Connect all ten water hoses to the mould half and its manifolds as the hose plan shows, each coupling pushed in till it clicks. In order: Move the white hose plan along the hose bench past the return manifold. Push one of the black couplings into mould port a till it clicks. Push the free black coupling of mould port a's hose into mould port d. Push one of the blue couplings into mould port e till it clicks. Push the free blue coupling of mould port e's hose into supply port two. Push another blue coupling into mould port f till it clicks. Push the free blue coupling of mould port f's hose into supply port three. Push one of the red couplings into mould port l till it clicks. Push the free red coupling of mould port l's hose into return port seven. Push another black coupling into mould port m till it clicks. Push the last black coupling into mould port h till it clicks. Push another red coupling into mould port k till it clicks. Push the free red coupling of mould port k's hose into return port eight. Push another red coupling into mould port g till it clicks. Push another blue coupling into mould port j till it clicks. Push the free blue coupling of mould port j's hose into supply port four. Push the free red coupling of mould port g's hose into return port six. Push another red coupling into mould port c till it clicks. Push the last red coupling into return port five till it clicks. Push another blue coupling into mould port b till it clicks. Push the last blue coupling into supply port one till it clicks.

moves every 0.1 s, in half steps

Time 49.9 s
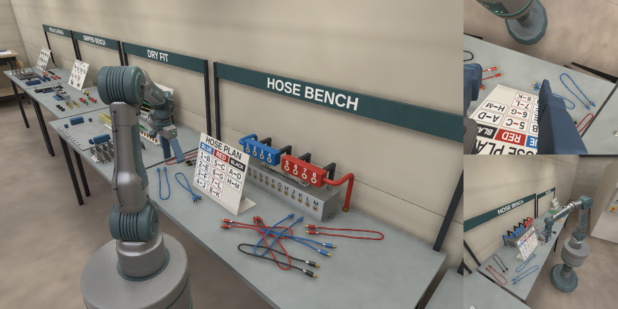C528 R426660546501600500431500573090e420557459

R500498497
E510507
E531521
E554538
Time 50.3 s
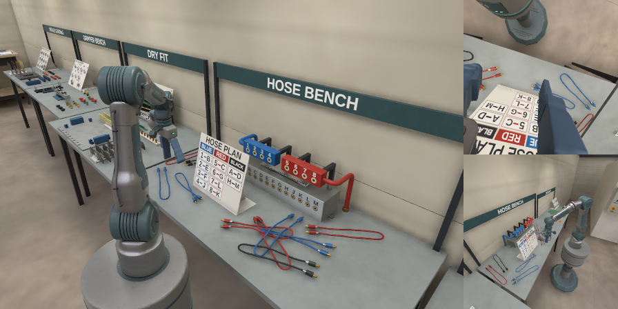C528 R426660546501600500431500573090e420557459

E564544
E552536
hold
hold
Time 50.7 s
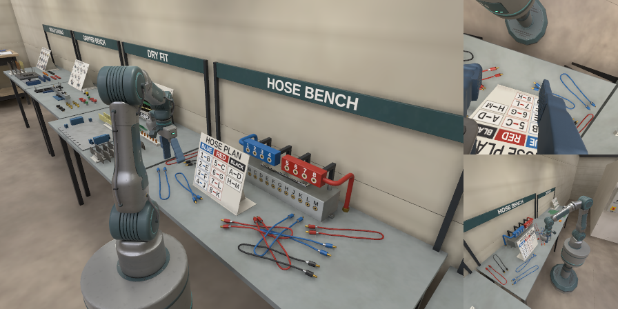C528 R426660546501600500431500573090e420557459

hold
hold
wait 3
E500512
E500537
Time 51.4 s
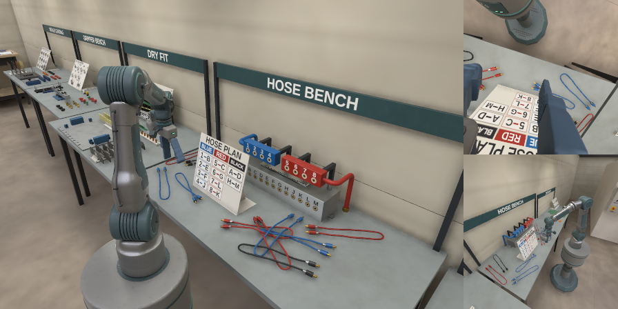C528 R426660546501600500431500573090e420557459

E500565
E500582
E500576
E500551
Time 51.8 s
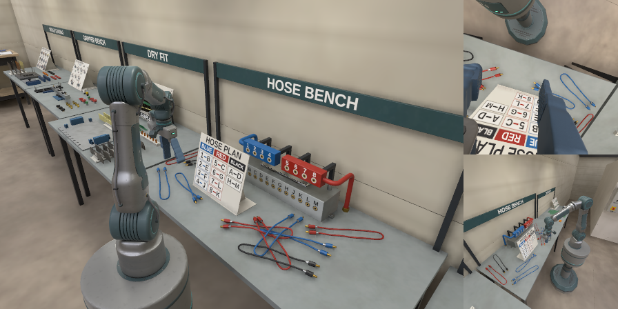C528 R426660546501600500431500573090e420557459

hold
hold
hold
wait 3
E500497
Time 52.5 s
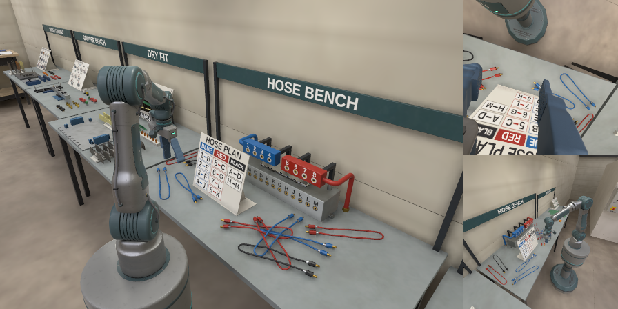C528 R426660546501600500431500573090e420557459

E500479
E500452
E500426
E500418
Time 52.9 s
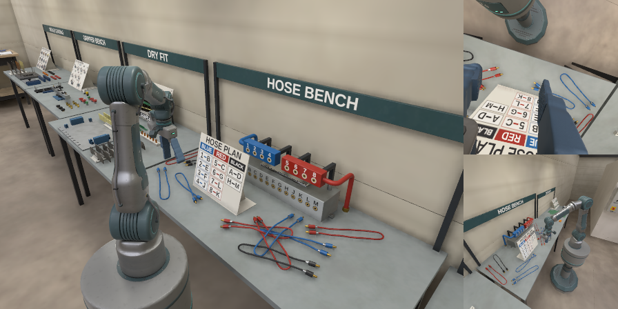C528 R426660546501600500431500573090e420557459

E500433
hold
hold
hold
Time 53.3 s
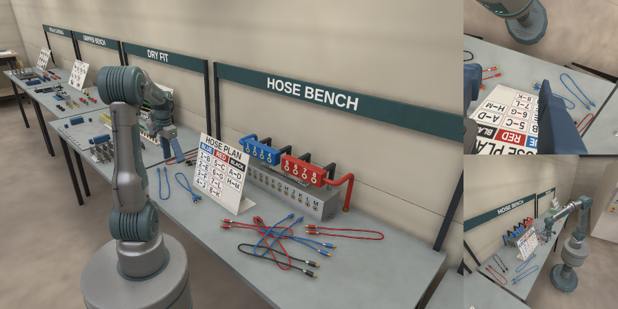C528 R426660546501600500431500573090e420557459

hold
hold
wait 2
R513494512501488501460
R529492530504474504460
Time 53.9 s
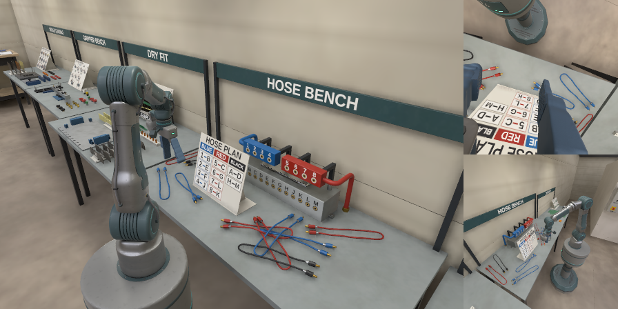C528 R427659547501600501429500571090e421557460

R545492548504456507460
R552492555506440510460
R550490557507430512468
R547490554507428512500
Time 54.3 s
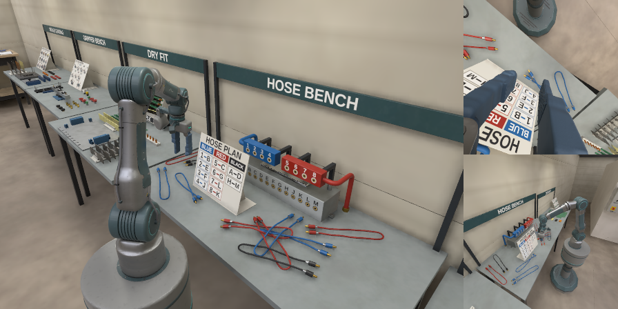C528 R437658558493600503408492537034e425559470

R545490551505426511500
R546490547503426512500
R547490548502426512500
R548490550500426514500
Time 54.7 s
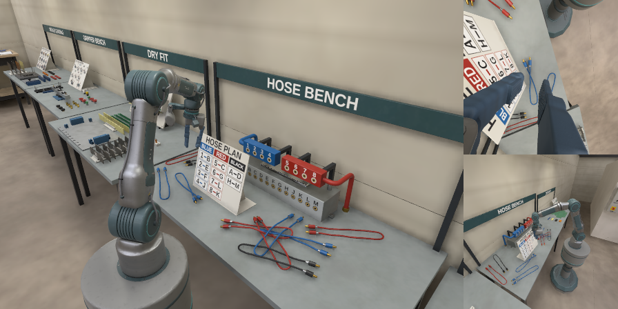C528 R447656569484599498403483485032e432566483

R550492553496428512500
R552492553495432511500
R548492547497444507500
R541492538497462505500
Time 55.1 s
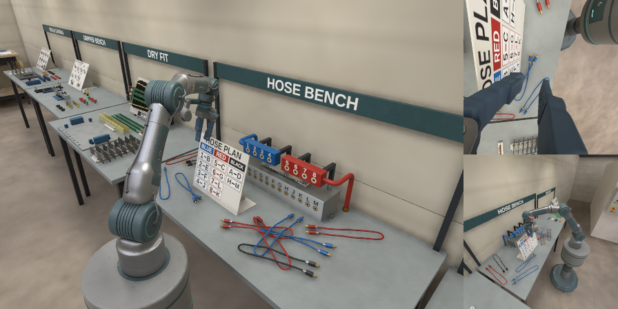C528 R457655581479597485422475443032e440578501

R521492519499480502500
R508496503
hold
hold
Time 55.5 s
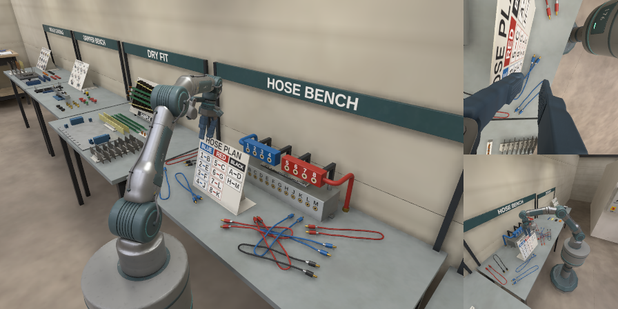C528 R460655584480596483428474436032e442582505

hold
hold
hold
R499496494
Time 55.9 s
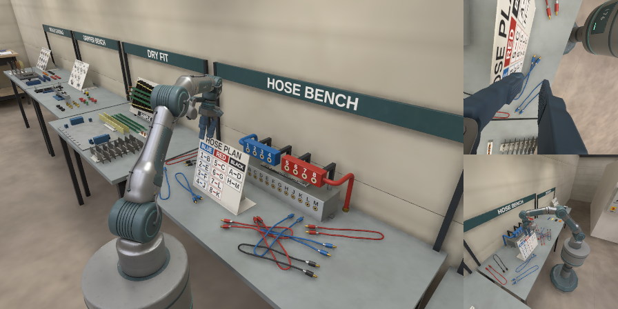C528 R460655584480597483427474436032e442583505

hold
hold
hold
B504497500
B514490500
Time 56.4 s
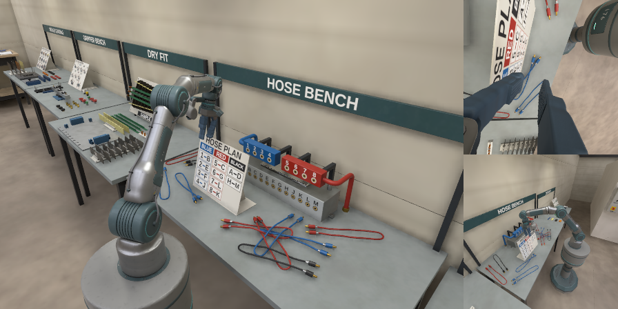C528 R460654584480597483427474437032e443582505

B526481500
B535473500
R505498497 B538471500
B534475500
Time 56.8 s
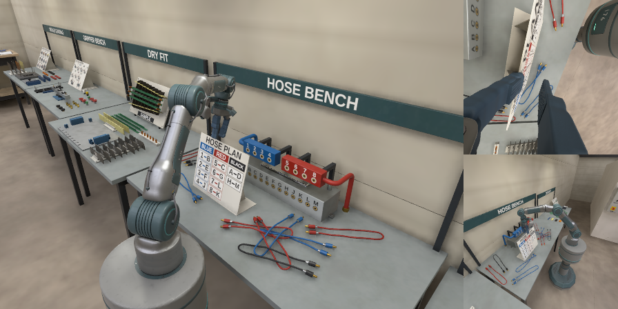C528 R478655585480596483427474437032e459583507

B522484500
hold
hold
hold
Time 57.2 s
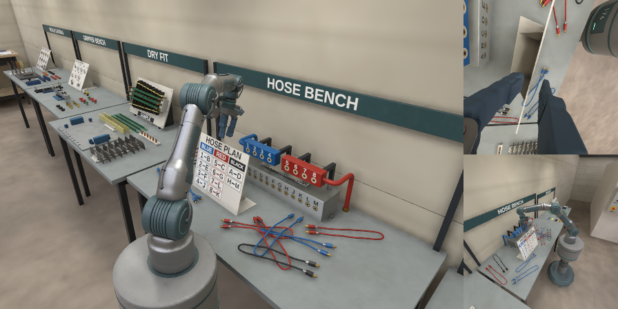C528 R483654586480597483427474436032e465582507

hold
hold
hold
hold
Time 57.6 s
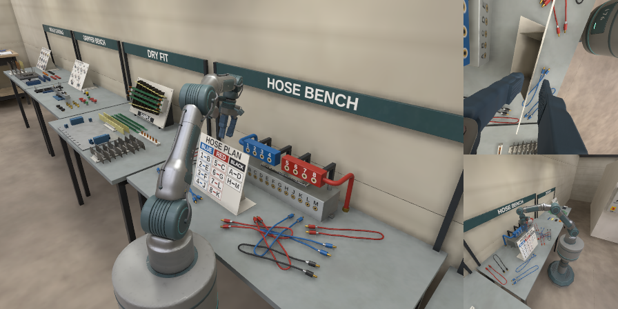C528 R484655586480596483427474437032e465582508

R497518495500500500494
R497542495
R497564497
R497568497
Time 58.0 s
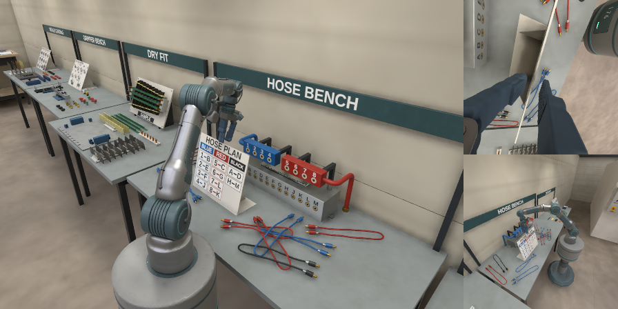C528 R483662586480596483427474437026e465583509

R500558500501500498500
R504540501
R503518500
hold
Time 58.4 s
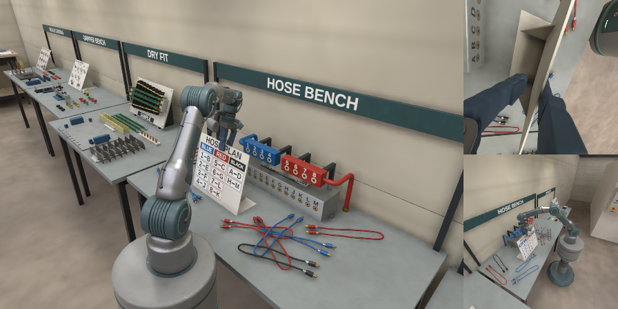C528 R483672587481597483427474436026e466585511

hold
R500496497500500500474
hold
hold
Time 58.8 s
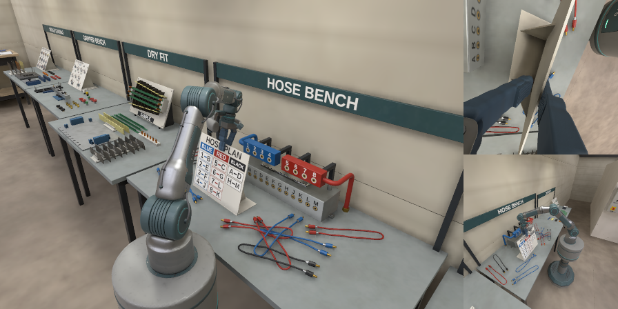C528 R483672587481597483427474436005e466585511

hold
hold
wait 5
R499496494
hold
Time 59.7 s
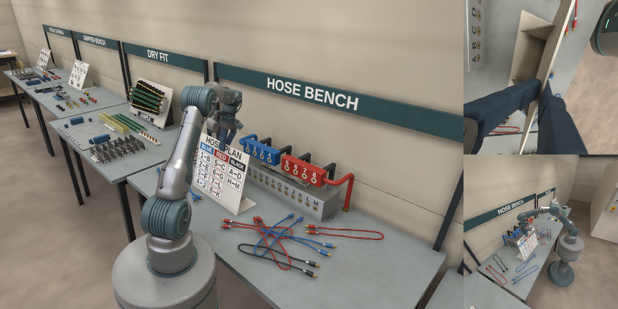C528 R483672587481597483427475436002e466585510

hold
hold
R501488496
R501478496
R501464496
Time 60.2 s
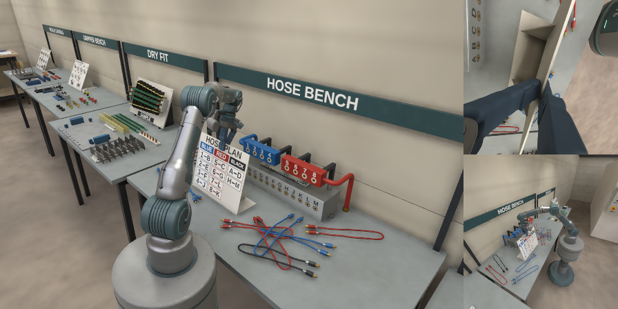C528 R484671587481597483427474436002e466585510

R503450493
R513438477502504501500
R526436459502508501500
R540448434500512500500
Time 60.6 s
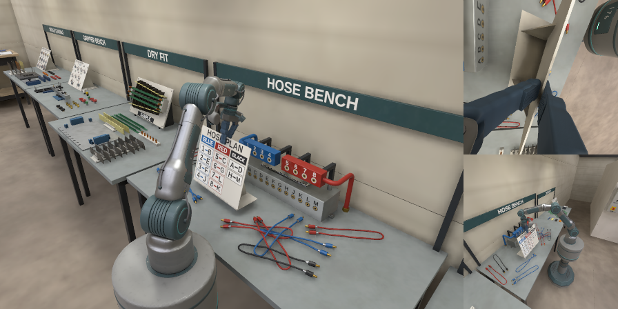C528 R486660583480597484426474438002e466580505

R549464419498516499500
R555480411500520500500
R559490410500522500500
R559494409498522499500
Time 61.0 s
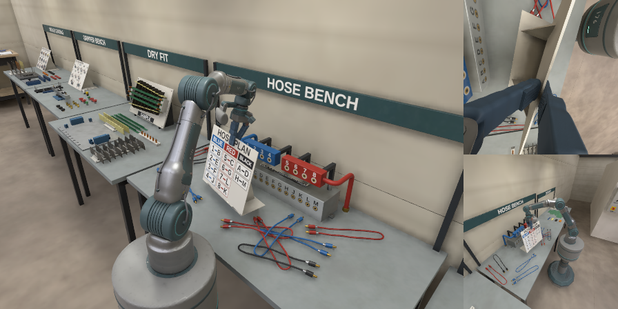C528 R497655566478597488418475449002e468571491

R558494411497520501500
R557494410497520501500
R559496408498522499500
R556496409498522499500
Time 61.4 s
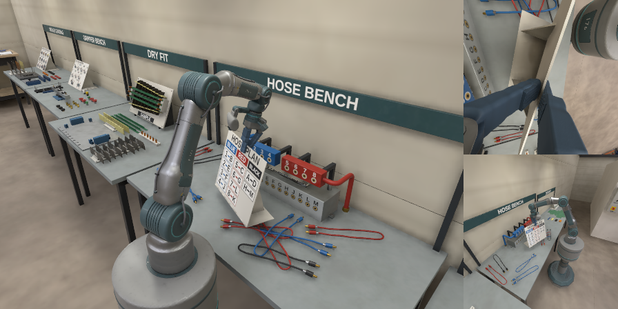C528 R510655547476597491411474463002e471566480

R555494410498522499500
R557494411498522499500
R559496411500522500500
R558496411500520500500
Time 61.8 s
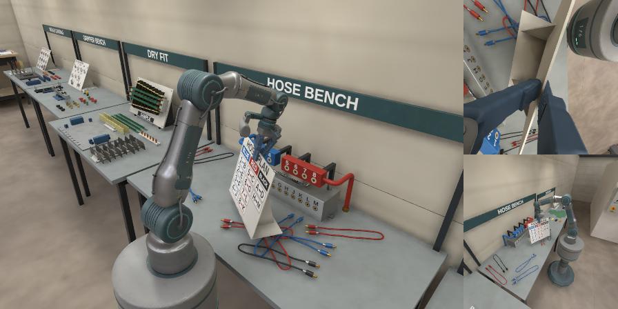C528 R522655529475597495406474478002e472563470

R560496412498520500500
R560496414498522500500
R561496415498522500500
R561496414498522500500
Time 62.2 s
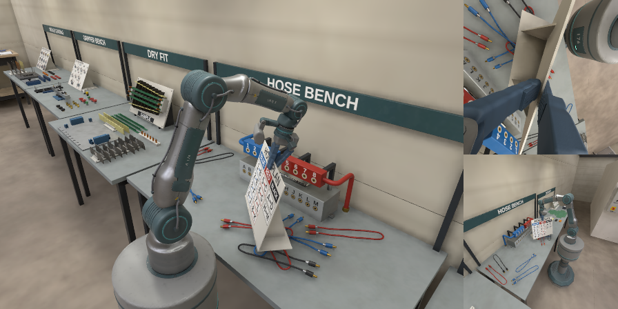C528 R534655511474596499404474493002e475562463

R561496414498522498500
R563498416498522498500
R564496417500522500500
R565496418500522500500
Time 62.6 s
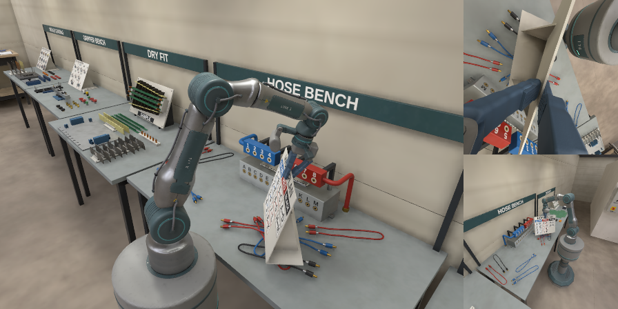C528 R548655493474596503404474509002e481563457

R566496419498522498500
R565498420498522498500
R565498421498522500500
R566498421500522500500
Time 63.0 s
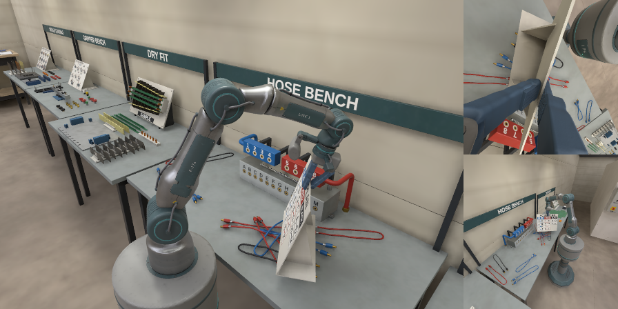C528 R562655476474596507407473524002e489566452

R569496423499522498500
R569496423499522498500
R569496423497522499500
R568498422499522498500
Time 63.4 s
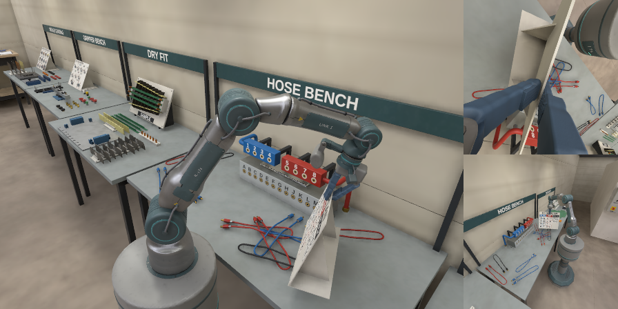C528 R577655459476596511412473539002e500572446

R569498422499522498500
R567498423500522500500
R568498422500522500500
R570502424499522498500
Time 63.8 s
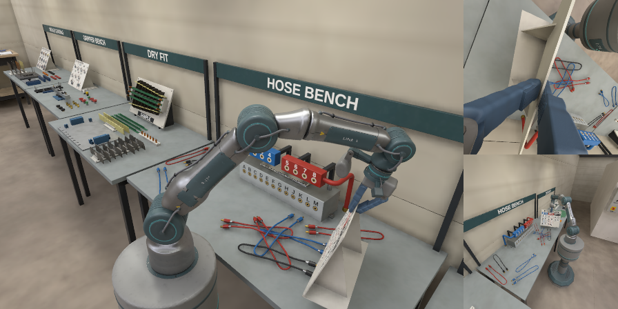C528 R592655443478596515420473553002e512582438

R566508424499522498500
R560524431499520498500
R554540439500516497500
R535554458499512499500
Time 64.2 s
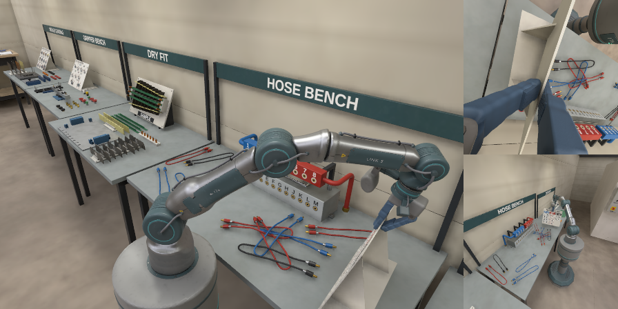C528 R605660428481597517428474564002e524596430

R516558479
R501548496500502500500
R496534501
R494516500
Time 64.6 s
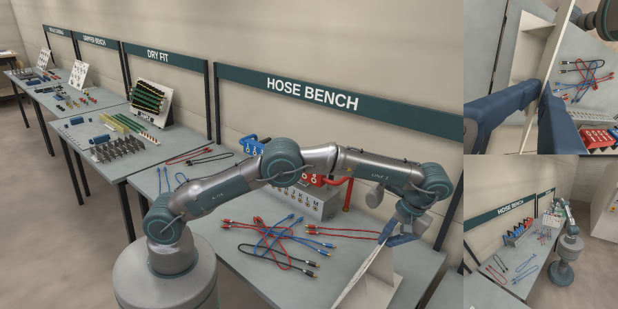C528 R608671425481597518430474566002e526600428

hold
hold
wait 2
R496498501500502500517
hold
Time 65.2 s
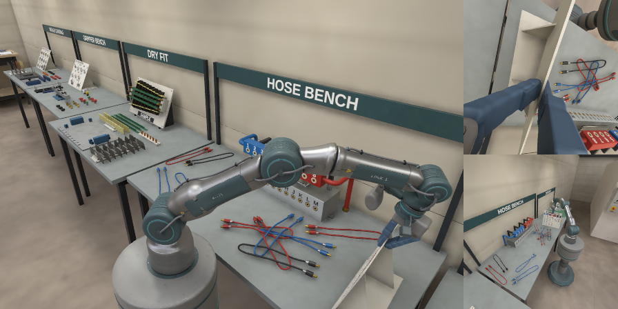C528 R608672425482597518430475567002e526600428

hold
hold
R497498500
hold
R497496500
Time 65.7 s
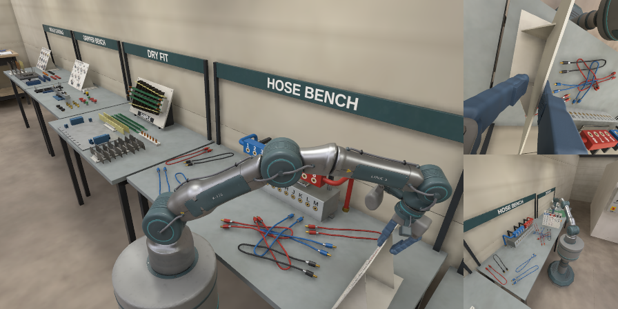C528 R608672425482597518430474567023e526600428

R496480501
R494460500
R500440494
R507432490
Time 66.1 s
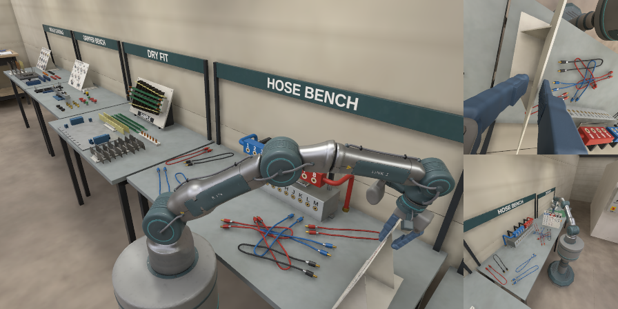C528 R608665425482597518430474567023e526600428

R508438489
R506450491
R500470497
hold
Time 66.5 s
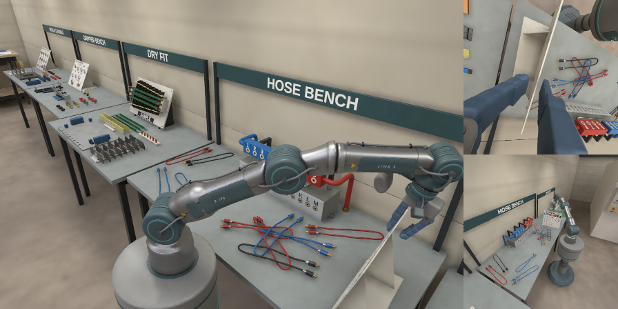C528 R611655423482597518430474567023e529605427

R494498500
R494498500500498500500
hold
hold
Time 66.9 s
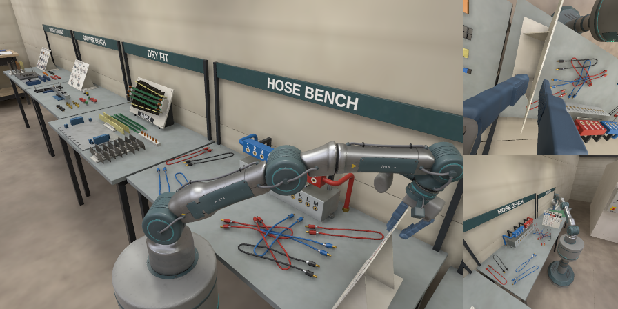C528 R610655423481597518430474566023e529605427

hold
hold
R493498501
R492498503
R492496503
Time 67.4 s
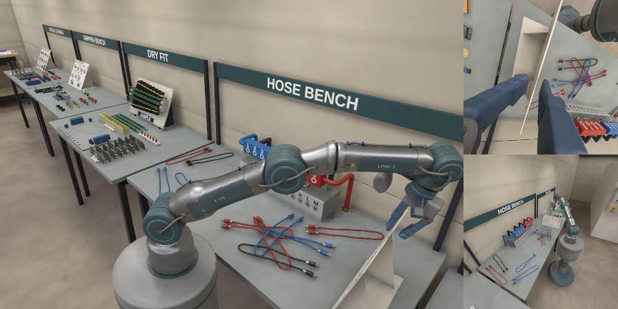C528 R610655423481597518430474566023e529604427

hold
R494498500
hold
R493496501
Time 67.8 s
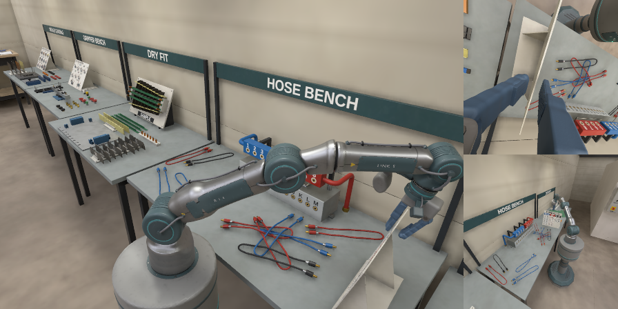C528 R610655423481597518430474566023e529604427

R482490513
R466484528500498497500
R444486548499496496500
R426494562497496494500
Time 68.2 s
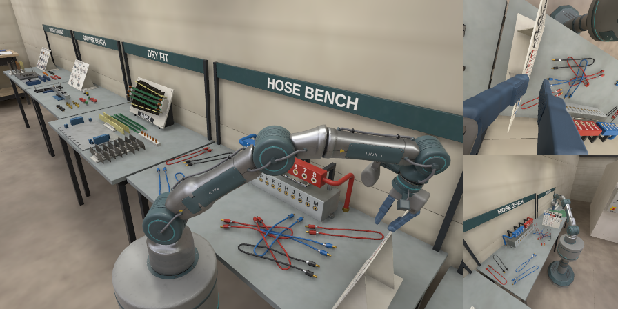C528 R602654430482597517428476565023e521592431

R419512569496494493500
R418528568496492493500
R420542567496492493500
R423548564496492493500
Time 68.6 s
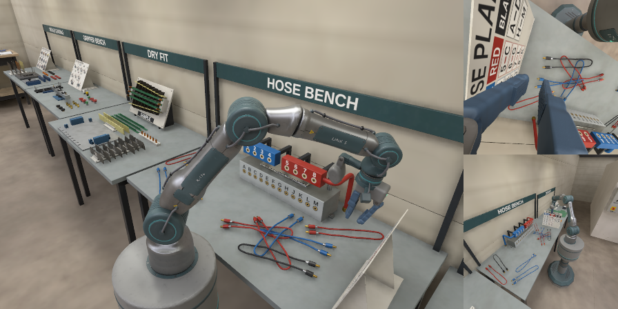C528 R586661445487598513424482562023e504575439

R423552564496490493500
R424552564496490493500
R425552566495490491500
R426552565495490491500
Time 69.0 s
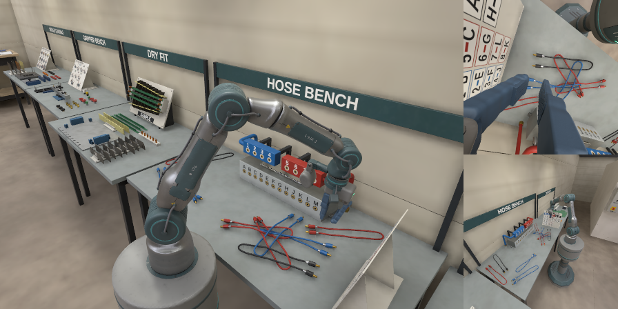C528 R571673459493599509418489556023e492567445

R426554565497490492500
R424554563497490492500
R424552563499492491500
R425552565499492491500
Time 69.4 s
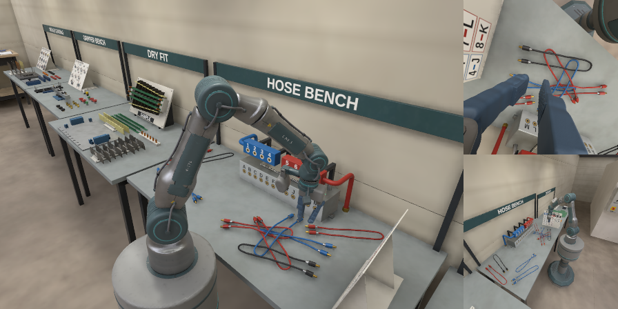C528 R556685472499600506414496551023e483564450

R427552564499492494500
R429550561499494494500
R439542551500496496500
R451532539501496497500
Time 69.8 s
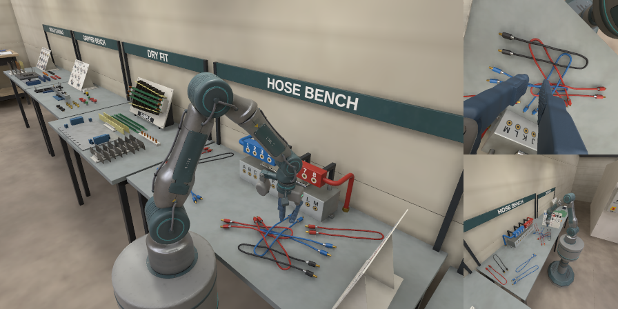C528 R543695484502600505412500547023e480563456

R471518522
hold
hold
R497496499500500500500
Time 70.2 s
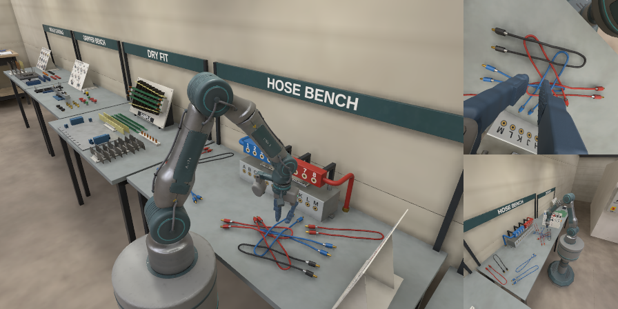C528 R541697486502600505411500547023e479563457

hold
hold
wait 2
R500498500
R502498499
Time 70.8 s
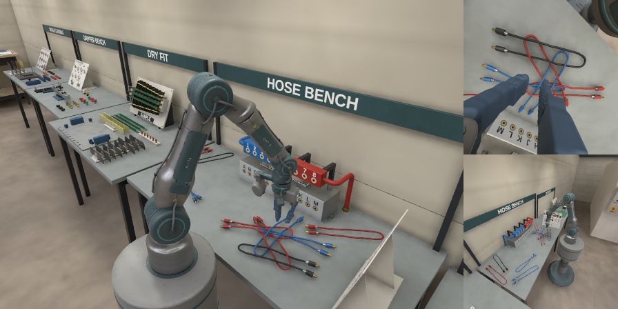C528 R541697486502600505411500546023e479563457

hold
hold
hold
R514500484503510501500
R530502463505522502500
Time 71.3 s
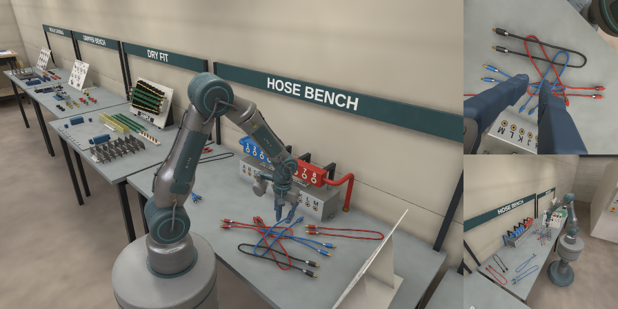C528 R542697485502600505413499549023e480563457

R550504442508542502500
R562504430511560502500
R567506426513572500500
R567506428514576497500
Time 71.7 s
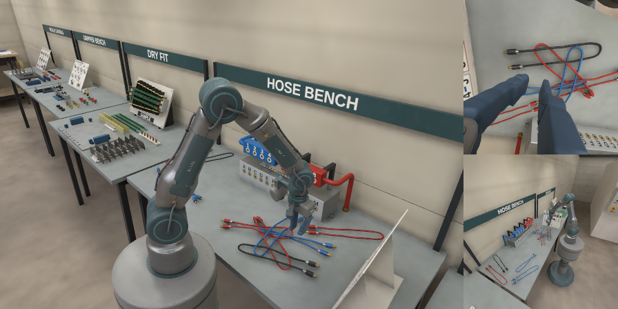C528 R555698472504599512438493578023e487565451

R565504431514578495500
R563504432515580494500
R564504432512580492500
R566504428510580490500
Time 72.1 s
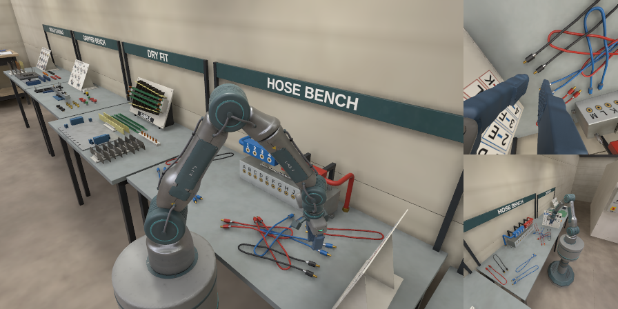C528 R568700457516597517489484598023e493568443

R568504423509576488500
R570506421509570487500
R561504431505554488500
R546502448502536493500
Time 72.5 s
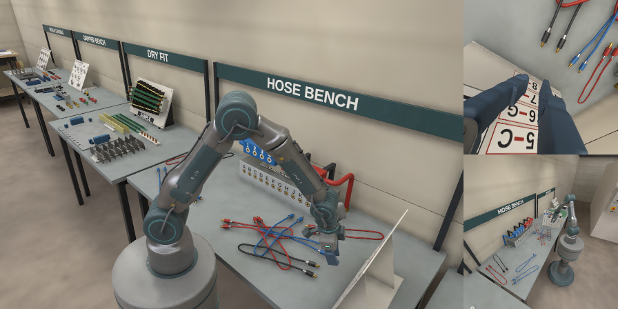C528 R583701441530595513536476590023e498571438

R522498473500518496500
R507498492
hold
hold
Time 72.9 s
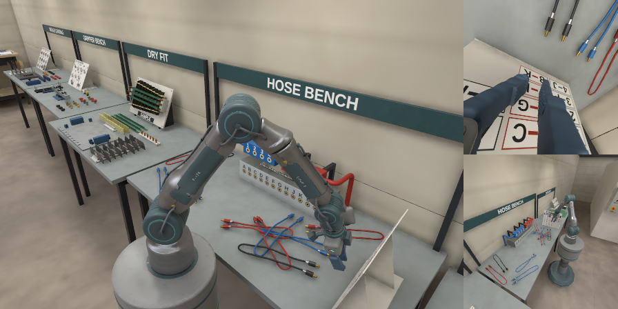C528 R586702438533594511542476587023e499572437

hold
B500501500
B498509500
B494524500
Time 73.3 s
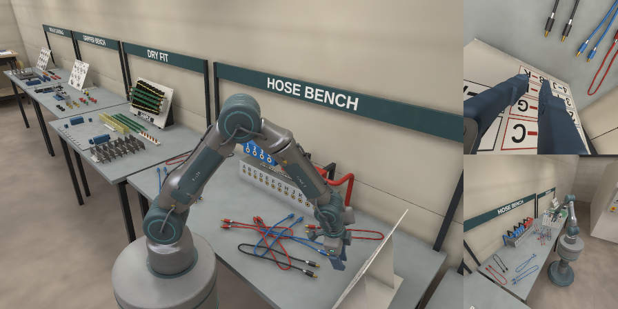C528 R586702438532594511542476587023e498572437

B491539500
B489548500
B488551500
B489546500
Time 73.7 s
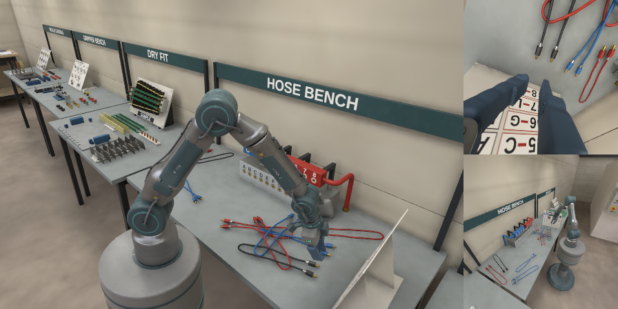C528 R569701449533594510542476587023e482572448

B492534500
B496517500
hold
hold
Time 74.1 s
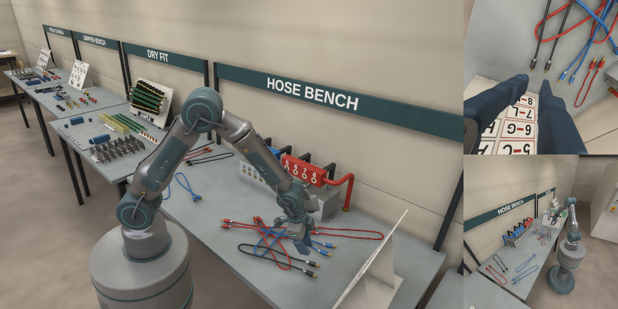C528 R562702454533594510542476587023e475572453

hold
hold
hold
hold
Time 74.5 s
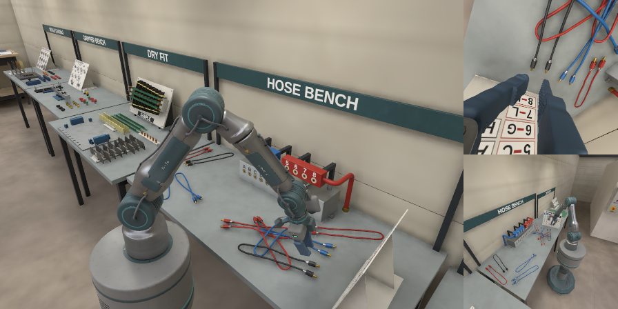C528 R562702454533594510542476587023e475572453

hold
R497500499
R497512499e503516501
R496530500e503534501
R496544500e503546501
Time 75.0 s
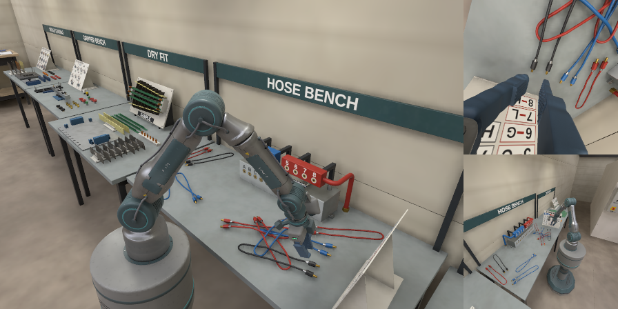C528 R562705454533594510542476587023e475575453

R498544501e504548500
R498538501e502544499
R497524499e498534501
hold
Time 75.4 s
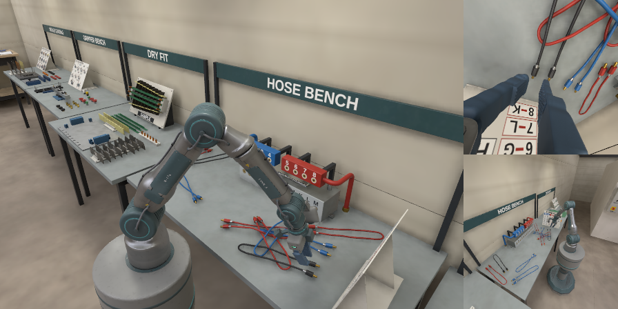C528 R562714454533594510542476587023e475584453

hold
hold
hold
hold
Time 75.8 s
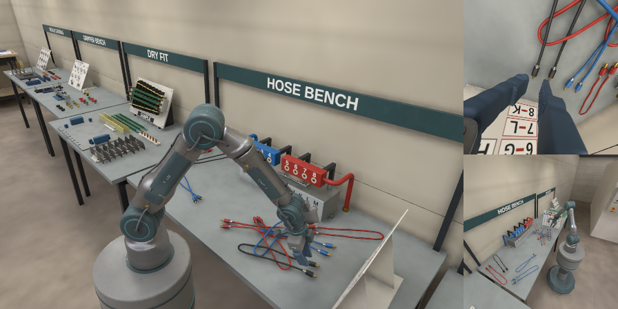C528 R562714454533594510542476587023e475584453

R502516503501500502500
R508536509503502505500
R512558512505502511500
R512568511507502515500
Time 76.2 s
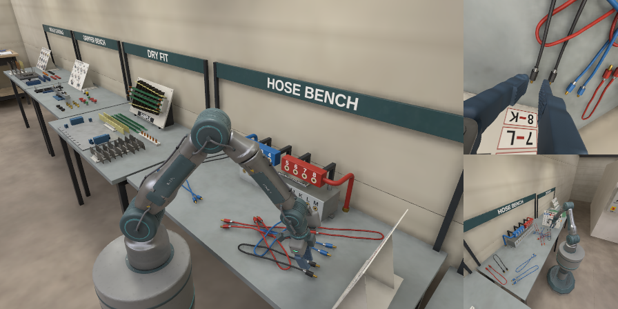C528 R564721455529595512544476587023e481589453

R508570509506502510500
R503564505503502505500
R497548502
R496532500
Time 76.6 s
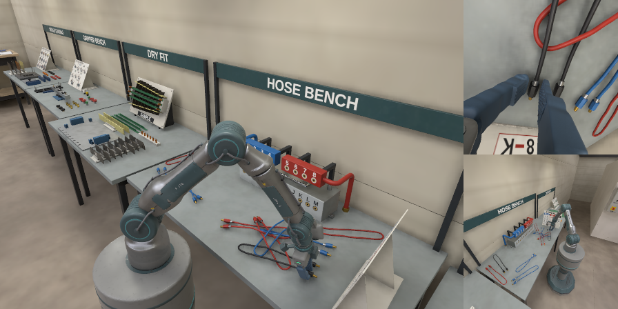C528 R565735456523596514546476585023e491598452

R497514499
R498506501500500500478
hold
hold
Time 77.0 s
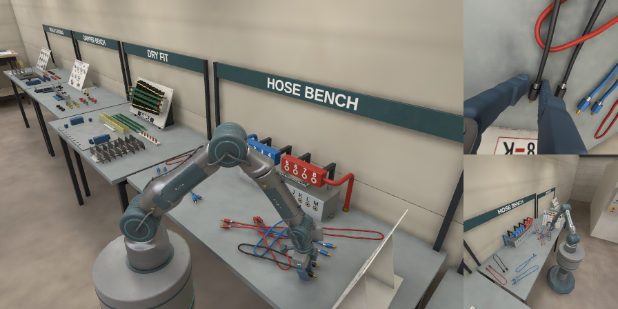C528 R565736456523596513546477586022e492598452

hold
hold
hold
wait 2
R499484503
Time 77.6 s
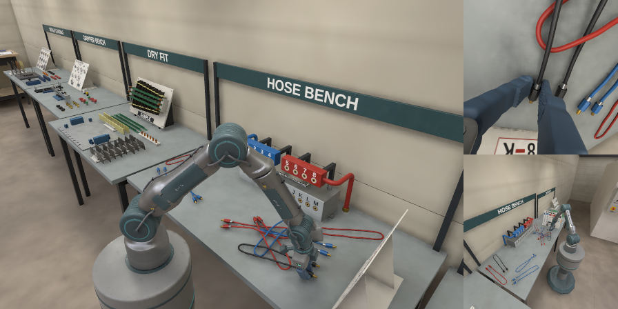C528 R565736456523596514546476585016e492599452

R498460504
R495422503500496500500
R489396502498492501500
R484374505497488502500
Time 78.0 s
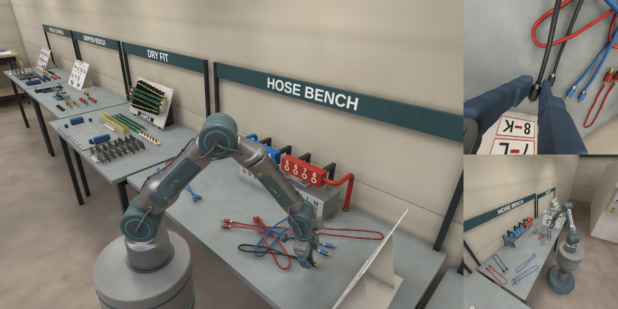C528 R564720457523596514543477587016e484591453

R480364510497484502500
R475358512495480503500
R473358512495478503500
R471358514493476503500
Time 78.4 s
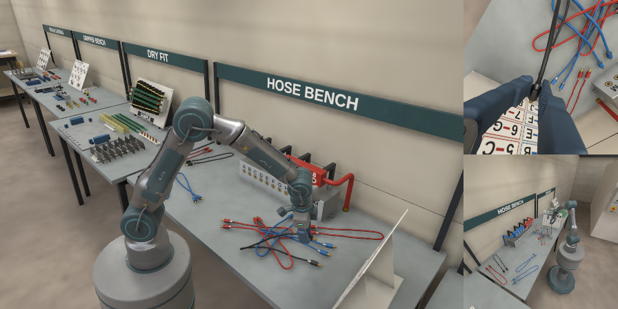C528 R559691459520597513531481593016e468579455

R469360515493474505500
R469360516493472505500
R470358518492472502500
R470358520492472502500
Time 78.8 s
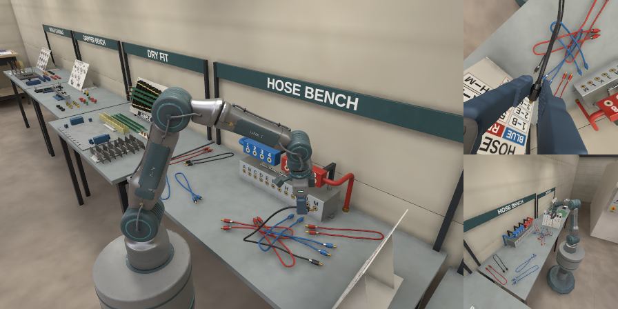C528 R554662463516598511513487598016e453573457

R470358522492472502500
R469360525492472503500
R468360527492472503500
R471362529492474500500
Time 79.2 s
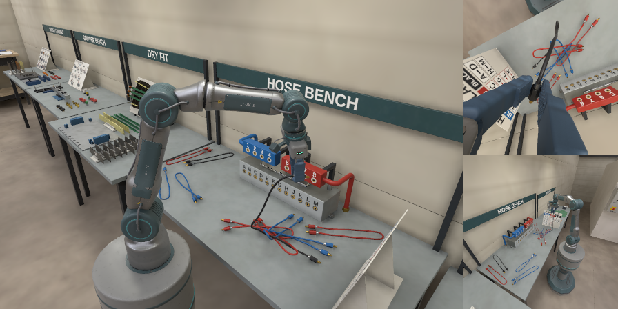C528 R548634468514599508494493600016e445570458

R469362531494474500500
R470362532494476502500
R470364535494478501500
R472372536494482501500
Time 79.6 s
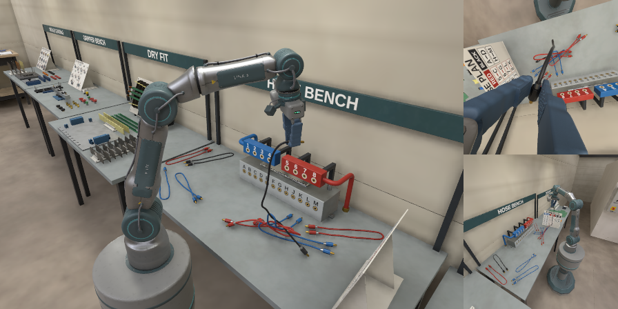C528 R543606475514599505478498597016e443570460

R473380533496484501500
R477402527498488501500
R483428518498492501500
R488460511
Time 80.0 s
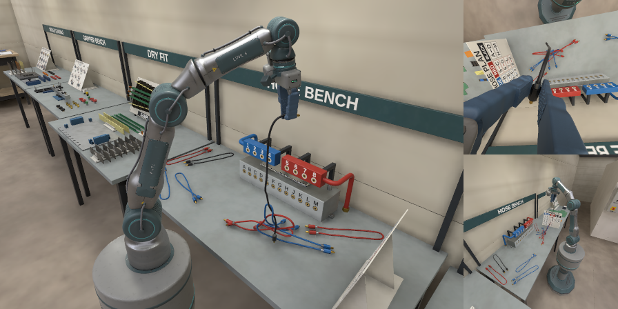C528 R539589480513599504471500596016e449572463

R493484504500498500500
hold
hold
hold
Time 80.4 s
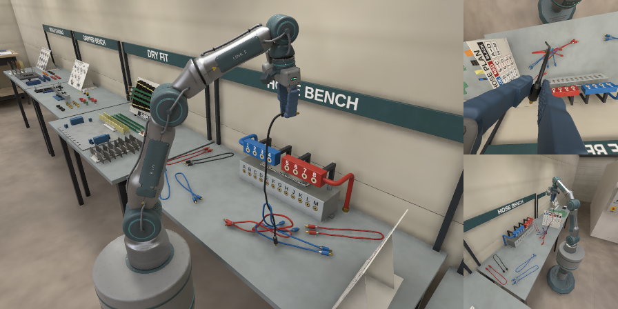C528 R539588480514599504470500596016e449572463

hold
hold
R494496500
hold
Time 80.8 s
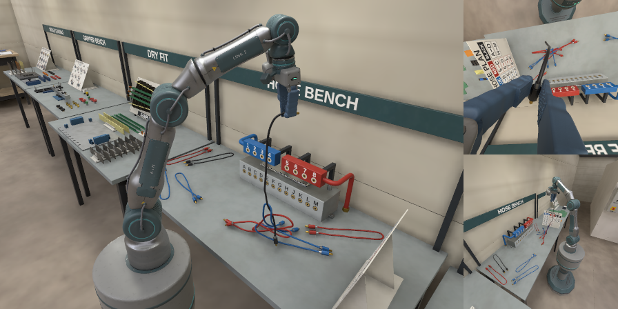C528 R539588480514599504470500596016e449572463

hold
R496496501499500502500
hold
R495486503501500498500
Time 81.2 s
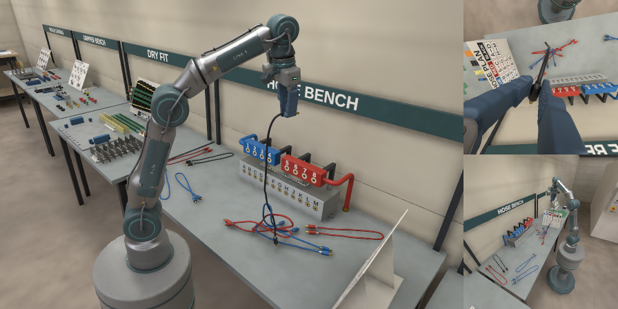C528 R539588480513599504471500596016e450572463

R492466506500498492500
R490440512503498484500
R489422515506496475500
R491416516506494468500
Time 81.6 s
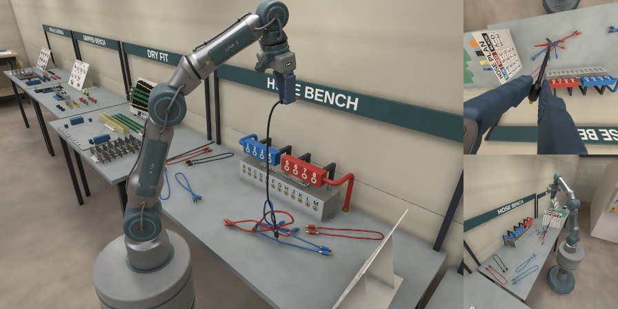C528 R538576483527596508469501595016e448571463

R491416516508494465500
R494418517509494463500
R494418515509494463500
R492414514509494465500
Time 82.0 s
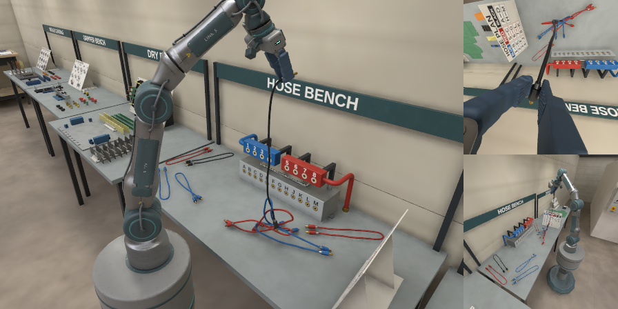C528 R537559486550586515465504594016e439569462

R491410516510494465500
R491416516509494469500
R490428513506496476500
R493450510504498486500
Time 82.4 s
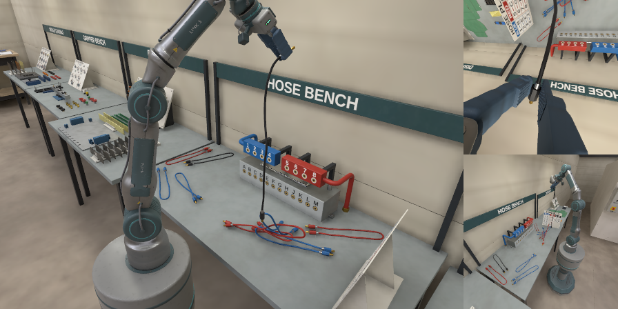C528 R535543489565573521463506593016e435568462

R497476505
hold
hold
hold
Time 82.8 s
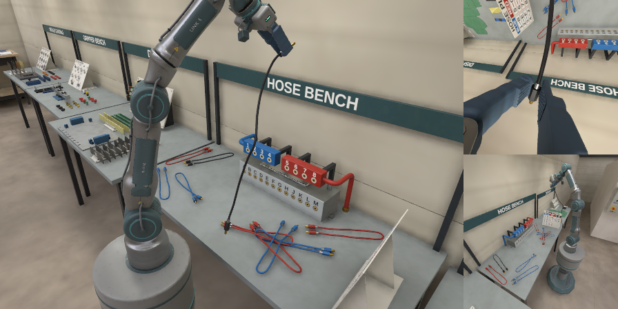C528 R536542489565573521463506593016e437568462

hold
hold
hold
R491510513500498500500
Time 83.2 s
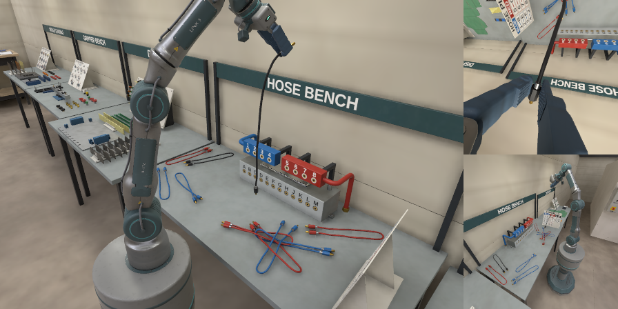C528 R536542489565573521463506593016e437568462

R484526528499496502500
R475544550497496505500
R468560567497494510500
R465578585495490513500
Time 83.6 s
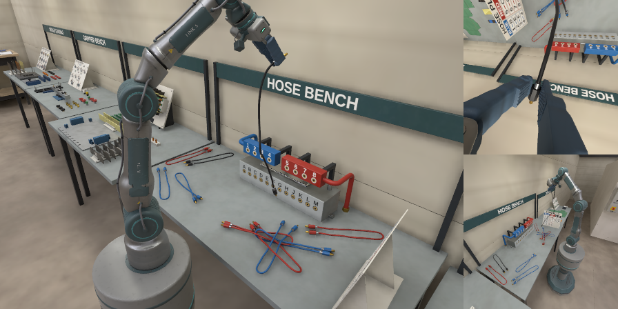C528 R532553501561576522459506591016e428567461

R459588594495486518500
R455592598494484519500
R455594601494482522500
R456594600493480524500
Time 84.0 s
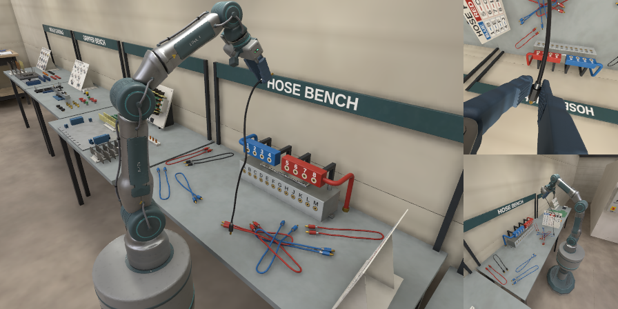C528 R523573522548584524449505586016e425567462

R456594598492480523500
R456594596490482522500
R456594594490482520500
R458596594490482520500
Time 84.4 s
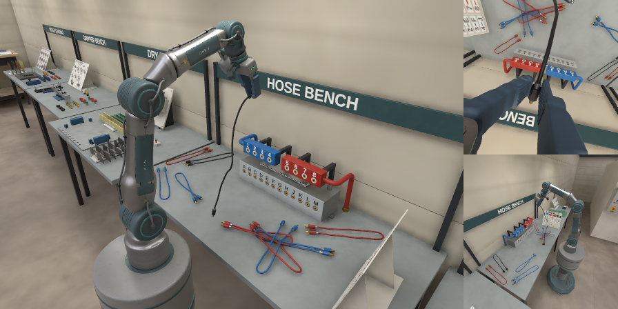C528 R515593542532592522437503578016e429568467

R458598592491484518500
R460600592493488515500
R459600590495490512500
R462600588
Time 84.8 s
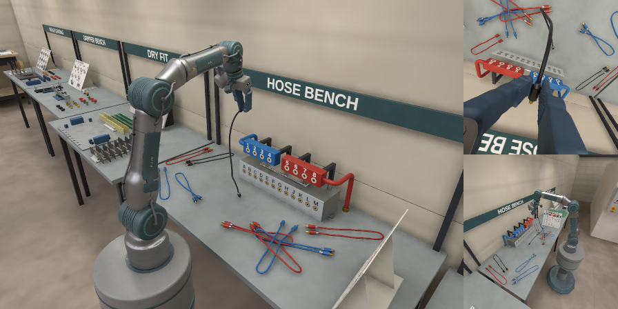C528 R507614562521596519431501572016e434570476

R464602584
R466606581
R469610578
R473614574
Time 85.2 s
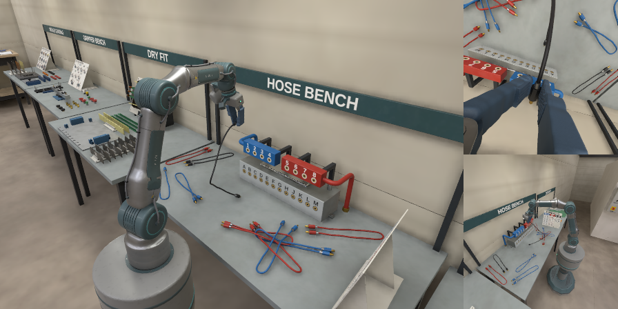C528 R500637579521596519431501572016e436572485

R477618570
R484622562
R487624557
R491626552
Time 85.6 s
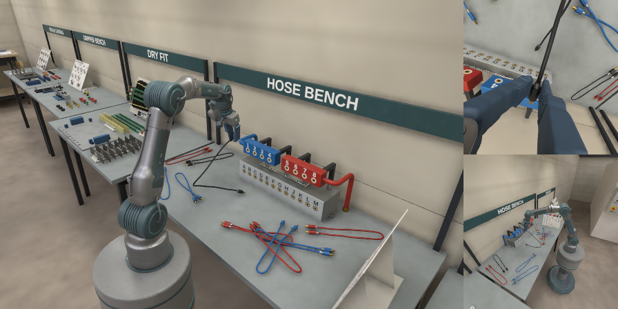C528 R497663593521596519430501572016e439577497

R492628548
R498632542500502500500
R501632540
R502634538
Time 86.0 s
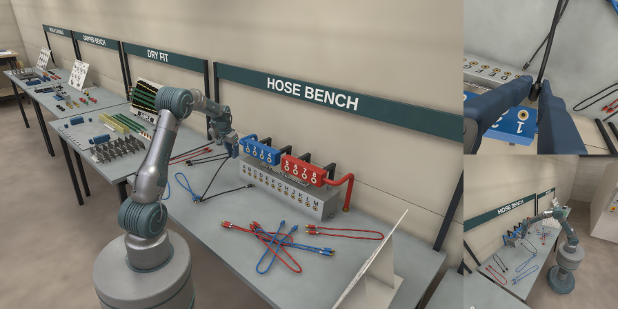C528 R496691603521596518431501572016e444586512

R502632538
R505626535
R509616531
R515594522
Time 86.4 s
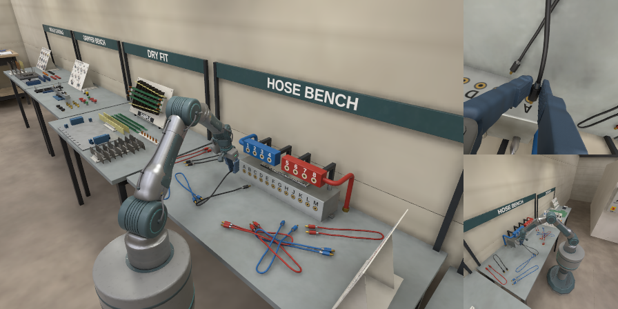C528 R496717610520596518431501572016e449599525

R514568514
R511534505
hold
hold
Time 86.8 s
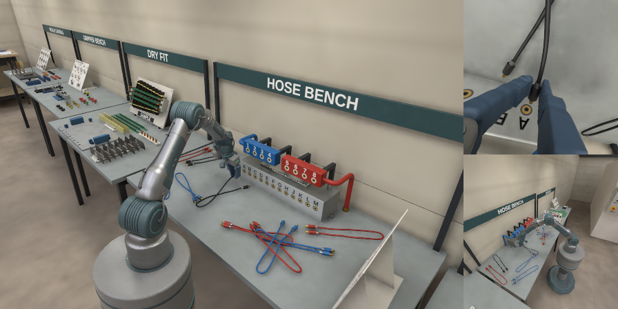C528 R498724612521596519431500572016e452605530

R500498497
hold
hold
R501496496
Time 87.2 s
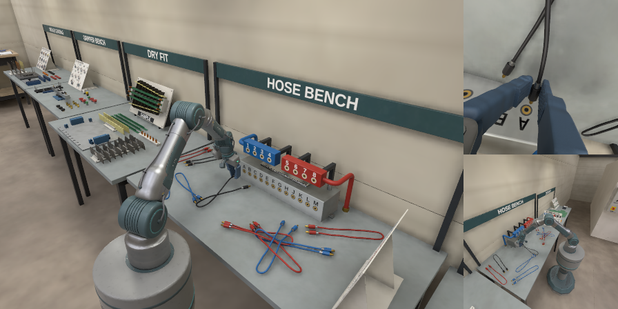C528 R498724612521596519431501572016e452605530

R503496494
hold
hold
hold
R506496503500500503500
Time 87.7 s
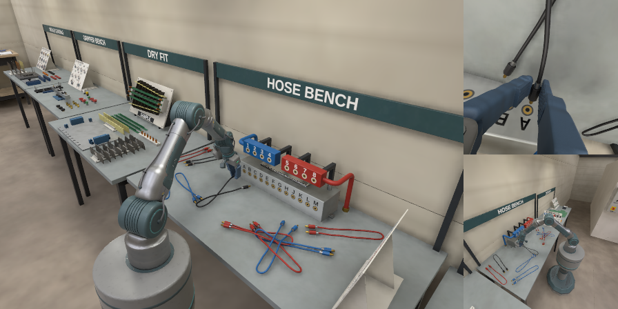C528 R498724611521596519431500572016e452605530

R513494510499500504500
R519494512
R517496514
R516496512
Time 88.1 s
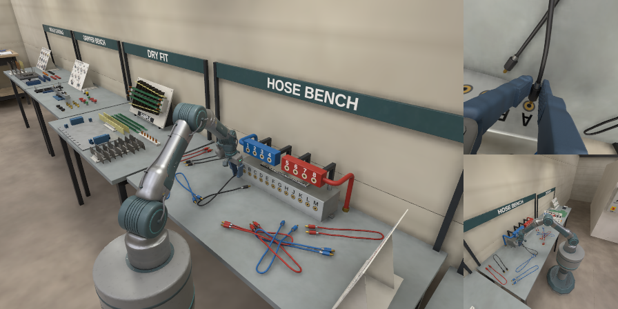C528 R502724614519597518431500572016e454608531

R514496511
R514496508
R514496508
R514496511
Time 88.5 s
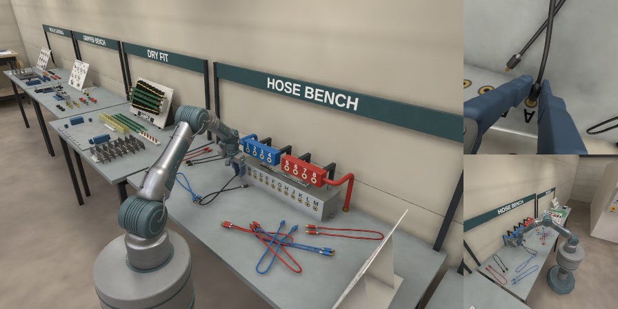C528 R504724616519597518431500572016e456611533

R516496515
R516496515
R516496515503498500500
R516496515503498500500
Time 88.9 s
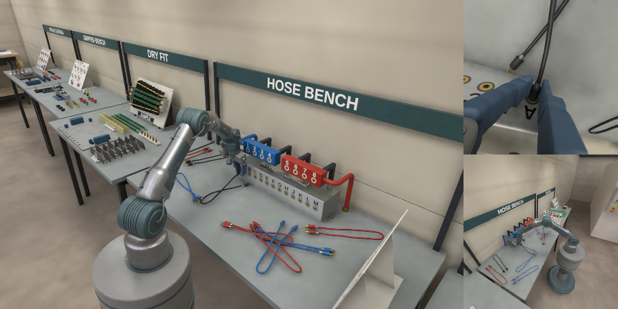C528 R506724618518597517431500573016e457614534

R509496508
R506496505
R501496501
R500496500
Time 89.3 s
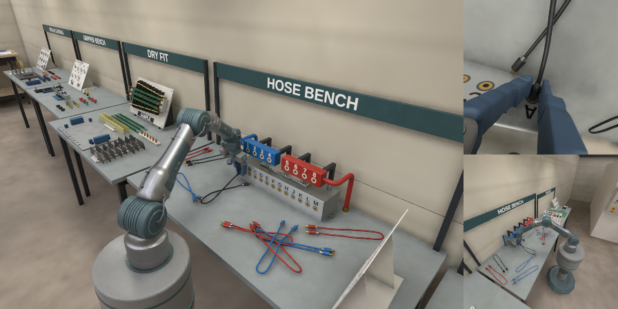C528 R506724618518597517431500573016e457613534

hold
hold
R501496501501498499510
R497492500501498499507
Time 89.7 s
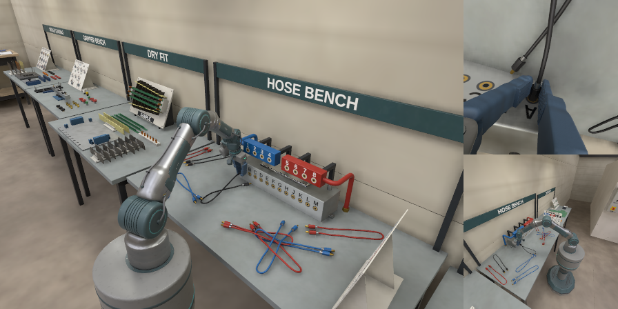C528 R506724618518597518431500572017e457613534

R488478492
R475462474500500500500
R463444448499508501500
R459438427497514503500
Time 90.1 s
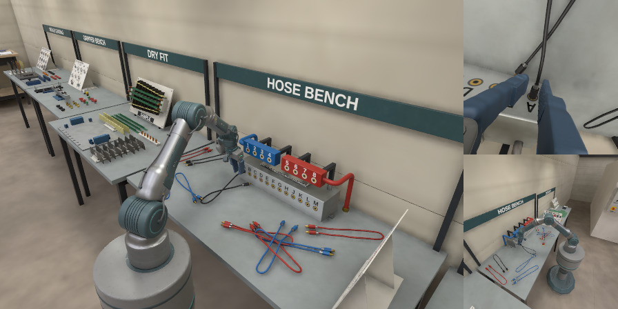C528 R501716612519597517433500574023e453605529

R461440410496522504500
R463446399493528508500
R465452393493534509500
R467454391493538510500
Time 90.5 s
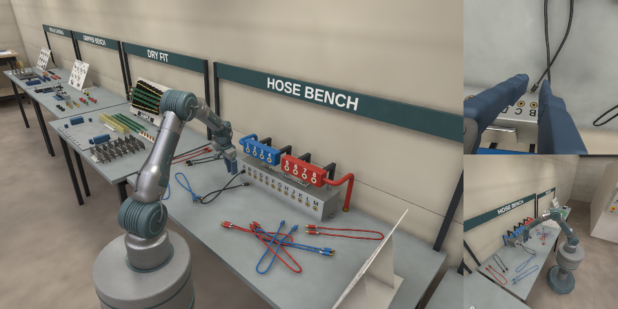C528 R493706591517598511450499587023e447590516

R468456391494538510500
R468456393494538512500
R467456391493538512500
R467454392494538511500
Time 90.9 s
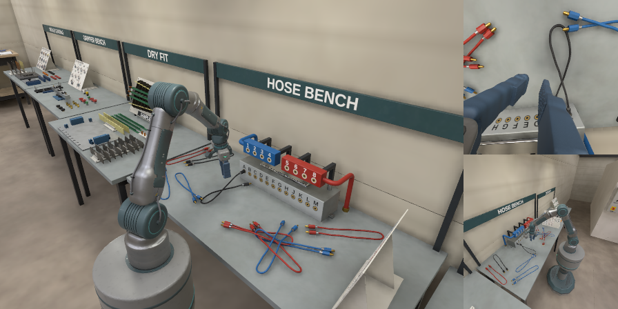C528 R486697570511599504475499597023e442579501

R468454393495534509500
R469456399496530509500
R473464415497522508500
R479472433497514506500
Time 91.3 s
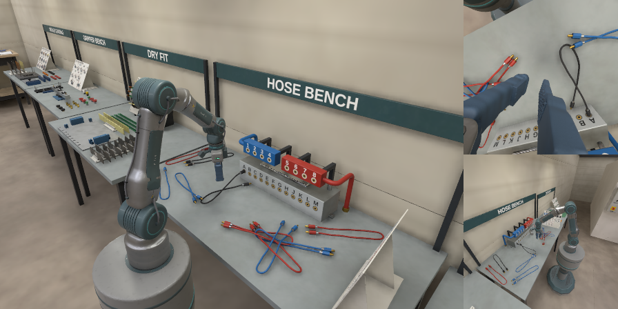C528 R480689551507600501494499600023e435572485

R489484461
hold
hold
hold
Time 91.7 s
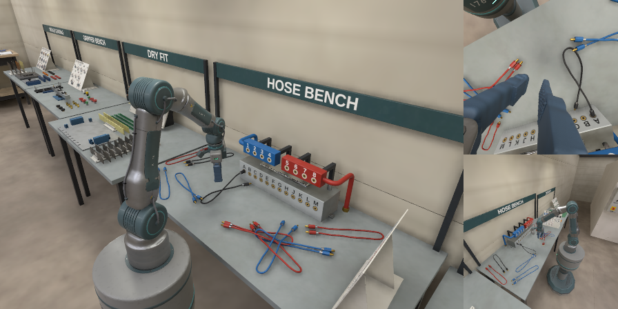C528 R480688548506600501495500600023e433571481

R507506514502498498500
R520516535504496496500
R533528558506490494500
R542534574509484490500
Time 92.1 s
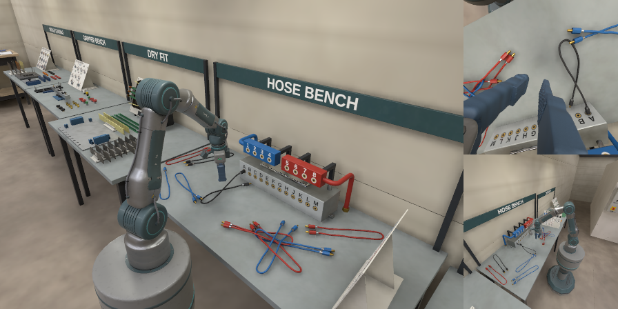C528 R485692557508600504490497599023e437573487

R546538584513480489500
R549540588515478488500
R550540588518478486500
R549538590521478485500
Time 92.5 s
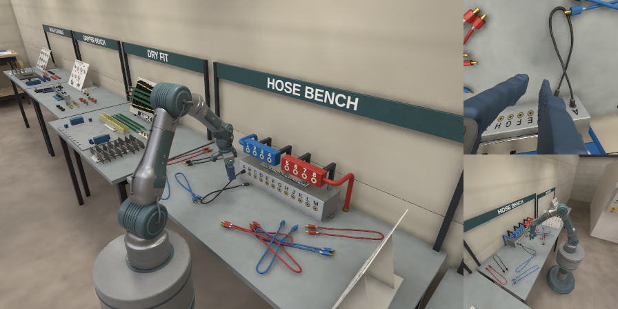C528 R495701575515598515474489596023e444579500

R551538590521478486500
R551538588521478489500
R549538588519480491500
R546536583517482491500
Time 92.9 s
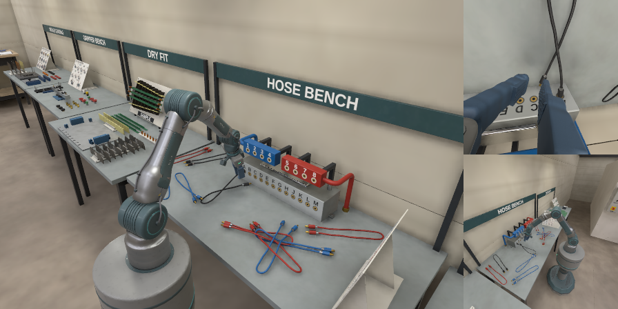C528 R505710594518594530459480589023e452588511

R538530569513488494500
R529520551510492495500
R516508527
hold
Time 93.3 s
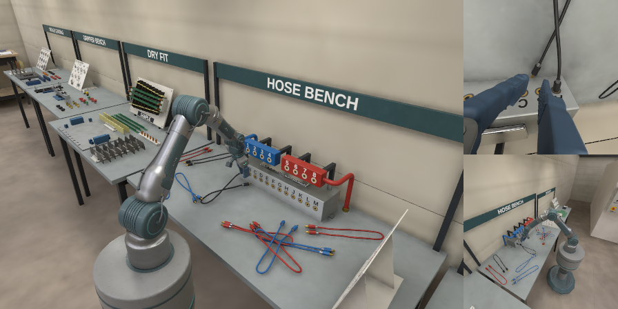C528 R510714604519592535454476586023e457596518

R501496498
hold
R500500500
R502514505
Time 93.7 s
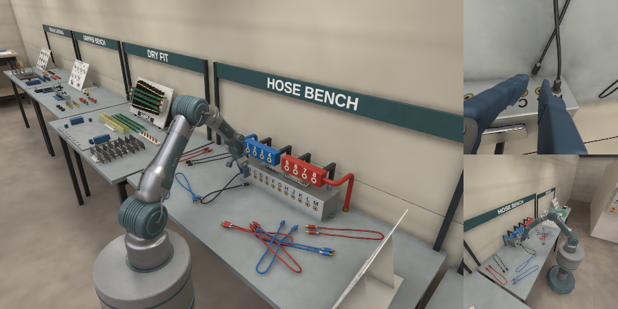C528 R510714604519591536454476586023e457596518

R502532511
R504552519501500503500
R503562520501502503500
R503564514
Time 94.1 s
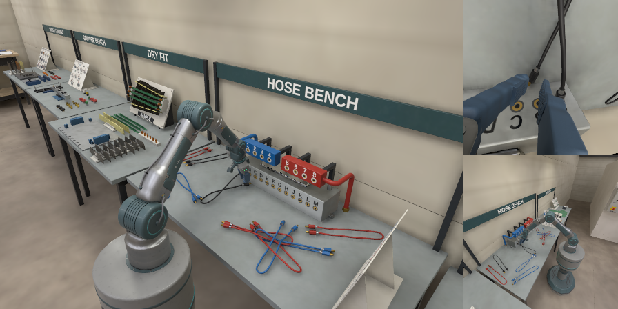C528 R511726608518592536455475586023e460603523

R500558506
R498544499
R499528497
R501514496
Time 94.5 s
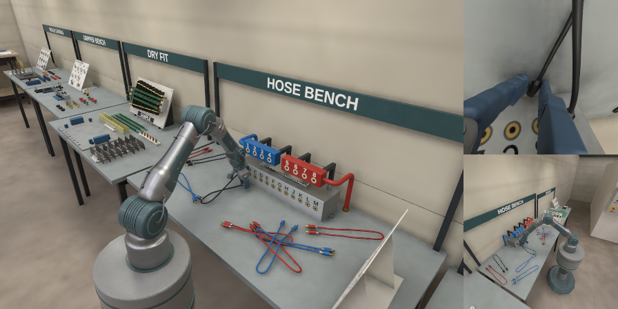C528 R511735608519591536455476586023e462609527

R501504498
hold
R501504498499500502478
hold
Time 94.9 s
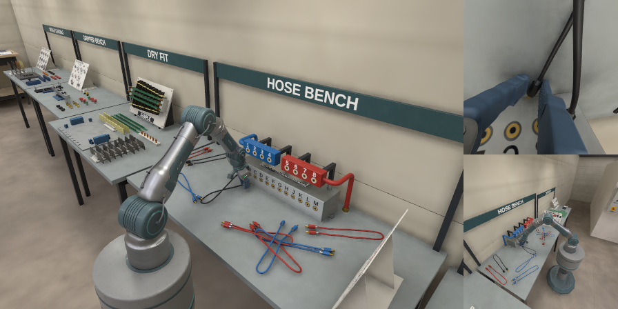C528 R511735608518592535456476586022e462609528

hold
R498502499
hold
hold
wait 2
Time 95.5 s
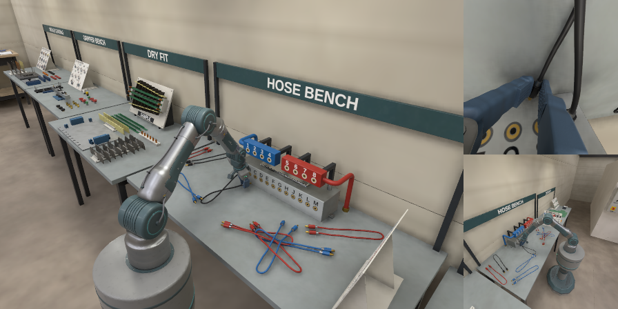C528 R511735608518592536456475586015e463609528

R499478491
R502456484500498500500
R507436462495490496500
R510438438486484493500
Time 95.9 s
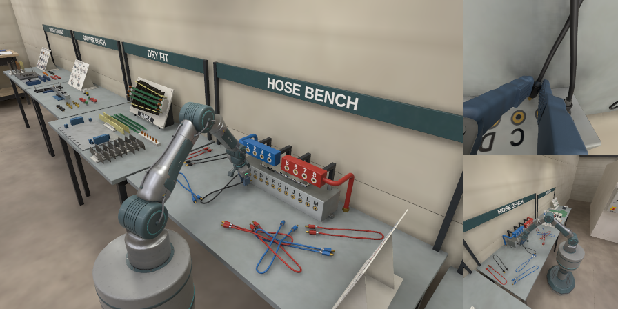C528 R512728605518592535453477585015e461604524

R516446424480478490500
R518456424481476489500
R520460438482478490500
R521462456485482490500
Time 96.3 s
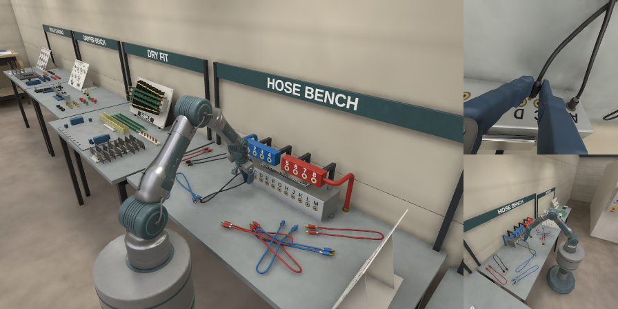C528 R515718591520594527439491578015e459595515

R520480472489486492500
R515504484492490494500
R512530495495496496500
R510542504
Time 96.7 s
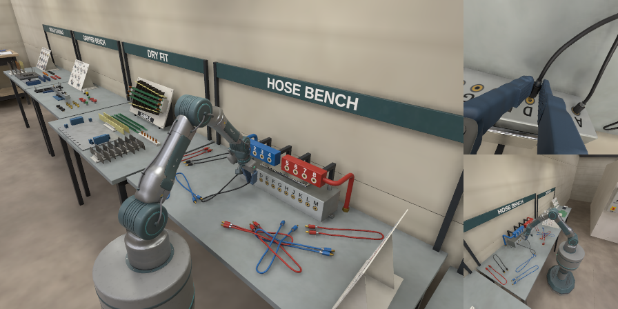C528 R519719587523595522433499574015e461596515

R507530504
R503510500
hold
hold
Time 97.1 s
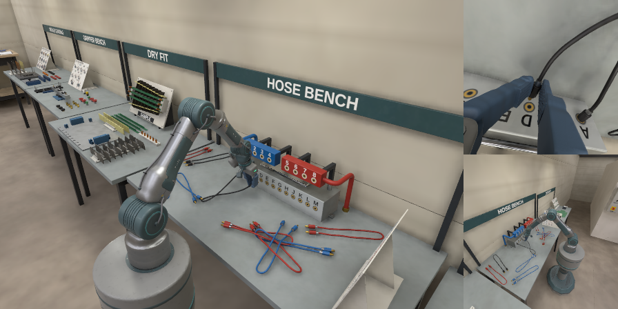C528 R520723588523595522433499574015e462598517

hold
hold
R504496504495488503500
R509494511491480508500
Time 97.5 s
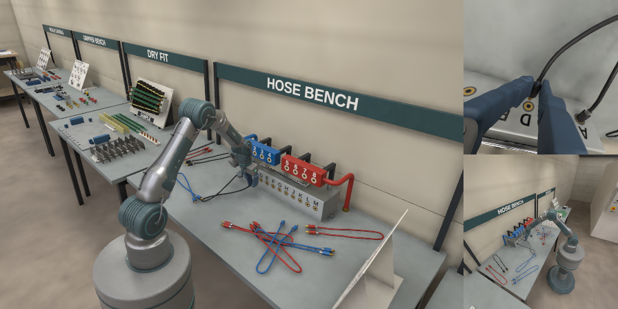C528 R521723589521596521429500571015e463599517

R513494515492482509500
R515494516496490504500
R514496512499496501500
R512496511
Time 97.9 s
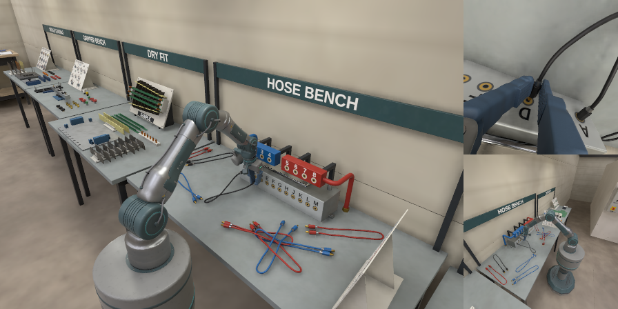C528 R524722592516597519425500566015e466603519

R514498509
R514496509
R513496512
R515498516
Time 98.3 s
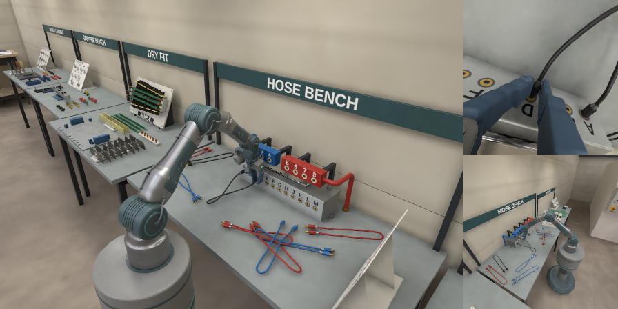C528 R526722594516597518425500566015e467605520

R515498516
R516496518
hold
hold
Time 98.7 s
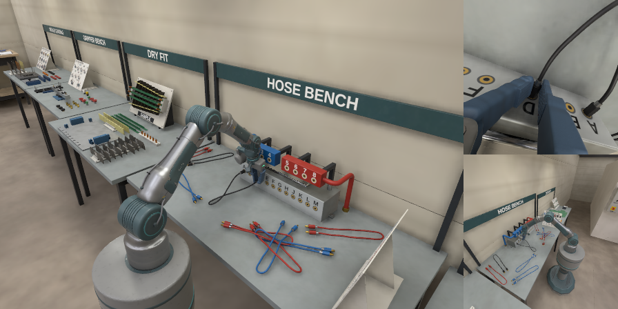C528 R527723595516597517425500567015e468607522

R505496506
R500494503
hold
R500494503
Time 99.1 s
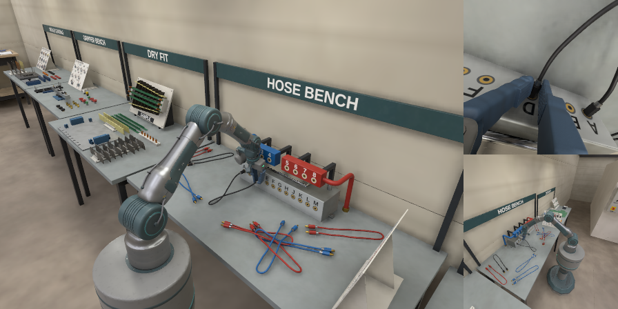C528 R527723595516597518425500566014e468607521

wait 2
R500494503501498499510
R497492503501498499508
R489480494
R480466478
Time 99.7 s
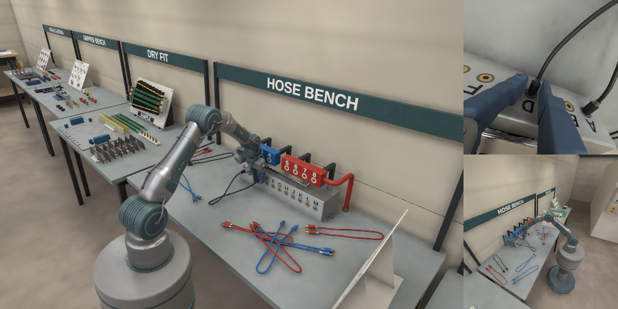C528 R527722595516597518425500566024e467605521

R482456452503496500500
R492458433503492503500
R512470416504486505500
R530482405505478506500
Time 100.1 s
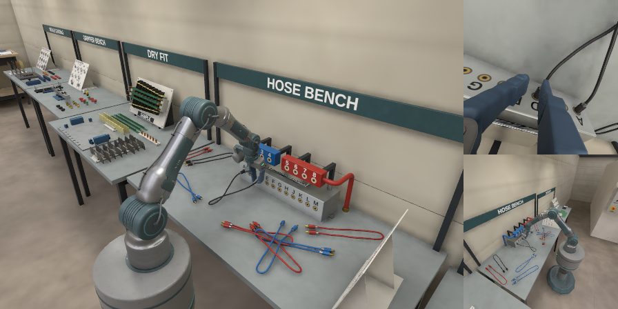C528 R525714583514597521421498561023e465595511

R540492399505474509500
R544496401504470509500
R543500403504468509500
R543498401505468511500
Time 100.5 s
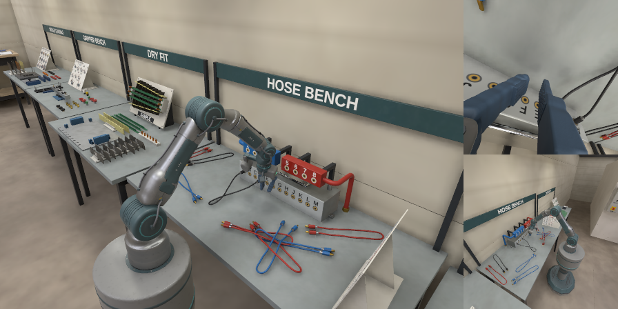C528 R534713562503596527410491543023e472593499

R543498402504466512500
R544498401505466511500
R542500402502468510500
R541500400501470510500
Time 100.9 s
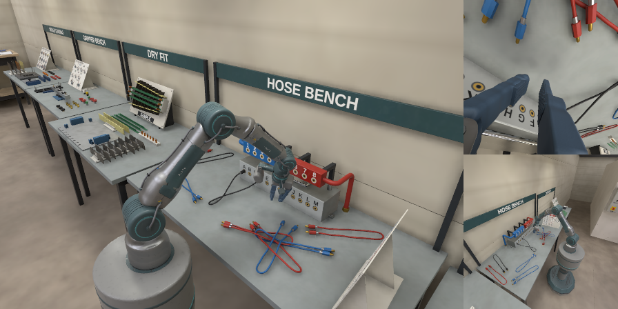C528 R543714541488595529404482521023e482595489

R542500404500474508500
R540500407500478506500
R533498423499482504500
R524498443499488504500
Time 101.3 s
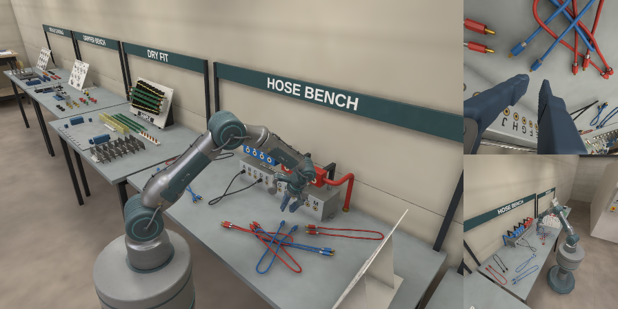C528 R552714522478594527403477504023e490600481

R512498470
R503498490
hold
hold
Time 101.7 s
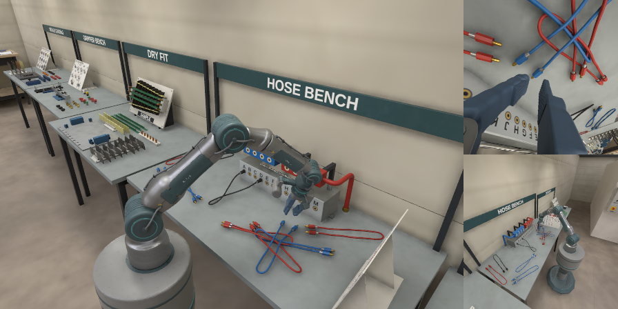C528 R554714518477594526403475502023e492602479

hold
hold
R496498503
R494496503
hold
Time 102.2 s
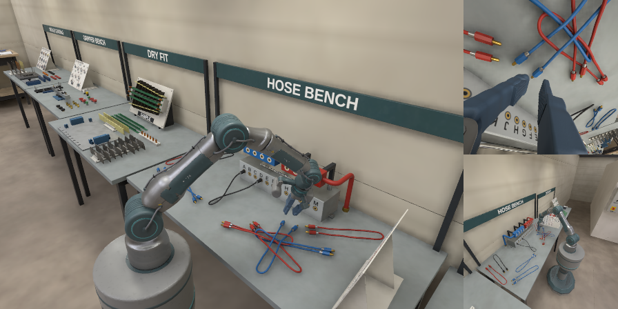C528 R554714519477594526403475502023e492601479

hold
hold
R491510505494508499500
R485524508488518500500
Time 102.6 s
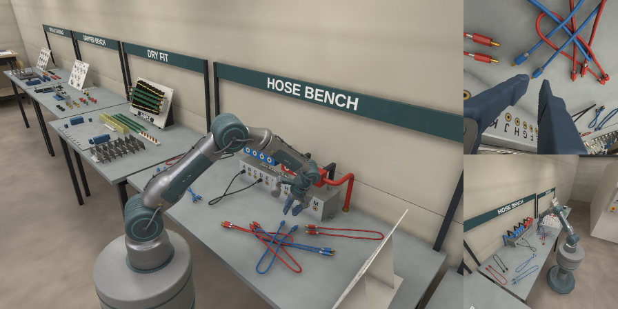C528 R553716519478595524403476507023e491601480

R479534511482528501500
R480538510478536502500
R480544509474540504500
R480550509475540506500
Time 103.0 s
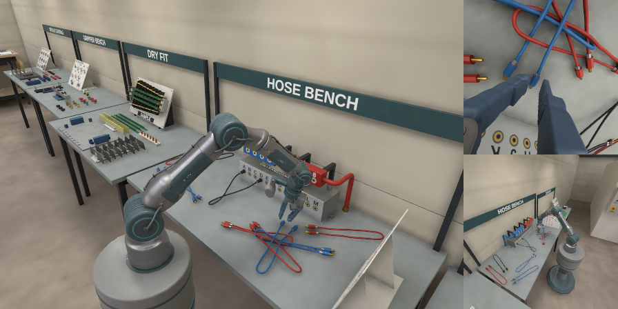C528 R549724521481597514409477535023e491603485

R483554507483528505500
R489552505490514503500
R494542501
R497528499500500500477
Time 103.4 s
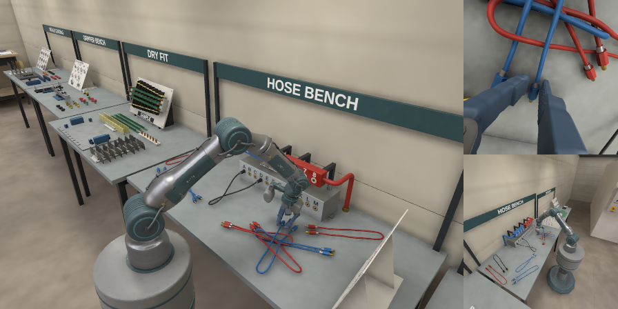C528 R548735522479597509414478546023e494608489

R497512499
hold
hold
hold
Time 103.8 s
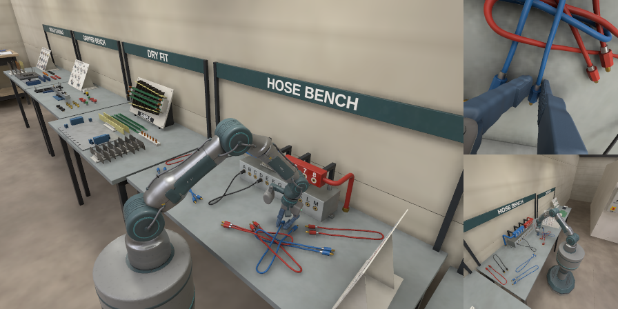C528 R548736522480597510414477545016e495609489

hold
hold
hold
R497478499
R497456499
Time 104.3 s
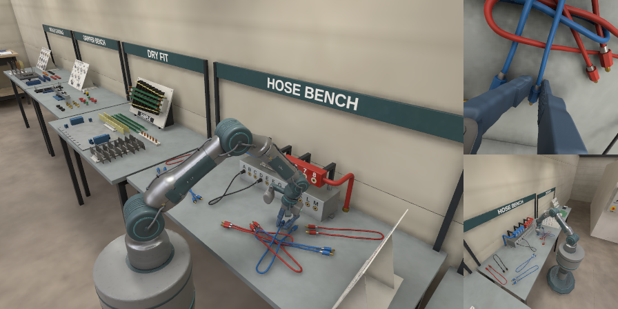C528 R548735522479597510414477545016e494609489

R499426498501502497500
R498406497501502497500
R498384492501504495500
R497372488502504492500
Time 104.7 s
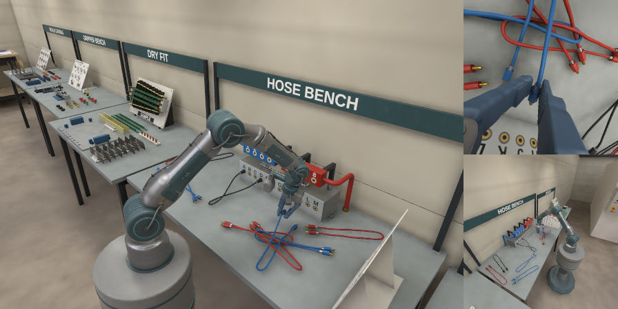C528 R548717521482598511414479547016e487598485

R500366484502504492500
R500364484502504492500
R501366483503506489500
R498366482503506489500
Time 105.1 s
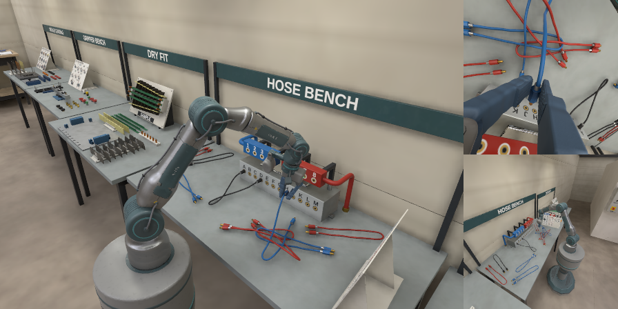C528 R548689518491599514414485549016e473585478

R498366482503506489500
R499366484501506487500
R497366488503506486500
R495364489503506486500
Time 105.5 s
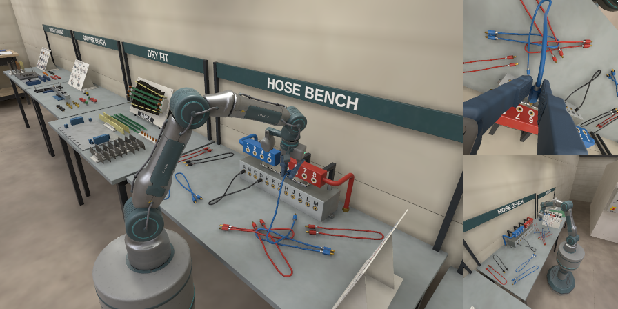C528 R548661515501599517416492553016e460577473

R493364490503504486500
R493364493501504487500
R491366497501506487500
R490366500503506486500
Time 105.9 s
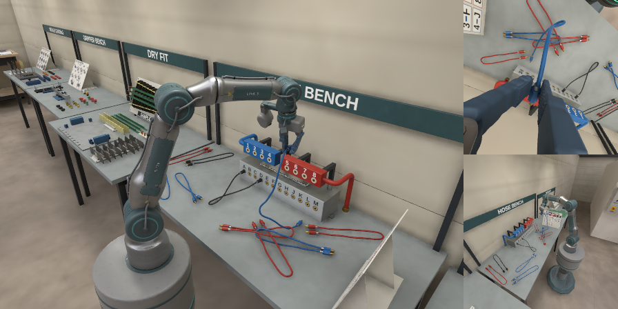C528 R547633513511598518417499556016e451573469

R488364501503504486500
R487364502501504487500
R485366506502502489500
R486368507502502489500
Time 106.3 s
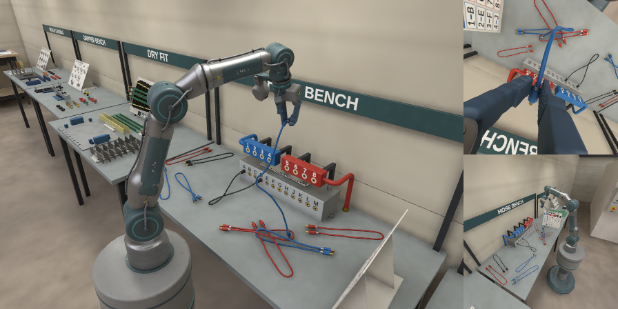C528 R545605513521596519419506559016e447571469

R485374506502502492500
R486386505500502493500
R489410505
R492434503501502497500
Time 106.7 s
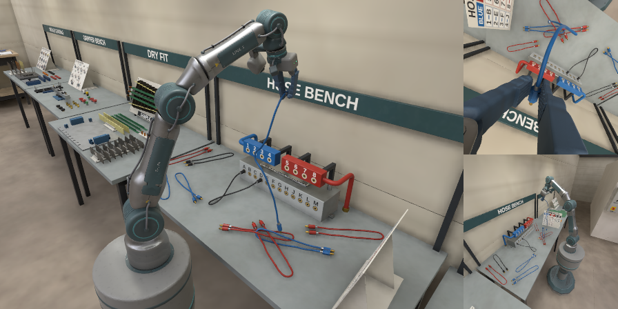C528 R542582514527594520421510560016e453574472

R497464502
R496486501500500500500
R496498501
hold
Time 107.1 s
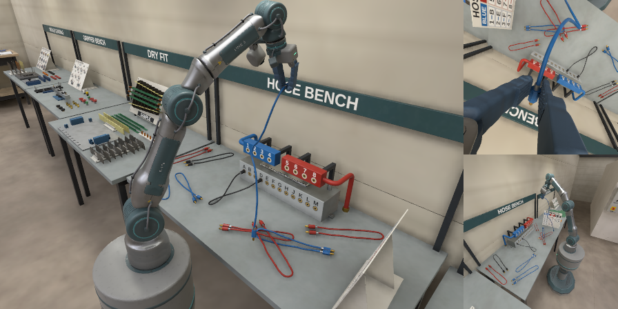C528 R542577515527594520421510561016e457576474

hold
hold
R496500498
hold
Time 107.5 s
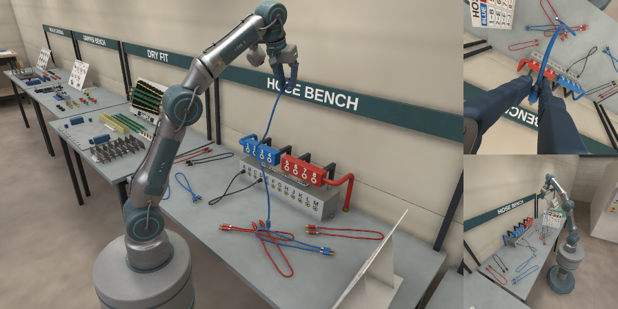C528 R542578515527594520421510560016e457575474

hold
hold
hold
hold
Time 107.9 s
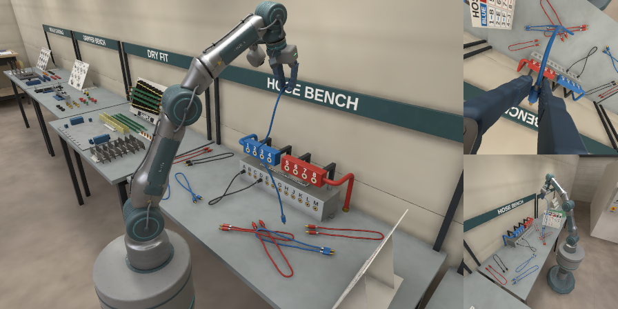C528 R542578515527594520421510560016e456575473

hold
R485500513
R470502528
R449502549
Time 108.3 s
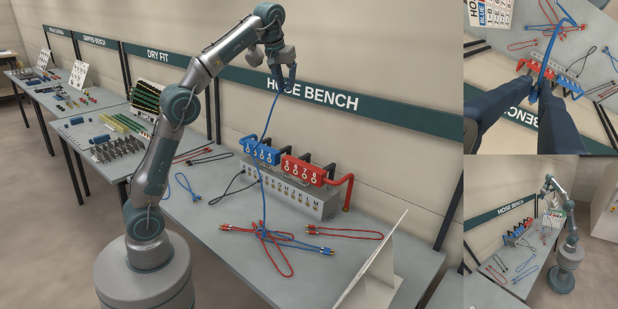C528 R540578517527594520421510560016e454574474

R435502568
R419506587
R410508598
R403508605
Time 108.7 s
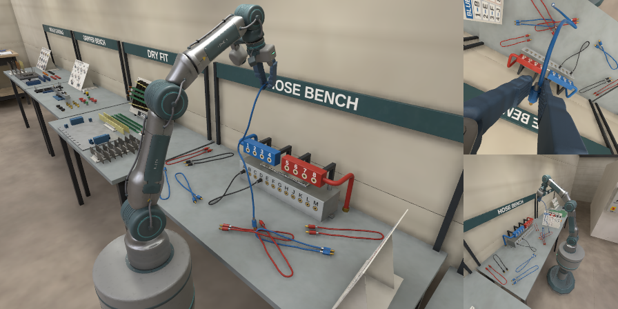C528 R525580534528594519421511561016e443572476

R401508607
R403510607
R405510606
R405514606
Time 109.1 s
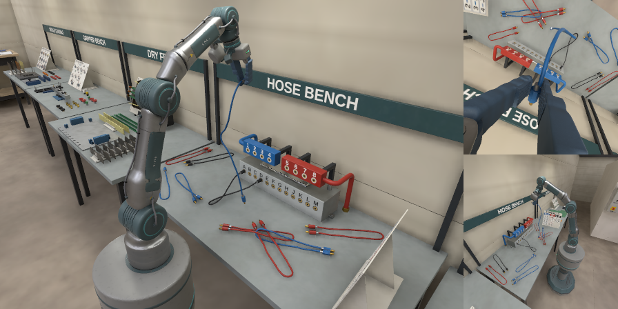C528 R506582557528594519421511561016e437571482

R405518606
R408520606501502502500
R411524607502504503500
R411530608505506504500
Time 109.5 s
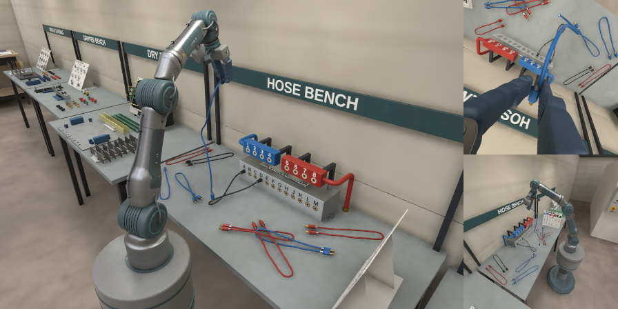C528 R487587580528594519422510562016e435575494

R413534606508506504500
R414538606509508506500
R417542606510508507500
R422548607511510507500
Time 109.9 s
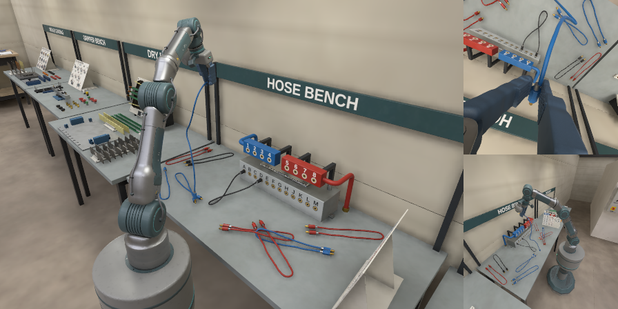C528 R469595603526594523426505567016e431581508

R425554603512510508500
R437564592511508506500
R455574574508508506500
R486582540506506506500
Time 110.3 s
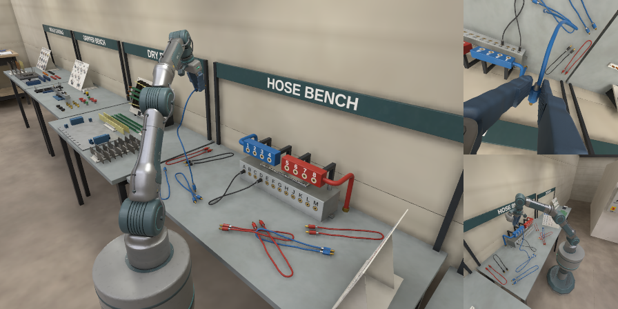C528 R455609623524593527431497572016e427589520

R517584505503506506500
R552582464
R576582436499502501500
R588578418496500502500
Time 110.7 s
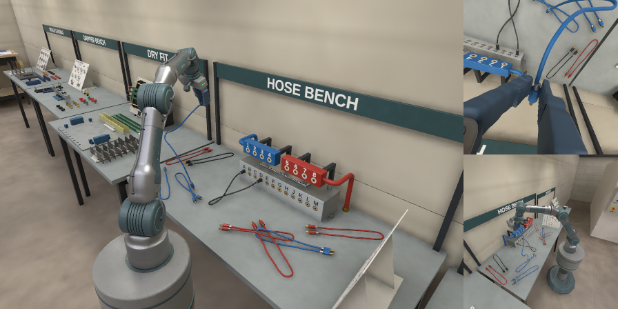C528 R463627619523594527432495574016e429582510

R592572413
R592570413494502500500
R590574414493502499500
R586582421492500501500
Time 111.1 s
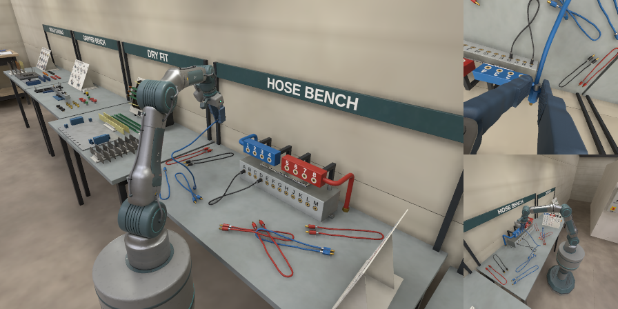C528 R482643602522595524433497574016e434576498

R583588427493500502500
R581596433493500502500
R578604441493502502500
R571610451494502503500
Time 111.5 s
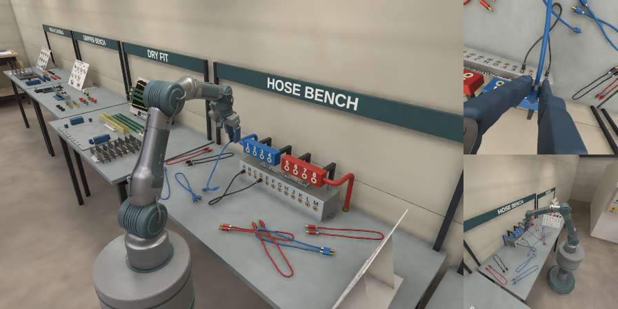C528 R499664589520596519432499574016e440577497

R566616460496500502500
R562620467
R558622472
R554624476
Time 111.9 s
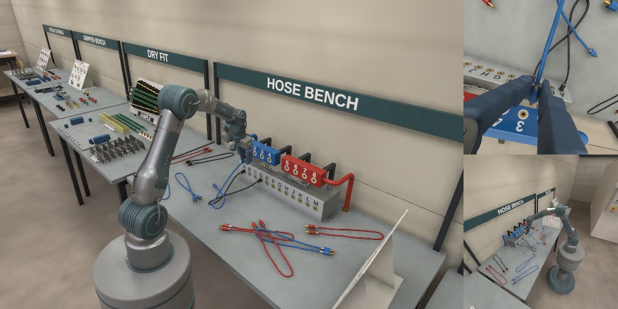C528 R513689582519597517432500574016e451583502

R554626479
R550622486
R542614492
R530592500
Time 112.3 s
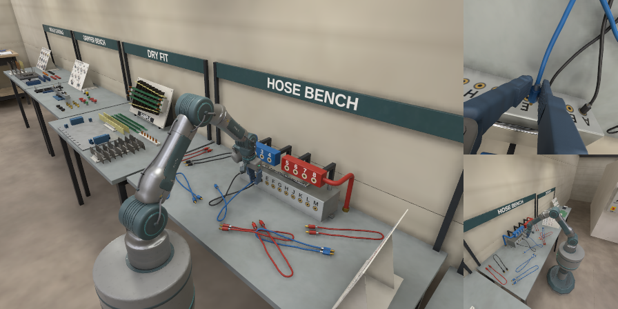C528 R523715579519597517432500574016e463594511

R519568506
R509534505
R501510501
hold
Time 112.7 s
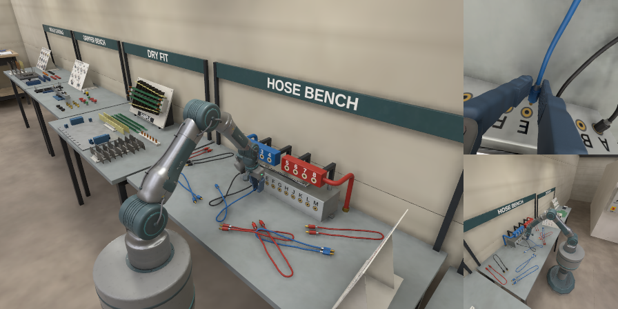C528 R526725580519597517432500574016e467599514

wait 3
R500496497
hold
R501496499
hold
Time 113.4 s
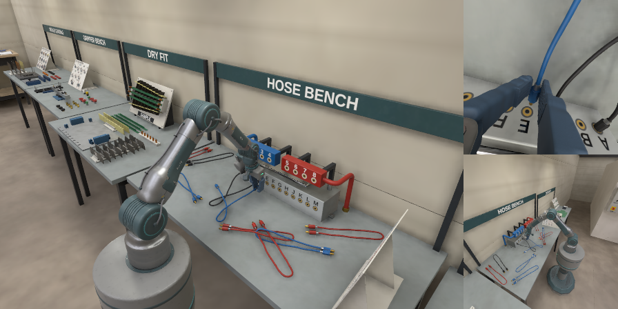C528 R526725580519597517432500574016e467599514

hold
hold
R506498503500502500500
R515498508501502499500
R519498515
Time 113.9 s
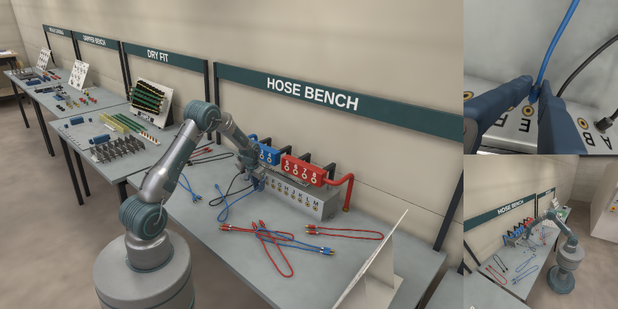C528 R528725581520597517433500574016e468600515

R519496515
R515496513
R512496511
R512498511
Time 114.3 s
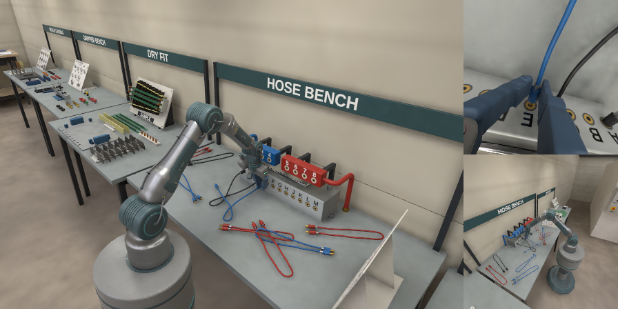C528 R531725584520596518433500574016e469603517

R512498511
R513496512
R516496515
R516496515
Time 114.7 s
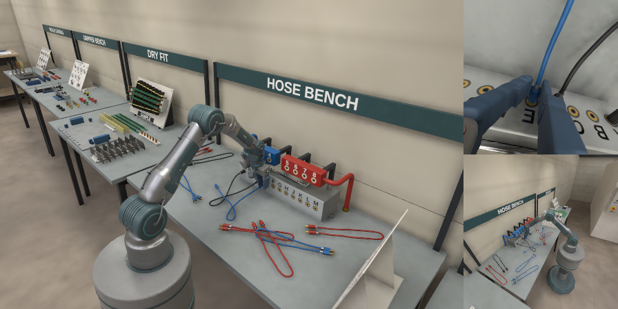C528 R534725586519597517433500575016e471605518

R516496515
R516496515
R512496511
R504496504
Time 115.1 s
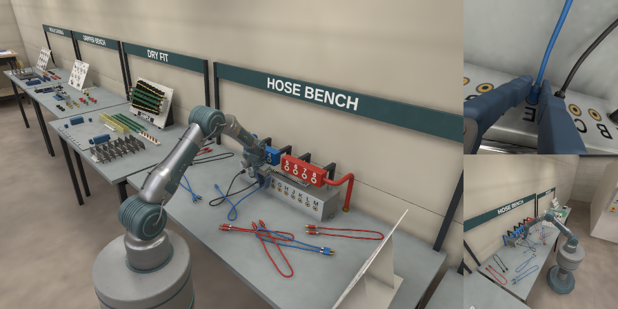C528 R535725587519597517433500575016e471607519

R501496501
R500496500
hold
hold
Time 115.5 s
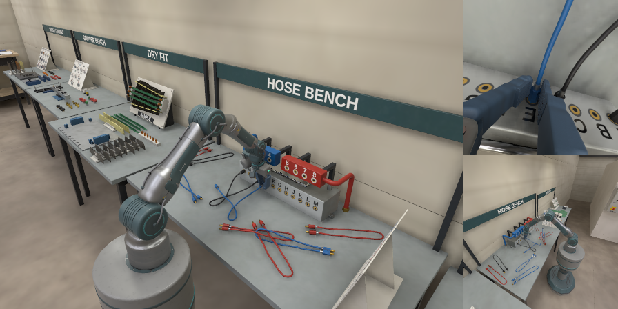C528 R535725587520597517433500574016e471606518

R499496501500500500510
R497492500500500500507
R487478491
R472462480
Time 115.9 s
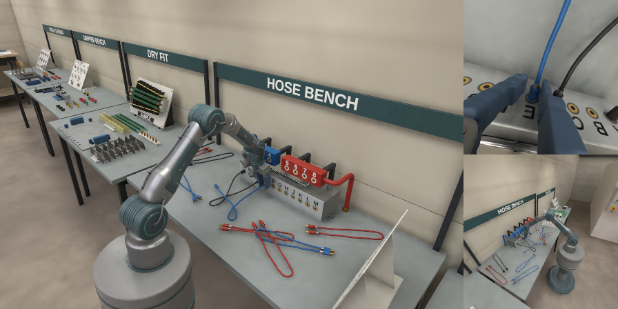C528 R533723586520597517433500574023e470605518

R445446475500494500500
R422440476499488501500
R404444483496482504500
R392452491494476506500
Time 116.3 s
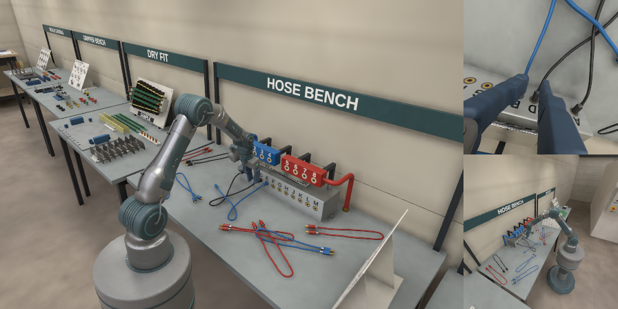C528 R517712582517597518426500568023e460593511

R388458497493472507500
R385460500491470508500
R385460499491468507500
R385460500490468507500
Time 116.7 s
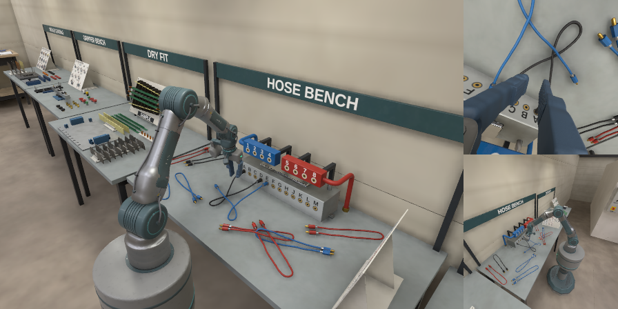C528 R493704582510598515414501550023e449585507

R386460498491468508500
R385460499490468508500
R386460499492468506500
R387460499491468504500
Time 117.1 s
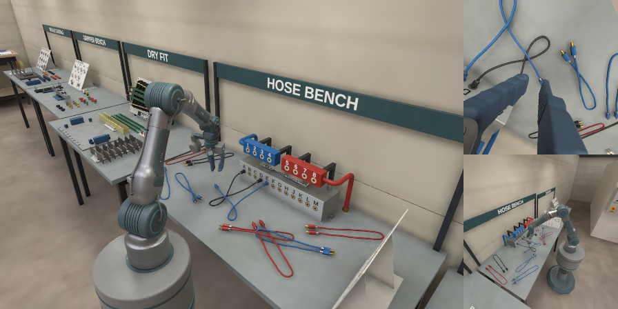C528 R470696583504599511405501530023e438580503

R389460498491472503500
R393462497493476504500
R409468498495484503500
R430476497496488503500
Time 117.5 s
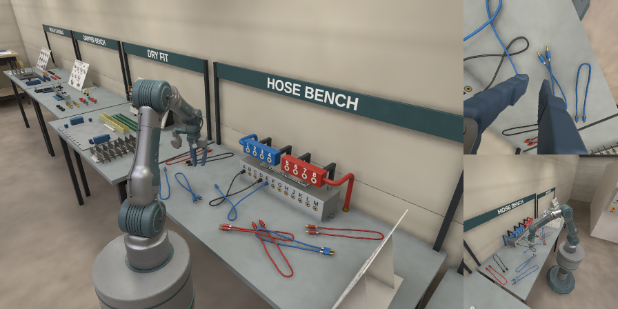C528 R450689583502600506401501515023e429576500

R462484500
hold
hold
hold
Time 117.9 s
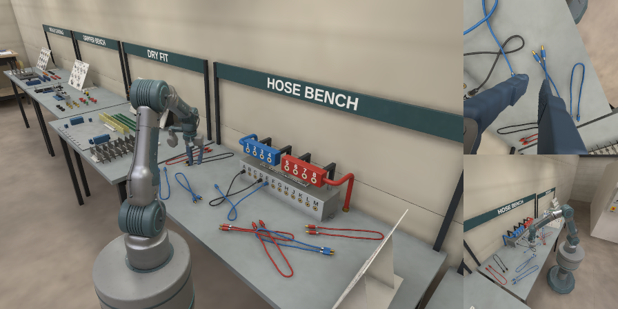C528 R447688583501600506401500513023e428576499

R499498496
hold
hold
R499498494
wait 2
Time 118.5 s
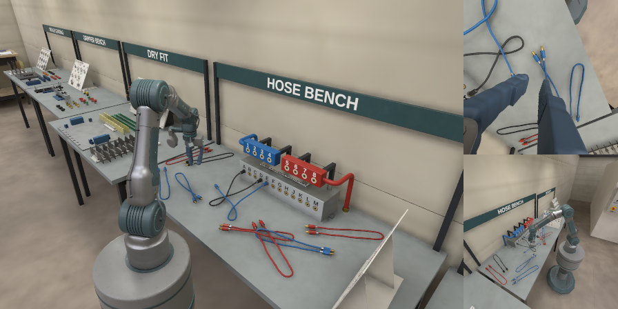C528 R447688583501600506401500513023e427576499

hold
R517510506502492502500
R534524515505482505500
R555542526509468511500
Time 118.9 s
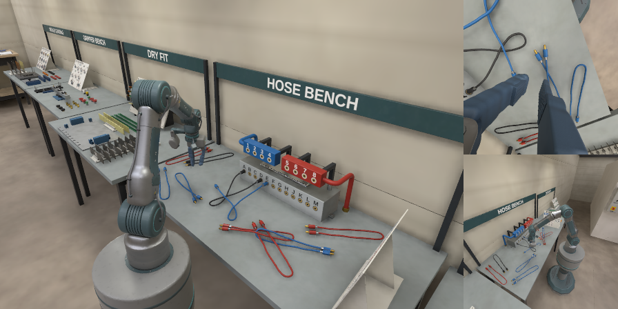C528 R450691584499600507400498507023e430577501

R565552531515454517500
R571558533518442520500
R574558535519436523500
R573558535514438525500
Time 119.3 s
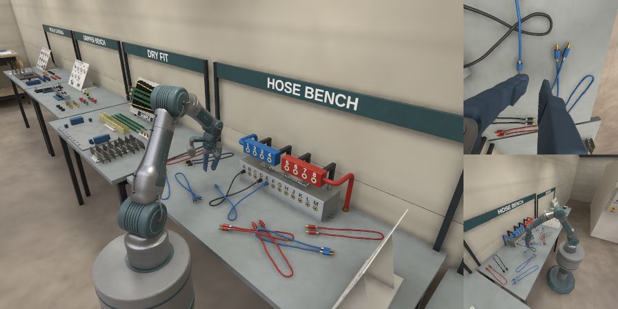C528 R464703592481597513406486468023e443586512

R570556532511446522500
R557546524507460516500
R543534516504474511500
R523516508504488505500
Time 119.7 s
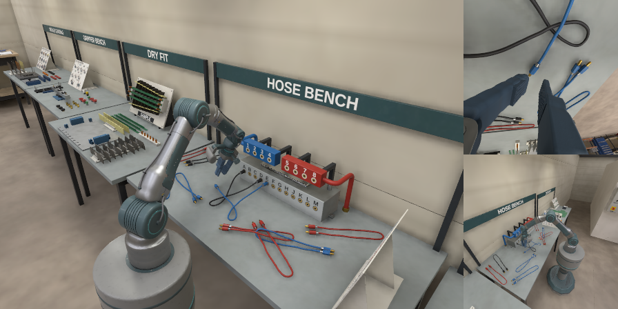C528 R477713597464593508423476441023e458601523

R507504500502496501500
hold
R499498497
R500500500
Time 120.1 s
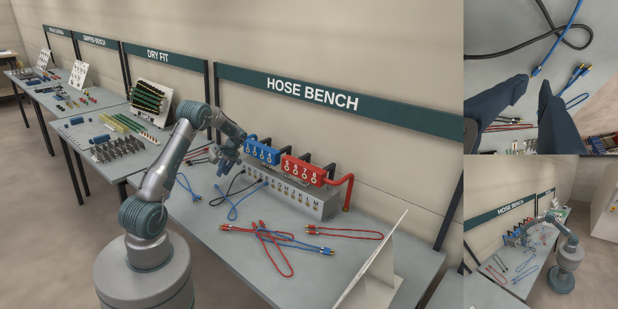C528 R478714598464593508424476439023e459603524

R494512499496508495500
R486524496489514491500
R481534496482522487500
R481540496478528486500
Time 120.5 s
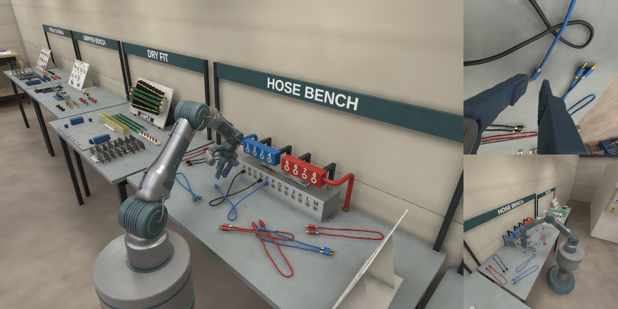C528 R475719598469595505418476448023e457604526

R482548495473534486500
R483552495473532488500
R487554495480522491500
R493550496491510495500
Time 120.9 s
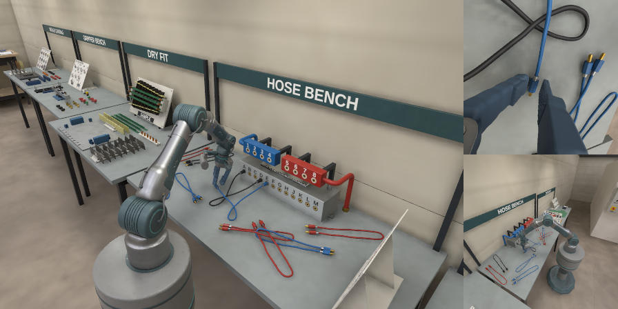C528 R472730597477597493407477471023e454610533

R497538497
R499526498500500500477
R499512498
hold
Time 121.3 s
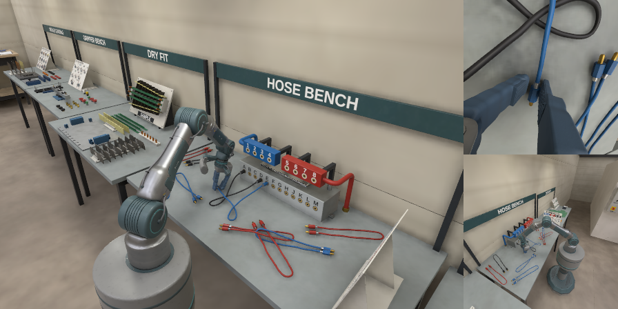C528 R472736597478597493407477473023e454613535

hold
hold
hold
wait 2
R499480496
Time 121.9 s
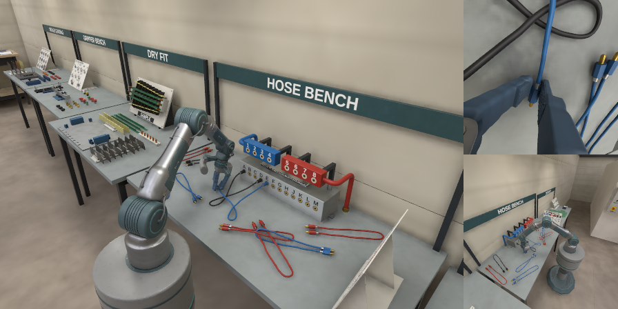C528 R472736597478597493407477473016e454613535

R499456496
R505428497502506499500
R513412497503516497500
R532406497505532495500
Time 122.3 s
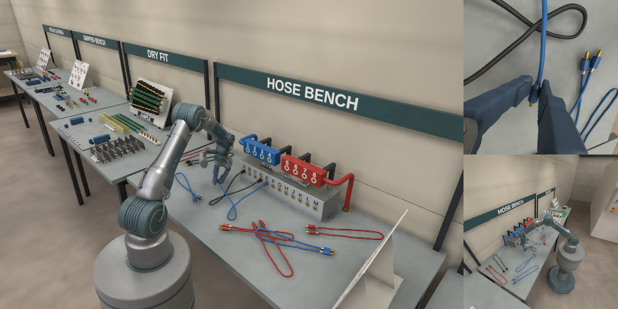C528 R473724597479598495405478477016e453606530

R546408495506548491500
R561416494506562487500
R568422495505568484500
R572428492503570484500
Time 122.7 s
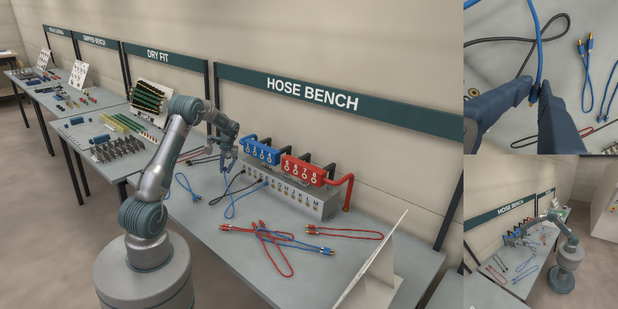C528 R485707597488599507402487517016e452596520

R572428492503570483500
R573428490501568483500
R573428490499562483500
R568440492497550488500
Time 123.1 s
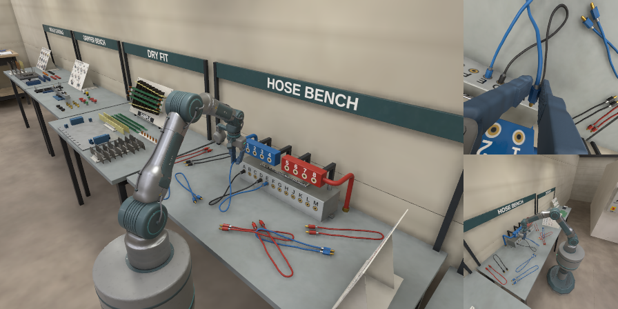C528 R500692595503599510421496561016e452591514

R560458496495536491500
R545488502497520494500
R530512507
R514514505
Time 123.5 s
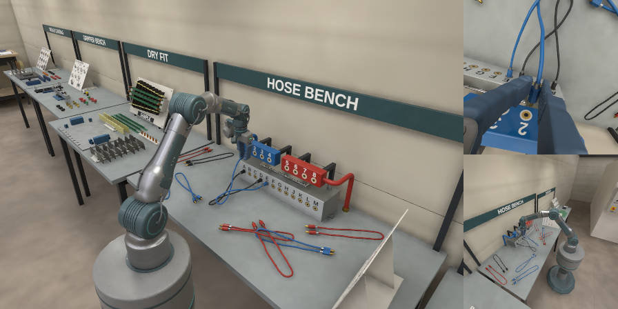C528 R510689596509599507432501574016e455593515

hold
hold
hold
hold
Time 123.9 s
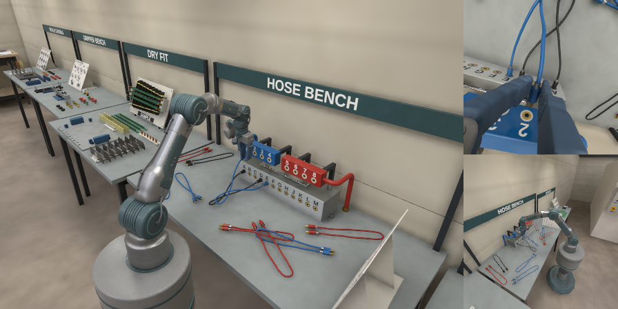C528 R511689596509599508432501573016e456594516

hold
R499498499
hold
R499496499
hold
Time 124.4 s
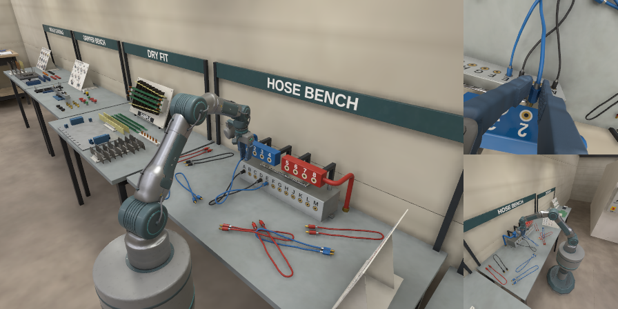C528 R511690597509599508432501573016e456594516

hold
hold
R509498502501500499500
R516496509504500496500
R520496513
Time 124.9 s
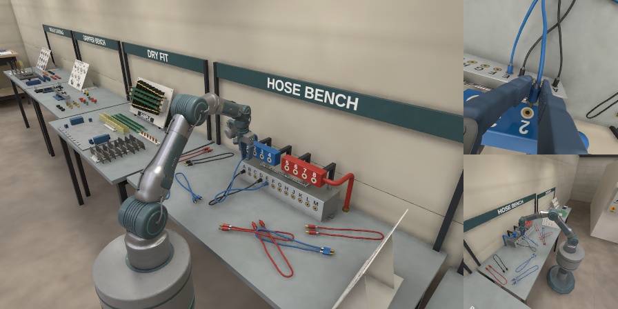C528 R513690598511599509432501573016e456595516

R520496513
R518498513
R515498511503500500500
R512496508
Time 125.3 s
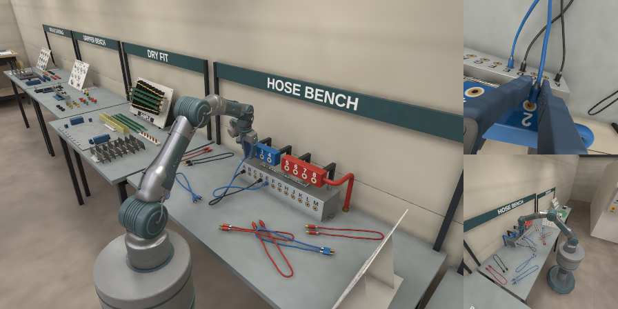C528 R516690601511599510432500573016e458598519

R512496508
R513496512
R516496515
R516496515
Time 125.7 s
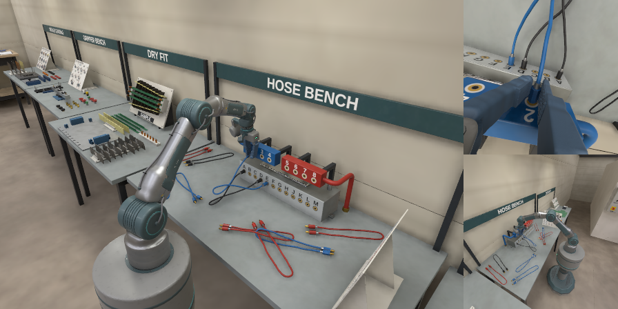C528 R518690603510599509433500574016e460600520

R516496515
R516496515
R509496508
R506496505
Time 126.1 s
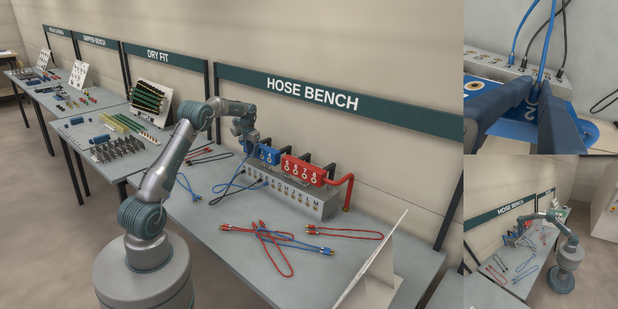C528 R519690603510599509433500574016e461602522

R501496501
R500496500
hold
hold
R501496501501498499510
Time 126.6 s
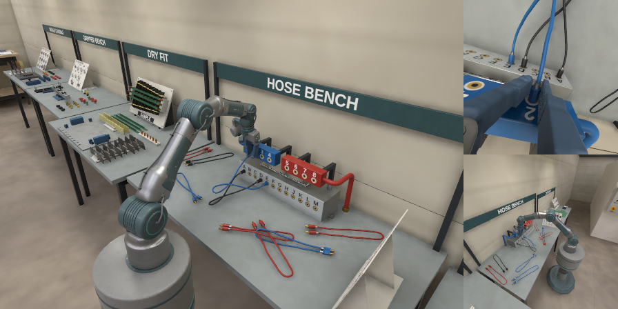C528 R519690603511599510433500574016e461601521

R499492501501498499507
R493478496
R487460488
R486450471500502500500
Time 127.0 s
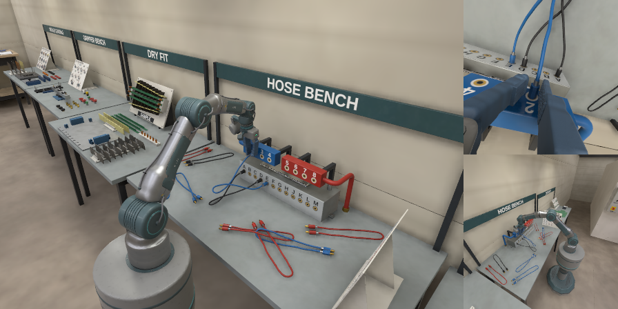C528 R517685602511599510432500573023e459598519

R494454459500504500500
R515476446501508501500
R532500432503510503500
R543512410504516501500
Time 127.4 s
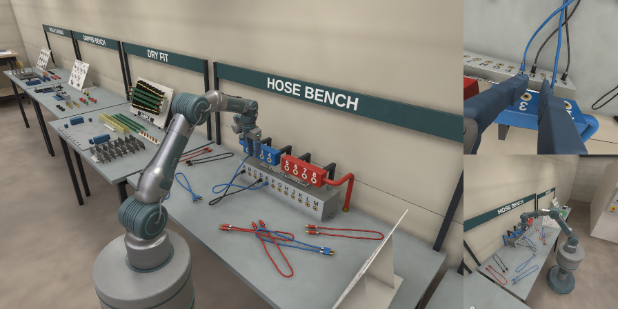C528 R521682591511599511437498577023e458592512

R548516389504522501500
R550518377504526501500
R554522374506528502500
R557526378507530500500
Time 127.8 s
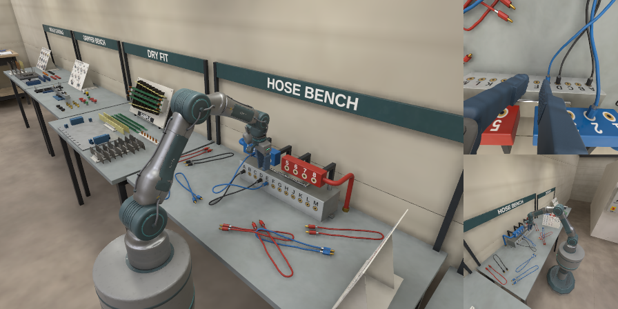C528 R532686566512598514453494588023e460585499

R562528379507534499500
R563530381507536499500
R565532384507536498500
R567534385507536498500
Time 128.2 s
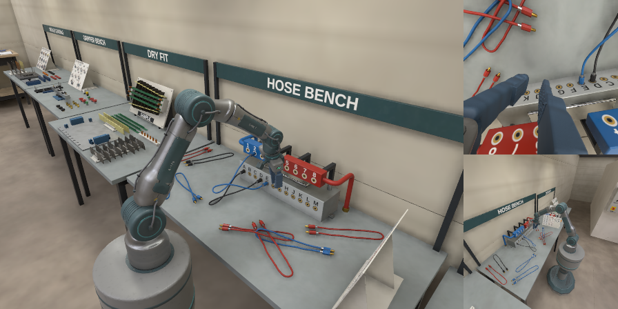C528 R546693541516597516476488596023e464583488

R568536387507536497500
R567536385507536497500
R567536386506534497500
R569534386506534496500
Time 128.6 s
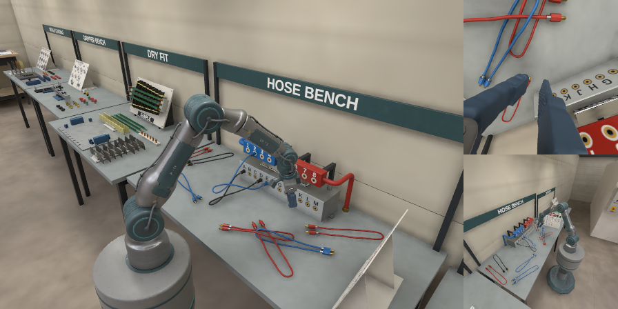C528 R560701517521596517501482598023e472585479

R569534387506532496500
R568534388506530495500
R566534389505528495500
R563534393503524495500
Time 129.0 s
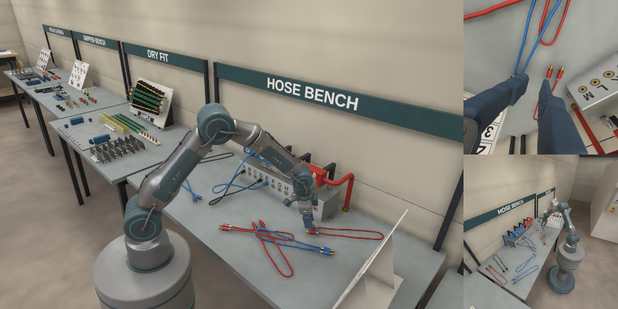C528 R575709493527595517521477595023e481589470

R559530402503520495500
R547522421501514496500
R534516442499510496500
R516506472
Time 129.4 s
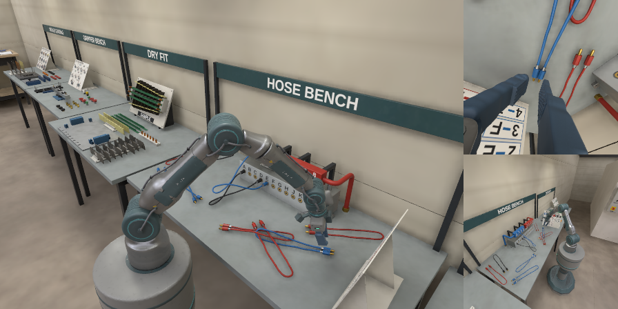C528 R584714478530594515529476592023e488595463

R503500492499502498500
hold
hold
hold
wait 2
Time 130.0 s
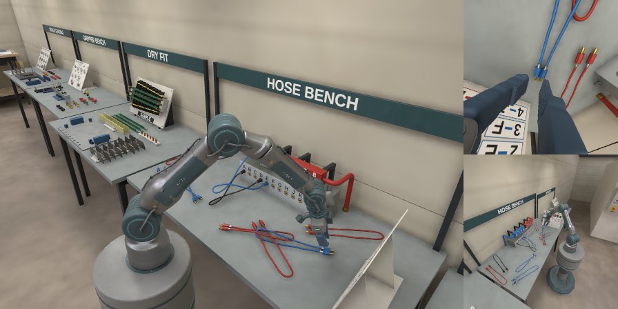C528 R584714478531594515530476592023e489595463

R495496502
hold
hold
hold
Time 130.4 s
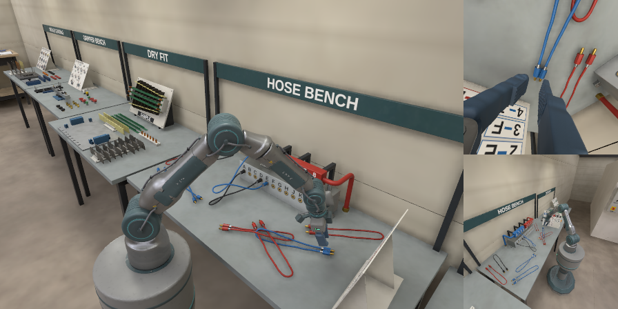C528 R584714478531594515530476592023e489595463

R502512504498498501509
R508528508
R512546512494496502500
R512552512492496501500
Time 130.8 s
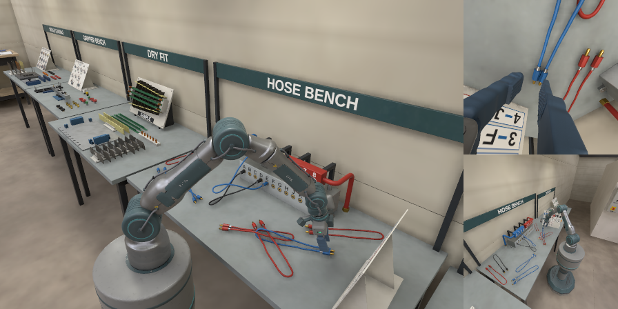C528 R586722480529595513528479594032e493599464

R506554510494496500500
R502546506
R498534501
R497524499
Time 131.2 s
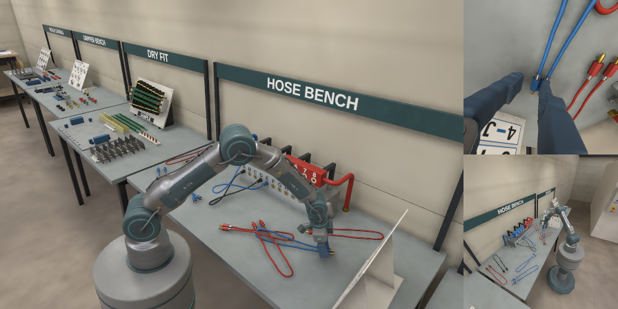C528 R587731481529595511527481594032e498605466

R497512499
R498502501500500500504
R500498506
R501500515500500500506
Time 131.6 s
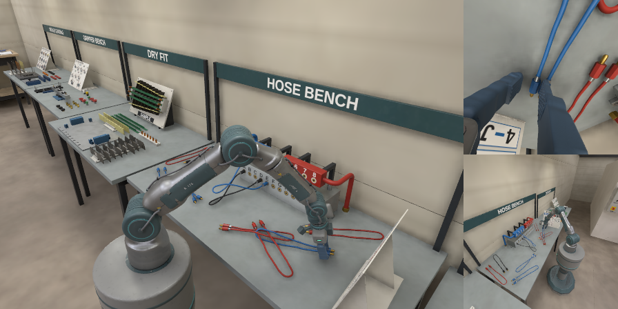C528 R588732482529595511527481594038e499607467

R503504520
R501506519500500500496
R498508507
R495504491499500498494
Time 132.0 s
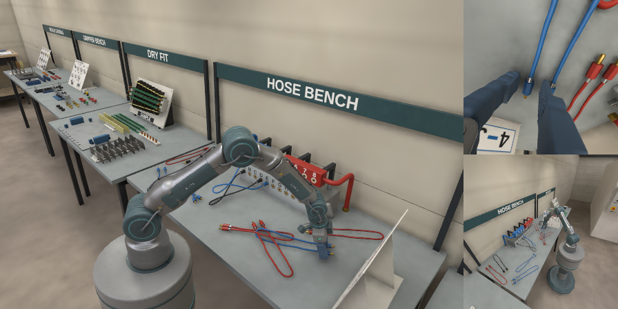C528 R588734484529595511527481594033e499608468

R489504476
R488502468
R489500466
R489500464
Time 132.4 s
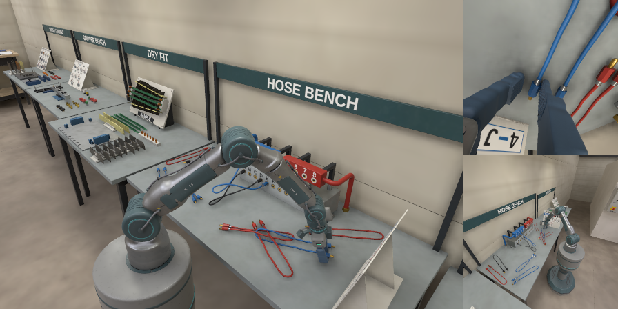C528 R587735478529595511527481594031e499607465

R488500468
R489496472
R492480486
R497460497500500500491
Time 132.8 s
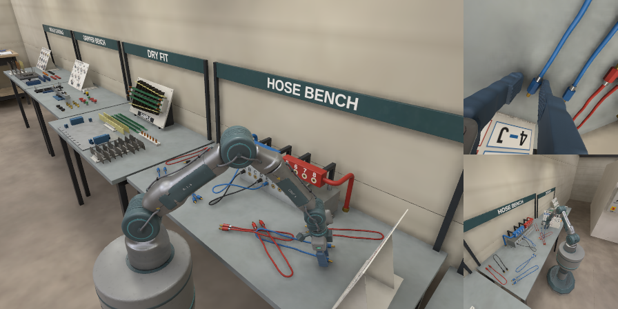C528 R585732474529595511527481594032e498605462

R499442513502502499500
R498438522504504499500
R498440535504506499500
R499444541506508500500
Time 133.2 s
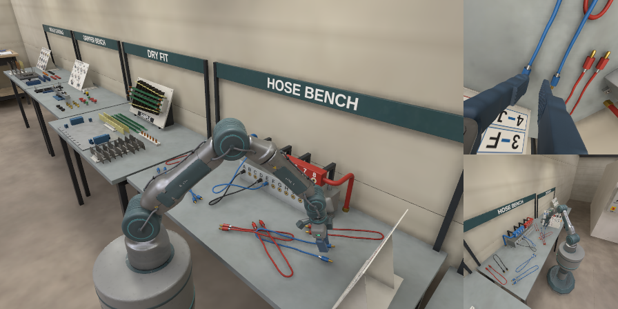C528 R585721479530594512530478593023e493599464

R501452543506506500500
R500460539504504498500
R498478525
hold
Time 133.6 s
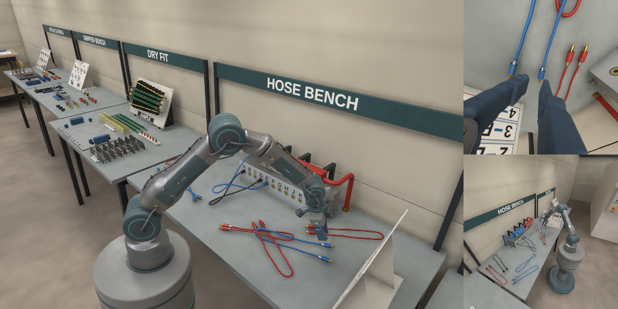C528 R586714486531594514532476592023e490597467

hold
hold
R504512509502498499500
R513528518502494499500
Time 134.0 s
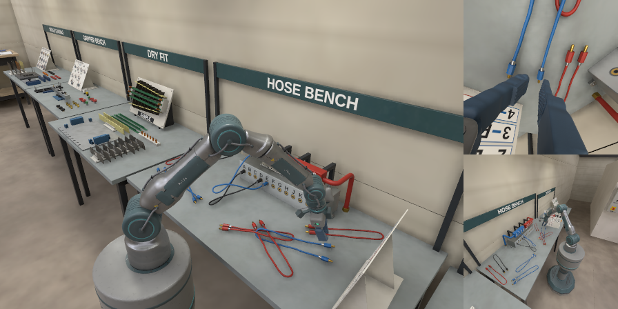C528 R587716487531594515531475592023e490597467

R521548526500490500500
R521560528500488500500
R516564522500490500500
R509560512
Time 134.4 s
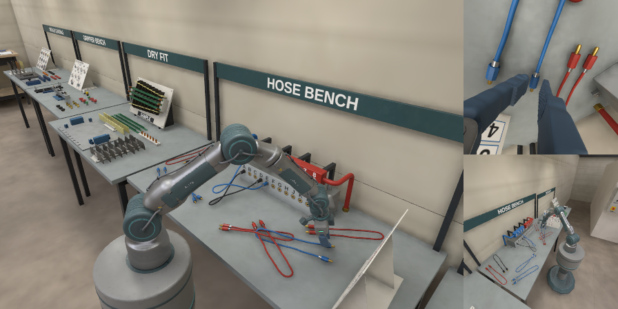C528 R591729491529594516525476594023e498607470

R502546506501498497500
R497532503
R496514500
hold
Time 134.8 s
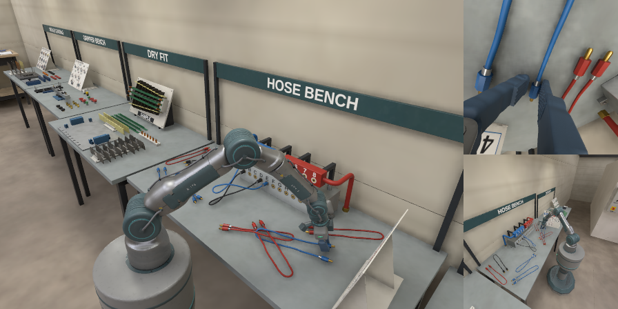C528 R591735492530594517524475594022e501611470

R498502501500500500478
hold
hold
hold
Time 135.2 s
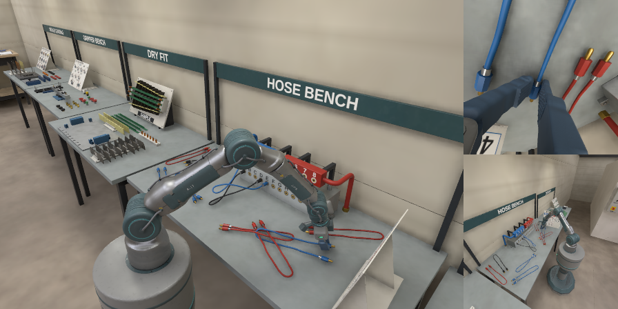C528 R592735492530594517524475594015e501611470

hold
hold
R496480501
R496456501
R492422501497498499500
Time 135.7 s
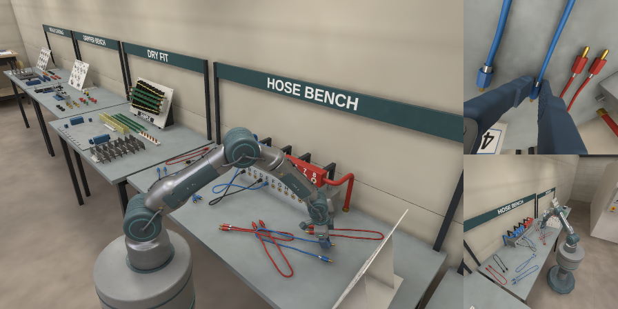C528 R592732492530594517524475594015e500609470

R487398500497494499500
R480376503496490499500
R472366504494488500500
R464362505494486500500
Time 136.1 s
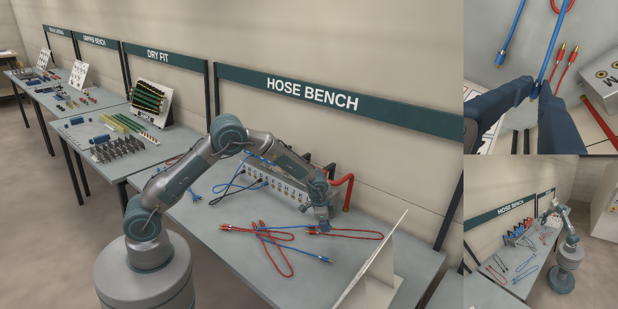C528 R588708493531594516518478596015e489596469

R460362506493482498500
R460362504493480498500
R458362505491480498500
R461362507491480497500
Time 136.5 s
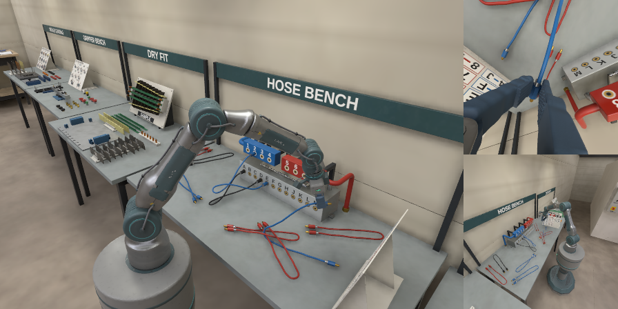C528 R580680494531594515505483598015e473583468

R461362507492480497500
R461360508492478497500
R460360508492476496500
R462360508492476494500
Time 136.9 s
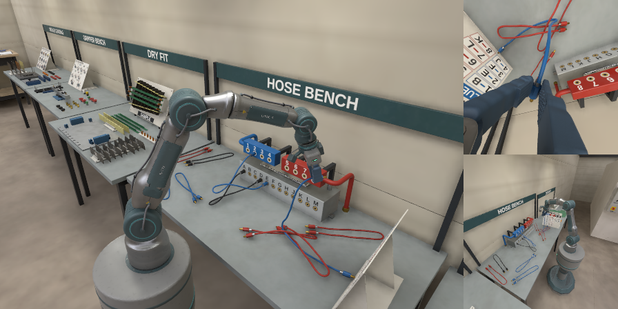C528 R572652495532594514489489599015e460576467

R462360508492478494500
R463360510492478495500
R464360509493478495500
R466362510493478495500
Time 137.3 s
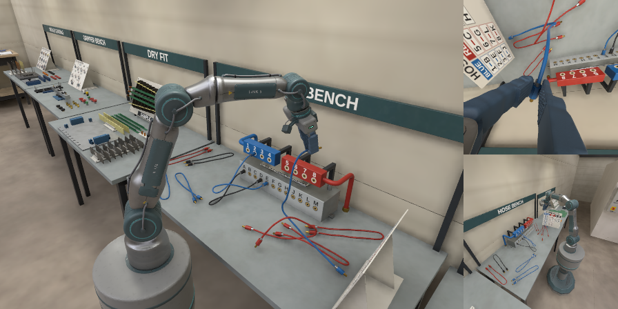C528 R565624497534593514473495596015e451572466

R465360510493480494500
R466360511493482494500
R466362512496482494500
R468370509495484496500
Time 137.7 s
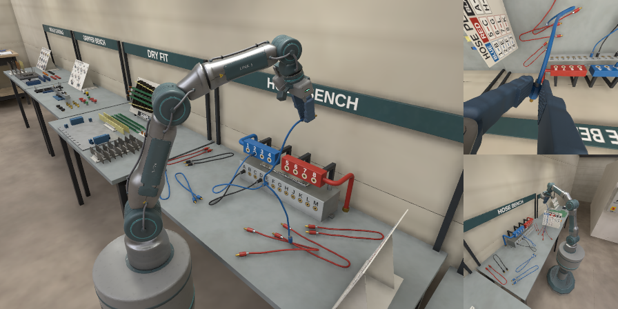C528 R559595499537592515461501592015e450572466

R473382508497488497500
R477404507499492497500
R481430506498494499500
R489462503
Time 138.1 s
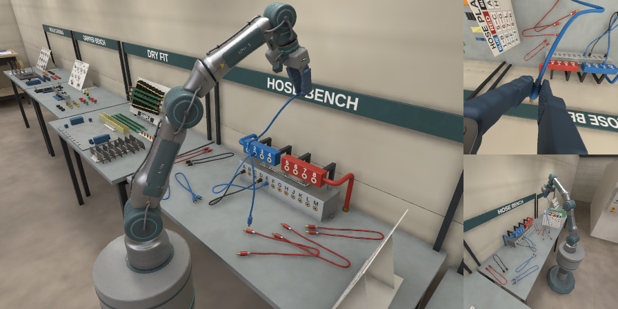C528 R554575500538591516455503589015e460576470

hold
R497498501
hold
hold
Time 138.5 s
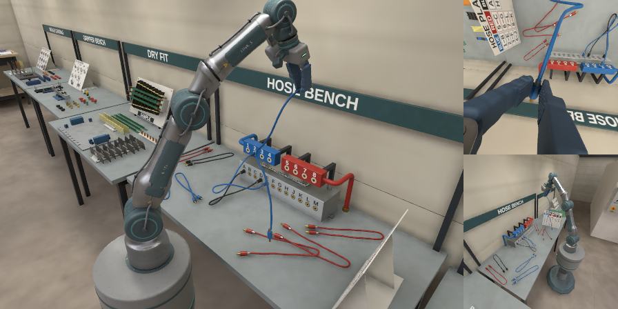C528 R554573501537592515454504589015e463578471

hold
hold
R494500499
hold
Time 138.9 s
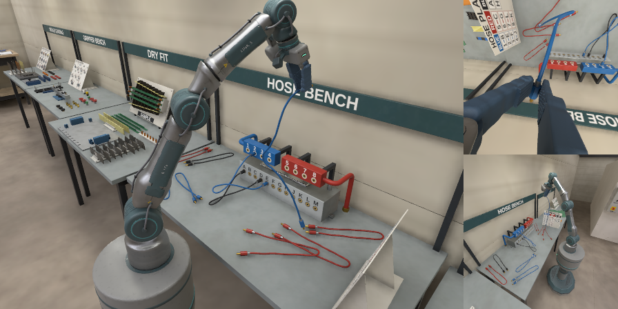C528 R554574501537592515454504589015e462578471

hold
hold
hold
hold
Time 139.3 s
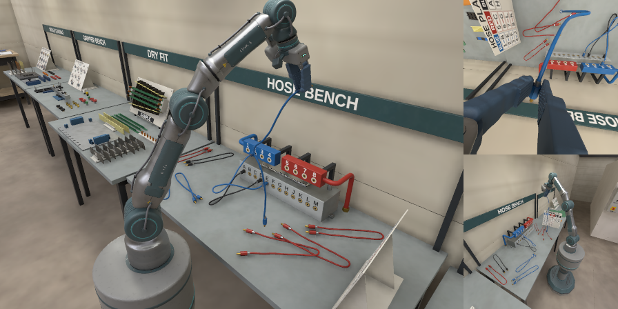C528 R554574501537591515454504589015e462577471

hold
R501516498502498501500
R506538497503494504500
R514564496502490508500
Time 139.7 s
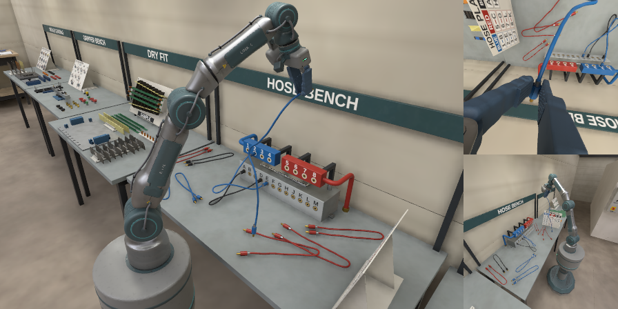C528 R555578500536592517452502588015e460576469

R518584496504486514500
R521608503505480519500
R517622510507476523500
R505626522507474523500
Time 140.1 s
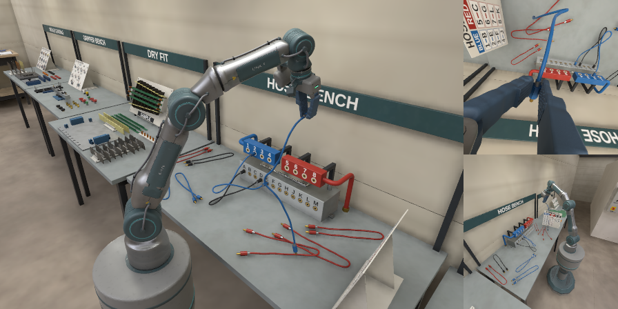C528 R560600501521595524441493581015e461577467

R491622538504476522500
R474616556503482517500
R463608570500490510500
R450594578500496503500
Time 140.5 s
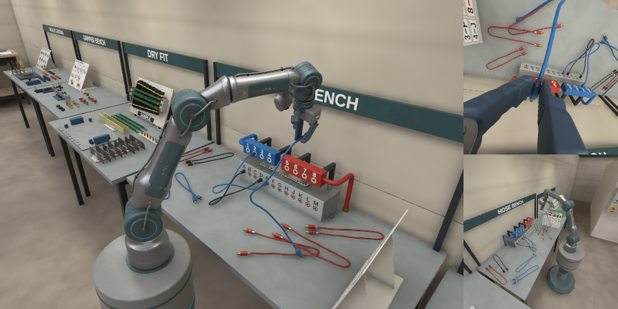C528 R557625512505596528432483572015e462577469

R444584584
R443580588
R443582590
R448588587
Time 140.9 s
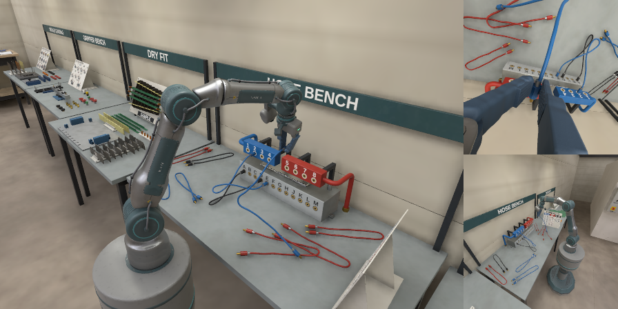C528 R546644530505596528432483571015e455575474

R455594582
R465602573
R477612565
R493620552
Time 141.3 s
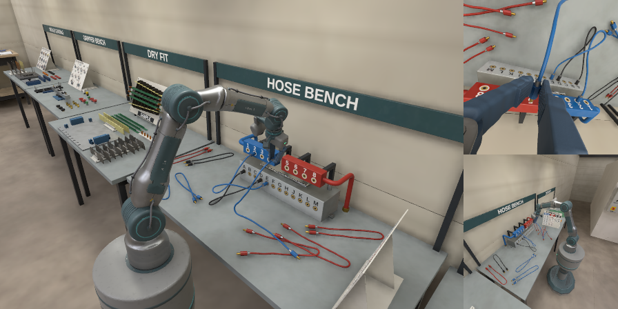C528 R539666546505596528432483571015e457577481

R505624541500502500500
R505626538
R497624544
R481616557
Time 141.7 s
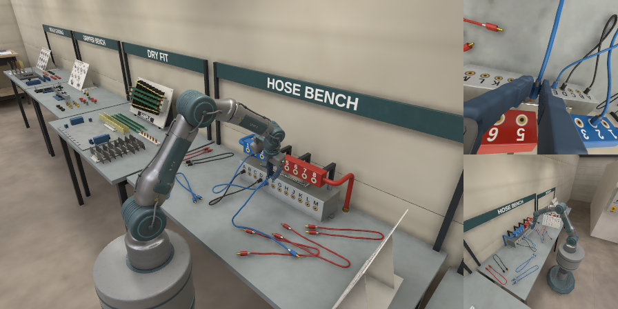C528 R539692555505596528432483572015e466585490

R469606566
R467598566
R472592560
R486578545
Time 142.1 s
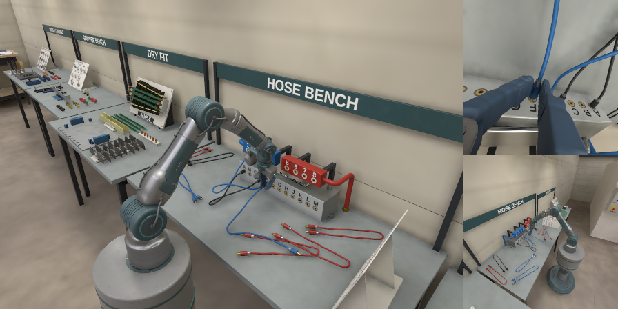C528 R533714568505596528432483571015e472594502

R497558529
R501530511
R500508503
hold
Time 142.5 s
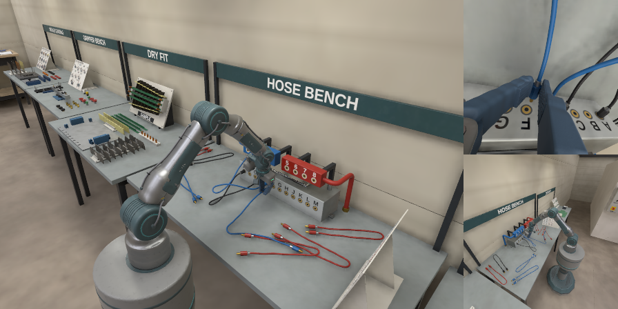C528 R533723572505596528432483571015e474599506

hold
hold
hold
R501496498
hold
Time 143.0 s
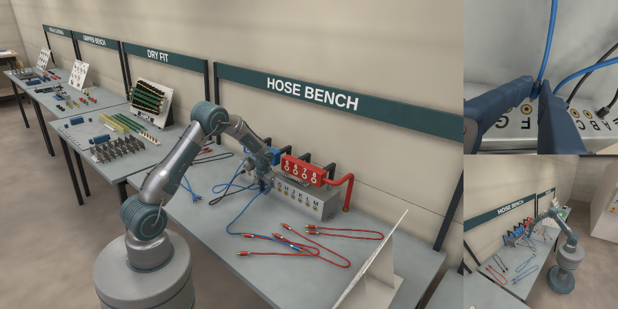C528 R533722572505596528432483571015e474599506

hold
R500496497
hold
hold
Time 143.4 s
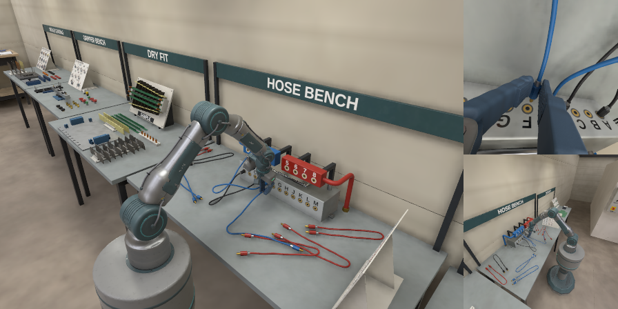C528 R533722572505596528432483571015e474599506

R506498505
R515498510499500502500
R520500514
R517500514
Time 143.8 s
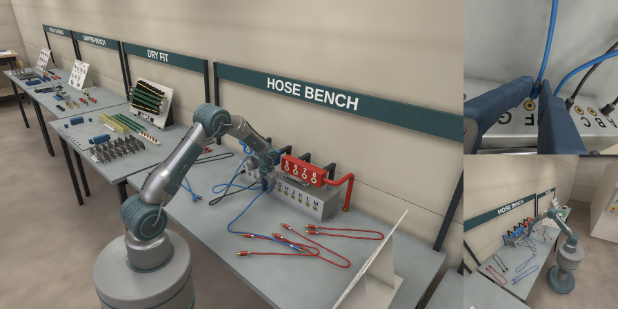C528 R537723575504596527432482572015e476601508

R514496514
R511496512
R511498512
R512498510
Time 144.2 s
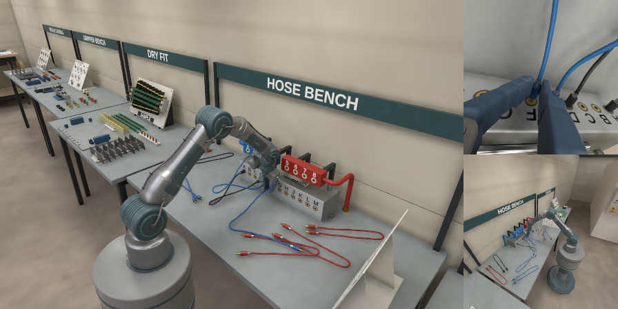C528 R539723577504596527432483572015e478604509

R514496511
R517496514
R517496514
R517496517
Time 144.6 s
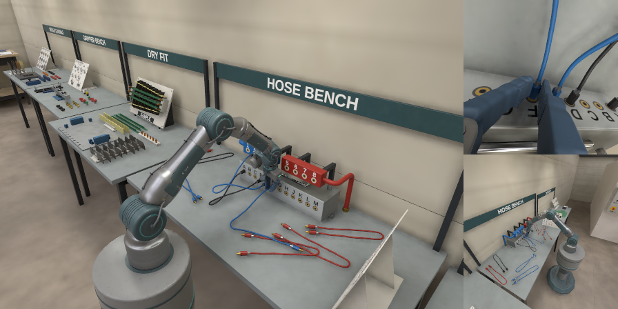C528 R541722579503596527433482572015e479606510

hold
hold
R505496504
R502496501
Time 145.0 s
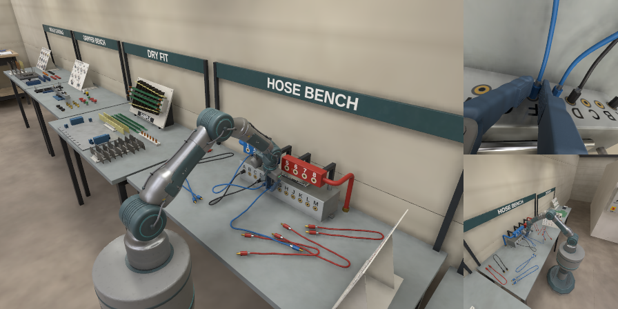C528 R541723579504596527432482572015e480607511

R500496500500500497500
hold
hold
R500496500501500498510
R498492499501500498508
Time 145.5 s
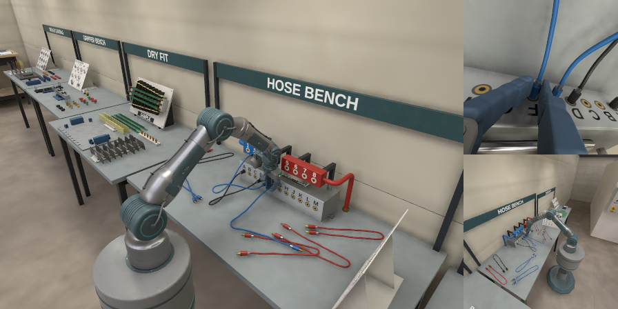C528 R541723579504596527432483571015e479606510

R492480491
R484464476500500500500
R480444455497504500500
R484430440497510500500
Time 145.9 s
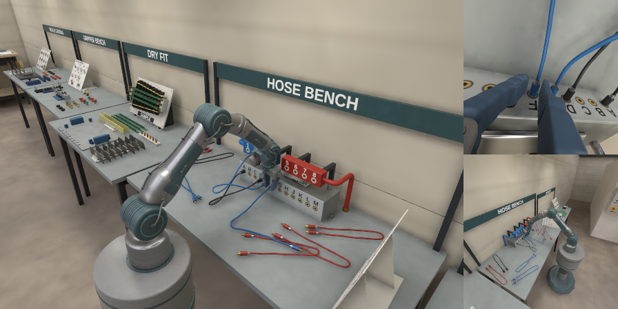C528 R539716575505596527433483572023e476600506

R494422431494516501500
R503422424492522501500
R507426419489526502500
R503434413488530504500
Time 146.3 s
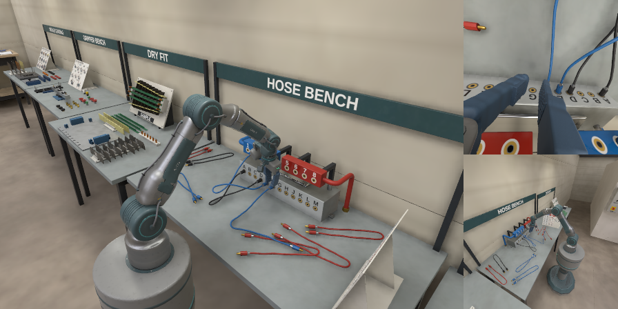C528 R539701560508597522444486582023e469589496

R486446407488532504500
R469460401488532505500
R454472401487532505500
R445480402487534505500
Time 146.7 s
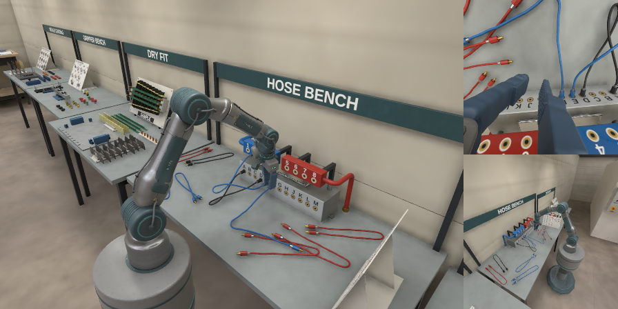C528 R534692540509599512465492593023e460580486

R442486406487532506500
R440486406490530505500
R441486407490528506500
R443486411491524506500
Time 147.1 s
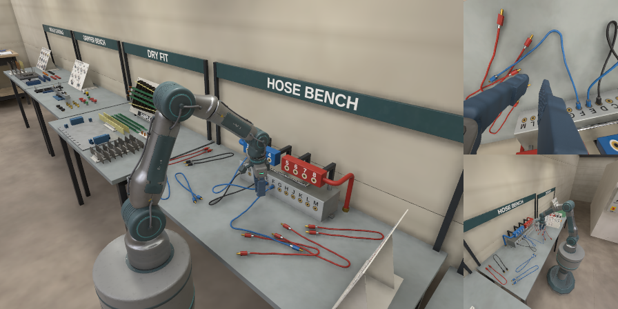C528 R522689521508600505486497599023e449573476

R453490425493518505500
R465492445496512504500
R480494469
hold
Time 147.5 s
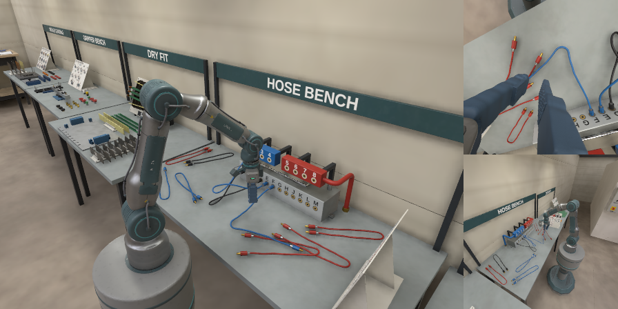C528 R515688509506600501495499600023e442570471

hold
R498500500
R500500496
R514510489502506500500
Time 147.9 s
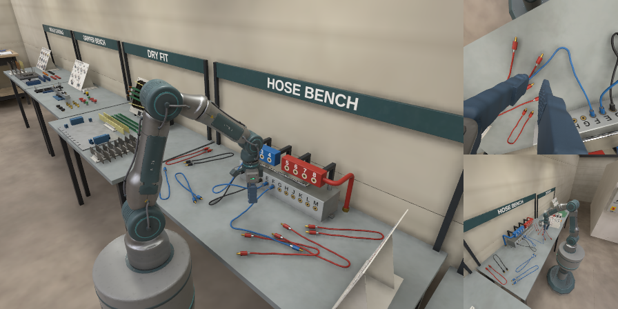C528 R515688508505600501495500600023e442570471

R535522479504512500500
R557536470508522500500
R568544464510530498500
R570548463512534495500
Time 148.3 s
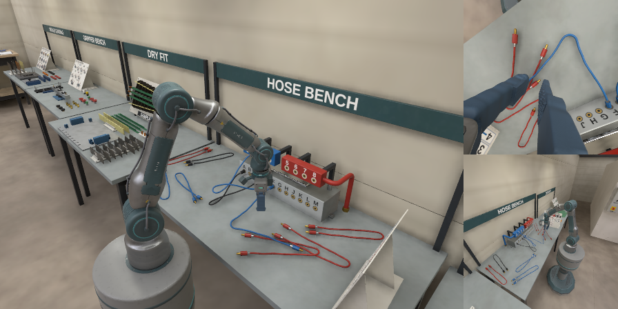C528 R526695503505600505510494599023e452573471

R568546464513536494500
R567544464513536494500
R569542464513536493500
R572544462512536492500
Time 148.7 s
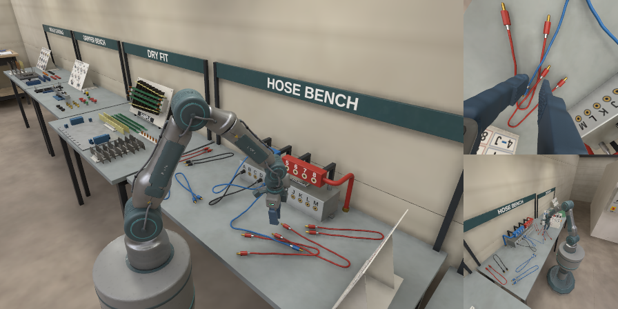C528 R541705495511599513534485593023e465579470

R573546462511536491500
R565542466508528494500
R549532474506518494500
R526516485
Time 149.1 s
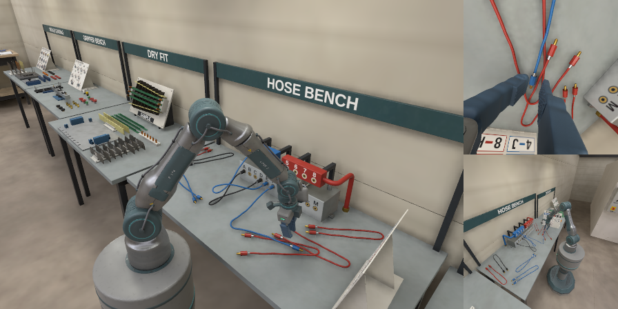C528 R554715488517597516551477583023e476585467

R508502494501504497500
hold
R496496501499500498500
hold
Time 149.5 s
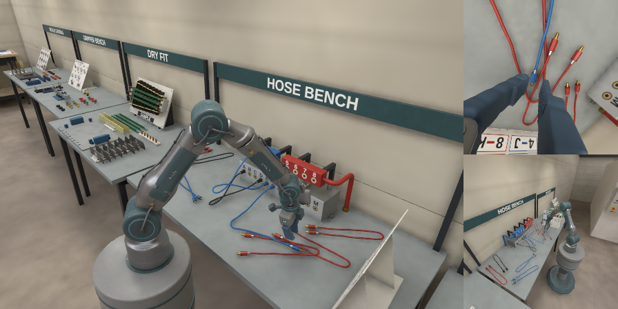C528 R556715488518597516552476582023e477586467

R497498500
R498500501
R502514503500498503500
R506532505498496504500
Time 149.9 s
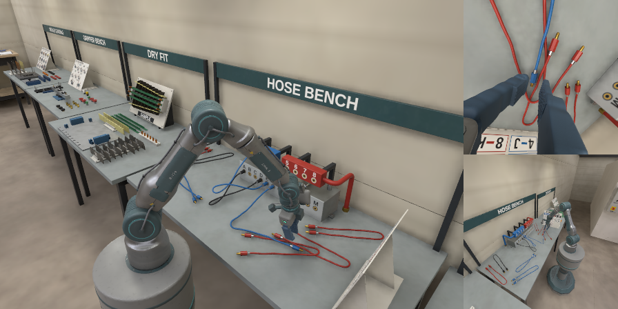C528 R556716488518597516552477582023e478586467

R509554506496494508500
R509564506494492509500
R505564504497494507500
R501556502499498503500
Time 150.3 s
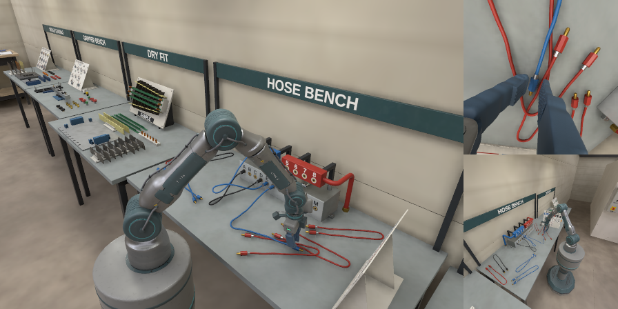C528 R558729489511598514549483585023e488595469

R497542499
R497528499
R497514499
R497508499499500498477
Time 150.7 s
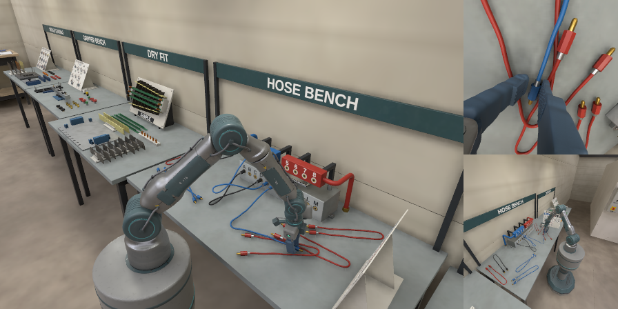C528 R558735489511598514549482585023e491598470

hold
R497508499498500501500
hold
hold
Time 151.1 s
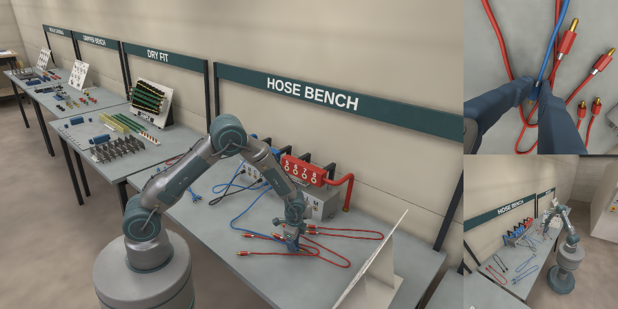C528 R558735489511598514549482585015e491599470

hold
hold
hold
R497488499
R497464502
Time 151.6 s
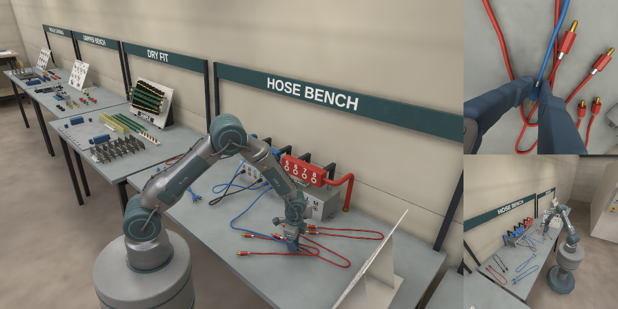C528 R559734489511598514549483585014e491598470

R491434515500496500500
R481414533500490500500
R469410561497480499500
R459420588496472500500
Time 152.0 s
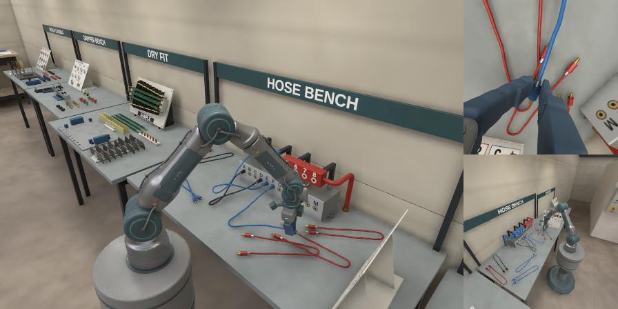C528 R554717498510599513540484590014e481590472

R452434606494462501500
R448444613495456502500
R446450615494452502500
R444452616496450499500
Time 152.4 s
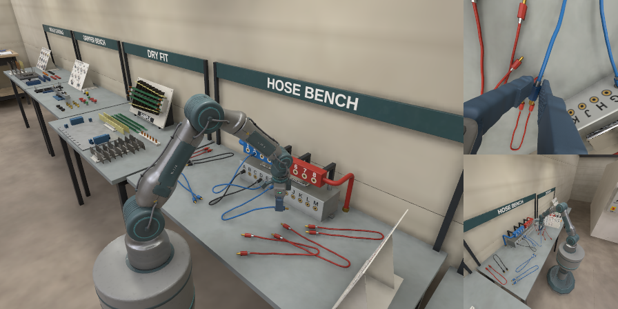C528 R544706522506599510510489599014e472585481

R445454617496446499500
R445454617494446498500
R447454617494446498500
R447454616496446498500
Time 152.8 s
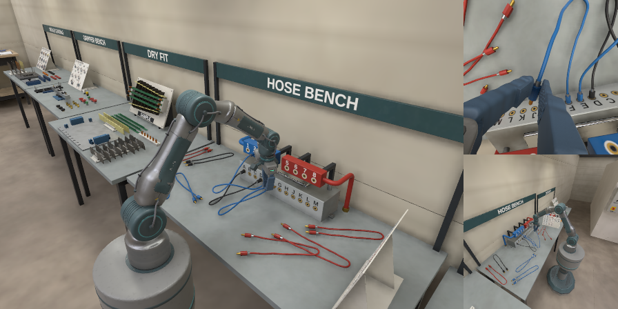C528 R533697546505600507471495596014e465584491

R447454615496448499500
R446454615496452499500
R448454615497456497500
R450458609497462496500
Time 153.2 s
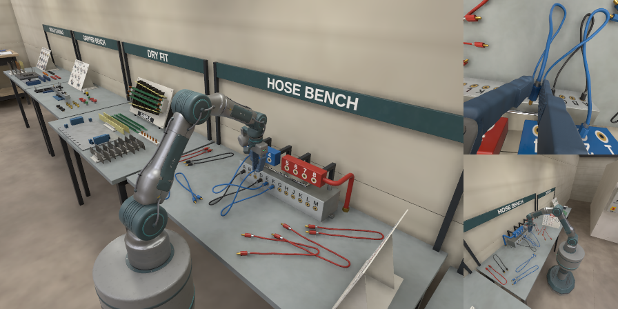C528 R523688571505600505441499581014e460587501

R459466596499470497500
R470482578501480498500
R488502553501488498500
R503520532
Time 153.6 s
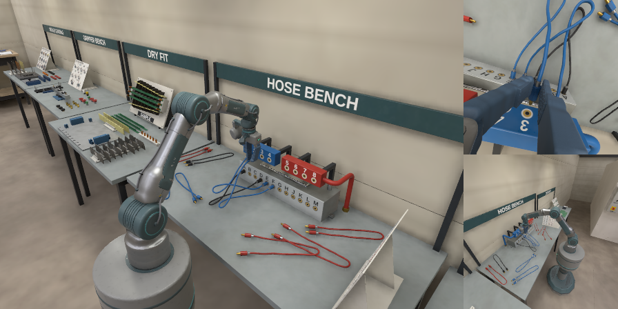C528 R518686586506600505430501572014e458591510

R506518514
R503506503
hold
hold
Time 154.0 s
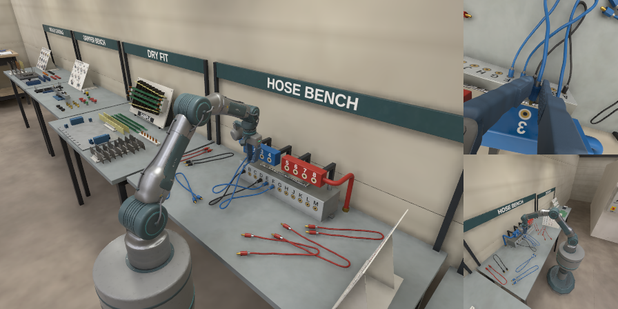C528 R518688587506600505430500572014e459593512

hold
hold
hold
hold
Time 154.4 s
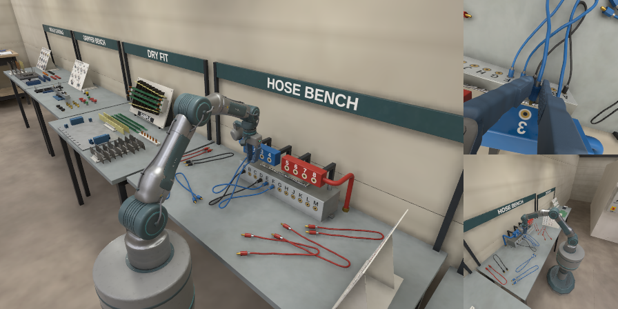C528 R518688587506600505431500572014e460593512

R500498497
hold
hold
hold
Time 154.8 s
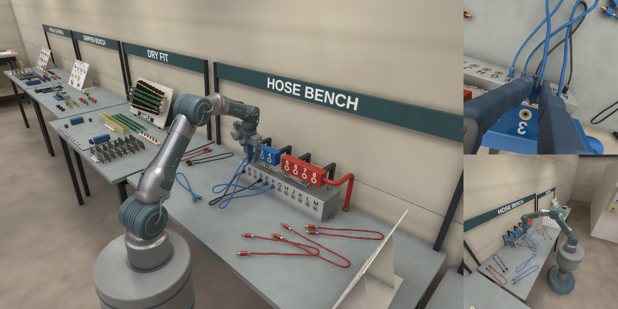C528 R519688587506600505431500572014e460593512

R509496503
R519496510501498501500
R521496515
R519496515
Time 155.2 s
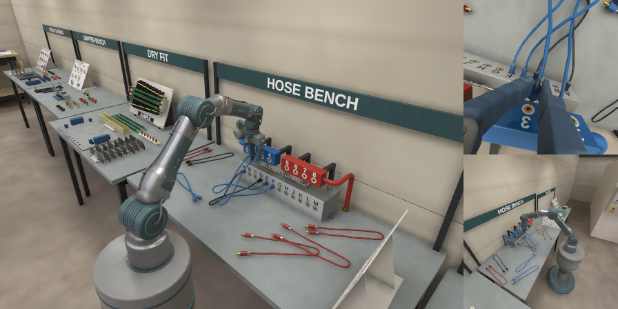C528 R522688590505600506430499571014e462596514

R514496511501500499500
R513496510
R513496510
R511498511
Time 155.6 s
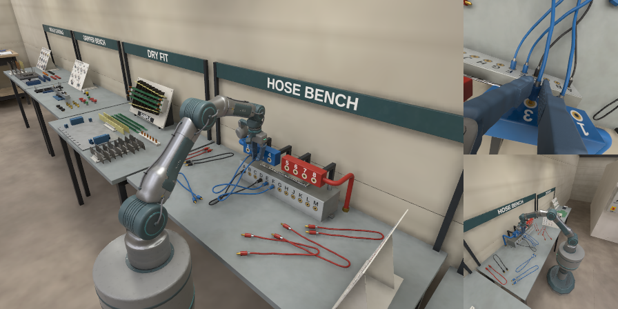C528 R525688592505600506430500571014e464599516

R514496511
R517496514
R517496514
R516496515
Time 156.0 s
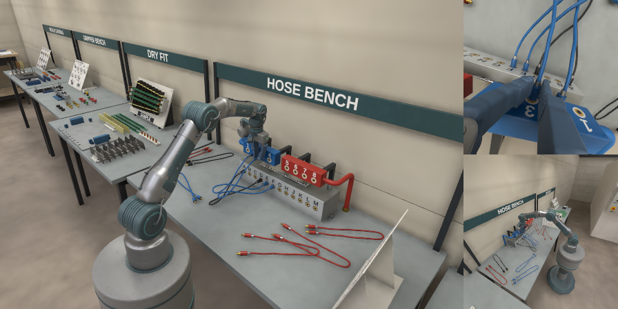C528 R527688594505600505430500572014e466602518

R516498515
R509498508
R506498506
R501498501
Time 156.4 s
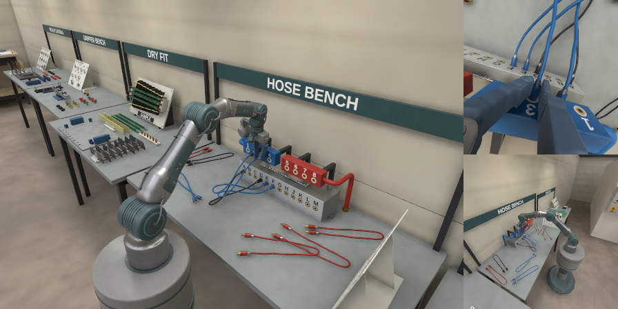C528 R527688594505600505431500572014e467603519

R500496500
hold
hold
R500496500501498499510
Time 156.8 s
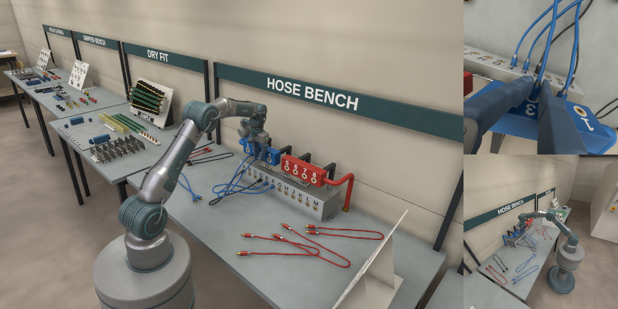C528 R527688594505600506430500572014e466602518

R499494501501498499509
R493478493
R486464480
R488460463503494500500
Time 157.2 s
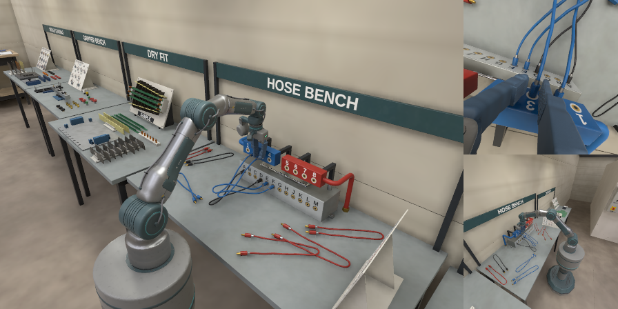C528 R526684592506600506429500571023e464599516

R500474446501488501500
R517496427504476501500
R530518415507464502500
R537532408510452505500
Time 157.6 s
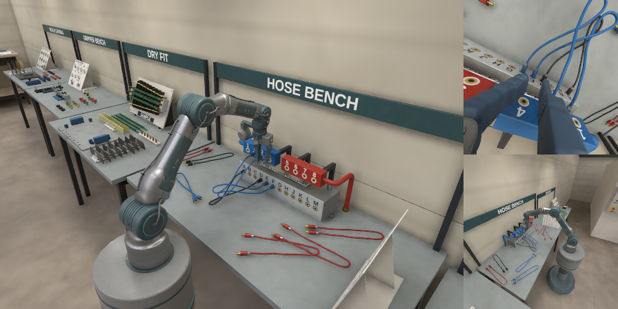C528 R530684577503599511416497555023e464591506

R541538408509446506500
R543542409509440506500
R541542409510436506500
R540542409510432509500
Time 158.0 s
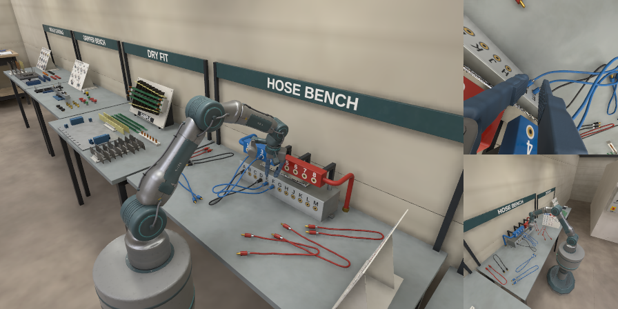C528 R539694558492598517401489513023e471591498

R538542409509432510500
R540542409505432509500
R539542408504434510500
R538542406503438510500
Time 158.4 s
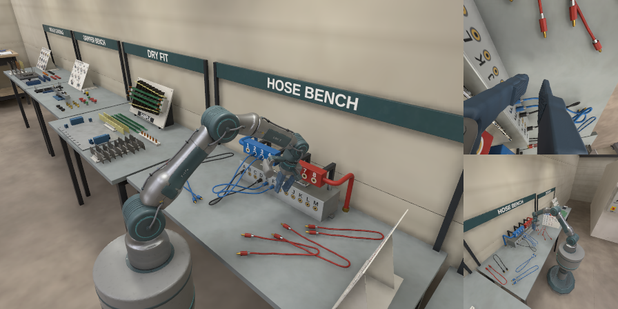C528 R547703539476596513408482465023e484599492

R539542407502442511500
R539540408501448509500
R538540414499454506500
R530532427498466503500
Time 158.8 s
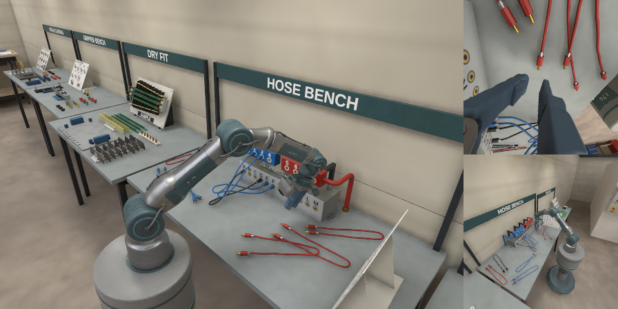C528 R556712520466594504427477435023e496610488

R522524447498478503500
R510512470499490502500
hold
hold
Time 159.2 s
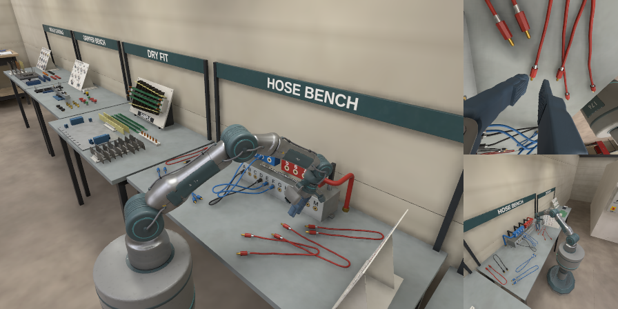C528 R558715515465594501432475431023e499614486

R497496500498500499500
R497500500
R492514501
R484532500
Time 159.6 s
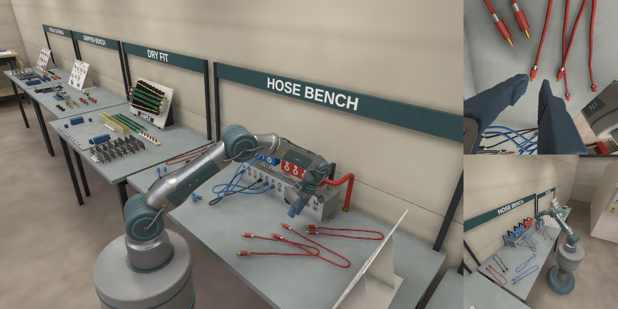C528 R557717515465594500432475431023e499614486

R480552502500500497500
R480564502
R484566500
R490560499
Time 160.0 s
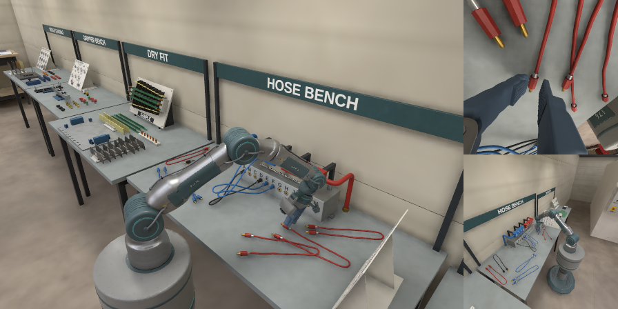C528 R555730515466594500432475431023e501617488

R493544499
R494528501
R497512500
hold
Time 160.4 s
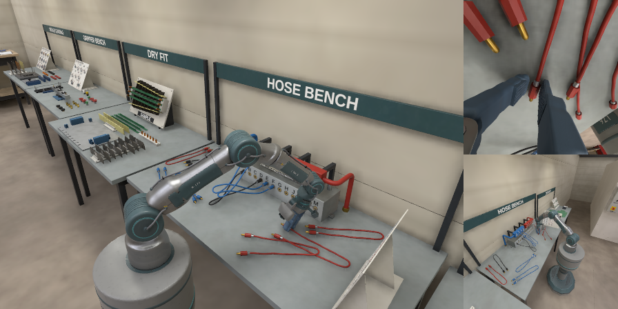C528 R554735515466594500432476431022e502620488

hold
R497504497499500502478
hold
hold
R496502499500500500500
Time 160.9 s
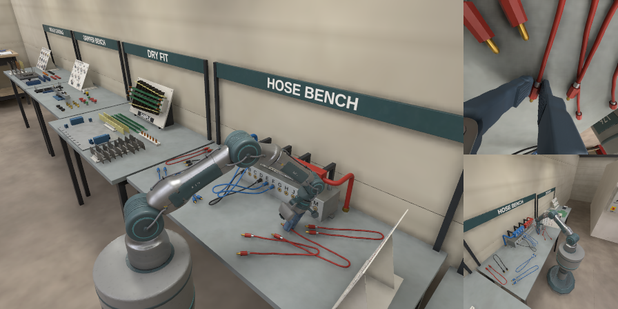C528 R554735515466594500432476431015e503620488

hold
hold
R496486499
R496464499
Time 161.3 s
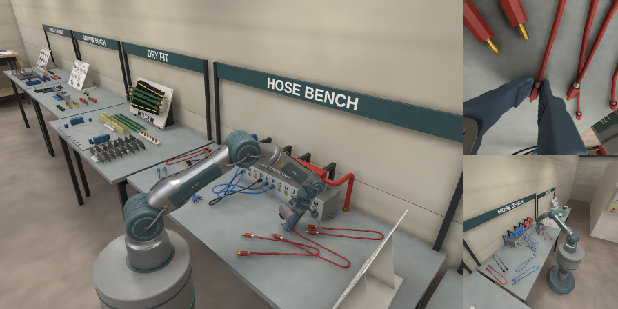C528 R554735515466594500432476431015e502620488

R497430497
R498404496
R502380491
R503362487
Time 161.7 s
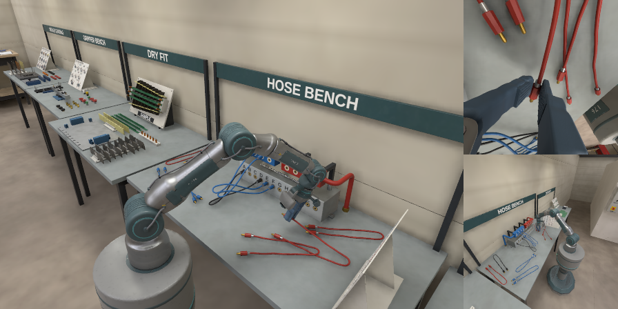C528 R555717514467594500432476431015e497611486

R504352485500506500500
R504352483500514500500
R505354481503522500500
R507354480504526498500
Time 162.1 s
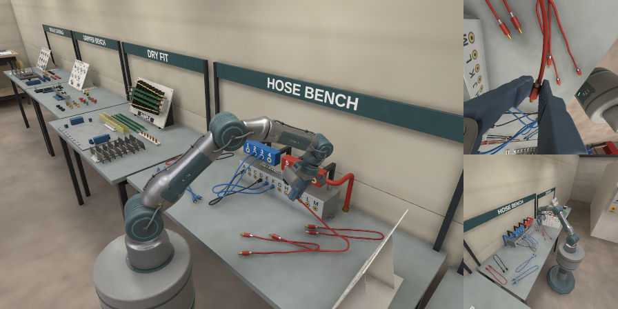C528 R556687511468595504426478437015e490599480

R508354481506530492500
R509354482507534485500
R509354480509536480500
R512356477512538477500
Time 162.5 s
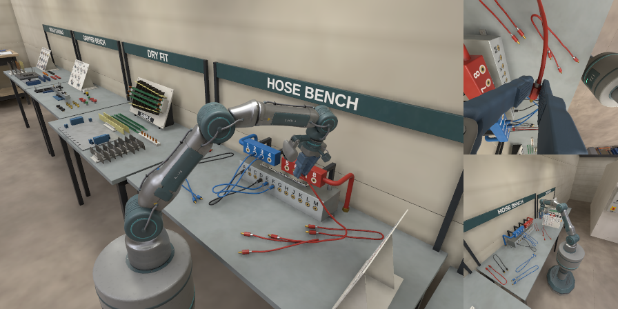C528 R559657507479597516411488456015e480589473

R515356476512540477500
R516356474513542477500
R515356473514544477500
R516354471515544475500
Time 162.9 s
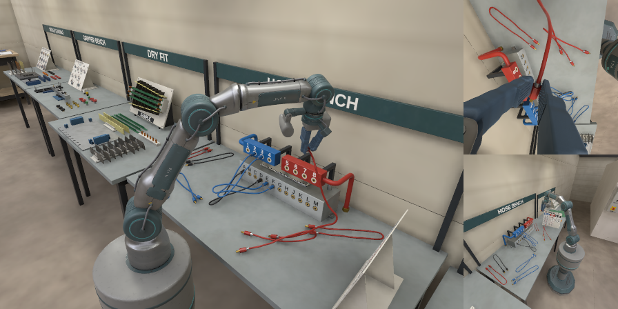C528 R562627501502596528401507484015e468580467

R516354469517542475500
R519358464517540476500
R524364456516540477500
R526374449513538480500
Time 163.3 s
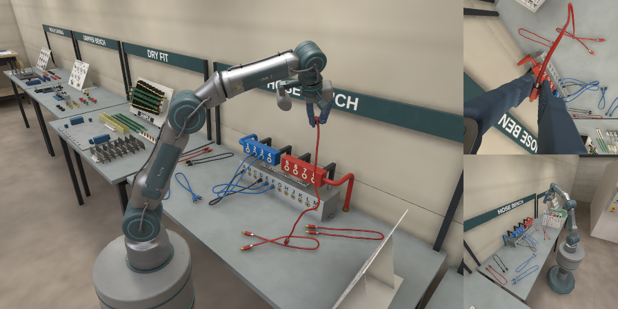C528 R567598493528590535404524516015e462577462

R531406439508534486500
R535448431506528494500
R541506425504528498500
R544552420504532499500
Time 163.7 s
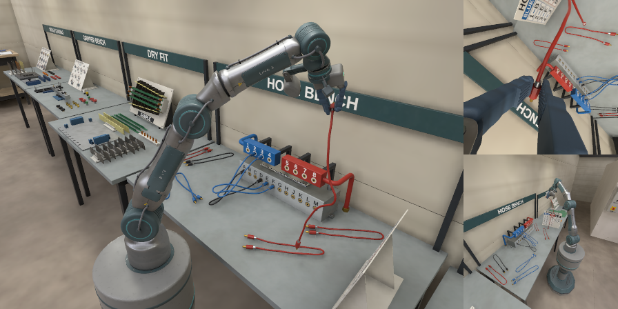C528 R575587479541586531412528538015e467579458

R537590424503534505500
R531614435503536510500
R526634461501534515500
R515642489501532517500
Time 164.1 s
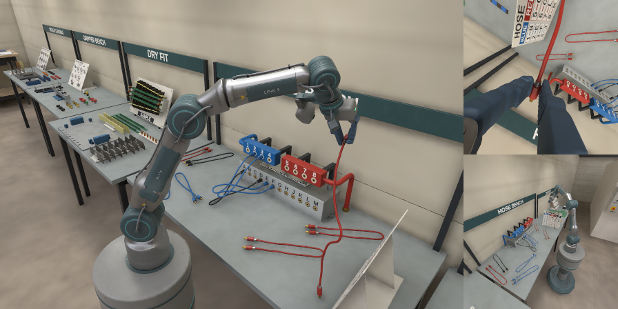C528 R582609466542588524422521560015e464577455

R497636527501528518500
R480624559502524518500
R466606590502514516500
R459594605502506514500
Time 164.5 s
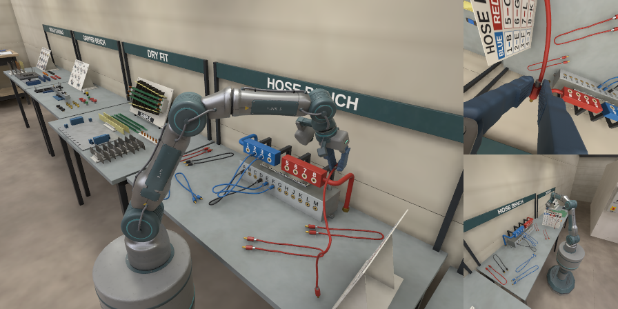C528 R581635477535592519432511572015e463577460

R458586610501500513500
R458586610500500514500
R462592604500500514500
R466600599499500516500
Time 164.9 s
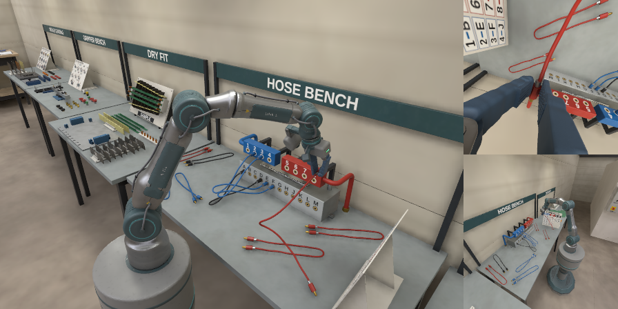C528 R573654499526595518432505573015e464578468

R468608589497500514500
R473616580496500513500
R479620571
R485626563
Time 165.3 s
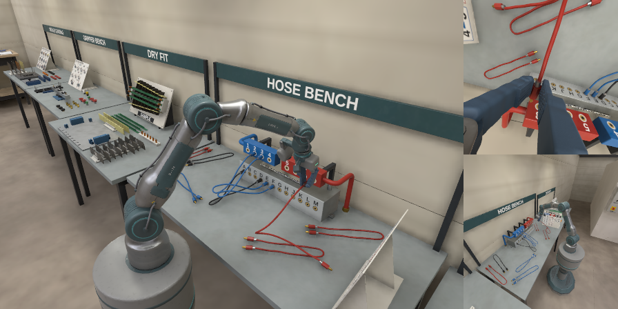C528 R569679517518597516431501573015e472584477

R488628557
R492630553
R496626548
R500618541
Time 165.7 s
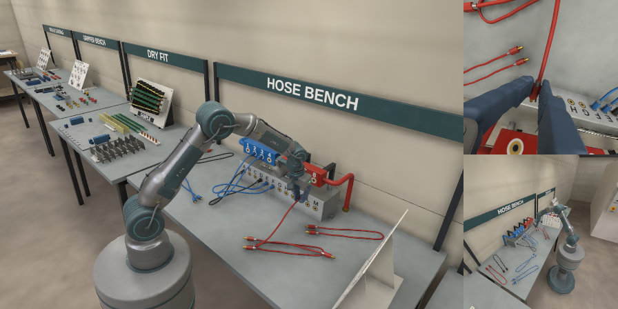C528 R567707528517597516431500573015e482594485

R504596531
R508570518
R506534508
R501510501500500500500
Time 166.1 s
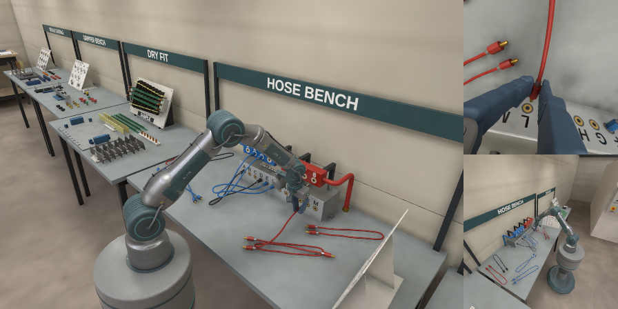C528 R569723533517597516431500573015e488602490

R497496500
hold
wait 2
R497496500
R496496502
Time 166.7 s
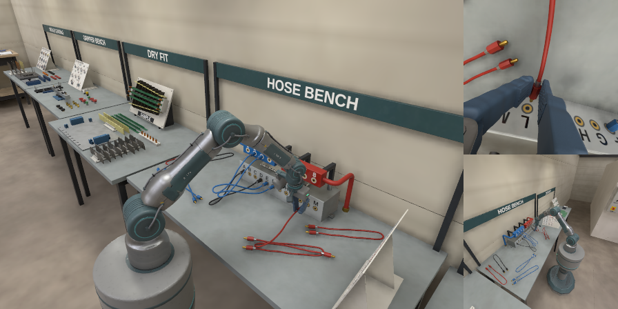C528 R569723533517597516431500573015e488603491

hold
hold
hold
R504498504501498499500
R512498508503498497500
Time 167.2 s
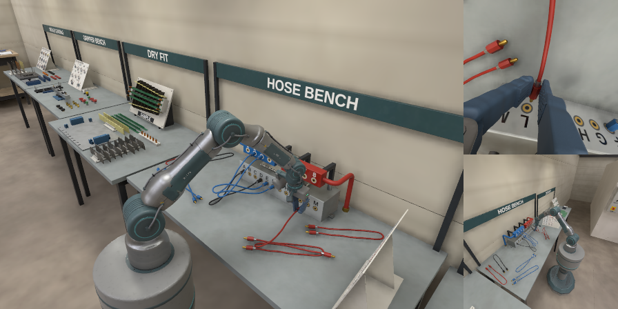C528 R569723534517597517431500572015e489603491

R516498512
R516496515
R516496515
R512498514
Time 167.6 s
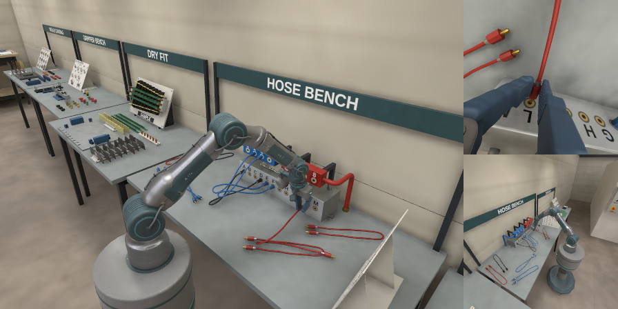C528 R573723537518597517431500572015e490605492

R510498512
R510496512
R512496514
R515496517
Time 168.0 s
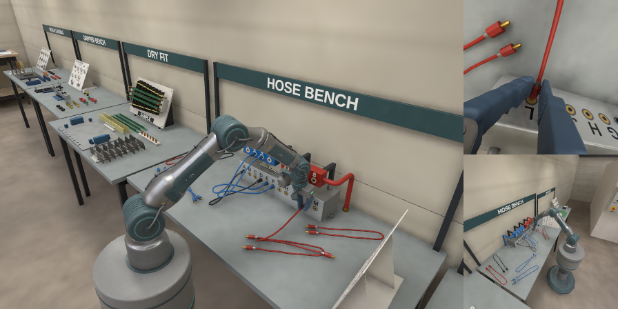C528 R575723539518597517431500572015e492608493

R515496517
R515496517
R515496517
R507496510
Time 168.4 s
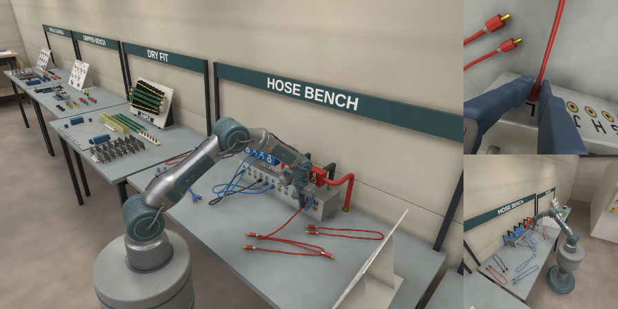C528 R577723540517597516431500572015e493610494

R504496507
R500496503
R499496501
hold
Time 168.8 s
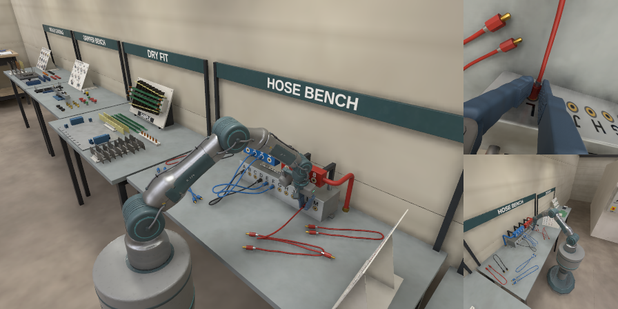C528 R577723540518597517431500572015e493609494

hold
R499496504501500499510
R496492502501500499508
R487478493
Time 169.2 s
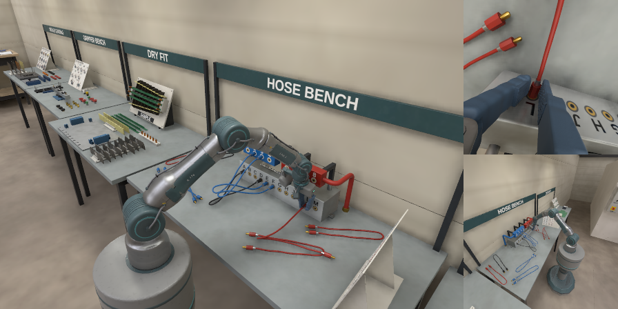C528 R577723540518597517431500572025e492609494

R474462475
R464446451499506501500
R456440430497514503500
R457442414496522504500
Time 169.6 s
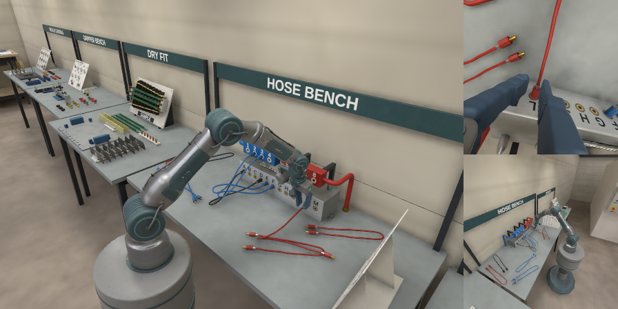C528 R571714531518597516434500575023e486598488

R461448402493528508500
R463454396493534509500
R465456394493538510500
R466456396495538511500
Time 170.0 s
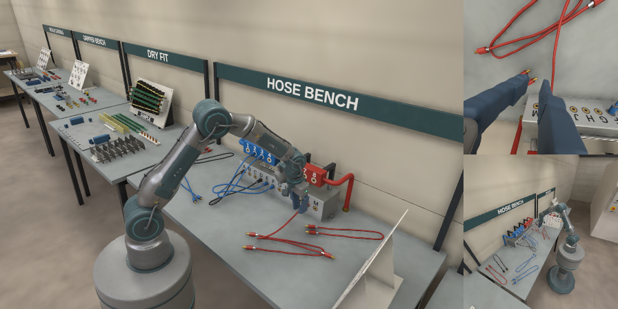C528 R563704510516598509453500588023e477588478

R467458396496538512500
R466458395495538511500
R464458395494538511500
R465456396495534511500
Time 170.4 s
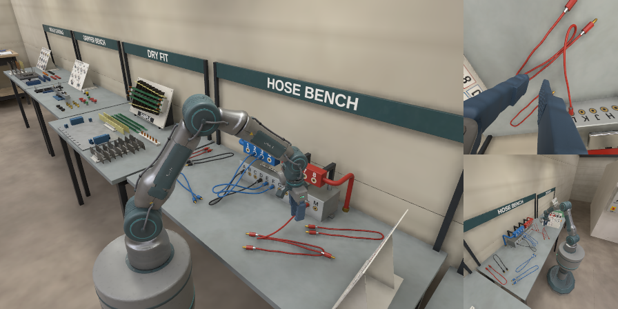C528 R556695489511599503478499598023e470581469

R468458401498528510500
R473464417499522508500
R477472437497514506500
R487484465498508504500
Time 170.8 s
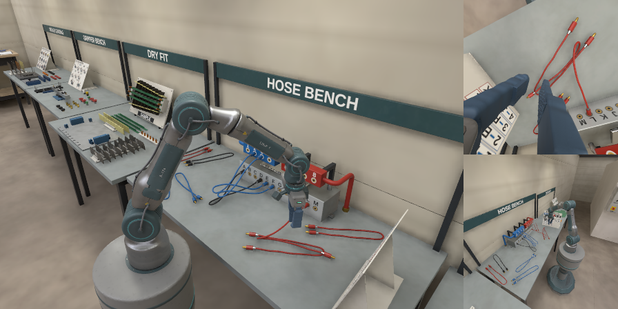C528 R551689472506600502494499600023e464578462

hold
hold
hold
R512510502500504500500
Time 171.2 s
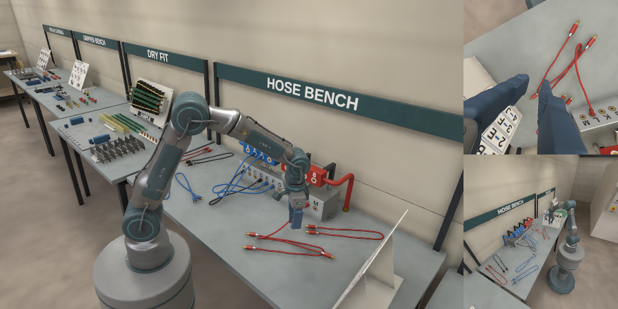C528 R551688470505600501496499600023e464578462

R530524505504512498500
R546538509508520498500
R554542512512526498500
R555544514512532497500
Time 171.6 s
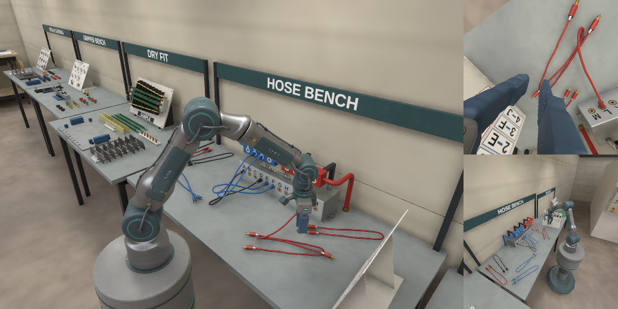C528 R560695472506600505508494599023e473583462

R554542513514534497500
R551540512513534494500
R552540510513532493500
R554542513512532492500
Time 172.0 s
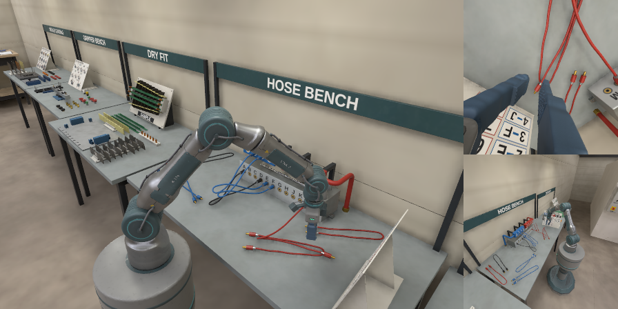C528 R571705474511599512532485594023e483590462

R556544513512530493500
R551540510510526493500
R542532507506518495500
R524516505502510496500
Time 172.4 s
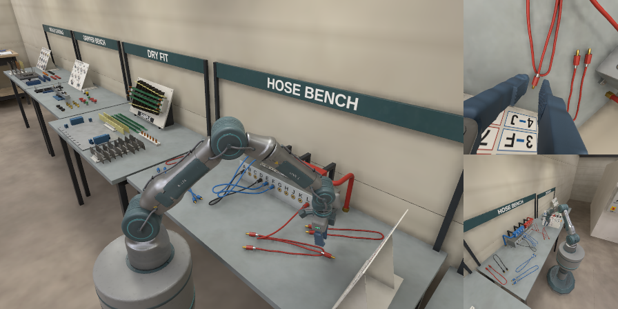C528 R582714476516597517547478585023e492598462

hold
R497496499501500497500
hold
hold
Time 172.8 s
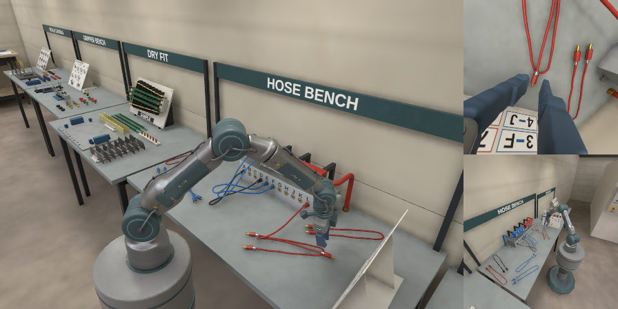C528 R583714477518597517548476584023e492599462

R509512503500500500505
R522528505
R532548506500502500500
R531558504501504497500
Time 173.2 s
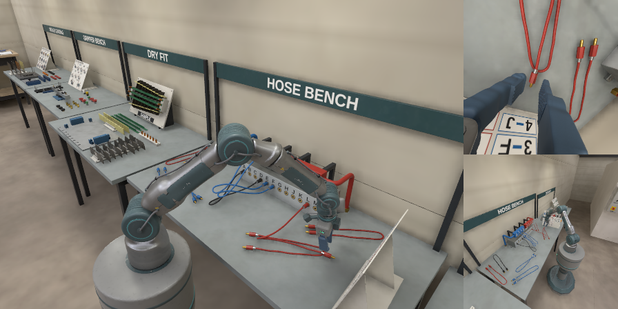C528 R588720477517597517549477584028e497604462

R521562503
R511558502
R504546502
R498532501
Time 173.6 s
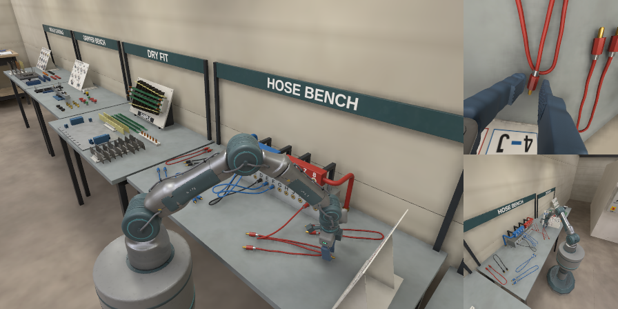C528 R591733478518597517549476584028e503613463

R487514506
R476504511500500500495
R478502510
R488506501500500500473
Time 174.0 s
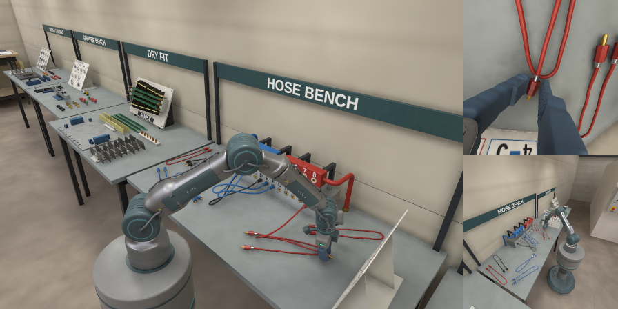C528 R589735479519597517549476584023e503612464

hold
hold
hold
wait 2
R494494499500500500500
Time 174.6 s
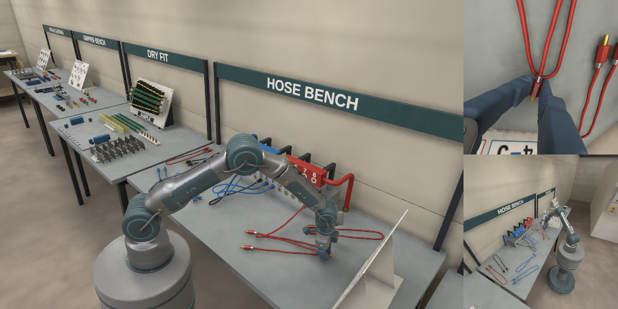C528 R589736479519597517550476583016e503612463

R496486498
R498486489
R498488479
R499496474
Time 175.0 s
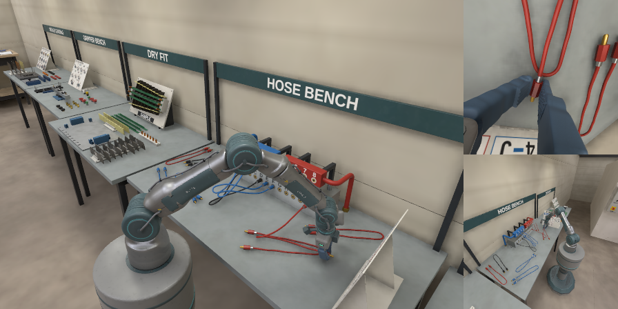C528 R589734477519597517550476583016e502611462

R498500475
R499504484
R498504494500500500510
R497502499500500500507
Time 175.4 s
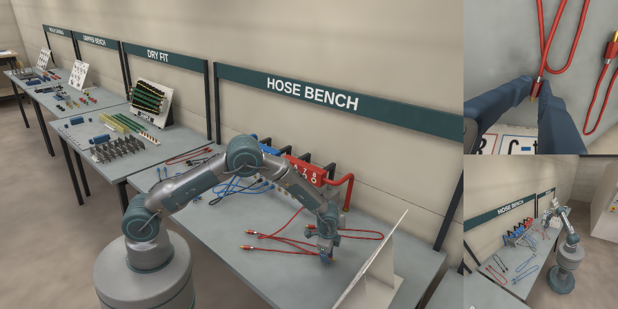C528 R589735474518597517550476583016e503612460

R497496499
hold
R497496502
R490498507
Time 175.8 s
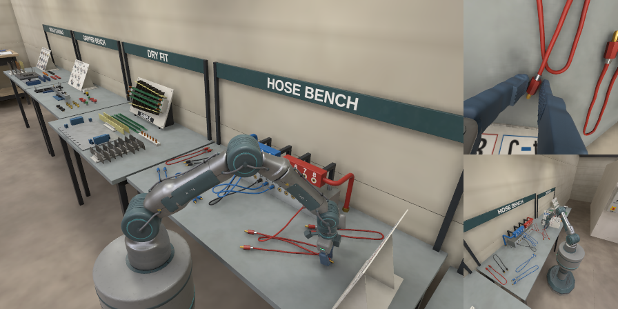C528 R589735474518597517550476583023e503612460

R485498513
R487500509
R493504504
R497504499
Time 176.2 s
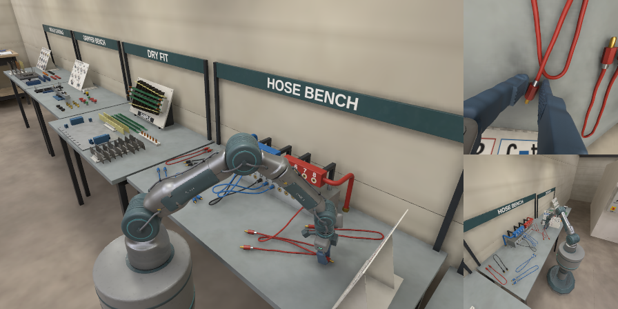C528 R587736475519597517550476583023e502611461

R498502501500500500477
hold
hold
R497500499
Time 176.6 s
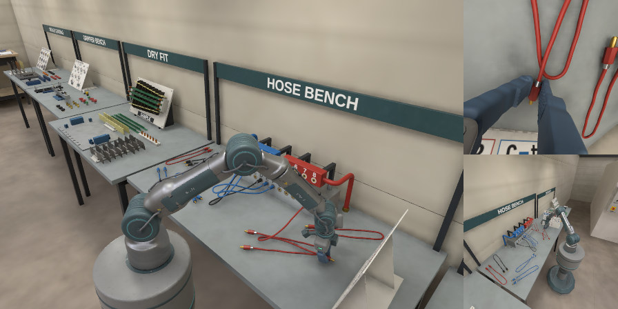C528 R587736475518597517550476583016e502611461

hold
hold
R497480499
R496456501
R492428510500496500500
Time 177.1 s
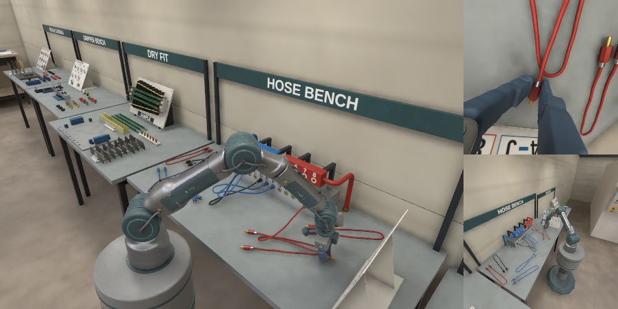C528 R587732475519597517550476583016e501609461

R485414524498488501500
R478412546496474501500
R470420566494464501500
R464432576490454503500
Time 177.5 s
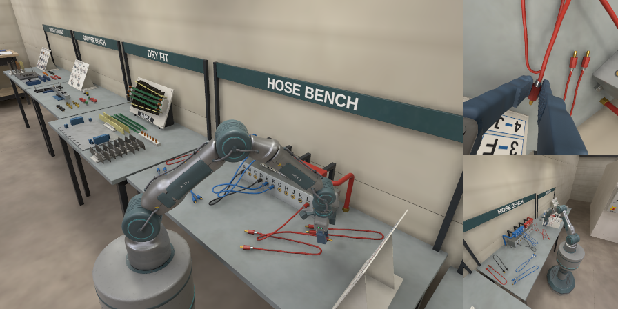C528 R583715484516597517535478591016e493600465

R463438583490448502500
R462442585490444501500
R460444585490440500500
R460446585490438499500
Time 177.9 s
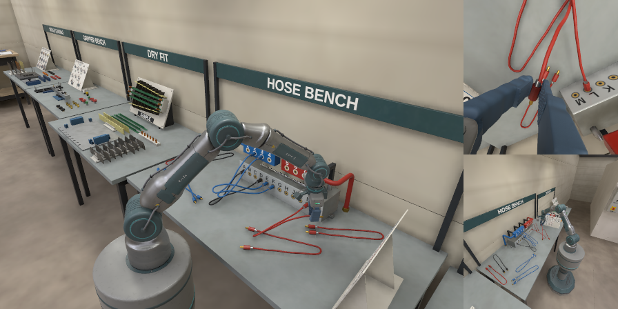C528 R576704501509599513497487599016e487596474

R458450586490438498500
R460448588490442497500
R461446587493444496500
R461448586493448495500
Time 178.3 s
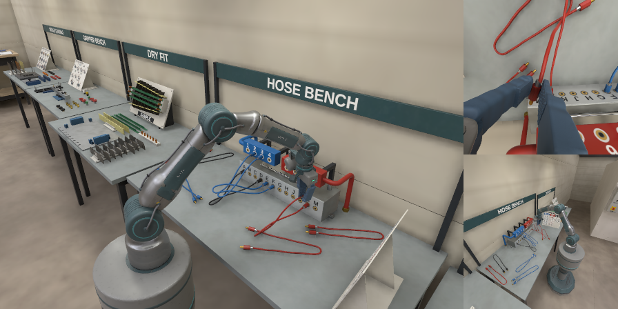C528 R568693520507599509455495589016e481592482

R465450583495454496500
R469460575496466495500
R477476562498476496500
R492500545498486499500
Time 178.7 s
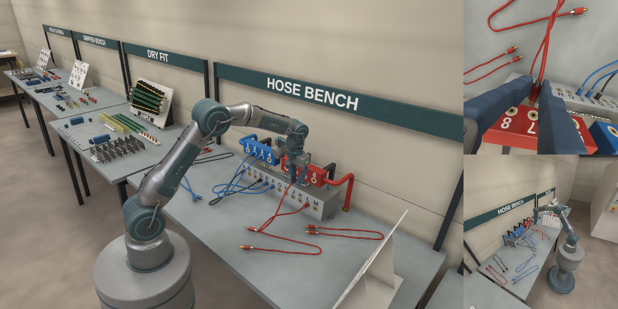C528 R562686535508599507433500574016e477591489

R503520530500494500500
R506520514
hold
hold
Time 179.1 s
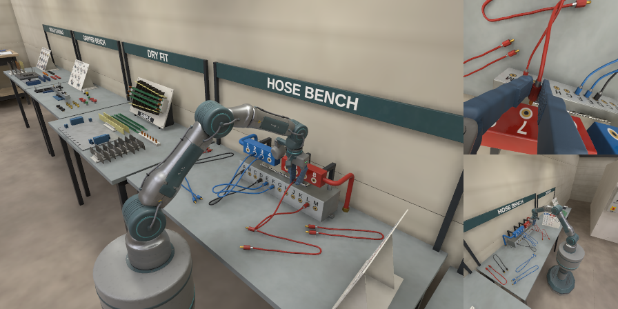C528 R563689540508599508431500573016e479594491

hold
R504498504
R513498510
R516496515
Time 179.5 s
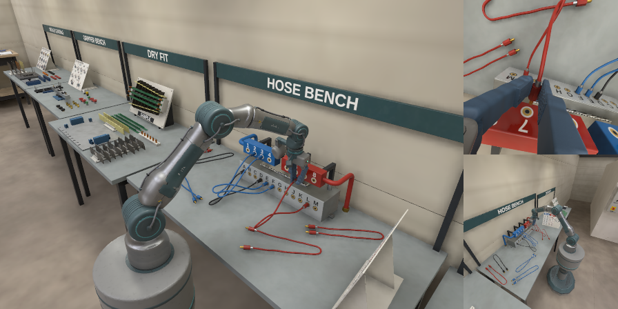C528 R565689540508599508431500573016e480595492

R516496515
R513496515500500497500
R512496514
R510496512
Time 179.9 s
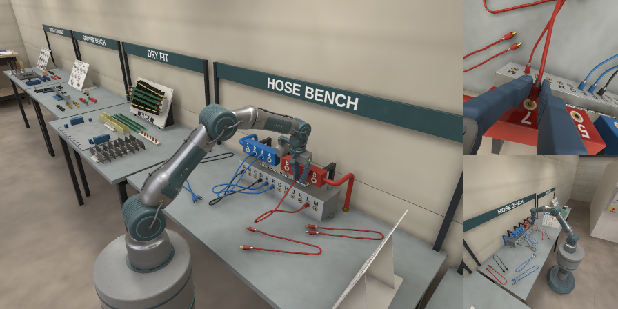C528 R568689544509599507431501573016e482598494

R512498511
R512496514
R513496515
R513496515
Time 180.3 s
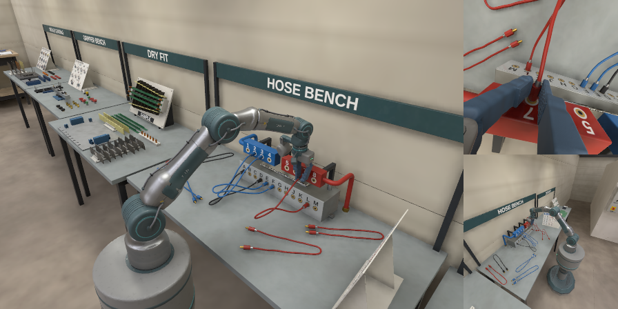C528 R570689545508599507432501573016e485601495

R515496517
R515496516
R507496510
R503496506
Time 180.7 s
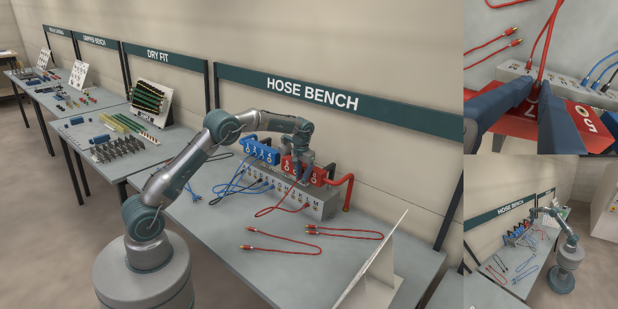C528 R571689546508599507432500573016e486603496

R500496503
R499496501
hold
hold
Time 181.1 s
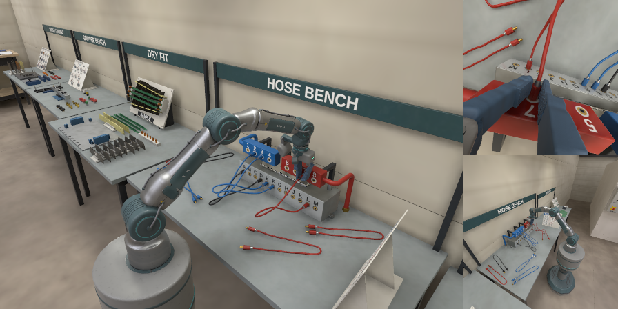C528 R571689546508599507432501573016e485602496

R497496503501498499510
R496492504501498499507
R490478499
R480460495
R459450494503488500500
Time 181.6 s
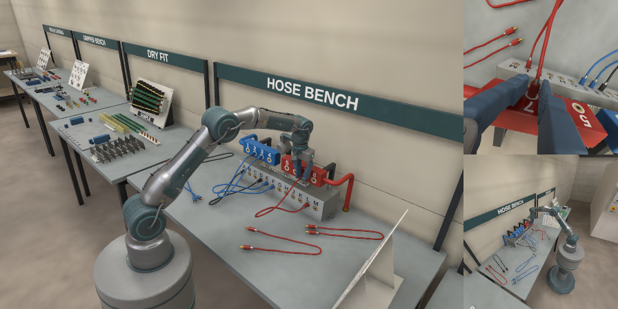C528 R570685546509599508431501572023e483599495

R438450504504476501500
R421460522504456501500
R410472538504442504500
R409484546504432505500
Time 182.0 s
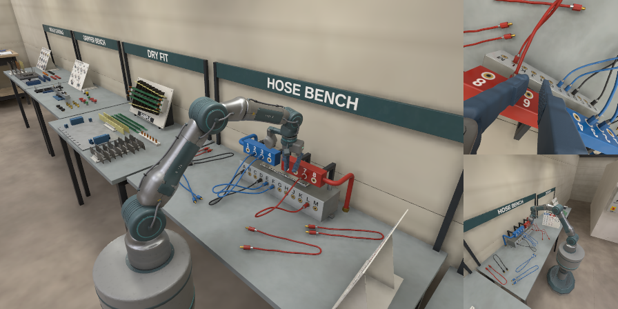C528 R555677550505599512413498550023e474590493

R413490546506430506500
R416492543505428507500
R416492541506428507500
R415490542505428507500
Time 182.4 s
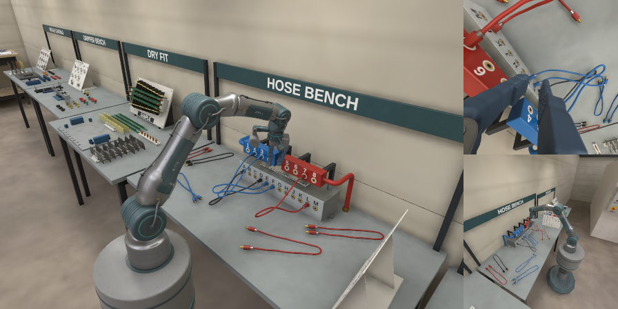C528 R538676559494599515400494501023e468587494

R413490542502428508500
R411492543501432508500
R414492542500440508500
R426492535502456507500
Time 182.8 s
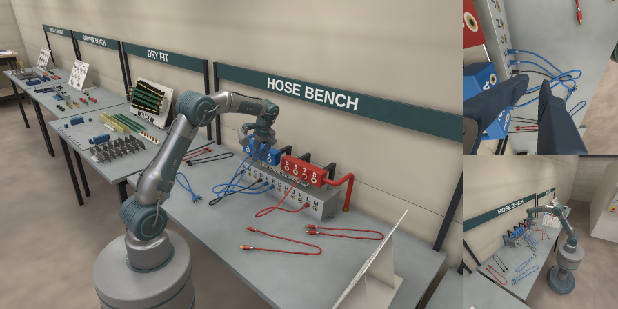C528 R520675568483598510412489454023e463587499

R443492526500472504500
R470494513501486503500
R489496503
hold
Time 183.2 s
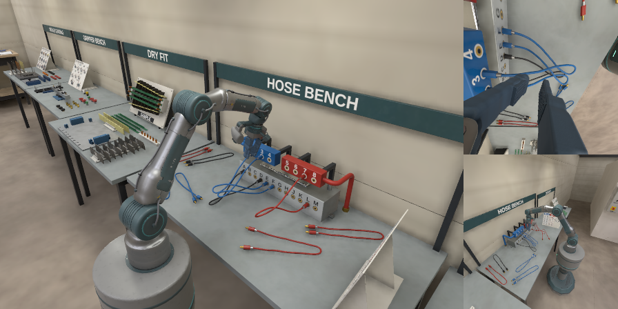C528 R513674572480598508419488442023e461587501

R499498497
hold
hold
B500503500
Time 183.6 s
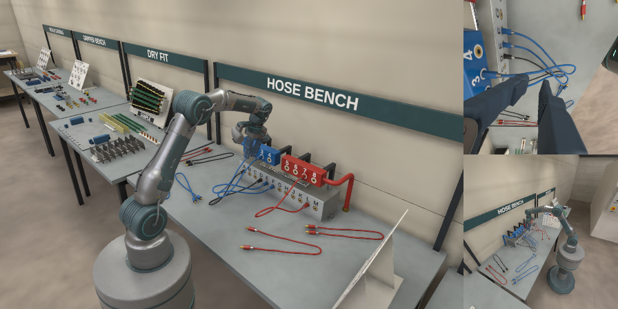C528 R513674572479598508419487442023e461587501

B500512500
B501524500
B501537499
B502548499
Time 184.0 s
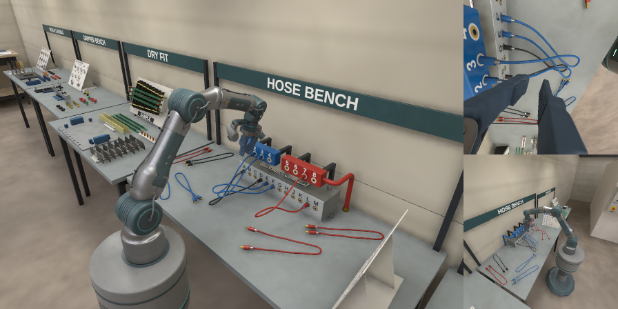C528 R506674580479597508419487442023e455587508

B502557499
B502563499
B502566499
B502567500
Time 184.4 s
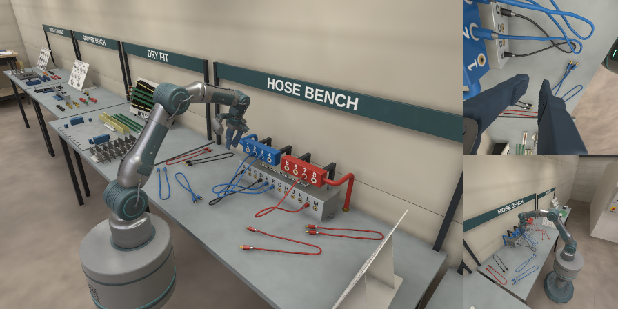C528 R488674600479597508419488443023e439587527

B502565500
B502559499
B501551499
B501541500
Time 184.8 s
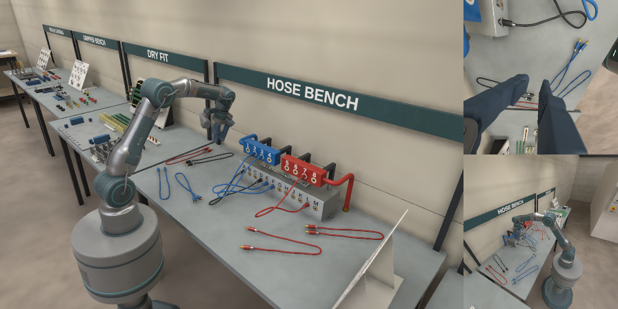C528 R473674618479598508419487443023e422587545

B501530500
B501517500
hold
hold
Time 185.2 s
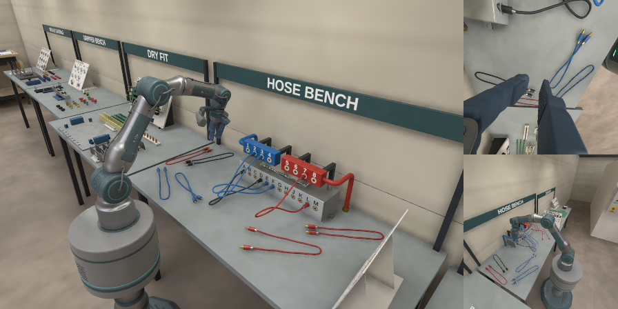C528 R469674622479598508419487443023e417587552

hold
hold
hold
hold
hold
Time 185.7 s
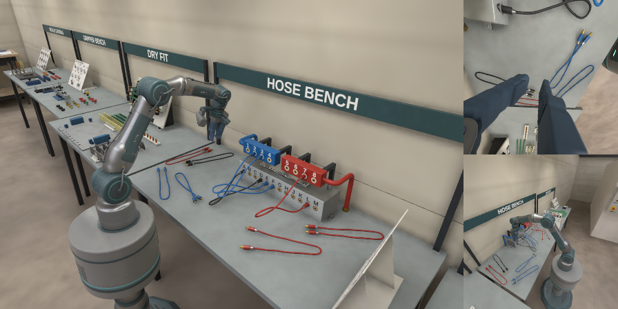C528 R469674622479598508419488443023e417587551

R487510513500492500500
R473526528499480502500
R458544549499464504500
R449554559499450504500
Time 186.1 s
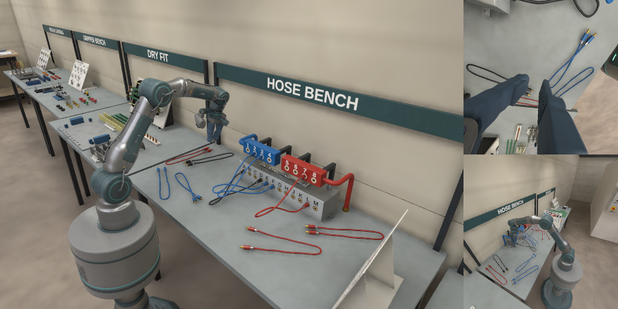C528 R464679628477597504428486432023e418591557

R443562564499436504500
R440562564497428506500
R443562563498424507500
R446560563497424506500
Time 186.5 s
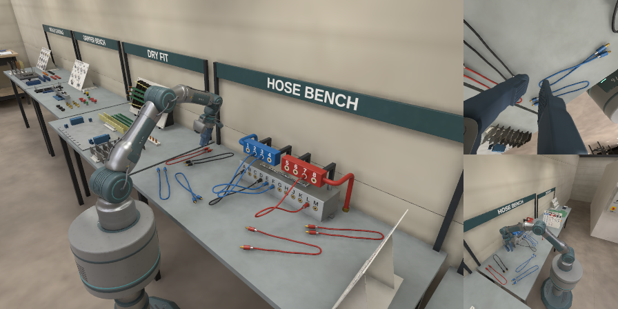C528 R453692642474596489470482406023e418603573

R447560562495424504500
R446562563495424503500
R445564564496430502500
R448560561496440502500
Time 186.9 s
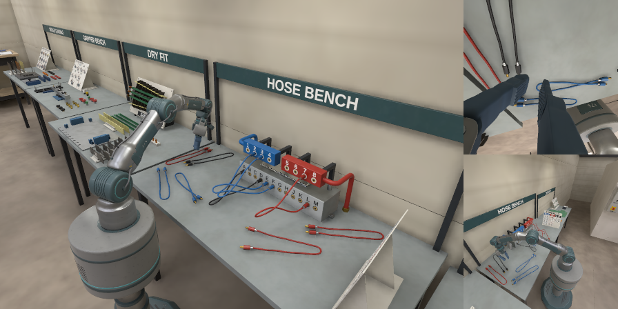C528 R442706656482594473523477405023e413622590

R456550550498456502500
R468538537500472500500
R483518520500486500500
hold
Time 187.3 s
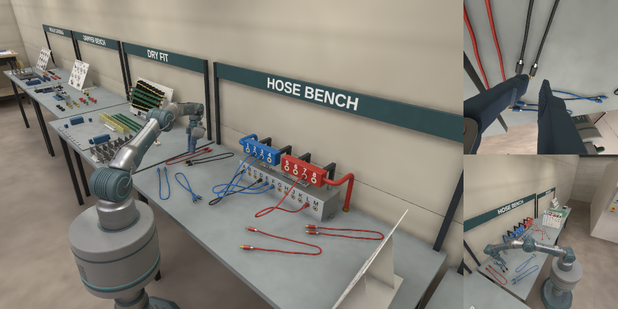C528 R435714665489594467545475414023e408637598

hold
hold
R500498496
hold
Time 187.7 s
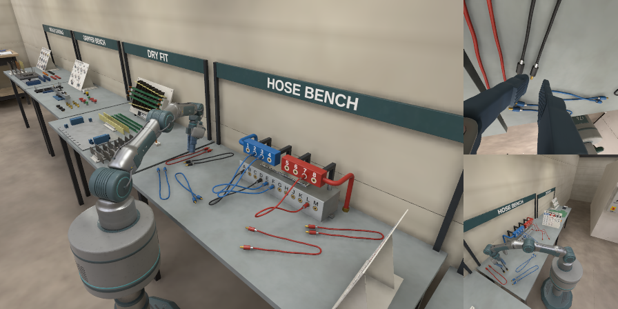C528 R435714665488594467545475414023e408637598

R499506493
R498522488502504501500
R496544483503506499500
R497560480501508498500
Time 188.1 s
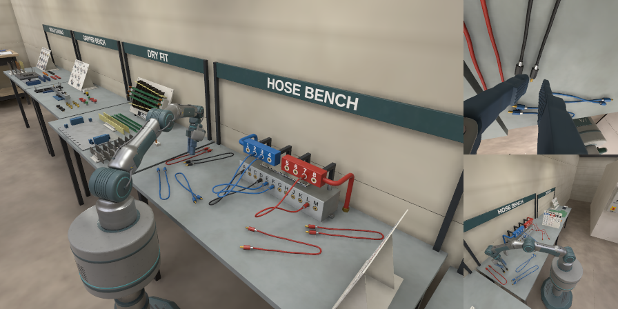C528 R434720663488594468543476413023e408636598

R496568481500508500500
R498566487
R499554491
R499536496
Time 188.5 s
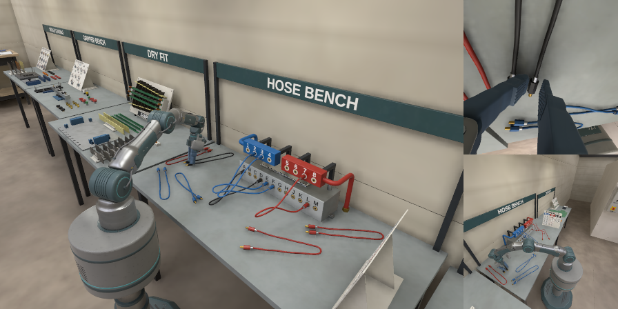C528 R434733661486594468540476412023e409639599

R499520497
R499508497
R499506496500500500478
hold
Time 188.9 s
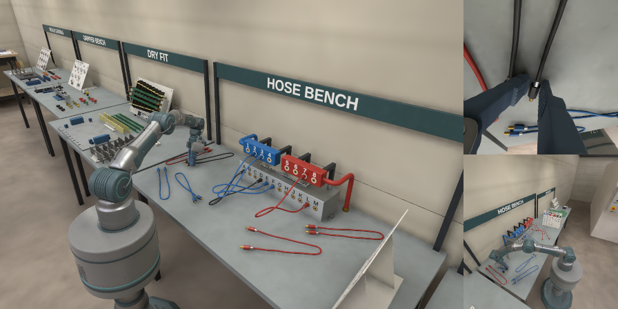C528 R434735661486594469540477411021e410640599

hold
hold
R500506494
hold
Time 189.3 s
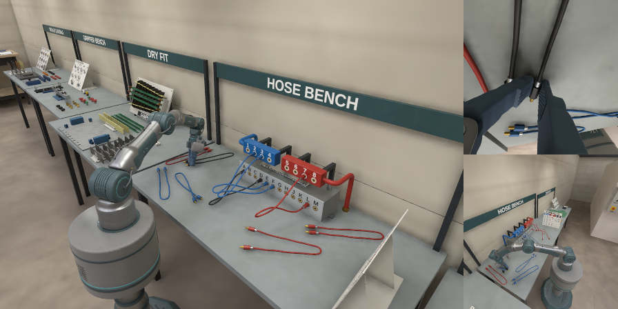C528 R434735662487594469540476411015e409640599

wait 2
R502490494
R500468494500502500500
R499432496500506500500
R496404492502510501500
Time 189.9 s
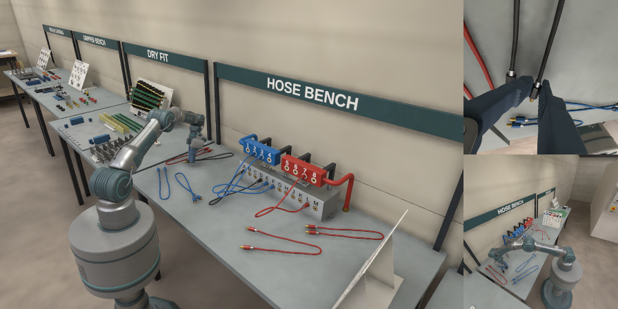C528 R434727661486594469538476410015e409636598

R495380490502518501500
R494366486503524503500
R494356484503528503500
R494356482502532502500
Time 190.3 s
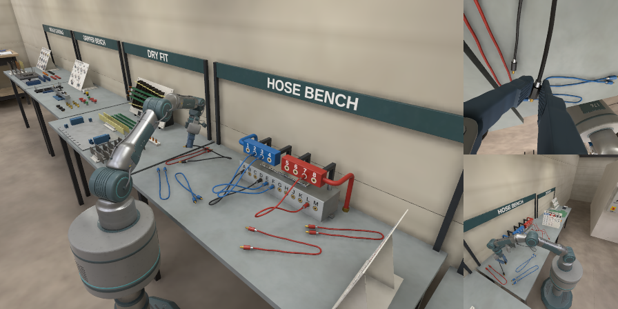C528 R433700659480595475521479404015e409620590

R493358481502534502500
R492358481504536502500
R491356480504538502500
R491358478504540502500
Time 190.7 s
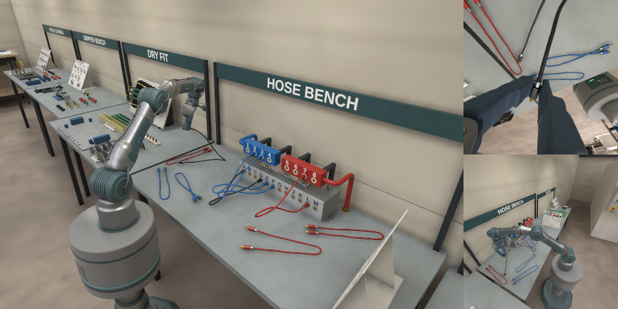C528 R431670655473595484495482402015e407606581

R492360475504542502500
R493360473506544501500
R492360469508546498500
R495362464511546496500
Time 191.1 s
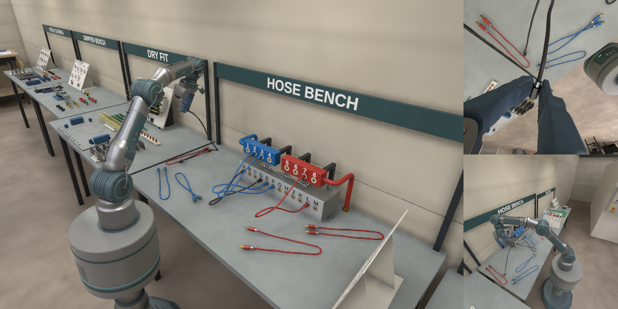C528 R429642650471596499463488408015e405593569

R494364459514548496500
R495364455516548496500
R496366451517550497500
R497368448515550497500
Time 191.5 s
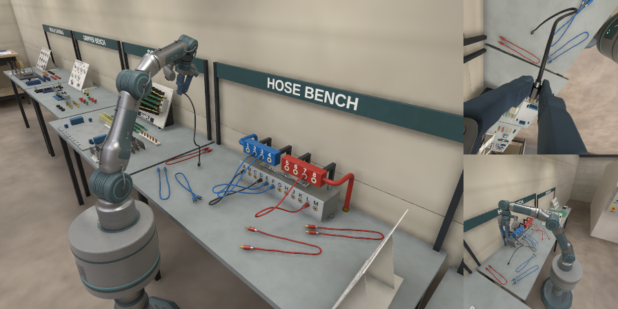C528 R428614641477595520432499426015e399580552

R498370444515550496500
R499372439514550497500
R504376430514550496500
R514382422512550497500
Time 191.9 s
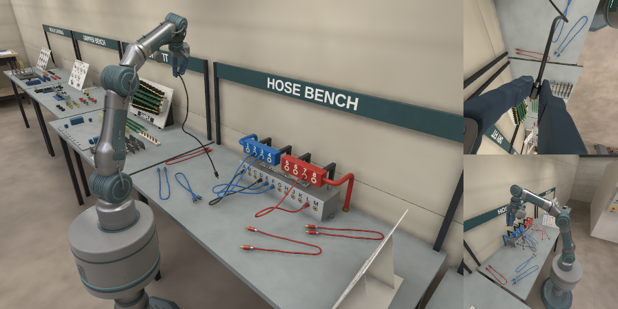C528 R429588628490593536411507456015e391572536

R530394411509548496500
R543408403508548497500
R557428394503548497500
R568446387498550499500
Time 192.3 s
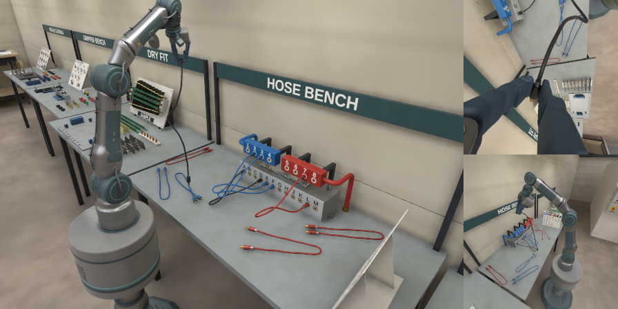C528 R439570607505591542401510490015e387569524

R578468384494548499500
R586486385494548499500
R589498385492546500500
R592504385492546500500
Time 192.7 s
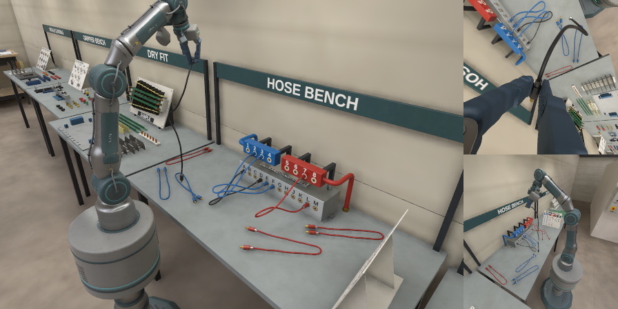C528 R456567584517592536403509523015e387568518

R595508387492544499500
R593508388492542500500
R592508387492538500500
R593510386491538499500
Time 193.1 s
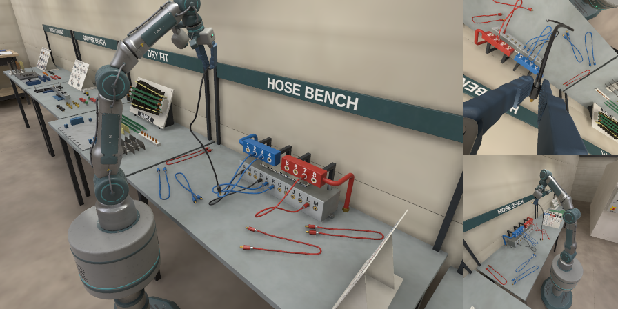C528 R476569561525593526414509550015e391568516

R592510386493536499500
R591508388493532499500
R585508393494528502500
R580508403494524502500
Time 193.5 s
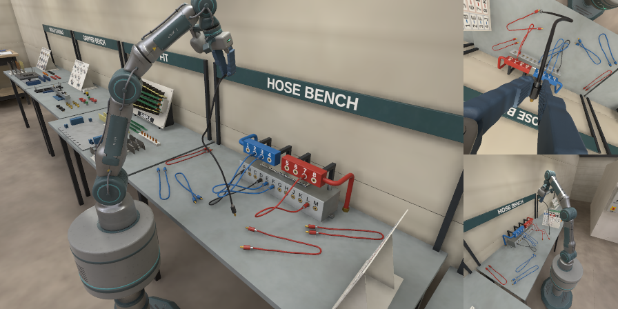C528 R494571538529594517427510568015e403571514

R564506420494518499500
R547506441496512498500
R523502468497506500500
hold
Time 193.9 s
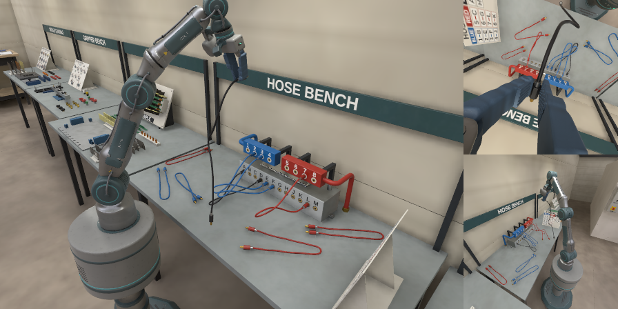C528 R503571527530594513433511573015e415575512

hold
hold
hold
hold
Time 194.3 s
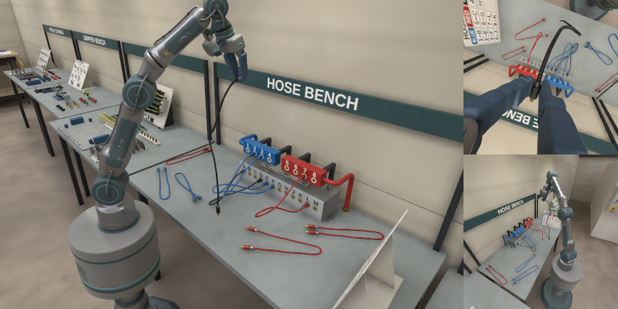C528 R503572528530595513433511573015e415576512

R497500500
hold
hold
hold
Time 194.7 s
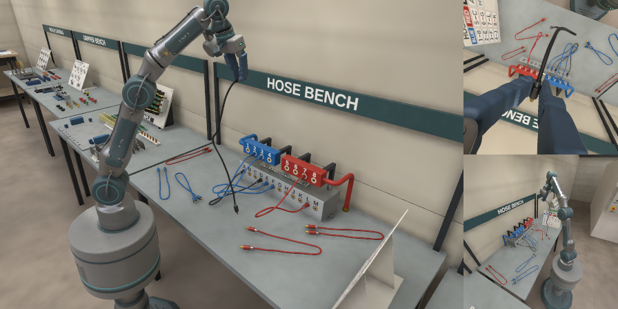C528 R503572528530595513433511573015e415576512

hold
B500493500
B499482500
B499469500
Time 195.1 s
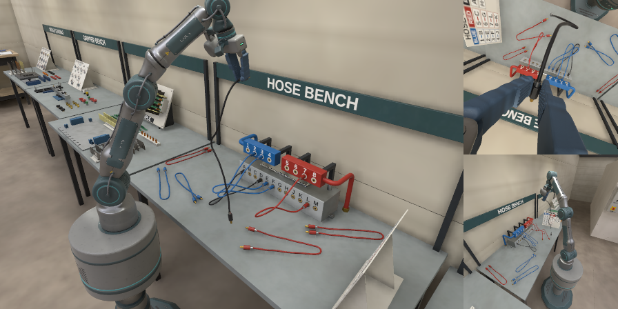C528 R505572525530594512433512573015e417576510

B499458500
B499448501
B498440501
B498435500
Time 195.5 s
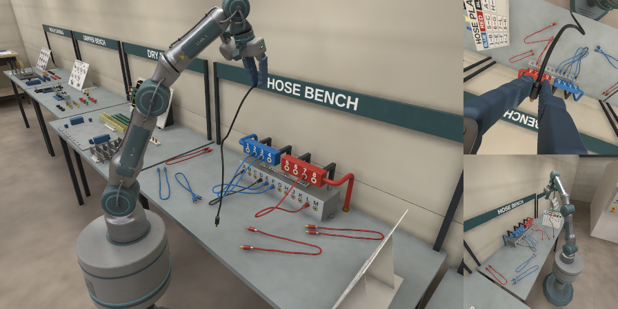C528 R520572508530595513433512573015e431576495

B498432500
B498432500
B498435500
B498440500
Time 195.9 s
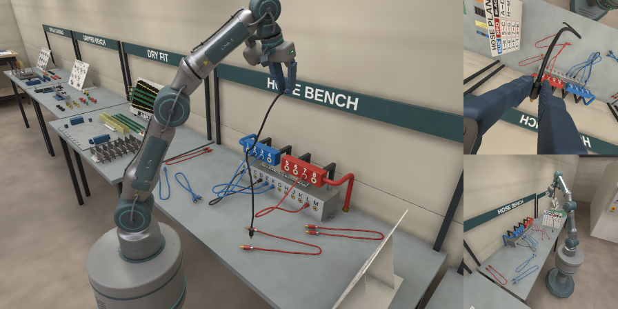C528 R539572487530595513433511573015e449576474

B499447500
B499456500
B499467500
B499479501
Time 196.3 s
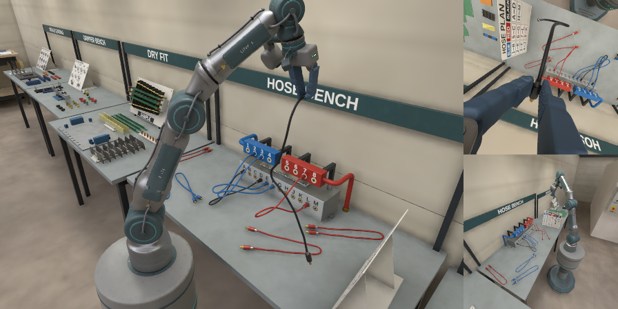C528 R550572474530595513432511573015e461575460

hold
hold
hold
hold
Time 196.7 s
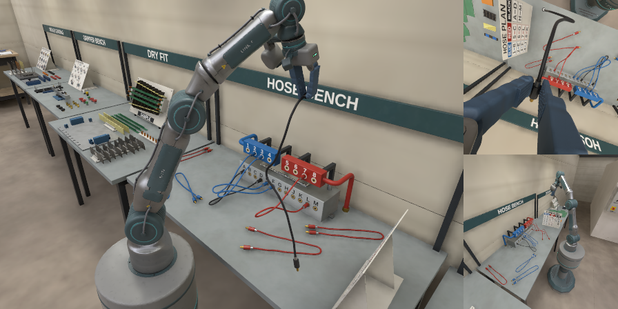C528 R550572474530595513432512573015e463575458

R500500494500502500500
hold
hold
R496500499
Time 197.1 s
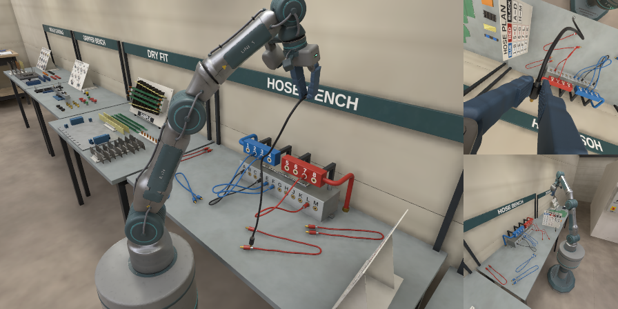C528 R551572474530594513433512573015e463575458

R503512492501500501500
R513526482506500503500
R526546472511500509500
R534564463517500514500
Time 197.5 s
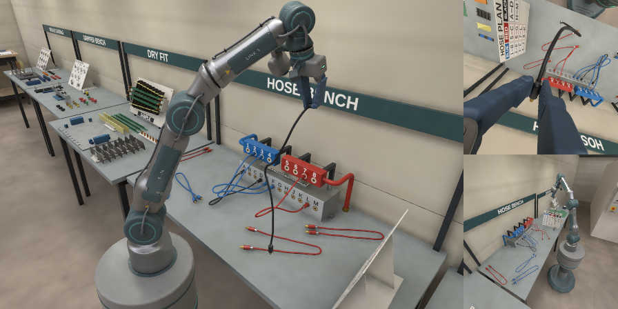C528 R555579470526595518433504574015e463575456

R545584454524500521500
R549596450529500525500
R551602454533500526500
R550604464534500528500
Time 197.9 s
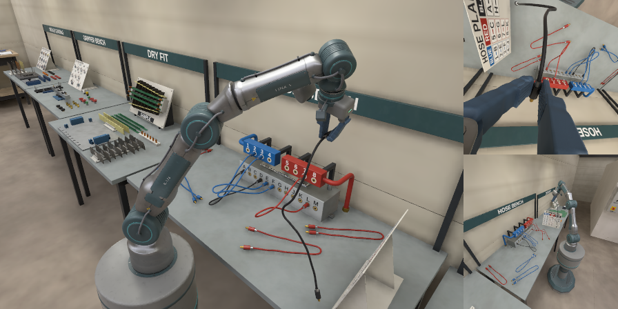C528 R566600460509592539434476571015e474581448

R548608479533500530500
R548612494529500528500
R543612518524500522500
R537610540518500517500
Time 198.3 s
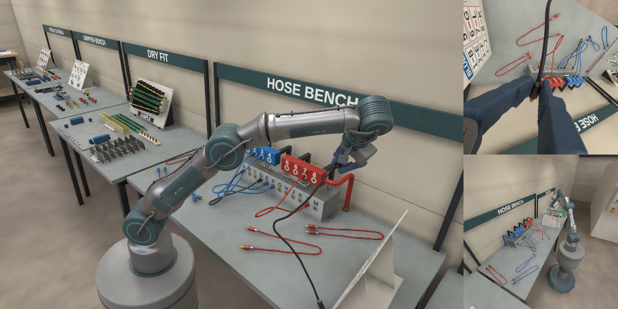C528 R577624460492582556441451564015e490594441

R527604566509498512500
R523598580503498506500
R518592589500498504500
R516592588500498504500
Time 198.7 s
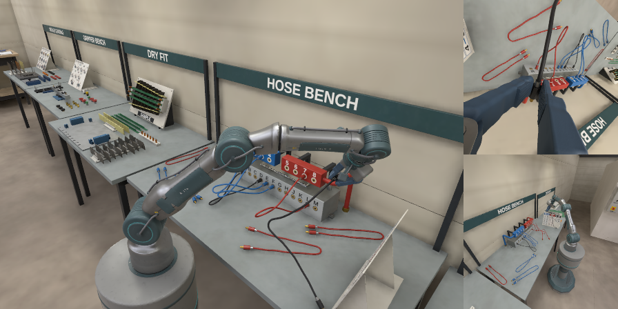C528 R582645477486580558443445561015e496599446

R517598582500498504500
R518602576500498504500
R517608564500498504500
R517614555498498503500
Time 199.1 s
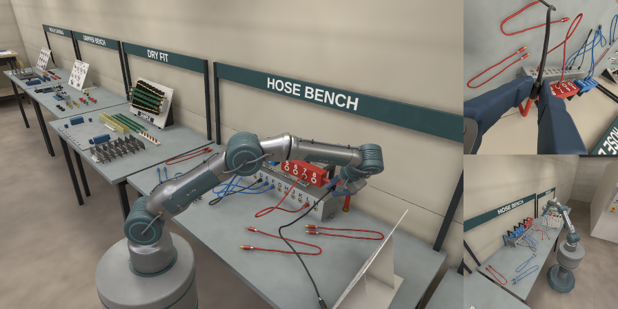C528 R587668492481579558444443560015e503607454

R514620545499500502500
R509622542
R494618547
R477610561
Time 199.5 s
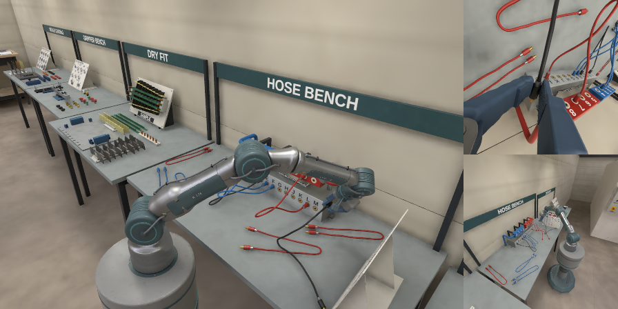C528 R588694502481579558444442560015e509616458

R459596573
R445584582
R446576580
R453572572
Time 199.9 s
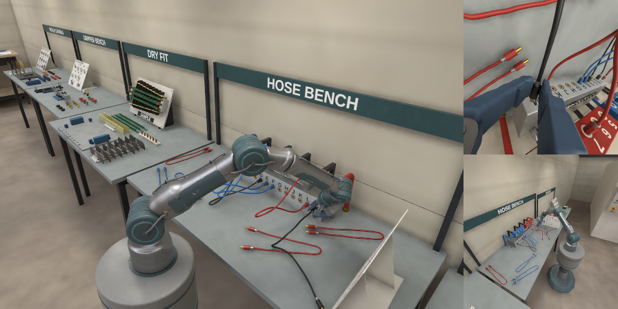C528 R578712519481579558444443560015e508615467

R469560556
R480546539
R490522522
hold
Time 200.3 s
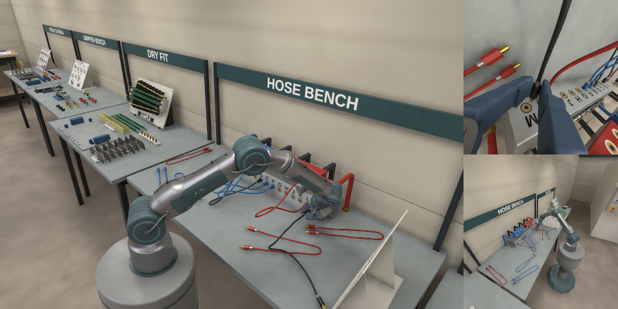C528 R575721526481579558444443560015e508618472

hold
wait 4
R498496499
hold
hold
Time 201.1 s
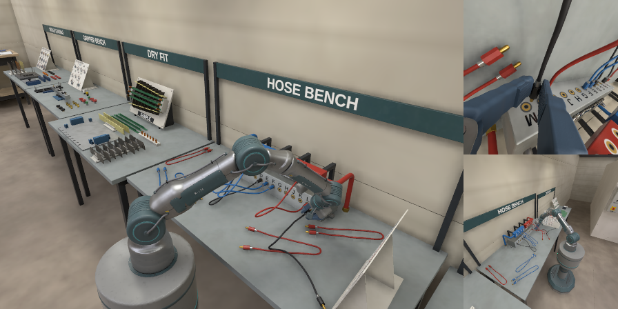C528 R575721526481579558444443560015e508618472

hold
R505500503
R512504507500502500500
R516504512
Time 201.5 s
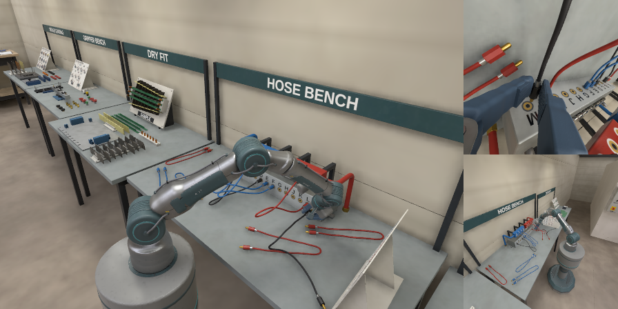C528 R577721527481579558444443560015e509620472

R516500516501502498500
R512498516
R511498513
R510496510
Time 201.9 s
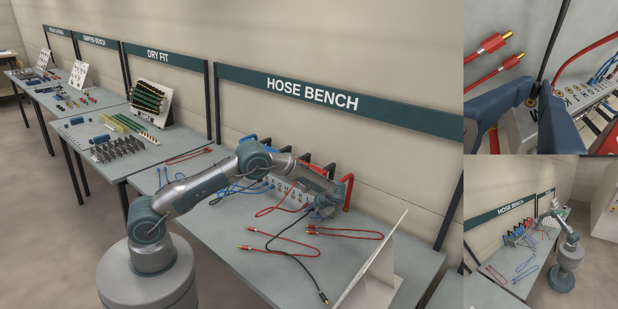C528 R580722530482579558445443561015e511623474

R511496513
R511496513
R514496517
R513496514
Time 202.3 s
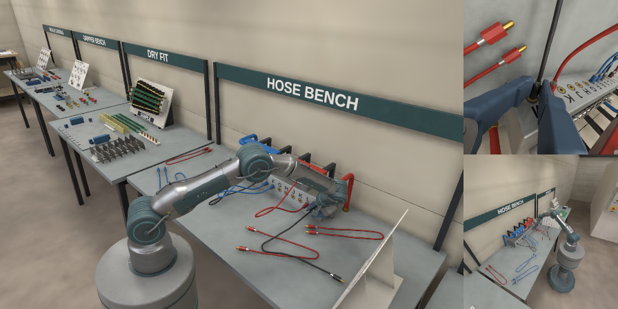C528 R582722532481580558445443561015e512627475

R514498517
R514498517
hold
R503496506
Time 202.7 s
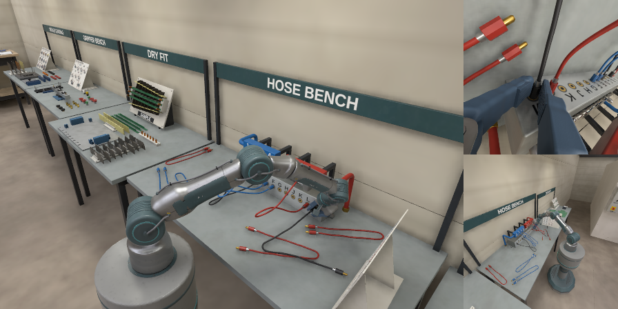C528 R583722532481579558445443561015e513629476

R499496502
hold
hold
R498494504501500498510
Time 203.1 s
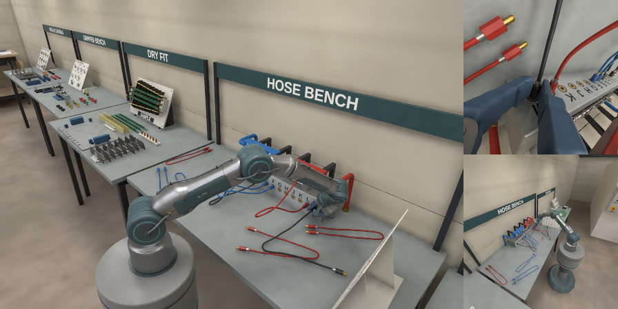C528 R583722532482579558445443561015e512627475

R496492503501500498508
R493480487
R490466465500502500500
R494446437496506498500
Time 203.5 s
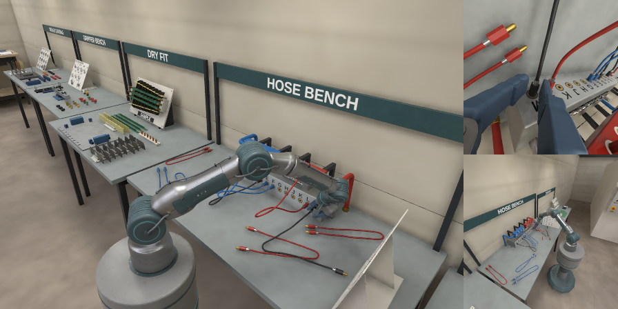C528 R582718528482579558445443561023e511624473

R504434422489510494500
R516428414483516493500
R525432412479520494500
R528436411474522494500
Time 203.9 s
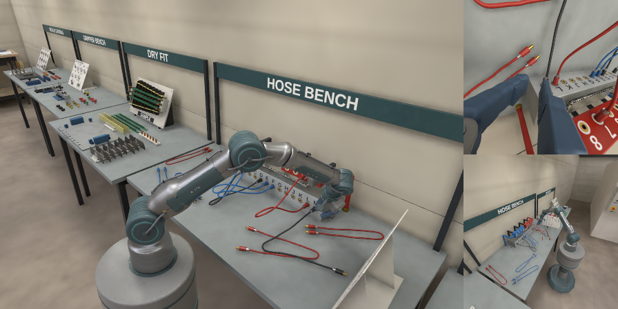C528 R587704510493586550451454574023e505611466

R520440412472524494500
R501448411472526495500
R479456410472526495500
R455468417471526498500
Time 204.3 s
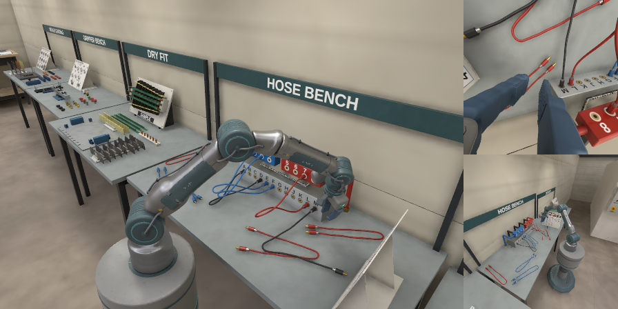C528 R586694491504594533465471589023e496600462

R436478422471526499500
R424482423470528502500
R419482419472528504500
R416484418475526505500
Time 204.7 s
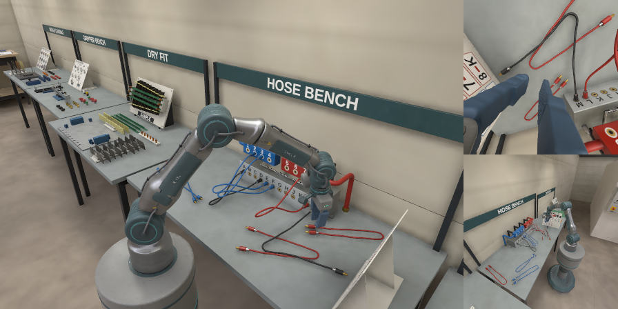C528 R571690475508599513484488598023e482587459

R417484420477522507500
R429486433481518506500
R444488449486512505500
R468494472
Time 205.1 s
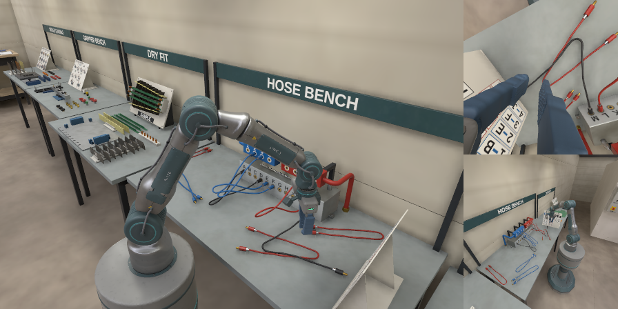C528 R558688462506600501495499600023e471579457

R486496491
hold
hold
R512512497502506498500
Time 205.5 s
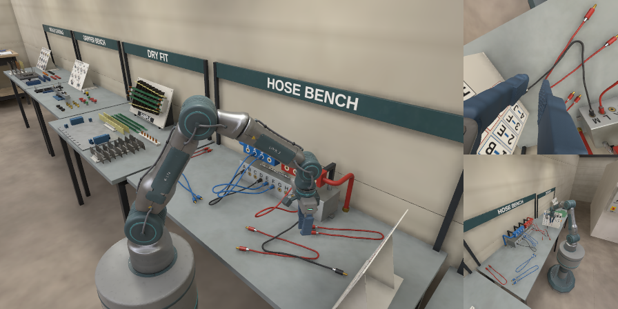C528 R558688462505600501495499600023e470579457

R530526493504514494500
R546538491508522492500
R552542492512528490500
R552542489511532487500
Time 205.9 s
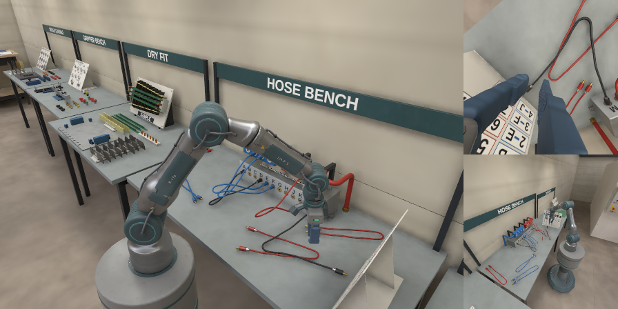C528 R568697460511599506512493599023e478583455

R549540491510534485500
R549538491509536484500
R549538490510536483500
R553540489509534482500
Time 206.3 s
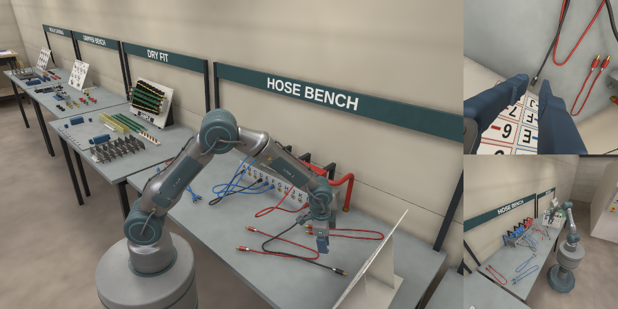C528 R579706458523597509535483592023e485588453

R553542487507532484500
R548540490505528487500
R541532491505520488500
R523516495502510492500
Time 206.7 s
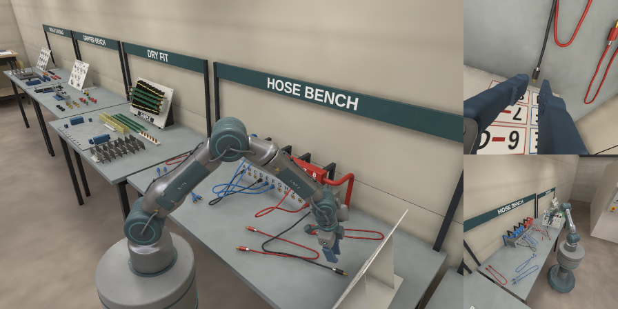C528 R589714456532594508549476584023e492594453

R506504498
R498496501
hold
R500500500
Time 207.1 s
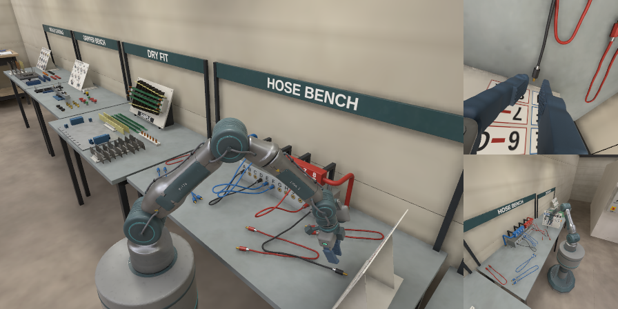C528 R589714456533594507549476584023e492595453

R504514502
R511532505
R517552507
R519562509502500499500
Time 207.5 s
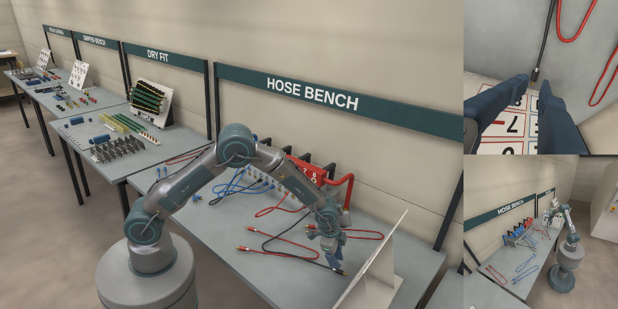C528 R592723457533594507549476584023e497600453

R513566508
R505558504
R500544503
R497530500
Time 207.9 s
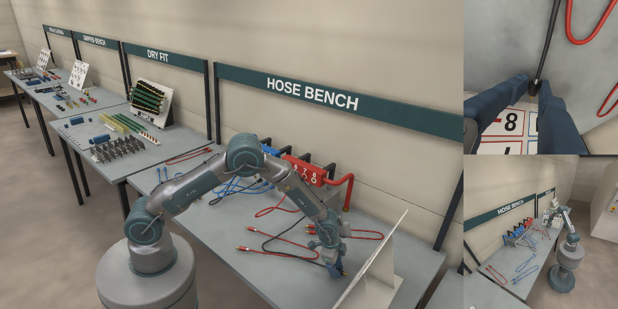C528 R594734458533594508549476584023e503607453

R497514500
hold
hold
R498502501500500500478
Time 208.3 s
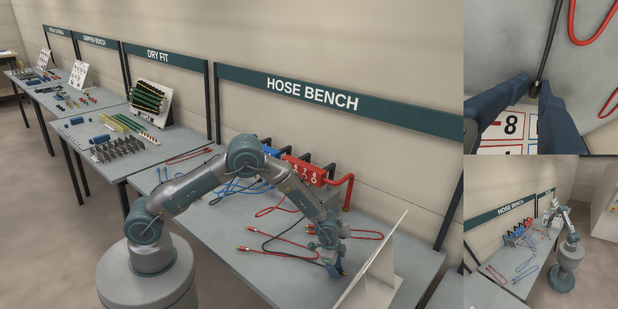C528 R594735458533594508549476584022e504608453

hold
hold
hold
hold
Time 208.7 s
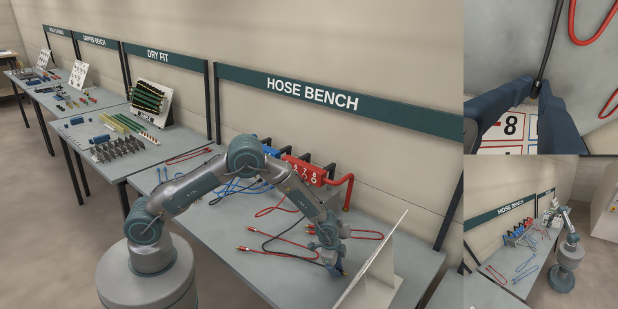C528 R594735458533594508549476584015e504608453

hold
R496480501
R494456502
R484424505500496500500
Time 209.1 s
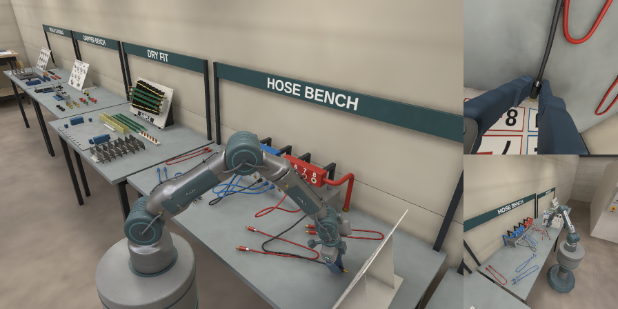C528 R594730458533594508549476584015e502606453

R469402508500492500500
R444390518498486501500
R419390527497482502500
R400398534495476503500
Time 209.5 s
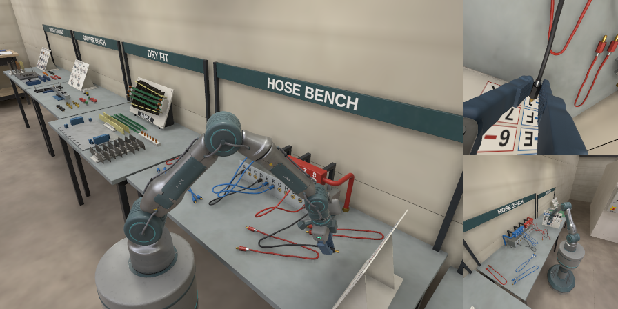C528 R581708462533594509540477589015e488591455

R390408538495472503500
R385422548496470505500
R385434560495468504500
R385448574493464505500
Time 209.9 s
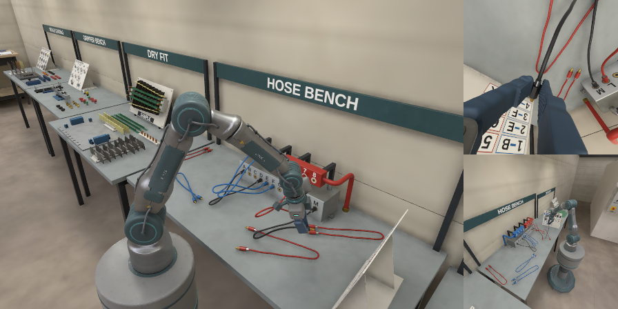C528 R558693473529595512519482596015e465577457

R386462583493462504500
R389476593493462504500
R393488599494462503500
R395494604494462503500
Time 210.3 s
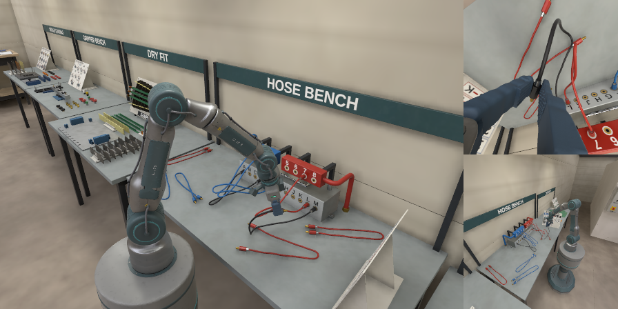C528 R536689493525596514493488599015e449571461

R402498604494462502500
R421502600496466502500
R448506592496470501500
R492510588498472502500
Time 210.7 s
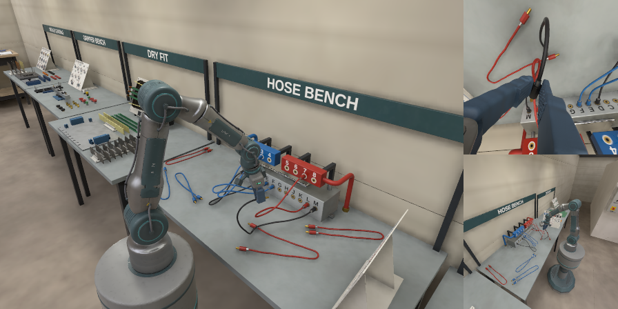C528 R523690513521597514470492595015e443569465

R533514586498474501500
R566516593496472499500
R584514599497468497500
R586518605497468497500
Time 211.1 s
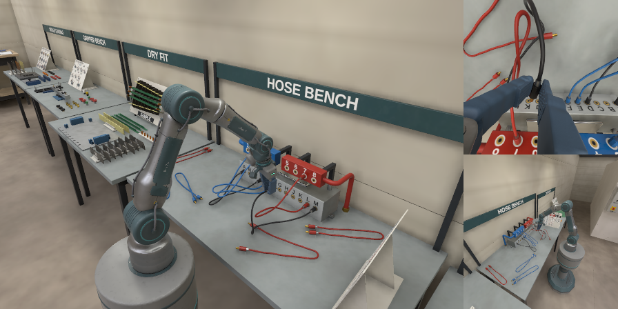C528 R537693532518597515451496587015e457576477

R578528603497470496500
R554550591498474496500
R527570572499480494500
R506590556501482496500
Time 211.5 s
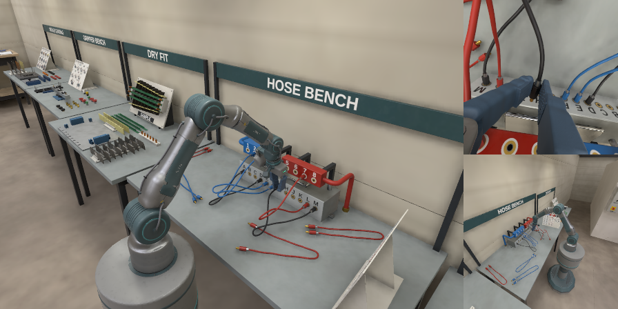C528 R547705550517597515437499578015e471588491

R497598546501484496500
R500590531
R505570518
R505538507500500500500
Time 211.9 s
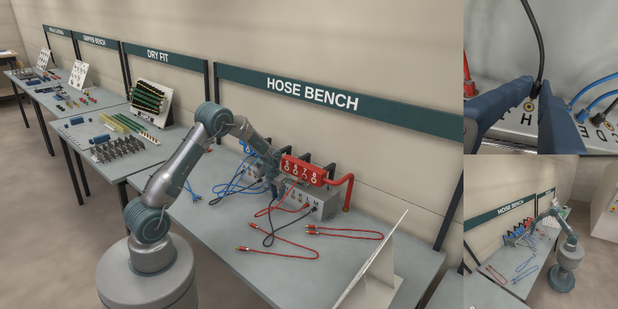C528 R548722556517597516433500574015e478597499

hold
hold
hold
hold
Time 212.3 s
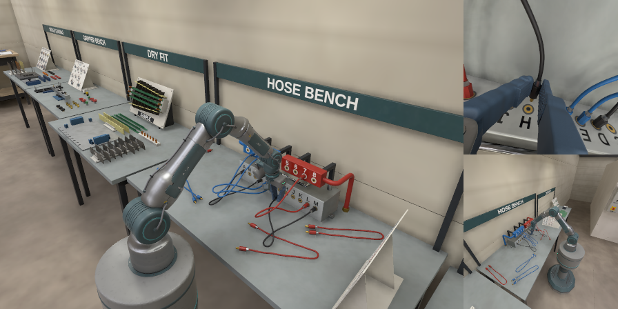C528 R548723556517597516432500574015e479598500

hold
R499498499
R500498497
hold
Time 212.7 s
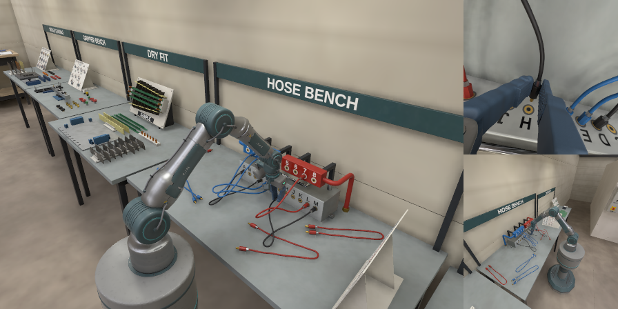C528 R548723556517597516432500574015e479599500

hold
hold
R506496508500498500500
R513496515
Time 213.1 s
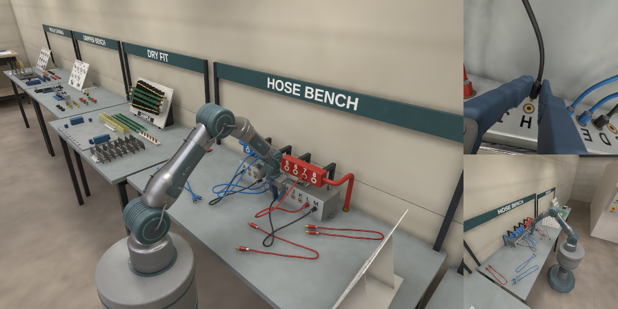C528 R549723557517597516432500573015e480599500

R518496519499498501500
R516498518
R513498515
R512496511
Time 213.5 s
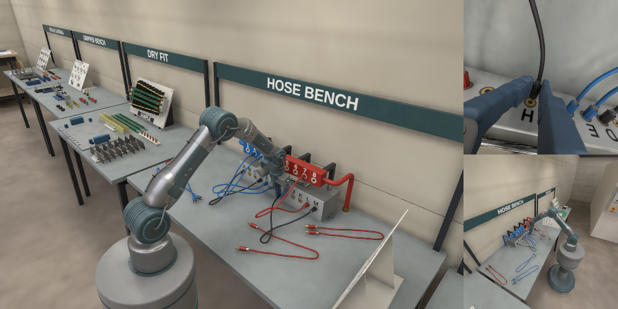C528 R553723561516597516431500573015e482603502

R512496511
R512498511
R512496514
R515498516
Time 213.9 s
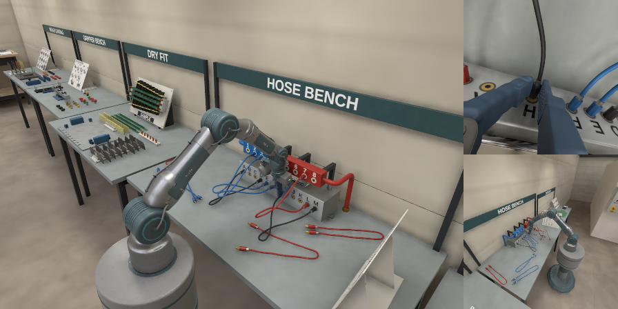C528 R555723563516598515432500573015e483605504

R515498516
R516498518503498497500
hold
hold
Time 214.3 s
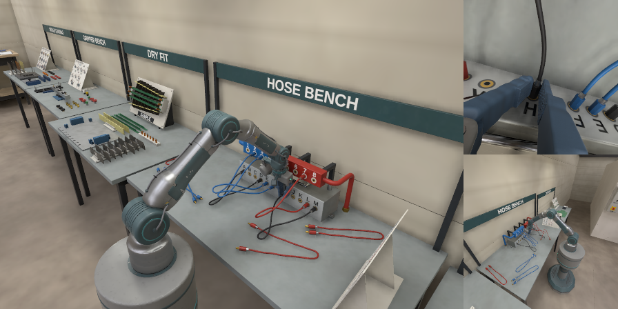C528 R556723564516598515431500573015e485607505

R504496507
R500496503
hold
R499494501
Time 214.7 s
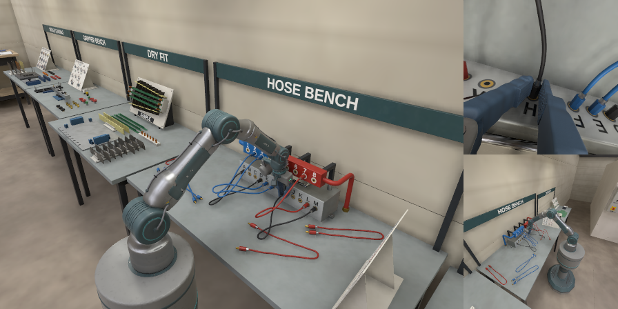C528 R556723564516597516431500573015e484606504

hold
hold
R500494503501500499510
R497492503501500499508
R489480495
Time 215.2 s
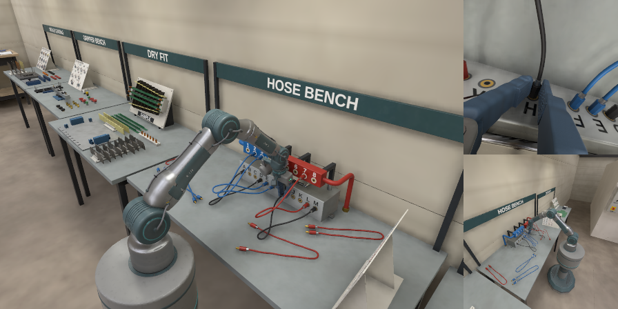C528 R556723564516597516431500572023e484606504

R477466481500498500500
R469444466500488500500
R468426456501474501500
R473414448504458504500
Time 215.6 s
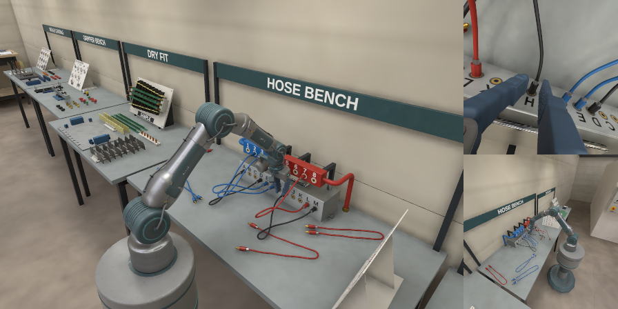C528 R551713558515597518425500566023e478596498

R481414442505444506500
R476424435505434506500
R466440429505428509500
R453464425502426510500
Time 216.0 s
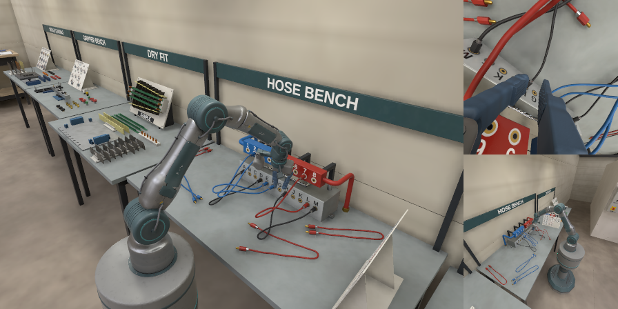C528 R545697545502597525404495527023e474587486

R445488423501426510500
R442506425500424510500
R444516425498424510500
R448522423497426508500
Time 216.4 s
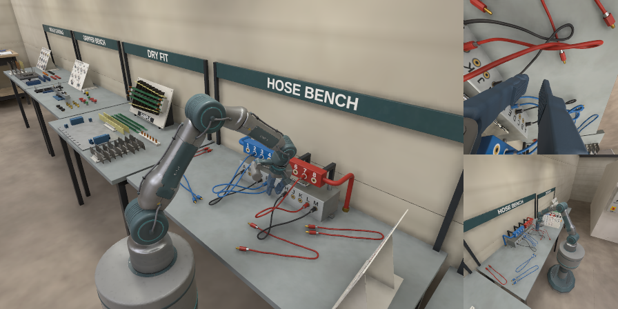C528 R535698529483596521404489474023e473585480

R452524420496426507500
R455528416495424509500
R457530413494424508500
R457534410493426507500
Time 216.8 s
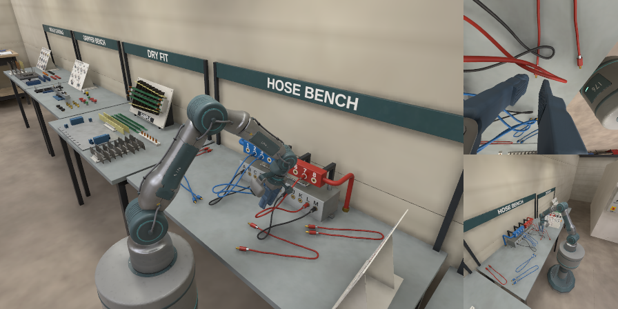C528 R526704512471595506431483429023e475585478

R456534405492428506500
R458536404493432504500
R461534408492442503500
R465528424494456501500
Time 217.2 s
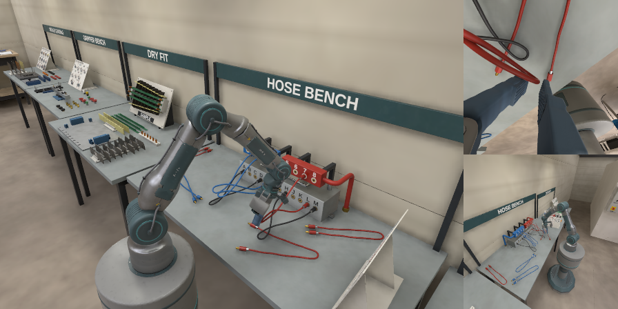C528 R518711493469594487472478407023e474584476

R474522442496470502500
R485512467496484501500
hold
hold
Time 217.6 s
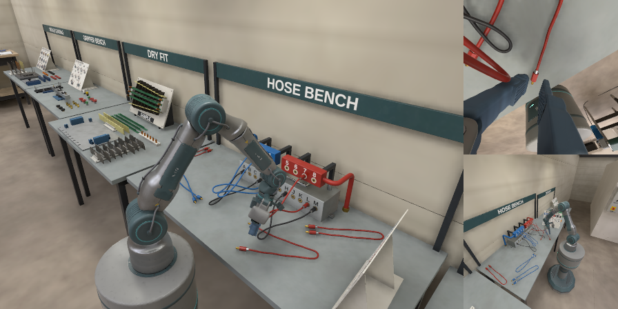C528 R514714485471594481485476404023e474583474

hold
R486514495499502498500
R475532490
R465550487499504498500
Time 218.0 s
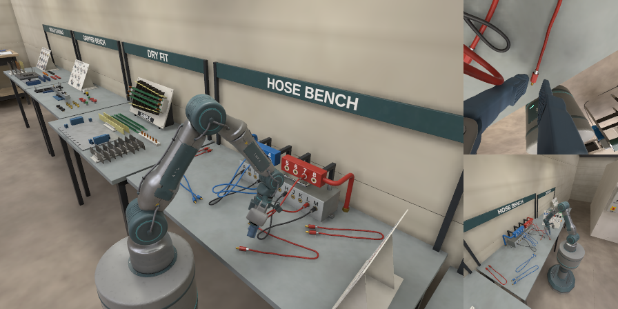C528 R512718485471594481484476404023e474584475

R465562487499506498500
R471566487
R481562491
R491548497
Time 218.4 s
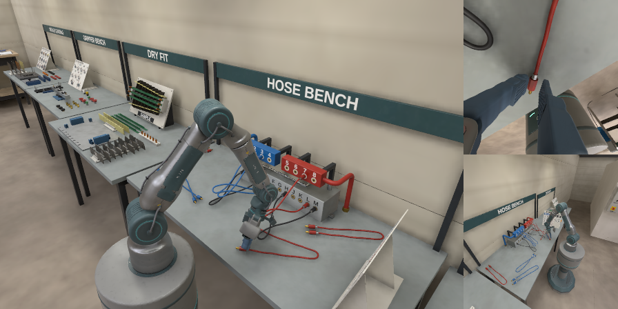C528 R507731482471594481482476405023e481589477

R494534500
R496516501
hold
R498504499500500500478
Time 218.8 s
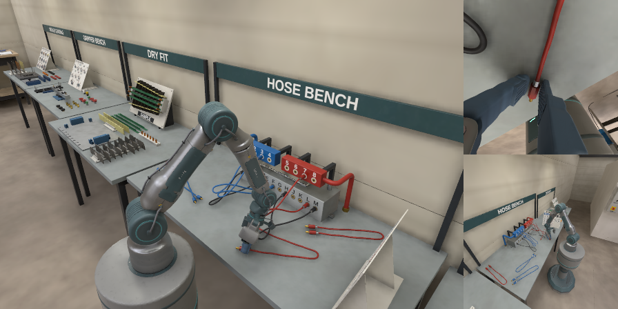C528 R507735483472594482482476405022e483591478

hold
hold
hold
hold
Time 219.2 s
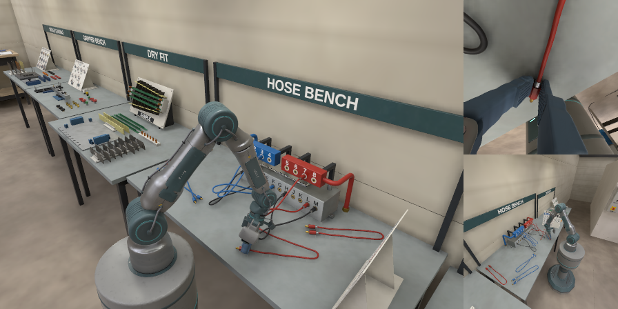C528 R507736483472594482482476405015e483591478

hold
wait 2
R497490497
R497472497
R501444496
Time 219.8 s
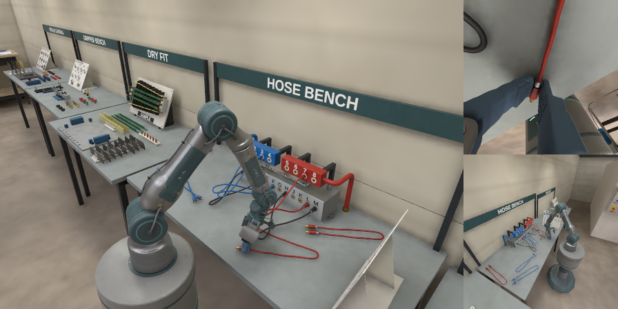C528 R507734482471594482482476405015e482590477

R505420494
R519396486
R532382476500502500500
R545378468501506502500
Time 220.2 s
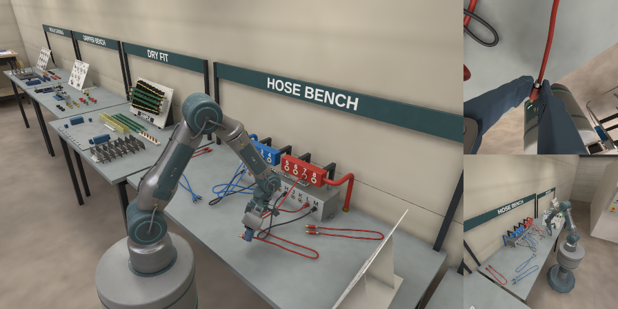C528 R510714479472594482481477405015e470580471

R552378464502512501500
R558380459506522498500
R560380459508532497500
R558380461509538496500
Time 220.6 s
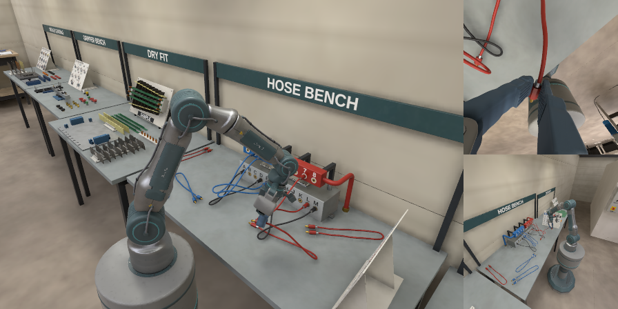C528 R522689471471595491467481408015e463576462

R557378466511540495500
R556376468512544493500
R553374472512548493500
R553372475510552490500
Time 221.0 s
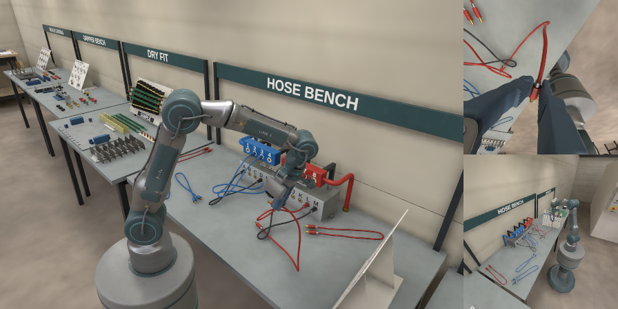C528 R534664464475597507439490421015e459574455

R552370478511554488500
R548368480511556486500
R547366482510558485500
R546366484509560484500
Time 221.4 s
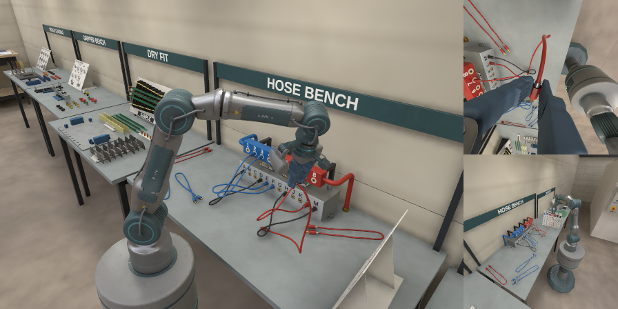C528 R545637460490597522413502451015e456573452

R546366485507560483500
R546366486504560482500
R546364484502558482500
R545368484500556482500
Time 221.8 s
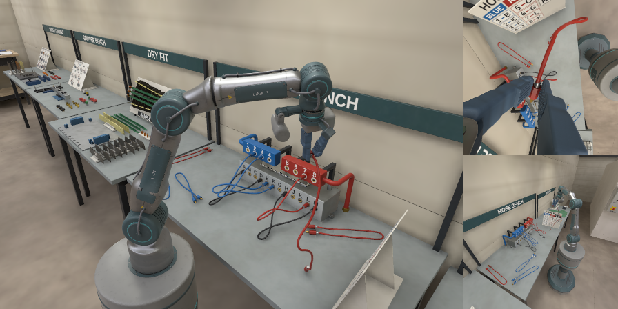C528 R554610457512596525401515491015e456573450

R545380483501554482500
R543406481499546484500
R544438477498536488500
R538486477497530490500
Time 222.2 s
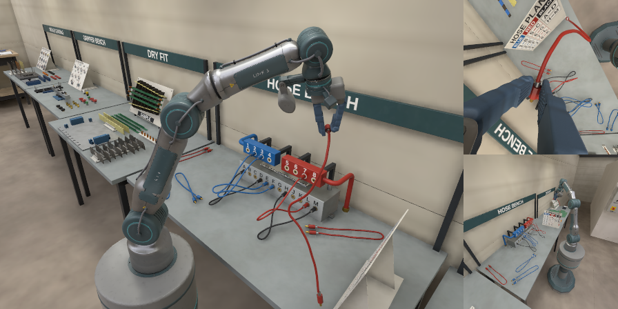C528 R564590453529594517406525523015e463575450

R533534477497530490500
R526576477496534489500
R525600474493540487500
R524612476492540488500
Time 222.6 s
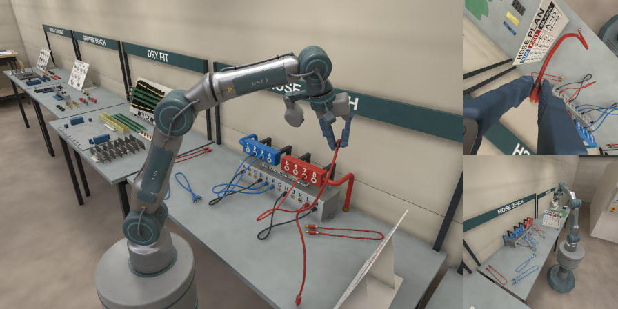C528 R571603448539592507416532544015e456572451

R522610485492538490500
R506598513492532492500
R488584547492528493500
R468566584494524494500
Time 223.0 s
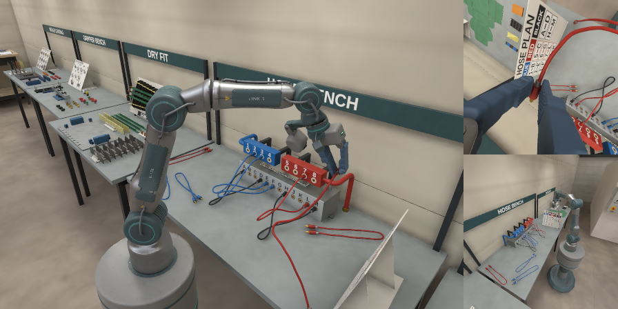C528 R573624450544589492431540561015e449570454

R455554607495520496500
R449544616498512497500
R448540615500504500500
R455532602
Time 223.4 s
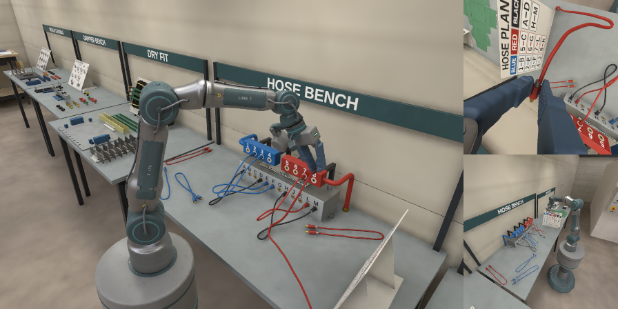C528 R564635473546588485439543566015e443569459

R463524584
R477512548
hold
R496498498
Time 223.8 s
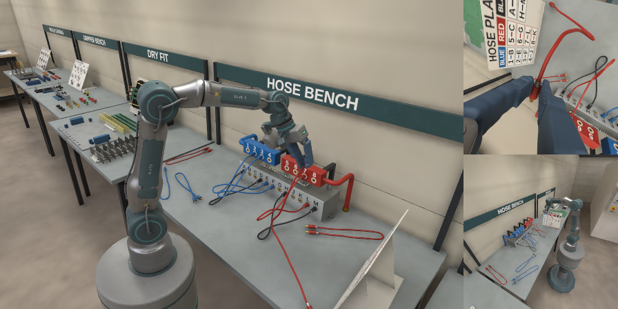C528 R559638485545588486438542566015e442569461

hold
hold
hold
R488506527
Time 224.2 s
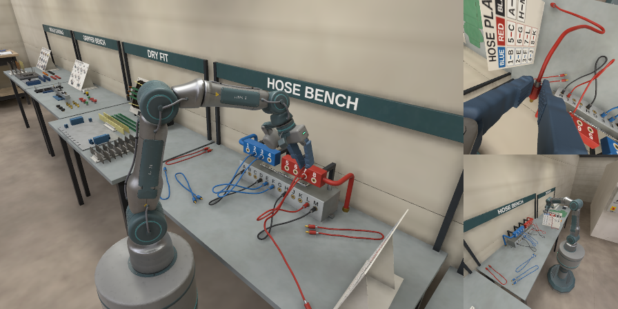C528 R560638485545588486438542566015e442569461

R476516554
R463526584
R456530600
R451532613
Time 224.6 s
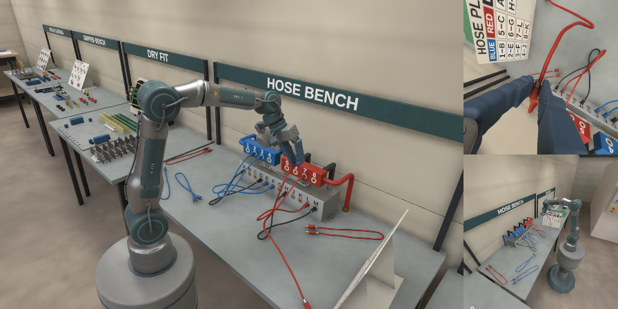C528 R554644500546588486438543566015e442569465

R449536617
R450542619
R453548617
R457558614
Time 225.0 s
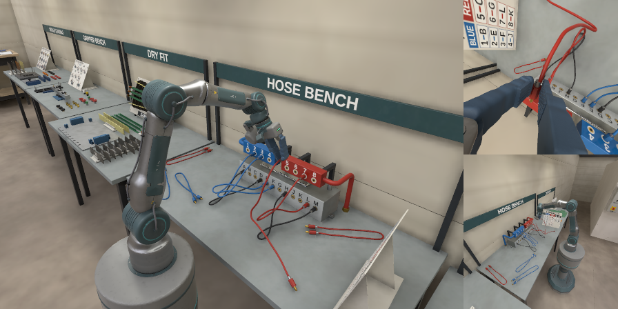C528 R544653525546588486438543566015e445571474

R462568608500500500500
R470584596
R481598583
R497612561
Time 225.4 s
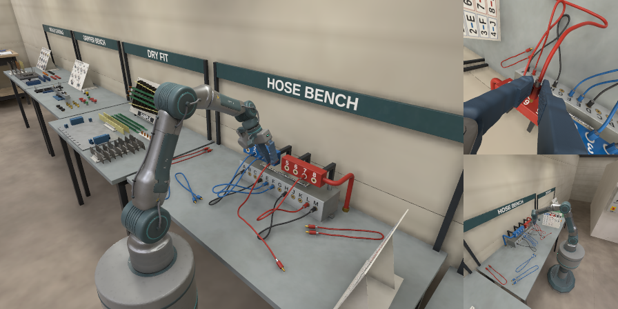C528 R538670546546588485439543566015e451577488

R511622537
R528626514
R542624493
R560614469
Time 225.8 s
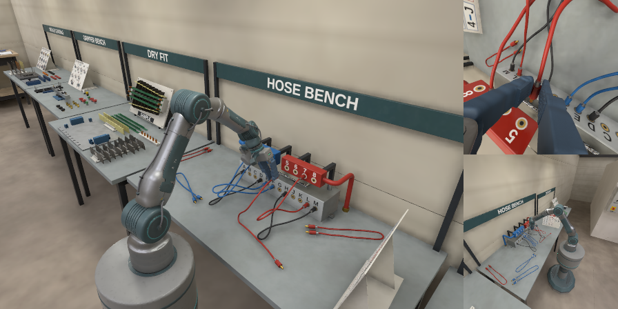C528 R543696551545588485438543566015e461587500

R571602451
R574590445
R569582449
R556568464
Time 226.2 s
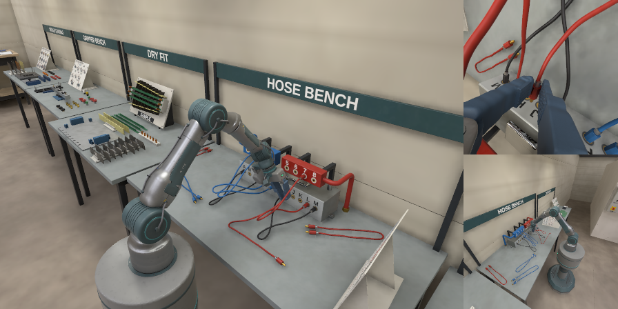C528 R557716542545588486438542566015e475597503

R540554479
R520528490
R506508495
hold
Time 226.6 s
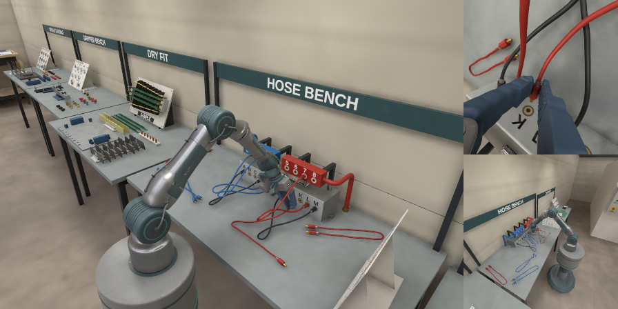C528 R563724540545588486438542566015e480602504

hold
hold
R499498498
R500498500
R505496509
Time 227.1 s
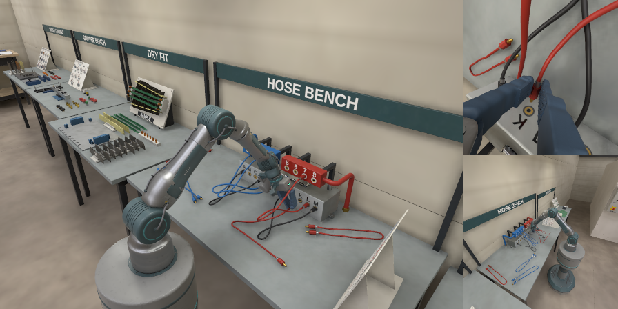C528 R563724540545588486438542566015e480602504

R511494517498500501500
R515496519
R516498518
R514496515
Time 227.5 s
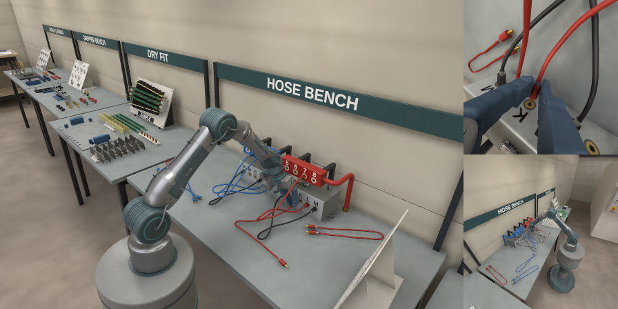C528 R566724544545588485438542566015e482605506

R513496513502498499500
R511498511
R513498510
R513496513
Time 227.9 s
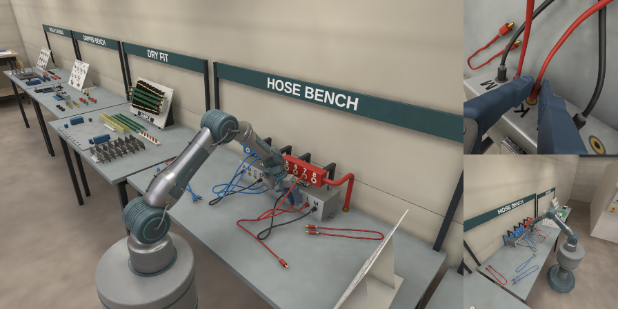C528 R569724546545588486438542566015e483607507

R515496516
R515498516
R518498517
hold
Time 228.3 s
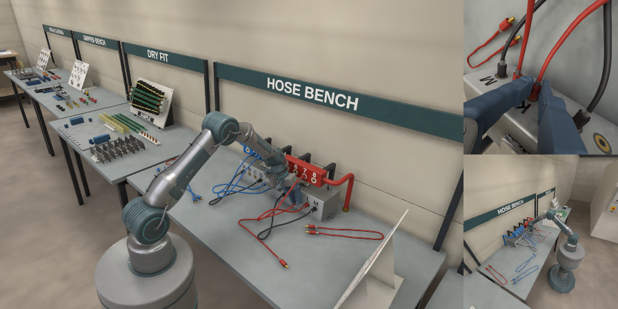C528 R570724547544588485438542566015e484609508

hold
R505496506
R501496502
hold
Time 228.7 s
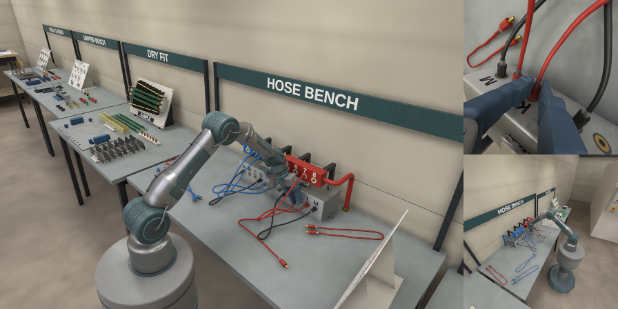C528 R570724547545588485437542566014e484609508

hold
R501496502502500499510
R500496503502500499508
hold
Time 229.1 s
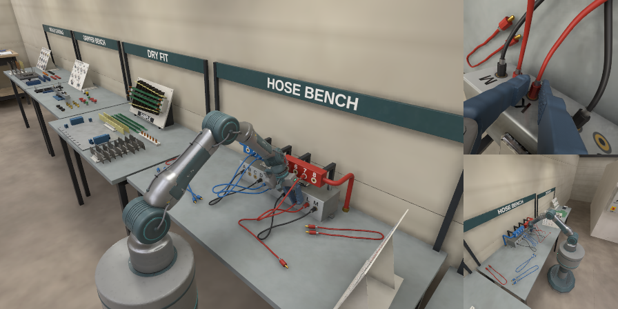C528 R571724548545588486438542566025e484609508

hold
R493494498
R482482493
R465466491501502502500
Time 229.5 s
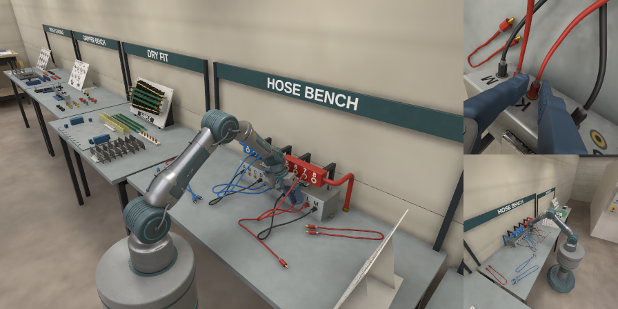C528 R569722547545588486438542566023e483607507

R442446494502510506500
R423432502506522511500
R407424517511538520500
R403422527516548526500
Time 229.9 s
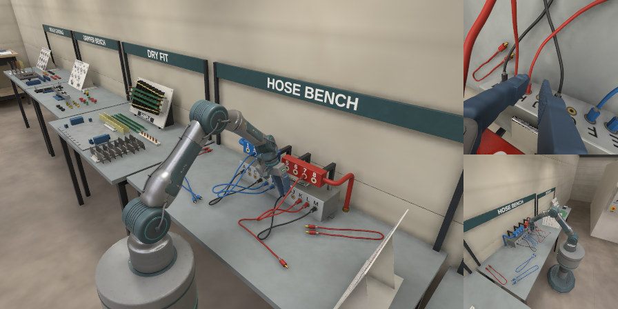C528 R552708549534593484448532579023e474597504

R409426528520550526500
R425436515518546523500
R450454490517538519500
R474470461515532516500
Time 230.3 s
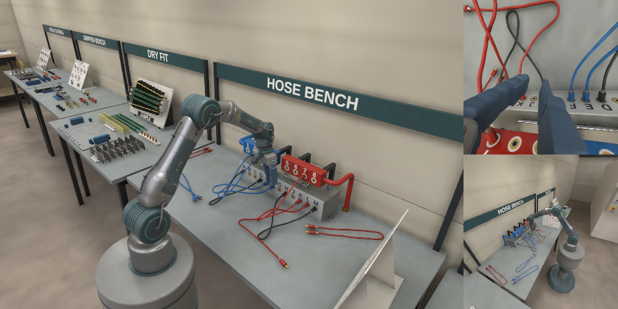C528 R539697550516598489472515595023e468590499

R490480430518534515500
R500484404519536514500
R507484382516530512500
R507484372511520508500
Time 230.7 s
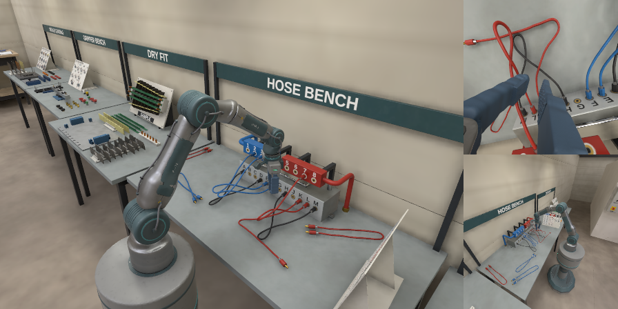C528 R540694529506600499493502600023e467583486

R509482368506510503500
R508482366502504502500
R508482366
R507484368498500500500
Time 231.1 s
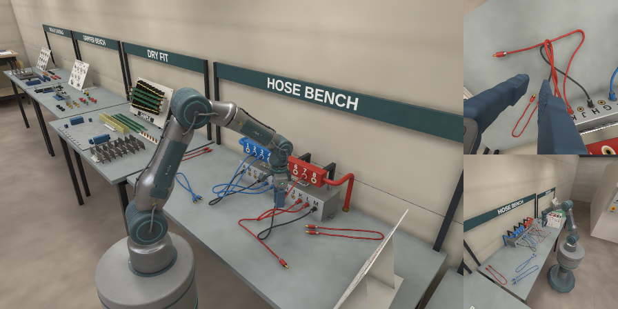C528 R542691501505600502496499600023e463577472

R507484376
R506486388
R505488410
R504490436
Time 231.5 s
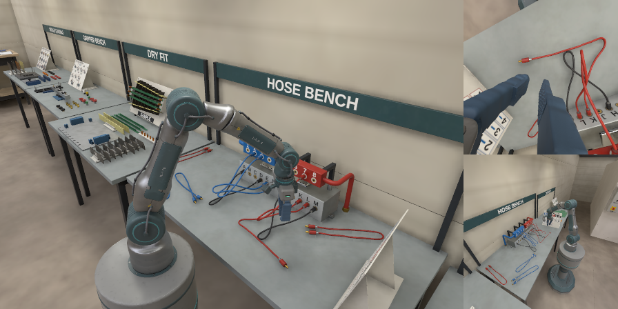C528 R543688480505600501496499600023e461575463

R501494468
R498496490
hold
R496498500
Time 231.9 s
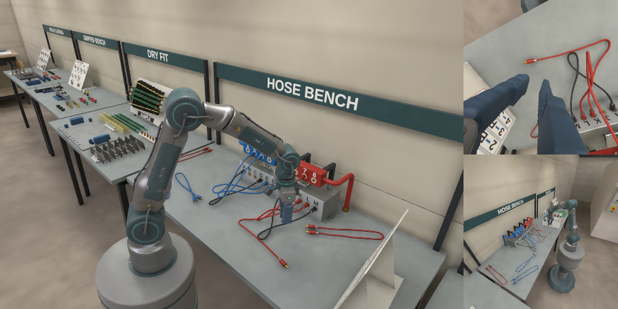C528 R544688477505600500496500600023e460575461

R496502498500504500500
R494518494502518500500
R492536490504534498500
R490548486504552498500
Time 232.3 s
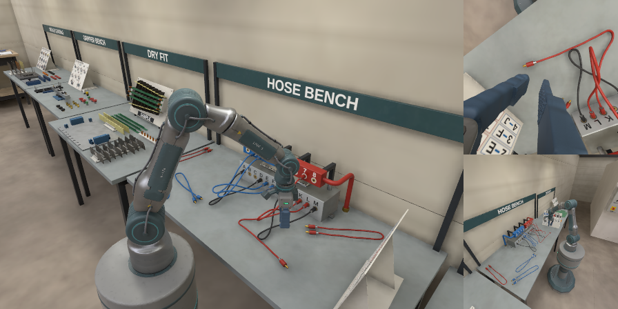C528 R543694476506600502513498599023e462575461

R489550485506566497500
R489550486505574495500
R489550485506576494500
R487550484505576493500
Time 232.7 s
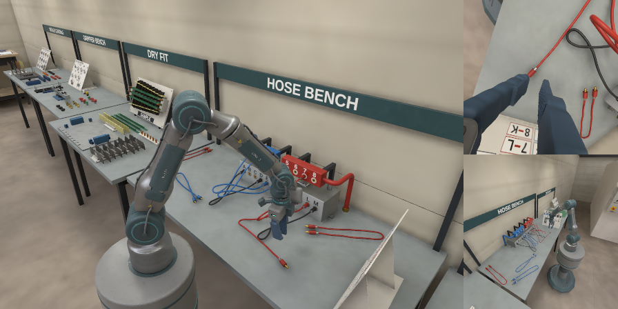C528 R541705473509600502561492579023e465576461

R489552484503572493500
R489550485503558494500
R492542488501542496500
R492522490499524497500
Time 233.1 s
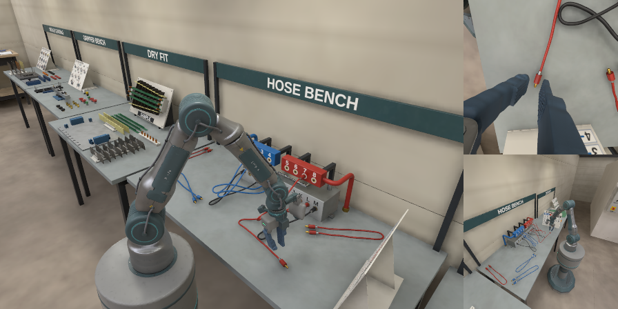C528 R540715470513599500586489550023e469579461

R495504497
hold
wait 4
R496498500
hold
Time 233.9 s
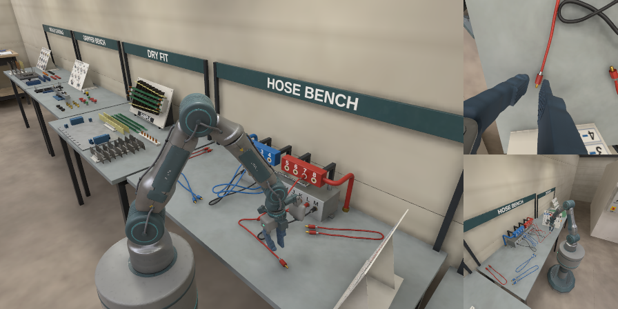C528 R539715470513599499587489549023e469579461

hold
R499500502
R506514501
R513532500501500498500
R518550500
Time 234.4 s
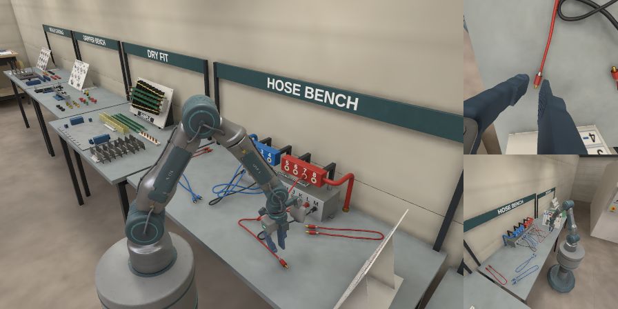C528 R541719470514599500587488549023e473581461

R520562501
R515564501
R507558499
R501544498
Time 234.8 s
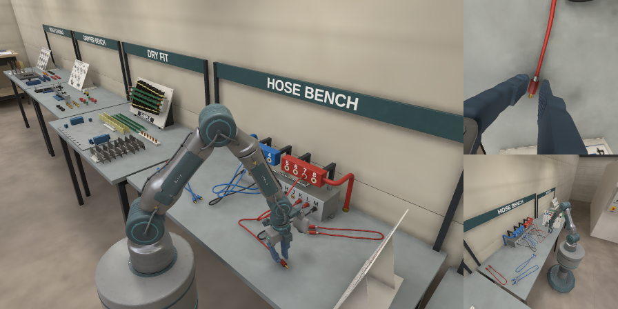C528 R545732470514599500587488549023e484588463

R498530499
R497514501
hold
hold
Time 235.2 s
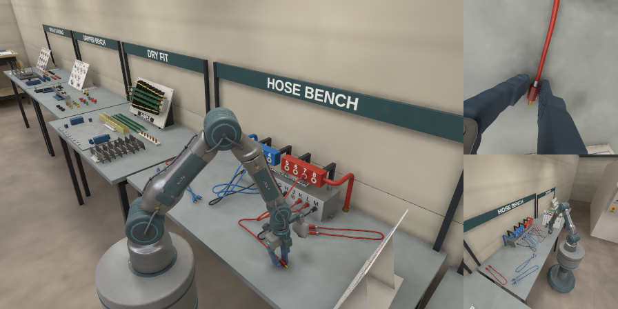C528 R545736470514599500586488549023e487591463

R496500500500500500477
hold
hold
hold
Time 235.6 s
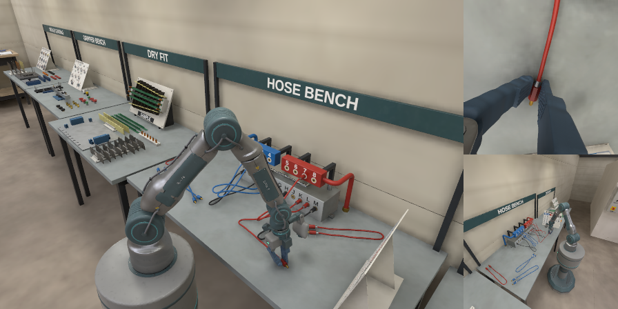C528 R545736470514599500586487549015e487591463

hold
hold
R497478501
R497452501500498500500
R497420501500490500500
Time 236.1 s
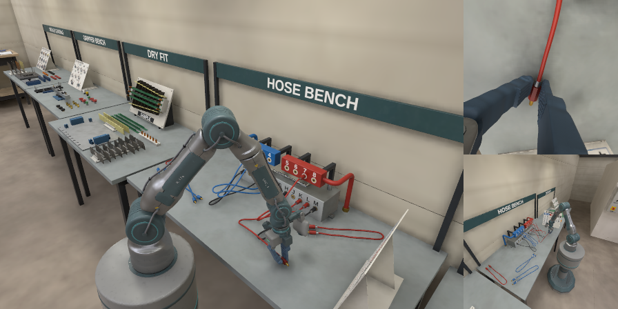C528 R545732470514599500586488549015e484588463

R496400500500480500500
R498392499499466502500
R502394504498454503500
R511408525498444503500
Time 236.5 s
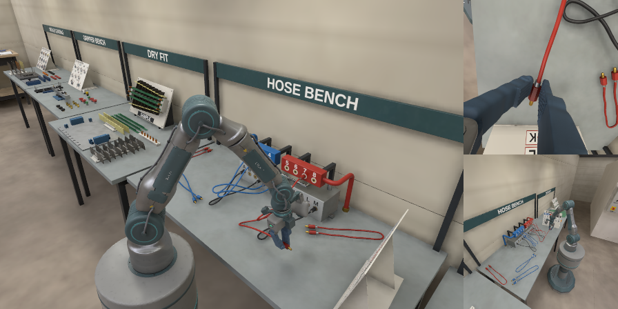C528 R545711470514599502573489567015e470579460

R519424551497438503500
R529442576497430503500
R536452590498424504500
R536460597497420504500
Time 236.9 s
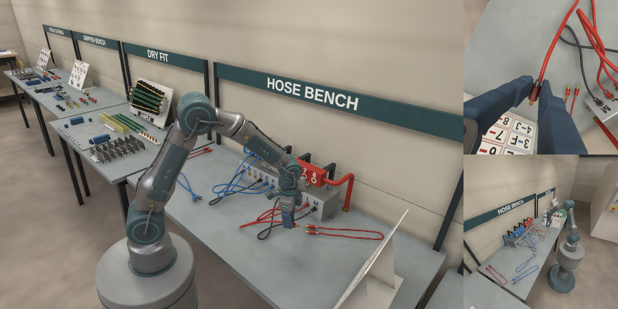C528 R551698484509599505532493594015e469579464

R535464596496420501500
R536466597496420499500
R537464598498422498500
R538464600498426498500
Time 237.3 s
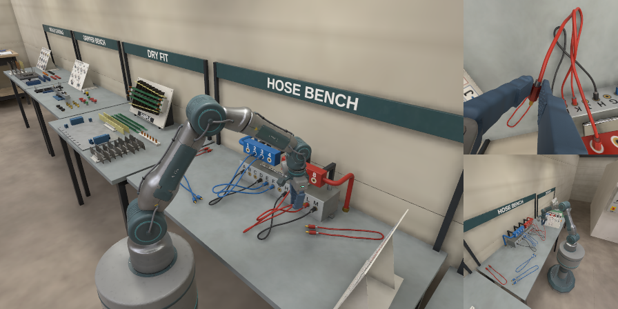C528 R559691504506600505475497597015e475584473

R539464600499430498500
R537470596499442497500
R537480586499454497500
R529502564498472499500
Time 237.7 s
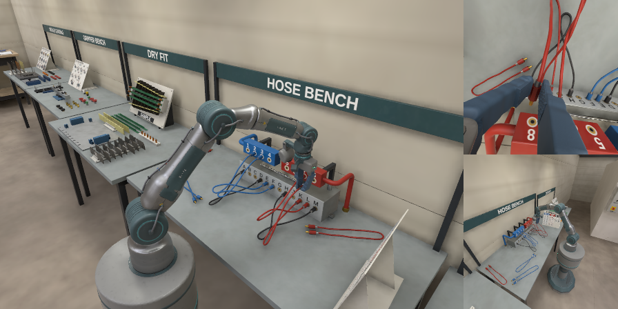C528 R568685524505600505437499578015e482592482

R521520540500486500500
R511518518501496499500
hold
hold
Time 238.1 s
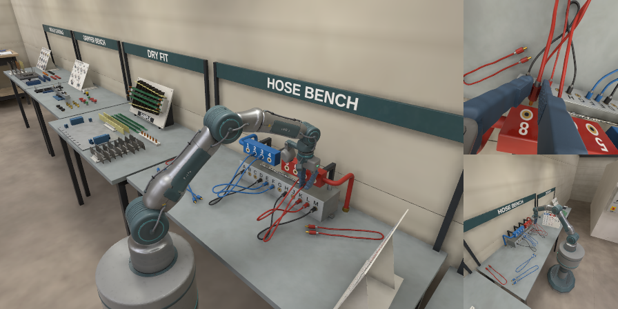C528 R571689530505600505432499573015e486596486

hold
hold
R505498507500498500500
R513498512499496499500
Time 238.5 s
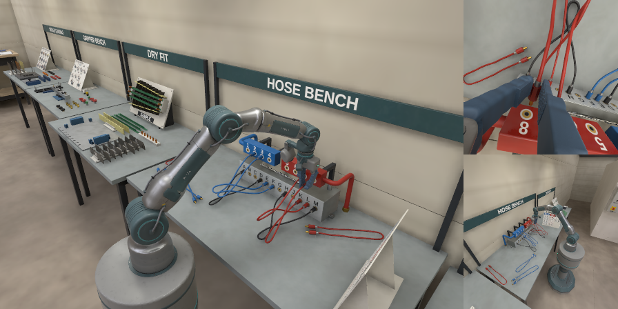C528 R572688530505600505432499573015e486597486

R518498516499496499500
R516498515
R514498514
R510498513
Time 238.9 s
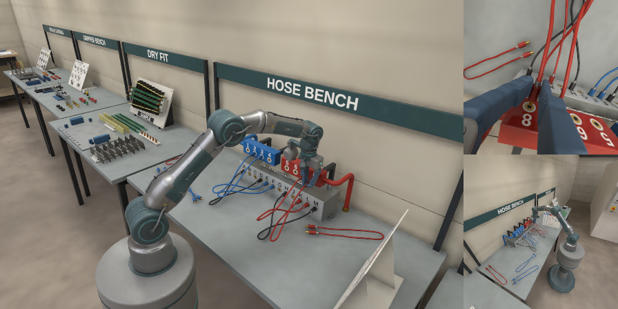C528 R576689533505600505431500572015e490601488

R510498513
R510496513
R512498514
R515498517
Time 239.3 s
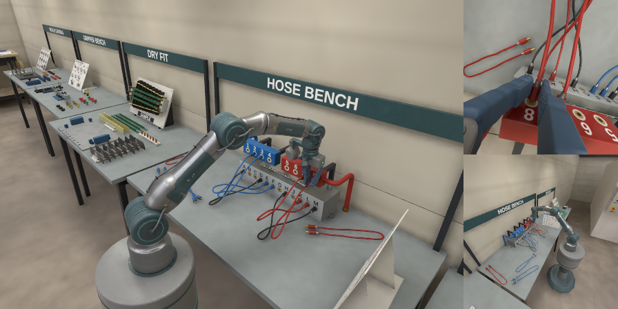C528 R578688535505600504431500572015e492604490

R513498515
R515498517
R513498515
hold
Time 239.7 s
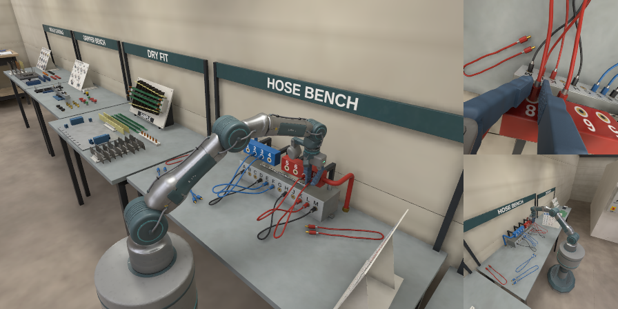C528 R579688536504600504431500573015e494607491

R504498507
R500498503
hold
hold
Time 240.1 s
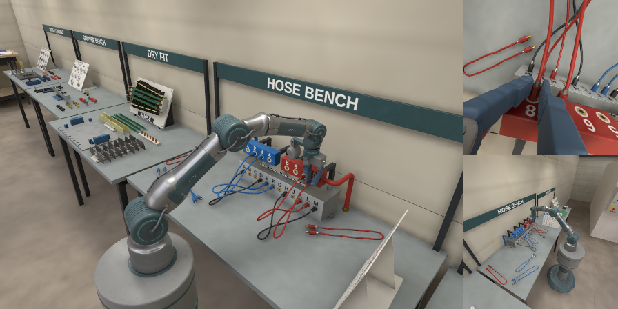C528 R579688536505600504431500573015e493606491

R499498504501498499510
R497494503501498499508
R491480497
R483460483501496499500
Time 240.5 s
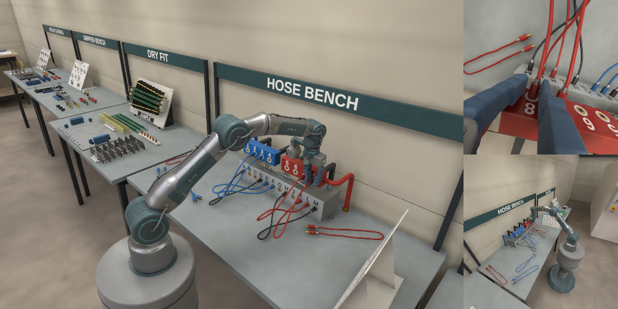C528 R579688537505600504431500572023e492605491

R484450471501486499500
R493458462503472500500
R511480456506456500500
R525500452508442501500
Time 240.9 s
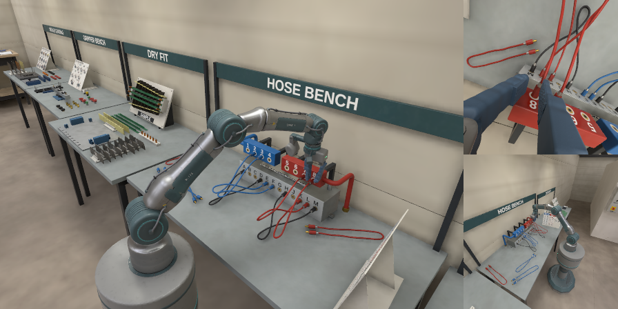C528 R578680530505600508418499558023e490600485

R525518453508432501500
R520528457507428501500
R509532462507428501500
R502534467507426502500
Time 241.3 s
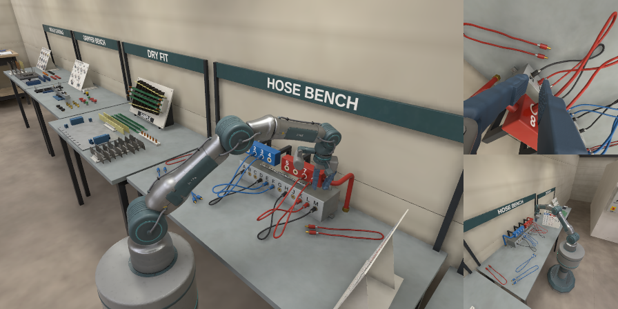C528 R583686520497599514401496511023e496604480

R498536470506426503500
R496540470506428506500
R494540471505428507500
R491542473505426505500
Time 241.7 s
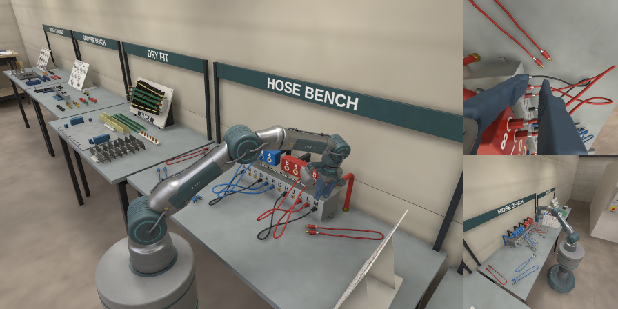C528 R583694514486598514409492459023e503612478

R491544475502426505500
R492548474501428505500
R496554476501430506500
R499556476500432506500
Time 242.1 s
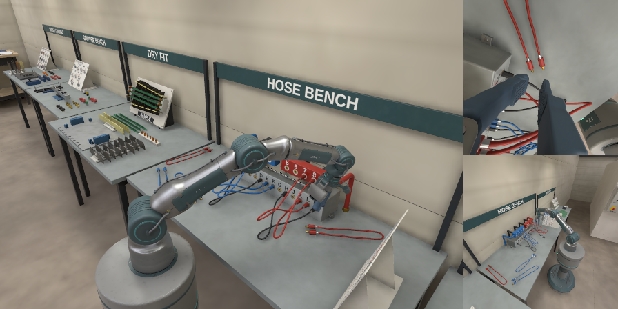C528 R583705509476597505443490418023e508622479

R501554484499444506500
R502546492499458505500
R500528496498478501500
R497508499500492500500
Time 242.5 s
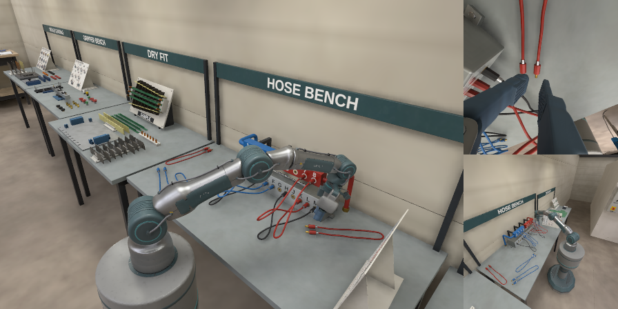C528 R584715506472596496472488405023e512632482

hold
hold
R495516498
R494534494499502498500
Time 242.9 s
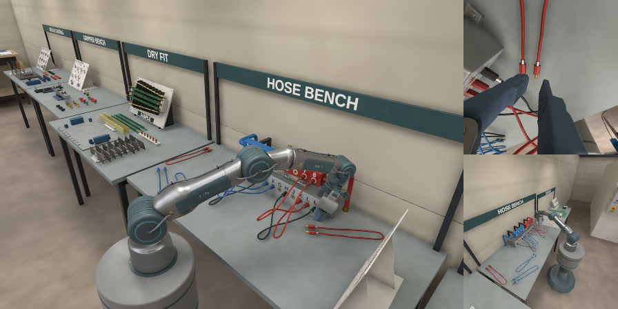C528 R583716506472596496472488405023e512632482

R493554492
R493562492499502498500
R494566494
R495558498
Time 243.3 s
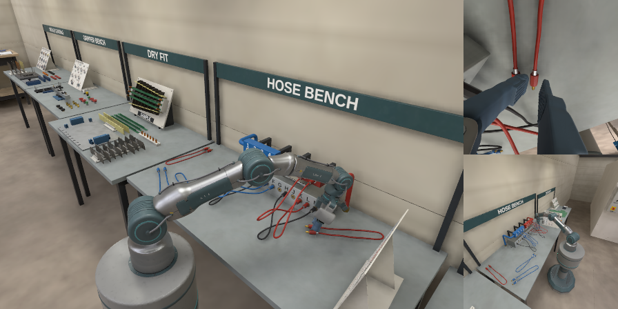C528 R583729505473596496471488405023e514635482

R497542499
R496528499
R497512499
hold
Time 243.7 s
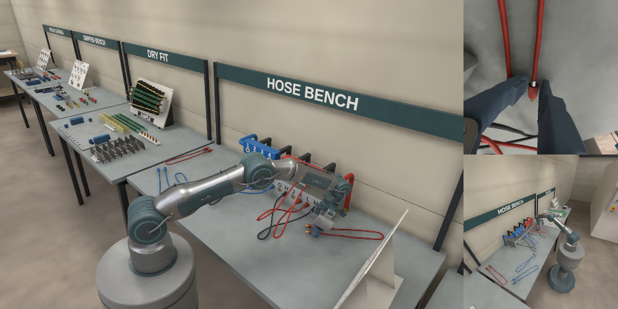C528 R583735505473596496471488405023e515638482

hold
R496502499500500500477
hold
hold
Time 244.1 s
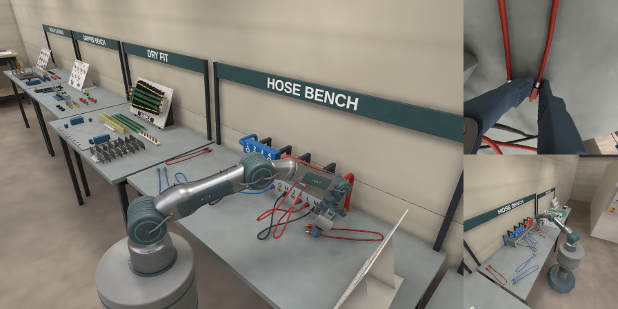C528 R583735505473596496471488405014e515638482

hold
hold
hold
R494486496
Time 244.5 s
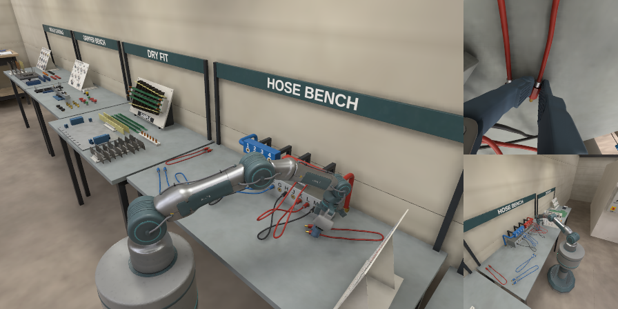C528 R583735505473596496471488405014e515638482

R493466492
R492434484
R489408476
R489382468
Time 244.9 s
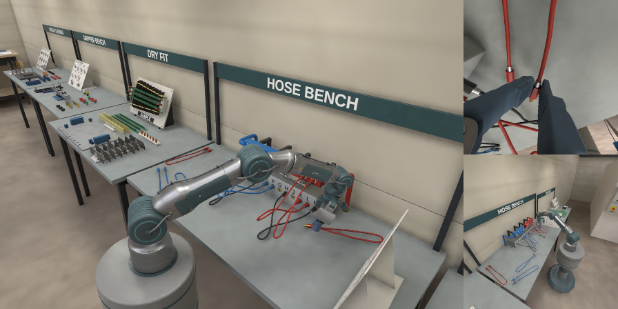C528 R582721501474596496471488405014e512630480

R486368462498502501500
R485360459498514501500
R484360457498528501500
R485358458499540503500
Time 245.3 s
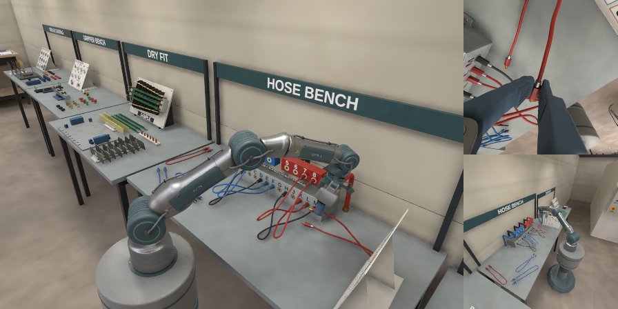C528 R579693492474596499458488410014e505614473

R485360459499546503500
R485360462499552498500
R484360463501556494500
R484358466503560492500
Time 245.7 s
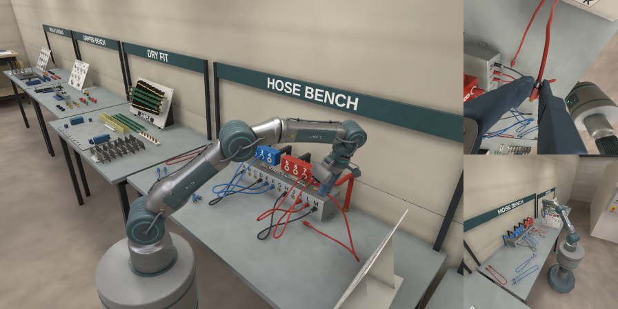C528 R576664484478597509427490433014e498602466

R485358466505564489500
R486360466507566488500
R484358469508566486500
R483358470510568487500
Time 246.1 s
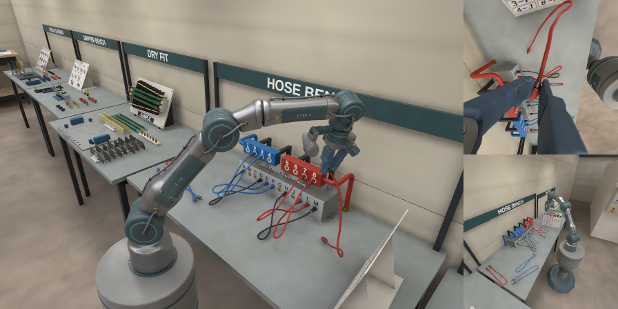C528 R574635477495597522403500474014e485589458

R483358469513568487500
R482362468515566489500
R479368466515564489500
R473390464512554494500
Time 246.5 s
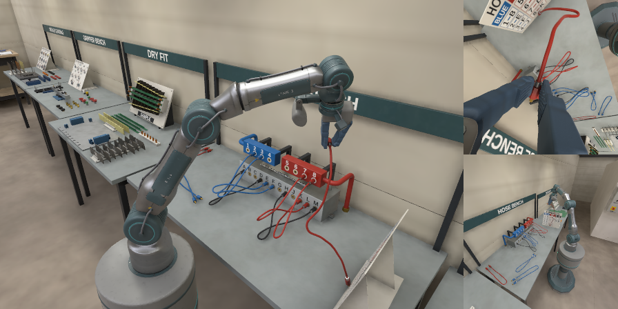C528 R570607470515594530403509522014e473581453

R467420462510544497500
R465472463508534500500
R461518468507532502500
R458562484507536508500
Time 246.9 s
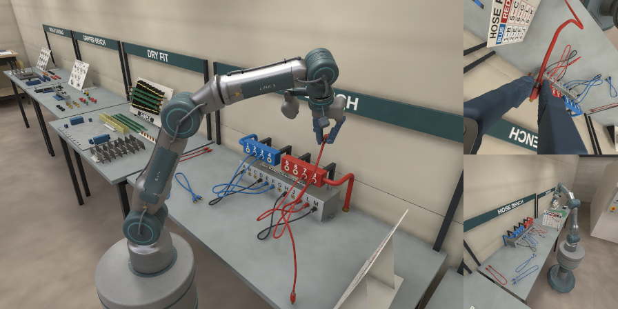C528 R563605463522592531412506547014e461575451

R455590507507540512500
R453602544509540516500
R453598577510538515500
R457586602507528512500
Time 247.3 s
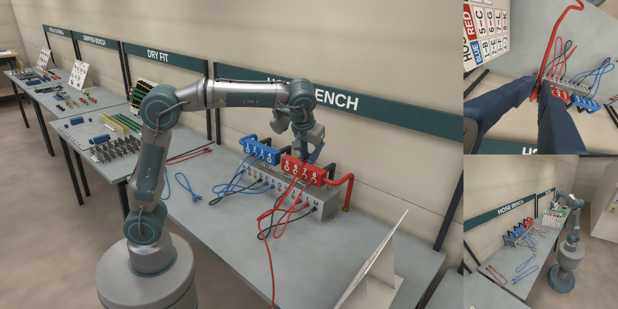C528 R555626474522593531429493570014e447570453

R461574614504516510500
R465564622502506510500
R468556627504500508500
R468554630504498508500
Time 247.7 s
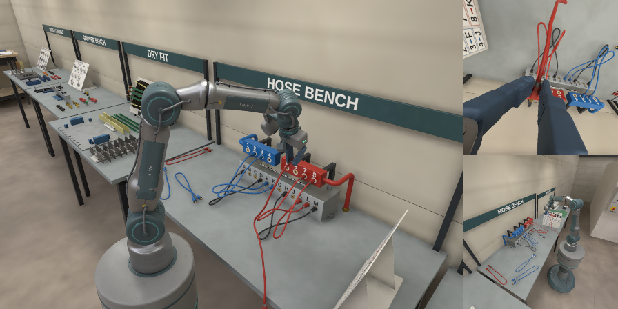C528 R549640500518593531433488573014e445569458

R468556628502498507500
R470562627501498508500
R471564626501496508500
R477576619498496509500
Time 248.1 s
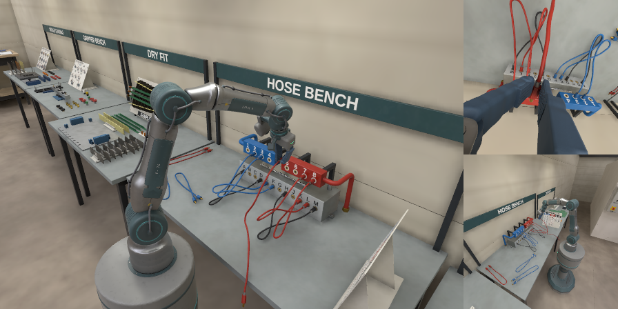C528 R543654526512594531432485572014e450571466

R481586610497498510500
R490602595497498510500
R498614576497498507500
R505626558497498503500
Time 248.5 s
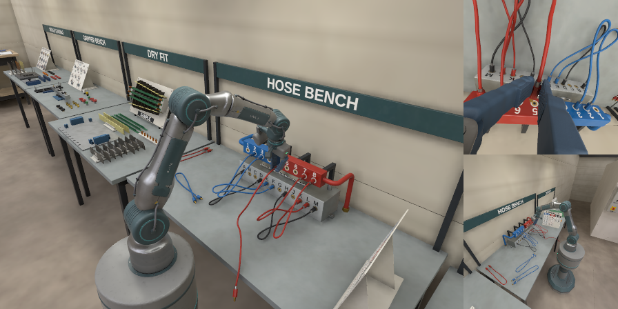C528 R542676545505596528433483572014e462578478

R505630548
R499632548
R490628554
R483622556
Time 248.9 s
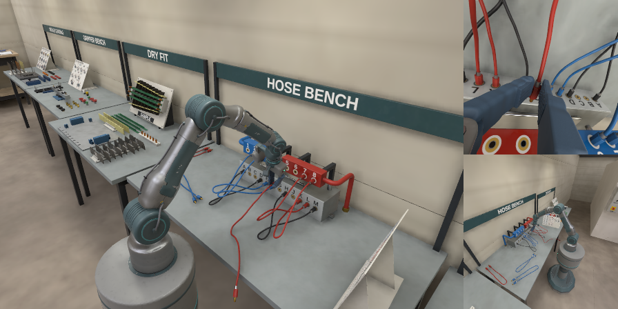C528 R541704556505596527433483572014e472588490

R483610553
R490590544
R499568530
R503536513
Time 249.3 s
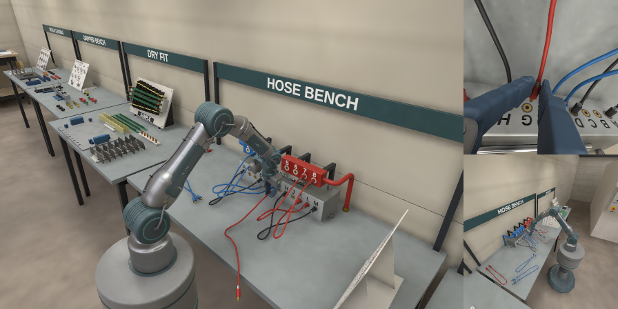C528 R539722564505596528433483572014e479598500

R500512503
hold
hold
hold
hold
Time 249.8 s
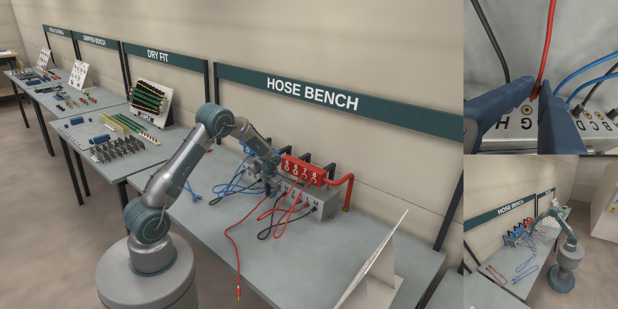C528 R540722564505596528432483572014e479599500

R501496498
hold
hold
hold
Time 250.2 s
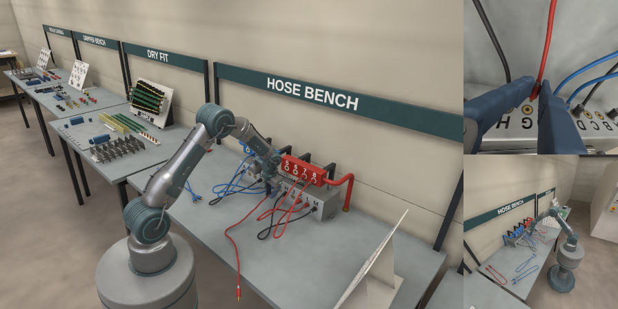C528 R540722564505596528432483572014e480599500

R508496506
R515496513
R520498516
R517498517500502500500
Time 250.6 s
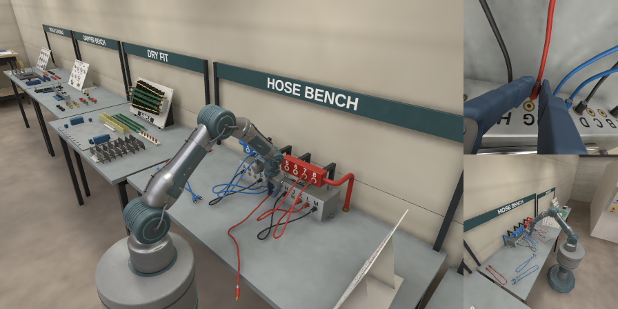C528 R543722566505596528432483572014e481601501

R514498514
R511496512
R510498510
R511496512
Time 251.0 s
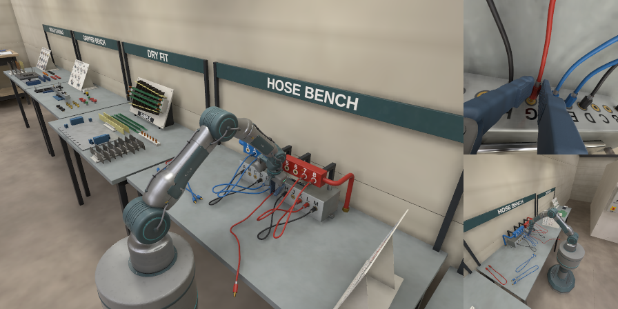C528 R546722569505596528433483572014e483603503

R513496513
R516496515
R516498515
R517496517
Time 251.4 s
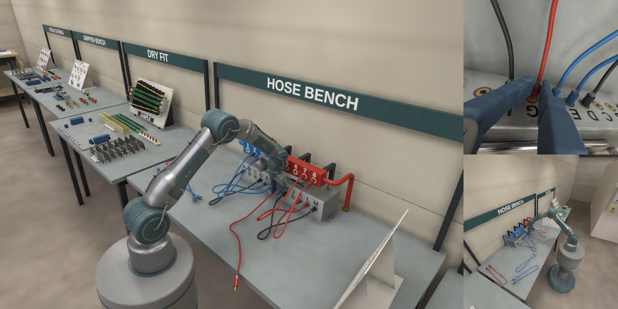C528 R547722570504596527433483572014e484606504

hold
hold
R506496505
R502496501
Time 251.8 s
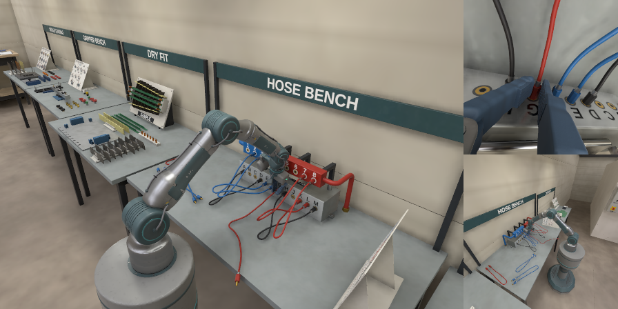C528 R548722571504596527433483572014e485607505

hold
hold
R500496503501500498510
R499492502
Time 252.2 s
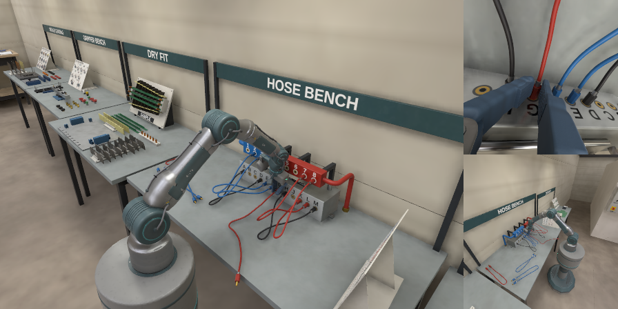C528 R548722571505596527433483572017e484606504

R490480490
R482464475
R476442457500506500500
R477426446497512500500
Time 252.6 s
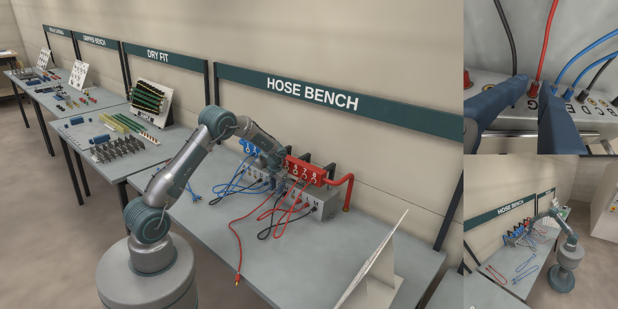C528 R546716567506596528434483573024e480599500

R485416435494520501500
R490418433493524502500
R477426438493528503500
R457440447492530502500
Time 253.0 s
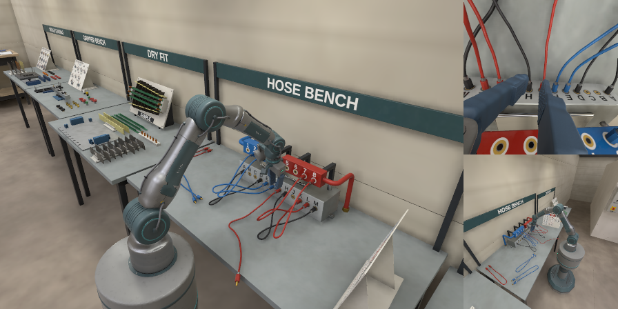C528 R542700554509597524447485583024e471587490

R431456459489532503500
R412472470489534504500
R402486480490536504500
R399494485492536506500
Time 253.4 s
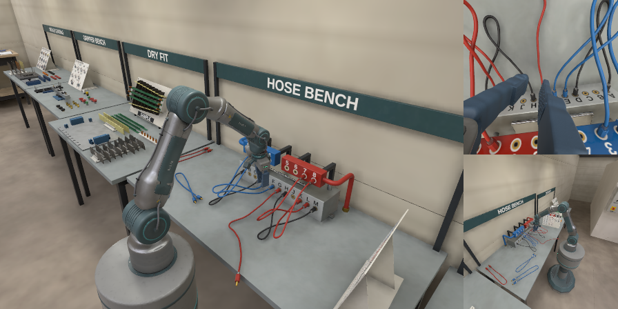C528 R526693547512598515469489594024e458579485

R399498488492536506500
R400498488492536507500
R399498488491536507500
R397496488491536507500
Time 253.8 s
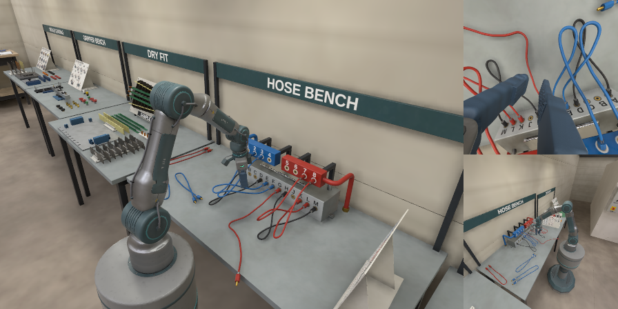C528 R505693545511599507495493600024e447574483

R392496487494536508500
R390496487494534508500
R390498486495530509500
R395498488497526507500
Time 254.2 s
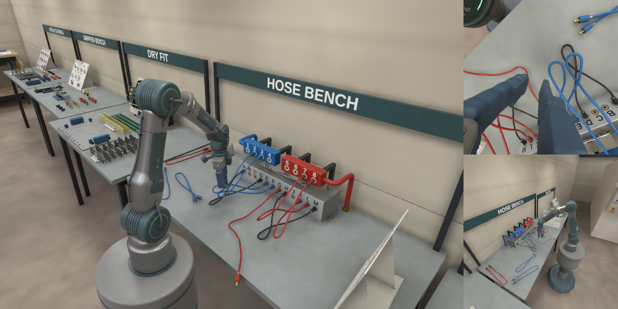C528 R483693543508600501520498598024e437571479

R412498490497520507500
R434496492499514504500
R463498496499506504500
hold
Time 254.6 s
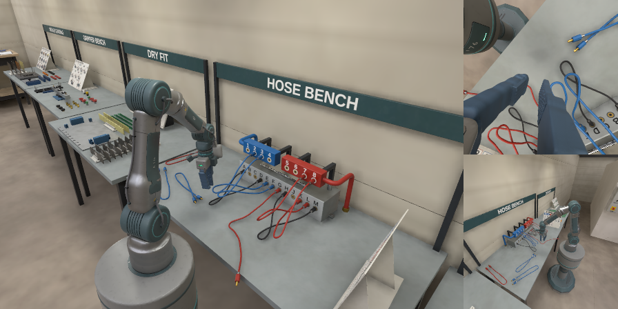C528 R469693542506600499530499595024e432570476

hold
hold
R486508515501508497500
R471520534500518494500
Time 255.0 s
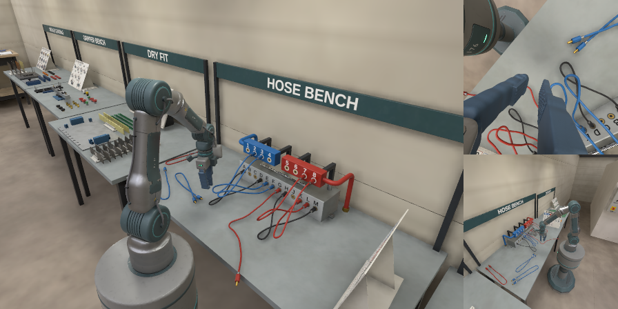C528 R468694543506600499532499595024e433570477

R455534555501534489500
R448542570501550487500
R440548575499562483500
R439550577497566480500
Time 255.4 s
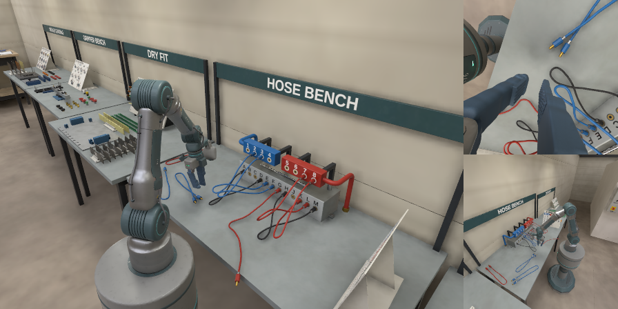C528 R458702557514599495561495579024e431575492

R438548577496564482500
R441546571496560484500
R450538558497546488500
R461528544498528492500
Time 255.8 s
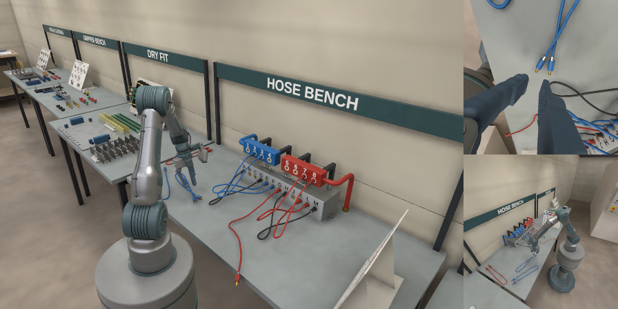C528 R446712572522596484587489548024e426586513

R479512523501514498500
R493504506
hold
hold
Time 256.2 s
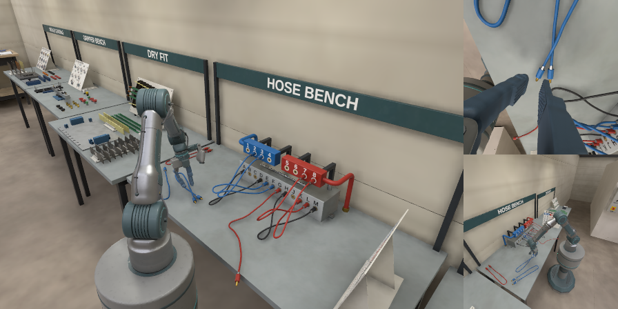C528 R443715576521596483589488543024e425588516

hold
hold
R508512497500500500508
R517530496
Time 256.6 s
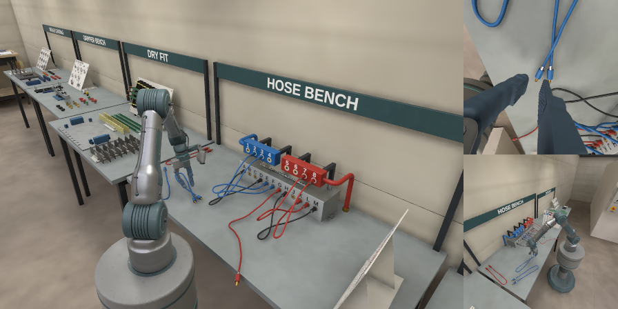C528 R444716576521596483589488543024e425589517

R521548496
R521558496
R517558496
R512554497
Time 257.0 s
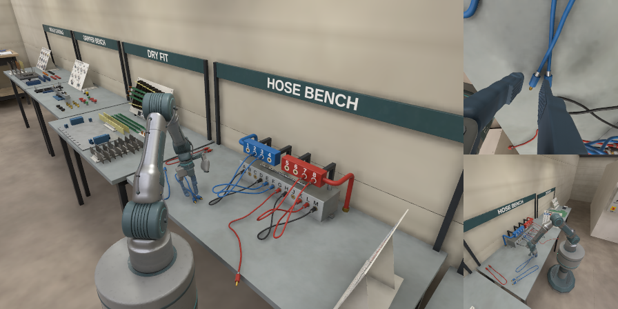C528 R448729576521596482590488543032e428594523

R503540497501500498500
R502528496
R505516498500500500503
R511516500500500500491
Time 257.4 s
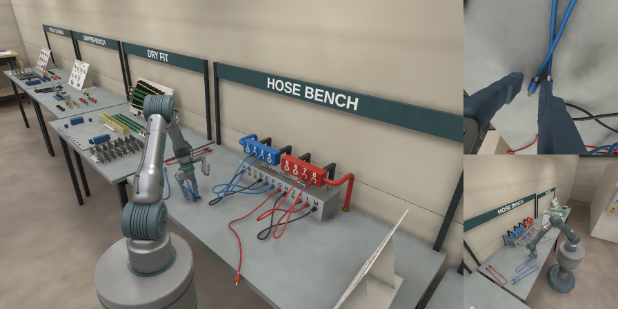C528 R448732576522596483589487543035e428597526

R507520499
R499526493
R494528489
R496528490497500503477
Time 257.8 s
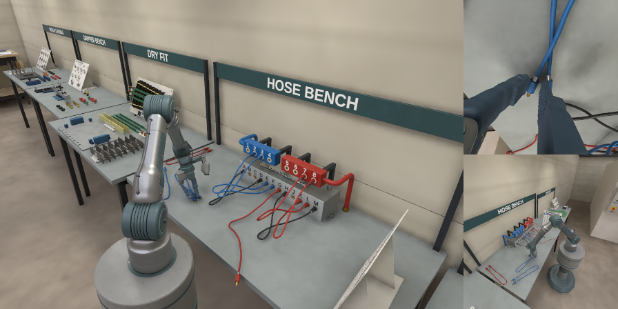C528 R448732576523596484589486542018e428597526

hold
hold
hold
R503526497
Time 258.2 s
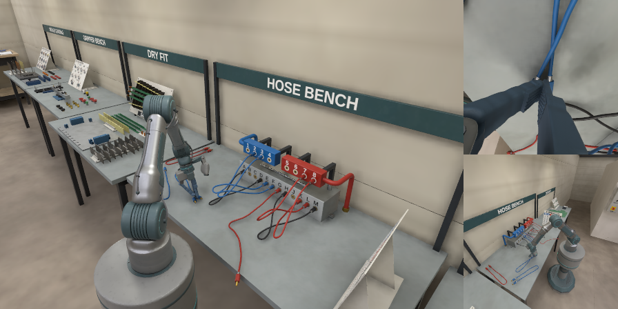C528 R448732576523596484589486543000e428597526

hold
hold
R503512497497498503532
R503500497497498503536
R503496497499500502500
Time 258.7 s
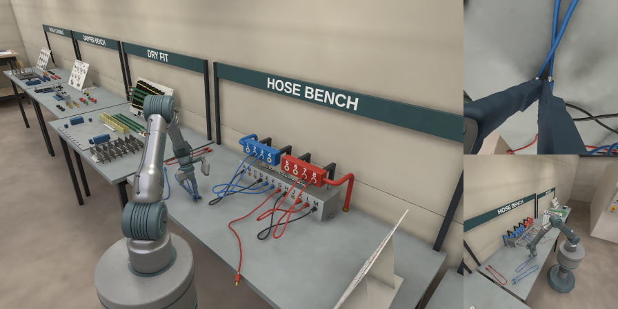C528 R448732576522596482589487543007e428597526

hold
hold
R500496496500500500504
R506496500
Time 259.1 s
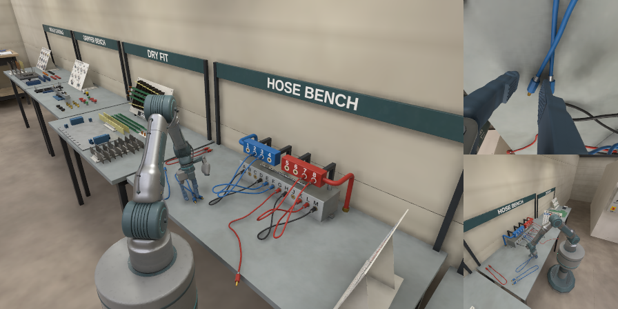C528 R448732576522596483589487543040e428597526

R514498504500500500504
R517500505
R517502505
R513502505
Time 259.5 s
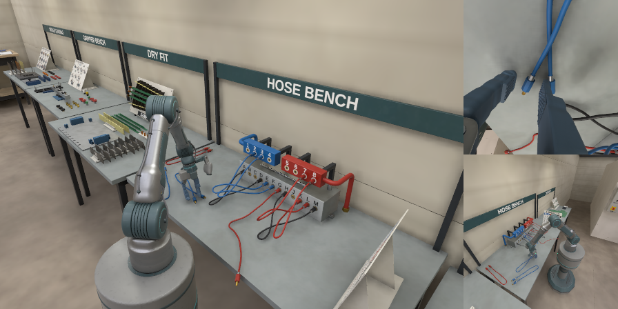C528 R452732577522596482589488543044e430598527

R508504501500500500492
R495504496
R485506489500500500482
R479504487
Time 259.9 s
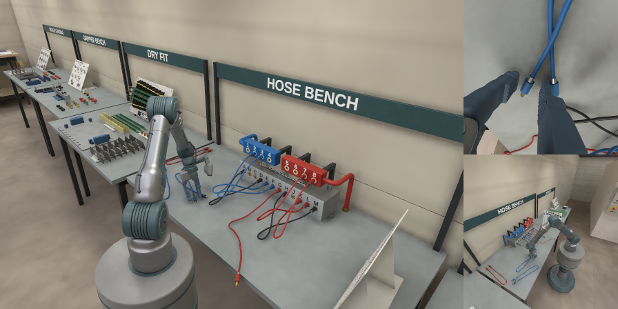C528 R451734577522596482589488543030e430599528

R481504488500500500493
R488504493
R493506495
hold
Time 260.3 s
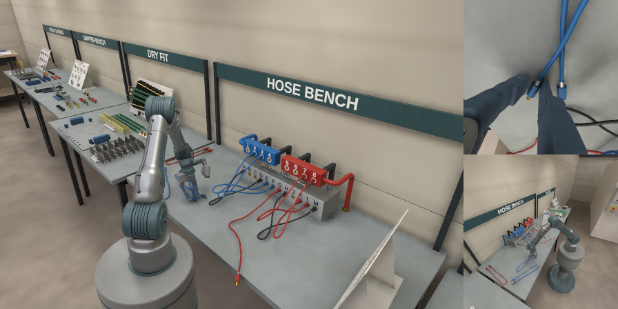C528 R448735575522596482589488543023e428599528

hold
R499502497502500501477
hold
hold
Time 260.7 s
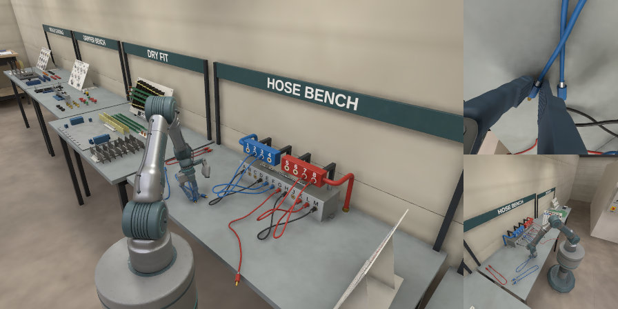C528 R448735575522596483589487543015e428599528

hold
hold
hold
R501484498
R499464497
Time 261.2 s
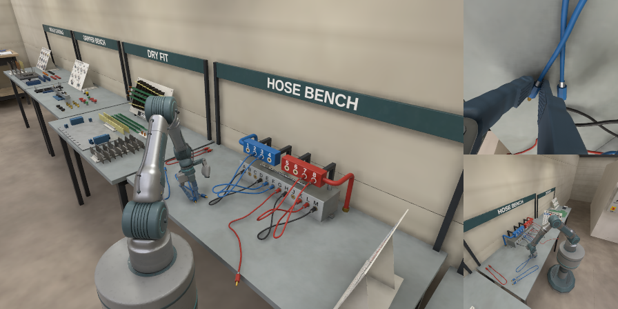C528 R448735576522596483589488543014e428598527

R498434499
R498410499
R497384507
R495368511498498499500
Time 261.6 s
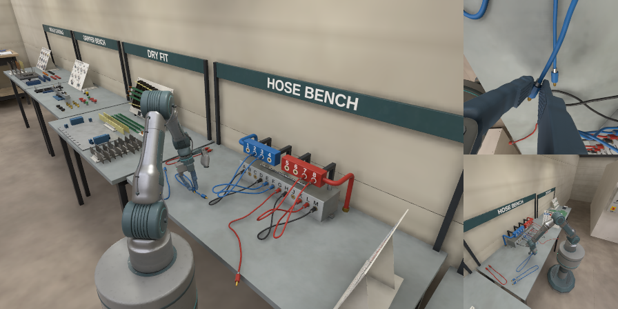C528 R448717576522596483589487543014e427590518

R491358516497490501500
R490356519498478504500
R493356521498466505500
R493358521496456507500
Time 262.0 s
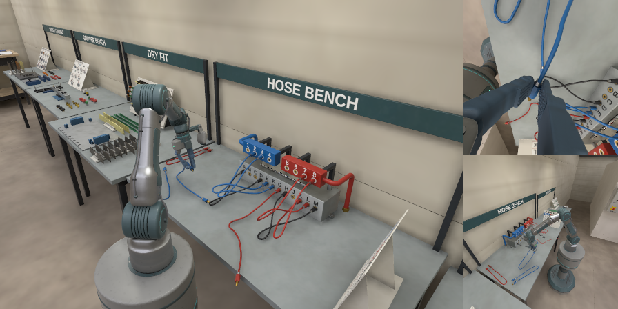C528 R446688581522596486582489556014e425581506

R495358520496450507500
R497356518495444506500
R501356514493438507500
R504356510492434507500
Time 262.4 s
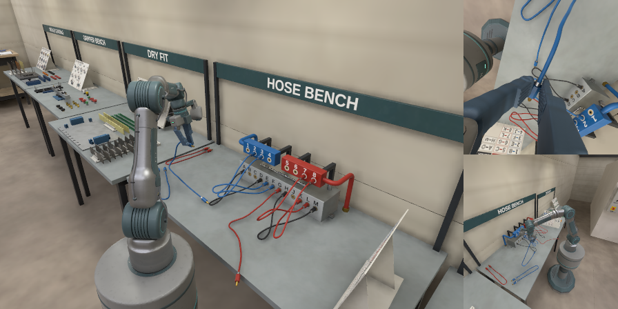C528 R446659585522597491555495584014e425577498

R507356510492430506500
R508354507492430506500
R512356504489430506500
R517358503488430502500
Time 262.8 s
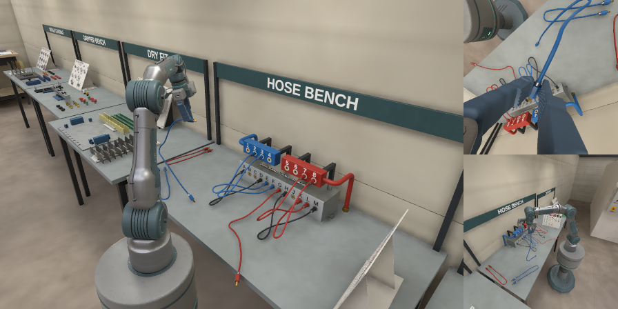C528 R447629586522598496508503600014e425576495

R518366501490434501500
R516378497492440499500
R516404493492452500500
R513436492494462500500
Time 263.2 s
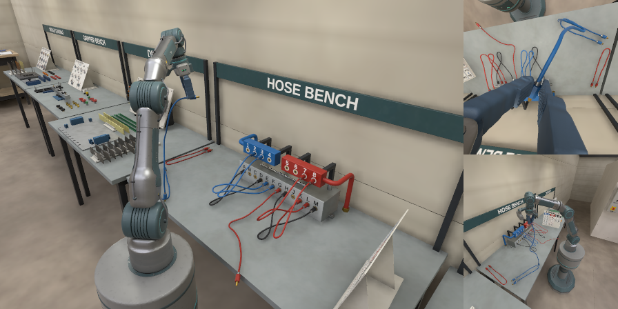C528 R451604586523597499466509594014e426578500

R512490487494468498500
R513540482495468497500
R526578474495462497500
R545596467497458498500
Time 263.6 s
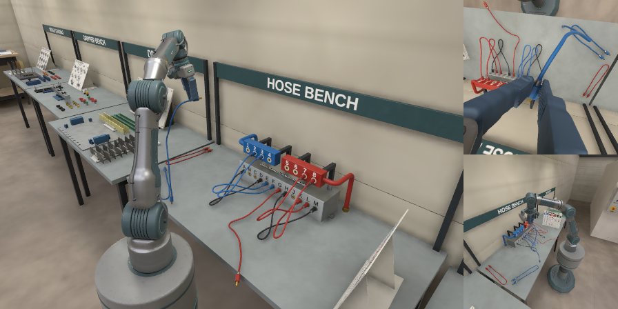C528 R454610584525597500444514582014e427575493

R572598459496460499500
R593588455496464499500
R607576453499478499500
R614568452
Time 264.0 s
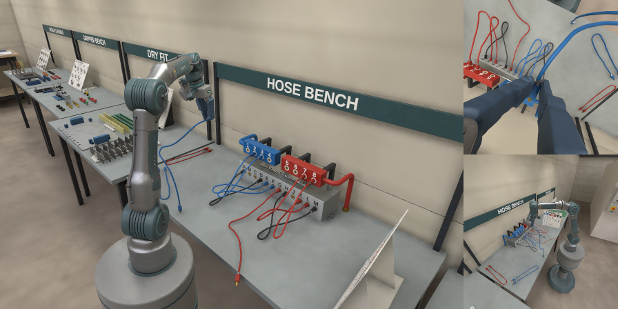C528 R472629575525597504426517565014e430571482

R617560452
R620558453
R620558453500500497500
R620560453
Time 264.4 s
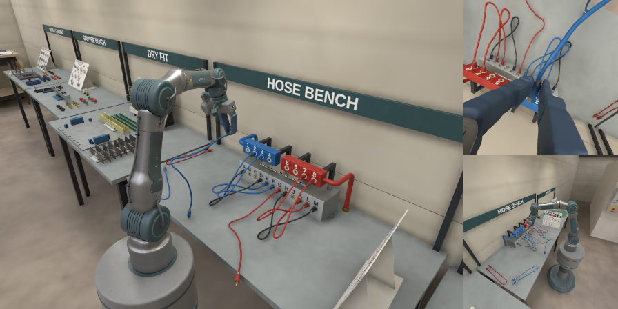C528 R497643566525597504425516564014e436571480

R618566457
R614574461
R606586467
R596596474
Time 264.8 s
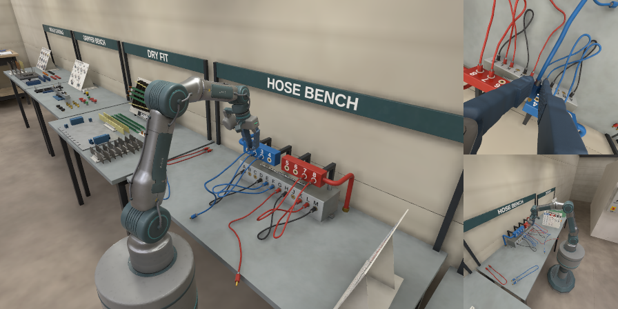C528 R520659558525597504425517564014e446574483

R579610488
R563622497
R553630500
R552628496
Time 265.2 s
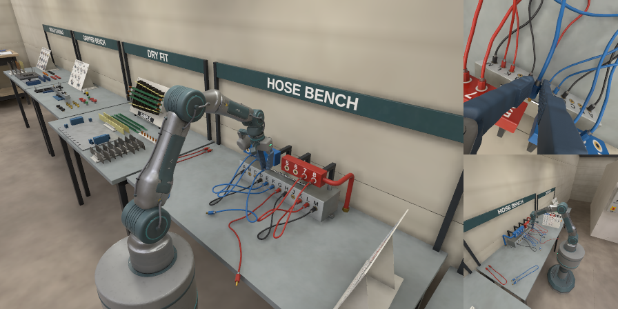C528 R535684556525597503425517564014e458581492

R558622481
R565616466
R568608461
R563598464502502499500
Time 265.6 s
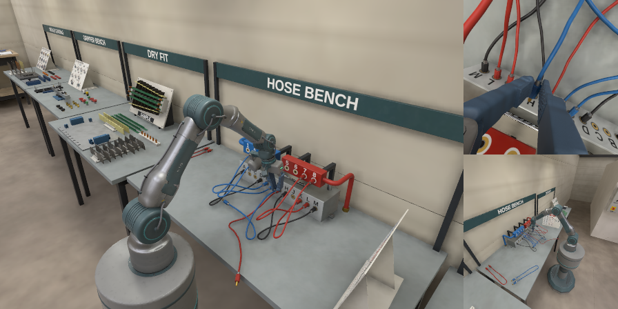C528 R547709550525597504425517564014e472591497

R547582479
R530564492
R514536502
hold
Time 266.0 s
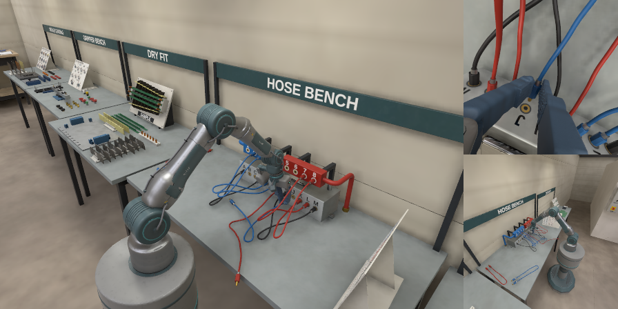C528 R555723548525597504425517564014e480599500

hold
hold
hold
R505498506498502501500
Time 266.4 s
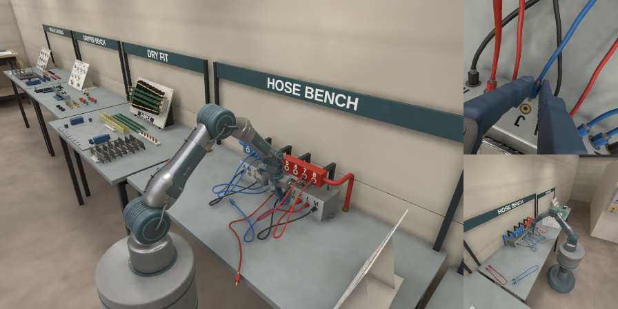C528 R555723548526597504426517565014e480600500

R511496514
R515498519497502500500
R515498519
R514496514
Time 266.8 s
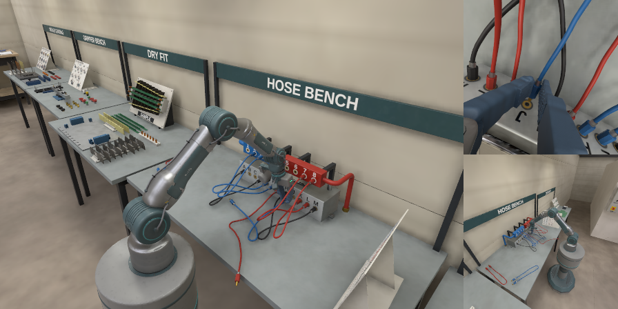C528 R558723552525597502426518565014e482603503

R512496511
R512496511
R513496513
R513498513
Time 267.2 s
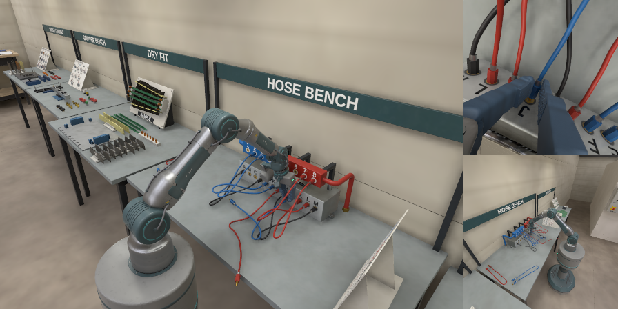C528 R561723554525597502427518566014e484605504

R514498517
R514498517
R514496517
R513498516
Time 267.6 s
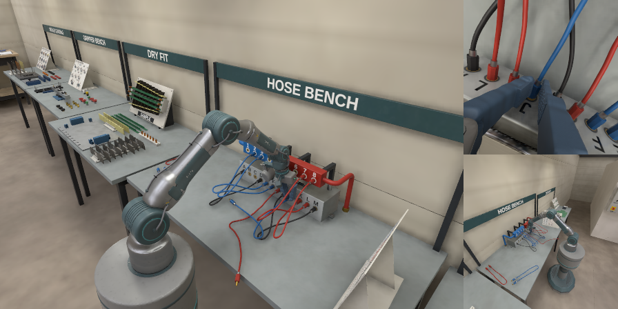C528 R562723555525597501427518566014e485608505

R510498512
R502496506
R498496501
hold
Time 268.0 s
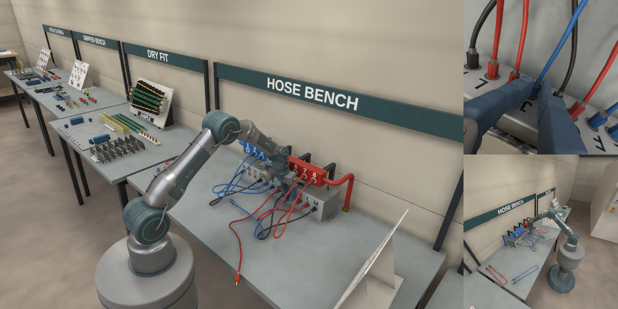C528 R563723556526596503427518566014e485607505

hold
R497498502498500504510
R494494502500500503509
R483482495
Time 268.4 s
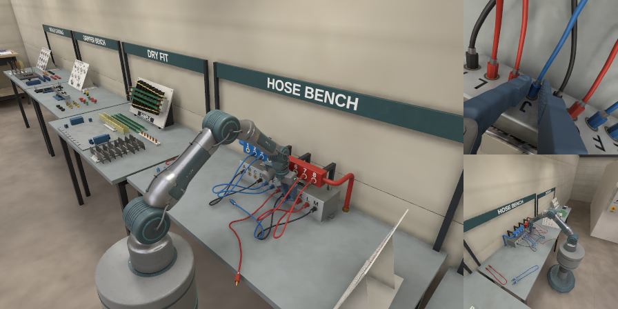C528 R563723556526597503427518566024e484606505

R470462488497498502500
R449440484498494504500
R434426491500490503500
R422418504499484506500
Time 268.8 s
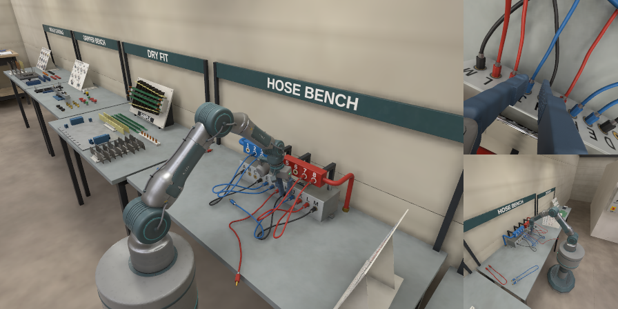C528 R554712554524597504424517563023e477597500

R416418515499480508500
R410428514498476508500
R401440504498474508500
R391454492499472510500
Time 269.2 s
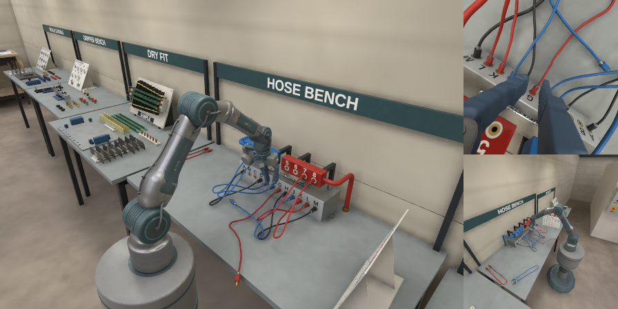C528 R535698556519598506414514549023e464586495

R387468483499470512500
R386480474499468512500
R386488469497468510500
R385492466495468510500
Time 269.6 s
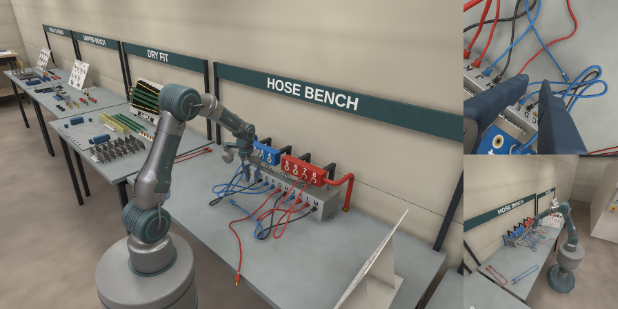C528 R512693552512599509405509529023e451577487

R384492464495470512500
R385492464496472511500
R386492465495472509500
R388492464495474507500
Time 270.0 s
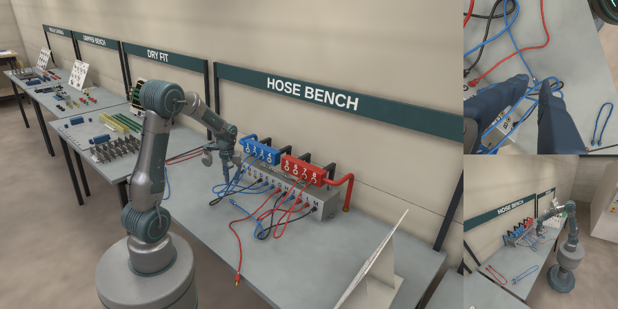C528 R489692545504600507400504508023e440571478

R393492466496478506500
R409494471498484506500
R430496476498490506500
R462496487
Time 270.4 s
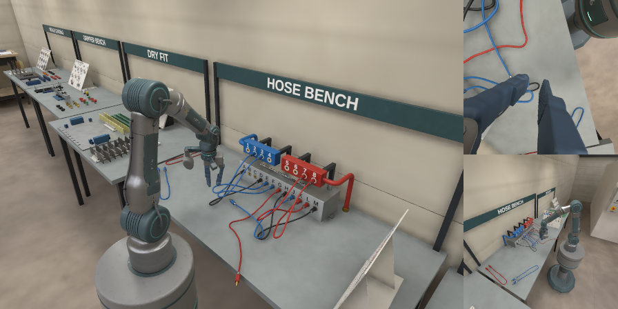C528 R470691539501600506400501496023e431569471

R486498496
hold
hold
R516502493500496502500
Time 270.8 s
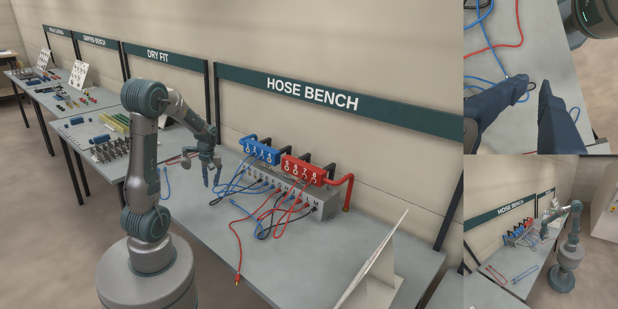C528 R468691539500600505400500496023e431568470

R536508489498492504500
R561518489498486506500
R575524489497480508500
R585532490497472512500
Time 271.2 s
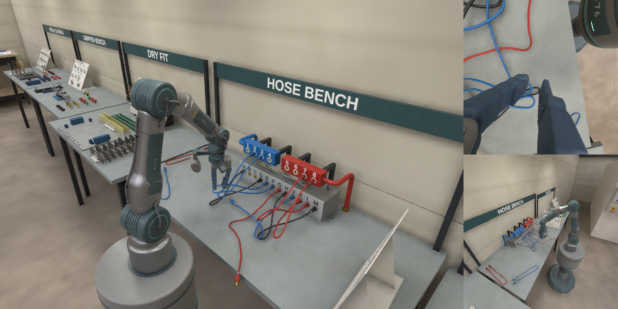C528 R480694537495600503401495486023e438570476

R588538493494466513500
R582550505492464513500
R572558515493464511500
R558568528493466510500
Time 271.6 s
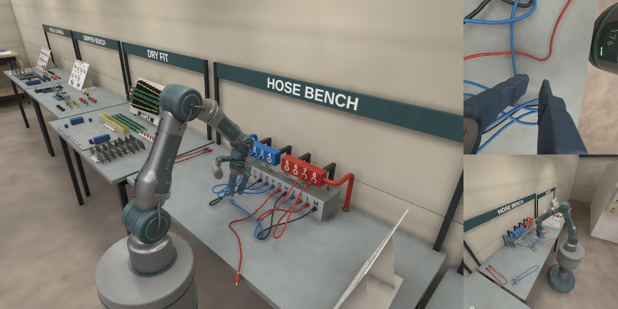C528 R497705538484599496409484462023e456579489

R547578535490468509500
R534590537492472508500
R523594530495478504500
R511584518497488501500
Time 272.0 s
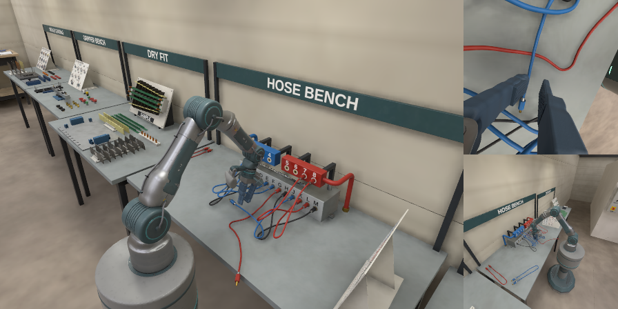C528 R505723545479597486420475446023e470595504

R502572508
R498552503
R498536503
R497516501
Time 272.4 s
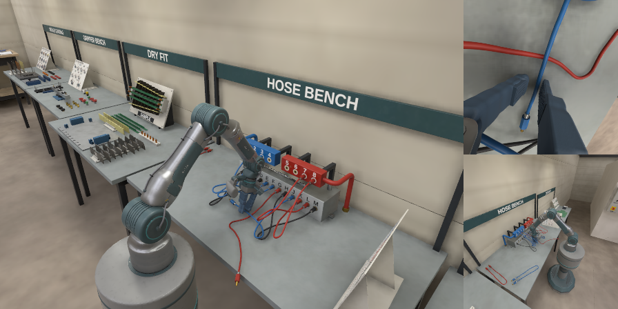C528 R506735547479597485420475445023e475602510

R498504499
hold
R498500499500500500477
hold
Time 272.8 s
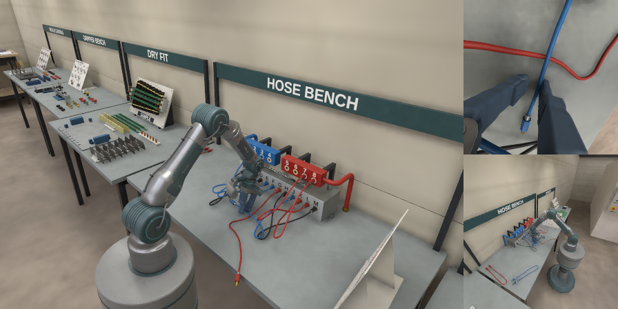C528 R506736547480597486420476445023e475602510

hold
hold
hold
hold
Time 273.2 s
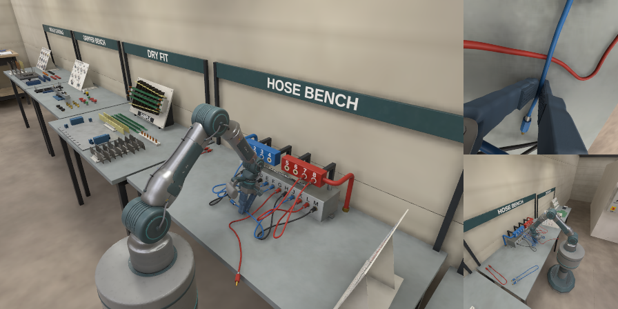C528 R506736547480597486420475445006e475602510

hold
hold
hold
hold
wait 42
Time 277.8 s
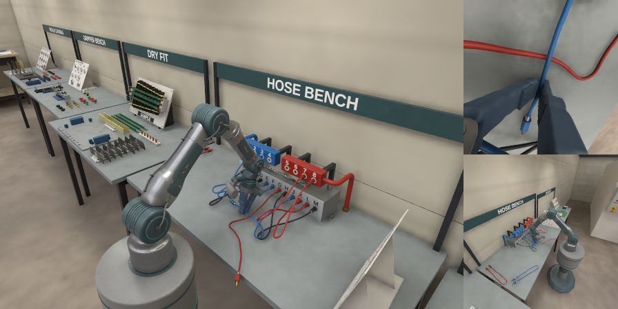C528 R506736547480597486420475445006e475602510

R493480493
R488464485500498500500
R475456468502488497500
R464464453503476495500
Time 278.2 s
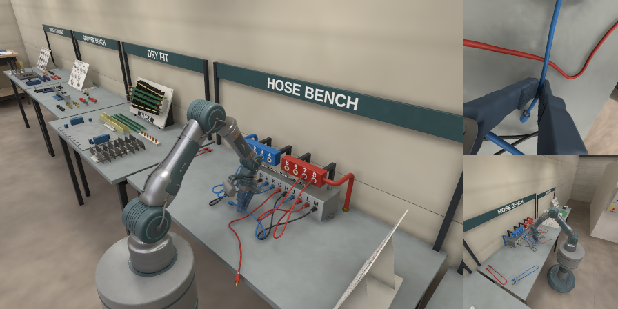C528 R502730542482597486423477440006e471597507

R450474439506460495500
R444486429508448493500
R444494422508442494500
R448502420508444493500
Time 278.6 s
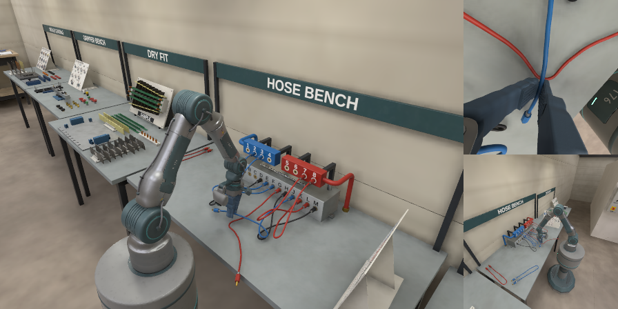C528 R491728528492599487450485415006e462586498

R458516429507454495500
R468526442505464497500
R483532464504478498500
R493532481502492499522
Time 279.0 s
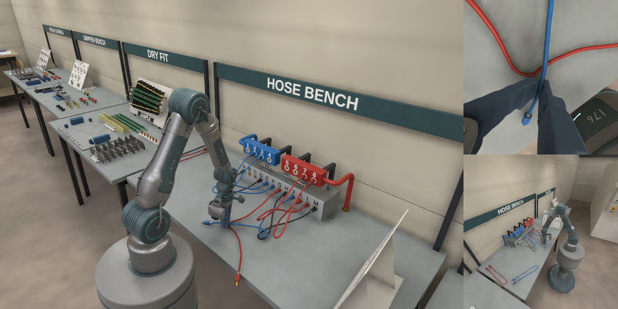C528 R486734518497599490470489405006e459583495

R497520492500498500500
R497506497
hold
hold
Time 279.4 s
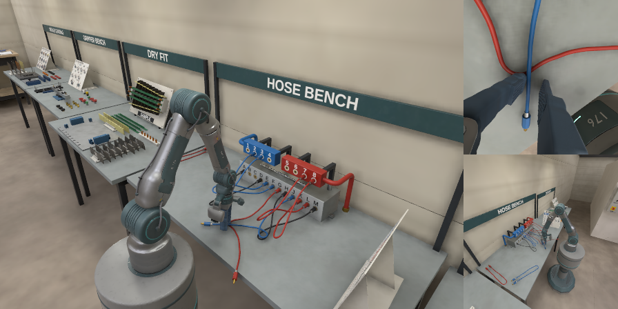C528 R485735517497599490471489405027e461584496

hold
R500498500
R497480497
R495460497499502503500
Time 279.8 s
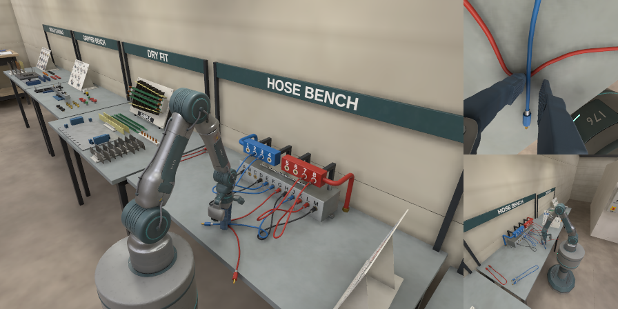C528 R485733518497599490470489405028e460584495

R487444498497506505500
R479440505494510506495
R468442518489514510500
R459446528488516513500
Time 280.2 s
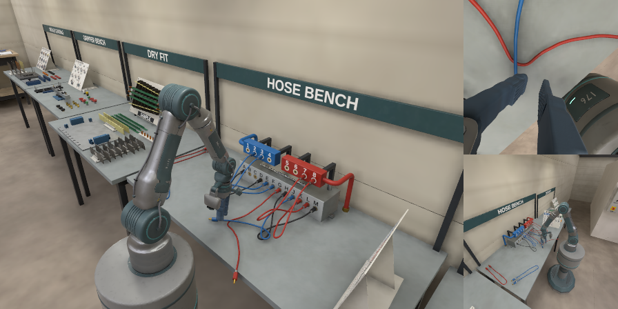C528 R480721520491598485464482408023e453579490

R457454531488516514500
R460462527492512510500
R477478516496506506500
R491492505
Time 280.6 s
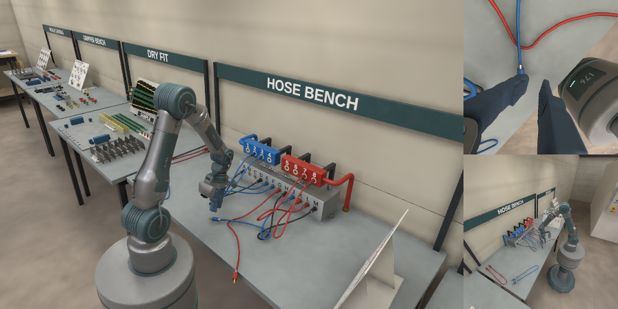C528 R474715525484597481459476412023e449577490

R499498498
hold
R500500500
R503514505499494498500
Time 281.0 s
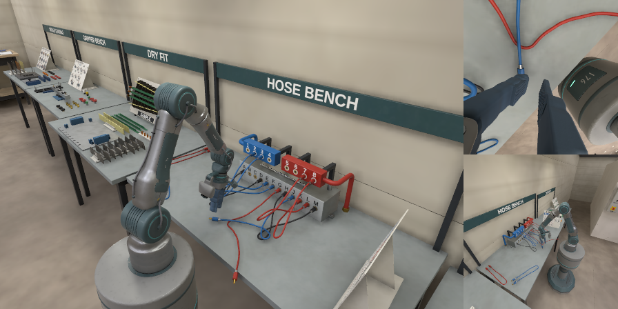C528 R474715525484597481459476412023e449578490

R508532514498486496500
R510548519497476495500
R510556520498472492500
R508562514499476494500
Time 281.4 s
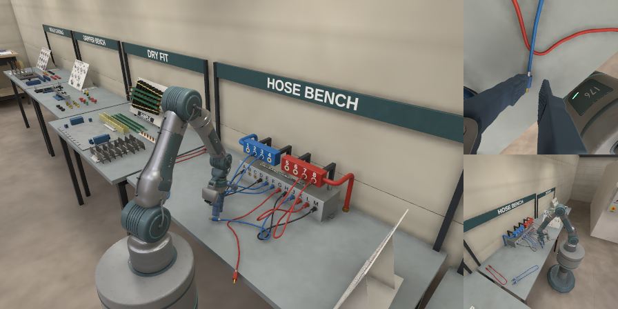C528 R476726529491597477473475407023e453583499

R505562507501484496500
R503552503501492496500
R500536500
R499518498
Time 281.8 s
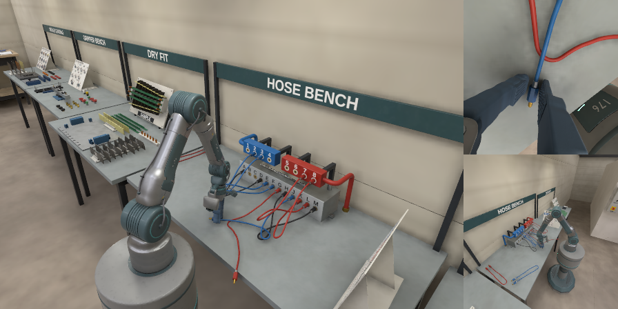C528 R477736530495597476478476406022e456589508

hold
R498502494501500502478
hold
R499502496
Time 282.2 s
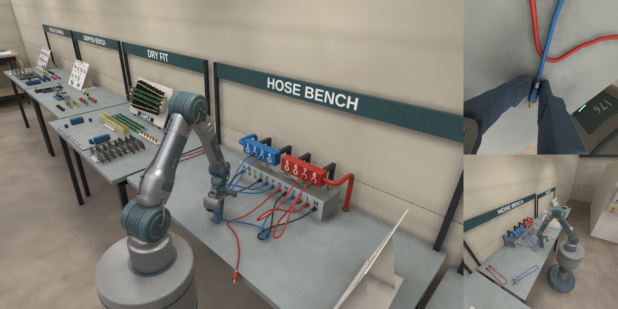C528 R477736530494597477478476405016e456589507

hold
hold
hold
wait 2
R499480496
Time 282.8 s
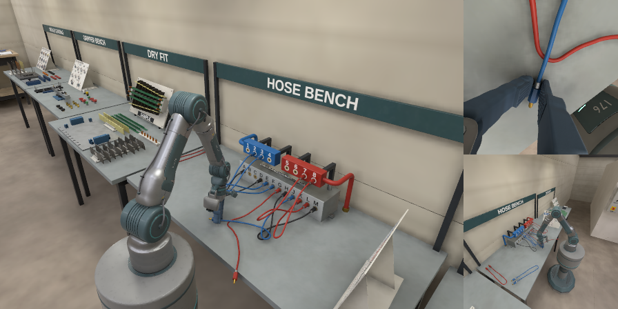C528 R477736530494597477478476405016e457590508

R499456496500502500500
R501424498500510500500
R506404498502520499500
R512396498504540499500
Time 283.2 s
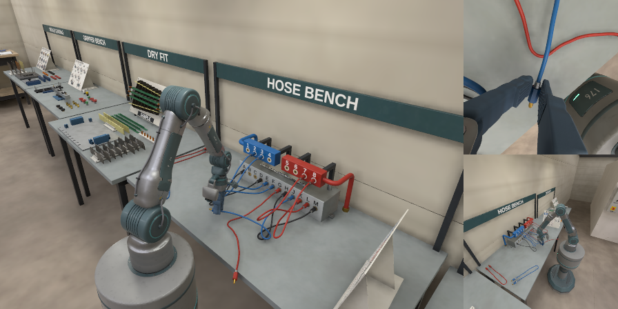C528 R478720530492597479468477408016e452582499

R521398499506556498500
R534410513505566498500
R547424528505572497500
R554442545504574495500
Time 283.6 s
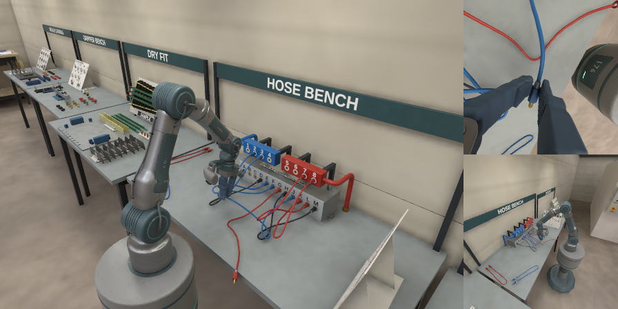C528 R486703534486598488428482433016e449576487

R556454554504576493500
R555464560505576491500
R555468561505578491500
R555472561504576491500
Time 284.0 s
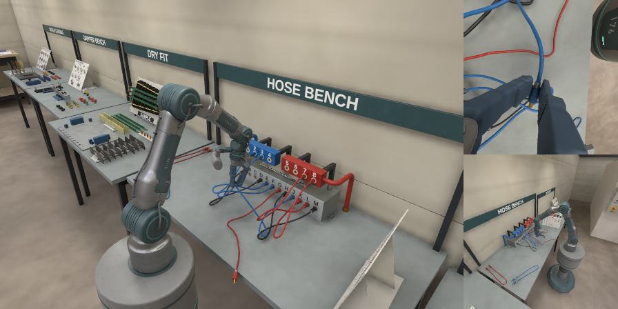C528 R498696546488599498403488481016e452578488

R555472561502576490500
R556470562499576490500
R558470564498576490500
R564468566498576490500
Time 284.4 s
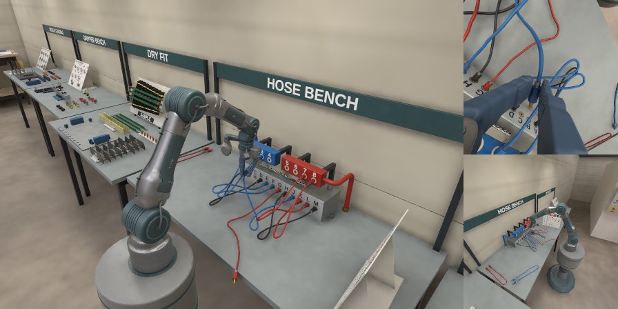C528 R510690560495600502407495535016e457582494

R568468569497574490500
R566472571497566493500
R561482566497552495500
R547502549499534496500
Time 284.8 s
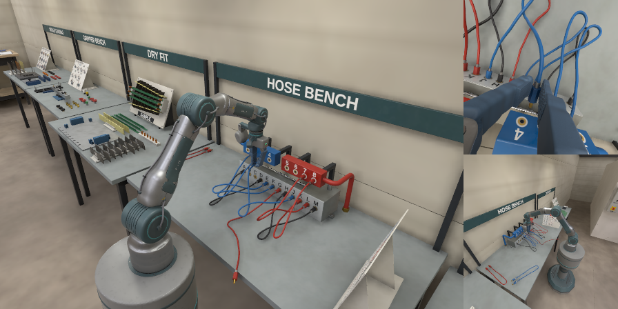C528 R524686574500600500430499571016e464590503

R532520530500516497500
R514518511
R504506501
R499496499501500499500
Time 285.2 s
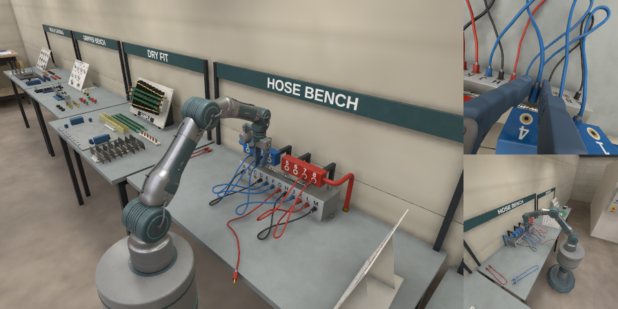C528 R527689577501600501433500574016e467595507

hold
hold
R501498499
R509498505
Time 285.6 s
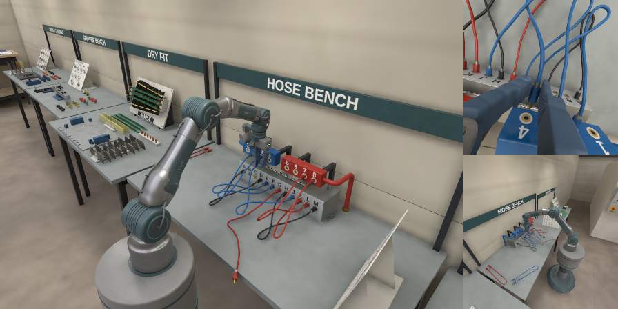C528 R527689577501600501433500574016e467595507

R516498512
R521498516
R519496515
R516496512
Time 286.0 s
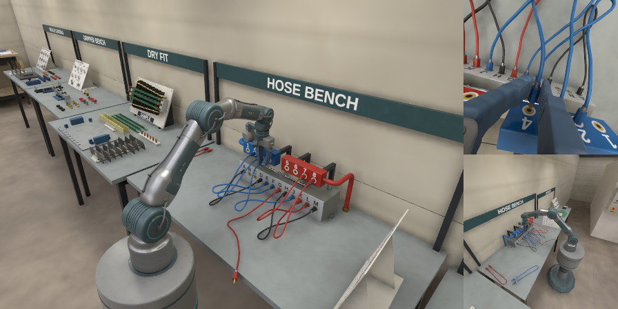C528 R531689581501600501433500574016e470599510

R513496509
R513498509
R512498511
R513498512
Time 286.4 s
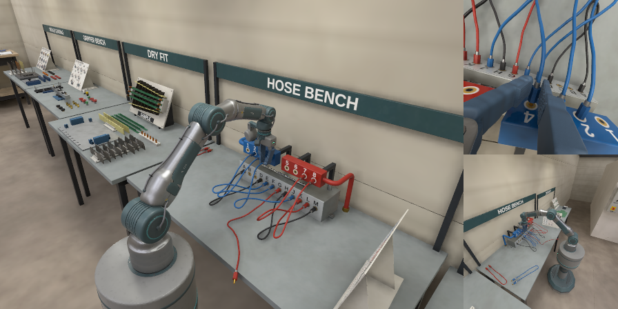C528 R534689583501600500433500574016e472602512

R516498515
R515498513
R516498515
R515498513
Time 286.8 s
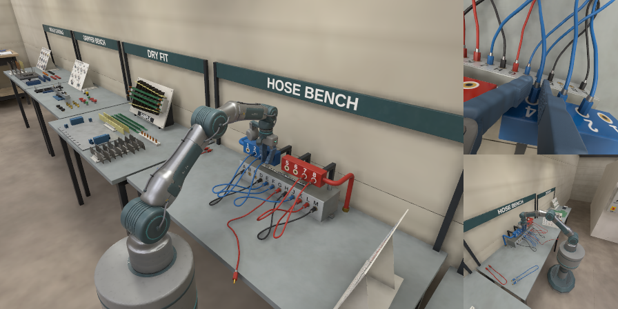C528 R535689584500600500433500575016e474606514

hold
R506498505
R501498501
hold
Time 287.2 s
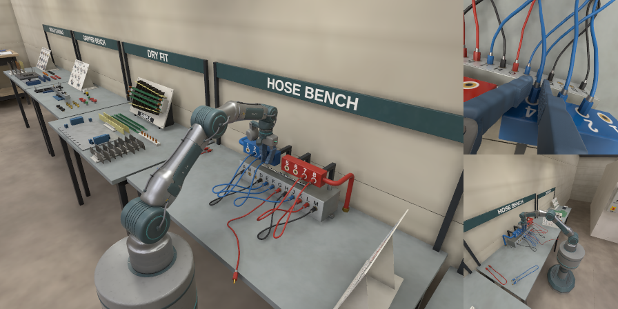C528 R535689584500600500433500574016e474606514

hold
R501498501501498499510
R500494500501498499507
R494480495
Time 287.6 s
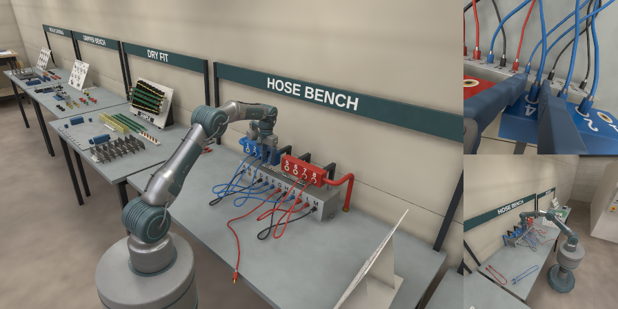C528 R536689585501600500433500574026e474605514

R482462481500502500500
R473448462501506499500
R469450445501512499500
R471470421500520500500
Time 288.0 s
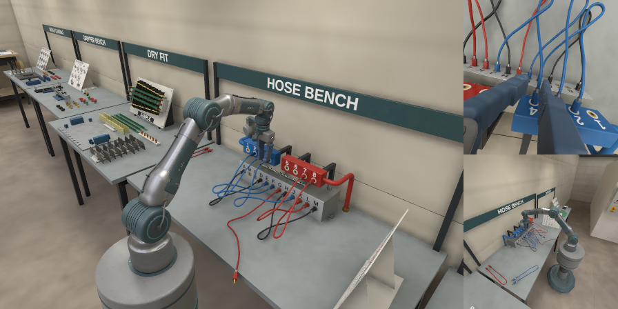C528 R530679576502600501437500578023e468596507

R474492400500526500500
R474504382500536500500
R472506371500544500500
R470506369500548500500
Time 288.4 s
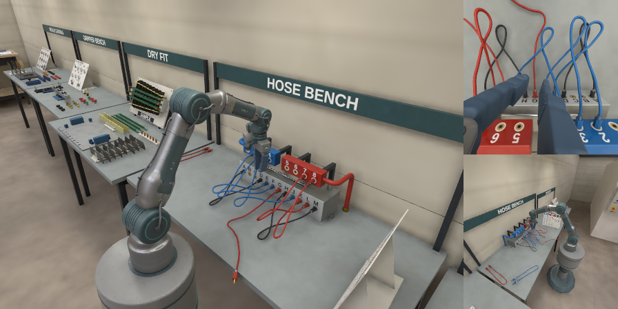C528 R525681552502600502461499592023e460582492

R472508369498550499500
R472508370498552499500
R473508370498554499500
R472508369498554498500
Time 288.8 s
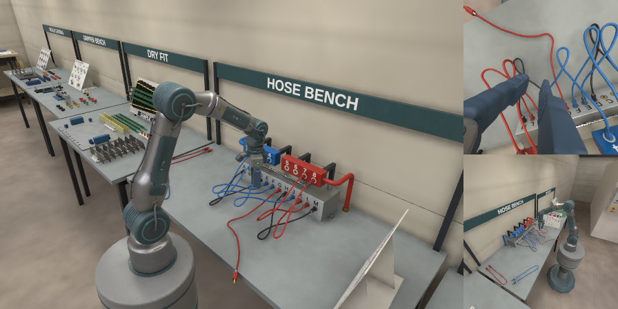C528 R519683525503600501498499600023e451574476

R471508368498554498500
R470508369498550498500
R473508370496546499500
R475508378496538499500
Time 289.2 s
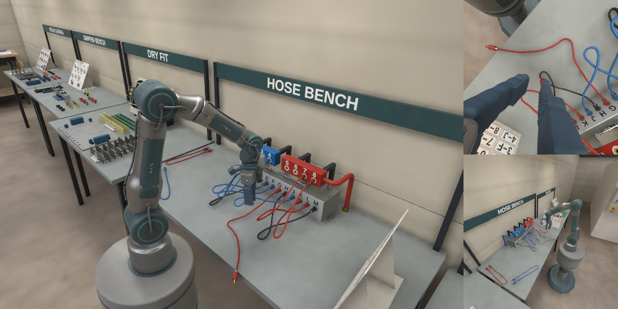C528 R513685498505600500532499595023e440569464

R477508390498532501500
R479506412498522501500
R486502434496514500500
R492500466496506500500
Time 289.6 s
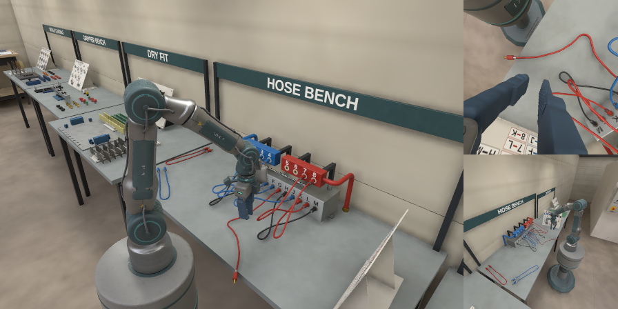C528 R510687481505600499546499589023e434567458

R496498488
hold
hold
R493512486499512498500
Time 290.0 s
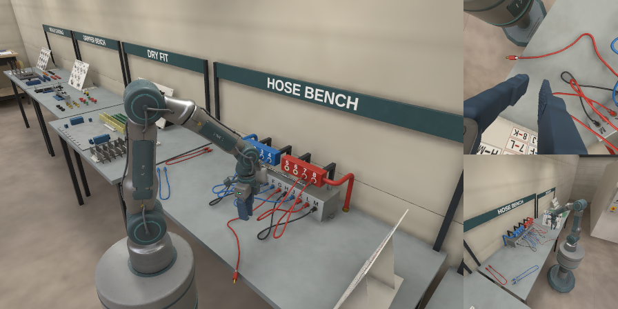C528 R509687481505600498546500589023e433567458

R485530472497526499500
R479546462497546502500
R475552457496560500500
R473554455496568501500
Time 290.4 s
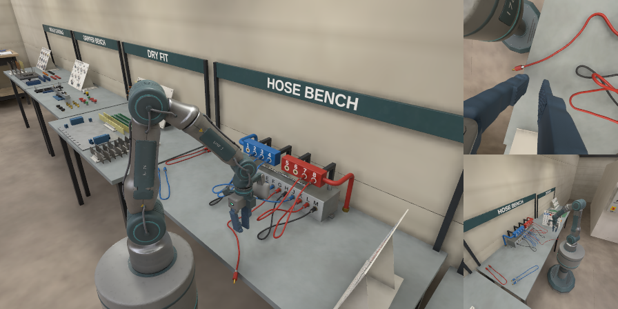C528 R505697472503600495575502567023e436568458

R473550456494570503500
R475548457495572503500
R475550460493572503500
R473552458495572502500
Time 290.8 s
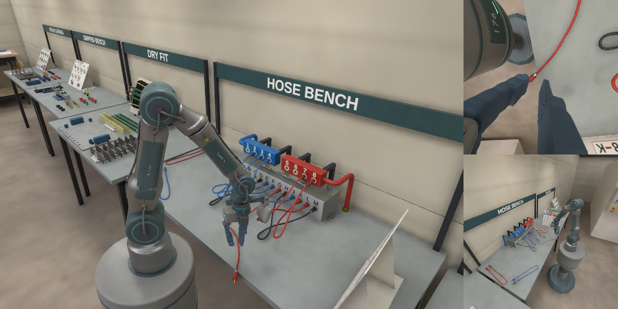C528 R500708464496600492598505521023e444569458

R473554457495566503500
R474548460497554504500
R479538467498538502500
R487522481498520500500
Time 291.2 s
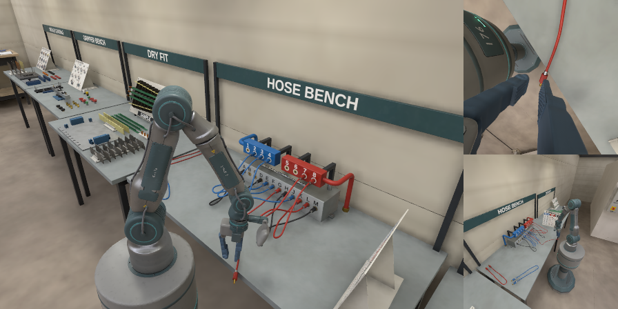C528 R496718456491599493599508485023e453572457

hold
hold
hold
R503514492500500502503
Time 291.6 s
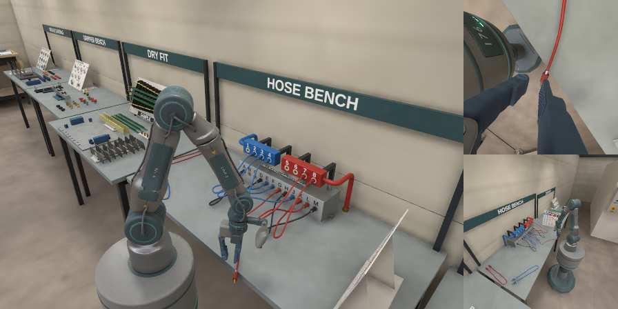C528 R496719456491599493598507484023e454572457

R506532483501502504500
R511552476503504508500
R509562476503506508500
R505566483503506506500
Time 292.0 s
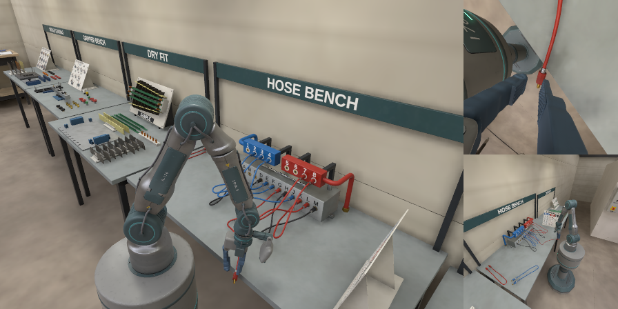C528 R498731451486599495597513481026e468578455

R502562489
R499548496500500500500
R496532499
R486514502
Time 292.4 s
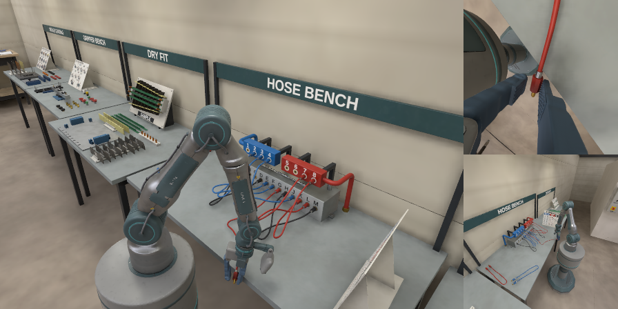C528 R498740450485599496597514481026e480585453

R474502502
R468498505
R471498507
R482498511
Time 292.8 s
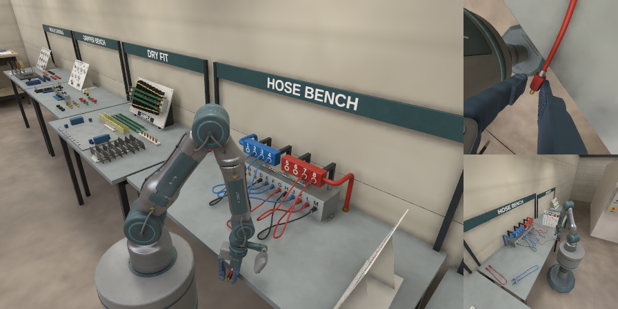C528 R493740452485599495597514481026e480585454

R494498515
R503498516
R505498515
R502498510
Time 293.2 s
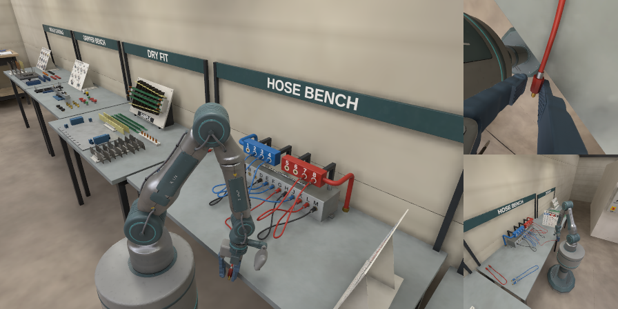C528 R494741455485599495597514481026e480585457

hold
hold
R498498498500500500474
hold
R498498500
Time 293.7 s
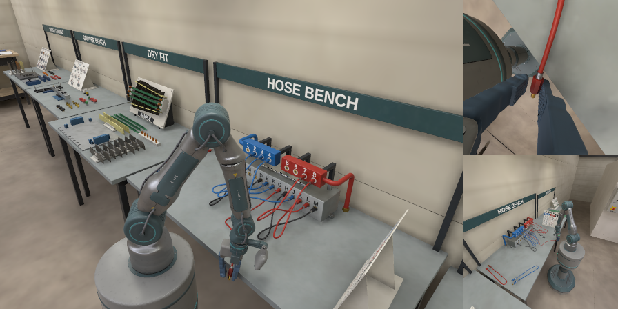C528 R494741455485599495597514481017e480585457

hold
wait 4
R496498501
hold
R496498501
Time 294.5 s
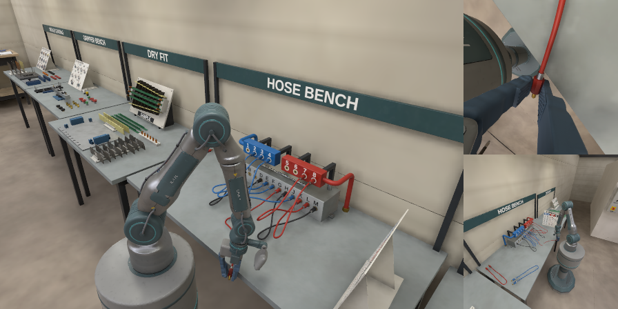C528 R493741455485599495597514481016e480585457

hold
hold
R498478500
R500456500
R511444502498494498500
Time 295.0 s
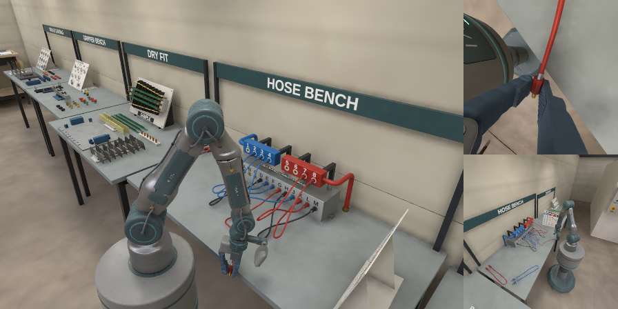C528 R494735455485599495597514481016e475582457

R525446504497486496500
R544454509495478495500
R558464511493472493500
R565476513493468491500
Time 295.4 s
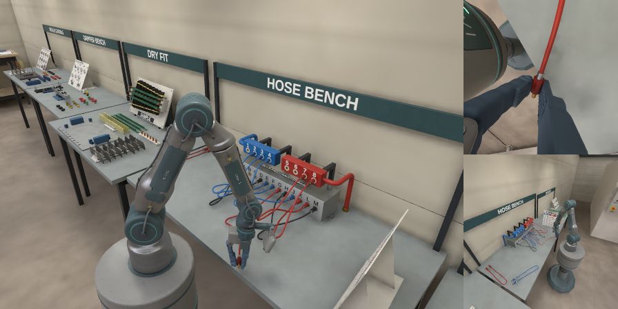C528 R504727457491599489600509498016e468578459

R566484512494466488500
R566490512494466486500
R567494512495466486500
R567502513498468488500
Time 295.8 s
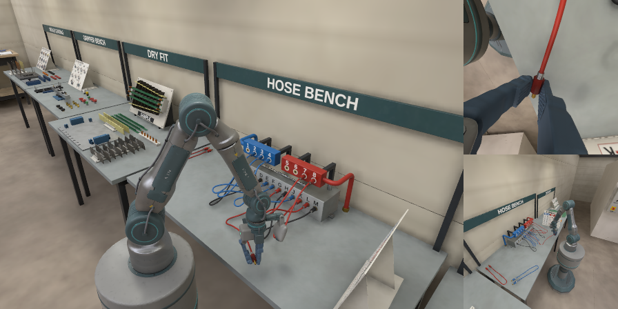C528 R518725460503599484598501522016e469579462

R567510513498470487500
R555524512499474489500
R538534507498480491500
R518538504
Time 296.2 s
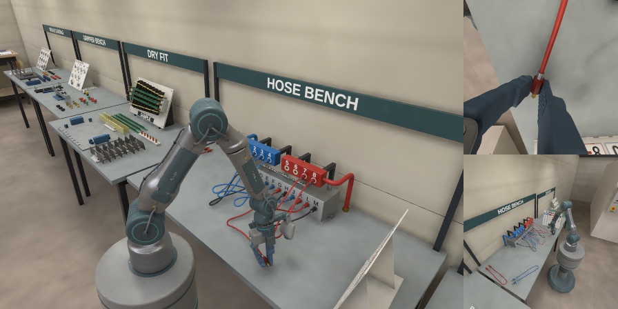C528 R529731462511598484592496538016e477583464

R504534501499496497512
R497520501
hold
R496498499501500498500
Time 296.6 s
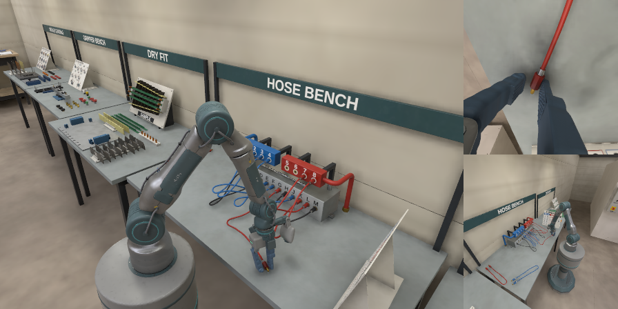C528 R529735462512598484592495539028e481586465

R496494499
R498478499
R499458504
R493446508504502500500
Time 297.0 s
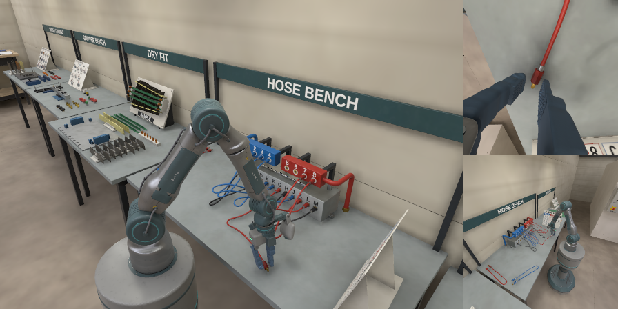C528 R529730462512598484592495539028e477584464

R485442511510504502495
R475444514513506501500
R465446519515506501500
R460454522513506500500
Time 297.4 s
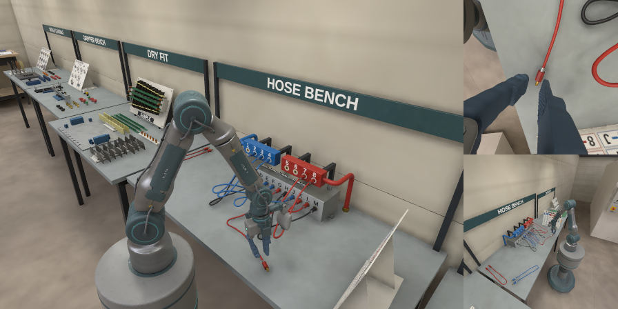C528 R524719465511599493594492534023e465577461

R462464518510506501500
R475480511
hold
hold
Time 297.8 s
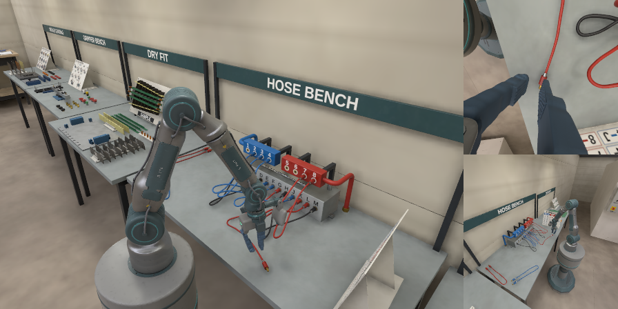C528 R520715467511599495594491532023e459574460

R500498500502500501500
hold
hold
R508512501
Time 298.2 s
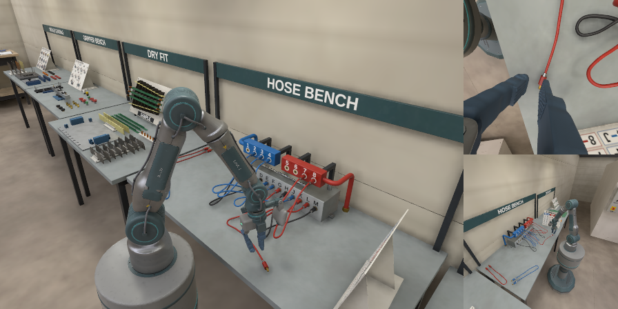C528 R521715467511599496594491532023e459574460

R519530500501502498500
R528550498501504498500
R528562496501504498500
R522564496499504498500
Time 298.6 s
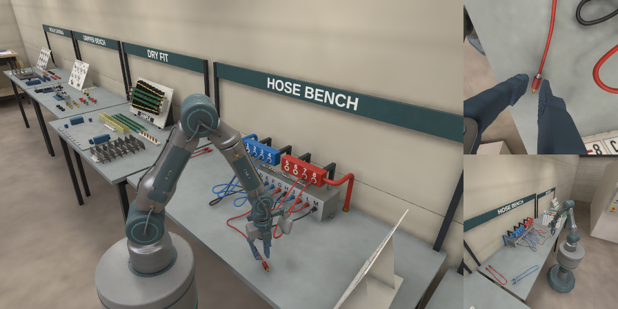C528 R527727467511599496595491530023e470579462

R511560497
R502546501
R498530499501500498500
R498514501
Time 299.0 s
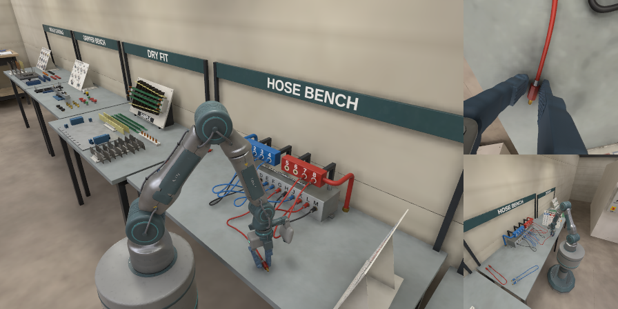C528 R528736467512599496595490529023e480586463

hold
R498500501500500500477
hold
hold
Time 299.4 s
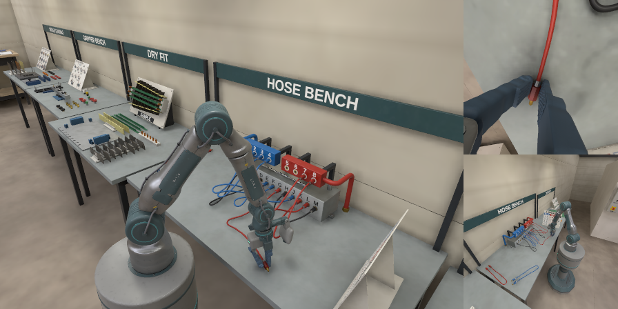C528 R528736467512599496595490529016e480586463

hold
hold
hold
R498480501
R498456501
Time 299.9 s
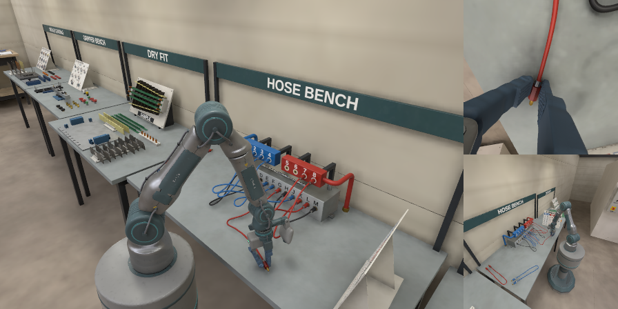C528 R528735467512599496595490529015e479585463

R495424503500494500500
R494400507500484500500
R492380514499468502500
R488372523501454504500
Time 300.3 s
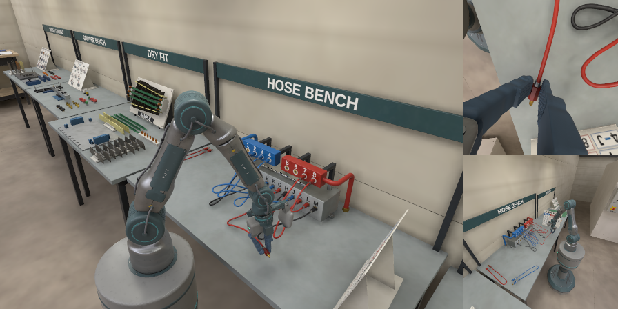C528 R527716468512599497591490540015e463576461

R486370540500442504500
R485376555500434504500
R485394579498426503500
R487416600497422503500
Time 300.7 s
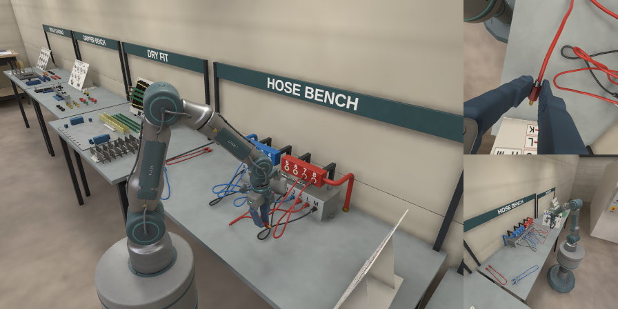C528 R524691479511599501564493576015e444569460

R491438614498422504500
R497454621499422503500
R512468622499422503500
R529480623499420502500
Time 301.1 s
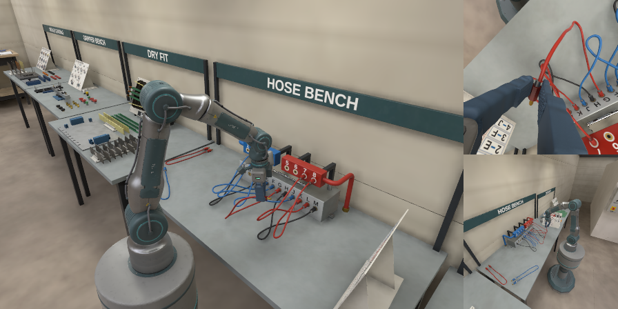C528 R525681503508600503514496599015e445570465

R546490620498422502500
R560500618500424500500
R573506613500428498500
R580512607499432498500
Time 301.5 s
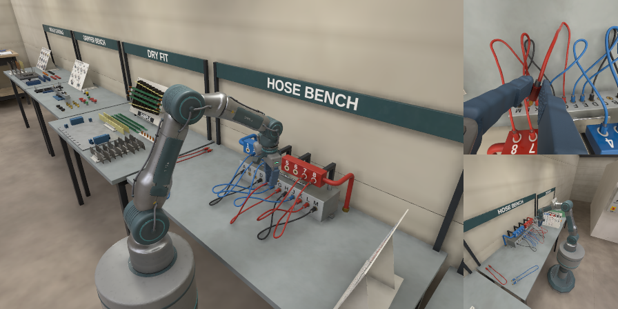C528 R537680528506600504461499592015e460577478

R579516601499444497500
R573522590501456498500
R554532565501472498500
R535536539501486498500
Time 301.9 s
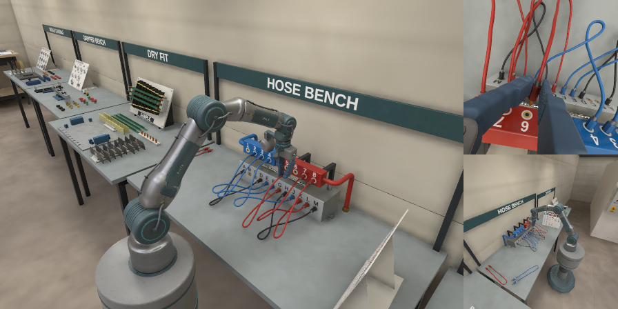C528 R552685546504600504433500575015e475590491

R517526517
R504508504501498499500
R500498500
hold
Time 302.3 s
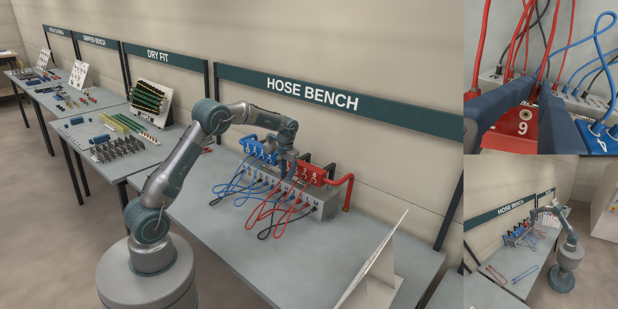C528 R554688548505600505431500573015e477592493

hold
R504498504
R512496508500496497500
R517498514
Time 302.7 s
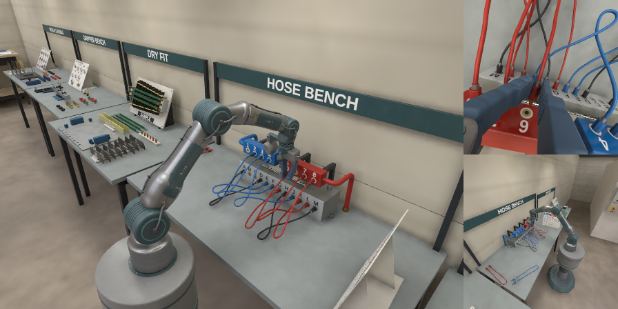C528 R555688549505600505431500572015e478594494

R519498515
R516498515500498500500
R513496513
R511496511
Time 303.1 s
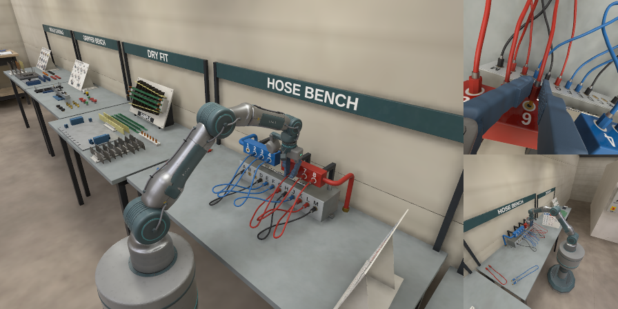C528 R559688552506600505430500571015e481597496

R511496511
R511498514
R513496515
R514498517
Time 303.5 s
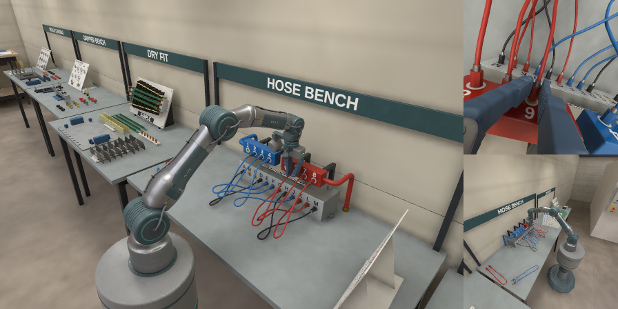C528 R562688554505600504430500571015e483600498

R514498517
R514498517
hold
R506498508
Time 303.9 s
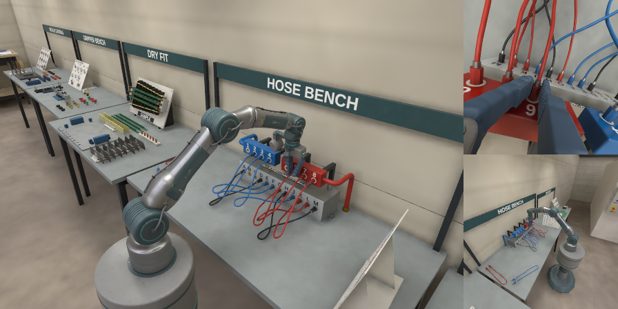C528 R563688555505600504430500572015e485603499

R501498504
R500498503
hold
hold
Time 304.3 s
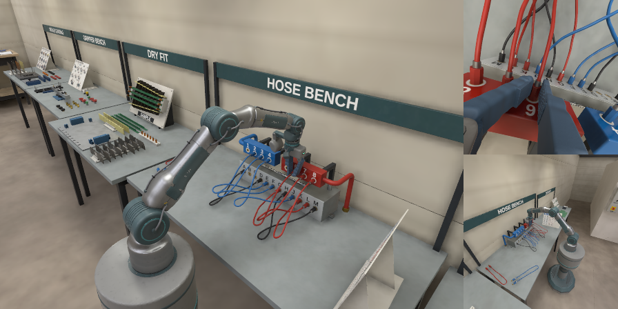C528 R563688555505600505430501572015e484601498

R499496504501498499510
R497494503501498499508
R490480496
R477462489
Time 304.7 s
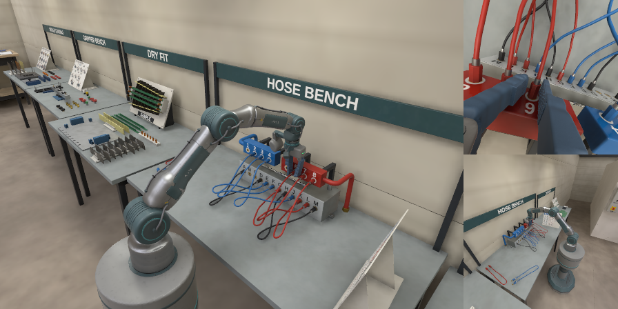C528 R562687555506600505430501571023e483600498

R456446499
R435446517503500500500
R414460544504502501500
R399472563506502503500
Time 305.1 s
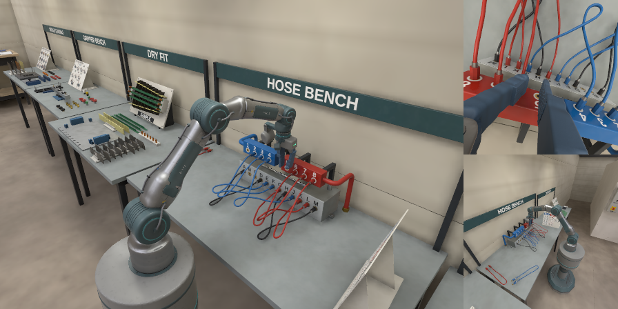C528 R550678559506600507430499571023e474592496

R391482578509502503500
R388486581510502501500
R389488582510502501500
R391492584511502502500
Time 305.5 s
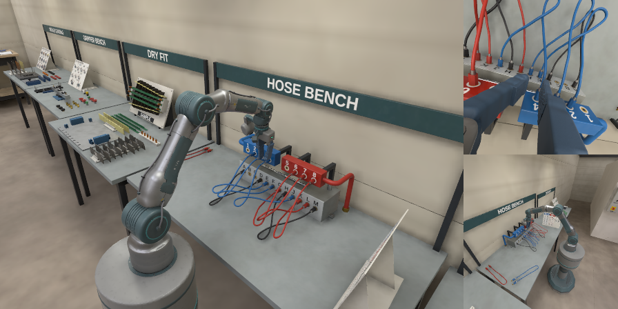C528 R528675576506599513431495572023e462587499

R393502586513504504500
R398514589513504504500
R404530591511504502500
R411544592511504502500
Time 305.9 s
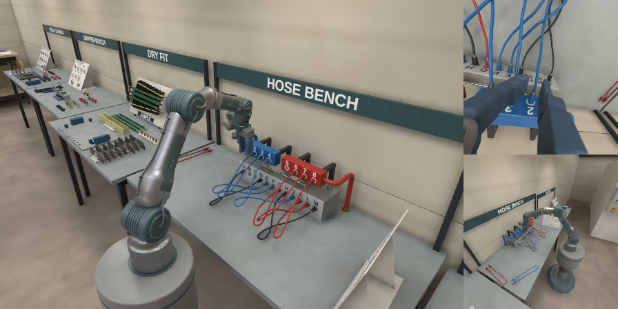C528 R507678595505598521433488573023e454587505

R421560591513504503500
R434574588513504503500
R446586585512502502500
R455594581512502501500
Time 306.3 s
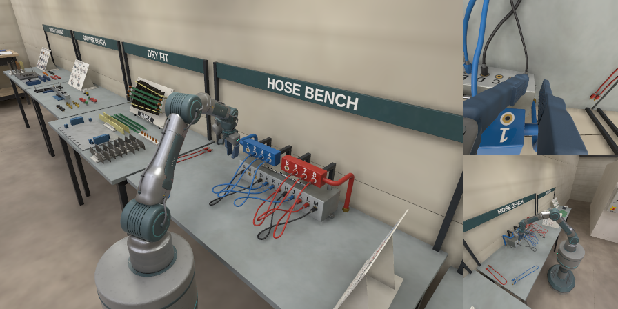C528 R492693614504596528435482574023e451594516

R466596572512504501500
R475590564
R481572550507502500500
R487554535
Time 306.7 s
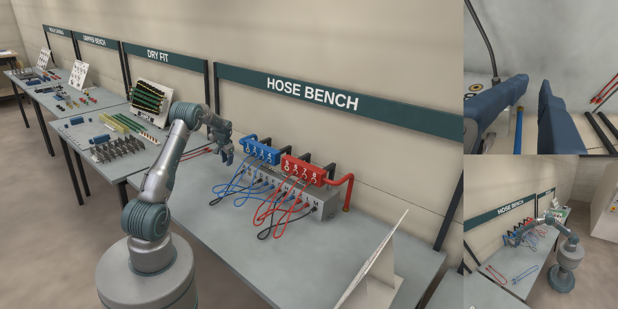C528 R486712628504595532437477574023e451606528

R496528517
R499508504
hold
hold
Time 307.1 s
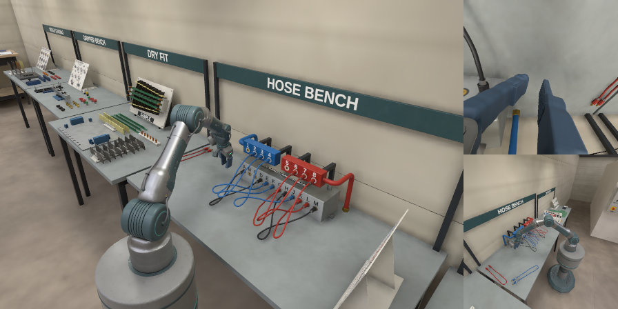C528 R485716631504594533437476574023e451609531

hold
R502498497
R503496495
R503496495
hold
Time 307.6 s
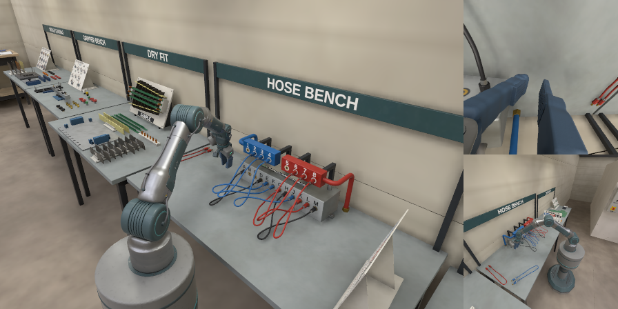C528 R485715630504594534437476574023e452609531

hold
hold
B501504500
B502514500
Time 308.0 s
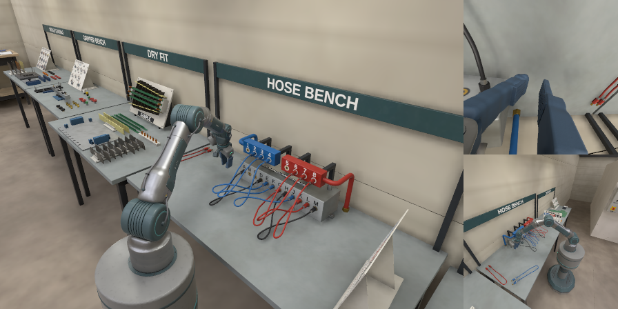C528 R485715631504594534437476574023e451609531

R498498499 B503527500
B504538500
B506548500
B507557500
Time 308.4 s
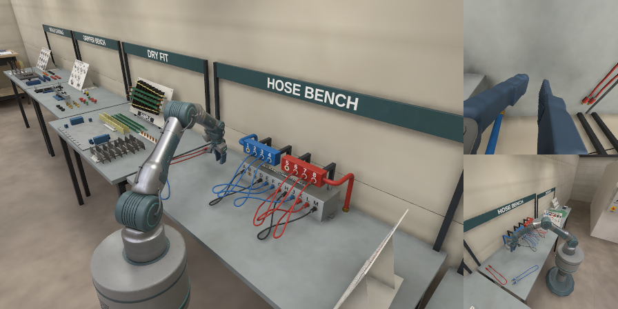C528 R475715645504594534437476574023e443609543

B508563500
B508566500
B508568501
R501496496 B508567501
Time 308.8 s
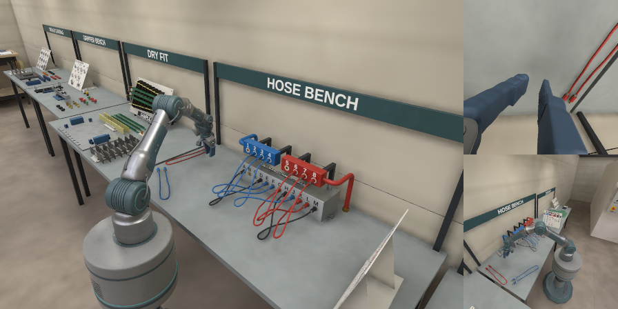C528 R458716667504594534437476574023e427609565

B508564500
B507558500
B506550500
B505539500
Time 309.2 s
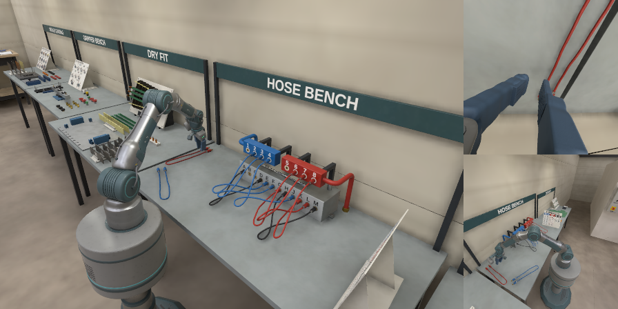C528 R444716686504594533437477574023e412609584

B504528500
B502516500
hold
hold
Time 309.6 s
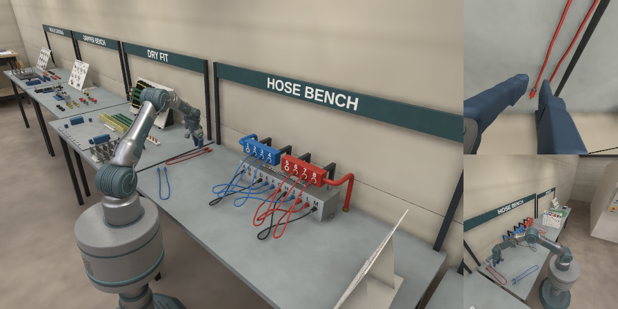C528 R441716690504594533437476574023e407608591

hold
hold
hold
hold
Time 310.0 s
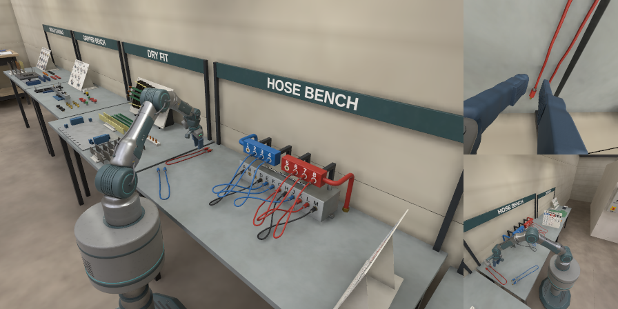C528 R441716691504594534437476574023e407609591

hold
R510500510
R521504522
R533510533
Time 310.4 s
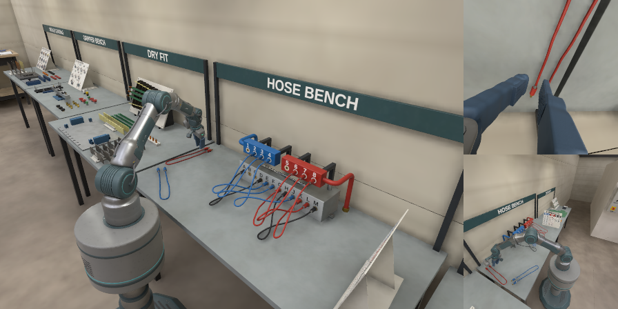C528 R444717694504594533437477574023e409612592

R539510539
R535508537
R527504528503500500500
R515500513
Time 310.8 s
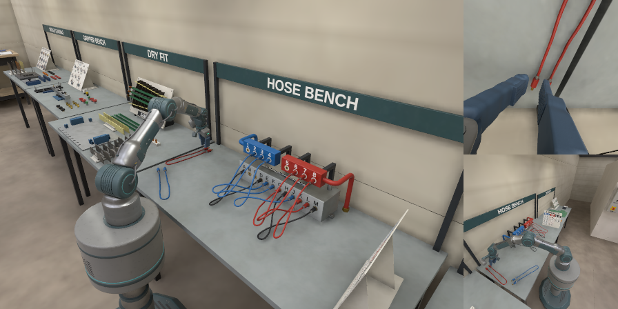C528 R450719701504594534437476574023e413622597

hold
R501496498
hold
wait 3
R498496496
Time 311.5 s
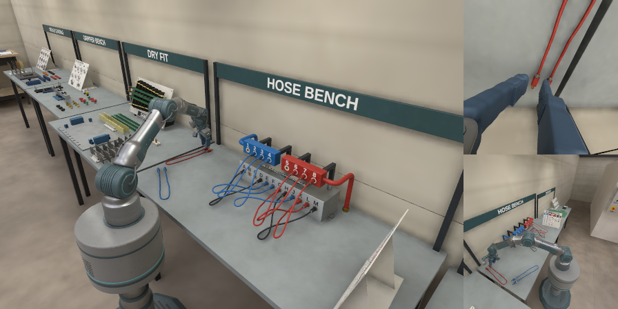C528 R451719702504594534437476574023e413623598

R497496498
hold
hold
hold
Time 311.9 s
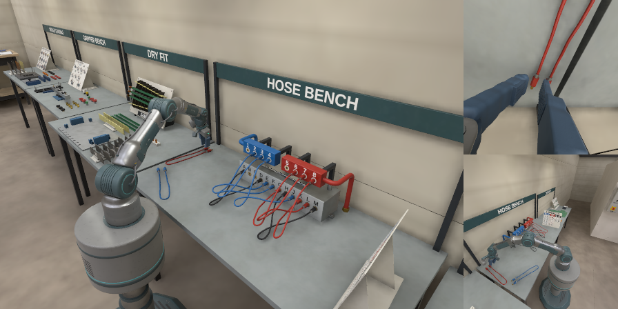C528 R450719702504594534437476574023e413623598

R506508509500504500500
R510522524500506500500
R513538531499510502500
R513544528500512500500
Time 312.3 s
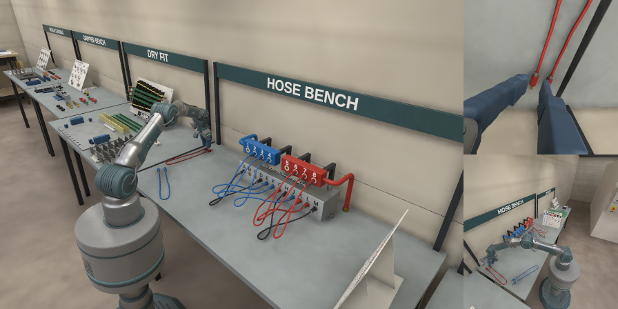C528 R452723706505594533440476577023e414631601

R510548518502510501500
R505548510
R502540504
R501528498501500498500
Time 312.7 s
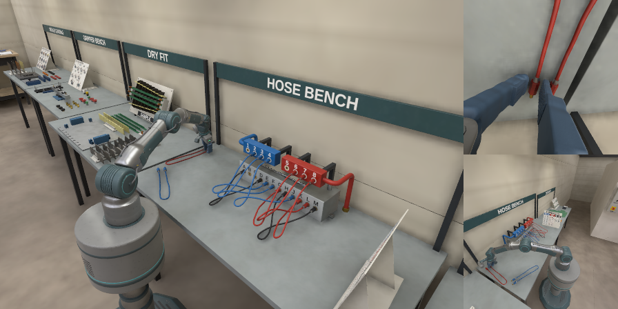C528 R454734710506594533444476579023e415641605

R499512497
hold
hold
R499504497500500500477
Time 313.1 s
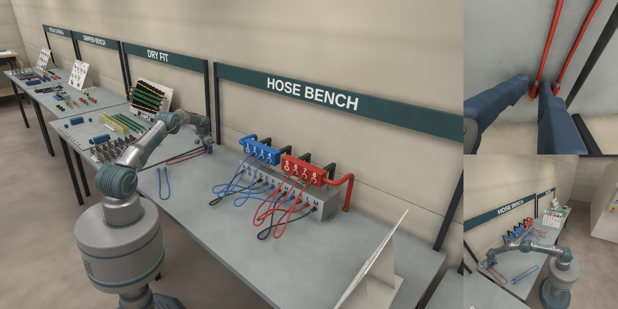C528 R454735710507594533444476579023e415642605

hold
hold
R498502496502500501500
hold
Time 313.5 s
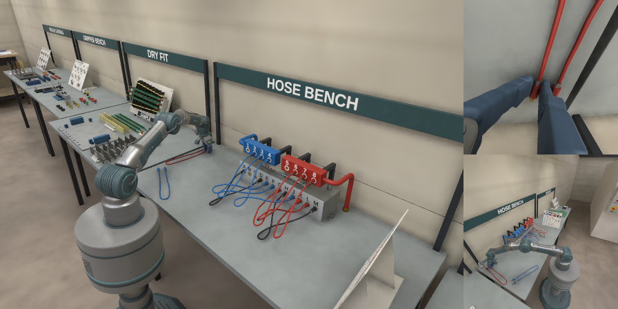C528 R454735709507594533444476579015e415642605

hold
R495486493
R491466488
R489432480
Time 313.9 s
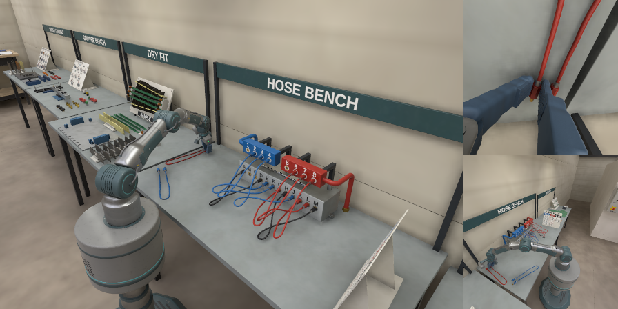C528 R453733709507594534444476579015e414639604

R484406468
R481382457
R477368448
R475362442494498499500
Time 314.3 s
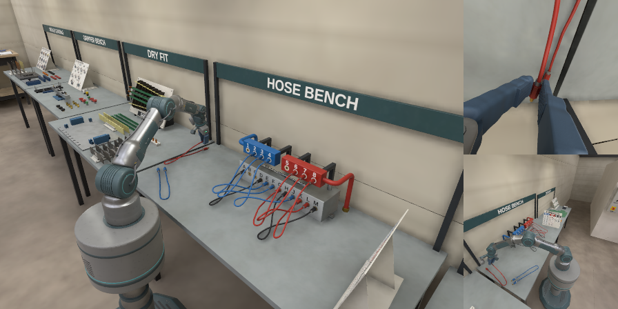C528 R450711701507594534444475579015e411617596

R474362440490498497500
R477362440487498495500
R477362440485496491500
R479362438485496491500
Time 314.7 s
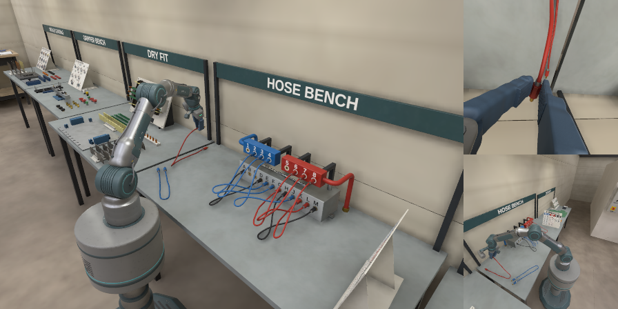C528 R445683689511595528441484579015e404600584

R481362438486498489500
R483362436487498487500
R484362435486496485500
R487362436486496485500
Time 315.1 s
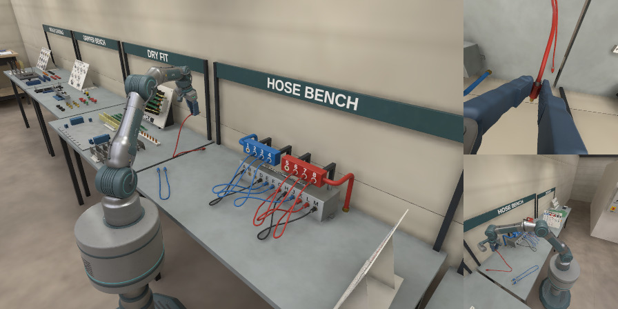C528 R441655677519596520439496579015e397588574

R491362436485496484500
R491362434485496483500
R491362433486496483500
R491360434486494483500
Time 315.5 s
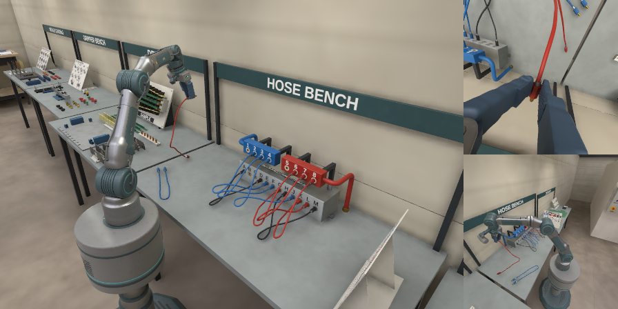C528 R439627664530595512437511577015e393582566

R492362432487494482500
R492368436487496482500
R493380440488496484500
R494408449489498488500
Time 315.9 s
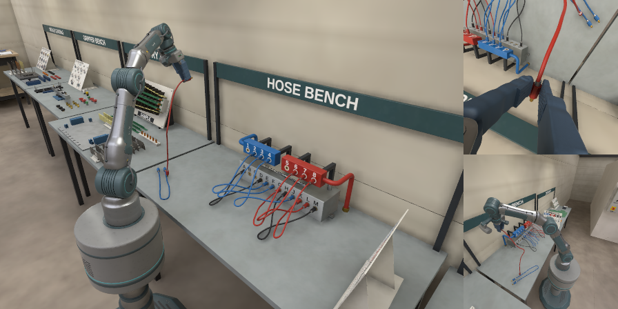C528 R437600651541591506436524573015e389580564

R496444456489498491500
R496504461488498492500
R497558464487500493500
R505598458485500491500
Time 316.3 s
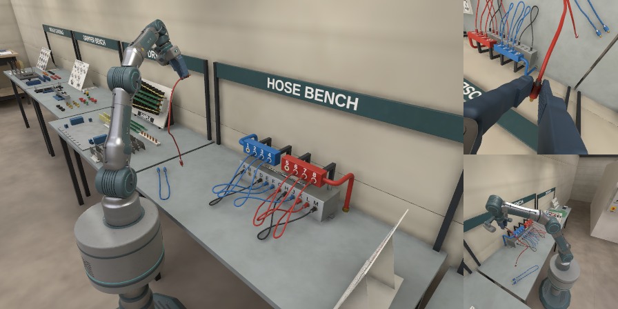C528 R436600644547588499437534570015e387577558

R519614450484500492500
R546614438484500492500
R569604431485500493500
R582594425488500496500
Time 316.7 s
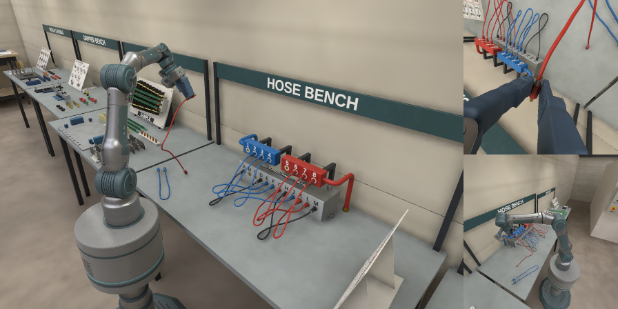C528 R445624632552584489439546565015e386573548

R589588425492502498500
R592584426496502501500
R593586430496502501500
R591592435496502501500
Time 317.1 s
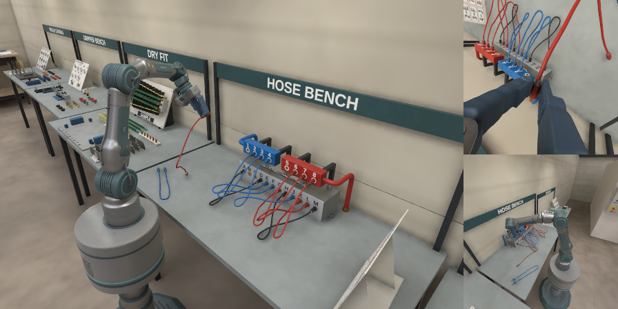C528 R464643618552584484440549563015e391572543

R585600444497504502500
R579610455497504502500
R569620469497502502500
R557630486497502502500
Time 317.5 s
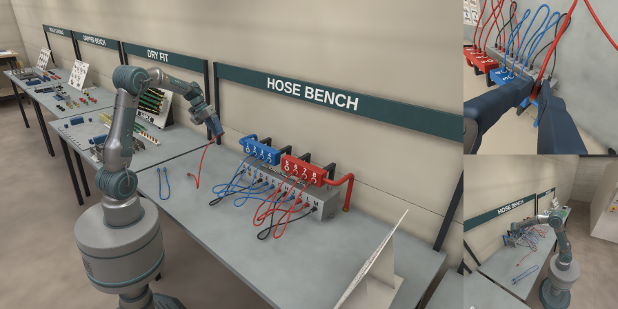C528 R481666608550584481440550563015e400575548

R548634498
R548636497
R553630488
R565618467
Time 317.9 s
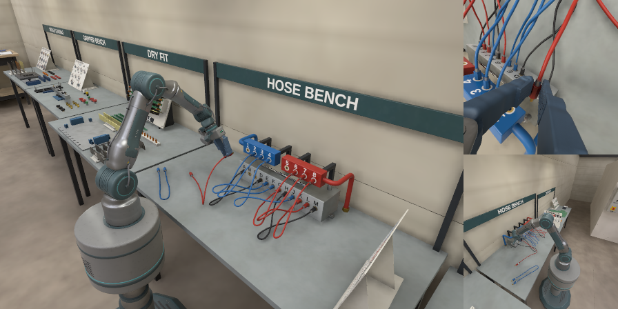C528 R491694607549585479441550563015e412584559

R578606450
R583596441
R580588446
R564572463
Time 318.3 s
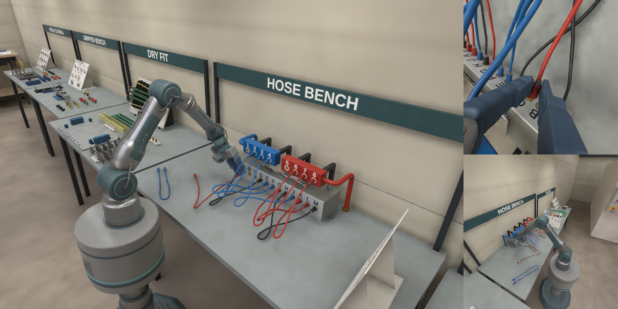C528 R507716596549585480440549563015e427594562

R546556478
R524530492
hold
R500496500
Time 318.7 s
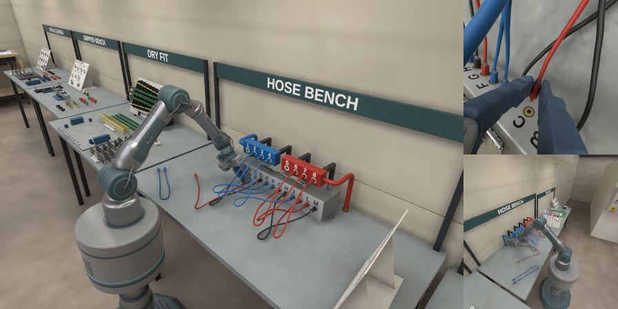C528 R514724593549585480440550563015e433599564

hold
hold
R505498506
R510496517
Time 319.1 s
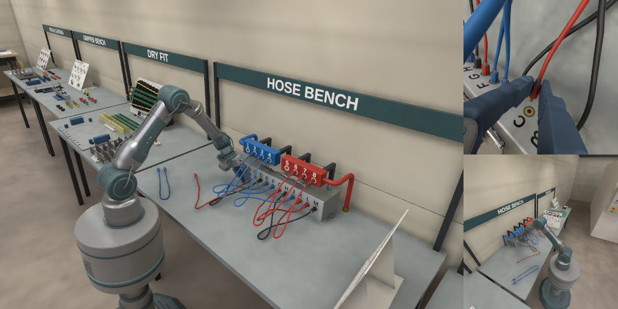C528 R514724594549585480440550563015e433599564

R515496524
R517498523
R515498517
R514496512
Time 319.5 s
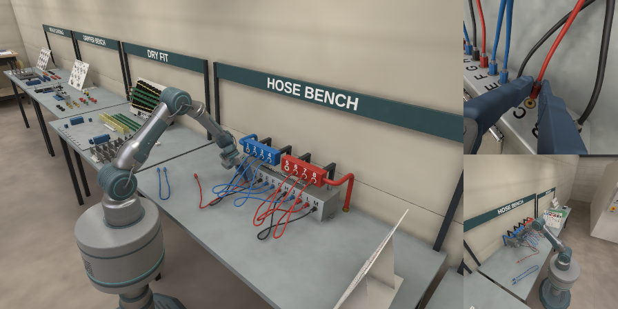C528 R517724599549585480440550563015e435602566

R513496511
R513498511
R511498512
R515498514502498499500
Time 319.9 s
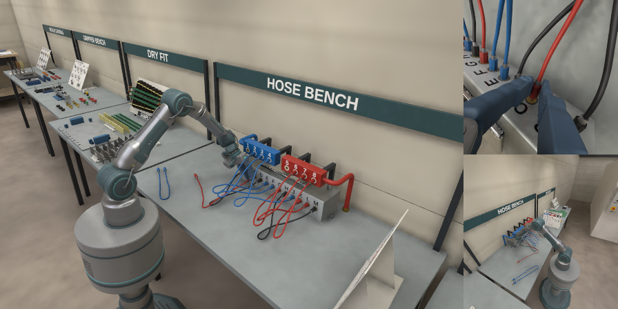C528 R520724601549585479440550563015e436604567

R516498515
R516496515
R518496517
hold
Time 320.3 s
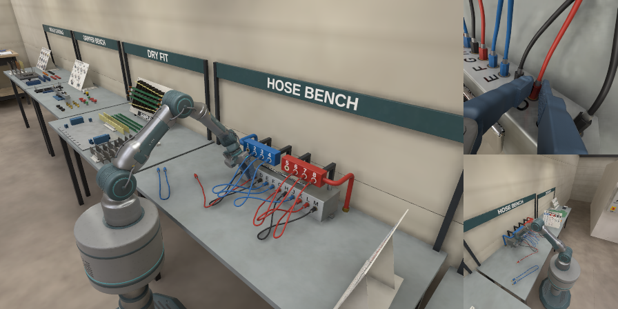C528 R521724602549585479440550563015e437606568

R509496508
R504496505
R501496502
hold
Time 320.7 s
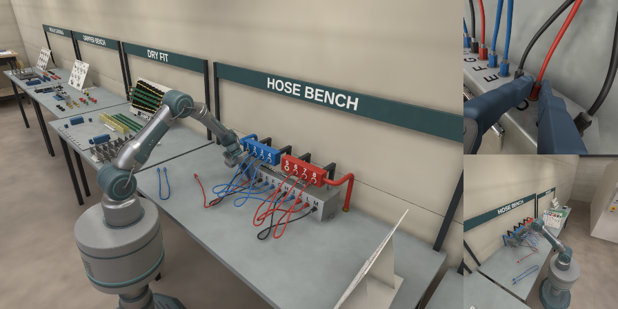C528 R521724602549585480440550563015e437606568

hold
R500496503502500499510
R498494504502500499508
R486484501
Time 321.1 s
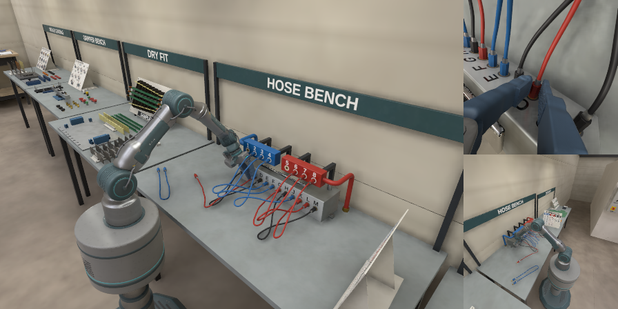C528 R521724602549585480440549563023e437605568

R468470497500498500500
R445452496501496502500
R431440504504492505500
R422436514504488509500
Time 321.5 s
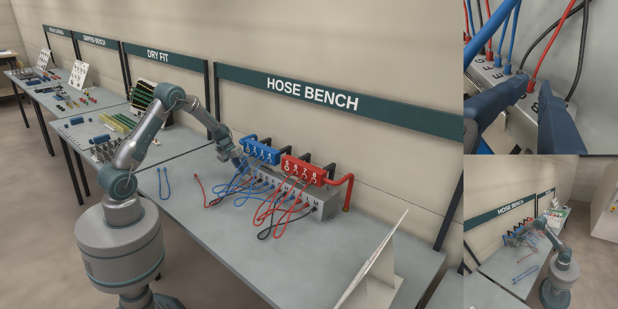C528 R510714603548586483437547561023e429596564

R418436523505484514500
R415436531507482517500
R412438530508478521500
R406444522506476522500
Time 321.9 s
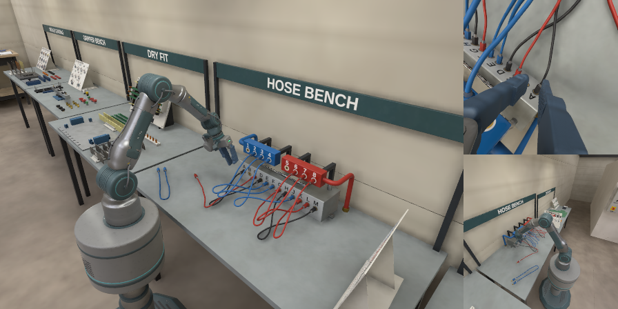C528 R492701609540592494424537553023e417585557

R401452512507476524500
R395464498506474524500
R394472487505474524500
R392476477502474525500
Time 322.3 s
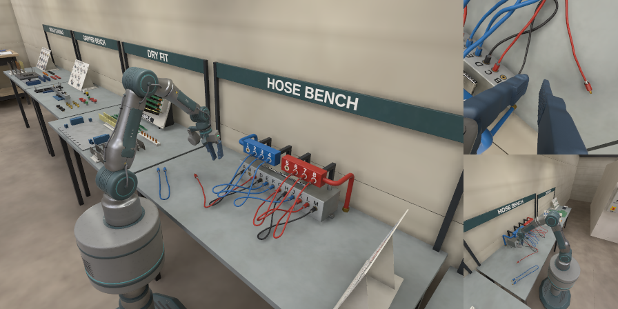C528 R471694608525597503411522539023e406577548

R392480476501474525500
R391482473500474525500
R391482473501476523500
R393480473499478521500
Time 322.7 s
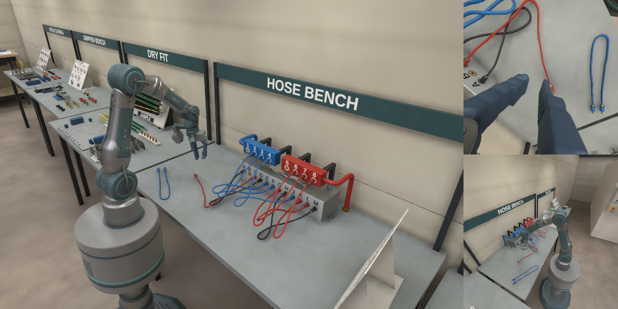C528 R449691602510599506403508522023e397572538

R400480474498480517500
R416484478496486513500
R436488482498490511500
R464494489
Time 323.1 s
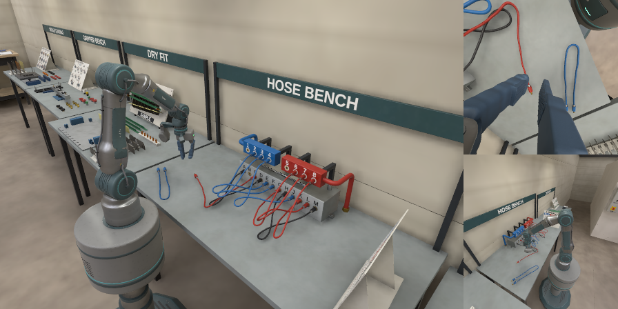C528 R433688598502600505401501513023e389569531

hold
R498498498
hold
R500500500
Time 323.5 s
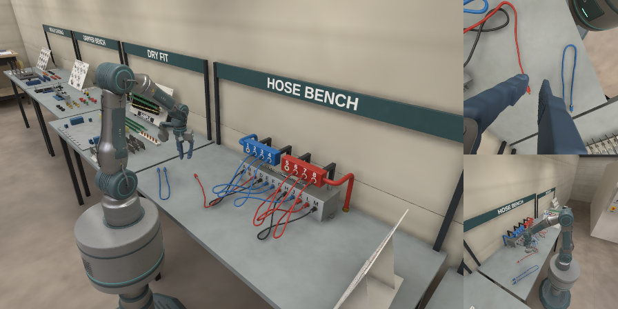C528 R433688598501600505401500513023e389569531

R506514513501494504500
R514530528501488506500
R523546544501478512500
R527554552502472516500
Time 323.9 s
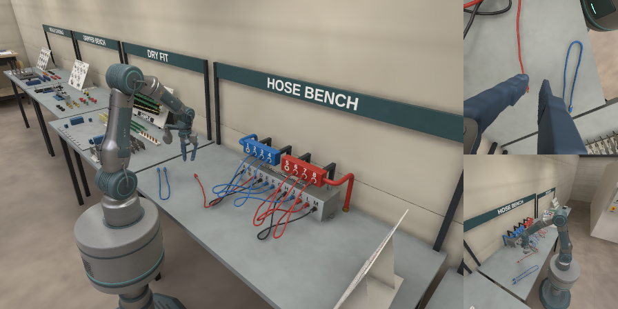C528 R436696605494600505400494501023e395571539

R527556551499468518500
R526554550498466516500
R526554549499466516500
R527554551498468516500
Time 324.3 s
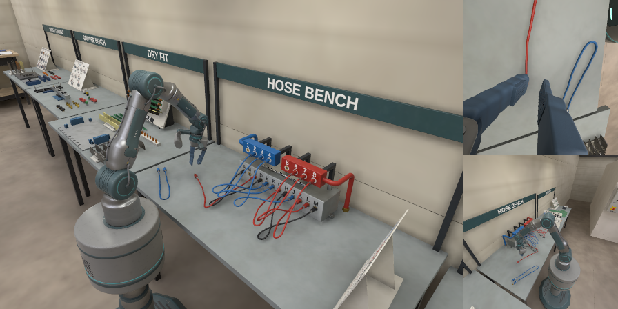C528 R442708616480598500404481478023e409582556

R525550545498474512500
R521540537498482508500
R511522520499490504500
hold
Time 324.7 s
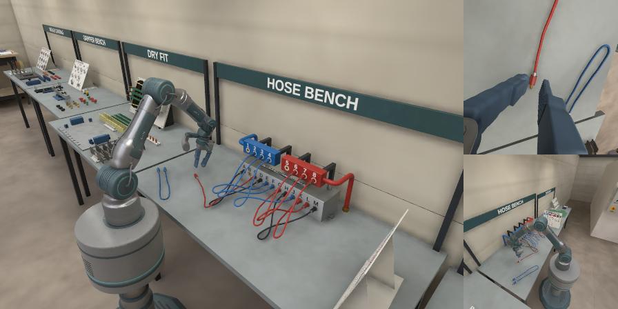C528 R446715623475597495409475467023e418592568

hold
R499496497
R498500499
R493514502502500501500
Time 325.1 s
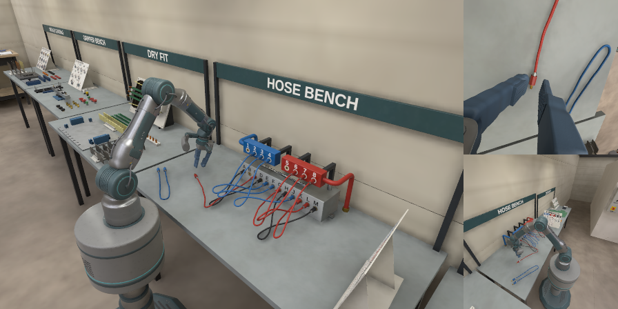C528 R446716623475597495409475467023e418592568

R486532504
R480552504504498499500
R479564506506496500500
R484564503504496499500
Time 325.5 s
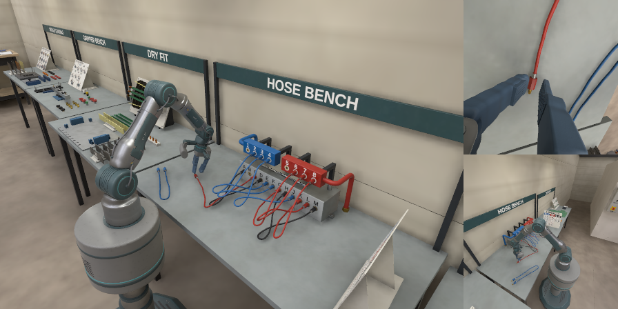C528 R442727625475597497410476464023e419596572

R491558501
R496544499
R499530497
R499514497
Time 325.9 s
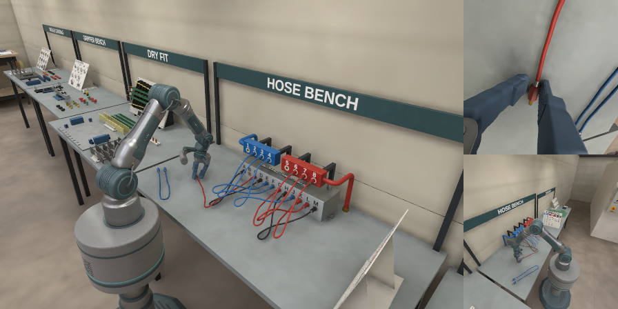C528 R442736625476597498410476464022e421601576

hold
R497502497500500500478
hold
hold
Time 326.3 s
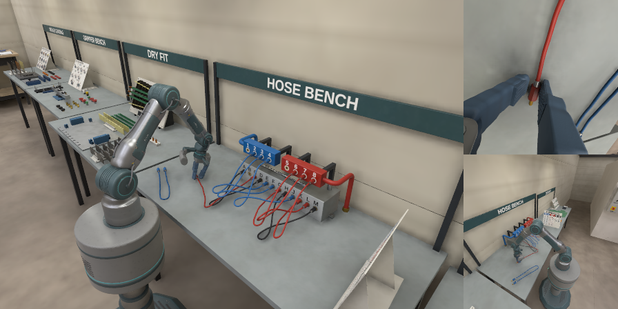C528 R441736625476597498410477464018e421601576

hold
hold
hold
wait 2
R499480496
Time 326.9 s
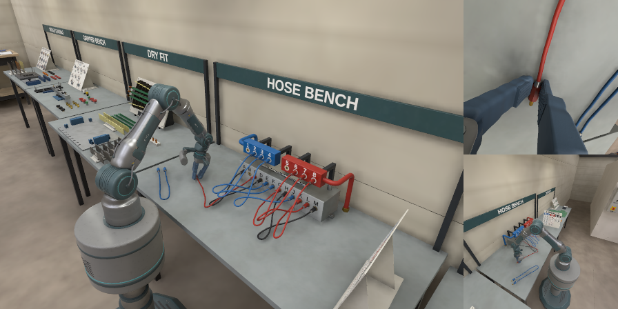C528 R441736625476597498410477464015e421601576

R499454496
R501420492502504501500
R503396484502506501500
R508378469501514498500
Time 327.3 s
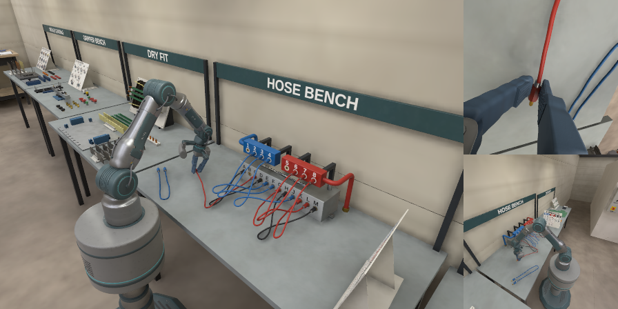C528 R442722624476597499409477466016e417593569

R515372452499520496500
R525378434499526496500
R536392418499528496500
R551410404499532494500
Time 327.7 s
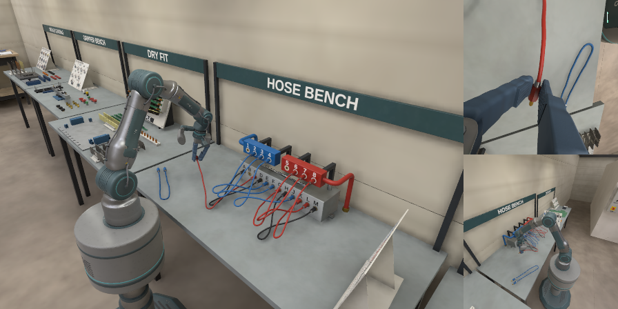C528 R447697611480598504404481482016e409579550

R563426396499534494500
R573442389498536494500
R580452389498538492500
R587462392498538492500
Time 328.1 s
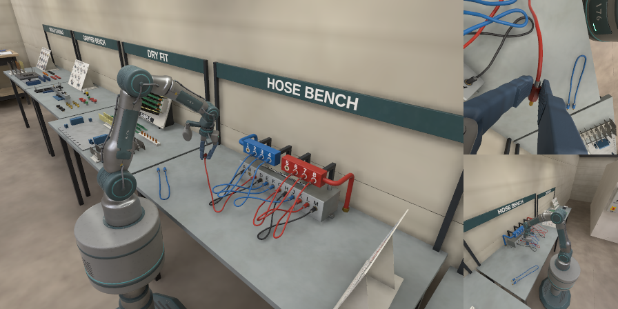C528 R461685589486599510401485508016e405572534

R595468397495538491500
R609476407494540491500
R618482419496540491500
R629492431495540491500
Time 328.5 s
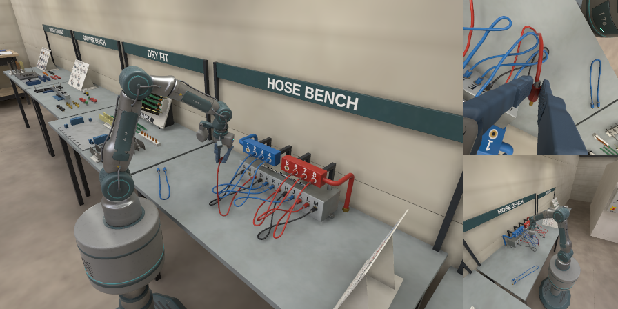C528 R483679570494599511407490535016e409573528

R635498444494538491500
R639504457494536492500
R641508469495534491500
R643512474495532492500
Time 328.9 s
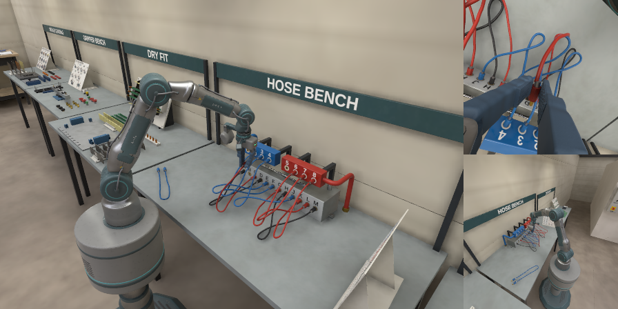C528 R511680560500600508419495558016e426580529

R642514477495528494500
R633516482495524494500
R617522486497518494500
R585530498497512494500
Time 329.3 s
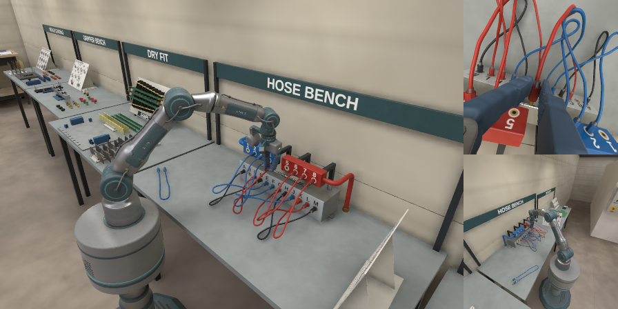C528 R538683556504600505430499572016e446595531

R554538508499506496500
R524526509
hold
hold
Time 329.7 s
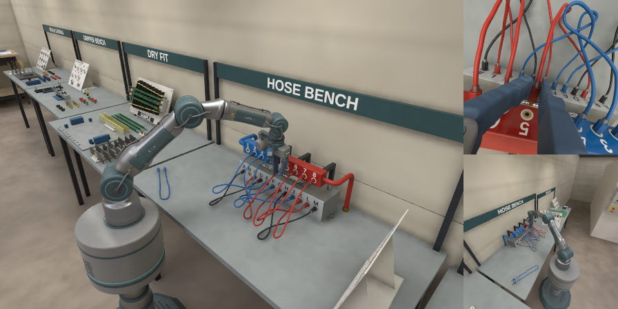C528 R546689557505600504432500573016e452602532

hold
hold
hold
R496498502
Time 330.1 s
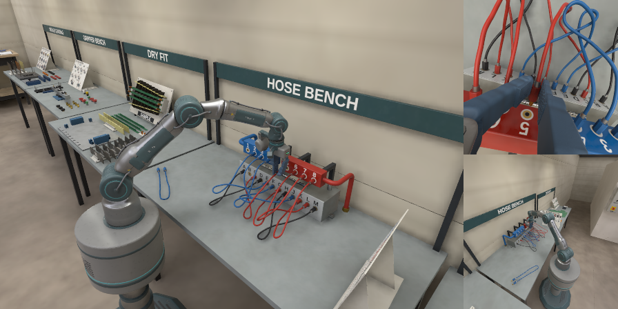C528 R546689557506600505432500573016e452602532

R494498503
hold
hold
hold
R506496505500502500500
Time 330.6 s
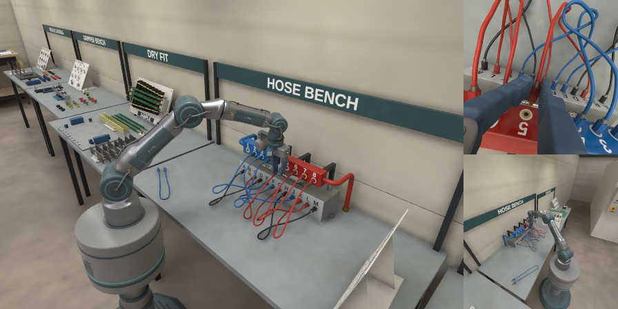C528 R546689557506600505432500573016e452602532

R513496509
R516496515499502501500
R515496516
R514496515
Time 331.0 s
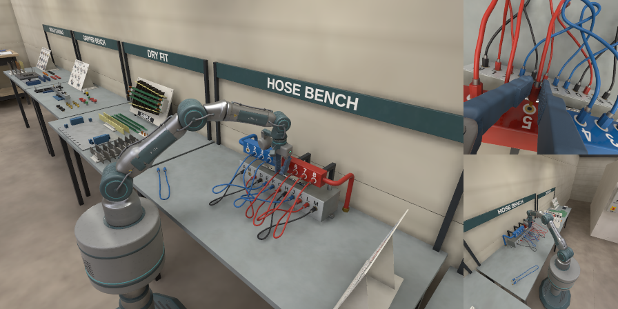C528 R549689560505600504433500574016e455606534

R511498512
R511496512
R511498512
R514498515
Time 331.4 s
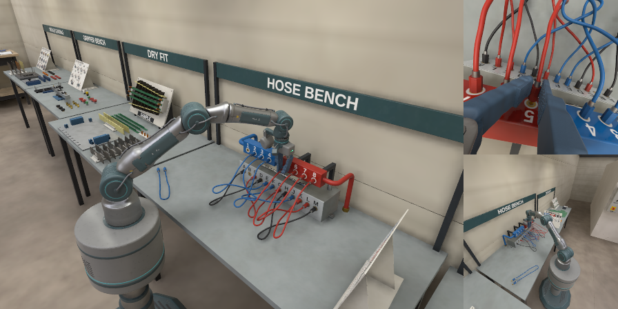C528 R552688562504600504433500574016e458610536

R515498516
R514498515
R517498518
hold
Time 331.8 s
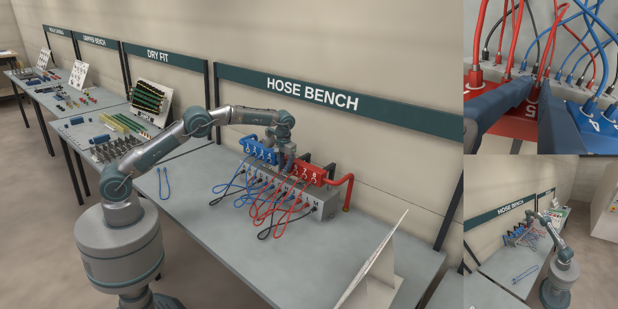C528 R554688564504600503433500574016e461615537

hold
R506498508
R502498504
R500498503
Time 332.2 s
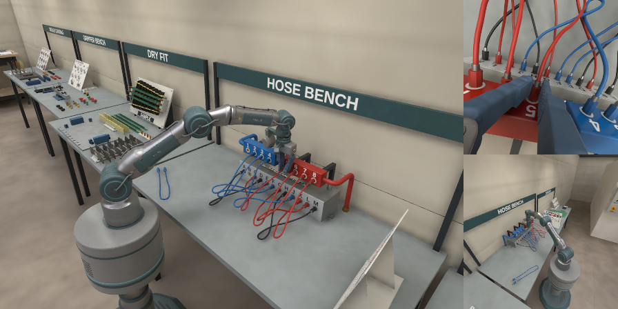C528 R554689564504600504433500574016e460614537

hold
hold
R502498504501498499510
R500498506501500499507
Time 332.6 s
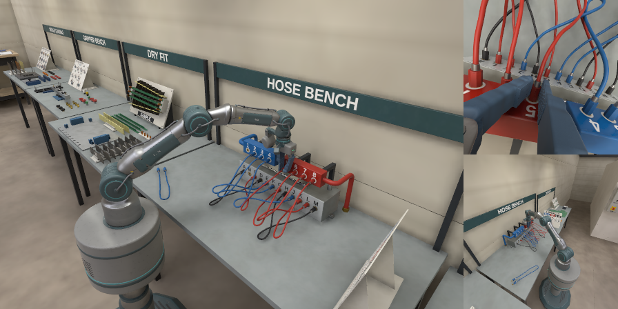C528 R554689564504600504433500574017e460613537

R497494503
R487478494
R474460487
R452452494501496499500
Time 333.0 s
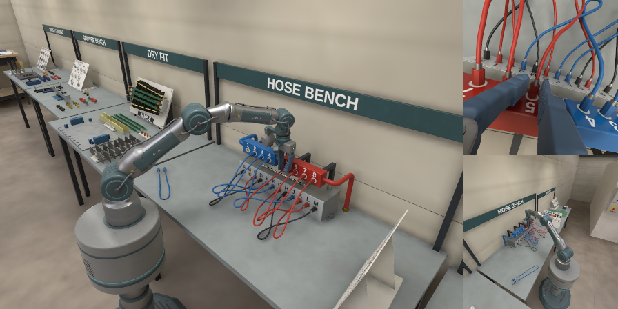C528 R552685564505600504433500574023e458609536

R425456508501492499500
R395474529503488500500
R375494544504484501500
R367506554506480503500
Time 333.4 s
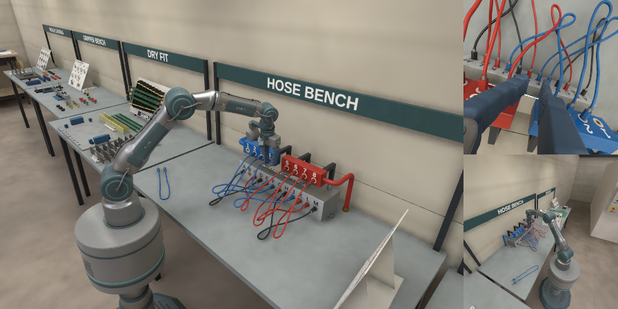C528 R533680569505600507427499569023e442592535

R367512557506478503500
R369516560507476505500
R368520563508474504500
R370522567508472504500
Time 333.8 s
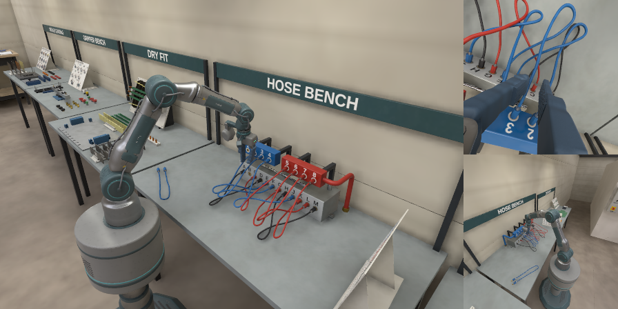C528 R506684581502599512417495555023e426582536

R372524568508472504500
R373526568509470506500
R374528569508470507500
R377530571508470507500
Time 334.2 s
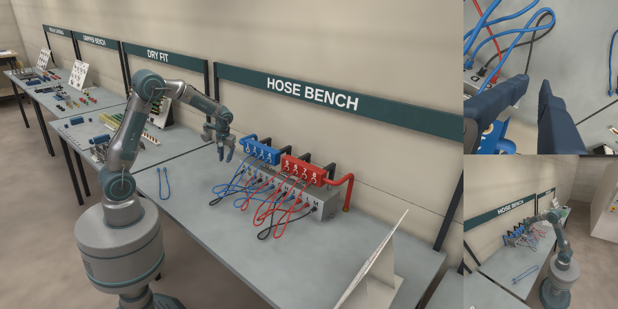C528 R480690595496599517407491536023e415577539

R376532572508470508500
R377534573509470507500
R378532571509470508500
R378532571508470508500
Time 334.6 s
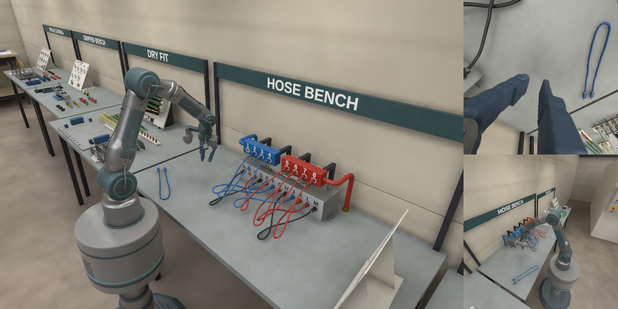C528 R455698610488597520402485515023e409576545

R378532572508472509500
R378532573507472507500
R377534572505474508500
R378534572504476508500
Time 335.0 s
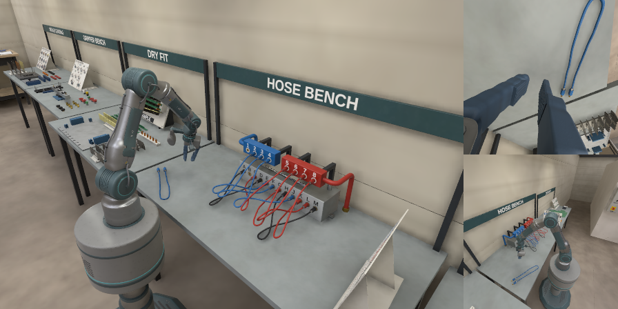C528 R429705625480596520402481494023e404578554

R379532570504478508500
R385530568506480508500
R392528562506484506500
R413522551503488506500
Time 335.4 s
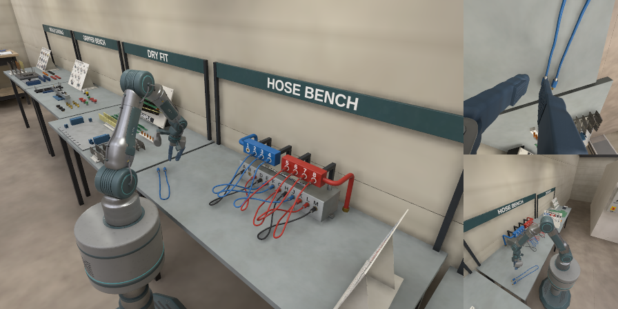C528 R405712639474595519405477480023e398583565

R438514537
R467508520
R489500509502498502500
hold
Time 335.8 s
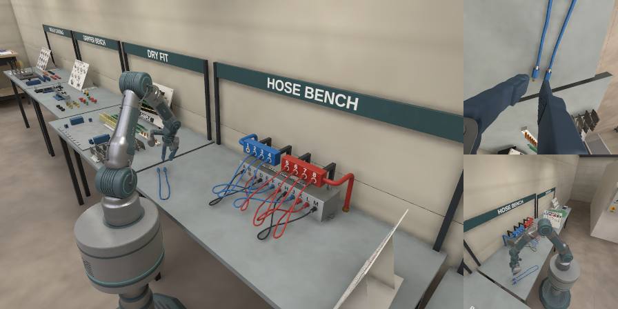C528 R397714644471594518406476477023e395585570

hold
hold
hold
R501498496
R501498494
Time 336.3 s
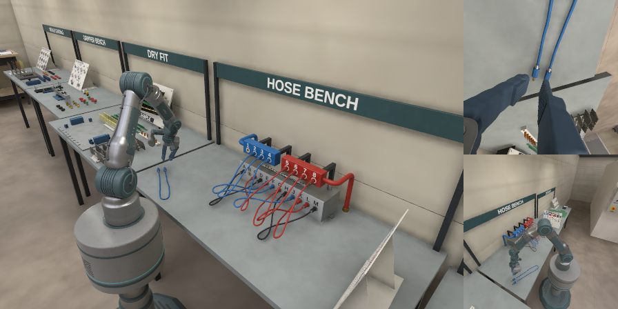C528 R397714645471594518406475477023e395585570

hold
R501496496
hold
hold
R494514501
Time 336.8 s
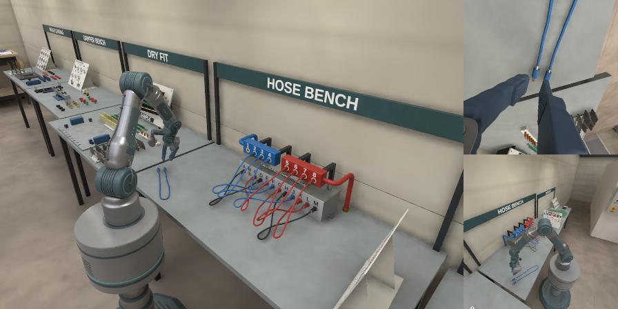C528 R397715644471594518406475477023e395585570

R485534504
R479554507502498498500
R481564507502496498500
R485566504
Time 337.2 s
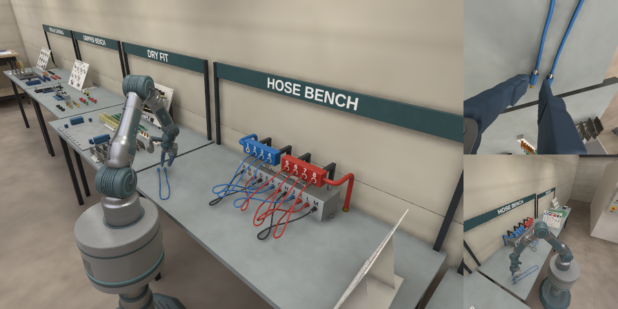C528 R393727646471594518406476475023e395590576

R492560501
R496544497
R501530496
R501512496
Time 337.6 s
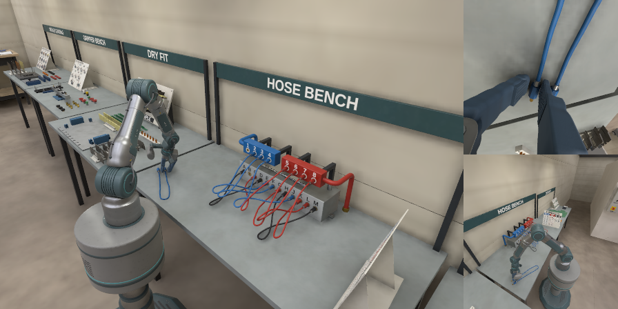C528 R393735647471594518406476474021e397596583

R501504496
R499504496500500500479
hold
hold
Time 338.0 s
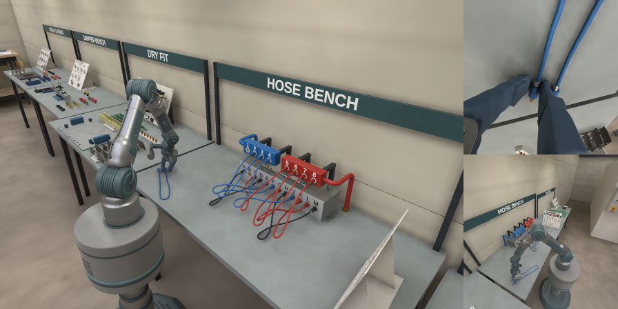C528 R393735647472594519406477474016e396596583

hold
hold
hold
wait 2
R498486498
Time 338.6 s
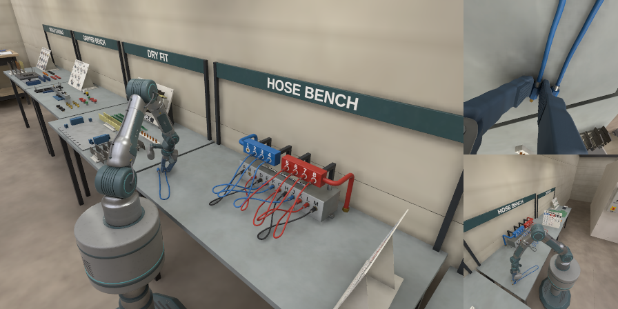C528 R393735646471594518406476474015e397596583

R498464498
R503432496
R505406495
R513382496
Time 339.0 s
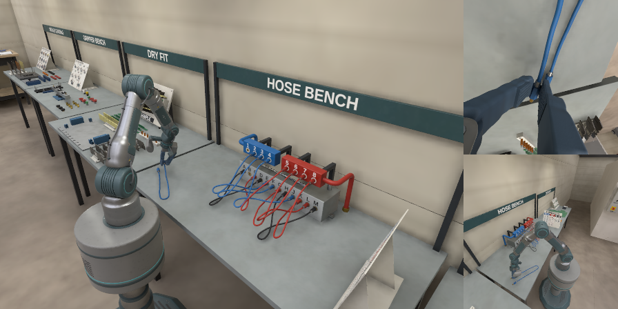C528 R393721646471594519406477475015e395589576

R519366497
R527358498500506498500
R531358497499512496500
R533358497499518492500
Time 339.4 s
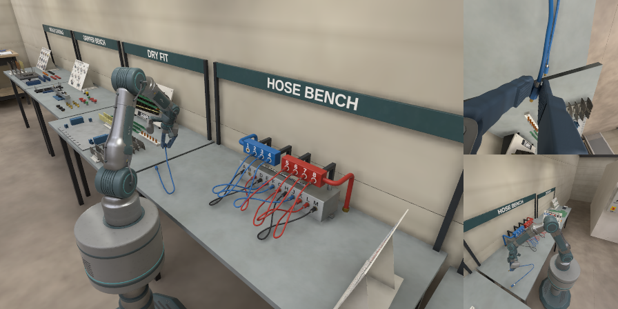C528 R399692646475595521404479480015e392579560

R534358498499522488500
R536358499501528486500
R538358500501532486500
R538360499498534484500
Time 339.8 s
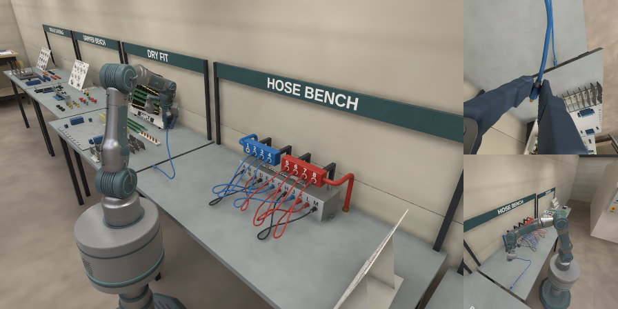C528 R407663646489596525401488501015e387572545

R538360501497534482500
R540360501497536482500
R541358503496538482500
R541360502495538483500
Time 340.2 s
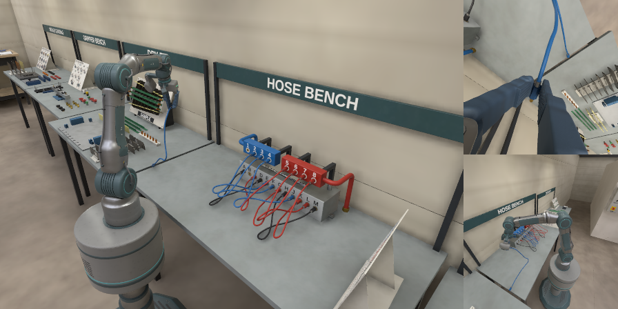C528 R415634647507597524404501527015e385570540

R540362502493538481500
R540364502491536484500
R539372503490534485500
R539396500493528488500
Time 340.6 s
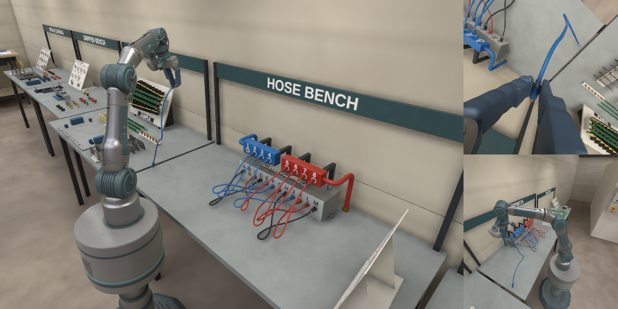C528 R423607648523596515415513550015e386573549

R536430500493522490500
R528484496493518492500
R519538493493518492500
R525580480495518491500
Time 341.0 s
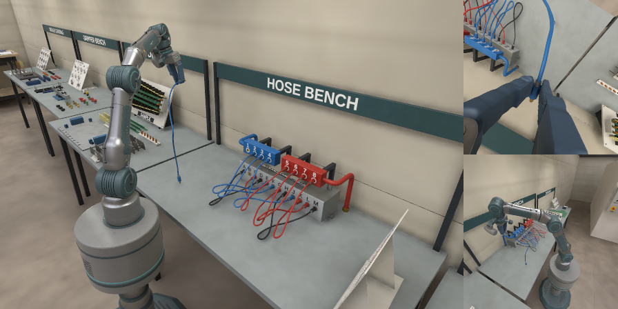C528 R429607647530595507423520561015e388576556

R541596464495520492500
R562600445494522495500
R579594435494520495500
R588586428
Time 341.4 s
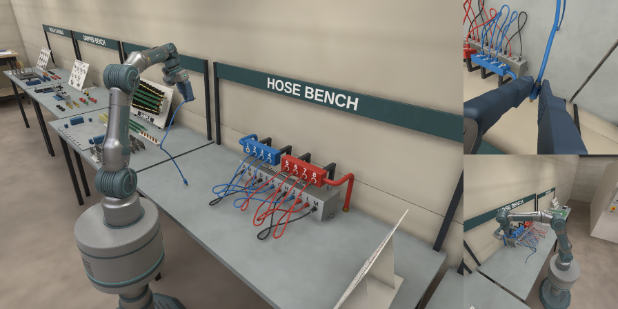C528 R443628636534594498434526570015e389574549

R590578424
R591576424
R590580427
R590586433
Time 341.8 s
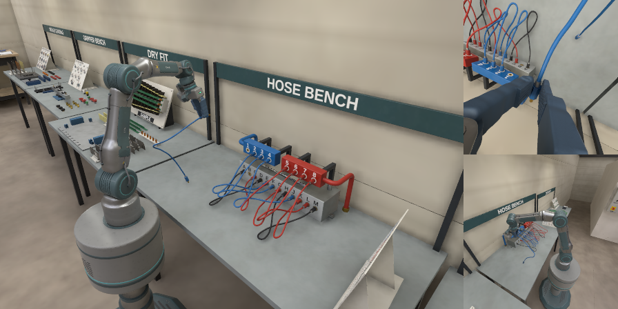C528 R462645621534594498434526570015e392572541

R587592438
R582600448
R574610460500502497500
R561622479
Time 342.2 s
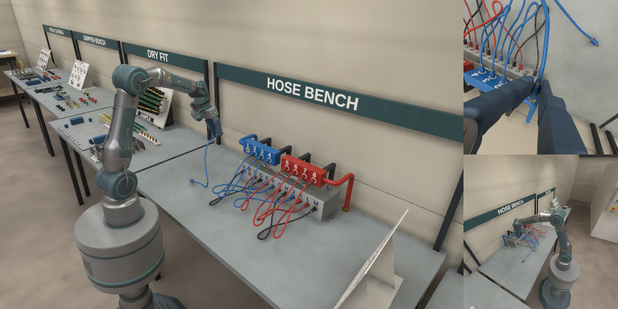C528 R478668612535594498434526571015e399573542

R549628495
R545630500
R549630492
R558622475
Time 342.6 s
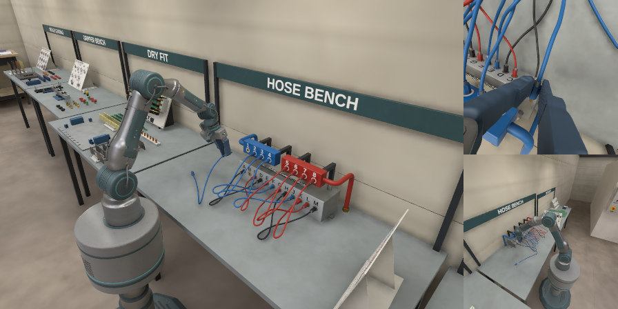C528 R488695610535594497434526571015e411580552

R568612462
R571604456
R566596460
R553580475
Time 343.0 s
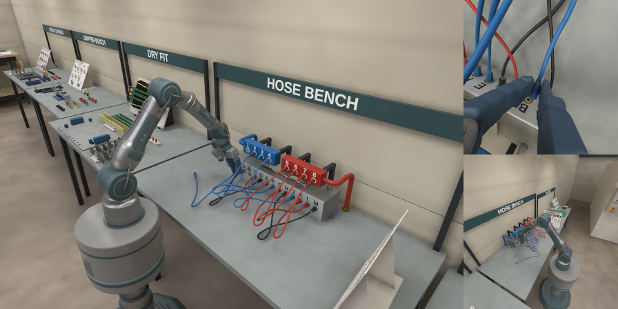C528 R502717602534594498434526571015e426590557

R536562489
R517534498
hold
hold
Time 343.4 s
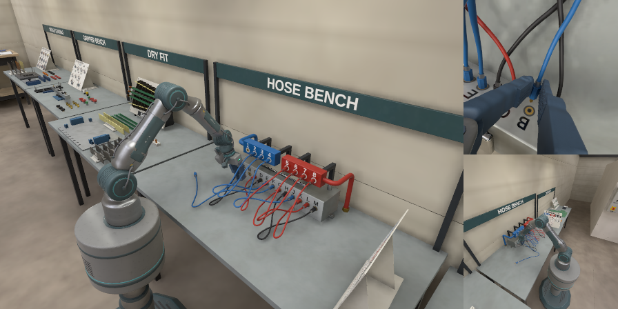C528 R506723602535594498434526571015e431595560

hold
hold
R498500501
hold
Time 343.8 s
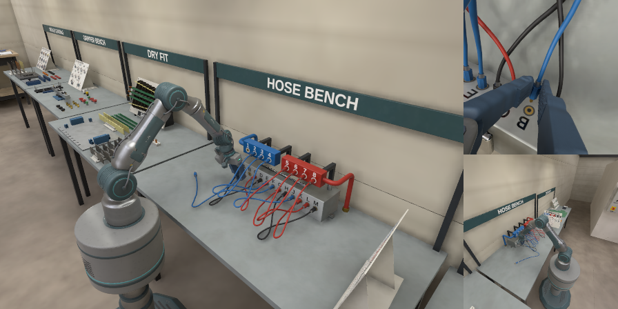C528 R506724602535594498434526570015e431595560

R498498501
hold
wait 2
R504496507498500501500
R512496516498498504500
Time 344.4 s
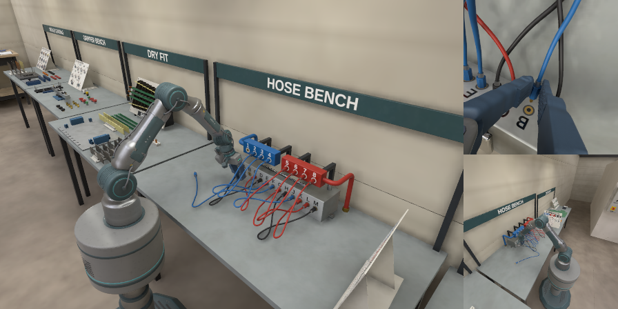C528 R506723602535594498434526570015e432596560

R516496521498498504500
R516496518
R515496514
R512496511
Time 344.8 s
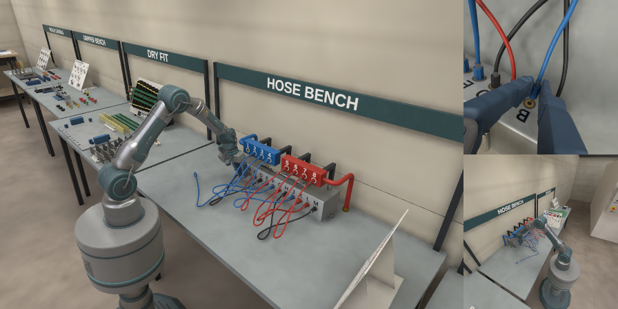C528 R510723606533594497433526570015e434599562

R512496511
R512496511
R512498514
R514498517
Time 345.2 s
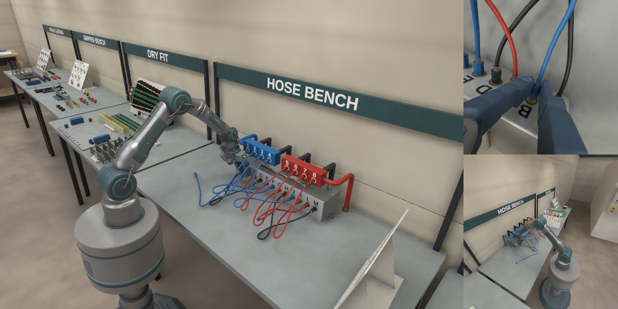C528 R512723608533594497433526570015e435601564

R514498517
R517496517
hold
hold
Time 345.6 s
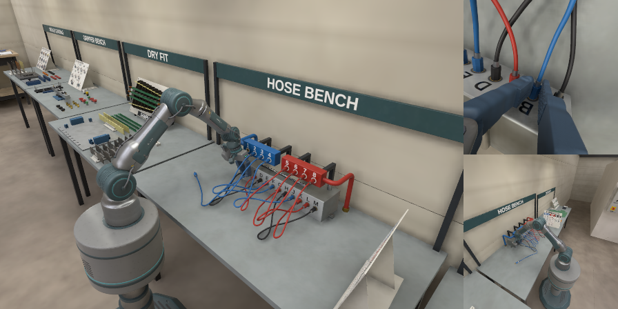C528 R513723610532595496433526570015e437603565

R504496507
R500496503
R498496501
hold
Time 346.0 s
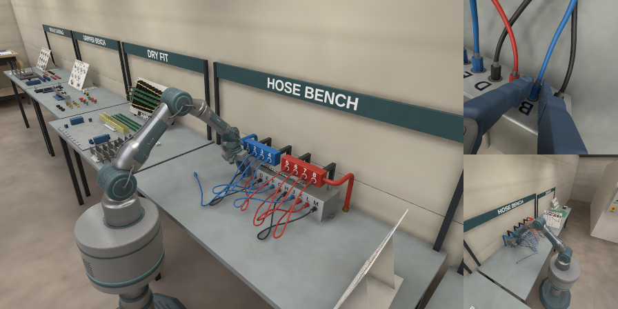C528 R513723610533595496433526570015e436602564

hold
R500496503500500500510
R497494503500500500508
R486482496
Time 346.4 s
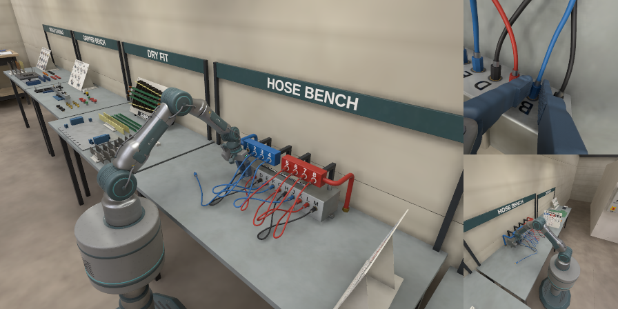C528 R514723610532595496433526570024e436602564

R471468488
R453446488503496500500
R437434494503492503500
R427426504501488507500
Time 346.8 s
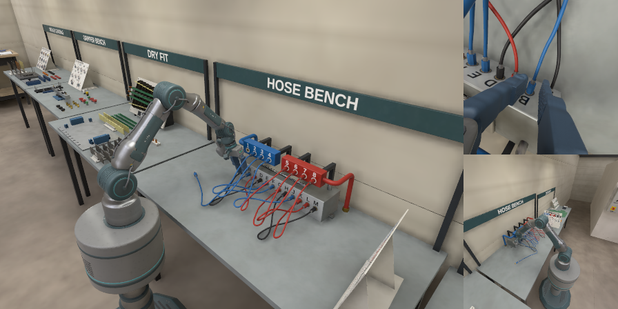C528 R505714609532595499431524568025e428593560

R421428514499484508500
R417430520500480510500
R412436519501476512500
R406446512500474514500
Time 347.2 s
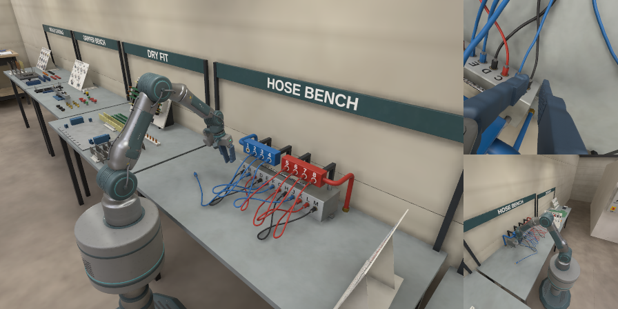C528 R488700612527596503421520558023e416583554

R399458505500474514500
R394468497500474516500
R391478490499472516500
R390484484498472514500
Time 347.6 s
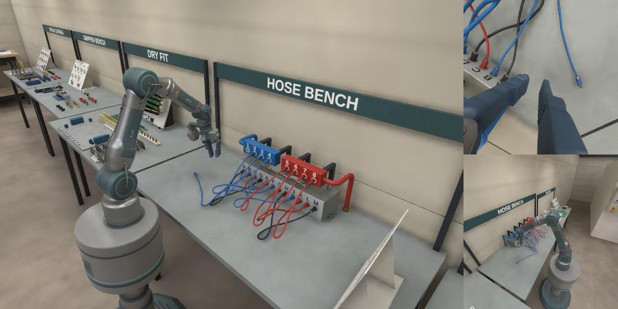C528 R467693612516598507410512542023e405576547

R388486482497472514500
R389484484497474514500
R389484483496476514500
R393486482497478511500
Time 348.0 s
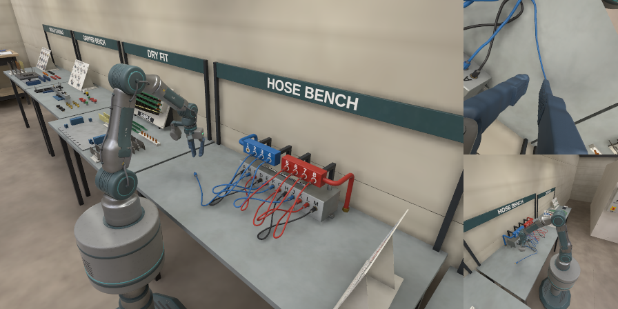C528 R444690609507600507403505524023e395572540

R399486483496482511500
R416488486498486509500
R435490489497490507500
R465494493
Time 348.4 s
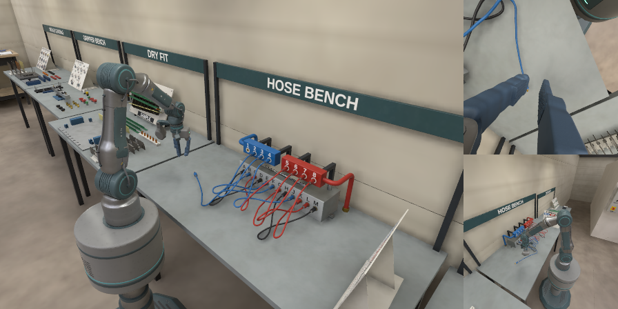C528 R427688606502600506401501513023e388569534

R485498496
hold
hold
R500496498
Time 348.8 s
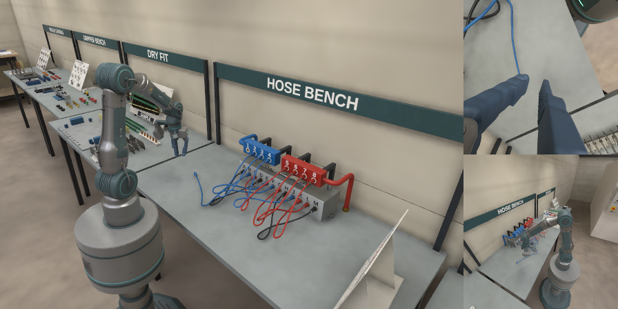C528 R425688606501600505401500513023e388569534

hold
hold
R499496496
hold
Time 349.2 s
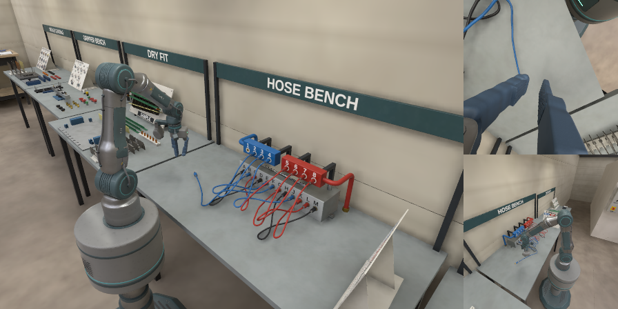C528 R425688606501600505401500513023e388569534

hold
hold
R510512511501496504500
R522530525503490506500
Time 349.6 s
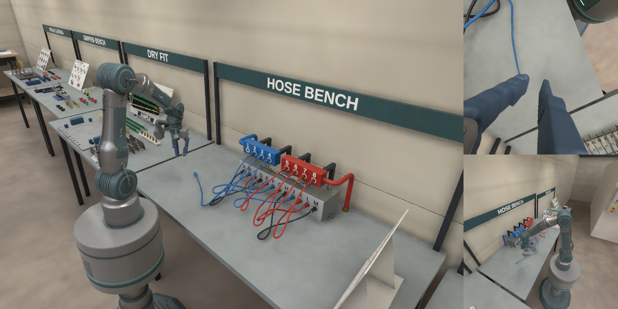C528 R426690607499600505401498511023e389570535

R535548540501480510500
R541554546501474514500
R543558547503470518500
R541558545502468520500
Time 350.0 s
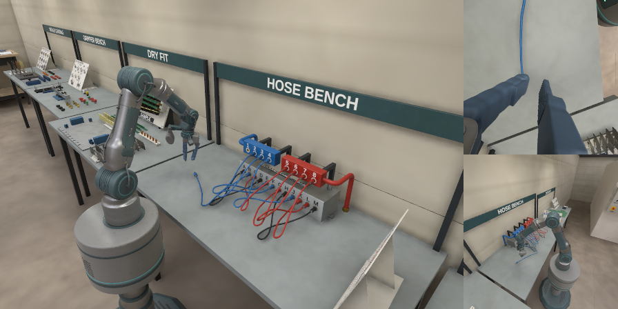C528 R435702617487599504401487492023e401576550

R541558545501468518500
R542556548501472516500
R537550541500478512500
R529538530501486508500
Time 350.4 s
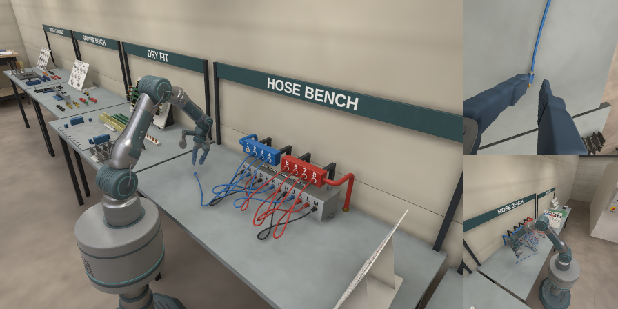C528 R444713627475597500407476473023e415589566

R515520515502492502500
hold
R499498498500500498500
hold
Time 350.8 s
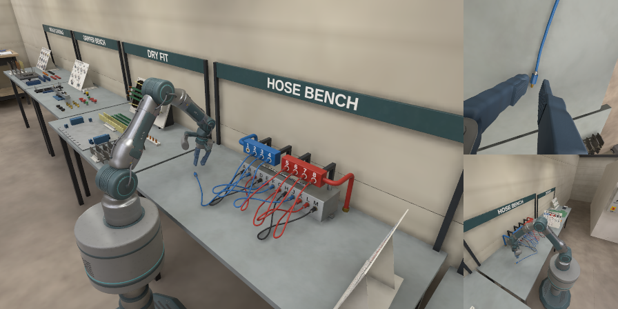C528 R445715628475597500407476471023e417592568

hold
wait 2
R492512500
R484532504
R478554505500498500500
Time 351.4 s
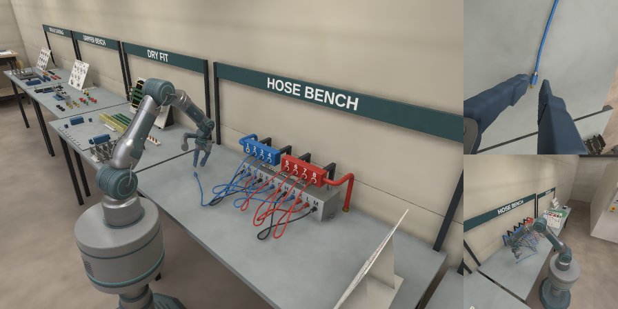C528 R443718629475597500407476472023e417594570

R478564505
R485564502500498500500
R491558502
R496546499
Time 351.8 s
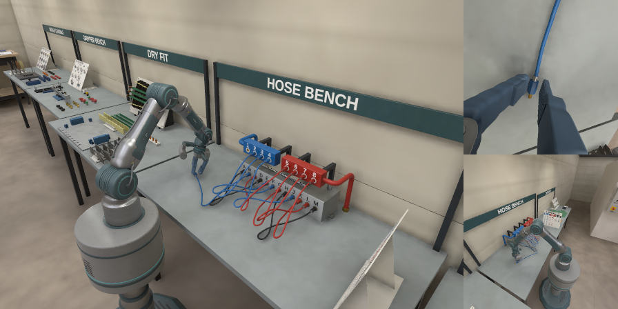C528 R440732630475597499408475470023e420600576

R499530498500500500500
R499514496
hold
hold
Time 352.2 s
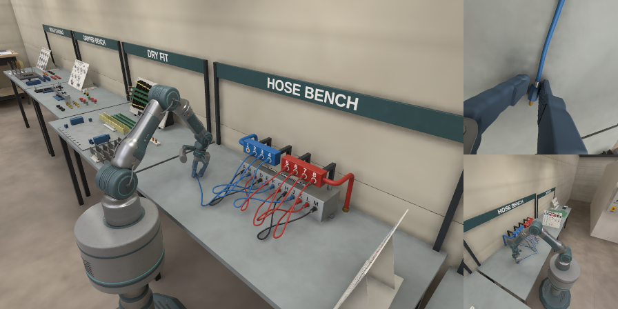C528 R440736630475597499408476470022e421602578

R499502498500500500478
hold
hold
hold
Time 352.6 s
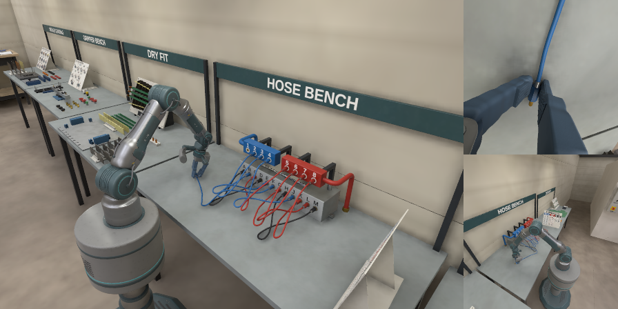C528 R440736630475597499408476470016e420602578

hold
hold
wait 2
R499478498
R501452496
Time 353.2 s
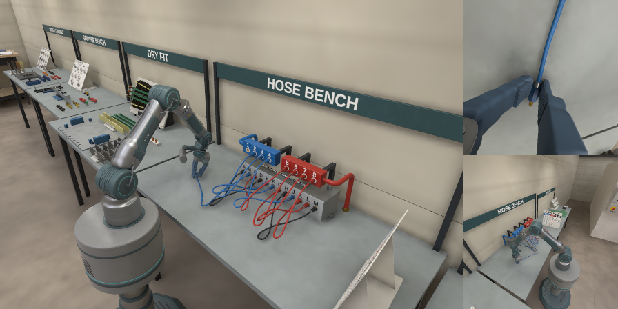C528 R440735630475597499408476470016e420602578

R513422491501506498500
R527406484501516498500
R549406475501528496500
R570416468500538492500
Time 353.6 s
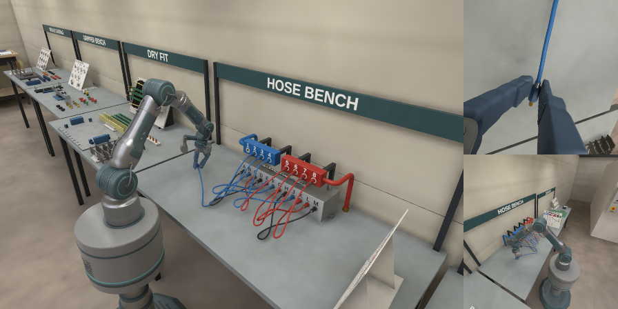C528 R446718627477597502404478480016e418592568

R585428462500546490500
R591436461499552488500
R592442457496556488500
R592442456495560486500
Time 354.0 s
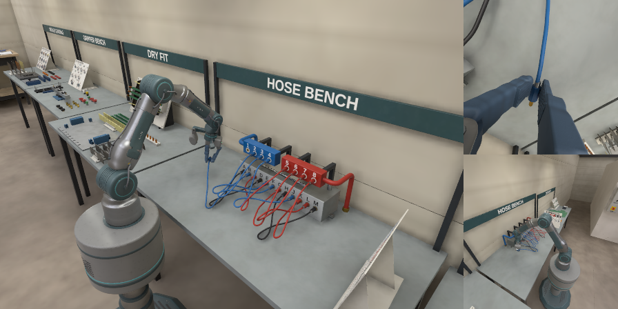C528 R464704619486599508403485517016e419586557

R593442456493560487500
R594442458494558487500
R594442456493552488500
R591442458492548491500
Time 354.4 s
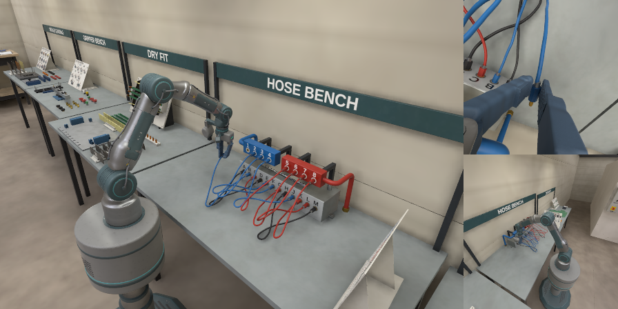C528 R484693610498600508417494555016e421584551

R583452462493538493500
R574468471495528494500
R556494487496516496500
R535514499497508497500
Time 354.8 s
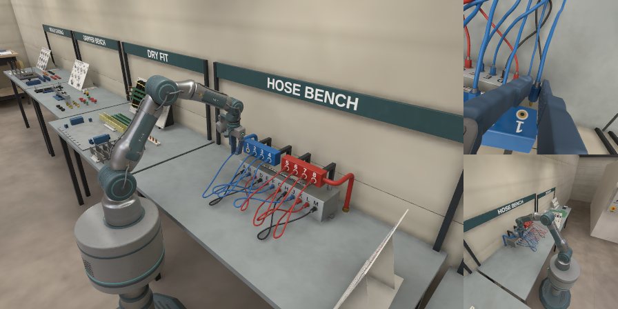C528 R500686604503600504431499572016e426586550

R516516504
hold
R497496500
hold
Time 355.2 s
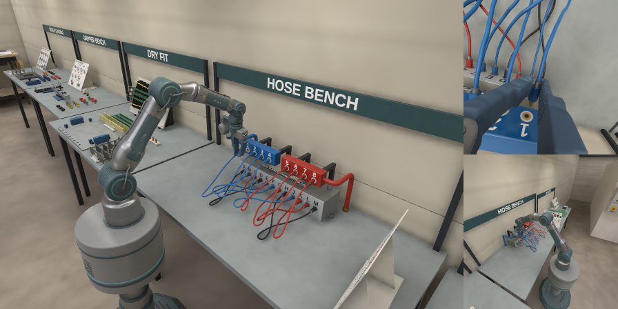C528 R502688605504600503432500573016e428588551

hold
hold
R497498500
hold
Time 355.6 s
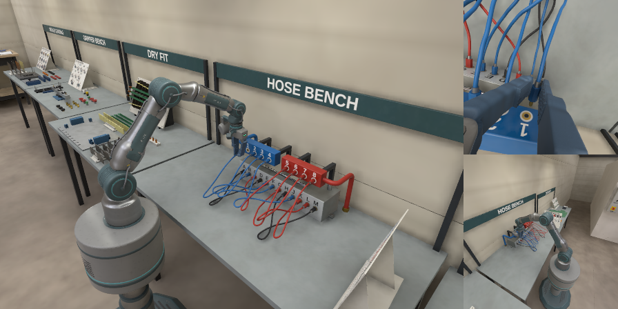C528 R502689605504600503432500573016e428588551

R496498499
R496498499
hold
hold
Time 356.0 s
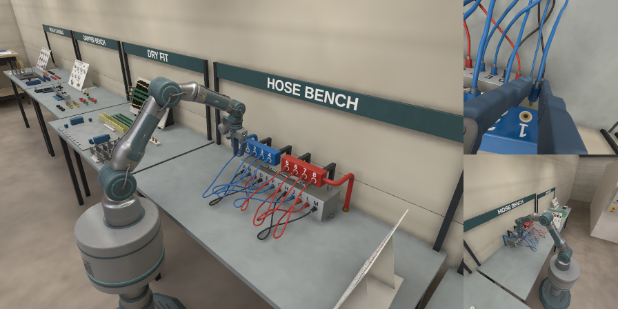C528 R502689605504600503432500573016e428588551

R507496507
R517496514499502501500
R522496518
R518498516
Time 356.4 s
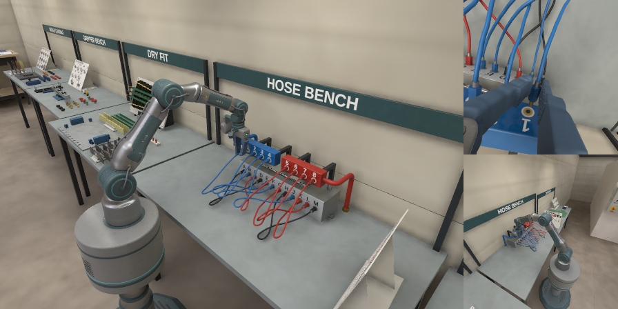C528 R505689607503600503432500574016e431591553

R515496514
R512496511501500499500
R512496511
R512498511
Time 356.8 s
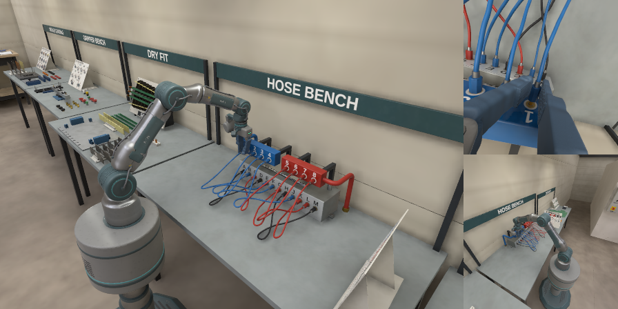C528 R508688610503600503432500574016e433593555

R512498514
R515498516
R513498515
R516498518
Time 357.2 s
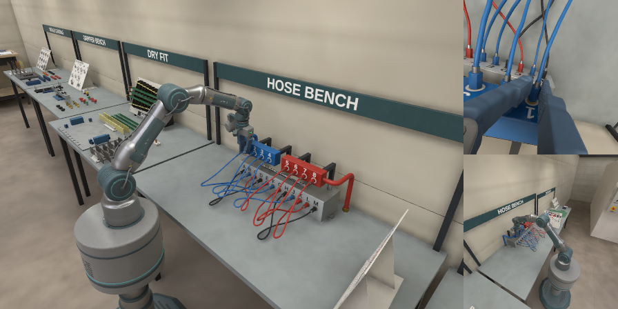C528 R509688612502600502433500574016e435596557

hold
hold
R505496507
R500496503
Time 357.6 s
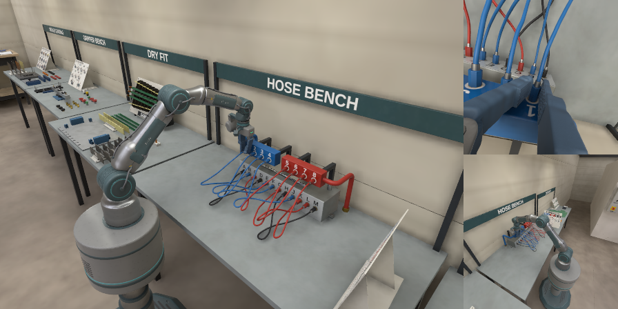C528 R510689612502600502433500574016e436597557

hold
R500496503
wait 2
R500496503501500499510
R497492503501500499507
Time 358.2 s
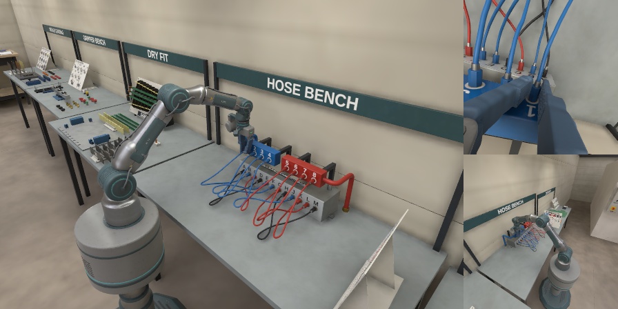C528 R510689612503600503433500574016e435596557

R491476498
R484454488
R481428482
R484410485501500499500
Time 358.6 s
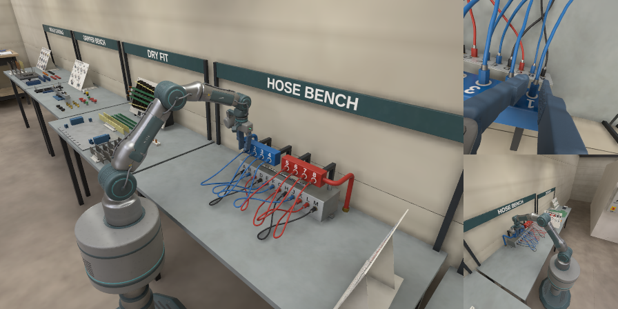C528 R508680611503600503433500574023e431592554

R497412489503500497500
R509424481503500497500
R518438454503500497500
R521448424504498496500
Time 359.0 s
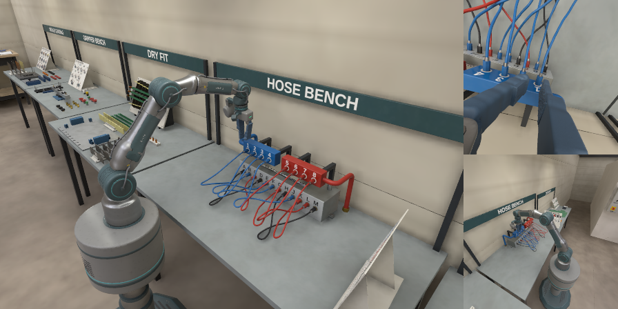C528 R509665606506600505433500574023e428587549

R521458403507500495500
R521464394505500494500
R522470393504500496500
R522470396504500496500
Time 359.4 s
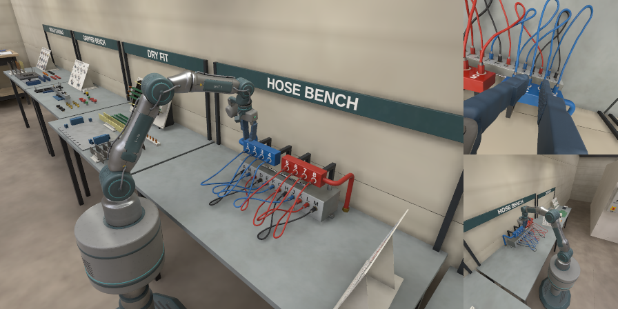C528 R514657585509599510432499573023e424581537

R521470397504500496500
R518470400501500496500
R515474416501502496500
R512482437
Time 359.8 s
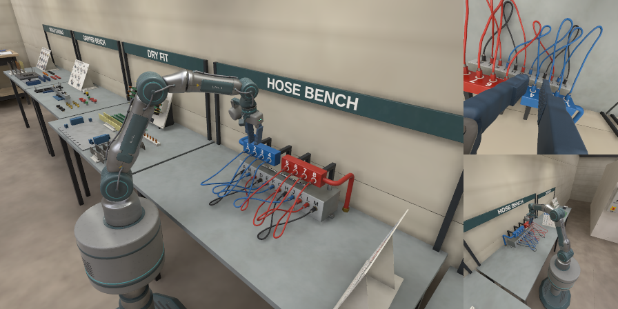C528 R519652564512599512432499574023e421577528

R504490466
hold
R496496502
hold
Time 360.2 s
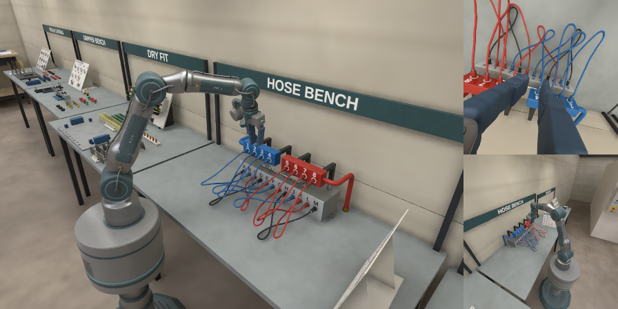C528 R520651560512598512433499574023e421577526

hold
hold
hold
hold
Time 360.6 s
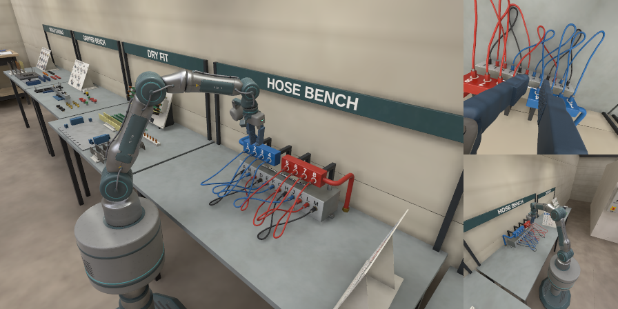C528 R520651560512599512433499574023e421577526

hold
hold
hold
hold
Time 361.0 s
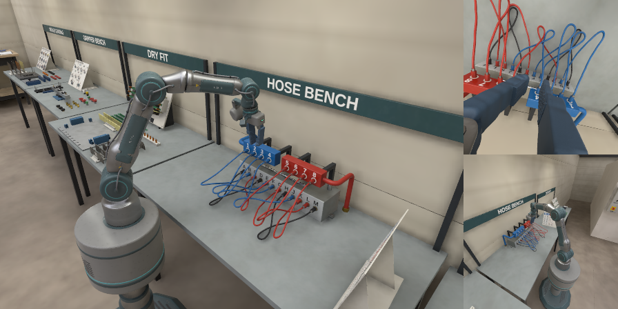C528 R520651560512599512433499574023e421577526

done
